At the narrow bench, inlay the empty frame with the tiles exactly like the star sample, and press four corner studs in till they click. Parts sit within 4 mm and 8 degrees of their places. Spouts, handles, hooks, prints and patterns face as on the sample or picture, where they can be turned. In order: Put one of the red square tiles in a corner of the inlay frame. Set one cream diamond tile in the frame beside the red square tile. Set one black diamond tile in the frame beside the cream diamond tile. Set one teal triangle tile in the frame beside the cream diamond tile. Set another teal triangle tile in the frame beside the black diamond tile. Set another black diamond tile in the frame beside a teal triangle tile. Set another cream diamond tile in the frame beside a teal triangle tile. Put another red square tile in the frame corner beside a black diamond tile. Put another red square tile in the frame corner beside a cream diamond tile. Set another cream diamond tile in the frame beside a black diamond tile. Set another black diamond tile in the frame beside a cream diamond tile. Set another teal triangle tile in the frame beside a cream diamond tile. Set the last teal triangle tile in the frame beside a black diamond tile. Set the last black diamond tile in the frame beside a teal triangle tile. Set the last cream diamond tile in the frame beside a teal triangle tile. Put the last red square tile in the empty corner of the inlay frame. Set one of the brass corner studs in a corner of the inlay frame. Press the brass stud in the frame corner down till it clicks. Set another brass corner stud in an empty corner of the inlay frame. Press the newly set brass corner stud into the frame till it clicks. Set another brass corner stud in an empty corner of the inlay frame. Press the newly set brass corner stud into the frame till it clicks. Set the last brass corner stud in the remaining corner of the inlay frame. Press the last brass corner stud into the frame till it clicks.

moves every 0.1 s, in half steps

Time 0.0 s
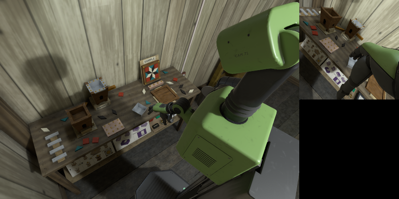C551 R532704376500600500421500562096t515488623i521606624m504606625r487607622e607682321

hold
Rm500498500
Ri498500500m500481499r500489501
Ri496500500m500456485r500458494
Ri495500500m502444462r502436467
Rm502457456r503448447
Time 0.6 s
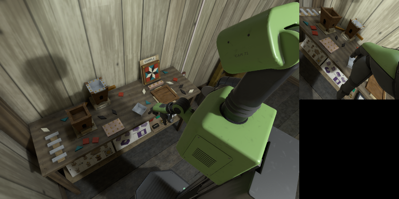C551 R532704376499600500421500562077t515488623i517605624m505553601r488551604e607682321

Ri498500500m502481468r502476456
Rm501495486r501496478
Rm500499494r500499493
Rt500501500i499499500m500500495r500500495
R501502503500502500500t500509501i499491501
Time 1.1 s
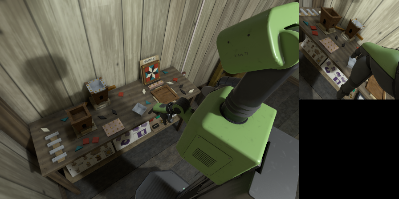C551 R532704376499600500421500562070t515489623i515604624m506543575r490540568e607682321

R503508505498504499500t500512501i500489501
R506514513496510499500t500514500i500485497
R511518518494516498500t500512494i500487490
R517522525490522497500t500513487i501486483
R524524529490528499500t501514488i500492493r500500499
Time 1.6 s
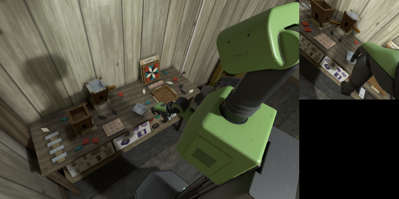C551 R535708380501600494431505572037t515510616i516580612m506544574r490540566e610682327

R532522529490532499500t500515497i501489499m500500498r500500497
R539516528490534499500t500502495i500499496m501500500r501500500
R542512526490534497500t499498495m500500501r500500501
R543510524492534498500t500496495m500500501
R543508522492536498500t500499497
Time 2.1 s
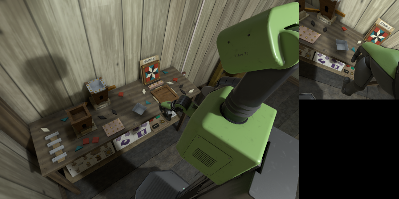C551 R546712387499599485457513589030t515515609i516578607m506544574r490540566e621679338

R544506521494536498500
R544506521494536498500
R544506519496536499500
R545506517496536499500
R543506516497536497500
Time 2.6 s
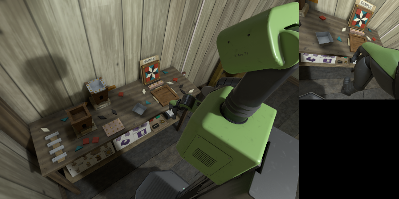C551 R557714391494598482489518598030t516516607i516578607m506544574r490540566e631673347

R544506514497536497500
R544508514499536497500
R544508514499536497500
R544506512501536498500
R543506510501536498500
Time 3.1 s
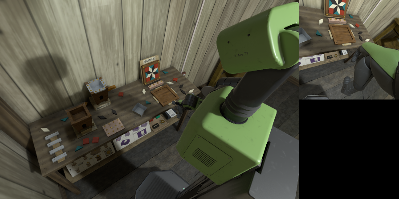C551 R569716395490598484523518596030t516516607i516578607m506544574r490540566e638667353

R543508510501534496500
R543508510503534497500
R546508509503536497500
R544508506505536497500
R545510504505536497500
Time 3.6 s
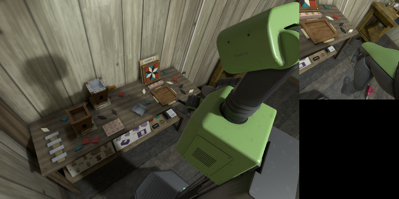C551 R581719397487599490553515583030t516516607i516578607m506544574r490540566e643662356

R543510503505536497500
R541508503506534496500
R537506502505528497500
R529506501505524497500
R521504500504518499500
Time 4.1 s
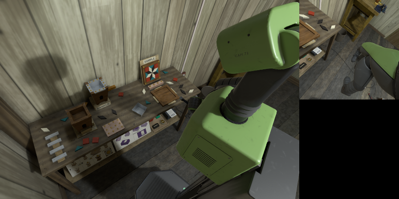C551 R591721398488599499574510566030t516516607i516578607m506544574r490540566e646658357

R515502501503512499500
R508502501501506498500
hold
R500500500
R500498500500500500500
hold
B505500500
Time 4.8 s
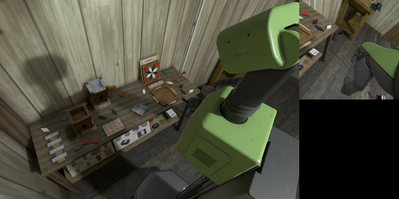C551 R592721399489599500577509563030t516516607i516578607m506544574r490540566e647658357

B517500500
B532500500
B545500500
B554500500
B556500500
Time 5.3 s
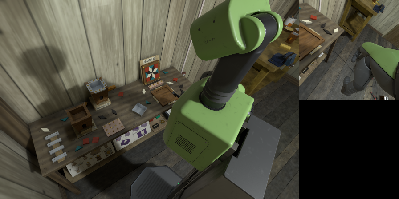C551 R578721410489599500577509563030t516516607i516578607m506544574r490540566e632658369

B551500499
B541500499
B527500500
B512500500
B502500504
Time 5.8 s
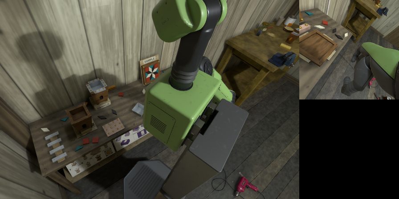C551 R562721422489599500577508563030t516516607i516578607m506544574r490540566e617658380

B498500511
B499500520
B500500529
B500500537
B500500544
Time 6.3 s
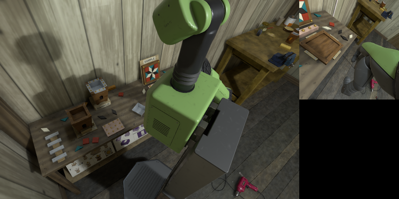C551 R555721423489599499572509569030t516516607i516578607m506544574r490540566e613658386

B500500549
R501500498 B500500556
R498500499 B500500562
B500500567
B500500571
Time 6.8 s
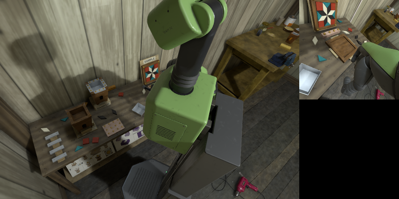C551 R532721423489599497555509583030t516516607i516578607m506544574r490540566e596658399

B500500576
B500500579
B500500582
R498500499 B500500583
B500500584
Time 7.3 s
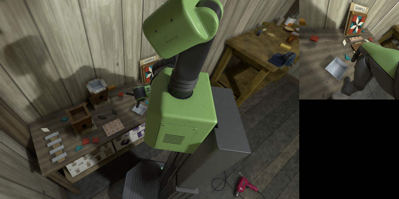C551 R502721414491599494528509596030t516516607i516578607m506544574r490540566e570658411

B500500584
B500500583
B500500581
B500500579
B500500575
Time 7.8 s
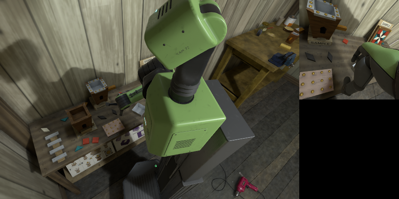C551 R474721397493599491498509600030t516516607i516578607m506544574r490540566e541659414

B500500571
B500500566
B500500561
R502500501 B500500555
B500500548
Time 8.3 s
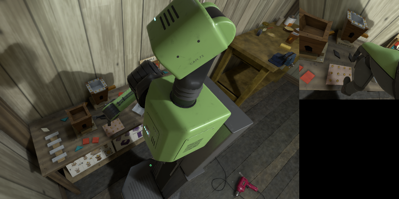C551 R459721379495599490476509597030t516516607i516578607m506544574r490540566e518658410

B500500541
B500500534
B500500526
B500500518
R501500503 B500500510
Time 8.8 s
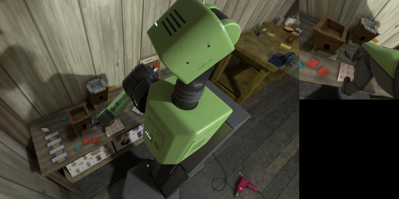C551 R451721368496599489463509593030t516516607i516578607m506544574r490540566e507658407

B504500503
R502500501 B515500499
B531500499
B543500499
B548500500
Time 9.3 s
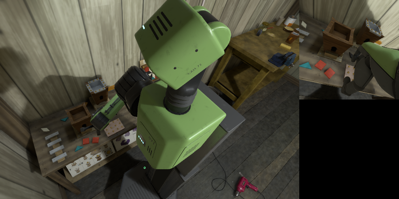C551 R443721361496599489462509592030t516516607i516578607m506544574r490540566e497658400

B544500500
B532500500
B515500500
hold
hold
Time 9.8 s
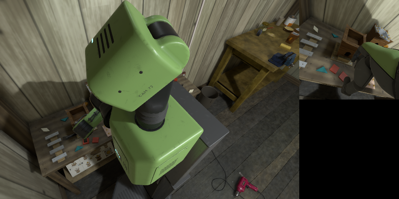C551 R430721352497599489462509592030t516516607i516578607m506544574r490540566e486658392

hold
hold
R495500496
hold
hold
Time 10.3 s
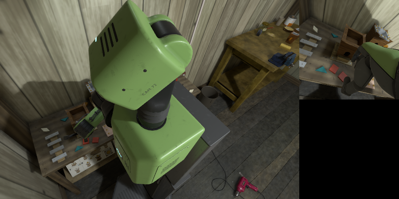C551 R430721352497599489462509592030t516516607i516578607m506544574r490540566e486658393

hold
hold
hold
R498506499e500506500
R500518500e500518500
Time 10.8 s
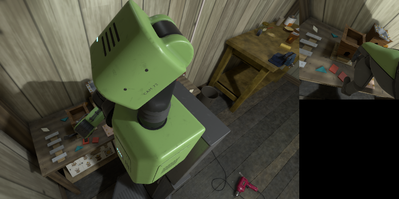C551 R430722353497599489462509592030t516516607i516578607m506544574r490540566e486658392

R502530501e500532500
R503542499e500540500
R501550498e503546499
R501554498e503548497
R500550500e501546498
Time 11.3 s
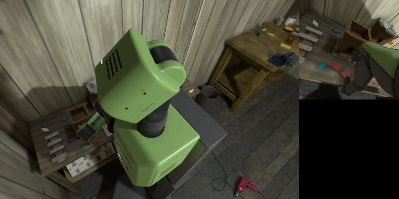C551 R430734353497599489462509592030t516516607i516578607m506544574r490540566e486669392

R500546500e501546498
R501544498e500544500
R501546498e500546500
R501546498e500544500
R500544500e500544500
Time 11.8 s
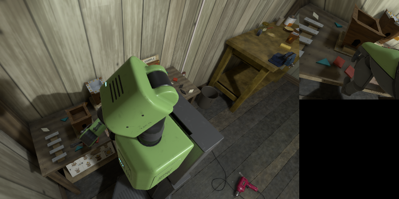C551 R430746353497599489462509592030t516516607i516578607m506544574r490540566e486682392

R500544500e500544500
R501546498e501544498
R501544498e500544500
R501534498e497540503
R500520500e497526503
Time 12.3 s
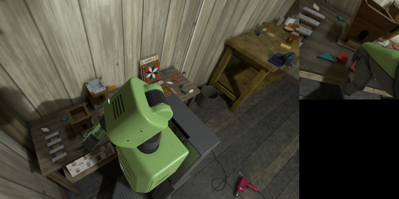C551 R430758352497599489462509592030t516516607i516578607m506544574r490540566e486694392

hold
hold
R503500503500502500500
R504500508502506501500
R505500516503512503500
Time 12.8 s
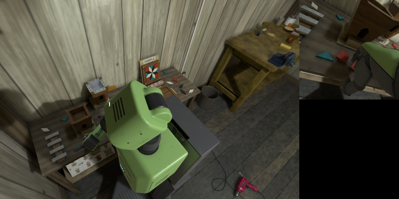C551 R431758353496599490464508593030t516516607i516578607m506544574r490540566e486695393

R507500525504518506500
R510500533506522506500
R512500535508526507500
R512502533508524507500
R512504529506520506500
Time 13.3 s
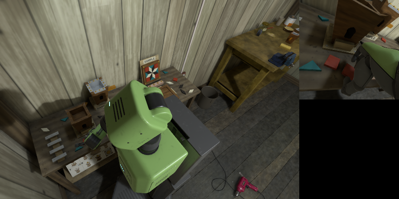C551 R433758362489599497483501599030t516516607i516578607m506544574r490540566e486692395

R508504520504514506500
R505502510503508503500
R501500504502504501500
hold
hold
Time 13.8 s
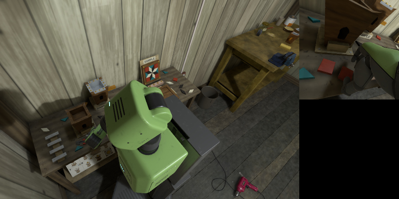C551 R434759365486599500491499600030t516516607i516578607m506544574r490540566e486692395

hold
R504512501498500499500
R503524503497500497500
R501524503
R500518500499500496500
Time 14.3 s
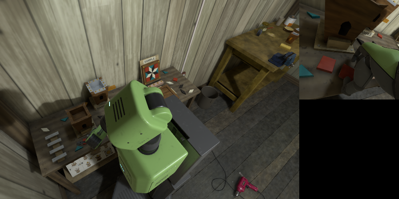C551 R434763365488599499491500600030t516516607i516578607m506544574r490540566e488693394

hold
hold
R500500500
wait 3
R500502500
R500504500
R500504500e499506502
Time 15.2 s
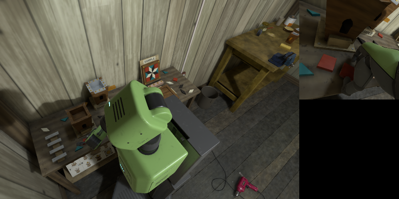C551 R434764365489599499491500600030t516516607i516578607m506544574r490540566e488694393

R500504500e499508502
R500506500e499508502
R500508500e500508500
R500508500e499510502
R500508500e500510500
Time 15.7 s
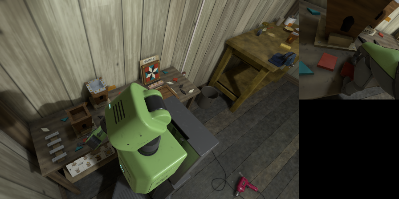C551 R434766365489599499491500600030t516516607i516578607m506544574r490540566e488696394

R500508500e500510500
R502510501e500510500
R503510499e500510500
R501510498e500510500
R499498502t499498500e500496500
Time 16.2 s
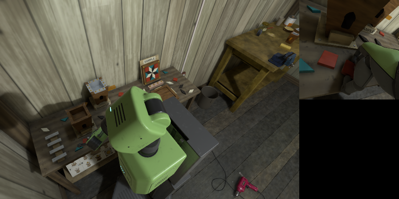C551 R435768365489599498491501600028t517518607i516578607m506544574r490540566e488699394

hold
hold
hold
hold
R499496502502500501500t501500500
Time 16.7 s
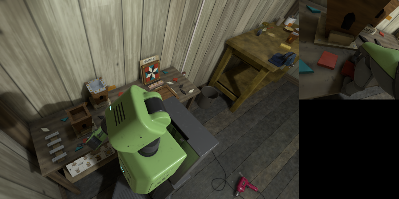C551 R435768365489599499491500600031t515515607i516578607m506544574r490540566e488698394

R500492500503500499500
R498492499
R498494499502500501500
R498496499
hold
hold
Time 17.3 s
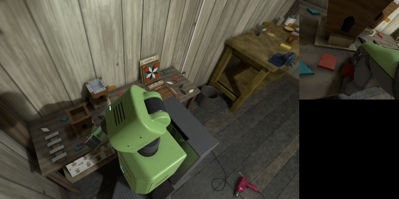C551 R434766365489599500491499600031t516516607i516578607m506544574r490540566e487698394

hold
Rt500505499i500495500
hold
hold
Rt501504500i501495500
hold
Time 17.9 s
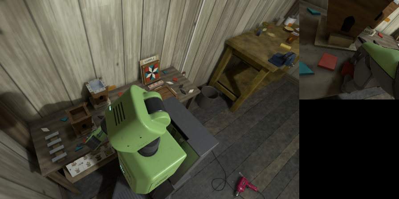C551 R434766365489599500491499600022t517521606i517572607m506544574r490540566e487698394

Ri500495500
Rt500498500i500499500
Rt499501499i500497499m500500498r500500498
R500500500t500505498i501495498m500500497r500500497
Ri501494498m500500497
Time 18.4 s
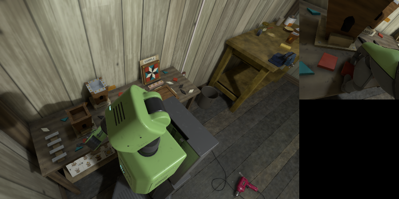C551 R434766365489599500491499600021t517521606i517571607m506544572r490540564e487698394

Rt500506499i501492498m500500497r500500497
Rt500507498m500500497r500500497
Rm500500497
Rm500500497r500500497
hold
R500496500m500500497r500501497
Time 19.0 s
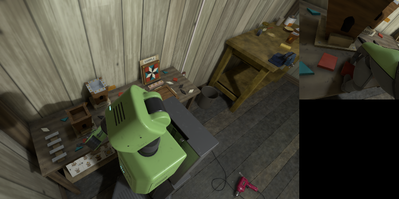C551 R434766365489599500491499600021t517521607i517571608m506544567r490540560e487698394

R500490500501500503500
R501478498501500504500m500500497r500501498
R499466496503498505500
R495452490501498511500m500501498r500501498
R489442482495496515500
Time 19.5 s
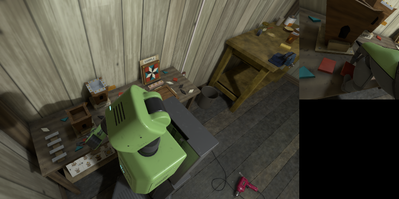C551 R434759364484599501490498600021t517521607i517571608m506544564r490542557e485694396

R488442477493496517500
R488452477493496515500
R490464484494496511500
R493476489498498508500
R496486492
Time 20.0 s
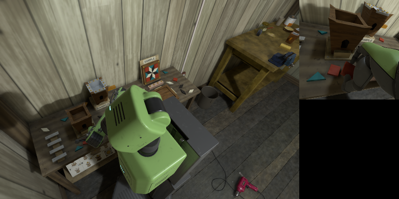C551 R431747359473596495487502599022t517521607i517571608m506545563r490542556e480689400

R499494497499500502500
R500500500
hold
hold
B499500500
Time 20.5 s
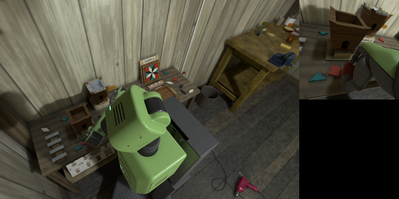C551 R430746359472596495487502599022t517521607i517571608m506545563r490542556e480688400

B495500500
B488500500
B481500500
R504498501 B475500500
B470500500
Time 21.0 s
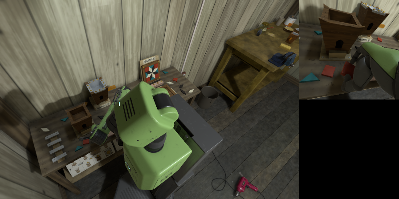C551 R436746363472596495487502599022t517521607i517571608m506545563r490542556e486688405

B465500500
B459500500
B454500500
B449500500
B444500500
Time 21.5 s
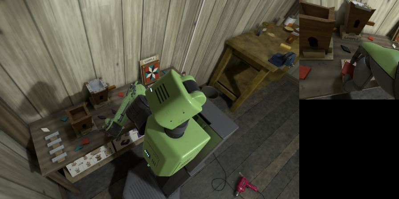C551 R455746376472596495487502599022t517521607i517571608m506545563r490542556e505689417

B440500500
B437500500
B434500501
B431500501
B429500500
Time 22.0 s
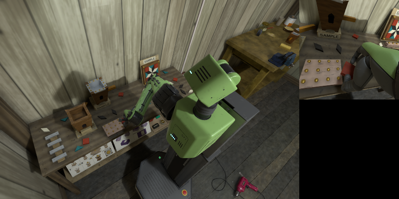C551 R484746396472596495487502599022t517521607i517571608m506545563r490542556e533688437

B428500500
B427500500
B427500500
B426500500
B426500500
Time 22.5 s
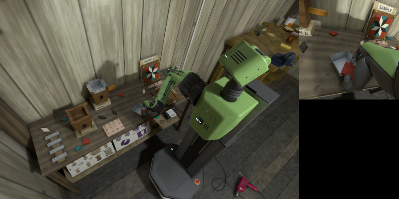C551 R516746418472596495487502599022t517521607i517571608m506545563r490542556e566688460

B428500500
B430500500
B431500501
B434500501
B437500500
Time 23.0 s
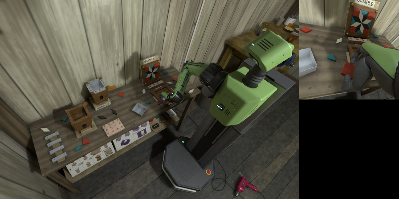C551 R548746440472596494487502599022t517521607i517571608m506545563r490542556e597688481

Rt499507498i501491496r500501500 B441500500
B445500500
B449500500
B454500500
B459500500
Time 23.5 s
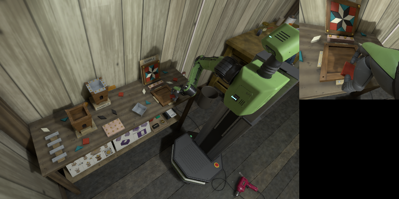C551 R572746457472596494487502599022t516521607i517571608m506545563r490543556e621688498

B464500500
B469500500
B476500500
B482500500
B488500500
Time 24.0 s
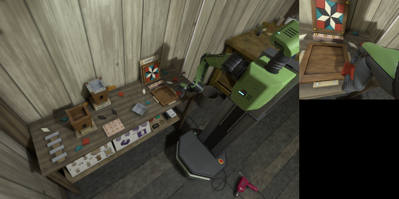C551 R584746465472596494487502599022t516521607i517571608m506545563r490543556e634688507

hold
hold
hold
hold
hold
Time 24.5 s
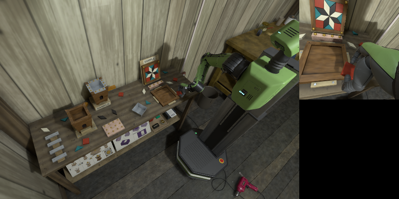C551 R585746466472596494487502599022t516521607i517571608m506545563r490543556e635688507

R499502502500496500500
R494508504501492498500
R489514507504486495500
R486520512504480493500
R480526517507474492500
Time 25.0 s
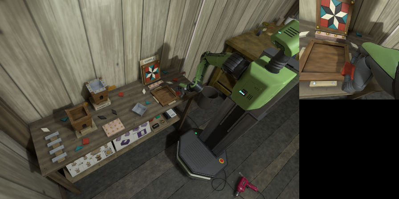C551 R583749467476597494477500597022t516521607i517571608m506545563r490543556e633685509

R477530518507470492500
R477530518505466491500
R479530519506466489500
R480524517505470491500
R483518513504476493500
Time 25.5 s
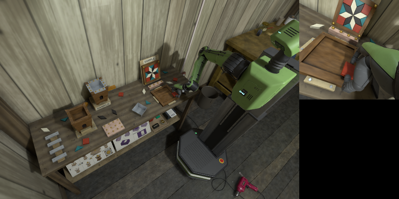C551 R578757472486599494449498586022t516521607i517571608m506545563r490543556e627678512

R489512509504484495500
R494508506501492498500
R497502501500496500500
R500500500
hold
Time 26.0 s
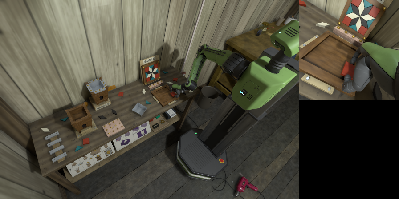C551 R576759474489599494442498582022t516521607i517571608m506545563r490543556e625675513

hold
R496502492500502500500
R494502487497502501500
R495502490497502501500
hold
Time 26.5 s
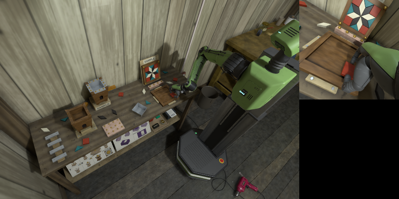C551 R575760472488599493443499582022t516521607i517571608m506545563r490543556e626678512

hold
hold
R499500502t501506498i501493498
R499500502499500502500t501505498i501494498
R499502502t501504498
R500504500500500500500i501495498
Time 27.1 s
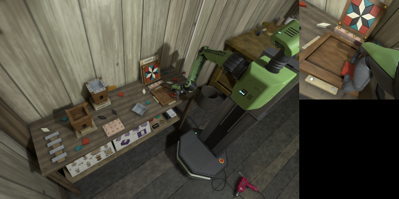C551 R575760472488599493443499582022t517521607i517571608m506545563r490543556e626678512

R501508498501500498500r500500501
R501512498t499503499m500500501
R501512498501500498500r500499501
R503510499501500498500r500499501
R504506499501500498500m500500501r500499501
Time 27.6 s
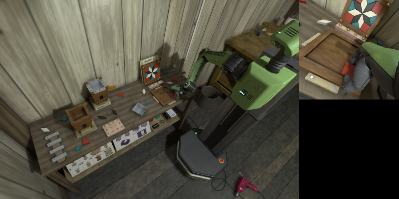C551 R575763472490599493444500583022t517521607i517571608m506545564r490543557e629681511

hold
Ri501496499m500499501r500500501
hold
Rm500500501
Rm500500501
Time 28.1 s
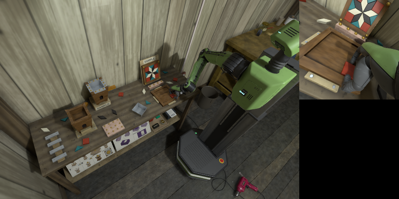C551 R575763472491599493443500582021t517521607i517571608m506544566r490542558e629682511

Rt500502499i500497499
Rt500501500i500499500
R500498500t500499500i500501500m500500499
Rt500497500i500502500
Ri500503500
Rt500499500m500499503r500499503
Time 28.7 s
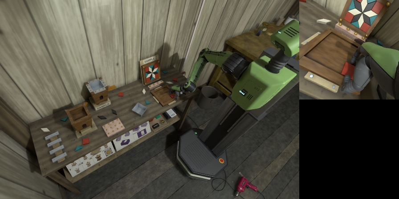C551 R575763472490599493443500582025t517519607i517573608m506544565r490542558e629681511

Ri499502500m500500506r500499505
Rt500501499m500500506r500499505
R501492498m500500505r500499505e500492500
R501478498m500500504e500478500
R500462500e497462501
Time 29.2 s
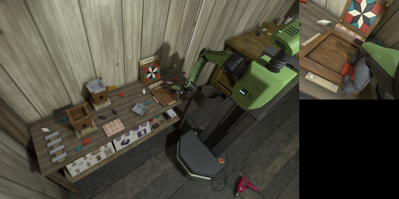C551 R575761472490599493443500582025t517519606i516574608m506543573r490540565e629679511

R499450502e495450503
R499446502e492446504
R500448500e495450503
R500452500e499454502
R500456500e500456500
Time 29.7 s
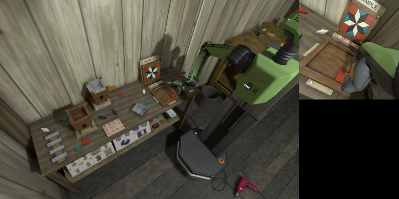C551 R575748472490599494443499582025t517519606i516574608m506544574r490540566e628666511

R500454500e500456500
R500452500e497454501
R500454500e500456500
R500464500e505464497
R498478499e508478496
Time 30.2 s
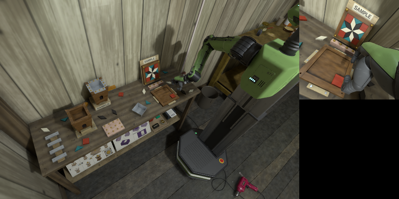C551 R576736472490599494443500582025t517519606i516574608m506544574r490540566e629654511

hold
hold
hold
hold
R500504506500502500500t500502500i501497499
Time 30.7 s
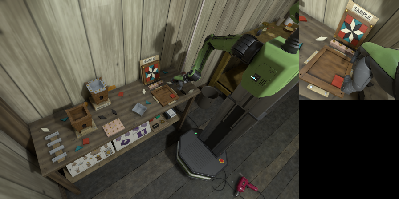C551 R575734472491599493443500582025t517519606i516574608m506544574r490540566e629653511

R499512516499506502500t499501500i500498499
R496522530499510502500t500503500i501496499m500500497r500500498
R496532545499514504500t500499500i500499500m500499500r500500501
R495544561498520506500t500501500i500497500m500500499r500500499
R494550576498524508500t500501500i499500500m500500502r500500501
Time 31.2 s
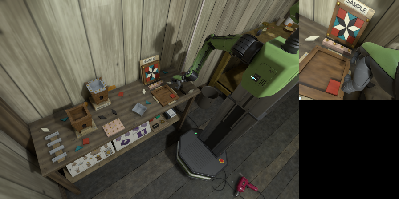C551 R574742482487599493453500588021t517521606i517571607m506543573r490540565e630653511

R496552583498524508500t500502500i500498500m500501500
R499552588498526508500i500501500m500500501r500500501
R499550588497526510500
R500544584497524510500
R501536574498522508500
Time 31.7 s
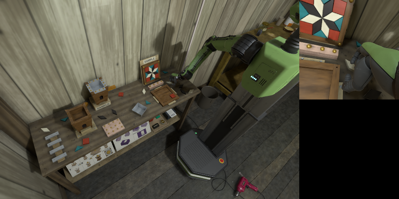C551 R573756505478597494475500597019t517523606i517571607m506543574r490540566e633656510

R502526559499518508500
R502516540499512504500
R501510523499506502500
R499504510499504502500
R499500502
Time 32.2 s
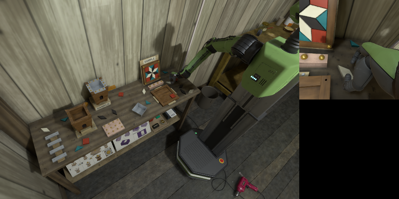C551 R573761515473596496485500599019t517523606i517571607m506543574r490540566e634658509

hold
hold
R498508499501494496500
R496518499502490492500
R496522501502494494500
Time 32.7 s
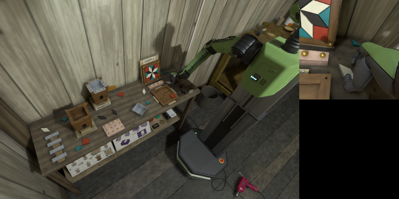C551 R573763515476597496481500598019t517523606i517571607m506543574r490540566e634660508

R498520499501498496500
R500514500
R500508500501500498500
hold
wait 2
Rt501505500i501495500
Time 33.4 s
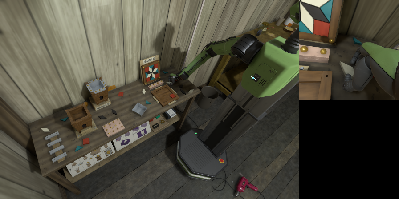C551 R573766515478597496481500598019t517523606i517571607m506543574r490540566e634663505

hold
hold
Ri500496500
Rt500501500i500496500
Rt500498500i500499500
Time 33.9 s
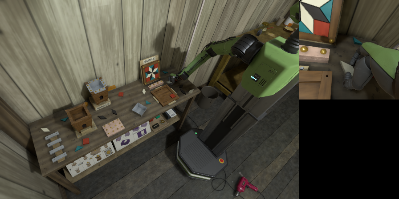C551 R573766515478597496481500598013t517527607i518566608m506543574r490540566e634663505

Rt500501499i501497499m500500498r500500498
Rt500505497i501495497m500500497r500500497
Rt500508497i501493497m500500497
Ri501492497m500500497r500500497
Rt500506498m500500497r500500497
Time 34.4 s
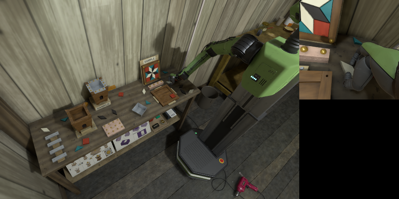C551 R573766515478597496481500598012t517527606i518566608m506543571r490540563e634663505

Rm500500497
Rm500500497r500500497
R500496500
R500488500m500500497r500501497
R499478496501500503500
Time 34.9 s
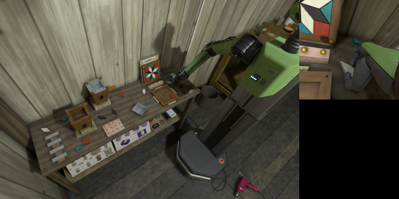C551 R573765515477597496481499598012t518527607i518565608m506544566r490541559e634662506

R497466491503500503500t500507497m500500497r500501498
R493458477505502504500
R490458461507506504500
R486458441504510506500m500501499r500501499
R483462423504516506500
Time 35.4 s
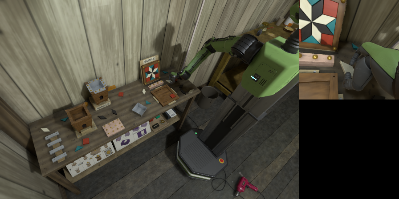C551 R570754507474596501485495599013t517527607i518565608m506544563r490542556e632658508

R485466411503520503500
R487472403499522502500
R490476402496524499500
R491480405494524498500
R492482415493520496500
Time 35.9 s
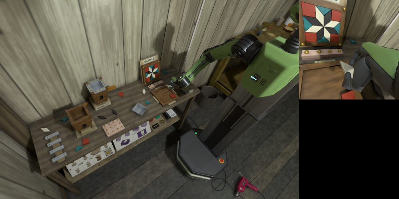C551 R567747482474596506506496600013t517527607i518565608m506545563r490543556e631673497

R493484430493516496500
R494486448495512496500
R496490467496508499500
R499496483498506499500
hold
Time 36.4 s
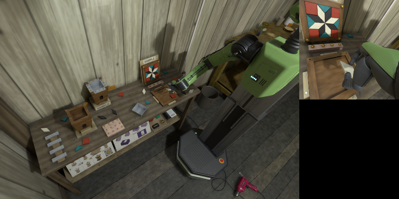C551 R566743470476597504516499599013t517527607i518565608m506545563r490543556e629681487

hold
hold
hold
R500510500e500508500
R500526500e500526500
R500542500e500540500
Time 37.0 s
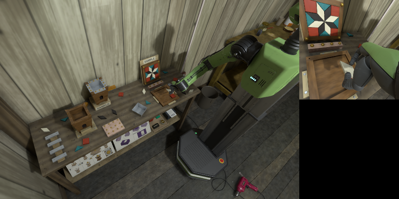C551 R566746470477597505517499599013t517527607i518565608m506545563r490543556e629683487

R501550498e501546498
R501552498e501546498
R501546498e500544500
R501532498e499540502
R501516498e499522502
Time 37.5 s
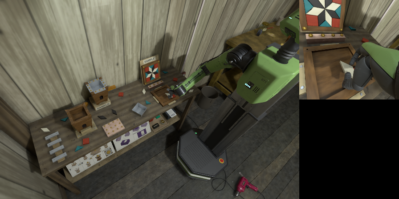C551 R566759470477597504517500599013t517527607i518565608m506545563r490543556e629696487

hold
hold
hold
hold
R501502503
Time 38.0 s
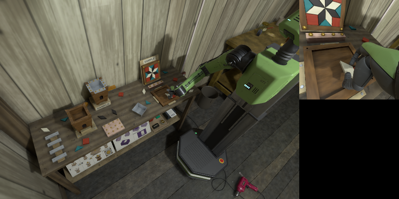C551 R566759470477597504517499599013t517527607i518565608m506545563r490543556e629697487

R503504505t500505497i501494497r500501500
R503506503i501494498
R502506501t500504498i501495498
R500510500498500499500
R498512499t499503498m500500501r500499501
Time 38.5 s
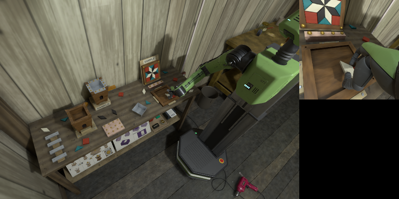C551 R567761471477597504517500599013t518527607i518565608m506545563r490543556e630697487

R500510500499500497500i500495498
R503506499m500500502
R504502499r500500501
hold
R502500501
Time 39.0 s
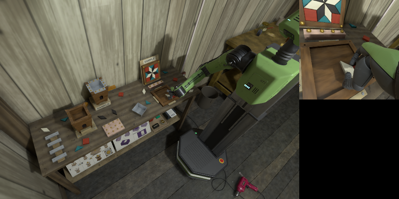C551 R567762470478597504517500599013t517527607i517566608m506545565r490543557e630697487

Rt500502499m500500501r500499501
hold
Ri501496498
hold
Rt500501500i500499500
R500498500t500499500i500501500
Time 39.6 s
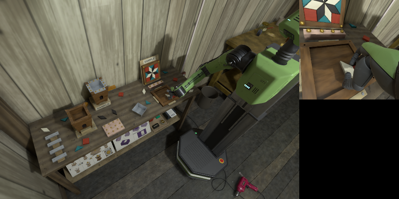C551 R567762471478597504517500599013t517527607i518565608m506545566r490542558e630697487

Rt500498500i500503500
Rt500497500i500503500
Rt500499500m500499503r500499503
Rm500499505r500499505
Rt499498499i499503499m500500506r500499506
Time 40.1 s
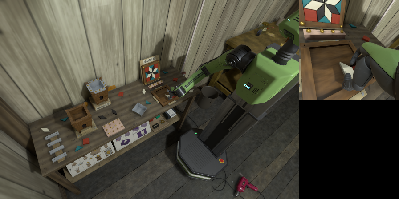C551 R567762471478597504517500599016t517525607i517568608m506544568r490541561e630697487

R501492498m500500505
R502484501502498501500r500500503
R503482505504496501500t500499500m500500502
R506484508502494501500
R513490517502490501500
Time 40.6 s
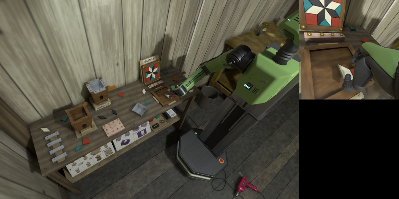C551 R568759471477597505514498599020t516523606i517571607m506544574r490540566e630695489

R519494527502484501500
R525498540502476501500
R529498547502470501500
R532498550501468498500
R531498552501468496500
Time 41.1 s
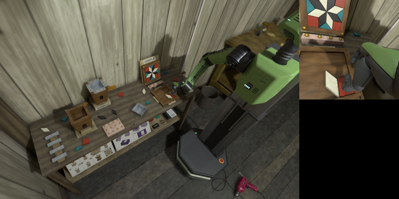C551 R575758482476597501491496600020t516523606i517571607m506544574r490541566e634681504

R528502549500468494500
R523506545500470494500
R519508540498476493500
R515510532498482493500
R510510522500488494500
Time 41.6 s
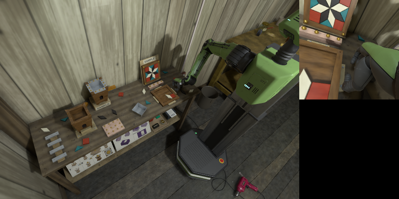C551 R580760494483598495466499594020t516523606i517571607m506544574r490541566e631663514

R506506513499494496500
hold
hold
R500500500500500500500
hold
B499500500
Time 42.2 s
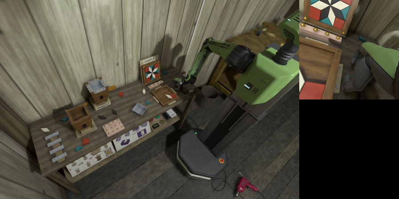C551 R581760495484599494464500593020t516523606i517571607m506544574r490541566e630661515

B491500501
B476500504
B461500506
B453500507
B455500507
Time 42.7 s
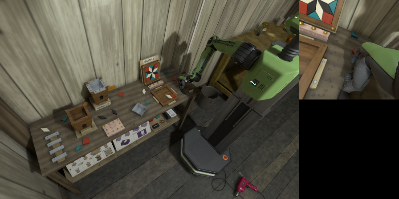C551 R594760504484599494462500593020t516523606i517571607m506544574r490541566e641661522

B464500507
B480500504
hold
hold
hold
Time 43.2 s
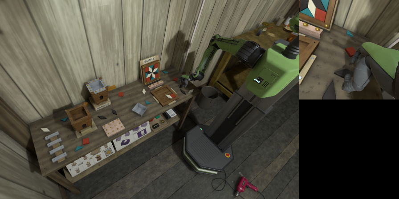C551 R599760507485599494461500592020t516523606i517571607m506544574r490541566e647661527

hold
hold
hold
hold
R498502499
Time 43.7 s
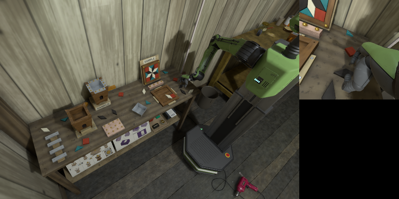C551 R599760507485599494461500592020t516523606i517571607m506544574r490541566e648661527

R498510499501500498500
R498518499501500496500
R498522499501500496500
R499520497501500496500
R499514497501500496500
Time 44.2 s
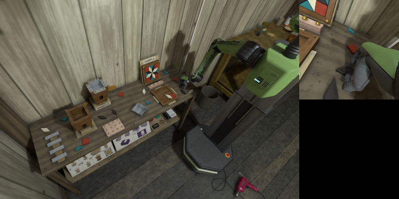C551 R599765507488599495461500592020t516523606i517571607m506544574r490541566e651667525

R500510500
hold
hold
hold
Rt501505500i501495500
hold
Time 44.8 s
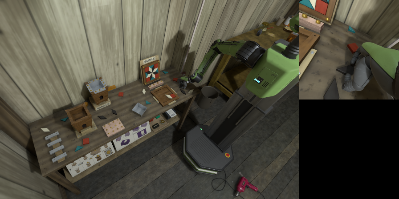C551 R599766507488599495461500592017t517524606i517569608m506544574r490541566e652669524

hold
Ri500495500
Rt500501500i500495500
Rt500497500i500499500
Rt500501499i501498499m500500499r500500499
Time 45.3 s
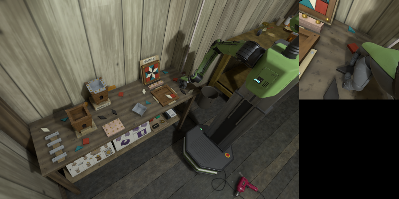C551 R599766507488599495461500592014t517525607i518564608m506544574r490541566e652669524

Rt500505498i501497498m500500497r500500497
Rt500508498i501493497
Ri501492497m500500497r500500497
Rm500500497r500500497
Rm500500497
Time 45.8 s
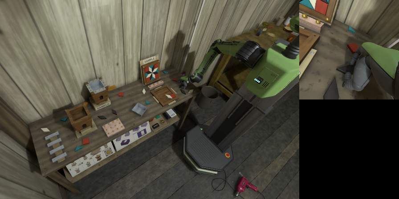C551 R599766507488599495461500592013t517527607i518565608m506544569r490541561e652669524

Rm500500497r500500497
Rm500500497r500501497
hold
R500496500m500500497r500501498
R500484500e501484498
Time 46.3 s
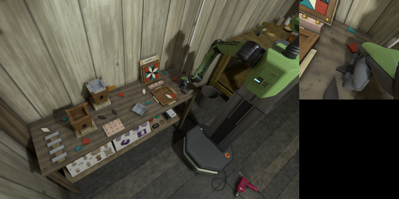C551 R599765507488599495461500592013t517527607i518565608m506544565r490542557e652668525

R498468499m500501497r500501498e501468498
R498460499e501460498
R500464500e501466498
R500478500e501480498
hold
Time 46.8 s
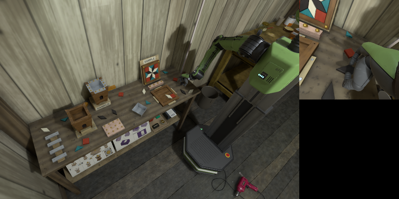C551 R599757507488599495461500592013t517527607i518565608m506545563r490543556e652660524

hold
hold
hold
R496500494502502501500
R487500487501506503500
R476500477503512505500
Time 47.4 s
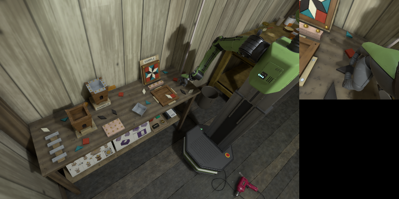C551 R597758506487599496463499593013t517527607i518565608m506545563r490543556e652662523

R463500465503518505500
R448498452502524507500
R437496442503530505500
R431494440503534503500
R429492439502536501500
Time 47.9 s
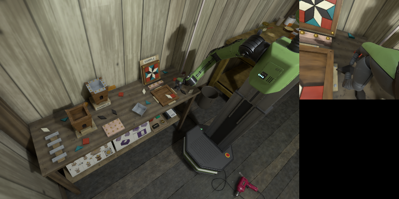C551 R583757493483598502487496599013t517527607i518565608m506545563r490543556e648681508

R434496443498534499500
R441500447497532497500
R453506457497528497500
R465510465496522499500
R478510476496514499500
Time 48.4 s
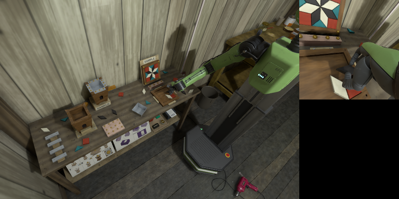C551 R569758480486599504514498599013t517527607i518565608m506545563r490543556e635692488

R488508486498508499500
R496504494
hold
R500500500500500500500
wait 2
R500500500499500502500t500505497i501494498r500501500
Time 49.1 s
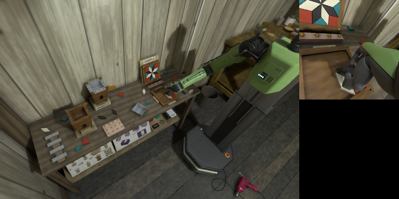C551 R567759478487599503518499598013t517527607i518565608m506545563r490543556e633693485

R500502500499502504500
R500506500t500504497i501495498
R500508500t500503498
R500510500499500497500m500500501r500499501
R501512498i500495498
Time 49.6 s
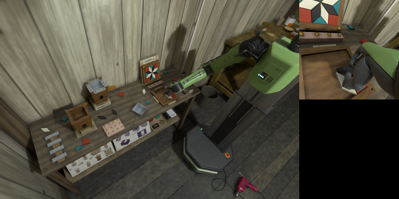C551 R567761478486599503519500598013t517527607i518565609m506545563r490543556e633694484

R503510499m500500502
R505506497r500500501
R505502497t500502499
R503500497500500500500
Rm500499501r500499501
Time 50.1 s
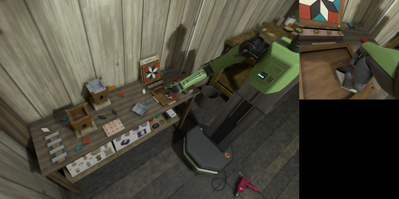C551 R568762478486599502519501598013t518527607i517565609m506545565r490543557e633694484

hold
hold
Rt500501499i501498499
R500498500t500501500i500499500m500501499r500501499
Rt500498500i500502500
Rt499496501i499503500
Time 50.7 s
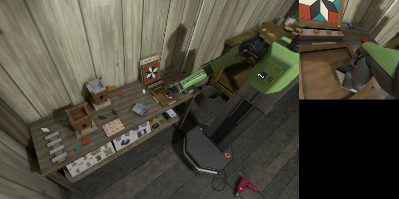C551 R568762477486599502519501598013t518527607i517566609m506545565r490542557e633694484

Rt499497500i499504500m500500501r500500501
Rt500499499i500502499m500499505r500498504
R501498498t500498499i500503499m500500506r500499505
R501492498m500500506r500499505
R503484499502498501500m500499505r500499505
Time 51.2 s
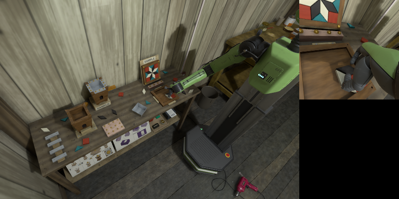C551 R568762477486599502519501598020t517523606i517570608m506544570r490541562e633694484

R504472499502494501500
R505462497501490503500
R508454496500482506500m500500501r500500501
R511450493499476508500
R518444489499470508500
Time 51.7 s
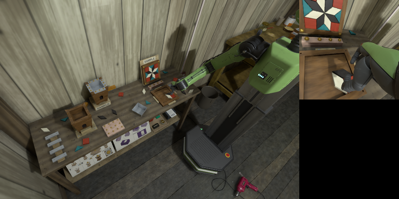C551 R570751476482598501506500600020t517522606i517571608m506543574r490540566e637691492

R519438485499468510500
R520434483499468510500
R521434481499468508500
R523432480501466509500
R523432480501466509500
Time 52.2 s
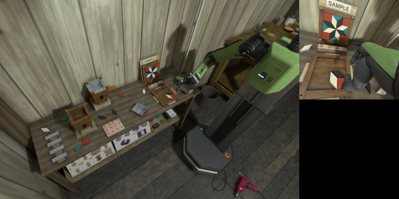C551 R575733472474596494476499597020t517522606i517571608m506543574r490540566e641681507

R522434478501468509500
R521438475499470508500
R518446476500476506500
R514458482501480504500
R510472489501486503500
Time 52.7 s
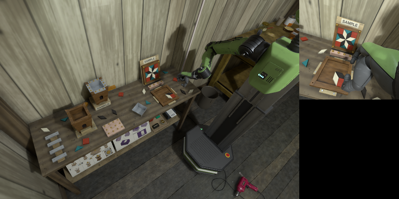C551 R580717466470594487452496588020t517522606i517571608m506543574r490540566e638668517

R507482492502492501500
hold
R501498498
hold
hold
B501500500
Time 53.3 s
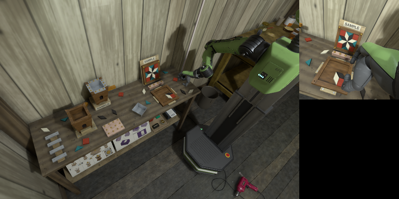C551 R581715465470594487449496586020t517522606i517571608m506543574r490540566e637667517

B505500500
B510500500
B516500499
B521500499
B526500499
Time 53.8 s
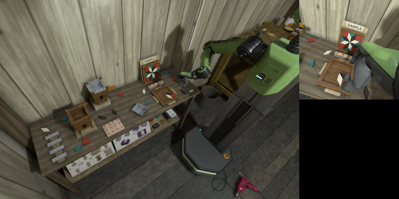C551 R576715461470594487449496586020t517522606i517571608m506543574r490540566e632667514

B531500498
B537500498
B541500498
B545500498
B549500498
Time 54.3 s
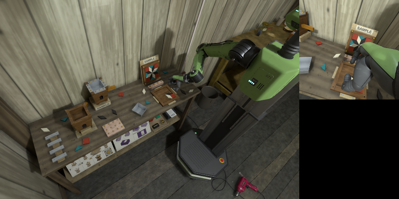C551 R560715450470594487449496586020t517522606i517571608m506543574r490540566e616667502

B554500499
B557500499
B560500499
B564500498
B567500498
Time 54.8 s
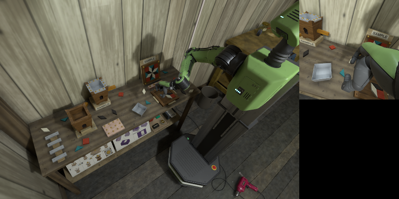C551 R535715432470594487450496586020t517522606i517571608m506543574r490540566e591667484

B569500498
B570500498
B572500498
B574500498
B575500498
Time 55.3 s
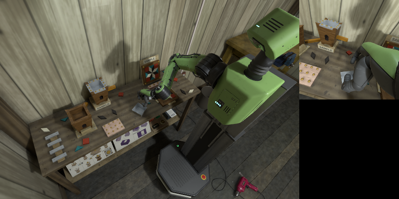C551 R504715410470594487450496587020t517522606i517571608m506543574r490540566e560667462

B575500498
B574500498
B575500498
B574500498
B573500498
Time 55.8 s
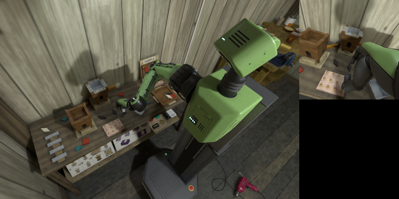C551 R471715388470594488451496587020t517522606i517571608m506543574r490540566e527667439

B571500498
B569500498
B567500498
B565500499
B562500499
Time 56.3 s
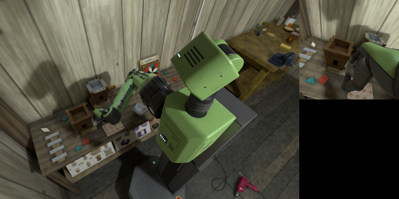C551 R440715367470594488451496587020t517522606i517571608m506543574r490540566e497667418

B559500499
B555500498
B551500498
B546500499
B542500499
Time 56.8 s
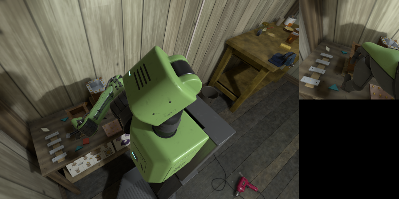C551 R416715351470595488452496587020t517522606i517571608m506543574r490540566e474667402

B538500499
B534500499
B529500499
B523500500
B517500500
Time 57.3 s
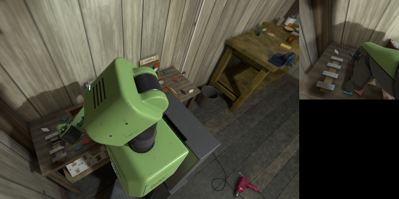C551 R402715342470595488452496588020t517522606i517571608m506543574r490540566e460667392

B512500500
B507500500
hold
hold
hold
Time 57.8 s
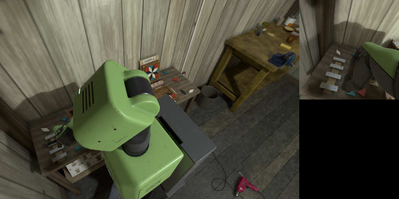C551 R399715340469594488452496588020t517522606i517571608m506543574r490540566e457667390

R500502500 B500500500
R500512500e500512500
R501526498e500526500
R501538498e500540500
R500548500e503546499
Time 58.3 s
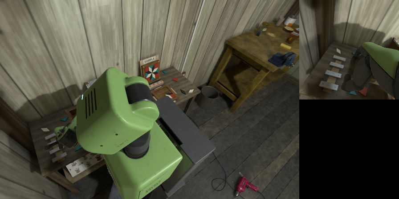C551 R400720340470594488452496588020t517522606i517571608m506543574r490540566e457672390

R500556500e505550497
R501552498e504548499
R501548498e503546499
R501546498e500546500
R501546498e503546499
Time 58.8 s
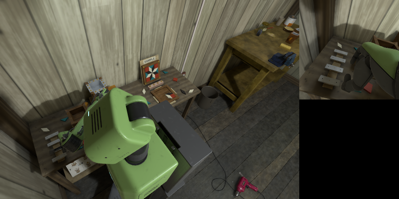C551 R399734340470595488452496588020t517522606i517571608m506543574r490540566e458685390

R501544498e501546498
R501544498e500544500
R501538498e498544499
R503526499e496534501
hold
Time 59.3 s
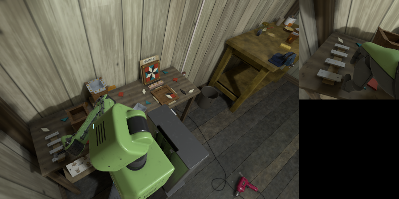C551 R400745340469594488452496588020t517522606i517571608m506543574r490540566e457696390

R500502500
hold
hold
hold
R503506503501500498500
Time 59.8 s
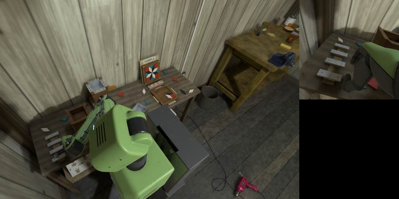C551 R400745340470595488452496588020t517522606i517571608m506543574r490540566e457696390

R508512507
R515522513502498494500
R520532521502496492500
R529542528503494490500
R533548534504494489500
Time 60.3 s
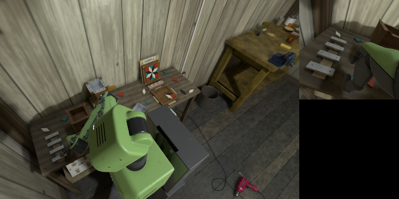C551 R405753346476597489449497586020t517522606i517571608m506543574r490540566e460692394

R532544531504496489500
R525534527503496490500
R517524518
R511514512501498496500
R507506504501500498500
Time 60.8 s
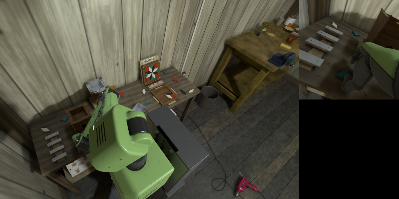C551 R410760351483598491447499585020t517522606i517571608m506543574r490540566e462688397

hold
hold
hold
R498510499501500496500
R497520497502500494500
R497522497502500494500
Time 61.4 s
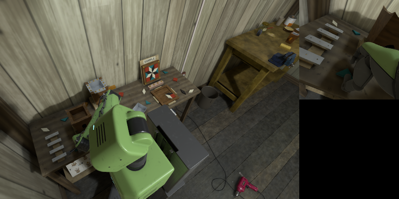C551 R410763351485598491447499585020t517522606i517571608m506543574r490540566e465691395

R499520497502498494500
R498516499502498494500
R498510499
hold
hold
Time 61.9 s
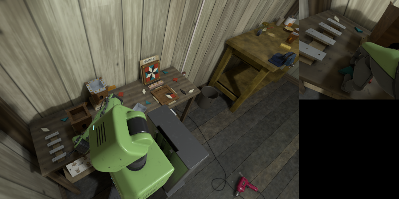C551 R410766351488599492446500584020t517522606i517571608m506543574r490540566e467696393

hold
Rt500505500i500495500
hold
Ri500495500
Rt500502500i501495500
Rt500501500i501495500
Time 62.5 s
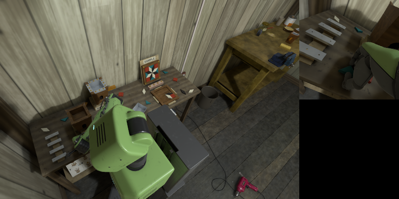C551 R410766351488599492446500584013t517527607i518565608m506543574r490540566e467696393

Rt500498500i500499500
Rt500501498i500498498m500500499r500500499
R500502500t500505497i500496497m500500497r500500497
Rt501508498i502492497
Ri501492497m500500497r500500497
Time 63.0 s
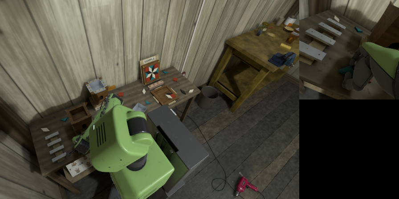C551 R410766351488599492446500584012t517527607i518565608m506543571r490540563e467696393

Rm500500497r500500497
Ri501492497m500500497
Rm500500497r500500497
hold
Rt500506497m500500497r500501497
R500496500
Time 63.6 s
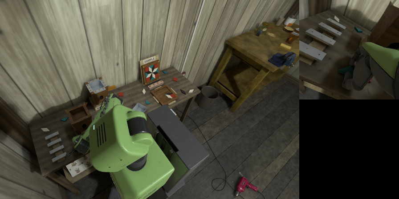C551 R410766351488599492446500584012t517527607i518565608m506543567r490541559e467696393

R500484500m500500497r500501498e501484498
R499466502e501468498
R499456502m500501498r500501499e501458498
R500458500e501458498
R500470500e501472498
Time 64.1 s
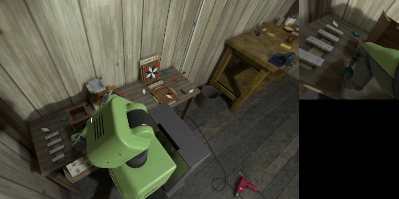C551 R410758351488599492446500584012t517527607i518565608m506544563r490542557e467687393

Re501488498
hold
hold
hold
hold
R501494496
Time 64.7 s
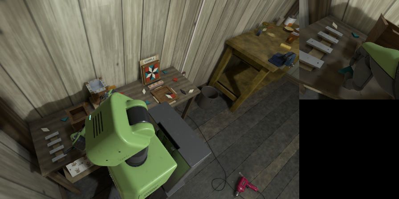C551 R410756351488599492446500584012t517527607i518565608m506544563r490542556e467686393

R504488493497498503500
R512478489494498504500
R521472486492496504500
R528470486492498504500
R529470488493500502500
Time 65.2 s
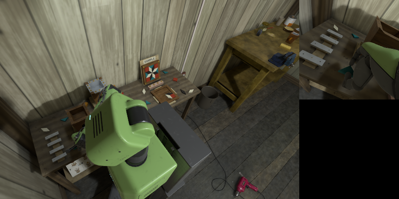C551 R414750348486598487445503583012t517527607i518565608m506544563r490542556e465679397

R522478490496500501500
R515488494
R507496498498500499500
R503498499
hold
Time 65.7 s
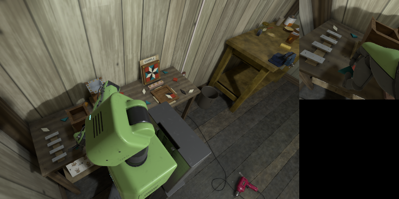C551 R417747347485598485444505583012t517527607i518565608m506544563r490542556e463675398

hold
hold
B497500500
B492500500
B485500500
B478500501
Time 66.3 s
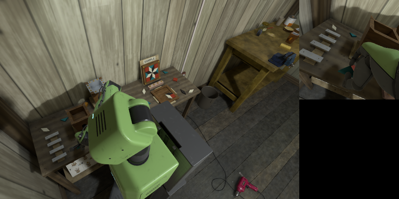C551 R420747348485598485445505583012t517527607i518565608m506544563r490542556e466675400

B472500501
B467500501
B462500501
B456500502
B451500502
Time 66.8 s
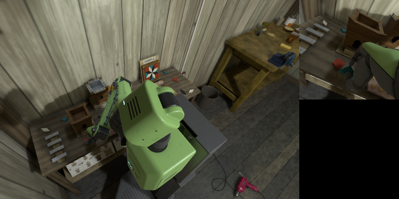C551 R435747359485598485444505583012t517527607i518565608m506544563r490542556e482675410

B447500502
B443500502
B439500502
B435500502
B433500502
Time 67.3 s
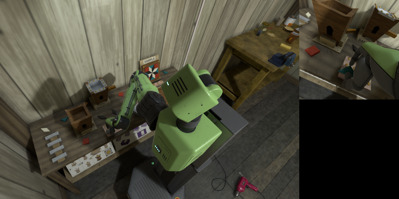C551 R461747376485598485444505582012t517527607i518565608m506544563r490542556e507675428

B430500502
B429500502
B427500503
B426500503
B426500503
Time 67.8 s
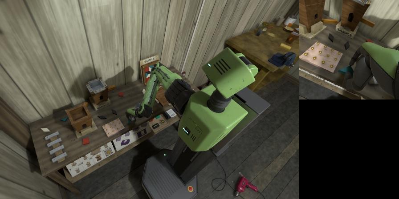C551 R493747397485598484443505582012t517527607i518565608m506544563r490542556e538675450

B427500502
B427500502
B428500502
B431499502
B433499502
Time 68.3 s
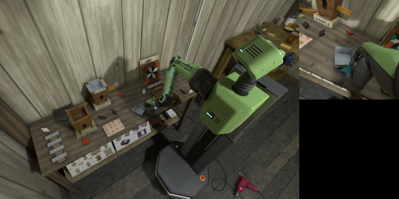C551 R525747419485598484442505581012t517527607i518565608m506544563r490542556e569675472

B436500501
B439500500
B443500501
B447500502
B452500501
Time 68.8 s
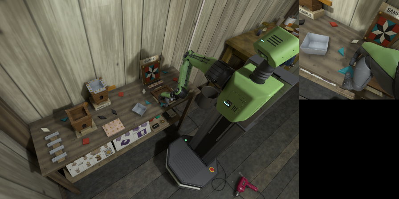C551 R551747438486598484442505581012t517527607i518565608m506544563r490542556e595675490

B457500501
B462500501
B467500501
B474500501
B480500501
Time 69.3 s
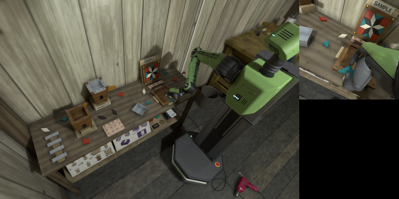C551 R567747449486598484442505581012t517527607i518565608m506544563r490542556e610675502

B486500501
B491500500
hold
hold
hold
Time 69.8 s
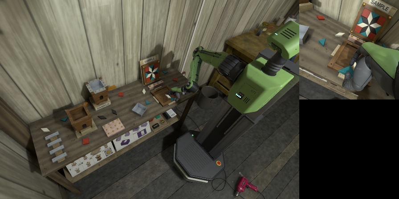C551 R570747451486598484441505581012t517527607i518565608m506544563r490542556e614675504

hold
hold
R500506506500502500500
R496514513503504499500
R493526527504506499500t499506496m500501499r500501499
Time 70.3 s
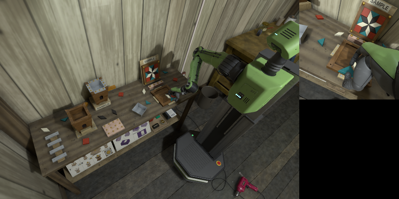C551 R569748452486598485443504582012t517527607i518565608m506544563r490542556e614675504

R490536539507508498500
R490542545507508498500
R490540543507508498500
R493528534504506499500
R496516520503504499500
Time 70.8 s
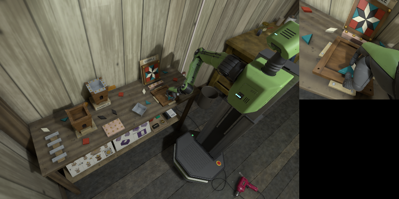C551 R567758462486599491448501585013t517528607i517565608m506545562r490543556e616677504

R499506510
hold
hold
hold
hold
R497502497499504502500
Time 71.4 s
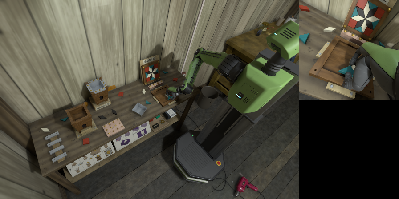C551 R566759464486599492449500586013t517528607i517565608m506545562r490543556e616677504

R495504496t499504497i501493497
R497506497t499503498
R499506497500500500500i501494498
R500510500501500498500t500502498m500499501r500500501
R500512500
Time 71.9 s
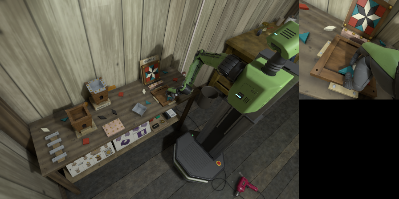C551 R566761464487599492451501587012t516528607i517565609m506545563r490543556e618680502

R503508499501500498500m500499502r500499501
R504502499i501495498r500499501
R506500500r500499501
R506500500500500500500m500500501
hold
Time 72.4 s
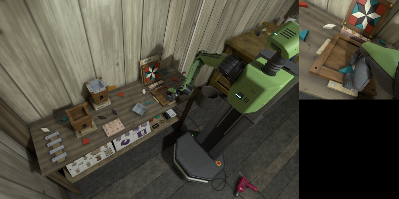C551 R567762464488599492451501587012t517528606i517565609m506544565r490542557e619681502

Rt500500499i501496498m500500502r500500502
R500500500500500500500m500500502
Rm500500502r500499502
hold
Ri500497499
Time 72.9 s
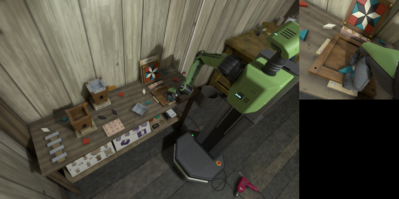C551 R567762464488599492451501587013t517527606i518565608m506544567r490541560e619681502

Ri500499500r500501500
R501498498t500499500i500501500m500500499r500501499
Rt500498500i500503500
Rt500497500
Rt500499500i500503499m500499503r500499503
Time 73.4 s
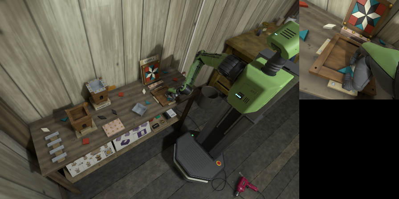C551 R567762464488599492451501587016t517525606i518567609m506544566r490542559e619681502

Rm500499505r500499505
R500498500m500500506r500499505
R500490500i499500500m500500505r500499504e500490500
R500474500e500474500
R500458500e497458501
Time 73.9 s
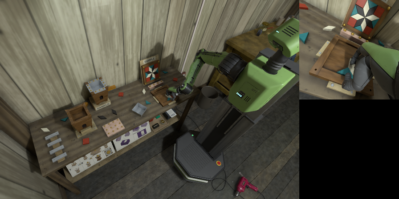C551 R567758464488599492451501587016t517525606i517568608m506543574r490540565e619678502

R500448500r500500501e495450503
R499446502e495448503
R499450502e497452501
R500460500e503460499
R500478500e508476496
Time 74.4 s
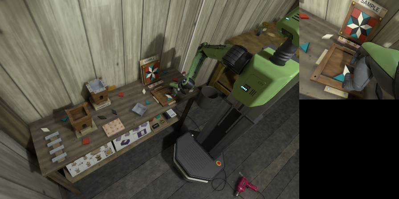C551 R567746464488599492451501587016t517525606i517568608m506543574r490540566e619665502

hold
hold
hold
hold
hold
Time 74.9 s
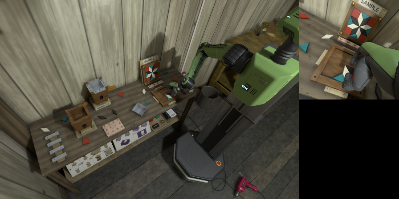C551 R567745464488599492451501587016t517525606i517568608m506543574r490540566e620664502

R496500499500504500500t500497501i500503500
R488504498501508503500
R477512499501512503500
R468518496501518503500
R456524492501526503500
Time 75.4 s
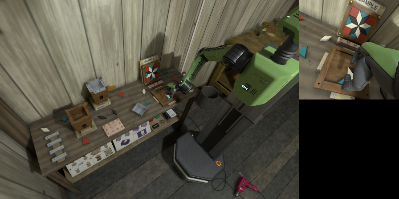C551 R561749463485599494461499592020t517522607i517571608m506543574r490540566e621672498

R445528488501532503500
R439528487501534503500
R437526486502536501500
R435524485503536499500
R435520485501534498500
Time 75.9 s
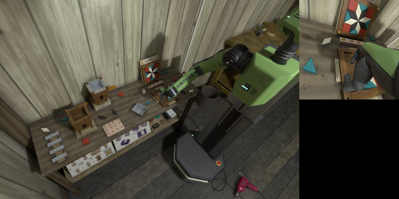C551 R544756460484599501493498600020t517522607i517571608m506543574r490540566e613690479

R438516484501534498500
R440514483499536496500
R440510483499536496500
R443508481499536496500
R447506483499534496500
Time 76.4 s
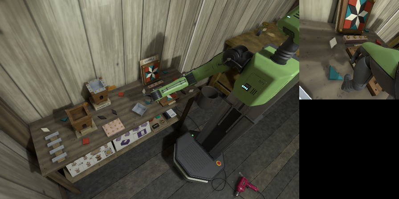C551 R529760455490599504526499596020t517522607i517571608m506543574r490540566e595696458

R453504483497532495500
R464502486499526496500
R475500488499520497500
R483500493499514497500
R490500497501508498500
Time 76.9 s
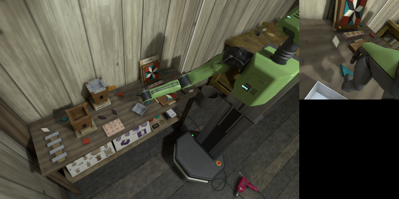C551 R521760451494600505545499589020t517522607i517571608m506543574r490540566e581692444

R496500499500504500500
hold
hold
R504510501
R506520502498498499500
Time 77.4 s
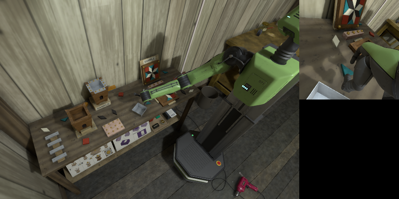C551 R521762452494600504546499589020t517522607i517571608m506543574r490540566e580691443

R504524501497498497500
R500522500497500497500
R499516497
R501510498498500499500
hold
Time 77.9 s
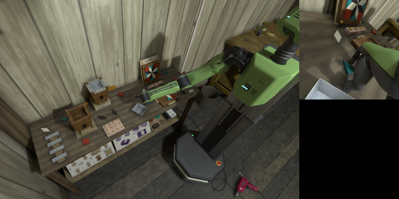C551 R521766451496600502545500589020t517522607i517571608m506543574r490540566e579691441

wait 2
R500500500t500506500i500495500
hold
Ri500495500
Ri500495500
Rt500498500i500497500
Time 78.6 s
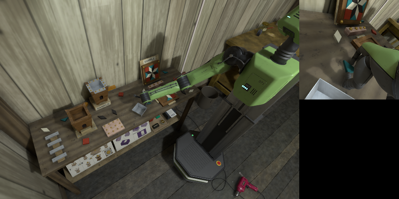C551 R521766451496600502545500589013t517527607i517566608m506543574r490540566e579691441

Rt500499499i501498499
Rt500501498i501497498m500500498r500500498
Rm500500497r500500497
Rt500504499i500496499m500500497
Rm500500497r500500497
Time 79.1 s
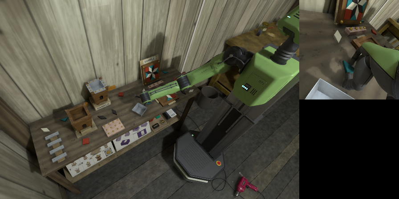C551 R521766451496600502545500589012t517527606i518565607m506543571r490540563e579691441

Rt500505499i500495499m500500497r500500497
Rt501506498i501494498m500500497
Ri501493498m500500497r500500497
R500496500t501507497i501492497m500500497
R500484500e498482499
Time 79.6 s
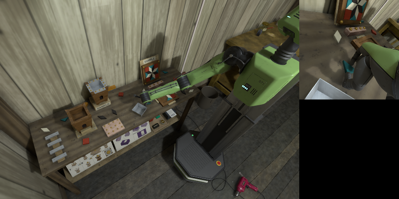C551 R521766451496600502545500589012t517527607i517565608m506543567r490540559e579691441

R500466500m500500497r500501498e499462497
R500454500e498452499
R502456501e500456500
R502464501m500501499r500501499e500462500
R500478500e500478500
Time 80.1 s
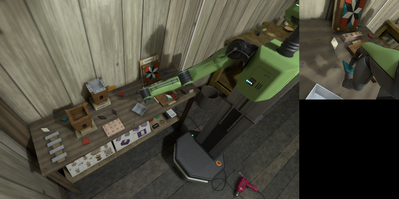C551 R521755452496600502545500589012t517527607i517565608m506544564r490542557e579680441

hold
Rm500501499r500501499
R500500500
hold
hold
R503498499
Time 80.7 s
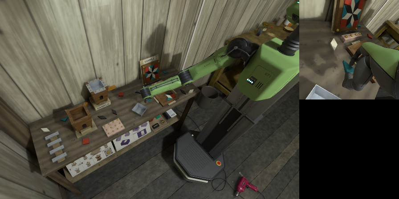C551 R521755452496600502545500589013t517527607i517565608m506545562r490543556e579679441

R508498496501500498500
R520500492503500499500
R532500487503500499500
R545500483504500499500
R555498480
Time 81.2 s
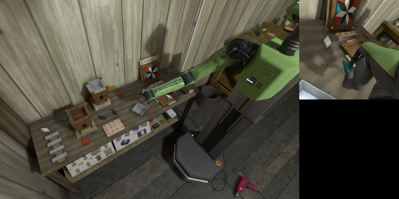C551 R529755449497600505545497589013t517527607i517565608m506545562r490543556e585683443

R557500479
R552502481500498500500
R540502486
R526502490500500500500
R513502494
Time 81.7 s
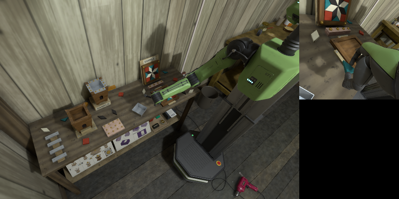C551 R540755445496600505545497589013t517527607i517565608m506545562r490543556e595688447

hold
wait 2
R500500500
B500500499
B500500490
B500500474
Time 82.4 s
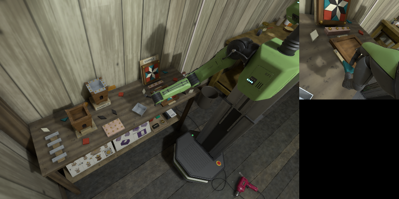C551 R541755446496600505546497589013t517527607i517565608m506545562r490543556e596688448

B500500457
R501500503 B500500444
R501500503 B500500436
B500500432
R500500500 B500500434
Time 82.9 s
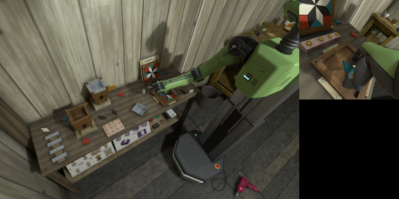C551 R552755472498600506563497578013t517527607i517565608m506545562r490543556e607688462

B500500440
B500500451
B500500465
B500500482
R499498497
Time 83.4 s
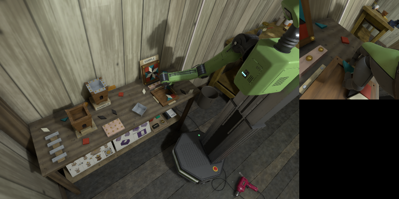C551 R565755490499600506575497566013t517527607i517565608m506545562r490543556e617688471

hold
hold
hold
hold
R504504495
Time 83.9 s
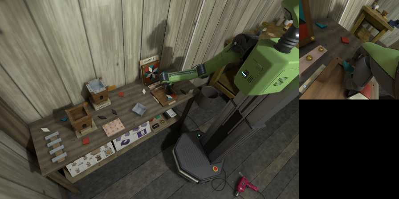C551 R564755489499600506575497567013t517527607i517565608m506545562r490543556e617688471

R510508489499500502500
R517514480497498501500
R523518476497498501500
R521516480497498501500
R515510486497498501500
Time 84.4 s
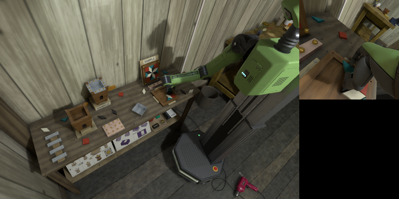C551 R569759485497600504574499567013t517527607i517565608m506545562r490543556e621690469

R504504493
hold
hold
hold
R503502499t500505498
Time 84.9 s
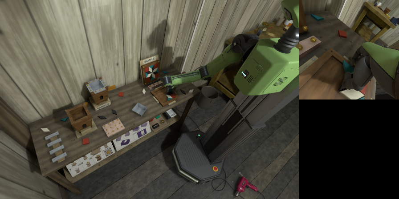C551 R569759484497600503573500568013t517527607i517565608m506545562r490543556e622690469

R503504499t500504498i501493497
R503506499499500497500i501494497
R500506500t500503498
R498510499m500500501
R500512500i501495498r500500501
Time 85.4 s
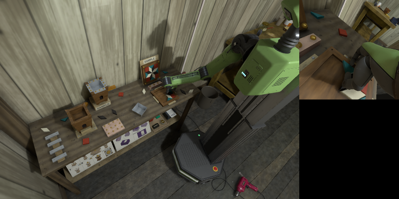C551 R570761484498600503574500568013t517527607i517565608m506545563r490543556e622690468

R503508497m500499502
R506506496500500500500t500502499r500499502
R506504496
R506500496m500500501
Rm500500501
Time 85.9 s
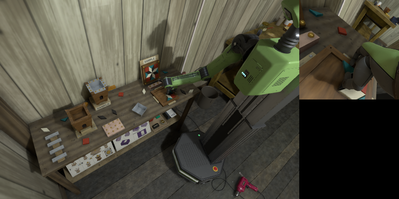C551 R571762483498600502574500568012t518527607i518564608m506544565r490542558e622691468

hold
Rm500500501
hold
Rt500502499i501497498
Rt500501500i500499500
Rt500499500i500501500m500500499
Rt500497500i500502500
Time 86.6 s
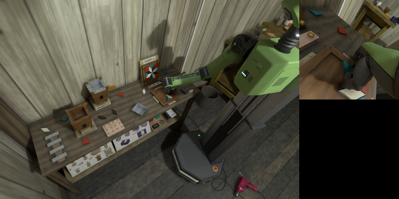C551 R571762483498600502574500568013t517527607i518565608m506544565r490542558e623691468

Ri500503500
Rt500499500i500503500m500499504r500499503
Rm500500506r500499505
R500498500t499498499i499504499m500499507r500499506
R500490500m500500505r500499505
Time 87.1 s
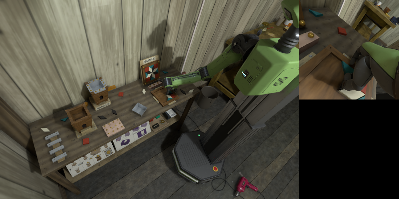C551 R571762483498600502574500568018t517524607i517569608m506543571r490541563e623691468

R503482499501498498500m500500503
R512480502501496498500i500501500m500500502
R524484504501492498500r500500501
R544492508501486498500m500500501
R563498514499480497500
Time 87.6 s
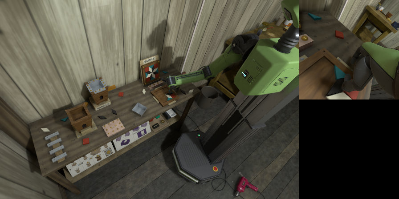C551 R578758484499600503568498574020t517523606i517571607m506543574r490540566e629691471

R582502518499476496500
R593506518497472495500
R586510515497474497500
R570510512496480499500
R546506509497488497500
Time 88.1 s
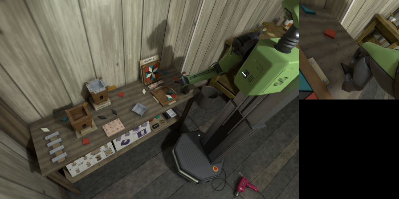C551 R599760488502600500550499586020t517523606i517571607m506543574r490540566e652687481

R528504505499492497500
R512502502
hold
hold
R497510501
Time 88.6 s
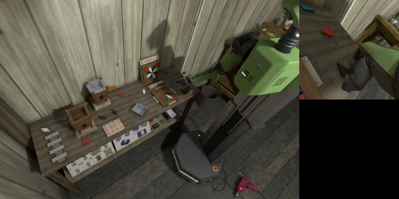C551 R602761489503600500548499588020t517523606i517571607m506543574r490540566e655685482

R495520503499500497500
R495524503497500497500
R498522499497500497500
R500516500
R502510501
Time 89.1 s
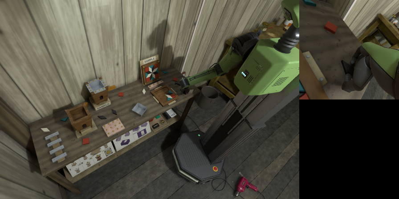C551 R601766489505600498548500588020t517523606i517571607m506543574r490540566e653687480

R500504500
hold
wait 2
R503500499
R504500499499498497500
hold
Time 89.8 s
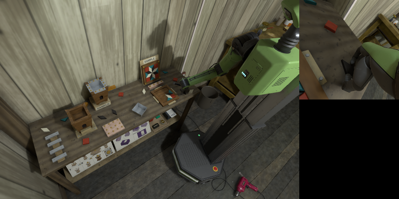C551 R601766489506600497548500588020t517523606i517571607m506543574r490540566e653687480

hold
hold
Rt501505500i500495500
hold
hold
Rt500502500i500495500
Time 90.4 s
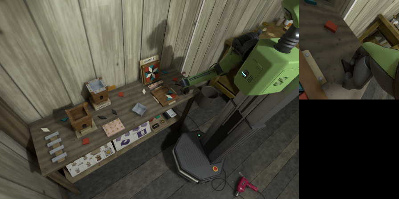C551 R602766489506600497547500588013t517527606i517567608m506543574r490540566e653687480

Ri501495500
Rt499498500i500499500
Rt500502498i500498498m500500498r500500499
Ri500498498m500500497r500500497
Rm500500497
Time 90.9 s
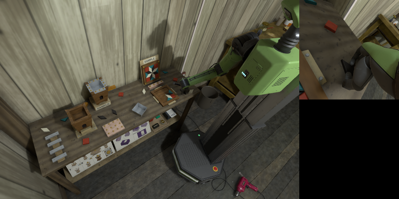C551 R601766489506600497547500588013t517527606i517566607m506543572r490540564e653687480

Rt501504499i501495499m500500497r500500497
Ri501494499m500500497r500500497
Rt500505498i501493498m500500497
Rt500506498i501493497m500500497r500500497
R500498500
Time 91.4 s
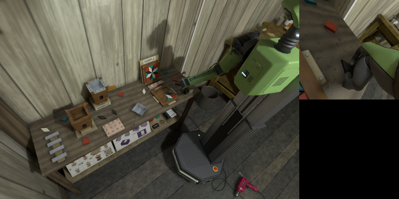C551 R602766489506600497547500588013t518527607i517565608m506544568r490540560e653687480

R500488500t500507498i501492497m500500497r500501497e500488500
R500482500e500480500
R500484500t500507497m500500497r500501498e500484500
hold
Rm500501498r500501499
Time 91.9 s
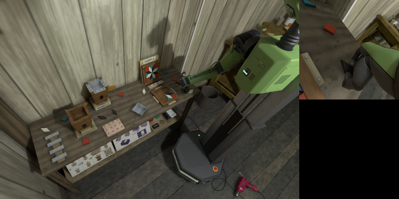C551 R602763489506600497547500588013t517527607i517565608m506544564r490541557e653684480

hold
R500500500
hold
R501496498
R498488499502500501500r500501499
R490484497502502501500
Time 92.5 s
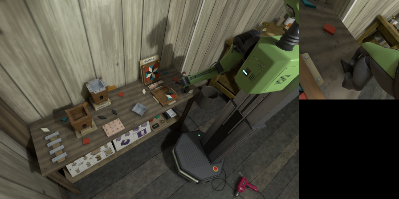C551 R601762489506600498548499588013t517527607i517565608m506545563r490542556e653684480

R477486493502504501500
R460486487502508501500
R441484481502512501500
R424482475501518503500
R411484471501522503500
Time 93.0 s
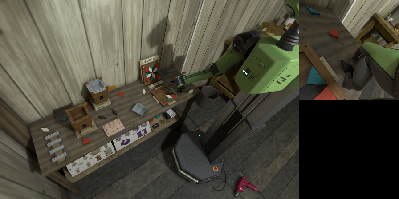C551 R589758485504600499556499583013t517527607i517565608m506545563r490543556e642687476

R406488465499524504500
R407494461499524504500
R416498460497526501500
R430502456498526499500
R447506456498524499500
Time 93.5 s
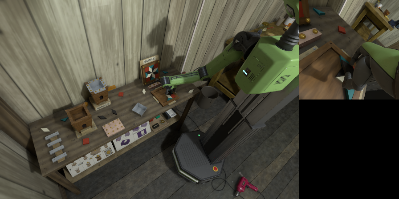C551 R566757475502600496574501568013t517527607i517565608m506545563r490543556e616687463

R466512455499520497500
R482514465499516497500
R491510476501510498500
R496506486500506500500
R498502493500502500500
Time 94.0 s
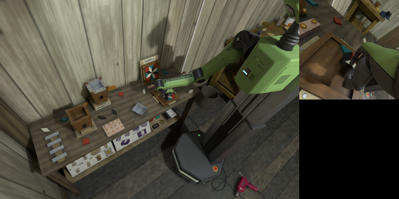C551 R561759467504600496582500557013t517527607i517565608m506545563r490543556e606685455

hold
hold
R502502501499498502500
R501502503499498504500t500505497i501494498
R501504503i501495498
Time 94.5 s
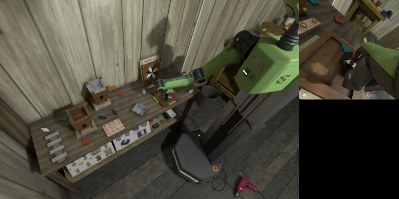C551 R561760467502600495581501558013t517527607i517565608m506545563r490543556e607686456

R499506502t500504498
R500508500i501495498
R501510498t500503498m500500501r500500501
R503508499i501496498r500499501
R503506499r500499502
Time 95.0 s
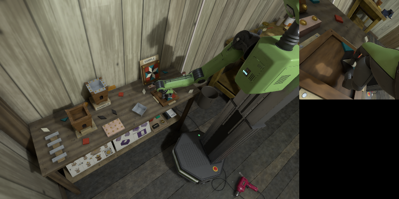C551 R561762467502600495582501558013t518527607i518566608m506545564r490543556e607686455

R504502499m500500501
R504500499m500500501
hold
Rt500502499m500500501r500500501
hold
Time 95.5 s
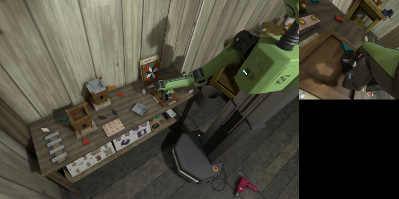C551 R562762466502600495581501558013t518527607i518566608m506545565r490542558e607686455

hold
Rt500501499i500498499
Rt500500499i500500501r500500499
R500498500t500498500i500502500
Rt500497500i500503500
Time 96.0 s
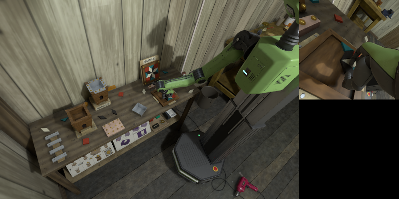C551 R562762466502600495581501558014t518526606i518566608m506545565r490542558e607686455

Rt500498500m500500501r500499501
Rm500499505r500499505
Rt499500500i499501500m500500506
Rm500500506r500499506
Rm500500504r500499504
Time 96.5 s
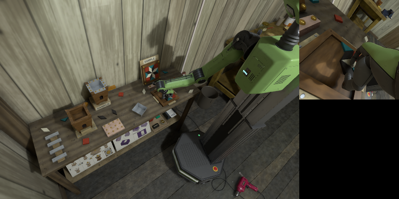C551 R562762467502600495581501558017t517525606i517569608m506544572r490541564e607686455

hold
hold
R500492500t500498500i500502500m500500501r500500501
R502484501500498500500
R507482504500496500500t500498500
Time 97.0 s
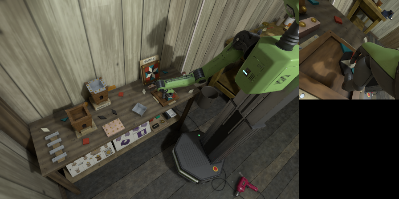C551 R562760467502600495581501559019t517523606i517571608m506544574r490540566e608686456

R513486511500494500500
R527492521500486500500
R538496531499480502500
R552492540499472504500
R564484544499468504500
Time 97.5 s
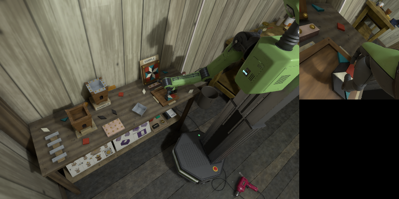C551 R572757474501600495569503573020t517523606i517571608m506544574r490540566e621689464

R571476542499466502500
R572468538502466501500
R570464536503466499500
R569462533503464499500
R567462532503464499500
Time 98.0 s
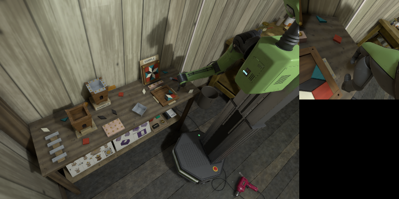C551 R591748485502600497541502591020t517523606i517571608m506544574r490540566e646684480

R566464530503466497500
R563464527503466497500
R560464524503468499500
R551470519501474498500
R538476512501478496500
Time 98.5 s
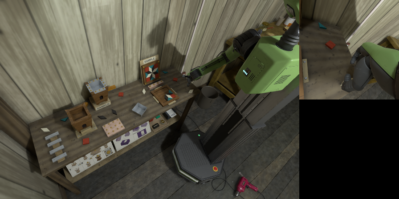C551 R606739491504600500514499599020t517523606i517571608m506544574r490540566e663670496

R525484508501486498500
R513490504501492498500
R506496502
R502498501500498500500
hold
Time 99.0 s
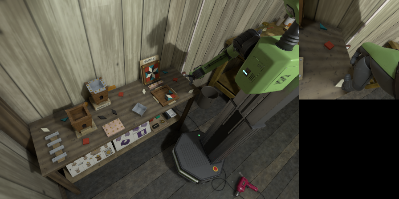C551 R609737492505600501508499600020t517523606i517571608m506544574r490540566e666665500

hold
B500500501
B500500509
B500500524
B500500542
R497500497 B500500556
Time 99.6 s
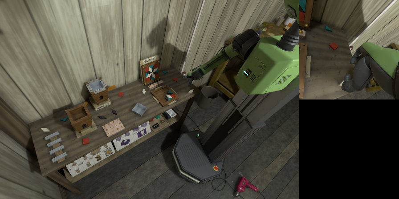C551 R604737488505600501501499600020t517523606i517571608m506544574r490540566e660665499

B500500565
B500500568
B500500566
B500500559
B500500547
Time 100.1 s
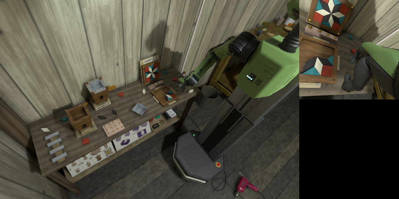C551 R585737470505600502477499597020t517523606i517571608m506544574r490540566e637665494

B500500532
B500500515
R503500503 B494500503
B482500499
B467500499
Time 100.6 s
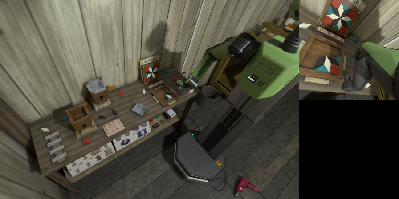C551 R583737466505600503471499596020t517523606i517571608m506544574r490540566e635665494

B455500499
B446500499
R504498501 B441500500
B441500500
B445500500
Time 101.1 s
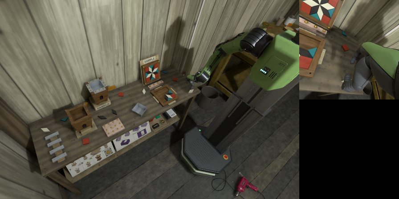C551 R607737483505600503472499596020t517523606i517571608m506544574r490540566e658665511

B452500500
B463500500
B477500500
hold
hold
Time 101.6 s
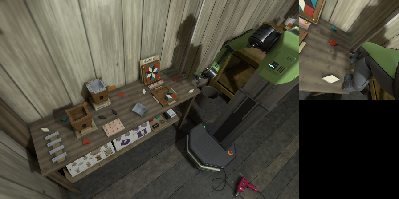C551 R622737494504600502472499596020t517523606i517571608m506544574r490540566e672665521

hold
hold
hold
hold
hold
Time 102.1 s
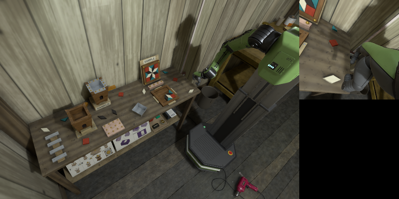C551 R621737493505600503472499596020t517523606i517571608m506544574r490540566e671665520

hold
hold
R500510500e500510500
R502524501e500526500
R500540500e500540500
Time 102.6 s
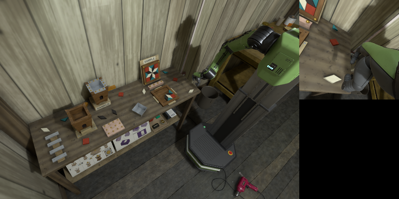C551 R621740493505600503472499596020t517523606i517571608m506544574r490540566e671668520

R501552498e503546497
R501556498e503550497
R501552498e501548496
R501544498e501544498
R501544498e500544500
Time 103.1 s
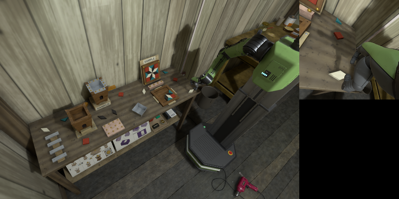C551 R621753493505600502472499596020t517523606i517571608m506544574r490540566e672681520

R501542498e500544500
R501534498e499540504
R501518498e499524504
R500506500
hold
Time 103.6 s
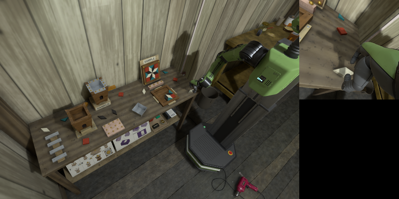C551 R621760493505600503471499596020t517523606i517571608m506544574r490540566e671689521

hold
hold
R500510500501500498500
R500520500500500494500
R498522499500500494500
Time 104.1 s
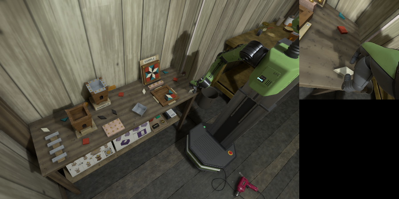C551 R621763493507600503471499596020t517523606i517571608m506544574r490540566e672690519

R498520499499500496500
R500516500499500496500
R500510500
R500504500
hold
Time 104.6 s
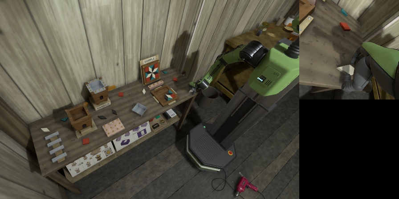C551 R620766493510599503471500596020t517523606i517571608m506544574r490540566e672692517

hold
R500500500t500505500i500494500
hold
Ri501494500
Ri501494500
Rt500498500i500498499
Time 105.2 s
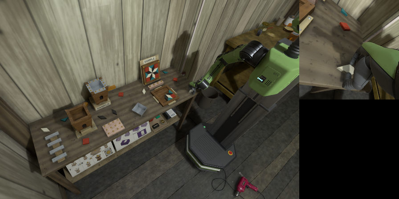C551 R620766493510599503471500596013t517526607i518565609m506544574r490540566e672692517

Rt500501499i500496498m500500499r500500498
Rt501505498i501495497m500500497r500500497
Rt500503499i500498499
Rt500503498i500497498m500500497r500500497
Rt500503498i501495498m500500497r500500497
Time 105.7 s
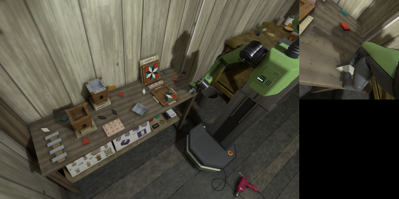C551 R620766493510599503471500596013t517527607i517565608m506544571r490540563e672692517

Rt500506497i501492497m500500497
Rm500500497r500500497
hold
R500496500t500507497i501491497m500500497r500501497
R500488500502500501500
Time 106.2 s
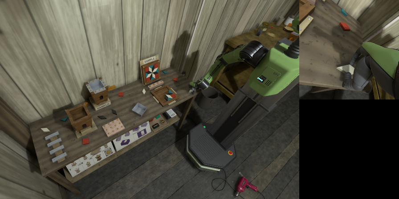C551 R620766493510599503471500596013t517527607i517565608m506544567r490540559e672692517

R496480499504498501500
R490474497i502491496m500501497r500501498
R478476495504496501500
R463484492504494501500
R443490488502490501500
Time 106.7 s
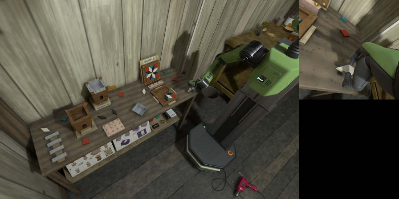C551 R616760492508599506469497595013t517527607i518565609m506545563r490542556e668692517

R423492484502488501500
R411490484502486501500
R405488482502484501500
R401486482502484501500
R400486484502486501500
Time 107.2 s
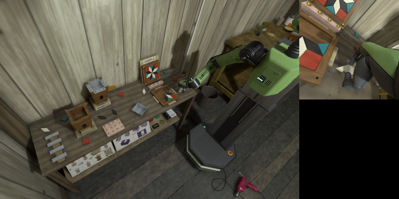C551 R592758487507599509456495590013t517527607i518565609m506545563r490542556e653697510

R401490487500486500500
R405496488498484499500
R415504491499486497500
R430510494497490497500
R451512497497492497500
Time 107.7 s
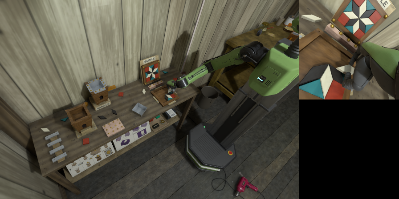C551 R568758484509599509446497584013t517527607i518565609m506545563r490542556e640700500

R471510499498494499500
R485504499
hold
R500500500
hold
hold
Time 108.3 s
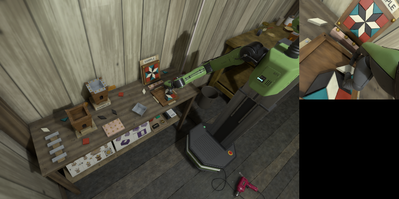C551 R564759484509599508443498582013t517527607i518565609m506545563r490542556e637700498

R500502500t501505497i501492496r500501500
R500502500499502502500i501493497
R501504498t500504498
R501508498497500501500i501494497
R500512500t499503498
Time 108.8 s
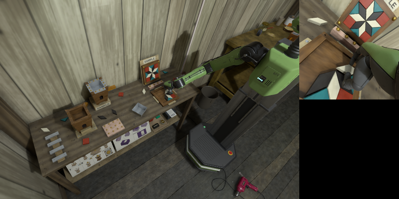C551 R564761484508599507444499583013t518527607i518565609m506545563r490543556e638700498

R502512501m500500501r500500501
R503508499
R503504499499500502500i500495498m500500502r500499502
R505500497499500502500
Rt500502498
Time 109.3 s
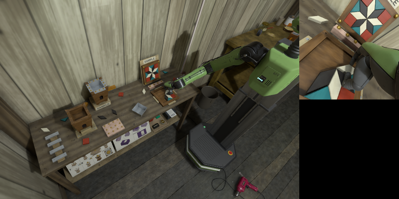C551 R565762483507600506444499583013t518527607i517565609m506545565r490542558e638700498

R503500499m500499501
hold
hold
hold
Rt500501499i501497499
R500498500t499500500i500499500
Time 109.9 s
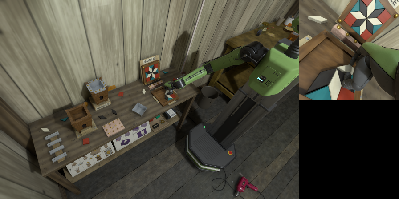C551 R565762483507600506444499583013t518527607i518565609m506544566r490542558e639701498

Rt500498500i500502500
Rt500497500i500503500
Ri499504500
Rt499500500m500500504r500499504
Rt499498500i499504499m500500506r500499505
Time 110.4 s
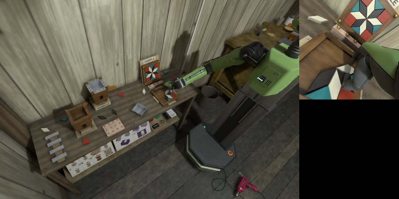C551 R565762484507600506444499583017t517525607i517569609m506544568r490541560e639700498

R501490498t498492501i499509499m500500506r500499506
R501480498502500501500i499508499m500500505r500499504
R499470497503504505500t499495500r500499503
R497462495501508509500
R495456490498512512500t500500499r500500501
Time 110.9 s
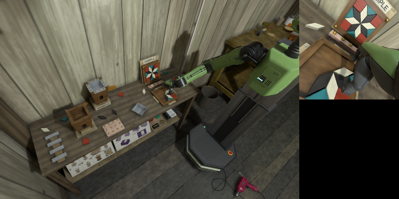C551 R564755483503600507447496585029t516517607i516577608m506544574r490540566e638699499

R495456488498512514500
R497466491498510512500
R498480493498506506500
R499492497499504502500
hold
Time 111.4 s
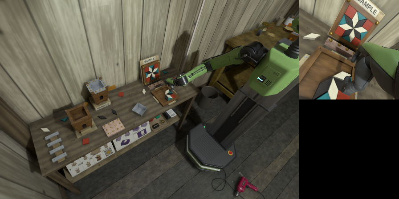C551 R563749481496600505454494588029t516517607i516577608m506544574r490540566e637698501

R500500500
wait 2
B504500500
B512500500
B521500499
B529500499
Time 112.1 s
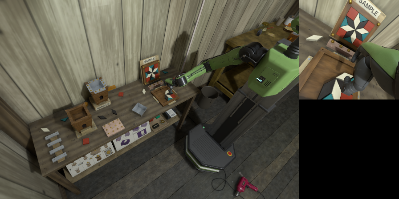C551 R560748479496600505454494589029t516517607i516577608m506544574r490540566e633698498

B537500499
B545500499
B551500499
B556500499
B561500498
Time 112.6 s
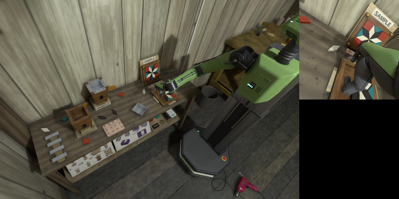C551 R539749464496600505454494589029t516517607i516577608m506544574r490540566e613698484

B565500498
B568500498
B570500498
B571500498
B570500498
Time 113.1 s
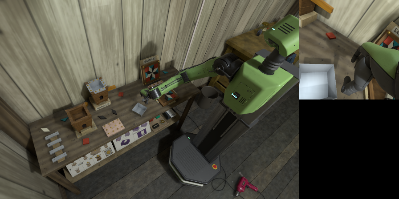C551 R509749444496600505455494589029t516517607i516577608m506544574r490540566e583698463

B569500498
B567500498
B563500498
B559500498
B553500499
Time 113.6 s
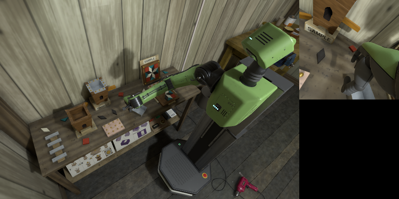C551 R481749425497600505455494589029t516517607i516577608m506544574r490540566e555698443

B547500499
B540500499
B533500499
B525500499
B517500500
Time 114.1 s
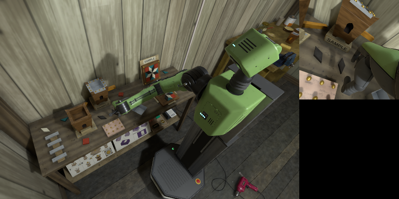C551 R464749414497600505456494589029t516517607i516577608m506544574r490540566e538698432

B508500500
B502500494
B499500481
B499500463
R501500503 B500500448
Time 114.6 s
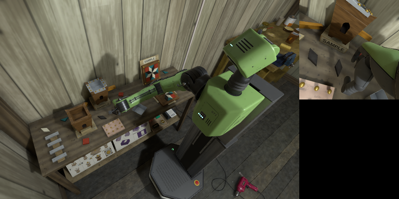C551 R466749421497600506461494592029t516517607i516577608m506544574r490540566e540698435

B500500438
B500500434
B500500435
B501500442
B500500455
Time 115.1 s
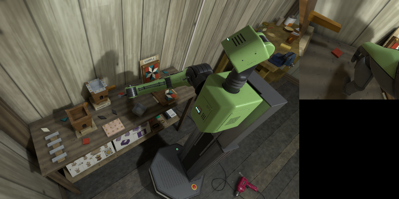C551 R484749452498600506483494598029t516517607i516577608m506544574r490540566e559698448

B500500471
B500500488
R499498497
hold
hold
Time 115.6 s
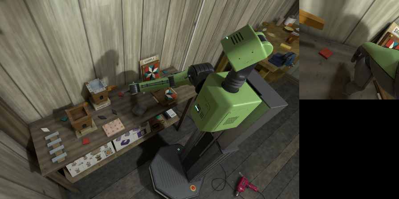C551 R488749458498600506488494599029t516517607i516577608m506544574r490540566e564698450

hold
hold
R500504500
R500518500e500518500
R501534498e500536500
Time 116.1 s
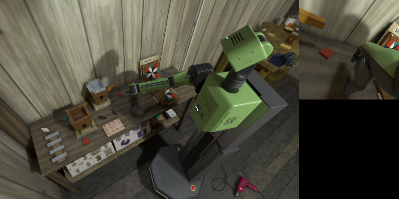C551 R488750458498600506488494599029t516517607i516577608m506544574r490540566e564699450

R501540498e500544500
R498534499e500538500
R498522499e498524499
hold
hold
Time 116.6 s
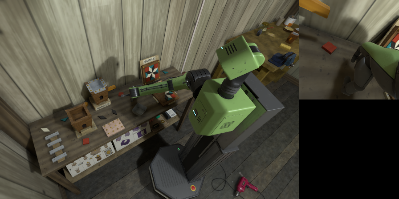C551 R488758458498600506488494599029t516517607i516577608m506544574r490540566e564707450

hold
hold
R494502504499500502500
R484504510501502504500
R469504517499504510500
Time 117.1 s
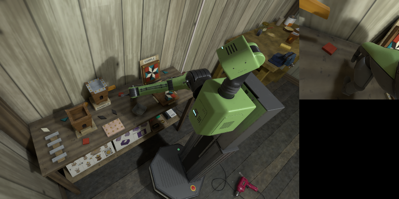C551 R486758459497600506489494599029t516517607i516577608m506544574r490540566e563707450

R457508528498506514500
R441510538496508518500
R433510544495508522500
R439508539496508520500
R450504532496506518500
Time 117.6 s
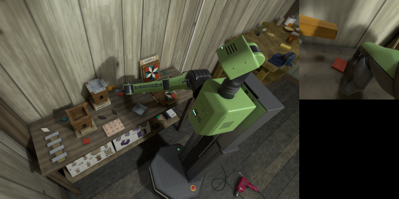C551 R471761468482598503497496600029t516517607i516577608m506544574r490540566e555706448

R465500522498504512500
R479498514498504508500
R489498507499502504500
hold
hold
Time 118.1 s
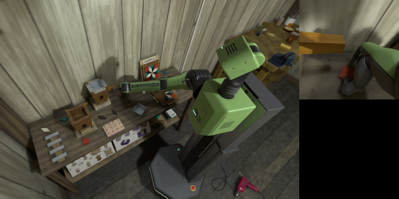C551 R465761471476597502500497600029t516517607i516577608m506544574r490540566e551705447

hold
hold
R501510498
R501518498497498501500
R500522500497498501500
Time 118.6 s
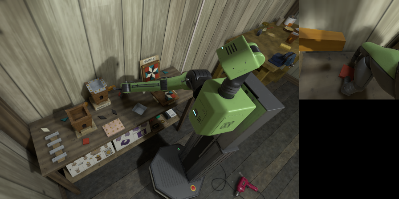C551 R465762471475597501499498600029t516517607i516577608m506544574r490540566e551706447

R502520501
R500514500498500499500
R500510500
hold
hold
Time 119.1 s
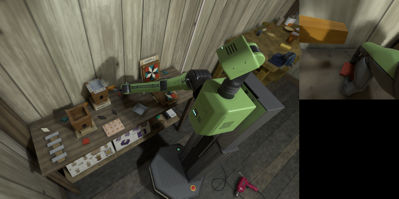C551 R465766471475597500499500600029t516517607i516577608m506544574r490540566e551706446

R501500498500500500500
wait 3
Rt501505500i501495500
hold
Rt501505500i501495500
Ri500495500
Ri500495500
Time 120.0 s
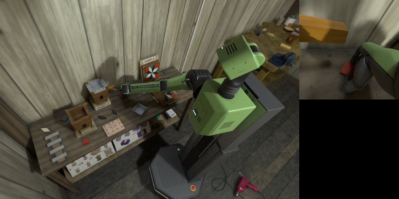C551 R465766471476597500499500600021t517522607i517572608m506544574r490540566e551706446

Rt499498499i500499499
Rt500502499i501497499m500500499r500500499
Rm500500497r500500497
Rt500505499i500496499
R500500500t500505499i500495499m500500497r500500497
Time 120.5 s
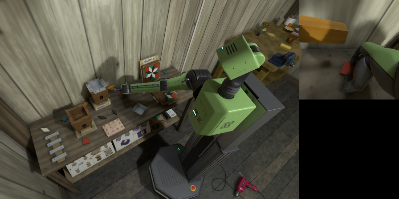C551 R465766471476597500499500600021t517521607i517571608m506544571r490540563e551706446

Rt500506498i501494498m500500497r500500497
Ri501493498m500500497
Rt500507498i501492498m500500497r500500497
R500496500
R500488500502500501500t500508498i501492497m500500497r500501497
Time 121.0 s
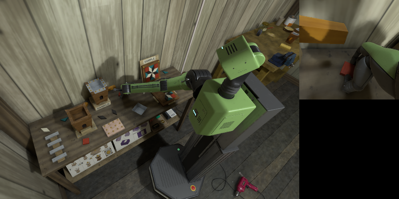C551 R465766471476597500499500600021t517521607i517571608m506544567r490540559e551706446

R501480496
R505476491503500499500t500505498i501494498m500500497r500501498
R513478479503498499500t500503499i501496499m500501498r500501499
R522484465501494498500m500501500r500501500
R533490450499492496500r500501501
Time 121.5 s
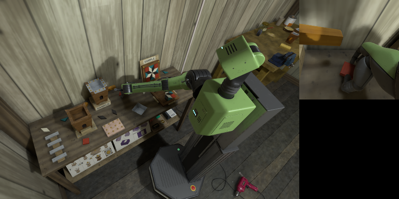C551 R468761467476597501497498600022t517521607i517571608m506545564r490542557e554706448

R543494438497490495500m500500502
R545494439497490497500t500504498i500495498
R541494446497492497500t500505498
R531496457497494497500i501494498m500500499r500500499
R519498473497494497500t500506498m500500498
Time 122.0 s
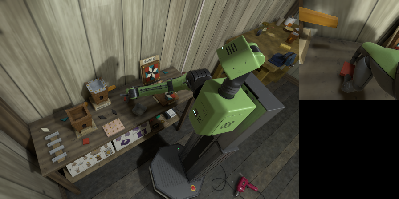C551 R479759453479598498489500599022t517521607i517571608m506545566r490542558e564708449

R509500484i501493497r500501498
Rm500500498
hold
R500500500t500504498i501495498
Rt500503499m500500501r500499501
R500496500m500500502r500499502
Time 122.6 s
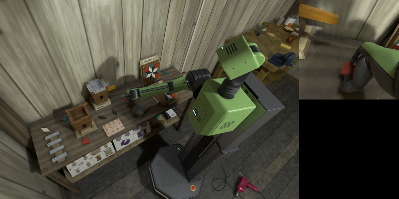C551 R480759451480598497487501599022t517521607i517571608m506545563r490543556e565709448

R500486500e500484500
R500470500m500500502e500468500
R500456500e500456500
R500446500e499454502
R500442500e499452504
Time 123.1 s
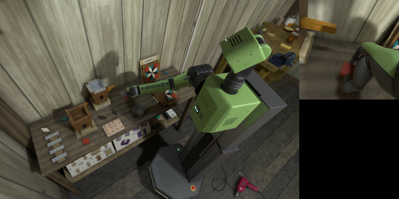C551 R480750451480598497487500599022t517521607i517571608m506545566r490542558e565700448

R500448500e499454504
R499454502e499454502
R501454503e500456500
R502454501e500456500
R500458500e502456501
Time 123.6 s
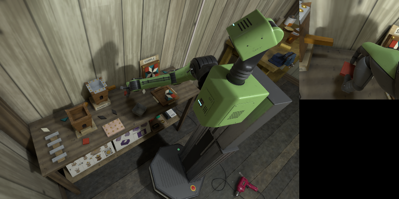C551 R480736451480598497487500599022t517521607i517571608m506545566r490542558e565687449

R500468500e501460496
R500482500e501474498
Re500492500
hold
hold
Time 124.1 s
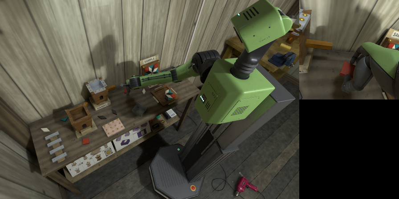C551 R480732451480598497487501599022t517521607i517571608m506545566r490542558e565682448

hold
B500500499
B500500492
B500500481
B500500468
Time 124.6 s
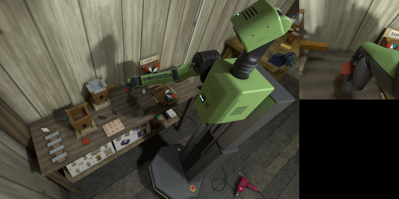C551 R483732455480598497491501600022t517521607i517571608m506545566r490542558e567682449

R503500503 B500500456
B500500446
B500500437
B500500431
B500500426
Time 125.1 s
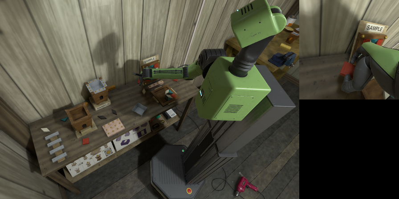C551 R508732481480598502513501599022t517521607i517571608m506545566r490542558e586682456

R502498501500502500500 B500500424
B500500422
B500500424
B500500428
B500500434
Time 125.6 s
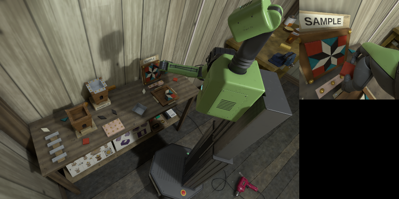C551 R545732503481598508541501591022t517521607i517571608m506545566r490542558e614682457

B500500442
R498500499 B500500451
B500500463
R498498499 B500500475
B500500487
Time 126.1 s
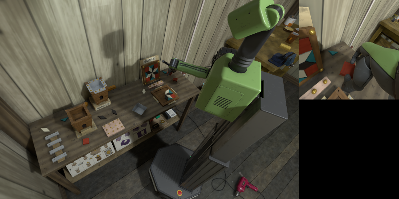C551 R567732511482598510554501584022t517521607i517571608m506545566r490542558e630682455

R496498499500498500500
hold
hold
hold
hold
R499502496500498500500
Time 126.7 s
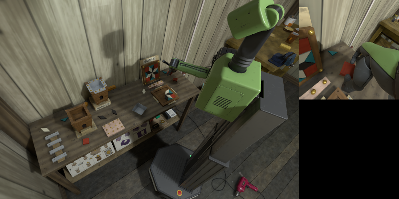C551 R567732511482598510554501584022t517521607i517571608m506545566r490542558e630682454

R496506492500492500500
R493510483498486499500
R489514475496480499500
R488520467496474501500
R486526460496468501500
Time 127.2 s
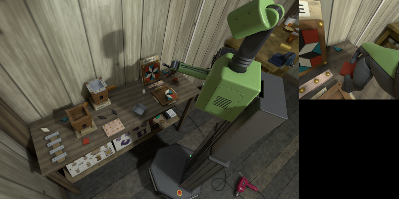C551 R564735505481598505540503591022t517521607i517571608m506545566r490542558e633683452

R485528455496466501500
R484528453495464503500
R485528449497464503500
R486528447497464501500
R486528447497464501500
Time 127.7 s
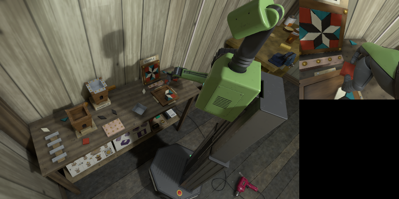C551 R561743492480598495508506599022t517521607i517571608m506545566r490542558e638685444

R486530445499464504500
R487532443499462504500
R489530442501464504500
R491530438501464504500
R491530436503464505500
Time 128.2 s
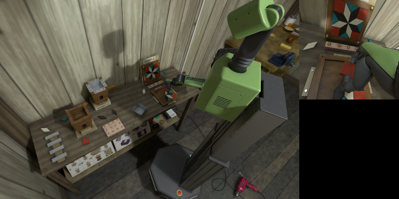C551 R558751477480597488473506596022t517521607i517571608m506545566r490542558e643687434

R493530437503466505500
R496530436505468504500
R496526442505472504500
R496520453505478504500
R498514466503484503500
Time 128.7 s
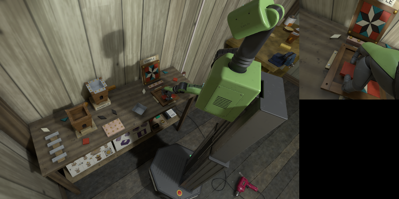C551 R557758462480597487448501585022t517521607i517571608m506545566r490542558e646689422

R499510479501490503500
R499504489
hold
Ri500496499r500500501
hold
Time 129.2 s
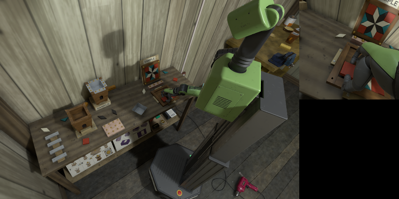C551 R556759459480597487444500583022t517521607i517571608m506545566r490542558e646690420

hold
R500502500i500497499m500499501r500499501
R500504500499500497500t500502499
R500506500m500500502
R500508500r500500501
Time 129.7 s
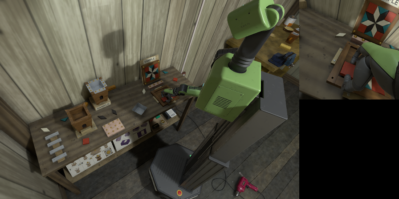C551 R557760459481597487444500583021t517521607i517571608m506544567r490541559e646690420

R499510502m500500501
R497512501
R500512500
R501510498
R501506498
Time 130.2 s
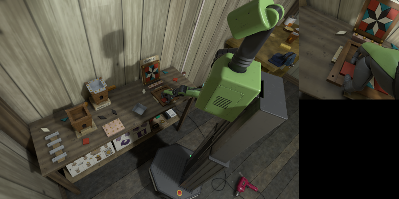C551 R557763459481597486444501583021t517521607i517571608m506544568r490542560e644691419

R501502498499500502500
hold
hold
hold
Ri500498500
Rt499500500i500499500
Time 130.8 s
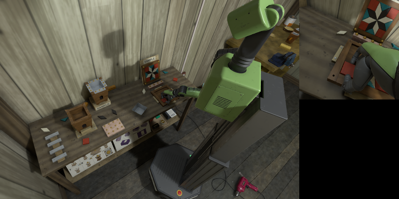C551 R556763459480597486444500583021t517521607i517571608m506544568r490542560e645691419

R502498501t500498500i500502500
Rt500497500i500503499
Ri500503500
R498500499t500499500i500502500m500500503r500499502
Rm500500504r500499504
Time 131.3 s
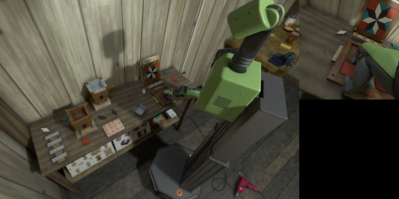C551 R557763459480597486444500583025t517519607i517574608m506544568r490541561e645691419

Rm500500505r500499504
Rr500500503
Rm500500502r500500502
Rm500500501
R500494500t499498500i499503499
R500486500m500500501r500500501
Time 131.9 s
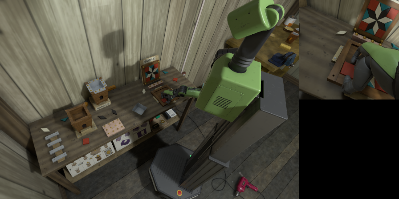C551 R557763459480597486444500583026t516519607i516575608m506544574r490540565e645691419

R502480507501502498500
R506482519501504498500t500499500
R510486539501508496500
R517492558502512494500
R523496579503518490500
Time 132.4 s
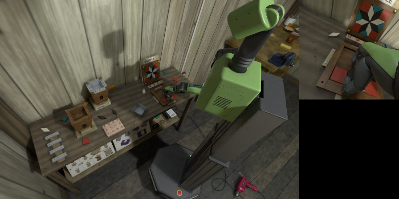C551 R559759466482598489449501586029t516517607i516578607m506544574r490540566e646688426

R530498594504524489500
R534498603504528487500
R537498607506530487500
R539498605506532487500
R542498604505534485500
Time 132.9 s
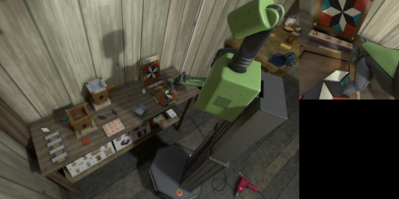C551 R568759493491600496473502596029t516517607i516578607m506544574r490540566e643684441

R541500600505536485500
R542504596504536487500
R544506590504536487500
R547504582502536488500
R544502571502532488500
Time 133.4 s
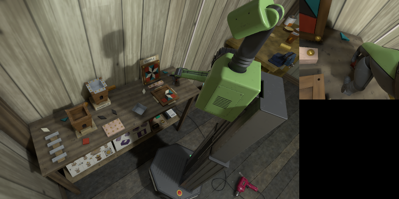C551 R580761518503600500507500600029t516517607i516578607m506544574r490541566e632683452

R540498557501526490500
R533496542502520494500
R521496526501514496500
R512496514501508498500
hold
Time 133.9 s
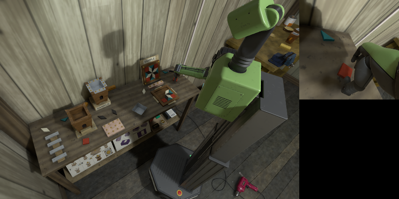C551 R587761528508600500524498597029t516517607i516578607m506544574r490541566e626682456

hold
hold
hold
R500510500499500502500
R503520499499498504500
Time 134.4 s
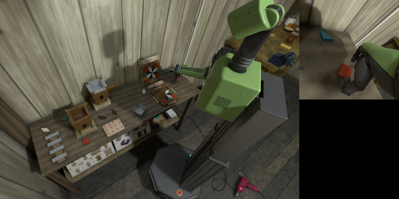C551 R588762528507600499524499597029t516517607i516578607m506544574r490541566e626682456

R501524498499498504500
R501520498499500504500
R500514500501500504500
R500510500
hold
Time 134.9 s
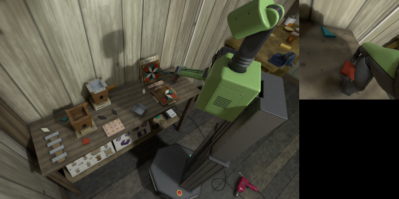C551 R588766528504600499523500597029t516517607i516578607m506544574r490541566e624683455

hold
R500498500500500500500
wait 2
R500500500
Rt501505499i501495500
hold
Rt501505500
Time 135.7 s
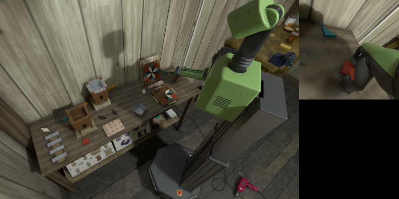C551 R588766528504600499523500597023t517521606i517573607m506544574r490541566e624683455

Ri500495500
Rt500502500i500495500
Rt500497500i499500500
Rt499500499i500498499m500500499r500500499
Rt500502499m500500497r500500497
Rt500504499i501496499
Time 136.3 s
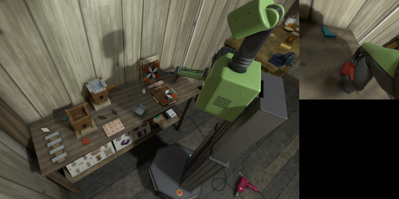C551 R588766528504600499523500597022t516521606i517571607m506544573r490541565e624683455

Rm500500497r500500497
Rt500504499i501494499m500500497r500500497
Rt500505499m500500497
Ri501493498m500500497r500500497
R500496500t500506498i501492497m500500497r500500497
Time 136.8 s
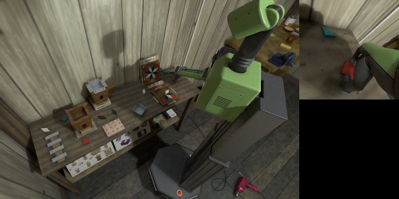C551 R588766528504600499523500597021t517521607i517571608m506544569r490541561e624683455

R500482500t500507498m500500497e500482500
R500466500m500500497r500501498e498464499
R500460500e498456499
R500464500m500501498r500501498e500464500
R500478500e500478500
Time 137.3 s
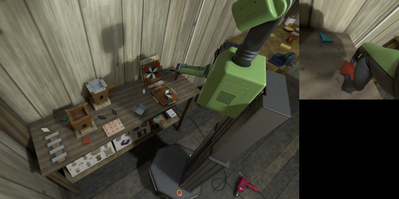C551 R588758528504600499523500597021t517521607i517571608m506544565r490542557e624675455

hold
Rm500500499r500501499
hold
hold
hold
R497498497500498500500
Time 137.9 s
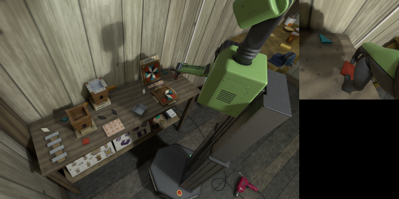C551 R588758528504600499523500597022t517521607i517571608m506545563r490543556e624674455

R492498493500494500500
R485496487500488500500
R481496479500482500500
R474492470500474500500
R467490464502468501500
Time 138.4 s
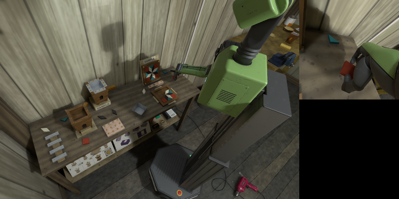C551 R583756524504600500510500600022t517521607i517571608m506545563r490543556e628675453

R463490459501466503500
R462492456499466502500
R462494454500466500500
R461494452502464501500
R462498450501464503500
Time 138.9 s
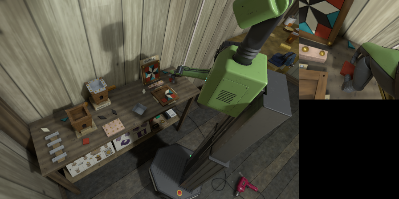C551 R574754512504600502477499597022t517521607i517571608m506545563r490543556e634676448

R464502448501466503500
R464508444500468500500
R464514442500468500500
R471518446500474500500
R478520453499480497500
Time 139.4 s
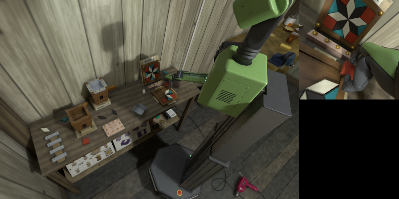C551 R565756498502600504450498587022t517521607i517571608m506545563r490543556e635679441

R485518463499486497500
R490514478498492499500
R497508489
R499502496
hold
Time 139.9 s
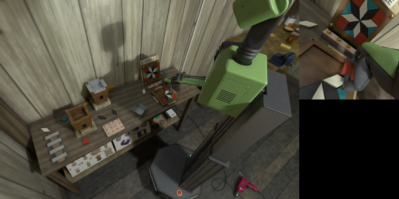C551 R562759493503600503444499583022t517521607i517571608m506545563r490543556e634681438

hold
R497502501499500497500
R497504503499500496500
R497506503
R499508502
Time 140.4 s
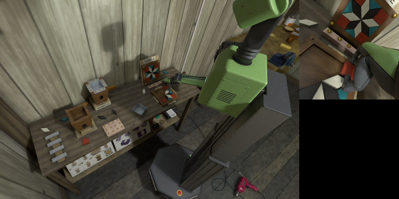C551 R562760493505600503444501583022t517521607i517571608m506545563r490543556e632681438

R500508500
R500506500
R501502498
R503500497
R504500495
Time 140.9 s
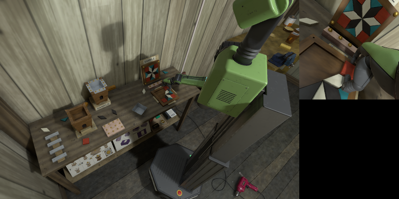C551 R562761493505600502444501583022t517521607i517571608m506545563r490543556e632682438

R504500495
hold
R501500498500502500500
hold
R498500499500500500500
hold
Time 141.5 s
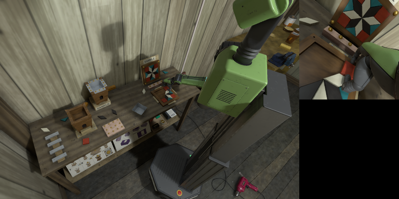C551 R563761492505600502444501583022t517521607i517571608m506545563r490543556e632682437

R498500499t501506498i501494499
R496500499499500502500
Rt500505498i500495499
Rt500504498
R500502500i501495498m500500501r500500501
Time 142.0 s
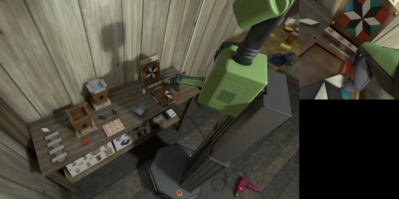C551 R562761492504600502444501583021t517521607i517571608m506545563r490543556e632682437

R500504500
R502506501t500503499
Rm500500501r500500501
R502502501m500500501
hold
Ri500496499m500500501r500499501
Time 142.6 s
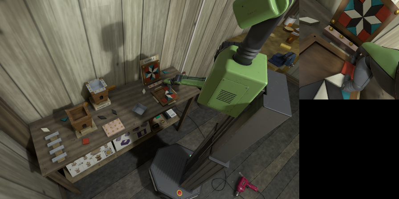C551 R563763492504600502444501583021t517521607i517571608m506545565r490543557e632682437

Rt499503499
Rt499502499i500497499
R500498500t500501500i501499500r500501500
Rt500499500i500501500m500500499r500501499
Rt500497500i500502500
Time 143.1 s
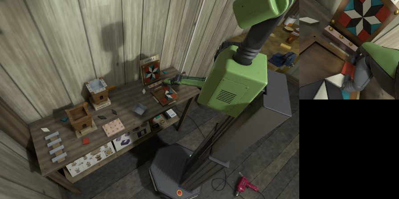C551 R563762492504600502444501583022t517521607i517571608m506545565r490543558e632682437

Rt500496500i500503500
Rt500498500m500499504r500499503
Ri500502499m500500506r500498506
Rm500500506r500498507
Rm500500505r500499505
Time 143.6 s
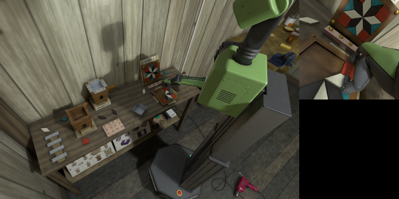C551 R563762492504600502444501583026t517518607i517575608m506544570r490541563e632682437

Rm500499504
Rr500500502
hold
hold
R500492500t500501500i500499500
R502484501t500503499i500497499m500500498r500500498
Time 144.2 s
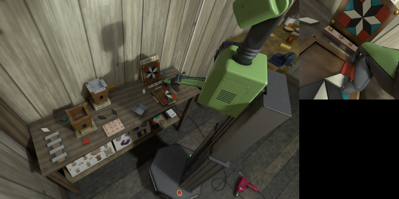C551 R562762493504600502444501583026t517519607i517575607m506543574r490541566e632682437

R510476503502504501500t500501500i500499500m500500501r500499500
R519470506502506501500t500503499i500497499m500500499r500500499
R535466516502510501500t500502500i500498501m500500501r500500501
R548466520502516501500t499500500i500499500
R550468520502516501500t500502500i500497500m500500498r500500498
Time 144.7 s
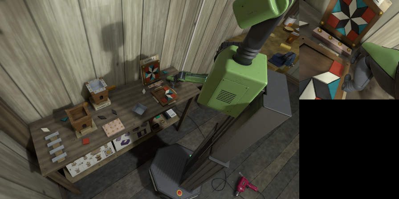C551 R570754496504600503451499587021t516522606i517571607m506543574r490540566e641676441

R543472516502514501500t500501500i500499500m500500501r500500501
R530480512500510500500t500503499i500497499m500500499r500500499
R518486508500506500500t501500500i500501500m500500502r500500502
hold
R502498501500502500500t500499501r500500501
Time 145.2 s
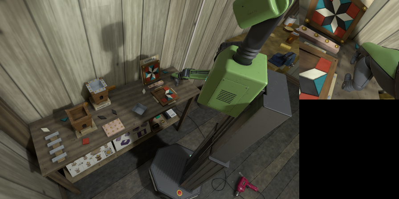C551 R577749499504600504458498591019t517523606i517570607m506543574r490540566e648671445

Ri500501501
hold
hold
B500500504
B500500513
B500500524
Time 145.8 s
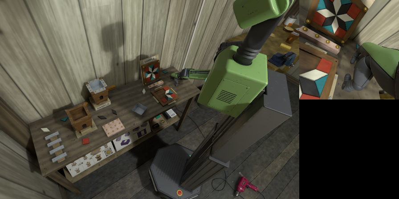C551 R575749498503600503458498591020t517523607i517571608m506543574r490540566e646671446

R498500499 B500500533
B500500541
B500500549
R498500499 B500500556
B500500563
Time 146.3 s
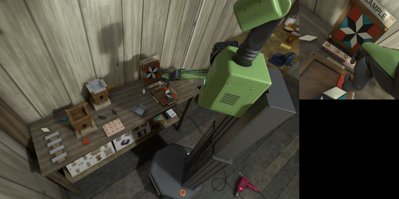C551 R553749491503600504443498582020t517523607i517571608m506543574r490540566e632671451

B500500569
R499498497 B500500574
R499498497500498500500 B500500577
B500500580
B500500582
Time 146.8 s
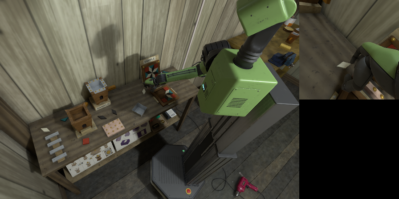C551 R519749471502600505422498563020t517523607i517571608m506543574r490540566e606671455

B500500582
B500500581
B500500580
B500500577
B500500573
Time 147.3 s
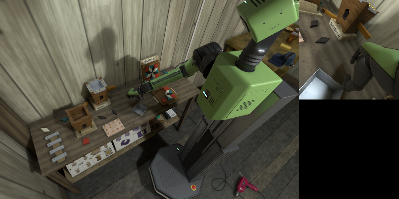C551 R490749440500600505407498537020t517523607i517571608m506543574r490540566e578671450

R500500500 B500500567
B500500562
B500500555
B500500547
B500500538
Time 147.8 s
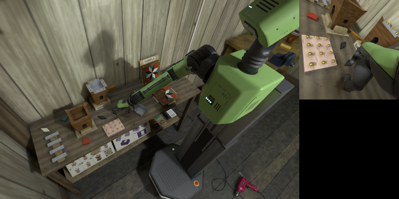C551 R475749412499600505401498515020t517523607i517571608m506543574r490540566e559671442

R501500503 B500500530
B500500521
B500500512
R501498503500502500500 B497500504
B486500500
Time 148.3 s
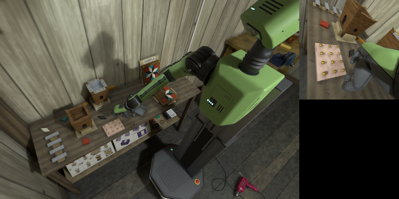C551 R472749404499600505400498509020t517523607i517571608m506543574r490540566e553671439

R502500501500500500500 B471500499
B457500499
B447500499
R505496504 B444500499
B447500499
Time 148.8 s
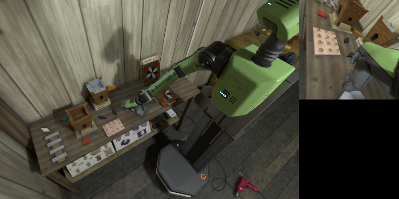C551 R492749418499600505400498509020t517523607i517571608m506543574r490540566e572671452

B455500500
B468500500
B484500500
hold
hold
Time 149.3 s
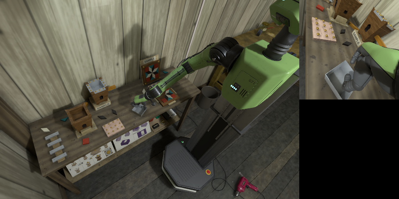C551 R504749426499600505400498509020t517523607i517571608m506543574r490540566e584671461

hold
hold
hold
R503498509
R500500519502502501500
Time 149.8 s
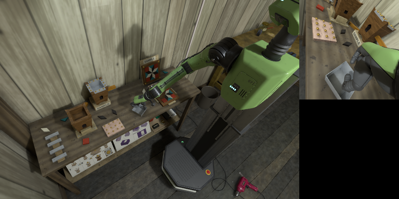C551 R503749426499600505400498509020t517523607i517571608m506543574r490540566e584670461

R499502535502504501500
R502502553504506501500
R507502576504510499500
R508504591506512500500
R510508598504512499500
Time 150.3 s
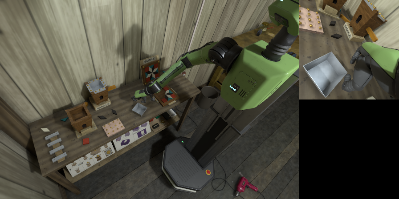C551 R504750443499600509401498516020t517523607i517571608m506543574r490540566e583663469

R512514599504512499500
R517520598505512497500
R522526595505512497500
R525528592503512497500
R527528586503512497500
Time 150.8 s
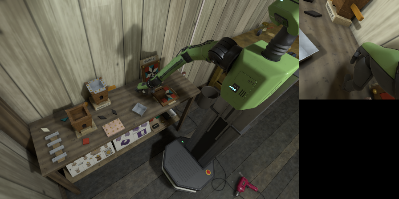C551 R509756469502599512404499527020t517523607i517571608m506543574r490540566e583657474

R525524573503512499500
R519520557501510498500
R513512538503506499500
R508506521
R503502509500502500500
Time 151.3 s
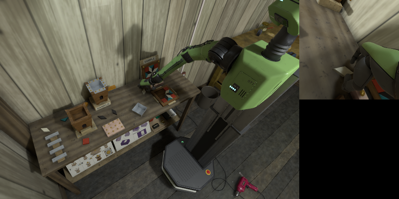C551 R514760483505599513406500534020t517523607i517571608m506543574r490540566e584657474

hold
hold
hold
R497510497
R493520496
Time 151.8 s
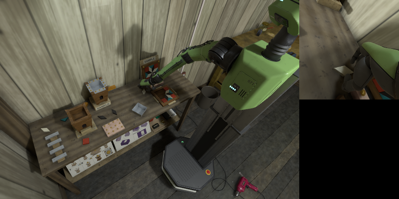C551 R514762483505599513406500535020t517523607i517571608m506543574r490540566e584658473

R495522496
R499520497501498498500
R501516498
R500510500500500500500
hold
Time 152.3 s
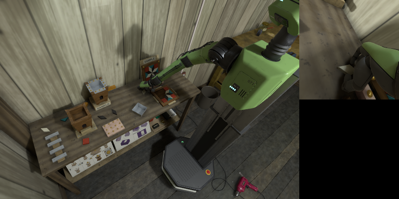C551 R513766483505599513406500534020t517523607i517571608m506543574r490540566e583663469

R500500500
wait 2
Rt501505500i501495500
hold
Ri500495500
Ri500495500
Rt500501500i500495500
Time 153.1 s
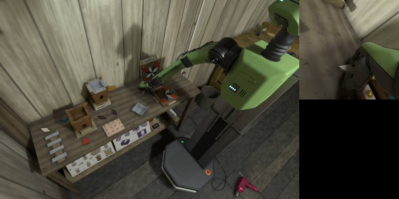C551 R513766483505599513406500534013t517527607i517566608m506543574r490540566e583663468

Rt499498499i500498499
Rt500502498i501497498m500500498r500500498
Rt500506497i501495497m500500497r500500497
Rm500500497
Rt500507497i501492497m500500497r500500497
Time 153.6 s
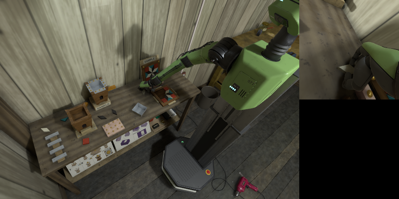C551 R513766483505599513406500534012t517527607i518565608m507543572r490540564e583663468

Rm500500497r500500497
Rm500500497
Rm500500497r500500497
R500496500
R500490500m500500497r500501497
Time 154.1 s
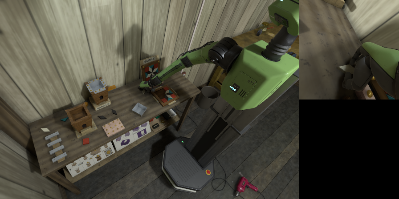C551 R513766483505599513406500534012t517527607i517565608m507543567r490540560e583663469

R503478499
R505466497500502500500m500500497r500501498
R519458494500508500500
R533454488501518498500m500501498r500501498
R549456480501526498500
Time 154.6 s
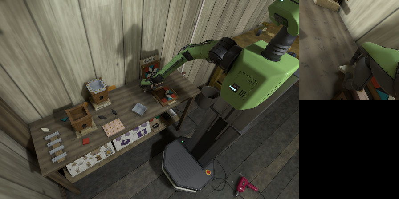C551 R517757482506599513409500540012t517527607i517566608m507544564r490542557e584653477

R565460475501532498500
R579464471501534498500
R586468469500536500500
R590472468499536502500
R590472470499536502500
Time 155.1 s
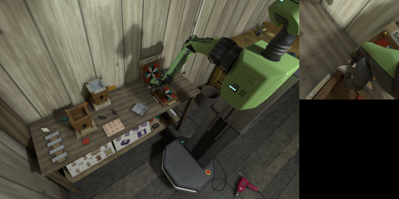C551 R537747474510599510426500567013t517527607i517566608m507544563r490542556e589643484

R585474473499532502500
R573478477499528502500
R554484482499520502500
R535488488500512500500
R519494494500506500500
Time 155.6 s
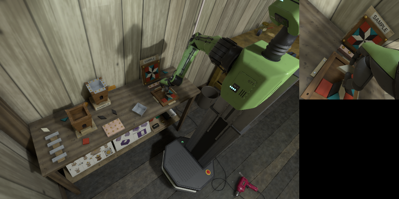C551 R553740469510599507443500582013t517527607i517566608m507544563r490542556e595639485

hold
hold
hold
hold
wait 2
R501510498e500510500
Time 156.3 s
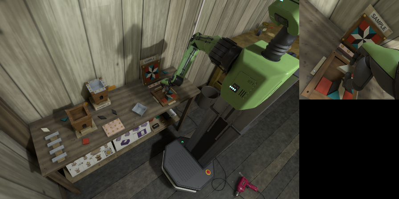C551 R554741469510599507443500582013t517527607i517566608m507544563r490542556e595639485

R501526498e500526500
R500540500e500540500
R500550500e505550497
R502556501e508556496
R503554499e508554496
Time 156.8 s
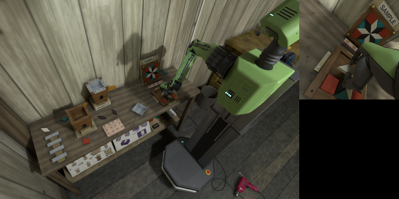C551 R554753469511599507444500583013t517527607i517566608m507544563r490542556e596651485

R503546499e503546499
R500534500e492534504
R500518500e494516504
hold
hold
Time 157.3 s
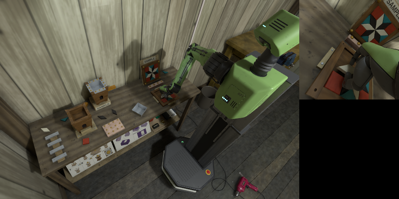C551 R554759469511599507443500582013t517527607i517566608m507544563r490542556e595658486

hold
hold
R499502497500500500500
Rt500505498m500501499r500501500
R501504498t500504499i501493497
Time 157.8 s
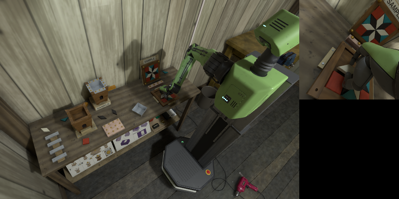C551 R554760468511599507444500583013t517527607i517565608m507545563r490543556e596659485

R501508498501500498500t500503499
R500512500i501494497
R500512500501500498500t500503498i501495498m500500501r500500501
R501508498
R501504496501500498500m500499502r500499501
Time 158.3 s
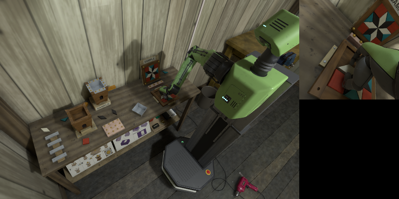C551 R554762468512599507444501583013t517527607i518565608m506545563r490543556e598662484

R504500495r500499501
Rm500499502r500499501
R501500498t500502498i501496498r500500501
Rr500500501
hold
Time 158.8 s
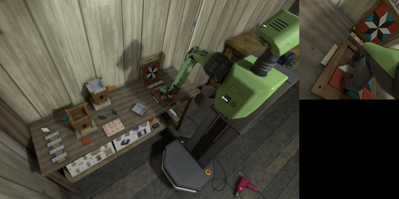C551 R555762468513599507444501583013t518527607i518565608m506544565r490542558e598663483

hold
Rt500501499i500498499
R501498498t500500501i500499500
Rt500498500i500502500
Rt500496501i500503500
Rt500498500
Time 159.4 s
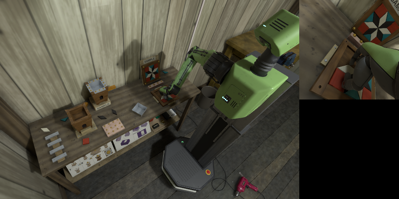C551 R555762467513599507444501583015t518525607i518567608m506544565r490542558e598663484

Ri499502500m500499504r500499503
Rt499501499m500500506r500499505
Rm500500506r500499505
R500490500m500500505r500499505e500488500
R500474500e500472500
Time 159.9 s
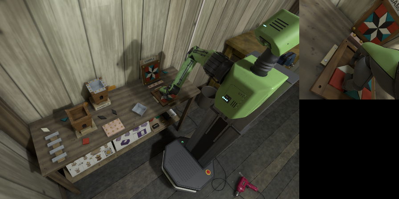C551 R555761467513599507444501583016t517525607i517568608m506544572r490541564e598662484

R500458500e497458501
R500450500m500500501r500500501e497450503
R500450500e497450503
R500460500e503460499
R500476500e503476497
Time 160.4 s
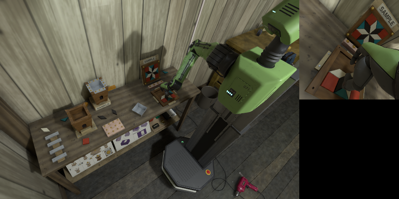C551 R555749467513599508444501583016t517525607i517568608m506543574r490540566e598650484

Re503490499
hold
hold
hold
hold
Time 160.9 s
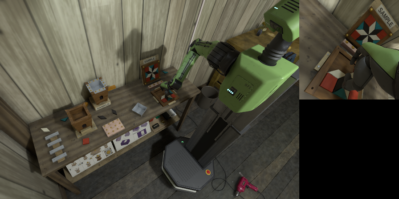C551 R555748467513599507444501583016t517525607i517568608m506543574r490540566e598649484

B505500500
R500500500 B514500500
B525500500
B536500499
B545500499
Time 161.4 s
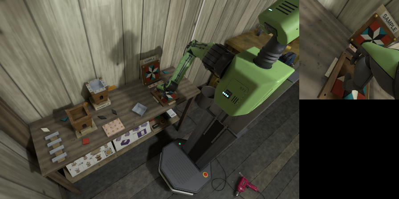C551 R545748461513599507444501583016t517525607i517568608m506543574r490540566e590649478

B553500499
B559500499
B564500499
B566500499
B567500499
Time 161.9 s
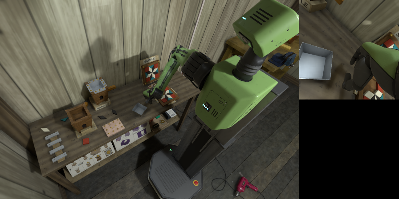C551 R518748442513599507444501583016t517525607i517568608m506543574r490540566e564649460

B567500499
B564500499
B560500499
B554500499
B546500499
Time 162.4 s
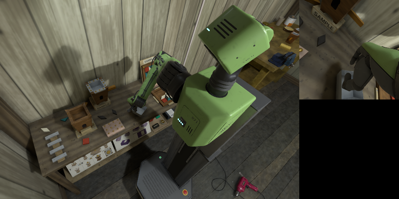C551 R491748423513599508444501583016t517525607i517568608m506543574r490540566e537649440

B537500500
B528500500
B517500500
B506500501
B500500511
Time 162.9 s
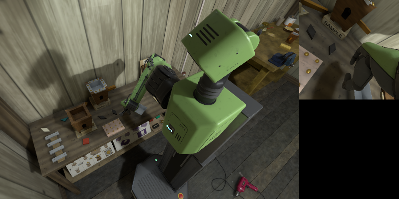C551 R483748417513599508444501583016t517525607i517568608m506543574r490540566e526649433

B499500527
B500500545
R495500496 B500500557
R494500494 B500500565
B500500567
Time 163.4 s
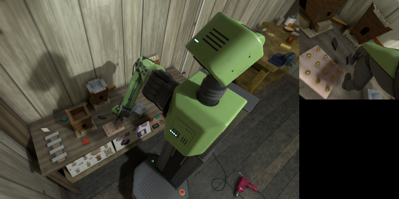C551 R468748400511599510429501571016t517525607i517568608m506543574r490540566e510649425

B500500564
B500500555
B500500542
R500500500 B500500526
R501500503
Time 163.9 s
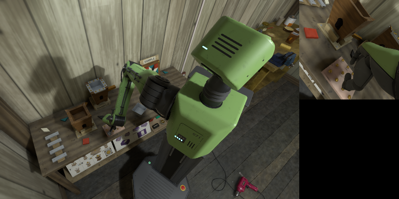C551 R458748383510599512419501558016t517525607i517568608m506543574r490540566e494649414

R503498505
hold
R500500500
hold
hold
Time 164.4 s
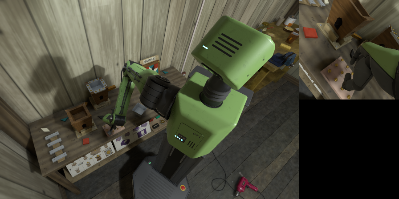C551 R459748384510599511419501559016t517525607i517568608m506543574r490540566e494649414

hold
R497502503501498498500t500499500i500502500
R492504510503494499500t500498500i500503500
R484506518506488496500
R476508524508482494500
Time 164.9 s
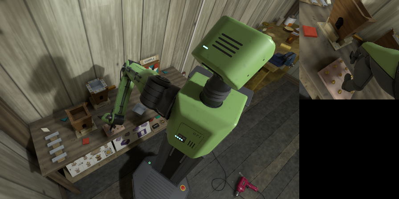C551 R456749387511598515415501553019t517523607i517571608m506543574r490540566e493648414

R468512534511476493500
R465512543511470491500
R464512547510466489500
R463512549508466488500
R466512548504466489500
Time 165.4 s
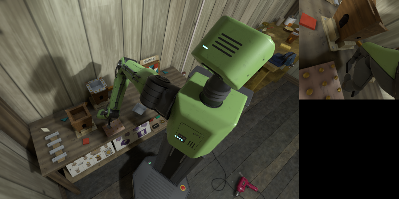C551 R447753399514595527404506527019t517523607i517571608m506543574r490540566e487644414

R471514545500468487500
R478518541498470487500
R484518535494472487500
R490516530491472489500
R491516527489472488500
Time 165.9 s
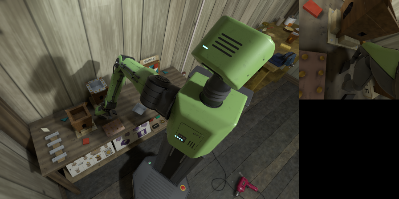C551 R442758410517595527402519499019t517523607i517571608m506543574r490540566e484640414

R493514523489472490500
R492510518488472492500
R493506515487472494500
R494502511485470493500
R495500509487470496500
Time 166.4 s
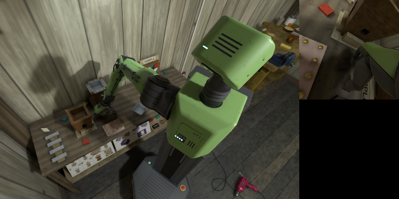C551 R440759414518596521408524470019t517523607i517571608m506543574r490540566e485641414

R496498505486470498500
R497498501487472500500
R498496499489472501500
R499496497491476501500
R499496496491480501500
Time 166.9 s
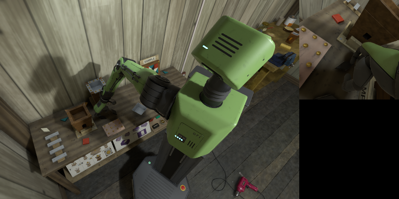C551 R440759414513598515418519445019t517523607i517571608m506543574r490540566e485643413

R499498496493484502500
R499498496495486503500
R499498496497486503500
R499498496497486503500
R499500496496486505500
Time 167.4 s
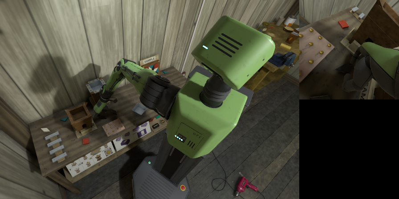C551 R439758413509599512426514434019t517523607i517571608m506543574r490540566e486645412

R499500496496488505500
R497500495496488505500
R497500495496488505500
R497502495498486508500
R497504497498488508500
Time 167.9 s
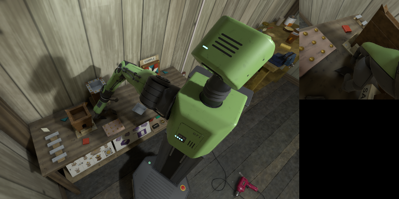C551 R438759411501600510434508425019t517523607i517571608m506543574r490540566e487648411

R496504499498488508500
R496504499499488510500
R497506497499490510500
R499506497499490508500
R499504497498492508500
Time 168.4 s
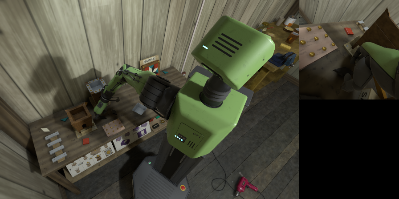C551 R437760411492599508442502419019t517523607i517571608m506543574r490540566e488652410

R498502499498494506500
hold
hold
hold
R506510502503500503500
R508520502504500506500
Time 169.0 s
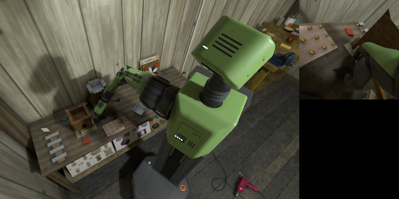C551 R437761411490599508443501418019t517523607i517571608m506543574r490540566e489654409

R508522501504500508500
R503520499504498508500
R503516499504500506500
R500510500503500503500
R500504500
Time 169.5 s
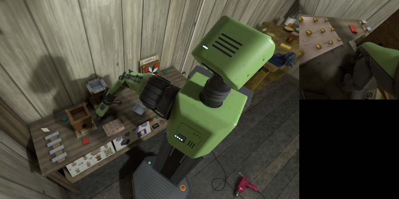C551 R438766411484598511444500417019t517523607i517571608m506543574r490540566e491659406

hold
hold
R494500498499502502500
R490502497
hold
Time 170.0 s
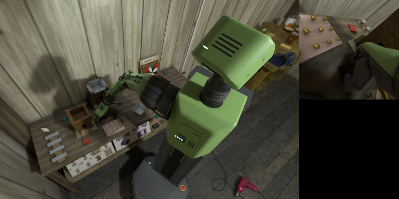C551 R436766411483598511443500418019t517523607i517571608m506543574r490540566e491660406

R498500499
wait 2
Rt500505500i500495500
hold
Ri501495500
Ri501495500
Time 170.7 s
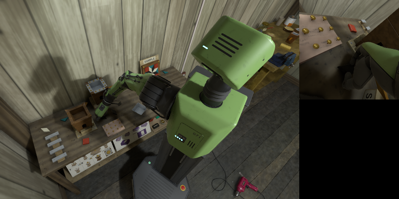C551 R436766411483598511443500418013t517527607i517567608m506543574r490540566e491660406

Rt500497499i500499499
Rt500500499i500497499m500500499r500500499
Rt500502498i500497498m500500497r500500497
Rt501504499i501496498
Ri501495498m500500497r500500497
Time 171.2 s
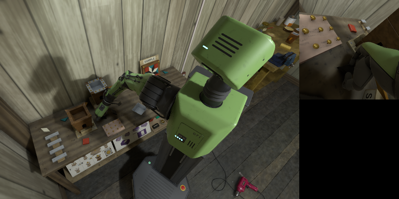C551 R436766411483598511443500418013t517527606i517565608m507543572r490540563e491660406

Rt501504499i501494498m500500497r500500497
R500500500i501493498m500500497
Rt500505498m500500497r500500497
Rt500506498i501492497m500500497r500501497
R500496500
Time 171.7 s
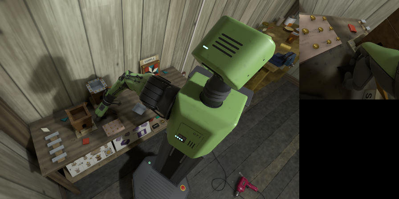C551 R436766411483598511443500418012t517527607i518565608m507543567r490541559e491660406

R500484500m500500497r500501498e500484500
R500470500e501470498
R501466498t500506497m500501498r500501498e501466498
R503476499e503476499
hold
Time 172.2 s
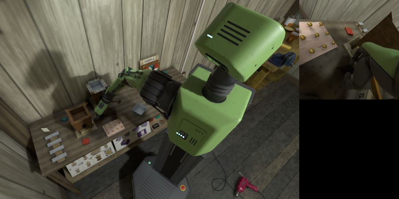C551 R436760411483598511443500418013t517527607i517565608m507544564r490542557e491654406

R500500500m500501499r500501499
hold
hold
hold
R500500500504502499500
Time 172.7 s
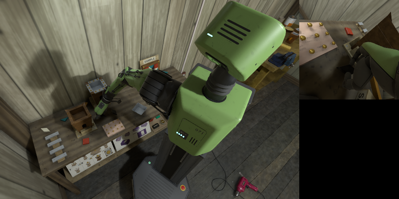C551 R436760411483598511443500418013t517527607i517565608m507545563r490543555e491654406

R499502502507502498500
R501504504511504497500
R501504504514506496500
R503502503519508494500
R505500504523510493500
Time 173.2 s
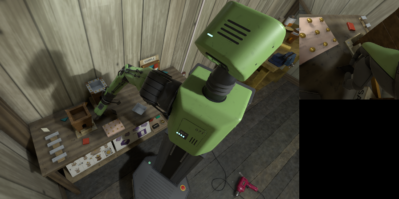C551 R437761412488597523439511421013t517527607i517565608m507545563r490543555e491650408

R506496502525512493500
R508492501527512496500
R511486499527512496500
R515482499526514498500
R518476495526516498500
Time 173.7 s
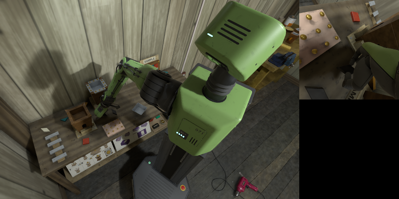C551 R439758413496588547432531434013t517527607i517565608m507545563r490543555e489642412

R523470495525516500500
R523464493525516502500
R526462492524514504500
R526466492522512503500
R525470495516510503500
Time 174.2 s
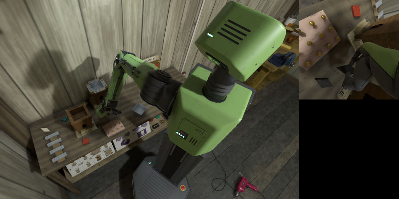C551 R446749412502576565423543453013t517527607i517565608m507545563r490543555e485634414

R518478497511508504500
R511486499508504502500
hold
R502498501
R502498501500500500500
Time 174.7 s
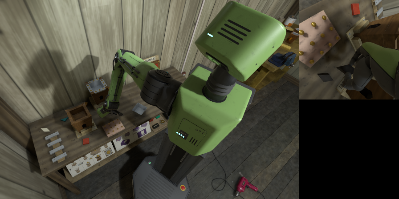C551 R448745412504572569421544458013t517527607i517565608m507545563r490543555e484632415

hold
hold
hold
B500500495
B500500487
B500500477
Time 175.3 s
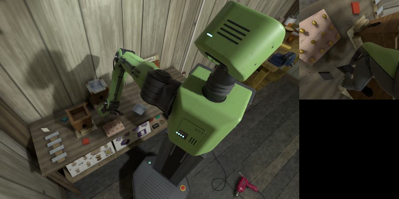C551 R450745413505572569420544459013t517527607i517565608m507545563r490543555e485632416

B500500467
R501500503 B500500458
B500500451
R502500501 B500500444
B500500437
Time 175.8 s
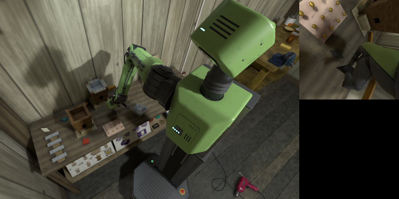C551 R465745431516572567415544473013t517527607i517565608m507545563r490543555e500632428

B500500431
R502500501 B500500426
B500500423
B500500420
Rt499507496 B500500419
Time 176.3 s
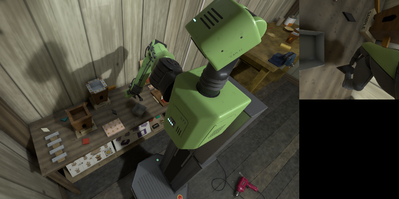C551 R496745455534572560410544498013t517527607i517565608m507545563r490543555e529632442

B500500418
B500500419
B500500420
B500500424
B500500428
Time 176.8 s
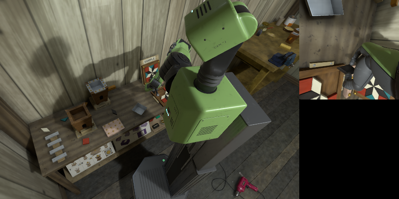C551 R536745470550572547414544524013t516527607i517565608m507545563r490543555e563632447

B500500433
B500500438
B500500445
B500500452
R498498499 B500500461
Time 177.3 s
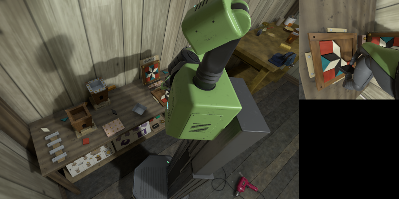C551 R567745473560572535421544543013t516527607i517565608m507545563r490543555e589632445

B500500470
R498500499 B500500480
B500500489
R498500499
hold
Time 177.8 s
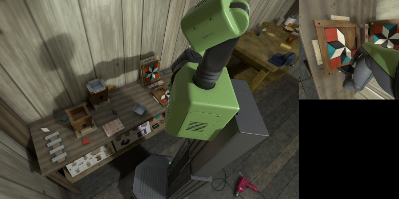C551 R576745472562572531424544548013t516527607i517565608m507545563r490543555e596632443

hold
hold
hold
R495506503499500502500
R487512508498498506500
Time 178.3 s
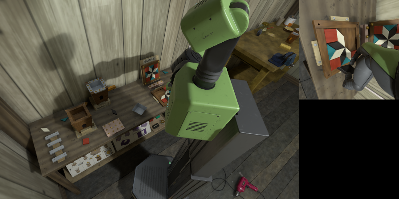C551 R575746473561573531424543548013t516527607i517565608m507545563r490543555e596632443

R478520516494496511500
R472528522493494517500
R467532525489492522500
R465528529486488525500
R467522529485488527500
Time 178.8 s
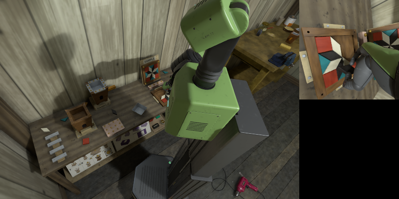C551 R567754479544585527413533537013t516527607i517565608m507545563r490543555e595638441

R469518526485488527500
R472516522487488527500
R477512520487488527500
R478510516489488528500
R482510511491488529500
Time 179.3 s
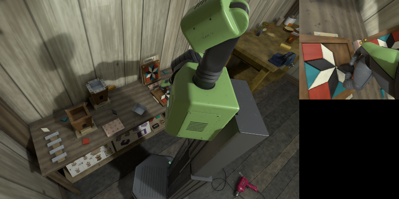C551 R559758484519596520404514524013t516527607i517565608m507545563r490543555e593644439

R485510506494490525500
R489508501496492520500
R492504498498496514500
R496502499499498510500
hold
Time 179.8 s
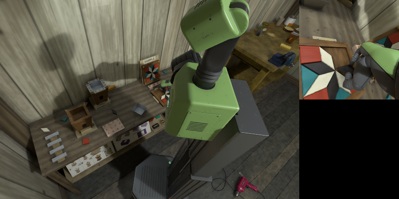C551 R557759484503599517402500519013t516527607i517565608m507545563r490543555e590651435

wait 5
R500498500500500500500
hold
hold
hold
R500502500501502498500t500505497i501493497
R500504500t500504497i501494497
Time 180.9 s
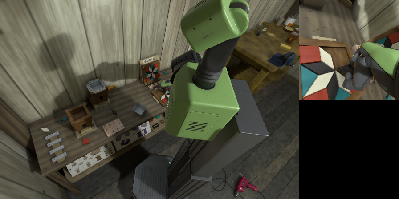C551 R557759484504598517402501520013t516527607i517565608m507545563r490543555e590652435

R500506500503502499500t500503498
R500508500i501495498
R500510500504500499500r500500501
R500512500t500502498m500500501r500499501
R502508501502500501500r500499502
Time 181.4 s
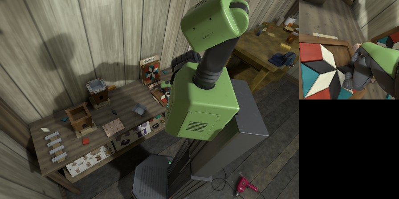C551 R557762484504598520402500520013t517527606i517566609m506545563r490543556e589654434

R504504501502500501500m500499502
R504500501t500502499
Rr500500501
R502498501m500500501
hold
Ri501496498
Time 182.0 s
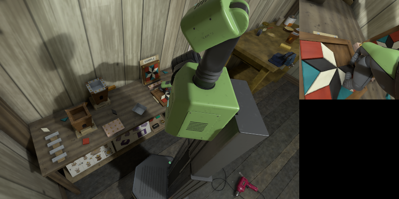C551 R558762485504598520402500520013t517527607i518566608m506544565r490542558e589655433

R500500500
Rt500501499
Ri500499500
R500498500t500499500i500501500
Rt499498500i499502500
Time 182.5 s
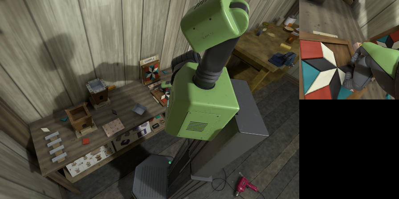C551 R558762485504598520402500520013t517527606i518566609m506544566r490542558e589655433

Rt499497501i499503500
Rt500499500m500499503r500499503
Ri500501500m500499505r500499505
R500498500t501498499i500503499m500500506r500499505
R500490500498498499500m500500505r500499505
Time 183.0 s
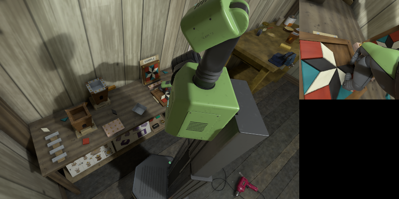C551 R558762485504598520402500520016t517525607i517569608m506543570r490541562e589655434

R497480501496498499500m500500504
R492478506497500497500t500499500
R484480510500502494500
R474484515503508490500
R465486518508512488500
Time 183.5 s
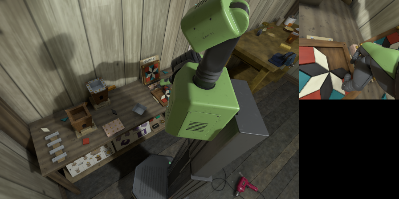C551 R554757487509598519403505522020t517523606i517571608m506543574r490540566e590648438

R458488520511516487500
R454486519515520486500
R454490512517522487500
R453496508518524489500
R456500505518526489500
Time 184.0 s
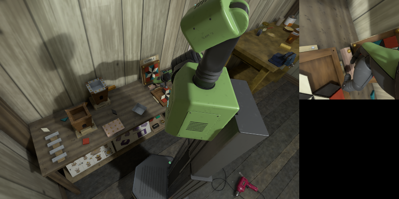C551 R543754491525592529410512541020t517523606i517571608m506543574r490540566e586647441

R455498502519526487500
R456490500518526485500
R454480498517526487500
R457464497515524486500
R457450497515522486500
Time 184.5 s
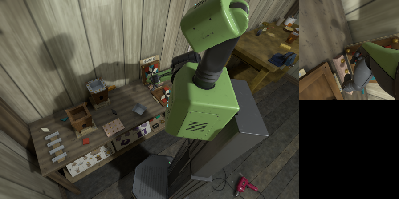C551 R532750491543583534424514563020t517523606i517571608m506543574r490540566e580655439

R456436498516522488500
R458426499518524491500
R458416499520524492500
R458406499519524494500
R461402496518526495500
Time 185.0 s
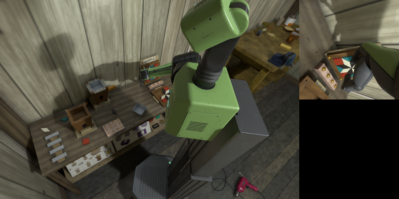C551 R521729491557573536440507580020t517523606i517571608m506543574r490540566e572654442

R466404495518526497500
R475416494515522499500
R483434494511516497500
R489452494509512499500
R495466496506510500500
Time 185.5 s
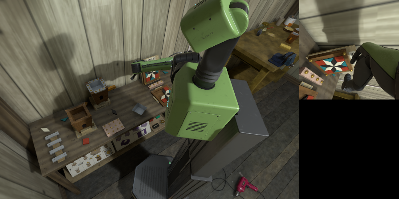C551 R514709489564568534456497590020t517523606i517571608m506543574r490540566e565652445

R496482499
R500494500
hold
hold
hold
B500500506
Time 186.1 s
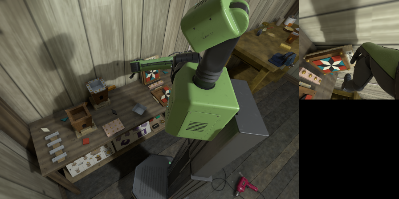C551 R514706489565568534458496590020t517523606i517571608m506543574r490540566e564652446

B500500517
B500500531
R496498499 B500500543
B500500553
R497500497 B500500562
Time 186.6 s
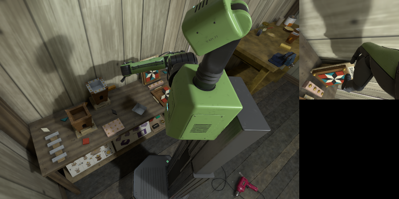C551 R492706480559568543445496583020t517523606i517571608m506543574r490540566e550652445

R499500497 B500500569
B500500574
B500500576
B500500576
B500500576
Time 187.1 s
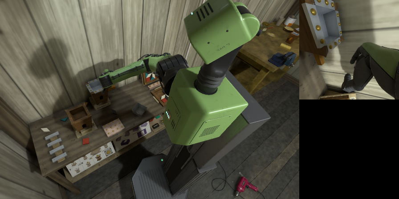C551 R453706454545568558424496565020t517523606i517571608m506543574r490540566e520652437

B500500572
B500500566
B500500558
B500500549
B500500539
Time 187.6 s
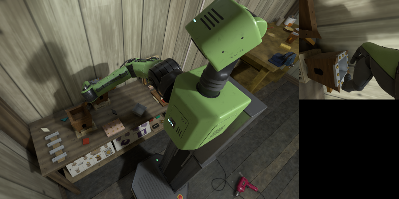C551 R429706426531568566411496546020t517523606i517571608m506543574r490540566e497652423

B500500527
R502500501 B500500514
R503500503 B503500504
B512500500
B525500499
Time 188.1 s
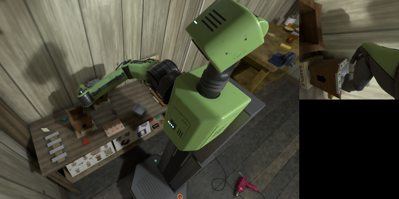C551 R424706420528568567410495543020t517523606i517571608m506543574r490540566e490652419

B538500499
B549500500
B556500500
B561500500
R500500500 B563500500
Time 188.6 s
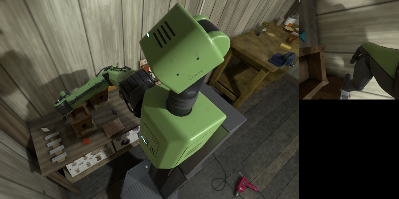C551 R400706403529568568410496543020t517523606i517571608m506543574r490540566e469652404

B562500500
B558500500
B551500500
B541500500
B529500500
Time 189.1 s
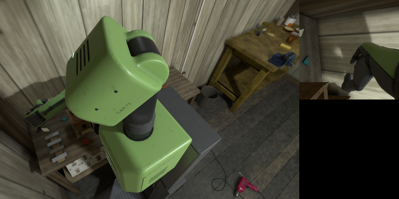C551 R376706387529568568410496543020t517523606i517571608m506543574r490540566e444652387

B516500500
hold
hold
hold
hold
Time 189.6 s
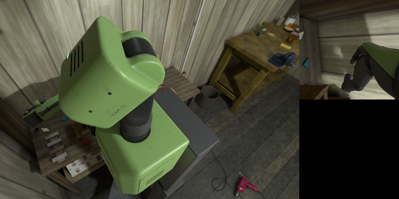C551 R375706387529568567410496543020t517523606i517571608m506543574r490540566e441652385

hold
R497508501498502499500
R497518510497506503500
R494532517492512504500
R491548522490518505500
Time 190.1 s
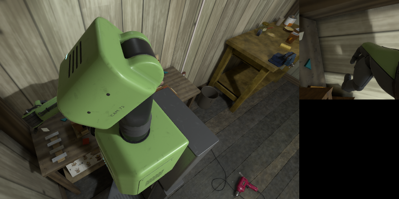C551 R374712389532571563413496549020t517523606i517571608m506543574r490540566e441654383

R489568528487522508500
R487582534484526512500
R488588536484530512500
R491588535484530512500
R494582532485526514500
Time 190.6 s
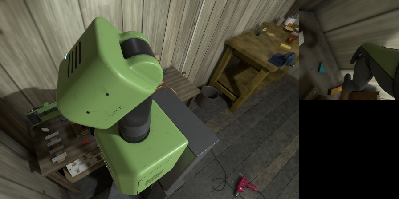C551 R371734397539582542429498570020t517523606i517571608m506543574r490540566e438663372

R497574528486524512500
R503562522488520511500
R503546516491514510500
R505528512494510506500
R503516505497506503500
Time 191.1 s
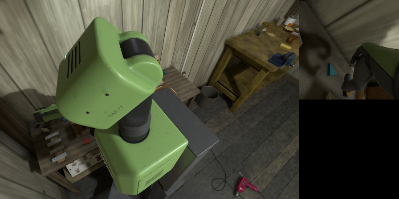C551 R372748401538588529440499580020t517523606i517571608m506543574r490540566e432666364

R502508501
R500502500499500502500
hold
hold
R500500500
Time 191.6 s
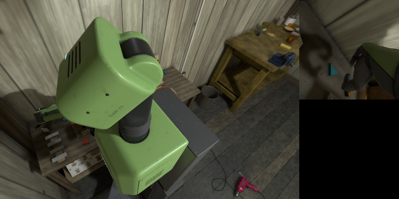C551 R372749401537589528441499581020t517523606i517571608m506543574r490540566e432666363

R500510500e500510500
R500526500e500528500
R500542500e498540499
R500546500e499544497
R499542497e500544500
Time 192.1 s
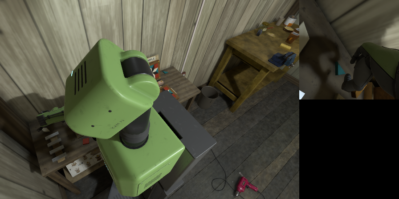C551 R372758402537589528441500581020t517523606i517571608m506543574r490540566e432674363

R499530497e501534503
R500512500
hold
hold
hold
R503502499
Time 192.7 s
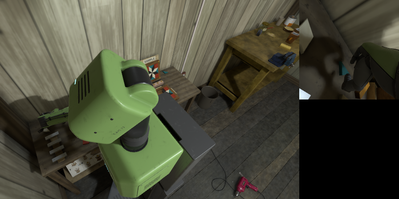C551 R372760401537589528441499581020t517523606i517571608m506543574r490540566e432678363

R504512501497500501500
R506520502497500503500
R506522502496500505500
R504520501496500505500
R502516501497500503500
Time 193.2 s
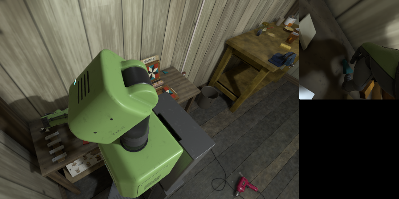C551 R373765402535590526441500581020t517523606i517571608m506543574r490540566e432679362

R498510499497500503500
hold
hold
R502500501
R502500501
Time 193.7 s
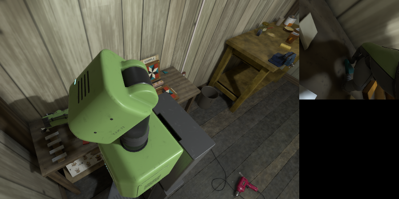C551 R373766402533591524441500581020t517523606i517571608m506543574r490540566e432679361

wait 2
Rt500505500i500495500
hold
Ri500495500
Ri501495500
Rt500498500i500499500
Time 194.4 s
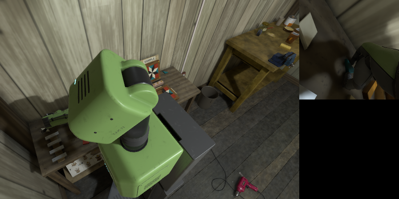C551 R373766402533591524441500581013t517527606i517566608m506543574r490540566e432679361

Rt500501499i500497498m500500498r500500499
Rt501505498i501495497m500500497r500500497
Rm500500497
Rt501507498i501493498m500500497r500500497
Rm500500497r500500497
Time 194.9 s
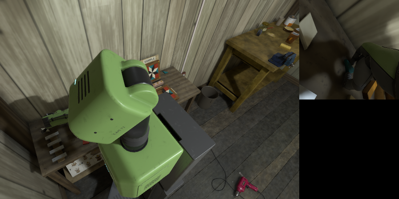C551 R373766402533591524441500581013t517527606i518565607m507543571r490540563e432679361

Rm500500497
Rm500500497r500500497
hold
R500496500m500500497r500501497
R500486500e502486501
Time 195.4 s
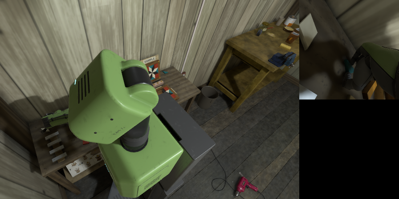C551 R372766402533591525441500581012t517527607i517565608m507544566r490541558e432679361

R502468501m500500497r500501498e502468501
R502452501e503456503
R503442499m500501498r500501499e506454508
R502444501e506454508
R502450501e503456505
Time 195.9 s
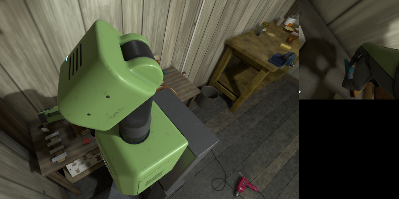C551 R373753402533591525441499581013t518527607i517565608m507544563r490542556e433668362

R500454500e500456500
R500454500e500456500
R500460500e497456497
R503474499e496466494
Re499486497
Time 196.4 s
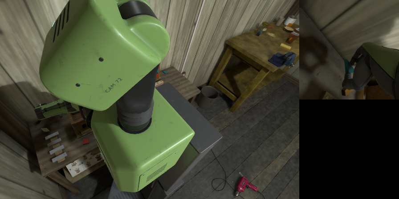C551 R373743402533591524441500581013t518527607i517565608m507544563r490542556e432656361

R500500500
hold
hold
hold
R498494493501498498500
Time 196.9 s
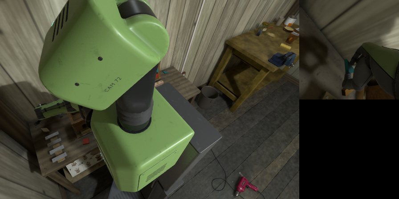C551 R373743402533591524441500580013t518527607i517565608m507544563r490542556e432656361

R495488488503496499500
R491476476503494497500
R488466465504492495500
R487452450506488496500
R490438440506486494500
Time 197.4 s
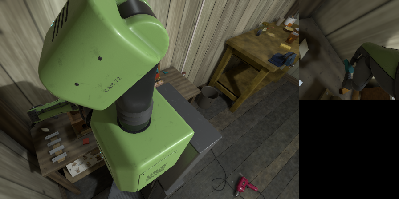C551 R370734393534589531434499575013t518527607i517565608m507544563r490542556e436656365

R495428431506484494500
R501424427506484494500
R508422425504482493500t500507496i501493498m500501500r500501499
R513424428504484493500
R515434440504486495500
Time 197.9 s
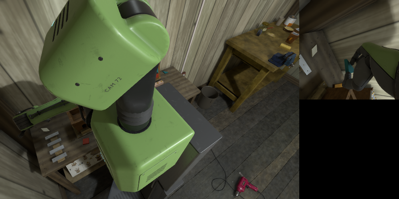C551 R372713374533585540423499564013t518528607i517565608m507545563r490543555e440654371

R515446452503488497500
R512462468501492496500
R506478481501496498500
R502490492
hold
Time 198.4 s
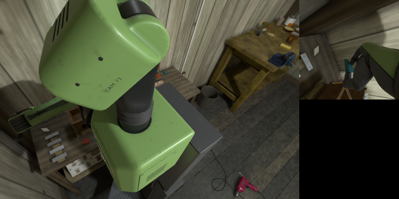C551 R374706368532584543420500560013t518528607i517566608m507545563r490543555e441653373

R500500500
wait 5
R501500498
hold
hold
R500500500
B498500500
B492500500
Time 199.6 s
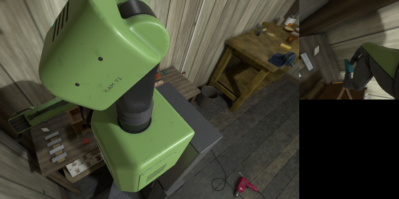C551 R374706368532584543420500560013t518528607i517566608m507545563r490543555e441654373

B483500500
R504498501500500500500 B473500500
B464500501
B456500501
B450500501
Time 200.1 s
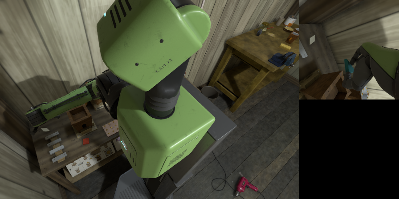C551 R389706378532584543420500560013t518528607i517566608m507545563r490543555e454654381

B444500501
B439500501
B435500501
B432500501
B430500501
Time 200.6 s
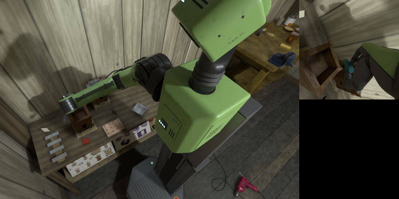C551 R418706397532584543420500559013t518528607i517566608m507545563r490543555e481654400

B430500501
B431500501
Rt499506497i502492496 B433500501
B437500501
B441500501
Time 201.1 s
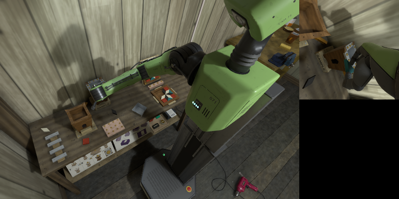C551 R447706418532584543419500559013t517528607i518565608m507545563r490543555e511654421

R498500499 B447500501
B453500501
B461500501
B469500501
B478500501
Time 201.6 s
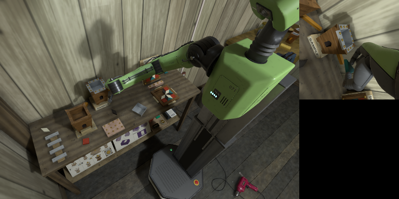C551 R464706429532584543419500559013t517528607i518565608m507545563r490543555e530654434

B487500500
B495500498
B500500488
B501500471
B500500454
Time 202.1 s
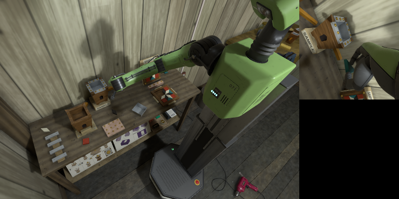C551 R470706438534584542422500563013t517528607i518565608m507545563r490543555e536654438

R504500506 B500500441
B500500435
B500500433
B500500438
B500500446
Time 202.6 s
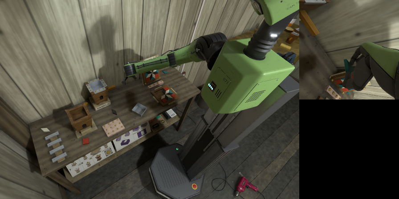C551 R492706468543584533439500580013t517528607i518565608m507545563r490543555e556654453

B500500459
B500500476
R499498497
hold
hold
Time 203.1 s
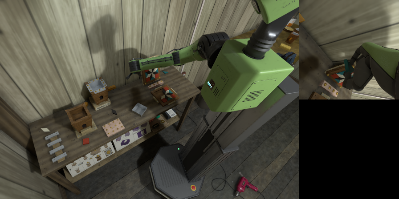C551 R499706475545584530445500583013t517528607i518565608m507545563r490543555e563654457

hold
hold
hold
R502506501500496500500
R503514499498492499500
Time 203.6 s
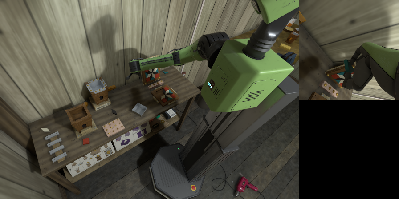C551 R499707475544584531443500582013t517528607i518565608m507545563r490543555e563654457

R504522499496486499500
R508532501496480499500
R515544501494472498500
R517552499492466498500
R519554500492464498500
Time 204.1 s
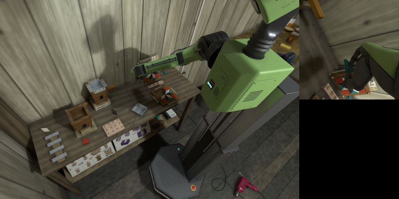C551 R502718475538585537425505566013t517528607i518565608m507545563r490543555e571653458

R521554499492462498500
R521554499492462498500t501506497
R524552497490462497500
R526550498490464497500
R528546497492464499500
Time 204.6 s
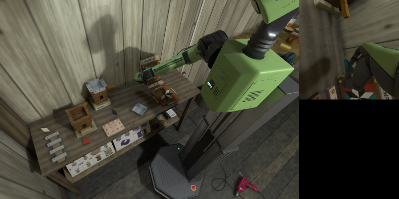C551 R508732476527587542407512535013t518527607i518565608m507545563r490543555e581651461

R530544497490462499500
R532542498492462499500
R535540497492464499500
R537538495492464499500
R540536494491462501500
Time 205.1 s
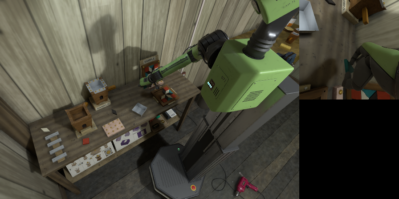C551 R516743475513590542401514500013t518527607i518565608m507545563r490543555e589648463

R544534493491462501500
R548532495491462503500
R551530493492464504500
R555528493494464504500
R560526490494464506500
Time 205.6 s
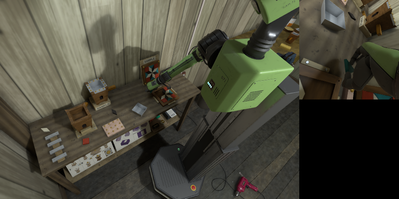C551 R529752473496593538407510465013t518527607i518565608m507545563r490543555e597646463

R569526489493464508500
R572526486497464510500
R568526484499470510500
R560522484499478510500
R544516487500486506500
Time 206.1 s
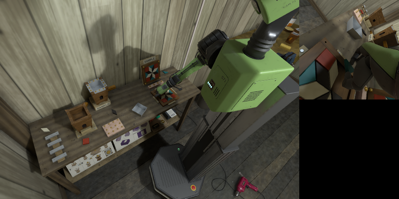C551 R546759470478592532419501441013t518527607i518565608m507545563r490543555e605648458

R526510492501492504500
R510502495499496502500
Ri500493497
hold
R500500500
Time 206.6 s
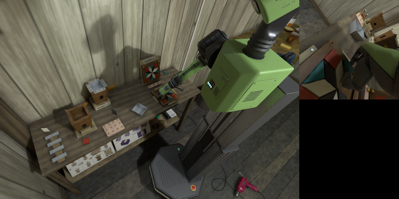C551 R548759469476592531421500439013t518527607i517565608m507545563r490543555e607649457

hold
R498502499502500501500t500505497i501494498
R496504501t500504498i501495499
R497506501502500501500
R500506500502500501500t500503498i501496498r500500501
R501508498502500501500m500499501r500499501
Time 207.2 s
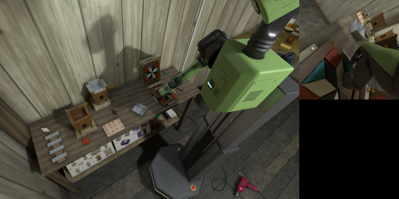C551 R548760469476591533421501439013t518528607i518565608m507545563r490543555e606650456

R501510498501500503500r500499502
R499506497i500496499m500499502
R499502496t499502498
Rr500500501
R501500496
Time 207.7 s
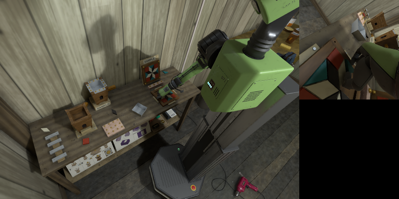C551 R548762468475591533421500439012t518528606i517566608m507544565r490542557e606652454

Rm500500501
hold
hold
Rt500501499i500498499
R500498500t501500500i500499500m500500499
Rt500498500i500502500
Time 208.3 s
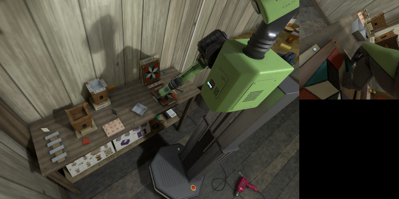C551 R548762468475591533421500439013t518527607i517566608m507544565r490542558e606652454

Rt500497500i500503500
Rt499497500
Rt500499500m500500503r500499502
Rm500500506r500499505
R500498500t500501500m500499507r500499505
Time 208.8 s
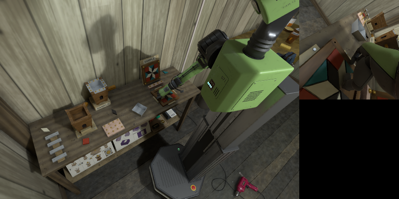C551 R548762468475591533421500439017t517525606i517569608m507544569r490541561e606652454

R500490500500498500500i500500499m500500505r500499505
R500484500498496499500m500500504r500499504
R500482500498496499500
R500484500497496501500
hold
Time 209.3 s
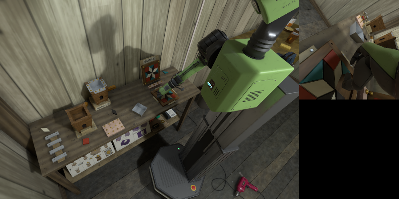C551 R548758468474592531423499436016t517525607i517569607m507544574r490540566e607648457

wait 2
Ri500500501
Rt513505503i499508505m499500505r500500501
Rt535523500i500531510m498510532r500499516
Rt547543489i504557501m497553551r497525548
Rt537557475i507558490m498598530r493577548
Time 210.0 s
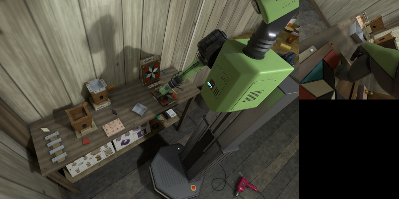C551 R548758468474592531423499436018t550544608i517599618m505554607r490540586e607648457

Rt510558466i509543480m500599496r493598519
Rt491542473i507520485r496578488
Rt494519483i504504496m501512492
Rt494503500i502495505m500491507
Rt495492511i502487512m500450521r501480512
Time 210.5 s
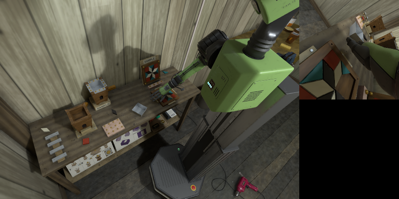C551 R548758468474592531423499436025t562602573i527639601m504645610r483640603e607648457

Rt487485519i502477517m501406497r504424512
Rt478481517i502480514m501406456r507400475
Rt477485511m500441442r506424442
Rt483491503i500492504
Rt493497499i500493503
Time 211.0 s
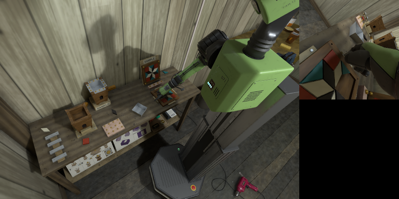C551 R548758468474592531423499436000t535581594i529615619m505540571r490537566e607648457

Rt498497501i500495502m500500493r500501493
R500498500m500501495
R501496504498502499500t500498501
R499494510497506497500t500499500
R497490522494510494500
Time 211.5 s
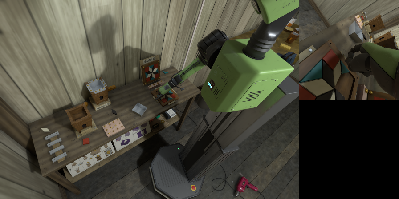C551 R548757469475592530422499438000t533578594i529610621m505540564r490538559e607648458

R496486532492516493500
R501484542489522490500
R504484552487528487500
R513484557488532486500
R519486559490532486500
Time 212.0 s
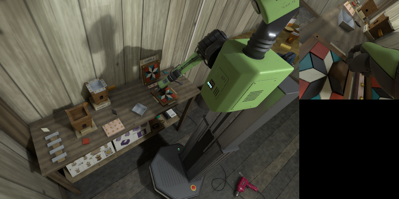C551 R549753481491597524410502456000t533578594i529610621m505540564r490538559e603642464

R525488559492534487500
R528488557494534487500
R531486559495534488500
R534486557495534488500
R536486558497536489500
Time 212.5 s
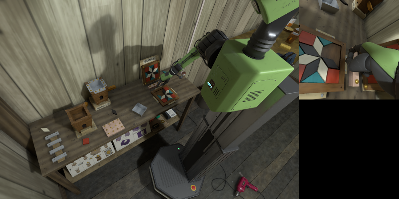C551 R558750496509598517402512486000t533578594i529610621m505540564r490538559e601636469

R536484556497536491500
R536482556499536491500
R536482556500536494500
R536482558502536494500
R533480559504536495500
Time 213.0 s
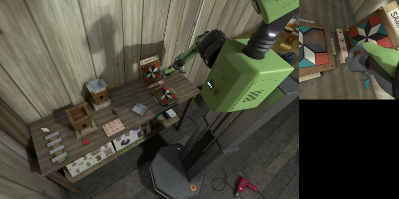C551 R568745512521597511404519520000t533578594i529610621m505540564r490538559e600631471

R528480557505534497500
R523480558507532498500
R518478561511534499500
R515476564512534502500
R514476566513532504500
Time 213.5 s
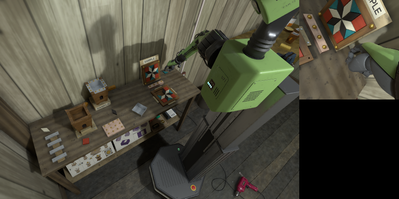C551 R574739528525596510415517550000t533578594i529610621m505540564r490538559e598629473

R513474563513532504500
R511476552513526504500
R508482540511520504500
R506488527508514502500
R505490516506510502500
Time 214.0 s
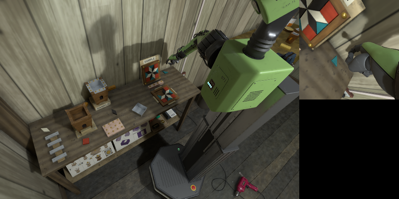C551 R577734541525596514428508569000t533578594i529610621m505540564r490538559e596630473

R502496507
R499500502
R500500500
hold
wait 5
R499502497
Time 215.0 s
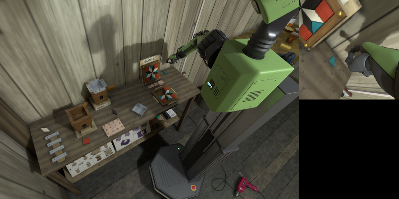C551 R577733543524596514430507571000t533578594i529610621m505540564r490538559e596630473

R501514498e499512502
R501532498e500530500
R500546500e499548497
R499554502e498560493
R499552502e499556496
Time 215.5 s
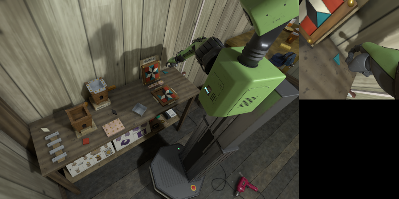C551 R577744542524596515430507571000t533578594i529610621m505540564r490538559e596640473

R499546502e499548497
R500544500e500544500
R500544500e500544500
R500538500e501536504
R497526501e501520509
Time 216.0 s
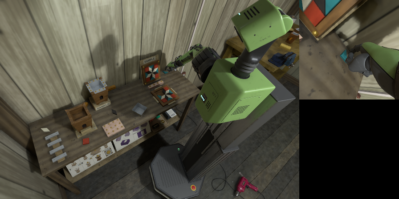C551 R577755542524596514430507571000t533578594i529610621m505540564r490538559e596652473

hold
hold
hold
hold
hold
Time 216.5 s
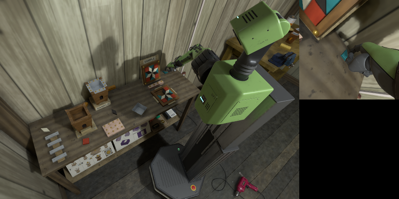C551 R577756542524596514430507571000t533578594i529610621m505540564r490538559e596653473

R503510499
R503518499502500501500
R503520499504502501500
R501516498
R501514498501500503500
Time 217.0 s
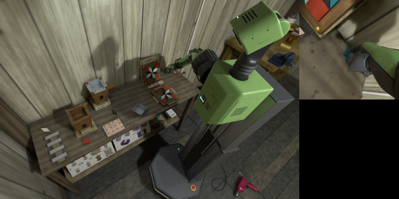C551 R578760542524596516430505571000t533578594i529610621m505540564r490538559e595658471

R500510500
R500508500
R501510498
R501508496500500500500i501497501
hold
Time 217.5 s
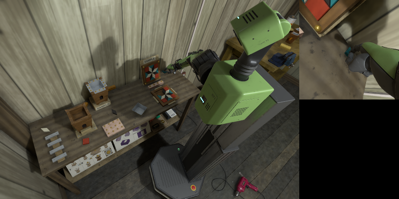C551 R577761543522596517430503571000t533578594i528613620m505540564r490538559e593662469

R504506495499500497500
R504506493
Ri502495502
hold
Ri502494503
R506502489497496497500i502493503
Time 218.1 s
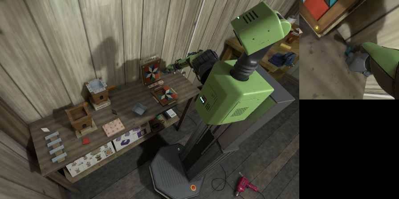C551 R577761543521596518430502571000t533578594i528614620m505540564r490538559e592663468

R506502487495494496500i502492503
R507502483493488496500i502491504
R507502477492484493500i502490504
R508504475492480493500
R509504473489478496500i502488504
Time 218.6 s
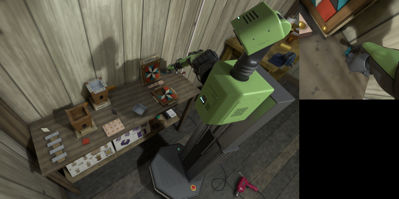C551 R577761541520596517421506561000t533578594i528614620m505540564r490538559e593662469

R509506473488476498500
R508506475490478499500i503488504
R507508479492486498500i503488503
Ri503488503
hold
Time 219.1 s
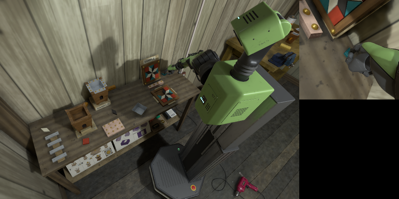C551 R577760538516597516414505550000t533578594i529610621m505540564r490538559e592665467

Ri502489503
hold
hold
R507502492496498494500i501489504
R507496492494498494500
R506484494490496492500
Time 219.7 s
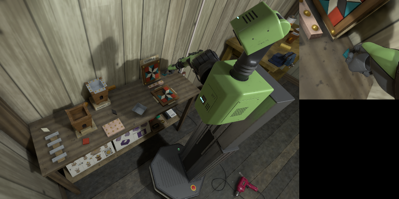C551 R577760538516598514413507549000t533578594i530605623m505540564r490538559e593664468

R506474494487496494500
R504472495489496496500i499501499
R501478496i499507498
R499488497496498499500i499509497
Ri499507498
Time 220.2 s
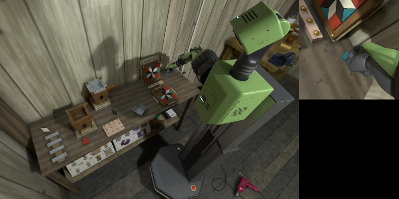C551 R578755537517598507412512546000t533578594i529607622m505540564r490538559e596656472

hold
hold
Rt500498503
Rt499485516i496500501m500500501
Rt493453531i491498502m501501505r500501502
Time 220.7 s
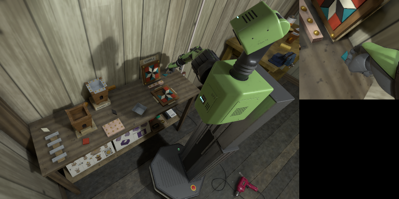C551 R578755537518598507412512546000t533571603i527610622m505540565r490538559e596655472

Rt488426528i489496502m501501506r500501504
Rt486428514m501502508r500501505
Rt488451500i495497501m500503506r500501504
Rt492475495i497499500r500502504
Rt496490497
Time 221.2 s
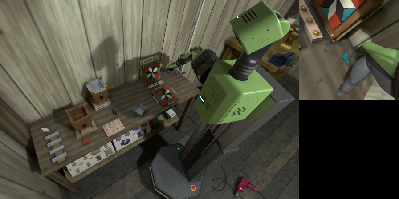C551 R578755537518598507412512546069t516490624i516605624m506544574r490540565e596655472

hold
Rt500511501i500493501
Rt500516500i500488501
Rt500516497i500489500
Rt500511492
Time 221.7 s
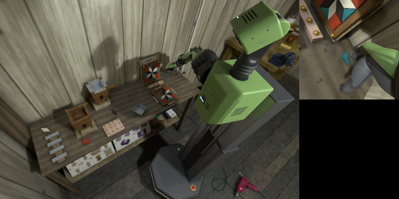C551 R578755537518598507412512546047t515505622i515591626m506544574r490540566e596655472

Rt501513484i500492490
Ri501488482
Rt501512490i501489484
Rt499504496i501491490
Rt500504498i500497497
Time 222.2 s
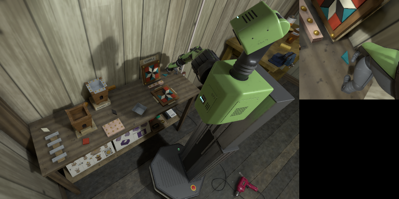C551 R578755537518598507412512546025t516520607i516575608m506544574r490540566e596655472

Rt500503499i500496499
Rt500501500i500499500r500500499
Rt500502500i500498500m500500497r500500497
Rt500499500i500500501m500499500r500499500
Rt500501500i500497500m500500499r500500499
Ri500498500m500500502r500500502
Rt500502500i500498499m500501500r500501500
Rt500499500i500499500m500500501r500500501
Rt501500500i500500501
Ri500500501
Rt500501500
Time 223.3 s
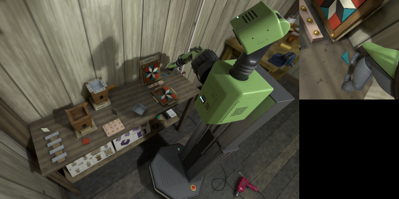C551 R578755537518598507412512546020t517522606i517571608m506544574r490540566e596655472

hold
B500500497
B500500489
B500500476
R504500501 B500500463
R506500500500500500500 B500500452
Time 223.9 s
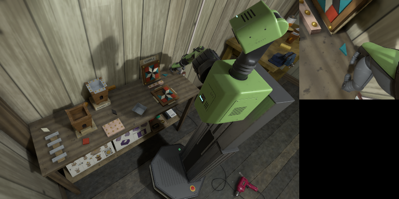C551 R586755538518598507415512551020t517523606i517571608m506544574r490540566e603655472

B500500443
B500500435
B500500429
R502500501 B500500425
B500500423
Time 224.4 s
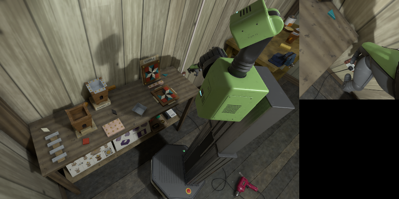C551 R634755538519598502431512571020t517523606i517571608m506544574r490540566e630656470

B500500423
B500500425
B500500430
B500500437
B500500444
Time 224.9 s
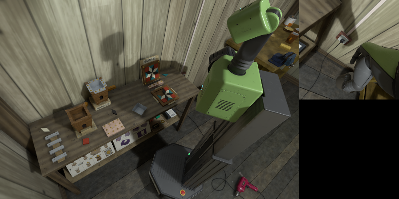C551 R680755524519598497452512587020t517523606i517571608m506544574r490540566e658656460

B500500454
R497500501 B500500465
R496500501 B500500477
B500500489
R497498501
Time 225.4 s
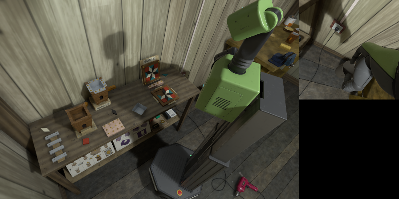C551 R698755514518598494463512592020t517523606i517571608m506544574r490540566e670656453

hold
hold
R500500500
hold
hold
R490502505
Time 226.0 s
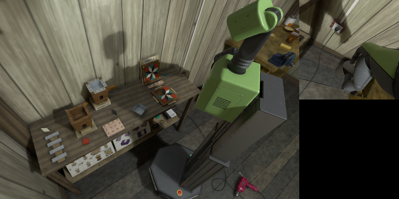C551 R698755515518598494463512592020t517523606i517571608m506544574r490540566e670656453

R479506512502500501500
R463510522504500501500
R448514529506500502500
R428518540508500502500
R412518545510500501500
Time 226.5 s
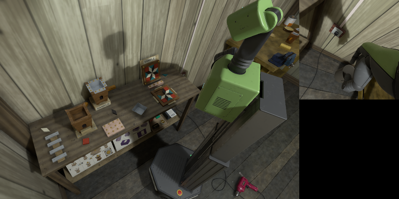C551 R686758521517599499463508593020t517523606i517571608m506544574r490540566e667657455

R402516548510500501500
R401514546512502502500
R398510543512502502500
R397506540512502502500
R395502537512502502500
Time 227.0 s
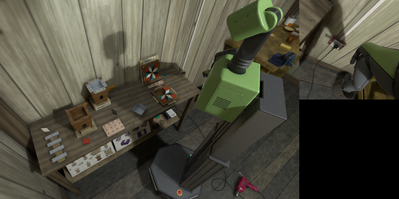C551 R659761533516598509464497593020t517523606i517571608m506544574r490540566e661660459

R396500536512502502500
R393498532510504501500
R392496528510504501500
R391494524508504501500
R390494521508504502500
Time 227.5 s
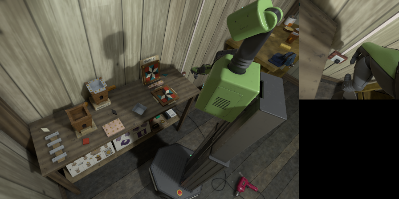C551 R630761542515597518467488594020t517523606i517571608m506544574r490540566e653666461

R389496517506506502500
R388498514504506501500
R387500510500506500500
R389500506498506499500
R390500502496506501500
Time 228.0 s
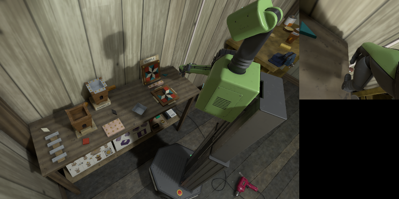C551 R600760545516597519473486595020t517523606i517571608m506544574r490540566e635677461

R389500500493506502500
R391502494489506501500
R394502491487504500500
R409500489487504500500
R428498489489502501500
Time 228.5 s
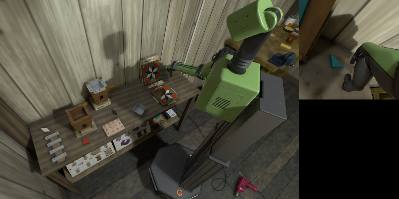C551 R572761542516598508478496597020t517523606i517571608m506544574r490540566e611682462

R452498493492502499500
R470498495
R484498497497500501500
hold
hold
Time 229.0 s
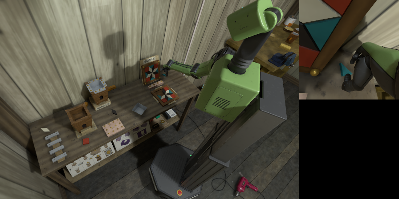C551 R564760541516599504478500598020t517523606i517571608m506544574r490540566e604682462

hold
hold
hold
R502502501
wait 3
R502508501
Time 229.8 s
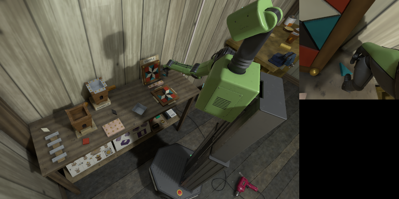C551 R564761541516599504478500598020t517523606i517571608m506544574r490540566e604682462

R504518501499500502500
R502522501499500504500
R500520500
R500514500499500502500
R500508500499500502500
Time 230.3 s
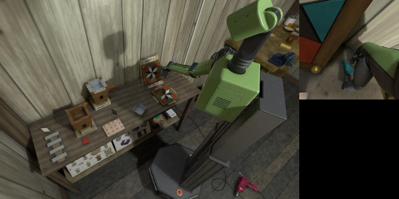C551 R565766541514599503478500598020t517523606i517571608m506544574r490540566e599681463

R500504500
hold
hold
hold
Rt501505500i501494499
hold
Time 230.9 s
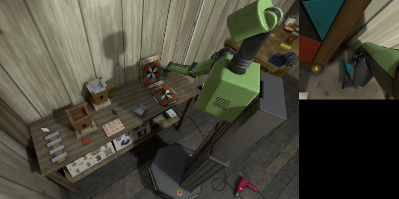C551 R564766541513599503478500598016t517525606i517568608m506544574r490540566e599681463

Ri501495500
Rt500502500i500495500
Rt500498500i500499500
Rt500501499i501497498m500500498r500500499
Ri501498498m500500497r500500497
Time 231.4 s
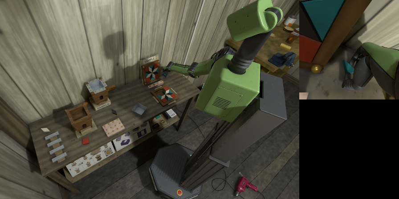C551 R564766541513599503478500598013t517526606i518565607m506544573r490540565e599681463

Rt500504499i500496499m500500497
Rm500500497r500500497
Rm500500497r500501498
Rr500501498
R500498500m500500498r500501498
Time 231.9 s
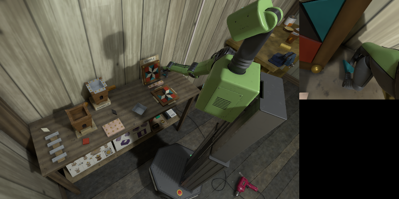C551 R564766541513599503478500598012t517527607i517565608m506544569r490541561e599681463

R500494500
R500486500501500498500
R501476498501500496500t500505498i501493498m500500499r500500499
R501474490503500497500
R499478479504496499500t500506498i501492497m500501498r500501498
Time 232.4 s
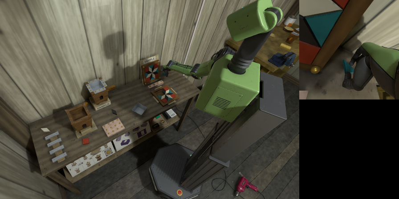C551 R565761540515599504478499598012t517527607i517564609m506544567r490541560e604682462

R500484462504492501500t501507497i502491496m500500497r500501498
R500486448504488501500
R501484433503484503500m500501497r500501498
R501478425503482503500
R501474418501482503500
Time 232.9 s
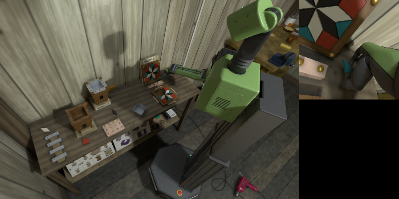C551 R565756524512599510465495594012t518527607i518564609m506545563r490543557e623686455

R497472413501482503500
R485470409499480502500
R471470407497476501500
R461470405496476499500
R454470409495476496500
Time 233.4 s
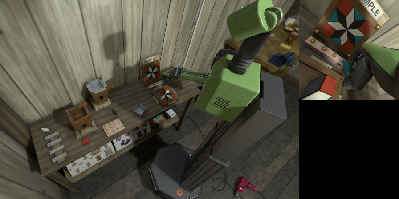C551 R560747500510599511447496585013t518527607i518564609m506545563r490543556e636687447

R454472422495478496500
R460478436495482496500
R469484452496486499500
R479490468498492499500
R489494482498496499500
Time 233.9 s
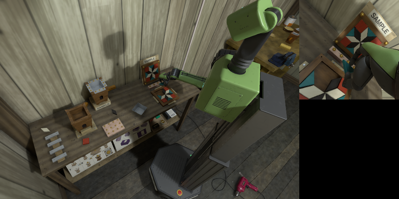C551 R552742487511599509436500577013t518527607i518564609m506545563r490543556e633692440

R494498492
hold
hold
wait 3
R500510500e500510500
R500526500e500526500
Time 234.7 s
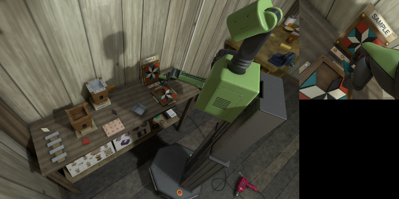C551 R551743486511599509436500577013t518527607i518564609m506545563r490543556e633693440

R500542500e500540500
R500550500e499546497
R498554499e499548497
R499550497e499546497
R499540497e500544500
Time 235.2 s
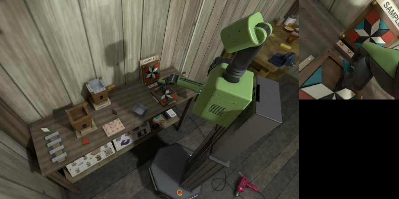C551 R551755486511599508436500577013t518527607i518564609m506545563r490543556e632705439

R501526498e501536503
hold
R500500500
hold
hold
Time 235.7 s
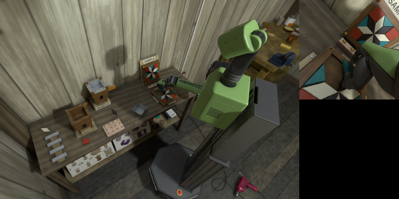C551 R551759486511599509436500577013t518527607i518564609m506545563r490543556e633709440

hold
R501502503501498498500
R503504505501498496500t500506497i501493496r500500499
R503504503501498496500t500505498
R502506501t500504498i501494497
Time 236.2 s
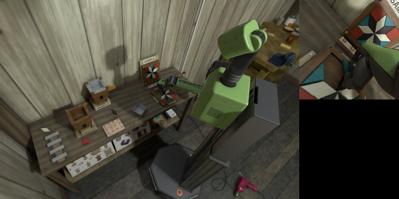C551 R552760487513599510435501576013t518527607i518564608m506545563r490543556e632709440

R500510500
R500512500m500500501r500500501
R500508500500500500500t500503498
R501506503m500499502r500499502
R503504503i501495497
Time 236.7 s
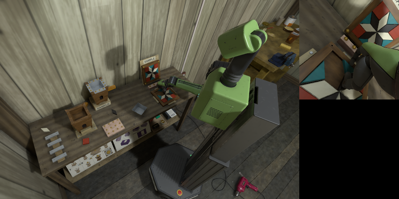C551 R552762487513599509435501576012t518527607i518564608m506545564r490543557e632710439

R503502503
R503500503
Ri500495498m500500501r500500501
R500500500
hold
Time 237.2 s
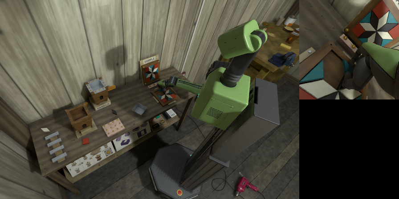C551 R552762488513599510435501576012t518527607i517564608m506544566r490542558e632709440

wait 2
R500498500t500501499i501497499
Rt500500501i500499500
Rt500498500i500502500
Rt500497501i500503500
Rt500498499i500504500m500500501r500500501
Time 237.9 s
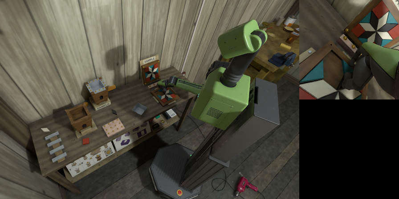C551 R552762488513599510435501576014t518526607i518566608m506544566r490542558e632709440

Rm500499505r500499504
R500498500t499498499i499504500m500500506r500499505
R500490500m500500506r500499505
R499480502502502501500t499498500m500500504r500499504
R502474507501506503500
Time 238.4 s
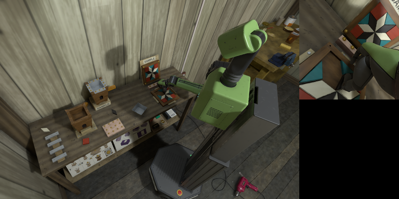C551 R552760488513599510435500576019t517523607i517571608m506544573r490541564e633709440

R504472514503510505500
R507468523501516509500
R507466532503522511500
R507468532503524511500
R505470529501522511500
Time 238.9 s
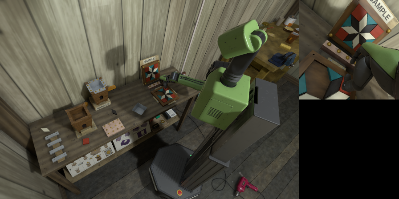C551 R554752494506599510449494586020t517523607i517571608m506543574r490540566e635705447

R504478520502514507500
R504486514501508504500
R502494507501504503500
R501498503
hold
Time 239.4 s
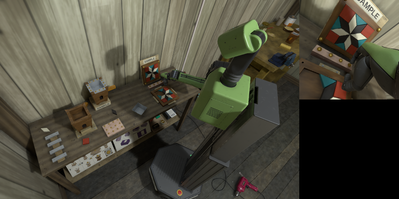C551 R554748497503599511456491589020t517523607i517571608m506543574r490540566e636703450

hold
hold
B500500505
B500500513
B500500524
R496500499 B500500533
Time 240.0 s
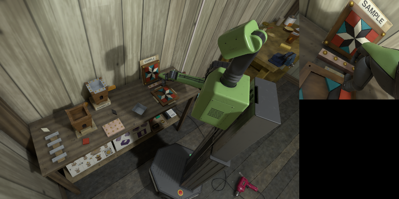C551 R548748495502599511452491587020t517523607i517571608m506543574r490540566e633703451

B500500541
B500500549
B500500557
B500500564
R499500497 B500500569
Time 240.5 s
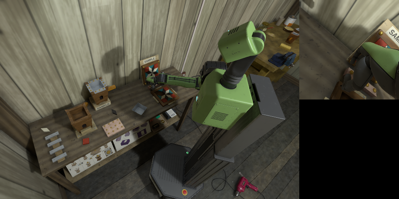C551 R521748480500599511435492575020t517523607i517571608m506543574r490540566e615703454

B500500574
B500500577
B500500580
B500500581
B500500582
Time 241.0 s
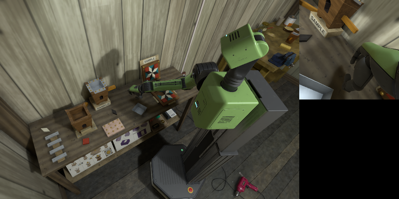C551 R490748449497599511415492553020t517523607i517571608m506543574r490540566e588703452

B500500581
B500500579
B500500576
B500500571
B500500566
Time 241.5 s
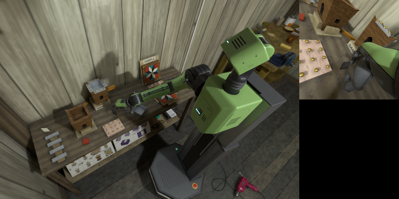C551 R470748413494599509404492527020t517523607i517571608m506543574r490540566e563703443

B500500560
B500500553
B500500545
B500500537
B500500528
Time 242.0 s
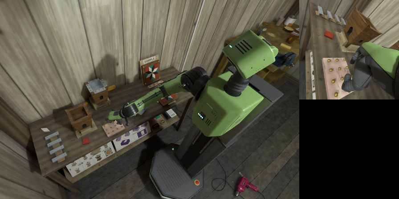C551 R463748388492599508401492510020t517523607i517571608m506543574r490540566e548703433

R501500503 B500500518
B500500508
hold
hold
R499500504500504500500 B500500500
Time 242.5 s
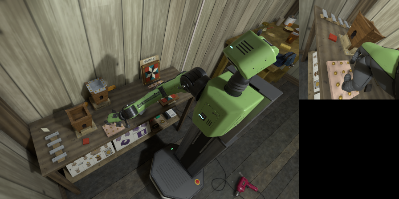C551 R463748385492599508401492508020t517523607i517571608m506543574r490540566e546703431

R498500508498508499500
R494502511496514499500
R493502517496520499500
R492502525494526498500
R490502530492532499500
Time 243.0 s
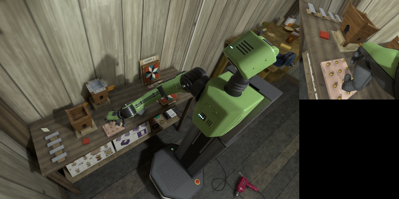C551 R461749390495600505404494526020t517523607i517571608m506543574r490540566e544702432

R489504532492536499500
R489504532494536500500
R489504532494536500500
R492504531493536502500
R494504532493538502500
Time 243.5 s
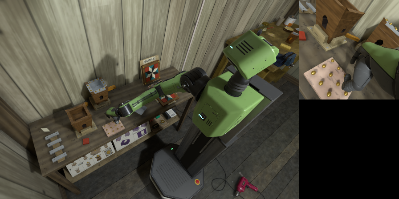C551 R459751398495600499418496557020t517523607i517571608m506543574r490540566e541701431

R494504532495538503500
R494506532495536503500
R495506530495536503500
R497506528494536504500
R497506528494536504500
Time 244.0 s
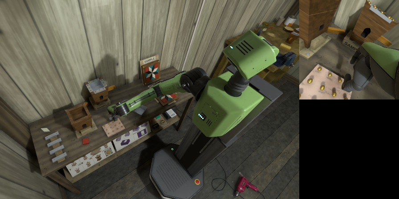C551 R457753406491599496442498582020t517523607i517571608m506543574r490540566e538701430

R497506528496538505500
R500508527497538503500
R500508525496536505500
R500508525498536506500
R502508526498536506500
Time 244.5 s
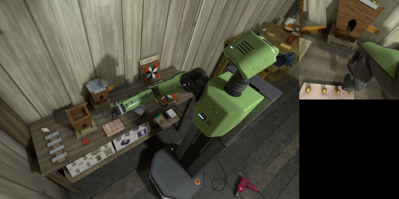C551 R457755413485599497474499597020t517523607i517571608m506543574r490540566e535701428

R501508523498536506500
R501510523498538508500
R503510524499538508500
R503510522500536506500
R503510522500536506500
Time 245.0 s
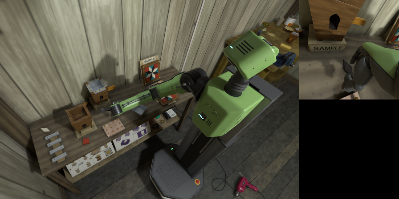C551 R457758419478598502509500600020t517523607i517571608m506543574r490540566e532701424

R503510522501536509500
R504510520502534507500
R503508516502528507500
R502506513503522505500
R503504509501516503500
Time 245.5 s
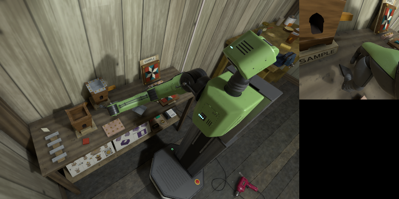C551 R457760424474596510535500594020t517523607i517571608m506543574r490540566e529702421

R501502504501510503500
R501502503
R502500501500502500500
hold
R500500500
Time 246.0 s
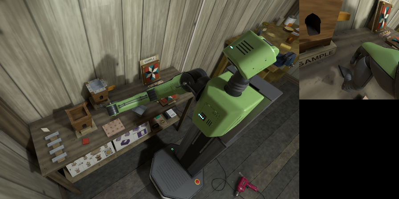C551 R458760425473596511538500592020t517523607i517571608m506543574r490540566e529702420

R500502500
R498510499498500499500
R497518501497502497500
R497522501
R498520499497500497500
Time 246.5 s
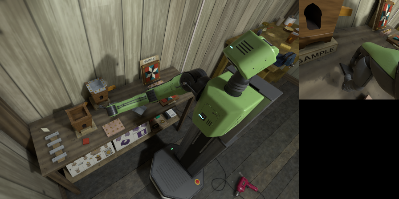C551 R457764425475596510539501592020t517523607i517571608m506543574r490540566e528702418

R500516500
R500510500
hold
R500500500501500498500
hold
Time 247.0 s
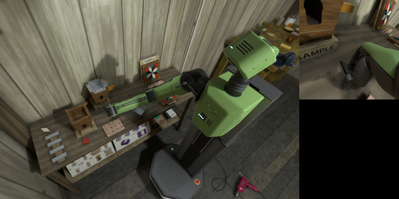C551 R457766425477597509539501592020t517523607i517571608m506543574r490540566e527702417

R500500500500500500500
Rt501504500i501495500
Rt501505500
Ri501494500
Ri500494500
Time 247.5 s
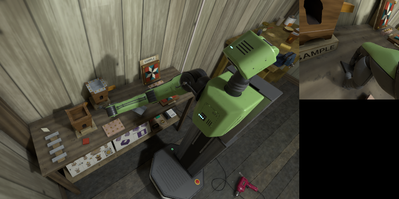C551 R457766425476597509539501592013t518527607i518566609m506543574r490540566e527702417

Ri500497500
Rt499500499i500497498
Rt500503498i501496497m500500497r500500497
Rt500506497i501494496
Ri501494497m500500497r500500497
Rt500507497i501492497m500500497r500500497
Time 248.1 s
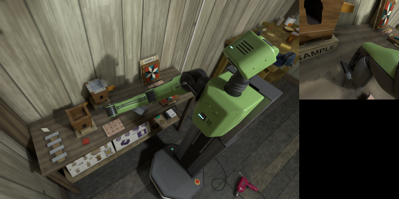C551 R457766425476597509539501592013t518527607i517565608m506543571r490540563e527702417

Rm500500497
Rm500500497r500500497
hold
Rm500500497r500501497
R501494498
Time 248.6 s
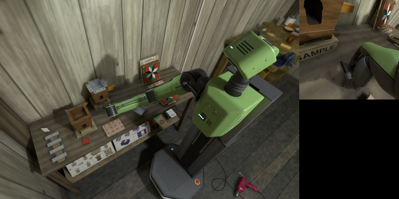C551 R457766425477597509539501592013t518527607i517565608m506544566r490541558e527702417

R500484500502500501500
R501470503504498499500m500501498r500501498
R504458508506498500500
R510448514510494501500
R517442520512490502500
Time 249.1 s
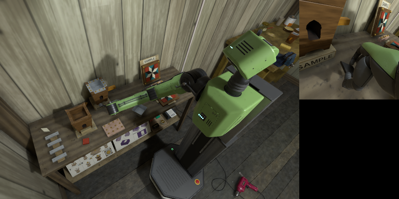C551 R458756427475596514535495593013t518527607i517565608m506545564r490542556e528701422

R518446523514488502500
R517456518512490502500
R513470511508494501500
R508480507506496500500
hold
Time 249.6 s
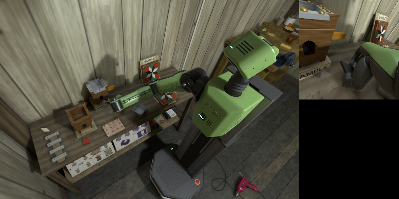C551 R462746431473594520529488595013t518527607i517565608m506545564r490542556e532697431

Rm500501499r500501500
R500500500500500500500
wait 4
R499498497
hold
R501500498
hold
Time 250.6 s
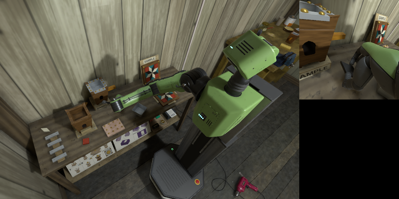C551 R462746431473594520529488595013t518527607i517565608m506546563r490543556e532697431

hold
B497500500
B489500500
B477500501
B465500502
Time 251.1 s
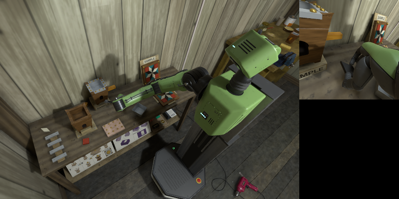C551 R467747434473594520529488595013t518527607i517565608m506546563r490543556e536697433

B454500502
B446500502
B440500502
B437500503
B435500503
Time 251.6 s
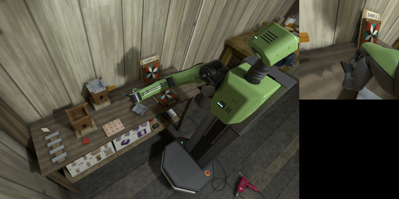C551 R492746451473594520528488595013t518527607i517565608m506546563r490543556e560697450

B436500503
B439500503
R498500499 B444500502
B452500502
B461500501
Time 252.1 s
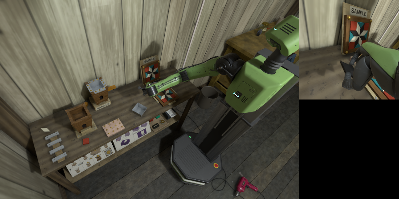C551 R517746467472594519527488595013t518527607i517565608m506546563r490543556e585697467

B473500501
B485500501
hold
hold
hold
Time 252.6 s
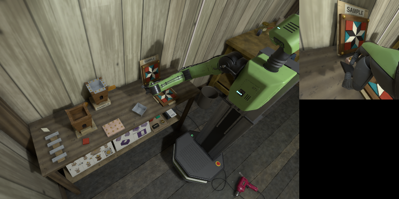C551 R520747469473594520527488596013t518527607i517565608m506546563r490543556e591697471

hold
hold
R504502501500496500500
R508506501500492500500
R516510503501486503500
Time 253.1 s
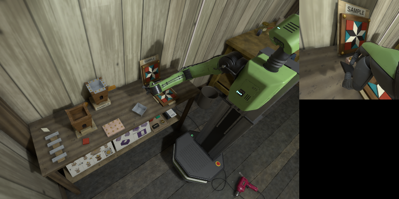C551 R521747470472594519523488597013t518527607i517565608m506546563r490543556e592697472

R523514507501480503500
R533518509501474503500
R541520509499468504500
R545520510499464504500
R545516510497464501500
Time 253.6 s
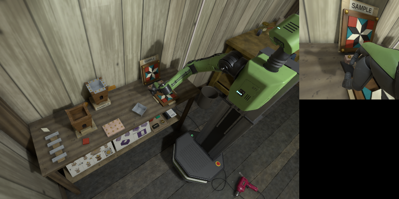C551 R531752472465593510496488599013t518527607i517565608m506546563r490543556e603692485

R546514509496462499500
R544512508497462497500
R544510508496464494500
R544506508494466494500
R542506505494466492500
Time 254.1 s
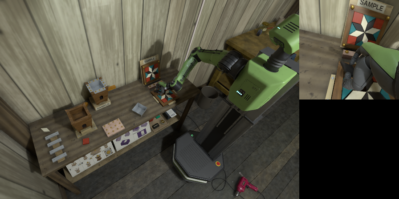C551 R543754474468594494462493592013t518527607i517565608m506546563r490543556e608674500

R537504504495468488500
R531504502495472488500
R525504500495478490500
R517504499496486492500
R511502499499492496500
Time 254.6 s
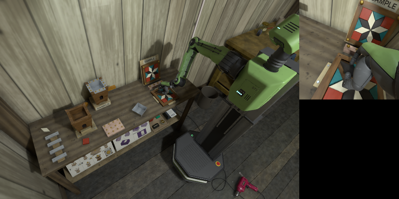C551 R550755474478596485444500583013t518527607i517565608m506546563r490543556e601657505

hold
R504500499501498498500
hold
R500500500
hold
R500508500e498508499
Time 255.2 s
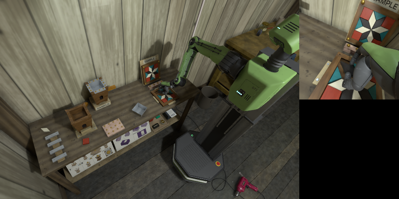C551 R550755474479597485442501582013t518527607i517565608m506546563r490543556e601656505

R500518500e498518499
R500524500e498522499
R500516500e498514499
hold
R501498498
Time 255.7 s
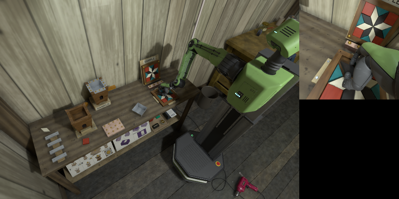C551 R550759474479597485442501582013t518527607i517565608m506546563r490543556e600660505

hold
hold
R496502499
R492502498501502503500
R494502498
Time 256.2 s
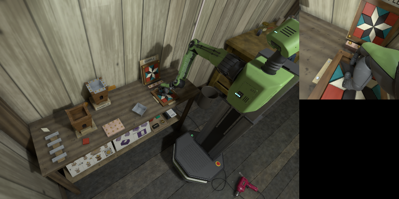C551 R550760474479597485443500582013t518527607i517565608m506546563r490543556e602662505

R498500499500500500500
hold
hold
R499500497502500501500
R501502498503500499500t499505497i501493497
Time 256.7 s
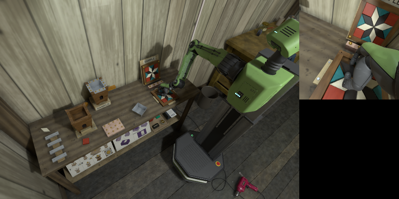C551 R549760474479597486443499582013t518527607i517565608m506546563r490543556e602663505

R501504498t499504498i501493498
R500506500i501494498
R498508499t499503498
R500510500501500498500m500499501r500500501
R501508496
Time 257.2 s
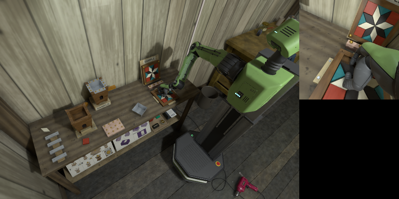C551 R549762474479597486443499582013t517527607i517565609m506545563r490543556e606667505

R504504495i501495498m500499502r500499501
R504500495r500499501
R502500494
R501500496
Rt500502498m500500501r500500501
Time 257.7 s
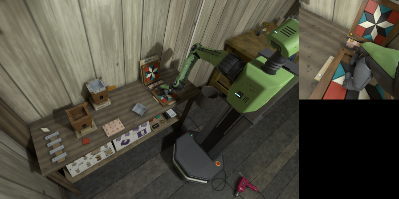C551 R550762473480597486443500582013t517527607i518565609m506544565r490542557e607669504

hold
hold
Rt500501499i500497499
R500498500t499500500i500499500m500500499r500500499
Rt500498500i500502500
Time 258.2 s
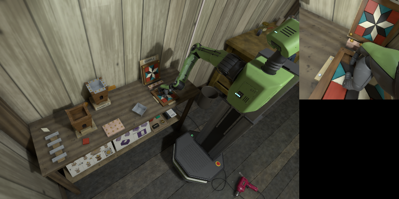C551 R550762473480597486443500582013t517527607i517565609m506544566r490542558e607669504

Rt499497501i500503500
Rt500497500i500504500m500500501r500500501
Rt500499500m500499505r500499504
Ri500501499m500500506r500499505
Rt501505500i500494499m500500508r500498507
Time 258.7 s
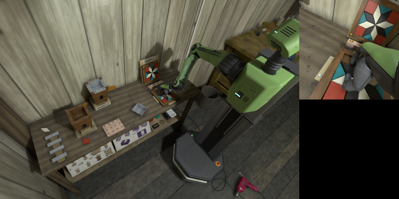C551 R550762473480597486443500582017t516524607i517569609m506544569r490541561e607668504

R500496500500498500500t501505500
R502494501
R502494501500498500500i501495500m500500501
R501498503t500501500i501495500
R501500504t500502500i501495500
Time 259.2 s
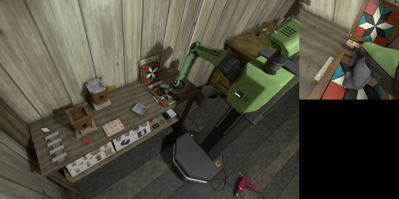C551 R550761473480597486442500581008t517530607i518561608m506544574r490540566e605666505

Rt500503500i500495500
Rt500504500i500495500
Rt500504500i500495500
Rt500504499i501494499
Rt500504499
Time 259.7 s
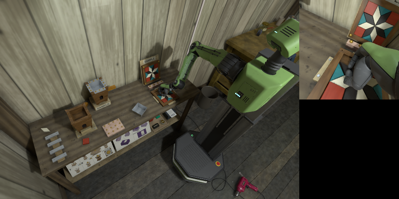C551 R550761473480597486442500581000t517535607i519554608m506544574r490540566e605665505

hold
R501504498500502500500t500503500
R501508498t500503500
R500510500500502500500t500504500
R501508498500502500500t500504500
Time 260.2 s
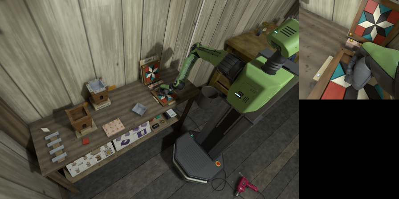C551 R550763473480597486443500582000t517539606i519552608m506544574r490540566e607668504

R501504496500502500500t500499500
R504504495t501503498i501495498m500500499
R502504494501502498500t501508495i502490494m500500497r500500498
R502502494t502514492i503486491r500500497
R501498496500500500500t502514492m500500497
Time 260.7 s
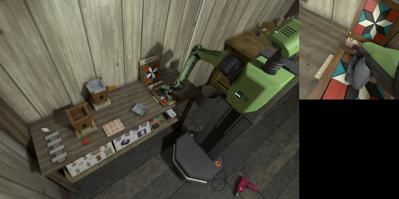C551 R551763472481597487444500583000t518540605i520550606m506544572r490540564e609671504

R501492498499498502500m500500497r500500497
R498482499499496502500t502515491m500500497r500500497
R500478500499494502500m500500497
R500486500m500500497r500500497
Rm500500497r500501497
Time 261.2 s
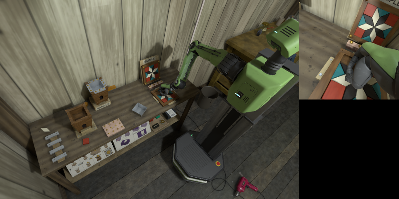C551 R551759472480597486442500581000t518540606i519550607m507544567r490540560e603664505

Rm500500497
Rt502514492i503489492m500500497r500501497
R500498500t501510494i502492494
R498494499t501503498i501499497m500500501r500500501
R490490497503502503500t500491499i499513500m500500504r500499505
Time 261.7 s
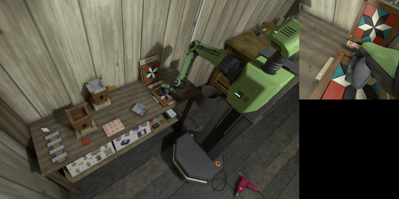C551 R551759472480597486442499581000t517540606i519550607m507544564r490541556e603663505

R474486496506504506500t499483500i498520501m500500510r500499507
R458480493508506509500t499482502i498520502r500499506
R439468488513508513500t499487503i498512501r500500505
R425456486515510513500t500495500
R417444484517512514500
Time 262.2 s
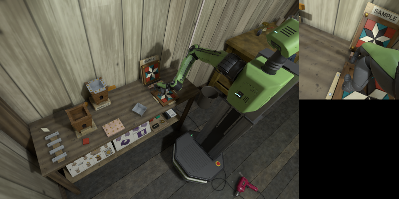C551 R537752470470595497448487584022t517522607i517572608m507544574r490540565e603672502

R417434484515514513500t500500499
R419428484513514511500i500499500
R423424485511512510500t500501500
R425420486510512508500
R428418489509512505500
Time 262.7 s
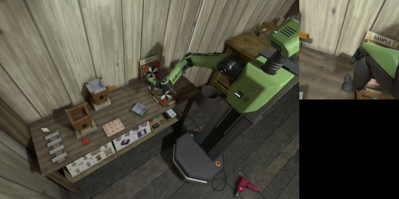C551 R516733466462592512460472587021t517522606i517572608m507544574r490540566e593682492

R433416493507512504500
R438416497506512502500
R449426502504510501500
R462440507504508501500
R477460507502506501500
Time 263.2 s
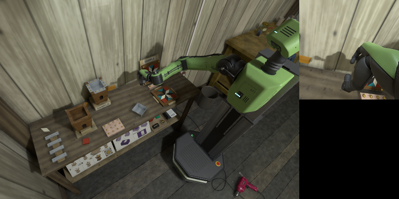C551 R500713465463591520469467589020t517522606i517571608m507544574r490540566e581683483

R485474506
R493488502500502500500
hold
hold
hold
hold
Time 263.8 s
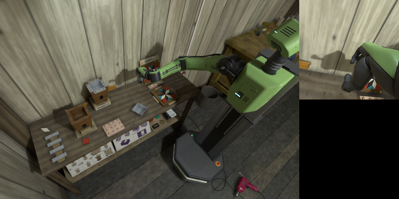C551 R499709466463591521471467590020t517522606i517571608m507544574r490540566e579683481

R499500502
B503500501
B509500501
R501500498 B516500500
B523500499
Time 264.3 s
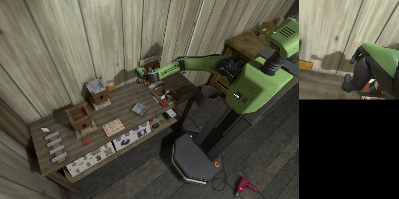C551 R495709463463591521471467590020t517522606i517571608m507544574r490540566e576682479

B530500499
B535500500
B540500500
B546500499
B552500499
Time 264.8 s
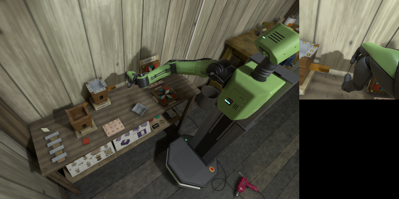C551 R478709451463591521471467590020t517522606i517571608m507544574r490540566e560682468

B556500499
B560500499
B564500499
B567500499
B569500500
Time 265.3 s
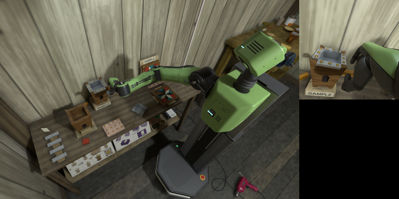C551 R450709432463591521472467590020t517522606i517571608m507544574r490540566e534682449

B571500499
B572500499
B573500499
B573500499
B573500499
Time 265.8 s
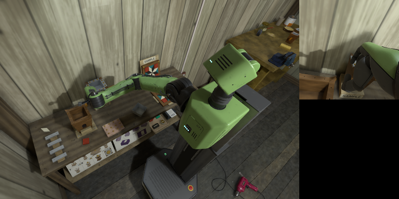C551 R417710410464591522472467590020t517522606i517571608m507544574r490540566e502682427

B572500499
B570500500
B568500499
B565500499
B561500499
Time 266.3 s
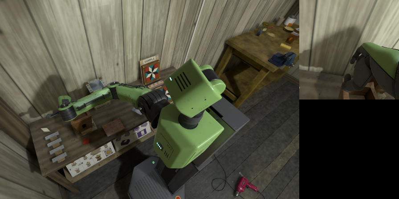C551 R387710389464591522472467590020t517522606i517571608m507544574r490540566e471682406

B558500500
B554500500
B549500499
B543500499
R502498501500500500500 B538500499
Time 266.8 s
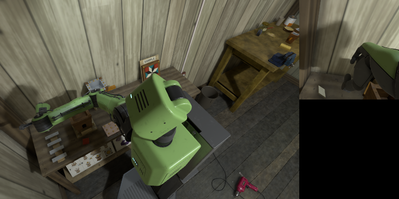C551 R365710374464591522472467590020t517522606i517571608m507544574r490540566e448682390

B532500500
B525500500
B519500500
B513500500
hold
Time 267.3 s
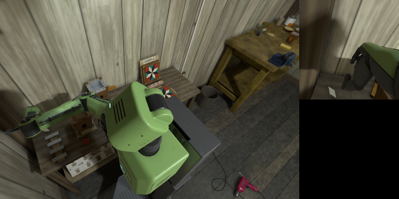C551 R356710368464591522472467590020t517522606i517571608m507544574r490540566e438683382

hold
hold
hold
hold
R496508501499502497500
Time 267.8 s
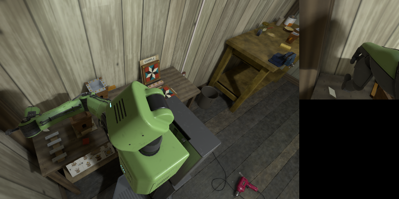C551 R356710368464591522472467590020t517522606i517571608m507544574r490540566e437683382

R494516504497502497500
R489528509496504492500
R482542515493506489500
R475560519490510486500
R472574522488512484500
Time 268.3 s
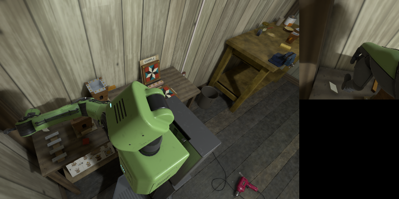C551 R352722371475595518476476594020t517522606i517571608m507544574r490540566e436687377

R474578523487512481500
R477578524487510481500
R480576523487510483500
R485572520488510484500
R490566518488508486500
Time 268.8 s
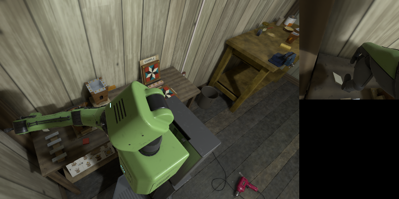C551 R347742377493599508482491598020t517522606i517571608m507544574r490540566e429691364

R494560517489506488500
R498546514492504491500
R501536509494504494500
R502522507496504494500
R503514505
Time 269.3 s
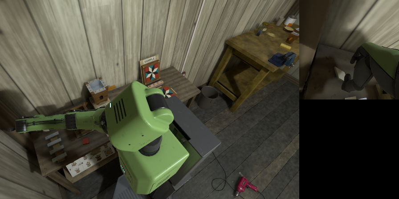C551 R347753380501600501486499599020t517522606i517571608m507544574r490540566e424690356

hold
R500502500500500500500
hold
hold
hold
R503510499e500510500
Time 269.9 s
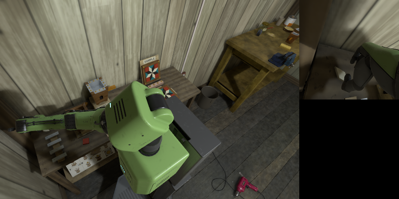C551 R347753380501600501486499599020t517522606i517571608m507544574r490540566e424690356

R503524499e500526500
R500534500e500536500
R498532499e498534499
R498518499e498520499
hold
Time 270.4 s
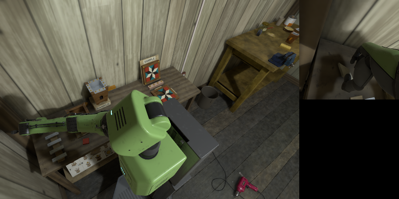C551 R347761380501600501486499599020t517522606i517571608m507544574r490540566e424697356

hold
hold
hold
R500504500
R501512503
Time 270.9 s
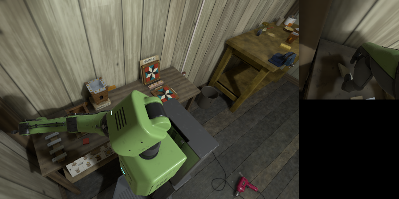C551 R347761380501600501486499599020t517522606i517571608m507544574r490540566e424697356

R505520504499498502500
R504522501499500504500
R502522501499500504500
R500516500499500504500
R500510500
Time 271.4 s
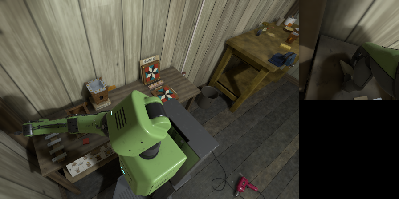C551 R348766380498600500485500599020t517522606i517571608m507544574r490540566e425698355

R500504500499500502500
hold
hold
hold
Rt500504501i500495500
hold
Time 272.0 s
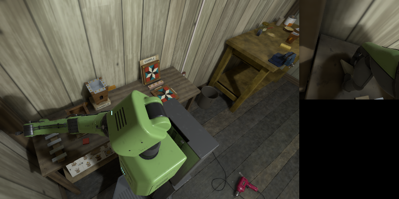C551 R347767380498600500485500599018t517524607i517569608m507544574r490540566e425698355

Rt500504500i500495500
Ri501495500
Rt501502500i501495500
Rt500499499i500498499
Rt500502498i500497497m500500498r500500499
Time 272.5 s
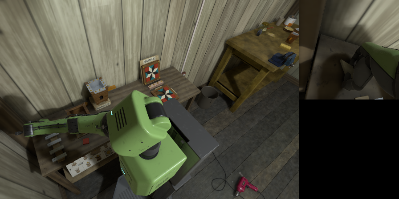C551 R347766380498600500485500599014t517525607i517565608m507544574r490540566e425698355

Rt500505497i501495496m500500497r500500497
Rt500506498m500500497
Rt500506498i501492498m500500497r500500497
Rt500506498m500500497r500500497
Rm500500497
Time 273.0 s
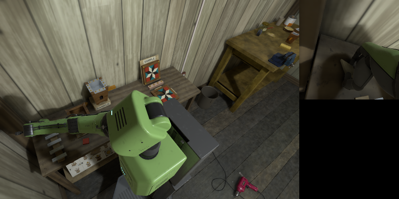C551 R347767380498600500485500599013t517527607i517565608m507544569r490540561e425698355

Rm500500497r500500497
R500496500
R500488500m500500497r500501497e500488500
R500474500e500474500
R503462499m500500497e502464501
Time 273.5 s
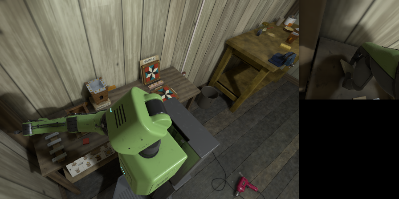C551 R347763380498600500485500599013t517527607i517565608m507544565r490541557e425696355

R503452499m500501498r500501499e501458503
R502444501e501454504
R500446500e501454503
R502450501m500500499r500501499e501456503
R502454501e500456500
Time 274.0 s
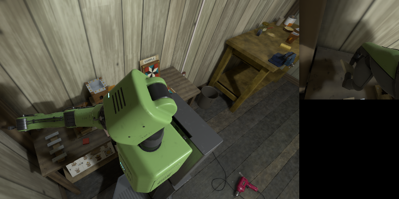C551 R347749380498600500486499599013t517527607i517565608m507545563r490542556e425683356

R502454501e500456500
R500452500e500456500
R501452498e500456500
R502454501e500456500
R502456501e502456501
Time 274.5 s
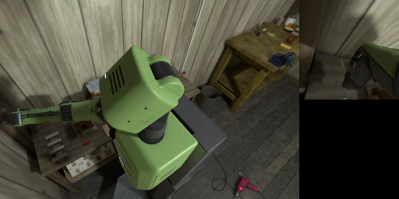C551 R347736380498600500486499599013t517527607i517565608m507545562r490543556e425671356

R502456501e500456500
R503458499e500458500
R503464499e501458498
R502476501e499470497
R500490500
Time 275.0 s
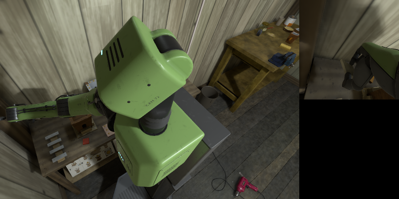C551 R348727380498600500485500599013t517527607i517565608m507545562r490543556e425659355

hold
hold
hold
hold
R504494501502500501500
R509488505504502501500
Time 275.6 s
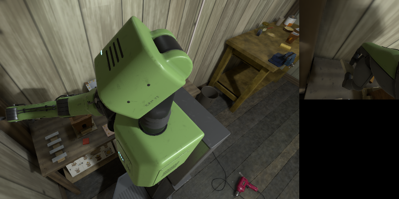C551 R348727380497600500485499599013t517527607i517565608m507545562r490543556e425660356

R518480510508506501500
R527472513512508502500
R540462513516508503500
R553452513520510504500
R562444510523510506500
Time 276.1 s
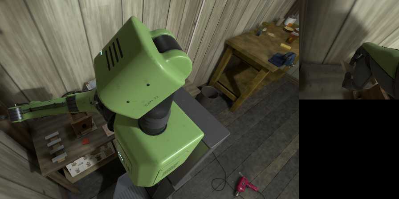C551 R355720383495599511491489599013t517527607i517565608m507545562r490543556e433662366

R567444507523510506500
R562450503519508506500
R552458500517506506500
R538470500512504502500
R523482499508502501500
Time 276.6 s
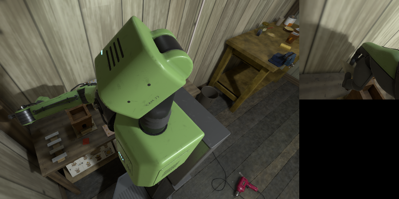C551 R371706386491595530500470595013t517527607i517565608m507545562r490543556e442660378

R511492499
hold
R500500500
hold
B499500500
B492500500
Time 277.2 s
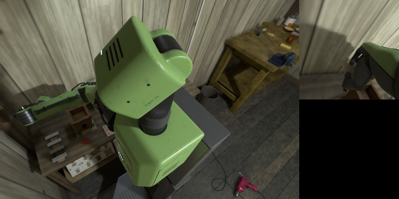C551 R372705386491595531500468595013t517527607i517565608m507545562r490543556e443659379

B480500501
B465500503
B453500504
B445500505
B441500505
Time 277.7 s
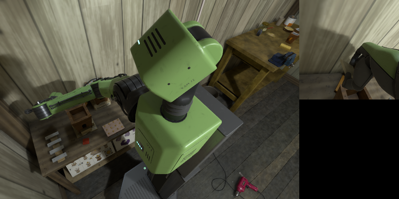C551 R388705396491595531499469595013t517527607i517565608m507545562r490543556e459659390

B440500506
B444500505
B452500505
B463500503
B476500502
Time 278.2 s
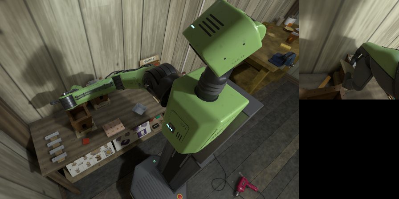C551 R410705410490595531498469595013t517527607i517565608m507545562r490543556e480659404

B490500500
B499500491
Ri502492495 B501500475
R500500500 B500500457
R506500506 B500500443
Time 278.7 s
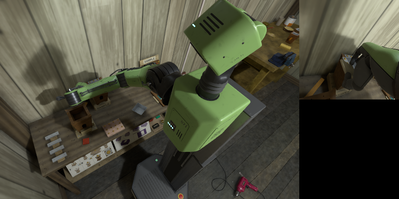C551 R416705420492594532503468595013t517527607i518565608m507545562r490543556e487659411

B500500434
R501500503 B500500432
B500500435
B500500442
R501498498 B500500452
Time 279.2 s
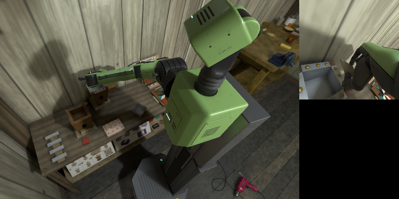C551 R442705453500594533526468591013t518527607i518565608m507545562r490543556e508659427

B500500467
R501498498 B500500485
R497498495
hold
hold
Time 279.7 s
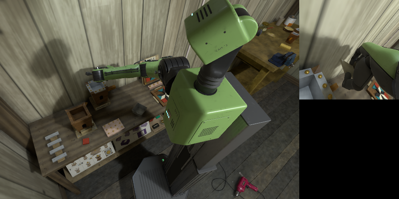C551 R450705461502595533532469589013t518527607i518565608m507545562r490543556e514659431

hold
R501500503
hold
hold
R508504502503500499500
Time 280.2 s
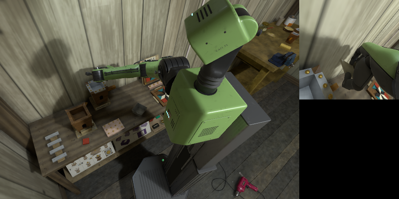C551 R449705460502595533532468590013t518527607i518565608m507545562r490543556e514659431

R517508506504498499500
R533518509505496497500
R546530513508494496500
R561546513508494496500
R571558515505494497500
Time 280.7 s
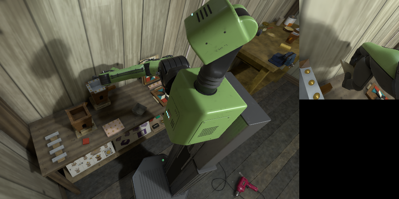C551 R459712464503593538527463589013t518527607i518565608m507545562r490543556e522659434

R576566512501492498500
R577570508498492499500
R579570509494492498500i501492497
R579566509494492500500
R581564509491494501500
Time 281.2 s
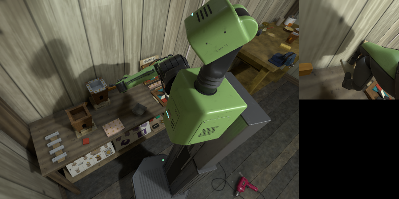C551 R480730467501593536520465591013t518527607i518565608m507545562r490543556e538657437

R583564510489494501500
R586560513487494500500
R588556514487496500500
R590554514487496500500
R594550516485496501500
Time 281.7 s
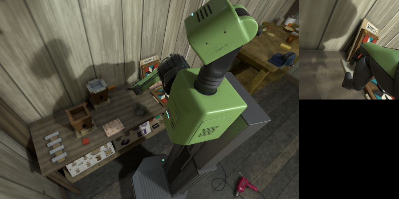C551 R503746471499597525516475596013t518527607i518565608m507545562r490543556e552653438

R596544516485498501500
R598538517485498501500
R601532518485498501500
R601524520485500499500
R600516522485502499500
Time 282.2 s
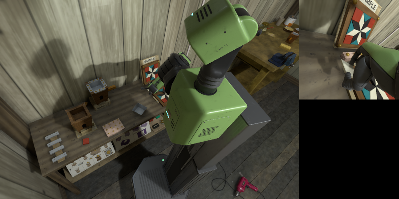C551 R530756476498599511514490598013t518527607i518565608m507545562r490543556e563647438

R596512521487502500500
R583512516489504501500
R564512510491504501500
R544510506494502500500
R528508503496502499500
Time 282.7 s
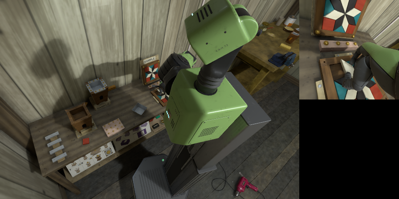C551 R550759480497600501517499599013t518527607i518565608m507545562r490543556e570644437

R515504501
hold
hold
hold
R498500499499500502500t500505497i501493497
R500502500t500504498i501494498
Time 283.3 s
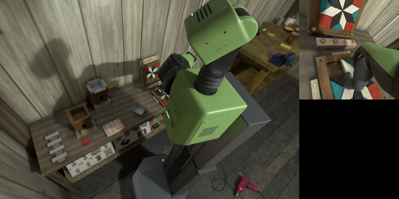C551 R551760480497600500518500598013t518527607i518565608m507545562r490543556e570644437

R500506500t499503498
R500508500i500495498
R500508500500500500500t499502498m500500501
R500508500r500500501
R500506500m500500502
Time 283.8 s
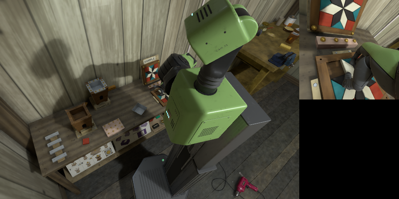C551 R551762480497600500518501598013t517527607i517565608m507545563r490543556e570646435

R504502501r500500502
R506500502i501495498
Rm500500501
R502500501r500499501
hold
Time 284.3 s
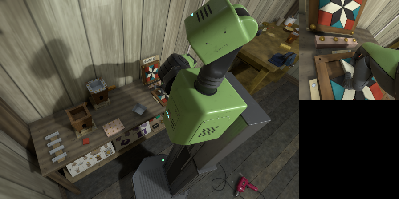C551 R552762480497600500518501598013t517527607i517565608m507545565r490543558e570647435

Rt500501499m500499501
hold
Ri501497498
Rt500501500i500499500m500501500
R500498500t500499500i500501500m500501499
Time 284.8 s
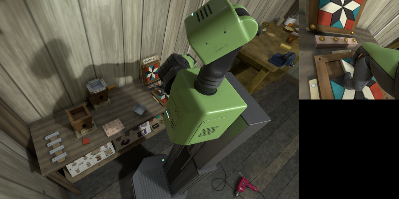C551 R552762480497600500518501598013t517527607i518565608m507544566r490542558e570647435

Rt499498500i499503500
Rt500497500
Rt500499500i500503500m500500501r500500501
Rm500499505r500499504
Rm500500506r500499505
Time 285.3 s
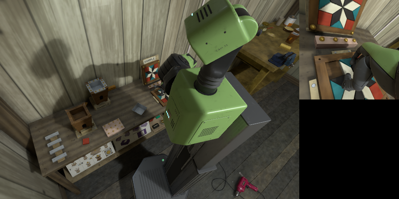C551 R552762480497600500518501598017t517525607i517569608m507545566r490541560e570647435

Rm500500506r500499505
Rm500499505r500499504
hold
R501498498
R501488498e500490500
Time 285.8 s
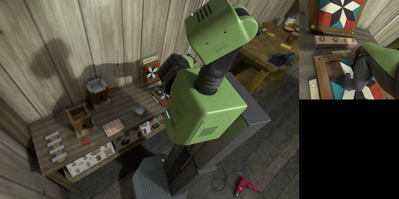C551 R552762480497600500518501598016t517525607i517569608m507543574r490540566e570647435

R500474500e500474500
R500464500e501466498
R501468498e499468497
R501480498e501482498
hold
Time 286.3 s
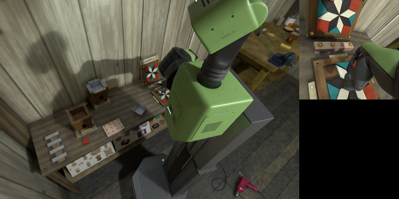C551 R552755480497600500518501598016t517525607i517569608m507543574r490540566e570639435

hold
R498500499t500499500
R491500495500496500500t499492500i499508499
R481500487499492497500t498492500
R467498479497486497500t499494500
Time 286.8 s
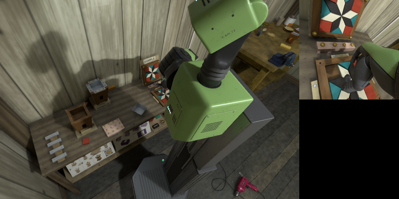C551 R550755479498600499515501599025t516519607i517575608m507543574r490540566e570639436

R455498471495482496500i499502500
R442498460494474494500t500499500
R427496447494468494500
R422492441494466494500
R421492439494464494500
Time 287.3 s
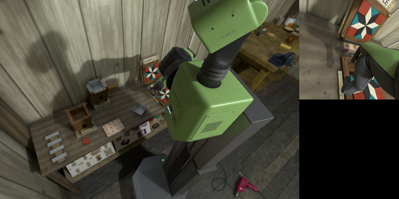C551 R534754467504600494491506599028t516517607i516577608m507543574r490540566e567638438

R420490436493462496500
R421490432493464496500
R424490431495464496500
R425488432494464498500
R425488432494464498500
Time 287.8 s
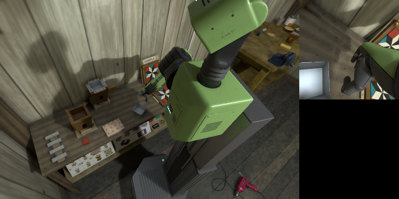C551 R513751449511599492458512590028t516517607i516577608m507543574r490540566e562640438

R428492430496464499500
R429496427496464501500
R430498425496464501500
R430500425497466501500
R429504422497466503500
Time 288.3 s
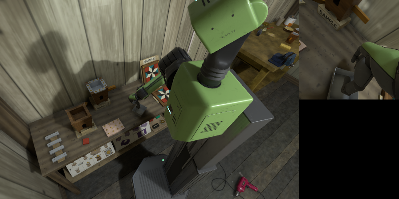C551 R494750429513599493431515571028t516517607i516577608m507543574r490540566e559650432

R429506422497466503500
R429506420499466504500
R429508420499466504500
R428508418501466504500
R428508418501466504500
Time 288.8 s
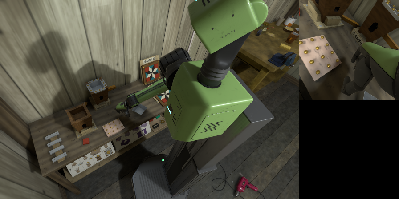C551 R475752407512599496412513545028t516517607i516577608m507543574r490540566e554666418

R430508418501468504500
R429508420503468505500
R427508420503468505500
R429510422503468505500
R433510428504470506500
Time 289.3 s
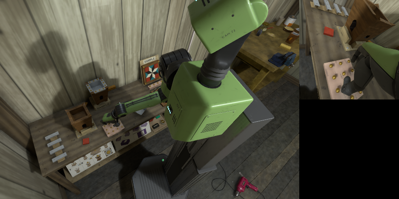C551 R455754386508600501402508517028t516517607i516577608m507543574r490540566e542678399

R435510435504472506500
R435510441505474504500
R431512446507474504500
R426514449508474507500
R426516455508474507500
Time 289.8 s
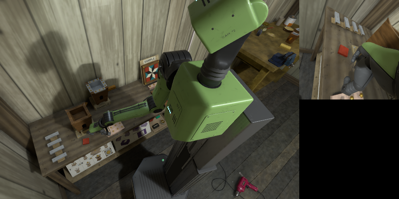C551 R436757370502600509400503492028t516517607i516577608m507543574r490540566e526682384

R428516462511476506500
R437512473509480505500
R450506480507484504500
R464504486505488504500
R476502490503492503500
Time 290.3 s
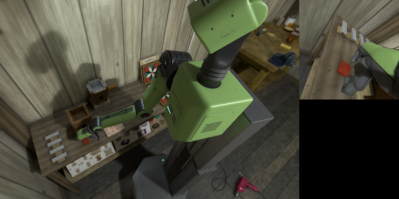C551 R421760363496599517403500475028t516517607i516577608m507543574r490540566e510680375

R487500494
R494498498500498500500
hold
R502500501500500500500
hold
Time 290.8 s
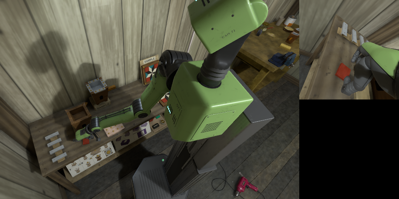C551 R419760362495598517404500473028t516517607i516577608m507543574r490540566e508679374

hold
R500512500
R500522500
R500524500
R500520500
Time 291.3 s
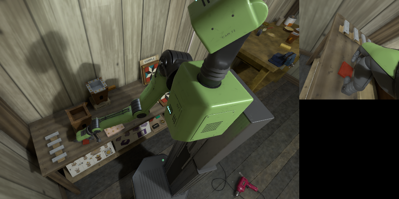C551 R419764363495598517404500473028t516517607i516577608m507543574r490540566e506678373

R500514500
R500510500
hold
hold
hold
R500500500500500500500
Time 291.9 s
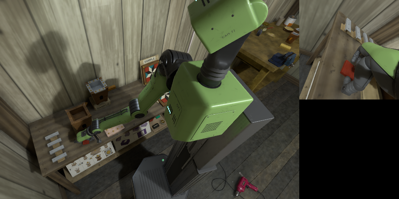C551 R419766363495598517404500473028t516517607i516577608m507543574r490540566e504677372

Rt501504499i501496500
Rt501505499i501495500
Rt501505500i501495500
Rt500503500i500495500
Rt500501500i500495500
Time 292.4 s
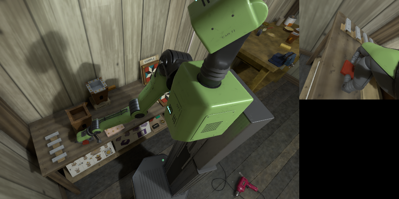C551 R419766363495598517404500473021t517521607i517572608m507543574r490540566e504677372

Rt500499499i500498499
Rt500502499i501497498m500500498r500501498
Rm500500497r500500497
Rt500505499i500496499m500500497
Rt500505499i500494499m500500497r500500497
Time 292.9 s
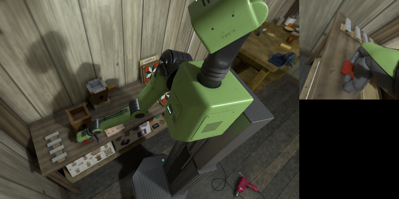C551 R419766363495598517404500473021t517521606i517571607m507543571r490540563e504677372

Rm500500497r500500497
R500500500t500506499i501493498m500500497
R500496500i501492497m500500497r500500497
R500492500t500507498m500500497
R502484501
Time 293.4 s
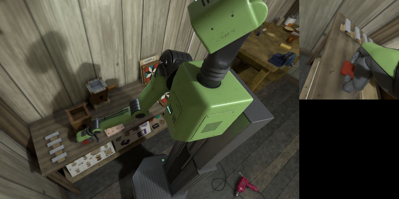C551 R419765363495598517404500473021t516521607i517571608m507543566r490540559e505678373

R506476502m500500497r500501498
R513476504
R523480507501500498500
R536480512m500501499r500501499
R548478514501500496500
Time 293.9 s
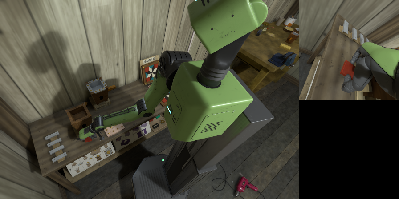C551 R426759365496598518404501474021t516521607i517571608m507544564r490542557e514681377

R566474517502500494500
R577468521502502494500m500501499r499501499
R583464523502502494500
R582464520502500494500
R573468515502500494500
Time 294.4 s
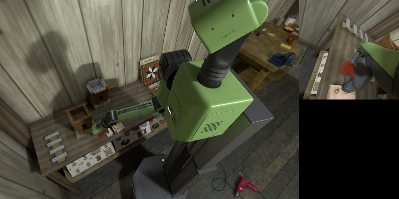C551 R447750370501598520404506474022t516521607i517571608m507545562r489543556e535682386

R558474510501500496500
R538482506
R522488503501500498500
R508494501
R502498501501500498500
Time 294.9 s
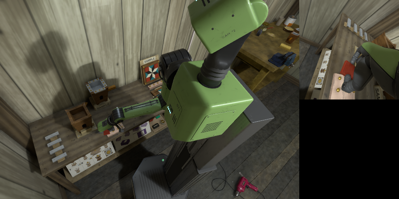C551 R454746372503598521404508475022t516521607i517571608m507545562r489543556e544681391

hold
hold
hold
B500500495
B500500485
B500500473
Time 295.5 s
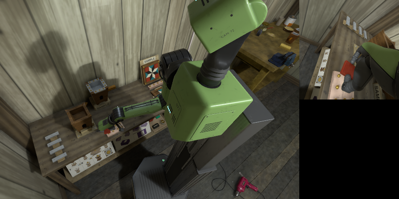C551 R455746375504598521403509477022t516521607i517571608m507545562r489543556e545681391

B500500463
R501500503 B500500454
B500500445
B500500437
B500500431
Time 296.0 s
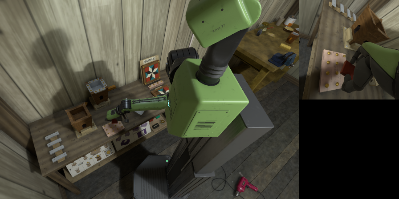C551 R466746396508598520400509497022t516521607i517571608m507545562r489543556e556681394

R502500501 B500500426
B500500423
B500500421
B500500420
B500500420
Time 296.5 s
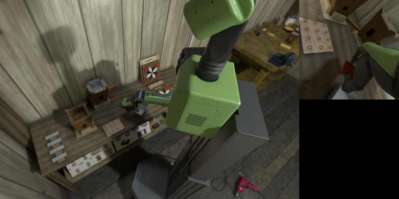C551 R486746420513598517403509523022t516521607i517571608m507545562r489543556e574681394

B500500423
B500500426
B500500432
B500500439
B500500447
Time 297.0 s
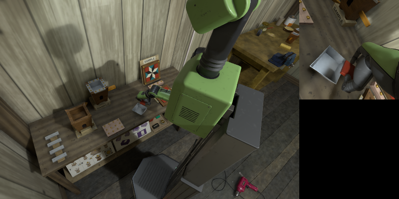C551 R515746438517598513414508550022t516521607i517571608m507545562r489543556e590681389

B500500455
B500500464
R497500501 B500500475
B500500486
R496498499
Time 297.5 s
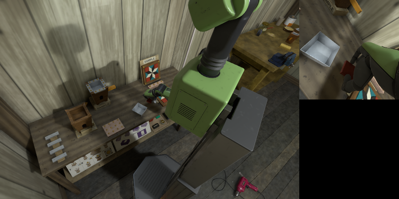C551 R525746443518598511419509558022t516521607i517571608m507545562r489543556e597681385

R498498499
hold
hold
R504502508500502500500
R507506517502506501500
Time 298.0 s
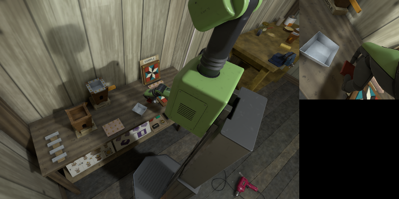C551 R526747444518598511420508559022t516521607i517571608m507545562r489543556e597681386

R514514534501510503500
R523520552503514503500
R532524569503518503500
R539528582503524503500
R545528588504526506500
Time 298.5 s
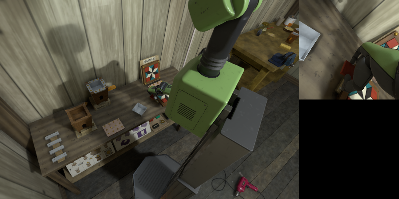C551 R533753461517598510431505572022t516521607i517571608m507545562r489543556e597679395

R545524588504524506500t500508497i501493498
R540520576505522504500
R535514562503518503500
R524508542503512503500
R515502526502508501500
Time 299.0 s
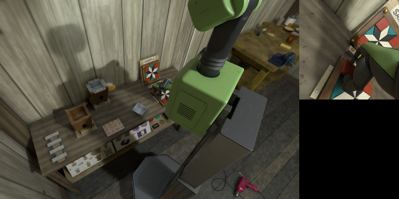C551 R542758477515598510443500582022t516522607i517572608m507545562r489543556e596676406

R508500513
hold
hold
hold
R501502498
R500508500e503508499
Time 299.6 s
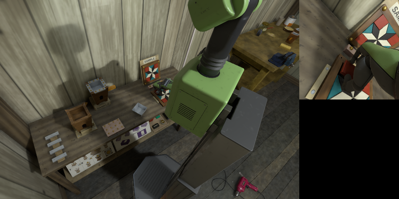C551 R542758478516598510444500583022t516522607i517572608m507545562r489543556e595676407

R498512499e501512498
hold
hold
hold
hold
R500502500499500502500
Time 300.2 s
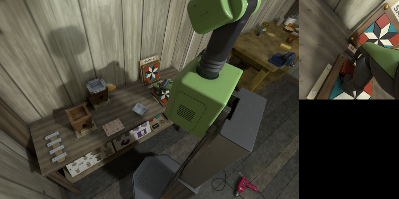C551 R542759478515598510444500583022t516522607i517572608m507545562r489543556e595678407

R501504503501502503500
R501506503
R500506500500500500500
R499506497
R498506499
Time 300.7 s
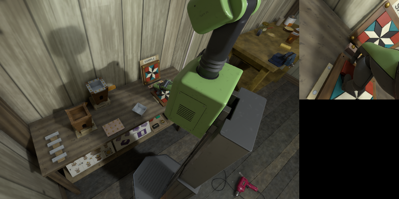C551 R542761478515598510444500583022t516522607i517572608m507545562r489543556e595678407

R501504503
hold
R504500501
R504500501
hold
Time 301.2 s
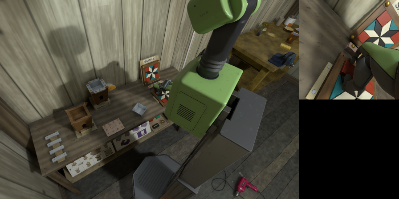C551 R543761479515598510445500583022t516522606i517572608m507545562r489543556e594678407

hold
hold
R499500502t500506498
R499500504499502497500t500505498i501494498
Rt501504498
R498500499
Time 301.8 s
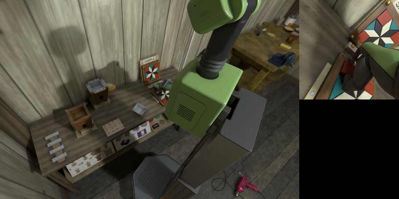C551 R543761479516598509445501584022t517522606i517571608m507545562r489543556e594678408

R501502498i501495499m500500501r501500501
R501504498t500503499
R500504500t499503499m500500502
Rr500500501
Rr500499501
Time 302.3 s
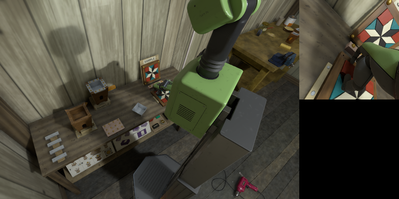C551 R543762479516598509445501584021t517522606i517572609m507545564r490543557e593678408

Rm500499501
Rr500499501
hold
Rm500500501
hold
Rt500501499i500498499
Rt501500500i500499500m500500499
Rt500498500i500502500m500500499
R500498500t499497500i500503500
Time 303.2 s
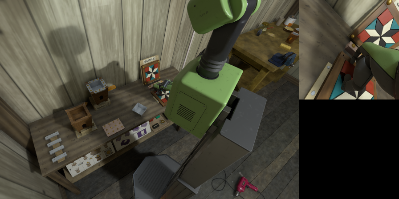C551 R543762479516598509445501584021t517522606i517572609m507544565r490542558e593678408

Rt499497500i500504500m500500501r500500501
Rt500499500i500502499m500499505r500499504
Rm500500506r500499505
Rm500500506r500499505
Rm500500504r500500504
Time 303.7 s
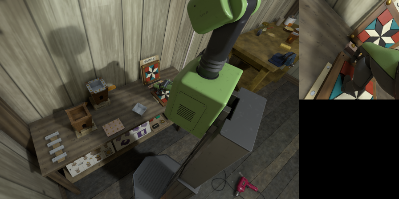C551 R543762479516598509445501584025t517519606i517575608m507544571r490541563e593678408

Rm500500503r500500503
hold
R500496500t500504500i500495500
R500490500
R501482503502502501500i500495500
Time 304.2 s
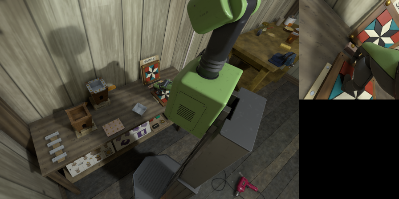C551 R543761479516598510445501584021t517522606i517571608m507544574r490541566e594678408

R502476507501504503500t500502500i500496500
R503474516501510503500
R506476527499518504500t500503500
R507476536498524506500t500499500i500498500
R510476541498530508500t500502499i500497499m500500498r500500498
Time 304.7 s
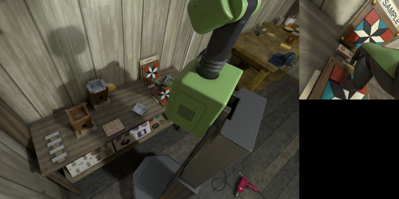C551 R544755484513599508456499590016t517525606i517567608m507544574r490541566e596676411

R511474544498534508500t500499500i500499500m499500501r500499500
R513472544498534508500t500503499i500498499m500500499r500500499
R513472544498534508500t501501500i500502500m500500502r500500501
R516472543499534508500m500500501r500500501
R514472542499534508500t500500501
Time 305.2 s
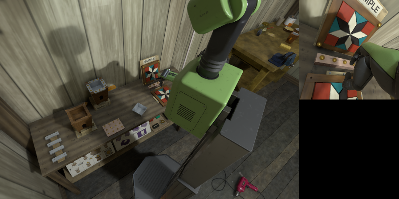C551 R547748495508600502484499599014t517526606i517566607m507544574r490540565e593673418

R514472540500534506500
R515474538500536506500
R515472538500534506500
R515472537502534507500
R514472534502534507500
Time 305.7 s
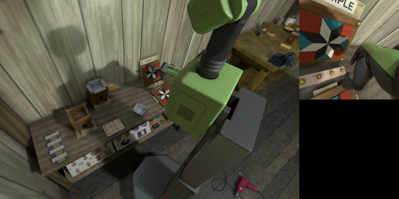C551 R551741506501600501519499598014t517526607i517568607m506544574r490540566e589669425

R514476530502530507500
R511480525503524505500
R510486516501518503500
R505488510501512503500
R504494506500506500500
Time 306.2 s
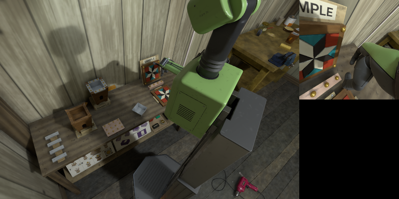C551 R553736512496600502539500592014t517526607i517568607m506544574r490540566e586667429

R501498503500502500500
R500498500
hold
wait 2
R500502500
R500510500e500510500
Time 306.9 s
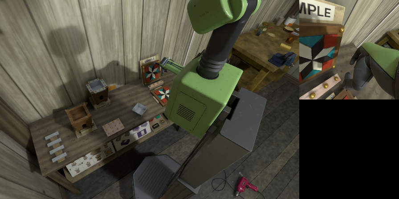C551 R553736513496600502540500592014t517526607i517568607m506544574r490540566e586667429

R498524499e500526500
R498540499e498540499
R498550499e496544501
R500554500e494544500
R500550500e496544501
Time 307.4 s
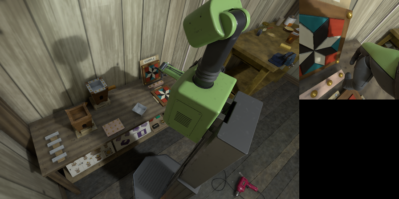C551 R553748512496600502540500592014t517526607i517568607m506544574r490540566e586676429

R498542499e500544500
R498540499e502544501
R500534500e504544499
R500518500e504528499
hold
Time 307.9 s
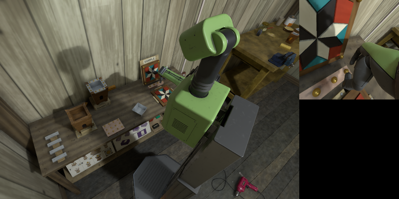C551 R553756513496600502540500592014t517526607i517568607m506544574r490540566e586687429

hold
hold
hold
R500504500
R502510501500498500500
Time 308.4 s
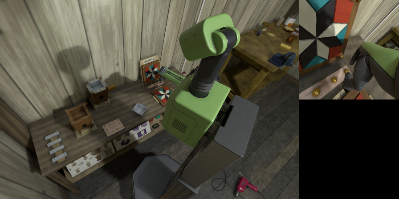C551 R553756512496600502540500592014t517526607i517568607m506544574r490540566e586687429

R502518501
R502520501500496500500
R500518500500494500500
R500512500500494500500
R500508500
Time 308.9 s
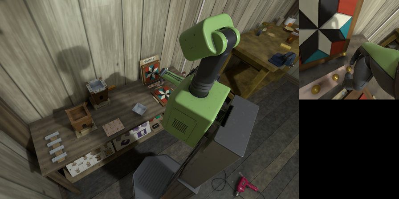C551 R553761513496600501536500593014t517526607i517568607m506544574r490540566e585688429

R500504500
hold
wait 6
Rt500505500i500495501
hold
Ri500495500
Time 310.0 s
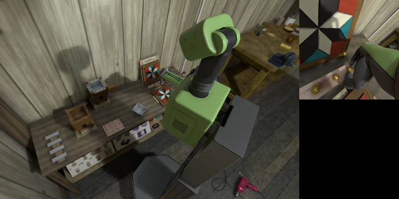C551 R553761513495600501536500593009t517530607i517564608m506544574r490540566e585688429

Ri501495500
Ri501494500
Rt501501500
Rt500503500i500495500
Rt500504500i500500499
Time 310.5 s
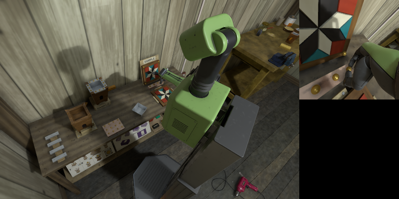C551 R553761513495600501536500593004t517532607i518559608m506544574r490540566e585688429

Rt500500499i500499499
R501502498t501502498i501496498m500500499r500500499
Rt501504497i501493497m500500497r500500497
Rt501505497i501493497
Rm500500497r500500497
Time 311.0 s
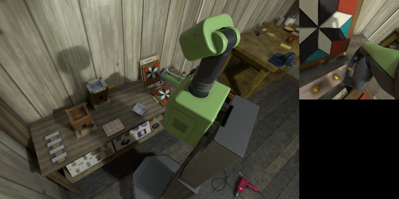C551 R554761513495600501536500593002t518533606i518557607m506544572r490540564e585688429

Rt500506497i501494497m500500497r500500497
R500500500m500500497
Rm500500497r500500497
hold
R500496500m500500497r500501497
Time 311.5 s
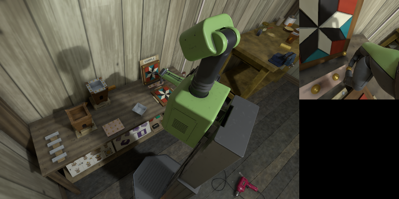C551 R554761513495600501536500593002t518533606i518557607m506544568r490540560e585688429

R500488500
R503480499503502499500
R505474497503504499500m500500497r500501498
R511478493501508498500
R519488487501512498500
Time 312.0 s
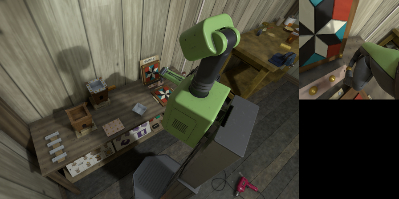C551 R555757512497600503539499592002t518533606i518557607m506544564r490542556e588687429

R528498480500518500500m500501499r500502499
R536502472499526502500
R537502470499528502500
R533506469500524500500
R525508475500518500500
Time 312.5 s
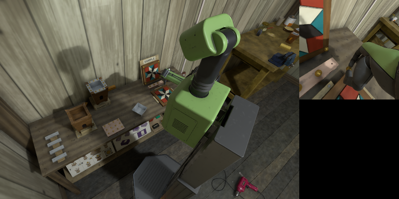C551 R564757505497600504558499582003t518533606i518557607m506545563r490544555e595688426

R516508482500512500500
R508504490500506500500
hold
hold
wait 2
R496506501499500502500
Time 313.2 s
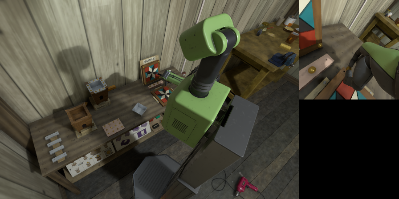C551 R566758503497600504562499578003t518533606i518557607m506545563r490544555e597688425

R493512502
R495510503497498501500
R497506501500496500500
R500504500500496500500
hold
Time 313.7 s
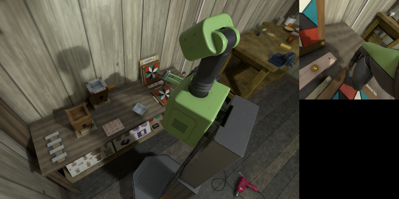C551 R565761503496600503560500580003t518533606i518557607m506545563r490544555e595689425

hold
hold
R500502500500498500500
R500504500500494500500
R500506500500494500500
R500506500500496500500
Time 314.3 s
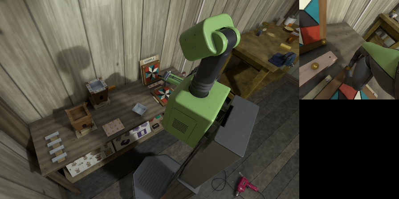C551 R565762503496600503558500582003t518533606i518557607m506545563r490544555e596689424

hold
hold
hold
R500504500502496501500
R500506500502494501500
R501506498
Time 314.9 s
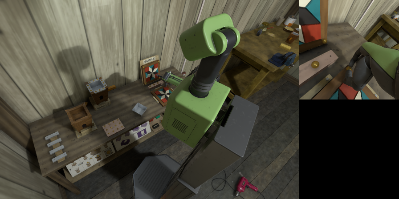C551 R565763503495600503555500583003t518533606i518557607m506545563r490544555e596689424

hold
R500500500500500500500
hold
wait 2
Rt500503498i501497499
Rt500501500i500499500
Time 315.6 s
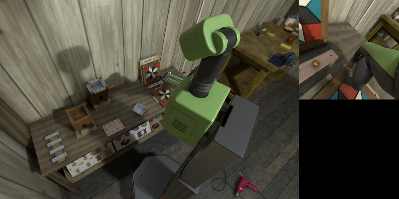C551 R565763503495600503555500583003t518534606i518558608m506545563r490544555e596689424

R501498498t500498500i500501500
R501498498500502500500t500496501i499503499
R501494498498504499500t500495501i499504499
R498488499500508500500t500496500i499506500m500499503r500499502
R498486499500508500500m500499506r500497506
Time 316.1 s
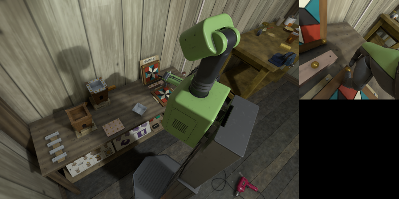C551 R565762503495600503558500582010t518529607i518562607m506544563r490543556e596689424

R500488500501506498500r500497507
Rm500500506r500498507
R500496500500502500500m500500506r500499505
hold
Rr500500502
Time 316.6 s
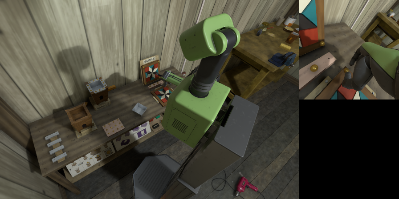C551 R565760503496600503560500580012t518528607i517565608m506543573r490540565e596689425

Rt500505500i501496500m500500501
R498502499i501495500m500500501
R497502501500498500500i501495500
Rt499503500i500495500
R500500500i500495500
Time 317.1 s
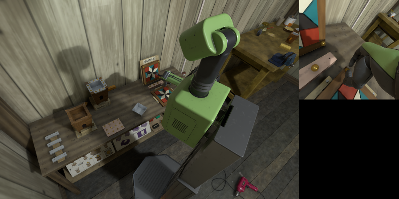C551 R565760503496600503560500580003t518533607i518559608m506543574r490540566e595689425

Rt500502500i501495500
Rt500502500i501495500
Rt500503500i500495500
Rt500503500i500496500
Rt500504499
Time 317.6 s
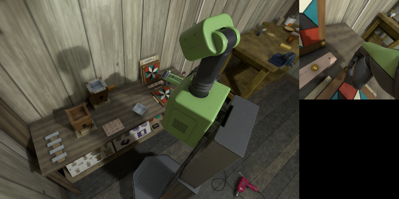C551 R565760503496600503560500580000t517537607i519552608m506543574r490540566e596689425

R500504500500498500500
R500506500500496500500t500504500
R500506500500496500500t500504500
R501508498500496500500t500504500
R503510499500496500500t501504497i501494497m500500499r500500499
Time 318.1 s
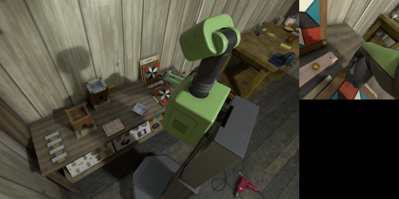C551 R565761503495600503557500582000t517541606i519552608m506543574r490540566e596689424

R503512499500496500500t502510494i503489493m500500497r500500497
R503514499t502514491i503485490
R503514499498498499500m500500497r500500497
R503514499498498499500m500500497r500500497
Rm500500497
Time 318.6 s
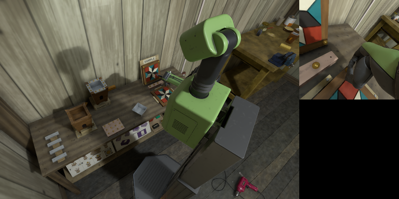C551 R565761503495600504555500583000t517541605i520551606m507544570r490540561e596689424

Rm500500497r500500497
Rm500500497r500500497
Rm500500497
R503516499498498499500m500500497r500501498
Rm500500497r500501498
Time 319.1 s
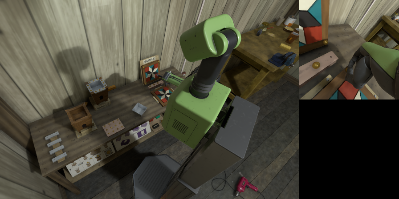C551 R565761503495600504554500584000t517541605i520551606m507544565r490541558e596689424

R503520497498498499500
R505522497498498499500m500501498r500501499
hold
Rm500501499r500502499
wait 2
R503510499498504499500
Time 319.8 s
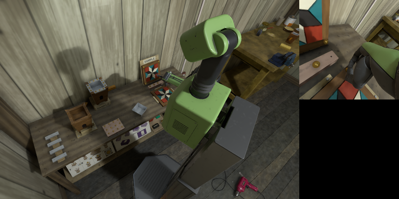C551 R565762503495600504553500584000t517541605i520551606m507545563r490543556e596689424

R503502497496510499500
R503492499497512497500
R503486499499512497500
R503486499
Rt503514491
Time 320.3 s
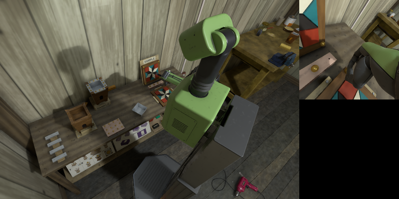C551 R565760503496600503560500580000t517541606i520550607m507545563r490543556e595689425

hold
hold
R500500500
hold
R498496499t502512492i502489492m500500501r500500501
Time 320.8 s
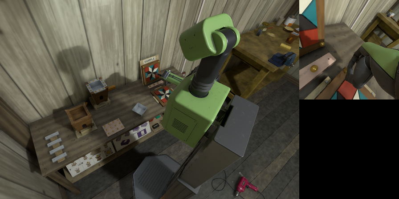C551 R565759503496600503560500580000t517541606i520550607m507545563r490543556e596688425

R496490501t501502497i500501497m500499505r500498504
R489478503501500498500t500489499i498514500m500498508r499499506
R475466505t500486501i498519501m500500506r500498508
R461452509500498500500t500486502m500500504r500498507
R451438509t500492501i499507501m499500505r500499504
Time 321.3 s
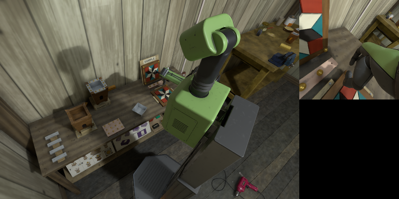C551 R560752504497600503560499580012t517529606i518567607m507544570r490541564e594688426

R444430509500498500500
R444426509500496500500t500499500r500500501
R451432507
R460442506500498500500
R470458503499498502500i500499500
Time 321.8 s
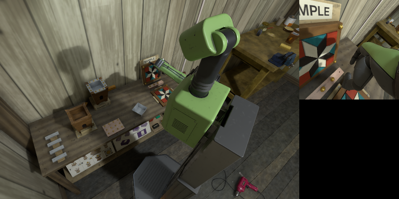C551 R547734506496600503558499581015t517526606i517569608m506543574r490540566e588686431

R481474500
R489486501
hold
hold
hold
hold
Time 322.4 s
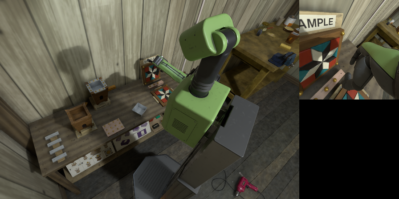C551 R544730506496600503558500582015t517526606i517568608m506543574r490540566e586685432

R501504498
R501514498e500516500
R500530500e499532502
R499544502e498542499
R499552502e498544499
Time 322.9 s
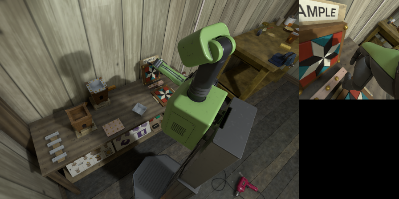C551 R544738506496600503558500582015t517526606i517568608m506543574r490540566e586691432

R498552499e498546499
R499546497e498546499
R498544499e500544500
R500546500e500544500
R500546500e500544500
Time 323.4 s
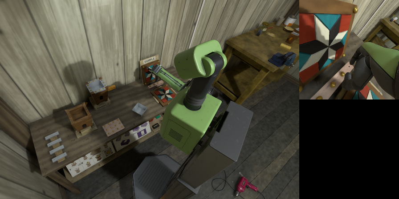C551 R544751506496600503558500582015t517526606i517568608m506543574r490540566e586703432

R500540500e500544500
R500530500e499540504
R498516499e499524502
hold
hold
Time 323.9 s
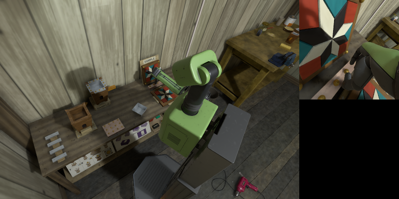C551 R544756506496600503558500582015t517526606i517568608m506543574r490540566e586711432

hold
hold
R502510501500498500500
R504518501500496500500
R503520499500496500500
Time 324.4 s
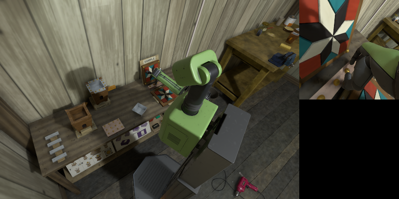C551 R545759506496600503556500583015t517526606i517568608m506543574r490540566e586712432

R501518498500496500500
R500514500500496500500
R500510500500496500500
hold
hold
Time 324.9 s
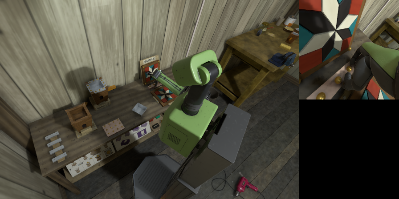C551 R545761506496600503554500584015t517526606i517568608m506543574r490540566e587712431

hold
Rt500505500i500495500
hold
Ri500495500
Ri501495500
Rt500501500i501495500
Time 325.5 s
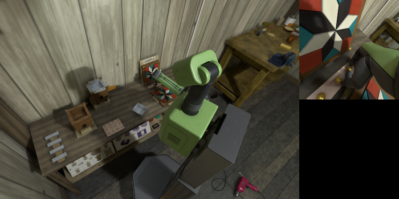C551 R545761506496600503554500584007t517531606i518562608m506543574r490540566e587712431

Rt500502500i501495500
Rt500503500i500495500
Rt500503500i500500499
R500500500t500503500
Rt500500499i500497498r500500499
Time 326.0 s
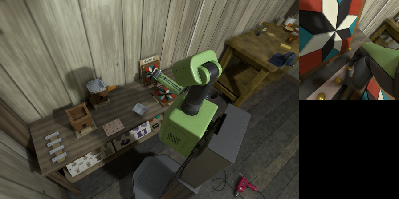C551 R545761506496600503554500584003t517534606i518560608m506543574r490540566e587712431

Rt501502498i501494498m500500498r500500498
Rt501504497i501492497m501500497r500500497
Rm501500497r500500497
Rm500500497r500500497
Rm500500497r500500497
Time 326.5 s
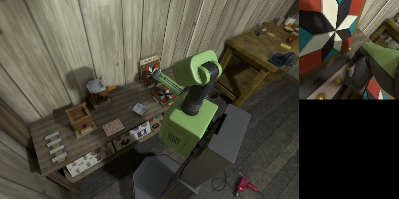C551 R545761506496600503554500584003t518533606i518559608m506543570r490540562e587712431

Rm500500497r500500497
hold
R500496500m500500497r500501497
R500484500e500484500
R500466500e500466500
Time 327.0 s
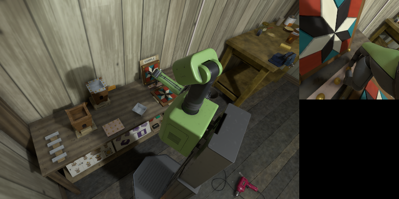C551 R545759507496600503554500584003t518533606i518558608m507543566r490541558e587711431

R501452498t500505497m500500497r500501498e502456501
R503446499e501454503
R502448501e501454503
R500452500m500501499r500501499e500454500
R500458500e500456500
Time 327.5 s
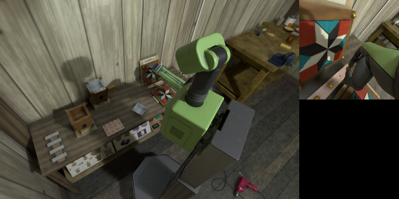C551 R545745506496600503554500584003t518533606i518559608m507544563r490542556e587699431

R500470500e499460497
R500486500
hold
R500500500
hold
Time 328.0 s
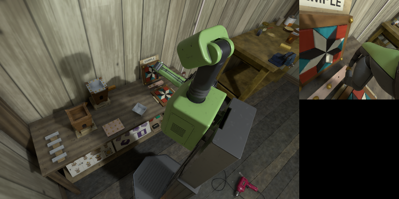C551 R545743506496600503554500584003t518533606i518559608m507544563r490543556e587694431

hold
R506502494502498501500
R513508487503496499500
R524514478505492497500
R538520468509488499500
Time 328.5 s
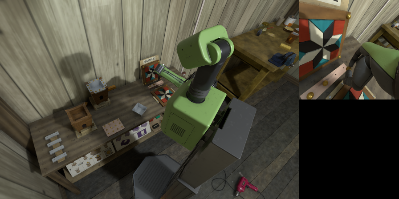C551 R549745503497600506550497587003t518533606i518559608m507544563r490543556e592694429

R553526454511484499500
R564528445511482499500
R568528438509478499500
R572524435506476500500
R574520436502476501500
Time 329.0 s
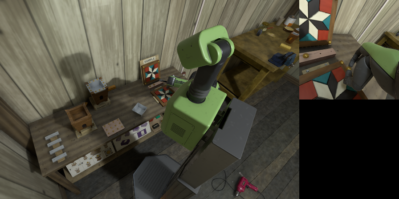C551 R567751488495599514532489594003t518533606i518559608m507544563r490543556e619687421

R575520436498476499500
R573520437492478499500
R568520440488478498500
R558522450486482498500
R547520459488488498500
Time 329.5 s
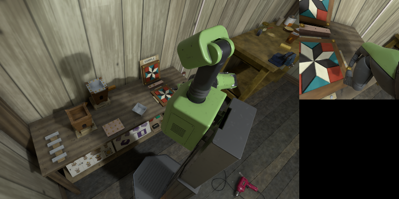C551 R585756474494600505514496599003t518533606i518559608m507544563r490543556e637665423

R533516471490492499500
R521510481494496500500
R511504491
R505500497498500499500
hold
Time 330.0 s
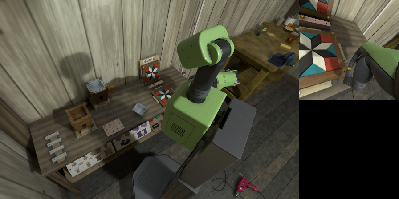C551 R588758470494600501511500599003t518533606i518559608m507544563r490543556e639660424

R501500498
Rt499505497m500501499
R496504499
R494508500500498500500
R496510501
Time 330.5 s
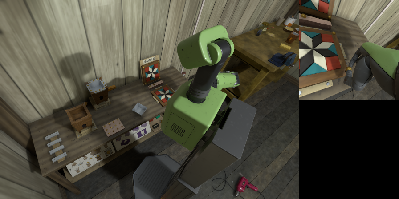C551 R588759470494600501510500600004t517533606i518559608m507545562r490543556e639662422

R498508499500500500500
hold
hold
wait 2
R499504502
R499506502500502500500
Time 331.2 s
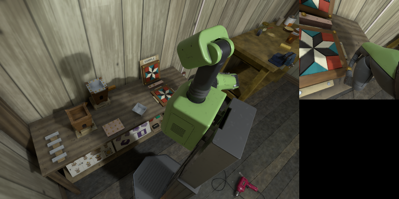C551 R588761470494600501510500599004t517533606i518559608m507545562r490543556e639664421

R500508500
R500506500500502500500
hold
hold
hold
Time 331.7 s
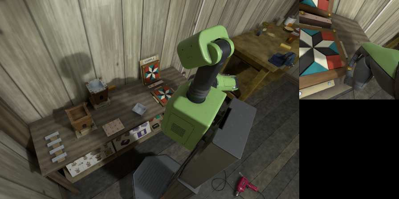C551 R588762471494600501512500599004t517533606i518559608m507545562r490543556e639666419

R498504499
R498508499
hold
hold
hold
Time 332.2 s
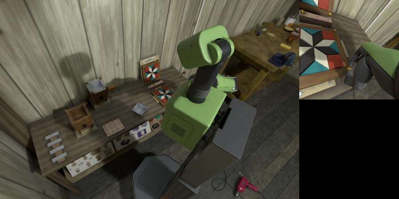C551 R587763470494600501512500599003t517534606i518559608m507545562r490543556e638668418

Rt500503499i501496499
R503498499501500498500t501500500i500499500
Rt500498500i500502500
Rt500496501i499503499
R500494500t499495501i499505499
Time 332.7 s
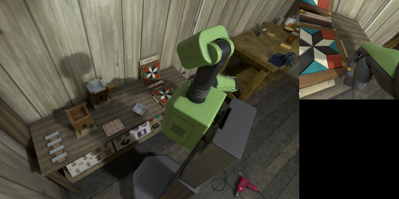C551 R588762470495600501512500599007t517531607i518561608m507545562r490543556e639667418

R500488500500498500500t500497500i499506500m500499504r500499504
R500486500m500498507r500498506
R498488499499498502500m500499508r500498508
Rm500499507
Rm500500505r500499504
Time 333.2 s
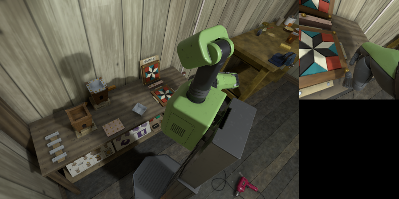C551 R588760470494600501510500599011t517529606i517566608m507543571r490541564e639663421

hold
hold
R500502500t501505500i501495500m500500501r500500501
R502502501
Rt500504500i501495500
R500500500i501494500
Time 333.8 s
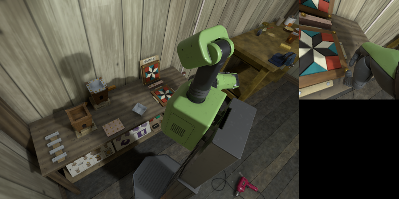C551 R588760470494600501510500599004t518533606i518561608m507543574r490540566e639663421

Ri500495500
Rt500501500i500494500
R500500500t500503500i500494500
Rt500503500i501495499
Rt500504500i501496499
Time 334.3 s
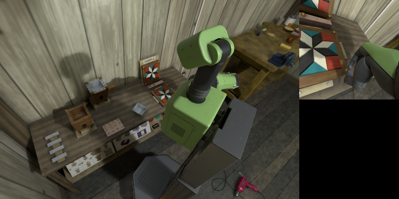C551 R588760471494600501510500599000t517536607i519553608m507543574r490540566e639663421

Rt500503500
R500502500t500503500i500499500
R500506500500502500500t500504500
R498508499t500505500
R500508500t500501499i500498499
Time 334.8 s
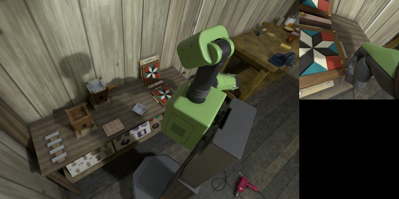C551 R588761470494600501511500599000t517540606i519552608m507543574r490540566e639665420

R500512500t501506496i501492496m500500498r500500498
R502514501499502497500t502511492i503487492m500500497r500500497
R502514501t503514491i503486491m500500497
R500516500m500500497r500500497
R500518500498502499500m500500497r500500497
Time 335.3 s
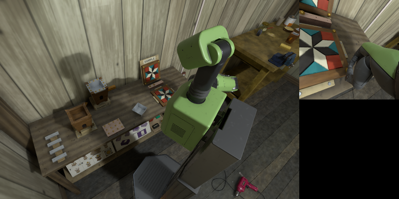C551 R588762470495600501512499599000t517540604i520551605m507543571r490540563e638667418

R500520500m500500497
Rt502513493m500500497r500500497
Ri502486494m500500497
Rt502513494m500500497r500501497
Rm500500497
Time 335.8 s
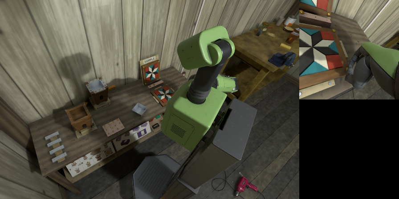C551 R588762470495600501513499599000t517541604i520552605m507543566r490540559e638668418

R502516501i502486494r500501498
R501506503498498499500m500501498r500501498
R501496503498496499500r500501499
R502488501500496500500m500501499r500501499
R503482499r500501499
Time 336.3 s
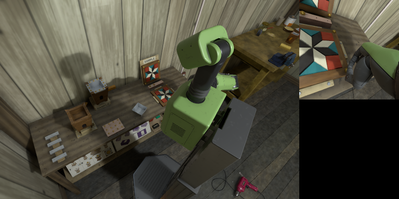C551 R588761471495600501511500599000t517540606i520550607m507544563r490542556e639664420

R501486498500498500500t503515491i503487491
Rr500501500
hold
Ri503487491
R500500500
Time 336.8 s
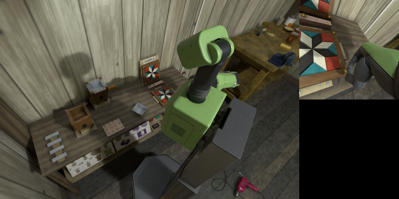C551 R588759470494600501510500599000t517540606i519550607m507545563r490543556e639662422

R500498500i503488491
R498494499t501507495i501497495m500500502r500499503
R497490501503502499500t500493499i499511500m500499504r500499505
R494488506504506499500t500486500i498518501m499500507r500497509
R488488511506510500500t500487500i498517502m499499506
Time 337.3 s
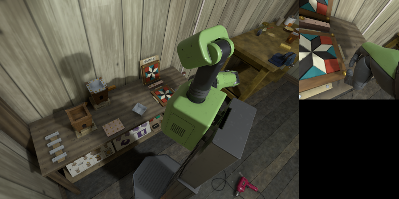C551 R587757471495600503513498599006t517532605i518563607m506544568r490541563e639661423

R485488514506514500500t500490502i499510501m500500506r500499505
R485490514507514498500t500496501m500500505r500500502
R488492511504510499500
R492494506502506501500m500500502
Ri500499500
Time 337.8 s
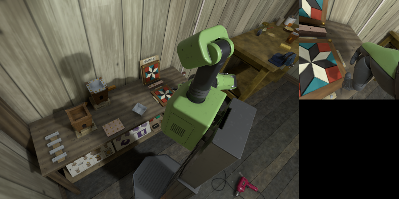C551 R584755474495600507522494597015t517526606i518569608m506544574r490540566e637666422

R499500502
R499500502
hold
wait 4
R498500499 B500500503
B500500514
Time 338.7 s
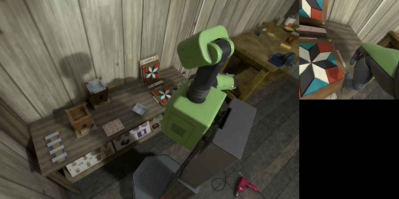C551 R584755474496600508522494597015t517526606i518568608m506544574r490540566e637666422

B500500532
R497498501501500498500 B500500548
R495498503 B500500553
R496500501 B500500546
B500500529
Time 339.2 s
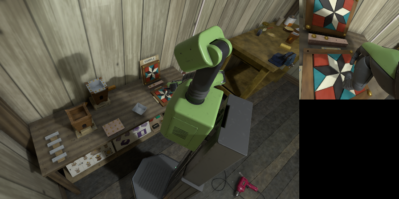C551 R561755476495600507507493600015t517526606i518568608m506544574r490540566e622667431

R503500499
R504500499
R504500499
hold
hold
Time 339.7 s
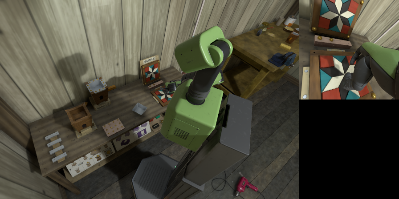C551 R559755476495600507505493600015t517526606i518568608m506544574r490540566e620667433

hold
R495500503502502501500
R489500507502506501500
R477498513504514499500
R464496520504520499500
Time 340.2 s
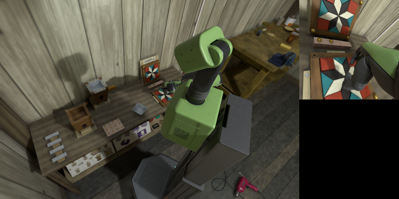C551 R557755477495600509510492599015t517526606i518568608m506544574r490540566e618672431

R448494529504526499500
R440492537503532499500
R433486539499536497500
R432478541494536498500
R434474542492534498500
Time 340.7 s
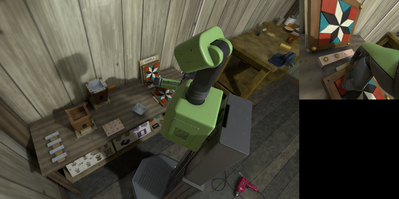C551 R540752486500600509539492592015t517526606i518568608m506544574r490540566e597691427

R439470539490532499500
R450470532490528499500
R462474526492522499500
R476480515494514500500
R485488508496508501500
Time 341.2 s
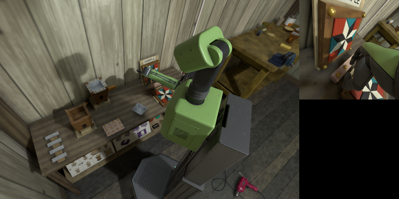C551 R528746494502600500559499581015t517526606i518568608m506544574r490540566e575694432

R492494504
hold
hold
hold
R503504499
R501518498e502518501
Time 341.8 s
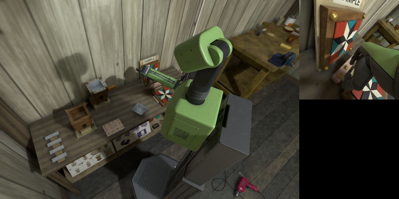C551 R527745494502600499560500580015t517526606i518568608m506544574r490540566e573694432

R500534500e500536500
R500544500e500544500
R497542501e500542500
R498534499e499540502
R498518499e499524502
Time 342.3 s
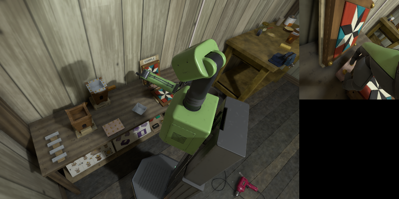C551 R527756494502600499560500580015t517526606i518568608m506544574r490540566e573705432

R500504500
hold
hold
hold
R503508499
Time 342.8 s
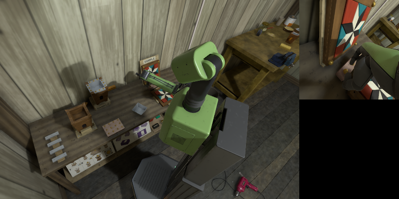C551 R527756494501600499560500580015t517526606i518568608m506544574r490540566e573705432

R503518499499496502500
R500520500499494502500
R500518500499492502500
R500514500500494500500
R500508500500496500500
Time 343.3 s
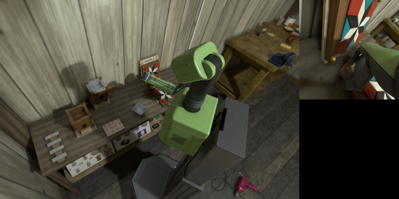C551 R527761494501600499556501583015t517526606i518568608m506544574r490540566e574706431

R500504500
R501502498500498500500
hold
hold
Rt500504500i500496500
Rt500505500i500495500
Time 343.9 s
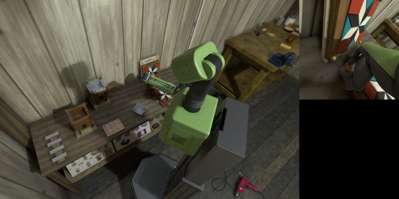C551 R527761494501600499555501584014t517526606i518567608m506544574r490540566e575706431

Ri500495500
Ri500495500
Ri500495500
Rt500502500i500495500
Rt500503500i500495500
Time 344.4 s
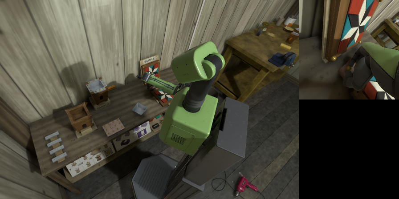C551 R527761494501600499555500584005t517531606i518560608m506544574r490540566e575706431

Rt500504500i500500499
R500500500t500504500i500501499
Rt500500499i500497499
Rt501501498i501494498m500500498r500500499
Rt501503497i501492497m500500497r500500497
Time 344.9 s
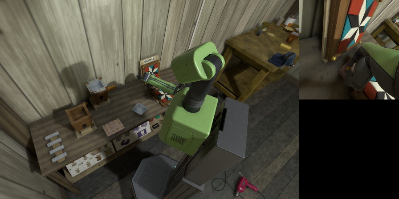C551 R527761494501600499555500584003t517533606i518559608m506544574r490540566e575706431

Rt501505498m500500497
Ri501493497m500500497r500500497
Rt500506498m500500497r500500497
Rt500506497m500500497
Rm500500497r500500497
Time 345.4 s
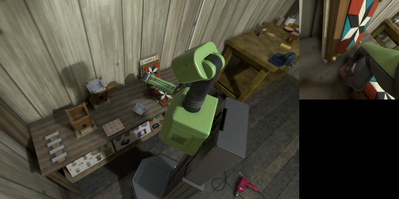C551 R527761494501600499555500584002t517533606i518558608m507544569r490540561e575706431

R500498500
R500492500m500500497r500501497
R501482498503500499500
R502474494503502499500m500500497r500501498
R504476487501504498500
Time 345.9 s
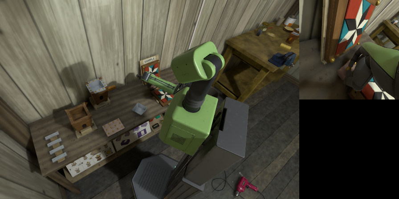C551 R527758494501600500555499583002t517534606i518558608m507544565r490541557e575706431

R509484471501508498500t501506497m500501498r500501499
R516492457501510498500
R519502447500512500500
R519508447498514499500
R515512461498512499500
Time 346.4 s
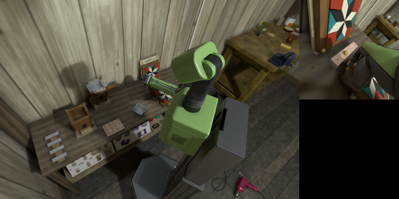C551 R532756483502600500563498578003t517533607i518558608m507545563r490542557e581707428

R510510476
R504506489500502500500
hold
hold
hold
hold
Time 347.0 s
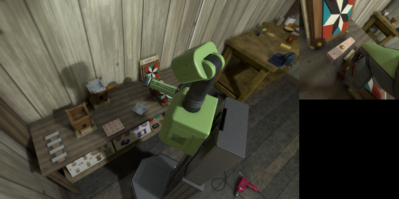C551 R533758480502600500565499576003t517533607i518558608m507545563r490542557e582708426

R495504503498500499500
R493508502497500501500
R496510501
R498508499
R500504500500498500500
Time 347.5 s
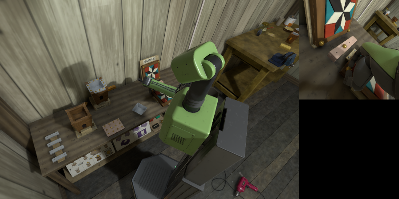C551 R532760480501600498565500576003t517533607i518558608m507545563r490542557e581709426

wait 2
R500500500
hold
R500504500
R501508498501498503500
R501508498501496503500
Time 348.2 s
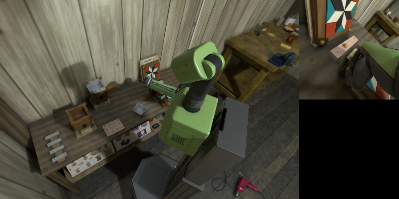C551 R532761480500600499564501577003t517533607i518558608m507545563r490542557e581709426

R500506500500496500500
hold
R500502500
hold
hold
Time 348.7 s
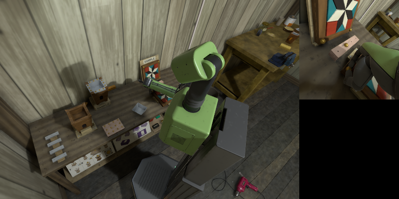C551 R532762480501600499563501578003t517533607i518557608m507545563r490542557e582709425

R500502500500498500500
R500504500500496500500
R501504498
hold
hold
hold
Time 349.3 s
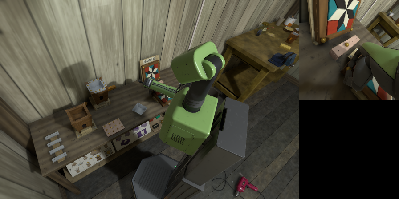C551 R532762480500600498561501579003t517533607i518558608m507545563r490542557e582709425

R498500499t500503498i500496498
R497500501t500501500i500499500
Rt500498500i500501500
R500498500t500497500i499503500
R500494500502502501500t500495500i499504500
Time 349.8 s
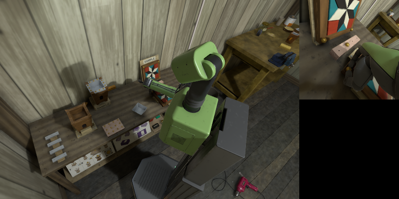C551 R532762480500600498561501579005t517532606i518559609m507545563r490542557e582709425

R500488500502506501500t500495500i499507499m500499503r500499502
R500486500501506498500t500498500m500500506r500499505
R500488500501506498500i500503499m500500506r500498506
Rm500500506r500499506
Rm500499505r500499505
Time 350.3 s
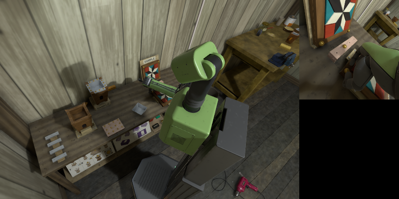C551 R532760480501600499565500576012t517528607i517566608m507544570r490540563e581709426

Rm500499504
hold
Rt500504500i500496500m500500502
R499500497500498500500t500505500i500495500
R499502497500496500500i500495500
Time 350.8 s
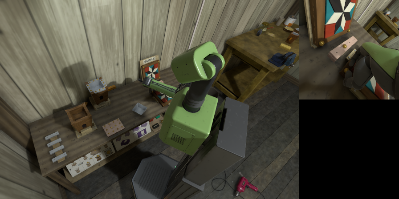C551 R532760480501600499564500577006t517532607i518562608m507543574r490540566e581709426

Ri500495500
Ri500495500
Rt500501500i500495500
Rt501502500i501495500
Rt501503500i501495500
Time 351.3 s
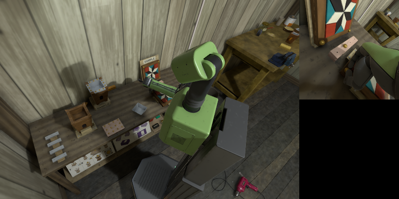C551 R532760480500600499564500577000t518535607i519555608m507543574r490540566e582709426

Rt500504500i501495500
hold
R500502500t500503500
R500506500500498500500t500504500
R500508500500496500500
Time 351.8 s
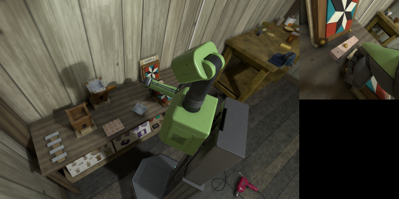C551 R532761480500600499563501578000t518539607i519552608m507543575r490540566e582709426

R501510498500496500500t500502499i500499499
R502512501500496500500t501505496i501494496m500500498r500500499
R502514501498496499500t501510493i502489493m500500497r500500497
R502514501498496499500t502514491i503485490
R501514498498496499500i503486492m500500497r500500497
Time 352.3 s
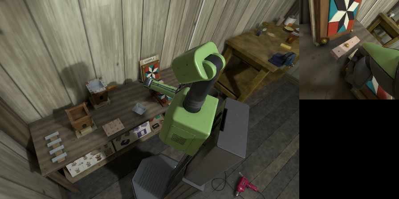C551 R532762480500600499560501580000t517541605i520551606m507543572r490540563e582709425

R503518499498494499500m500500497r500500497
R503520499m500500497
R503520499m500500497r500500497
R503520499498498499500m500500497r500501497
Rm500500497
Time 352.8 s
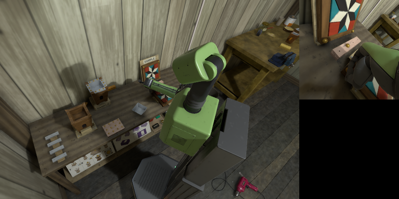C551 R532762480500600499558501581000t517541604i519551606m507544568r490540559e583709425

Rm500500497r500501498
R503518499m500500497r500501498
R503510499497506497500
R503498499497510497500m500501498r500501499
R503490499499510496500r500501499
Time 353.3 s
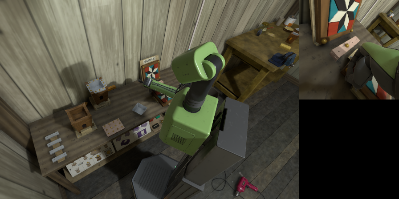C551 R532761480501600498561501579000t517540606i519550607m507544563r490542556e582709425

R501484498499508496500
Rt503515491i503487491
R503494499
hold
R500500500
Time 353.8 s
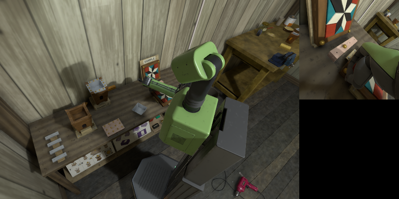C551 R532759480502600498563500577000t517540606i519550607m507545563r490543556e581709426

hold
R500490500e500490500
R500472500t502511494i502490494m500501498r500501498e500474500
R500458500t501506497i501495497m500501497e500460500
R500456500t500501499i500500499e500456500
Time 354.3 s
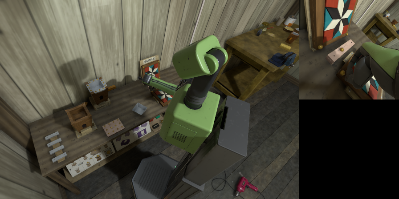C551 R532753480502600498563500577000t517540606i519550607m507546561r490544554e581704426

R500462500t500500499m500500502r500500502e501460498
R500476500m500499505r500499504e501472498
Rm500499506r500498505
hold
Rm499499503r500499502
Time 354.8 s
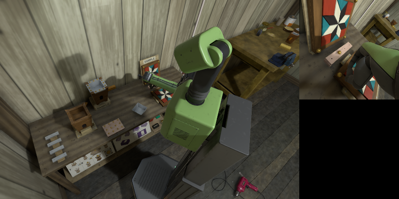C551 R532749480502600498563500577000t517539606i519551607m507544567r490542559e581698426

Rr500500501
Rr500500501
R501500503i501500500m500500501r500500501
R501504509502502501500t500495502i499507501m500500502r500499503
R502508520503506503500t500490501i498514501m500499504r500499505
R504512533505510504500t500487501i497516501m500500506r500499505
R507518544507512504500i498511500m500500502
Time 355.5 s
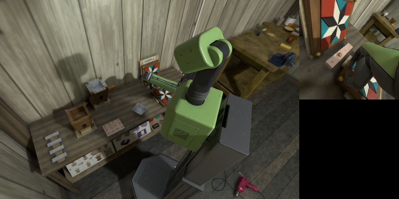C551 R533750484501600500567499575007t517531607i518563608m506543571r490540564e580697427

R511522556508516507500m500500502r500500502
R514522561508516507500m500500502
R514518555508514507500
R512512542507512504500i500499500m500501501
R508506526505508504500
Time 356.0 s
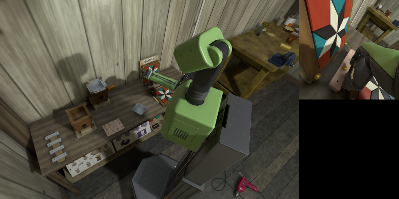C551 R535756498496600507576499565015t517526607i517568608m506543574r490540566e575695431

R506502515
R503502505502502501500
hold
hold
hold
hold
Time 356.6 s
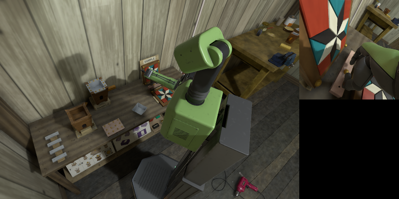C551 R536756500495600508577499563015t517526607i517568608m506544574r490540566e574695432

R501508498500500500500
R501516498497500501500
R501520498497496501500
R500516500499490502500
R500512500500490500500
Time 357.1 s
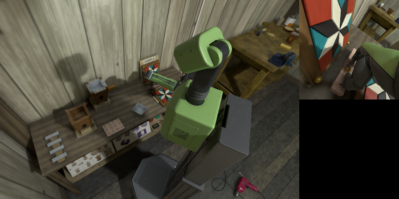C551 R536760500494600507575500567015t517526607i517568608m506544574r490540566e574695431

R500508500500494500500
hold
R500502500
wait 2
Rt501505500i501496500
Ri501495500
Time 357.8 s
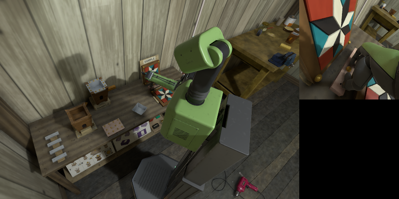C551 R536761500493600506573501568014t517526607i517567608m506544574r490540566e574696431

Ri500495500
Ri500495500
Rt500502500i501495500
Ri501495500
Rt500503500i501495500
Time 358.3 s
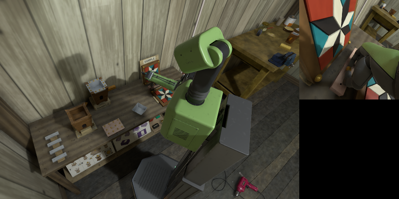C551 R536761500493600506573501568005t518532607i519559608m506544574r490540566e574696431

Rt500503499i500500499
Rt500504499
Rt500500499i500497499
Rt500501498i501494498m500500498r500500498
Rt500503498i501491497m500500497r500500497
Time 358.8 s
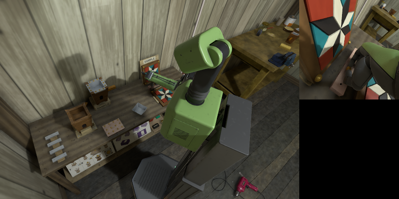C551 R536761500493600507573501568003t518533606i518559608m506544574r490541566e574696431

Rt500505497m500500497
Rm500500497r500500497
Rm500500497r500500497
Rm500500497
Rm500500497r500500497
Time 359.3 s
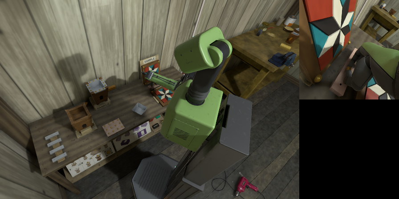C551 R536761500493600507573501568003t518533606i518558609m506544569r490541561e574696431

hold
R498490499m500500497r500501497e500492500
R498476499e500476500
R498458499m500500497r500501498e502462501
R501446498t500504498r500501498e504456501
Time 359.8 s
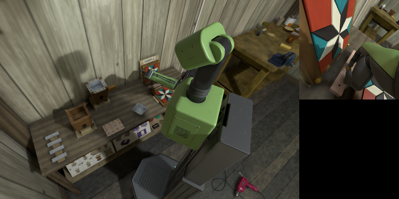C551 R535756500493600507573500568003t518533606i518558609m506544565r490542557e574691431

R503446499t500502499i501495497m500501498e504454501
R502452501t500501499m500501500r500501500e502454501
R502456501m500500502r500500502e500456500
R500458500t500502499e500456500
R500466500m500500502r500499502e496458499
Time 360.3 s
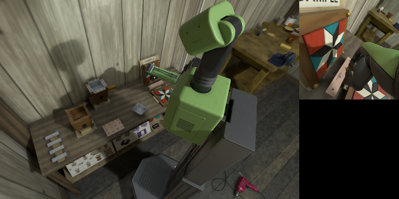C551 R536743500494600507573500568003t518533607i518558608m506544565r490542558e575679431

R500482500e496474499
hold
hold
hold
hold
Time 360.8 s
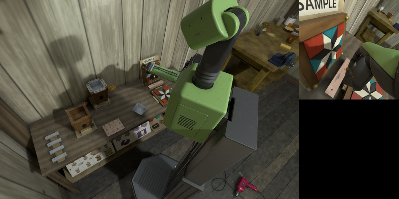C551 R536741500493600506573501568003t518533607i518558608m506544566r490542559e574676431

R503502490500502500500
R506506481500506500500
R511512466500512500500
R514516452500518500500
R522522433498524499500
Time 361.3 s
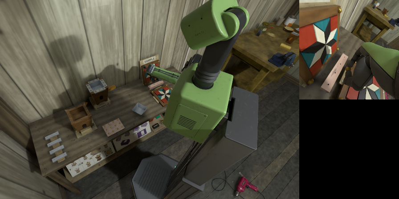C551 R538743494494600507579501561003t518533607i518558608m506544566r490542559e577677428

R526526420498530499500
R529528411500532500500
R528528406500532500500t500503498
R529526404498532499500
R529526404499532497500
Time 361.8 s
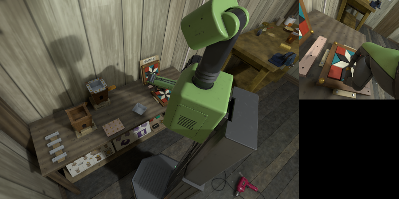C551 R545750473495600508592501539003t518533607i518558608m506544566r490542559e584683417

R528526408501532498500t500504498i501494497m500500499r500501499
R526524414501530498500m500500498r500501498
R522522427498524499500
R517520442498518499500t500502498i501496498
R511514459500512500500m500500501r500500501
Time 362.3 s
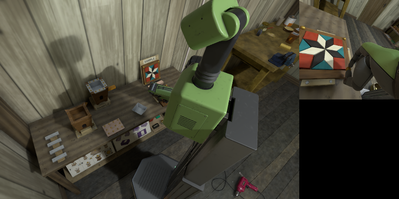C551 R553757449499600509599500513003t518533607i518558608m506544564r490543557e588687405

R506510477500508500500m500500502r500499502
R502506488
R499502496
hold
hold
hold
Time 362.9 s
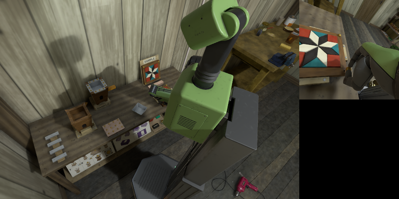C551 R554758446499600509600500509003t518533607i519558608m506544566r490542559e589687403

R501504504
R501508509
R500508506
R499508502
R500504500
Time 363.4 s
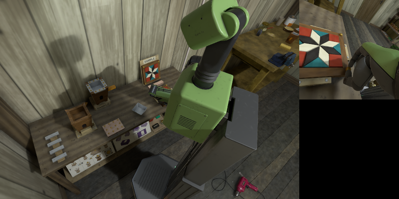C551 R554760447499600509600500509003t518533607i519558608m506544566r490542559e588688404

hold
hold
R500504500500502500500
R500508500
R500508500500502500500
R500506500
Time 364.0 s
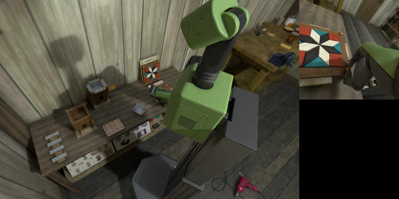C551 R554761447499600509600500508003t518533607i519558608m506544566r490542559e587688404

R500502500500502500500
hold
R500502500t499502499m500500501
Rr500500501
Ri501495497
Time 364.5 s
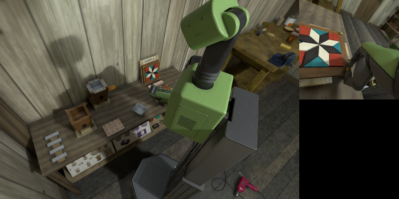C551 R554761447499600509600500507003t517533607i519558609m506544567r490542559e587688404

R500504500t500503499i501494497m500500499r500500499
R500508500498500499500t500502499i501495498r500500499
R498506499
hold
Rm500500501r500500501
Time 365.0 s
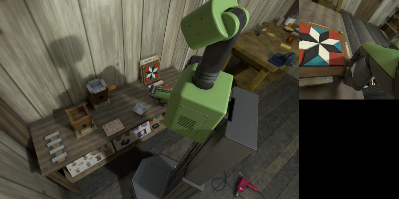C551 R554763447500600508600500507003t517533607i519558609m506544566r490542558e586688404

hold
Rt500501499i500497498
Rt500501500i500499500m500500499r500500499
R500498500502502501500t500499500i500501500m500500499r500500499
Rt500497500i500502500
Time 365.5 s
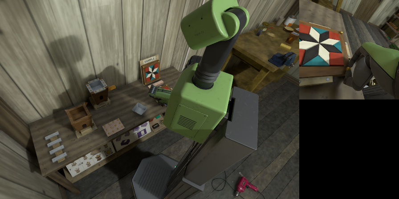C551 R554763447499600508600500507003t517533607i519558609m506544566r490542559e586688404

R500498500t500496500i500504499
R500494500500498500500t500494501i500507500m500500501r500500501
R500488500t500497500i499506500m500499504r500499504
R502486501500496500500i499504500m500500506r500499505
R502488501t500501499i499501499m500500506r500499505
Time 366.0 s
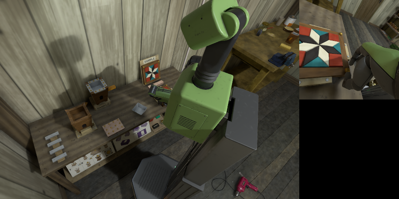C551 R554760447499600509600500508012t517527607i518565609m506544569r490541562e587688404

Rm500500504r500500504
R500498500m500500503
hold
Rm500500501
Rt500504500i500496500
R498502499500502500500t500505500i500495500
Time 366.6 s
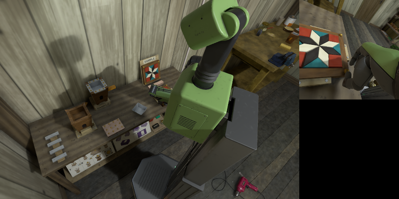C551 R554760447499600509600500509011t517529606i518565608m506544574r490541566e588688404

R496504499
Rt500503500i501495500
Ri501495500
Rt500502500i501495500
Rt500502500i500495500
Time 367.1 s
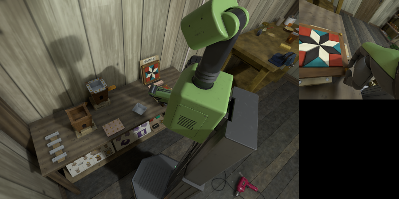C551 R554760447499600509600500508001t517534607i519556608m506544574r490541566e587688404

Rt500503500i500495500
Rt500503500i500495500
Rt500503500
Rt500503500
R501504498500502500500t500504500
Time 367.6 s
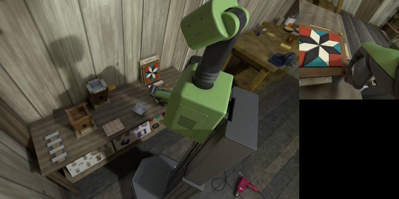C551 R554760447499600509600500508000t518538607i519552608m506544574r490541566e587688404

R503506499t500505499
R500508500500502500500t500501499i500499499
R500510500t501504497i501494497m500500499r500500499
R500512500498502499500t501510494i502489493m500500497r500500497
R500514500t502515491i503485491
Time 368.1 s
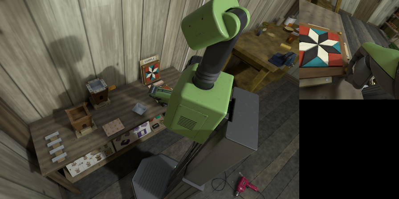C551 R554762447500600509600499506000t518540605i520551606m507544572r490541564e586688404

R497514501m500500497r500500497
R497516501499502502500m500500497r500500497
R499518502m500500497
R499520502m500500497r500500497
Rm500500497r500501497
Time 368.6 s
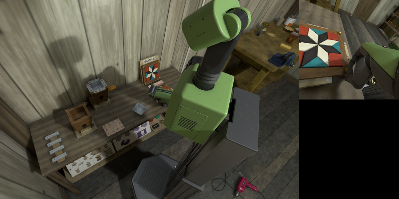C551 R554762447500600509600500504000t518540604i520551605m507544568r490541560e585688404

R499520502m500500497
Rt502514493m500500497r500501498
Rm500500497r500501498
R499518502i502486493m500501498
R499508502498498499500m500501498r500501499
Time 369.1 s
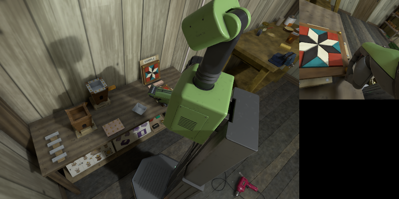C551 R554762447500600509600500505000t518541604i520551606m507544563r490542556e585688404

R499496502498496499500
R499488502500494500500
R500484500500494500500
R501488498t502515491i502487491
R503494499
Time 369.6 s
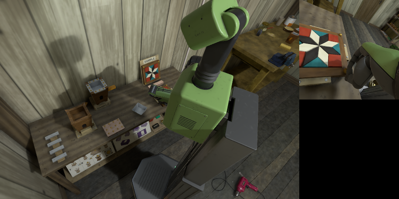C551 R554759447500600509600500508000t518540606i520550607m507545563r490543556e588688404

hold
R499500502t502515490
hold
Rt502513492i502488492m500501499r500501499
R500494500t502510493i502492493m500501500
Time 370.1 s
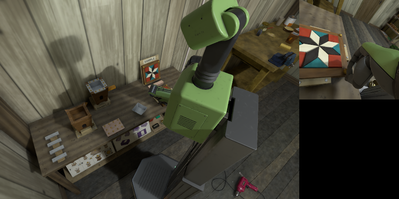C551 R554759447500600509600500508000t518540606i520550607m507545562r490544556e588688404

R500486500502498501500t500497498i500506498m500499505r500498504
R501472503504496501500t499482500i498520500m500498507r500497507
R503454505508494502500t499479501i497525501m500499507r500499507
R503436505513492506500t499482502i497520502m500500506r500499506
R504422501516488509500t499491501m500500506r500499505
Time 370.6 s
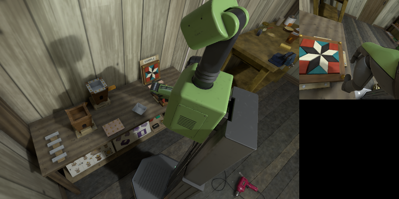C551 R554747448495599516599502514024t516521606i517575608m507544571r490541564e594685405

R503422497515486511500t500496500i500502500
R502430494513486511500t500499500
R500446494510488508500
R500466494504492506500
R499482496503496503500t500501500i500499500
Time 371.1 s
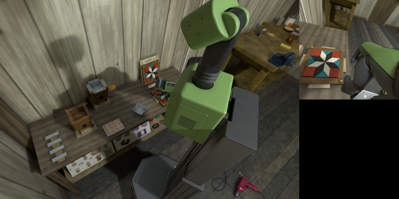C551 R554732447486596524597508525026t516519607i517575608m507544574r490540566e606679407

hold
hold
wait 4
R498502499
hold
hold
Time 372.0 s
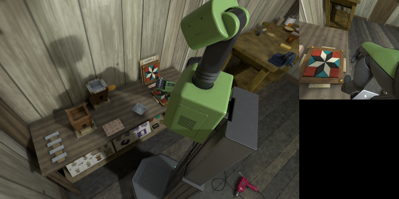C551 R554732447485596525596508525025t516519607i517574607m507544574r490540566e606679407

hold
hold
hold
hold
hold
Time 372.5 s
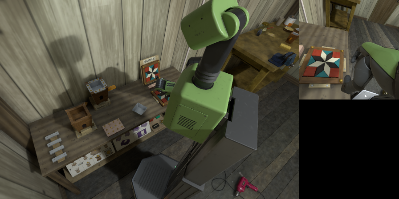C551 R554732447485596524596508525025t516519607i517574607m507544574r490540566e606679407

hold
hold
hold
hold
hold
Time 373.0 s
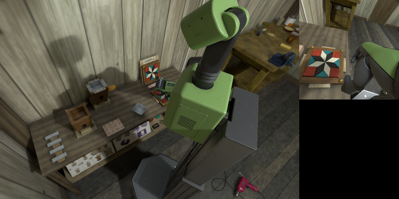C551 R554732447485596524596508525025t516519607i517574607m507544574r490540566e606679407

done
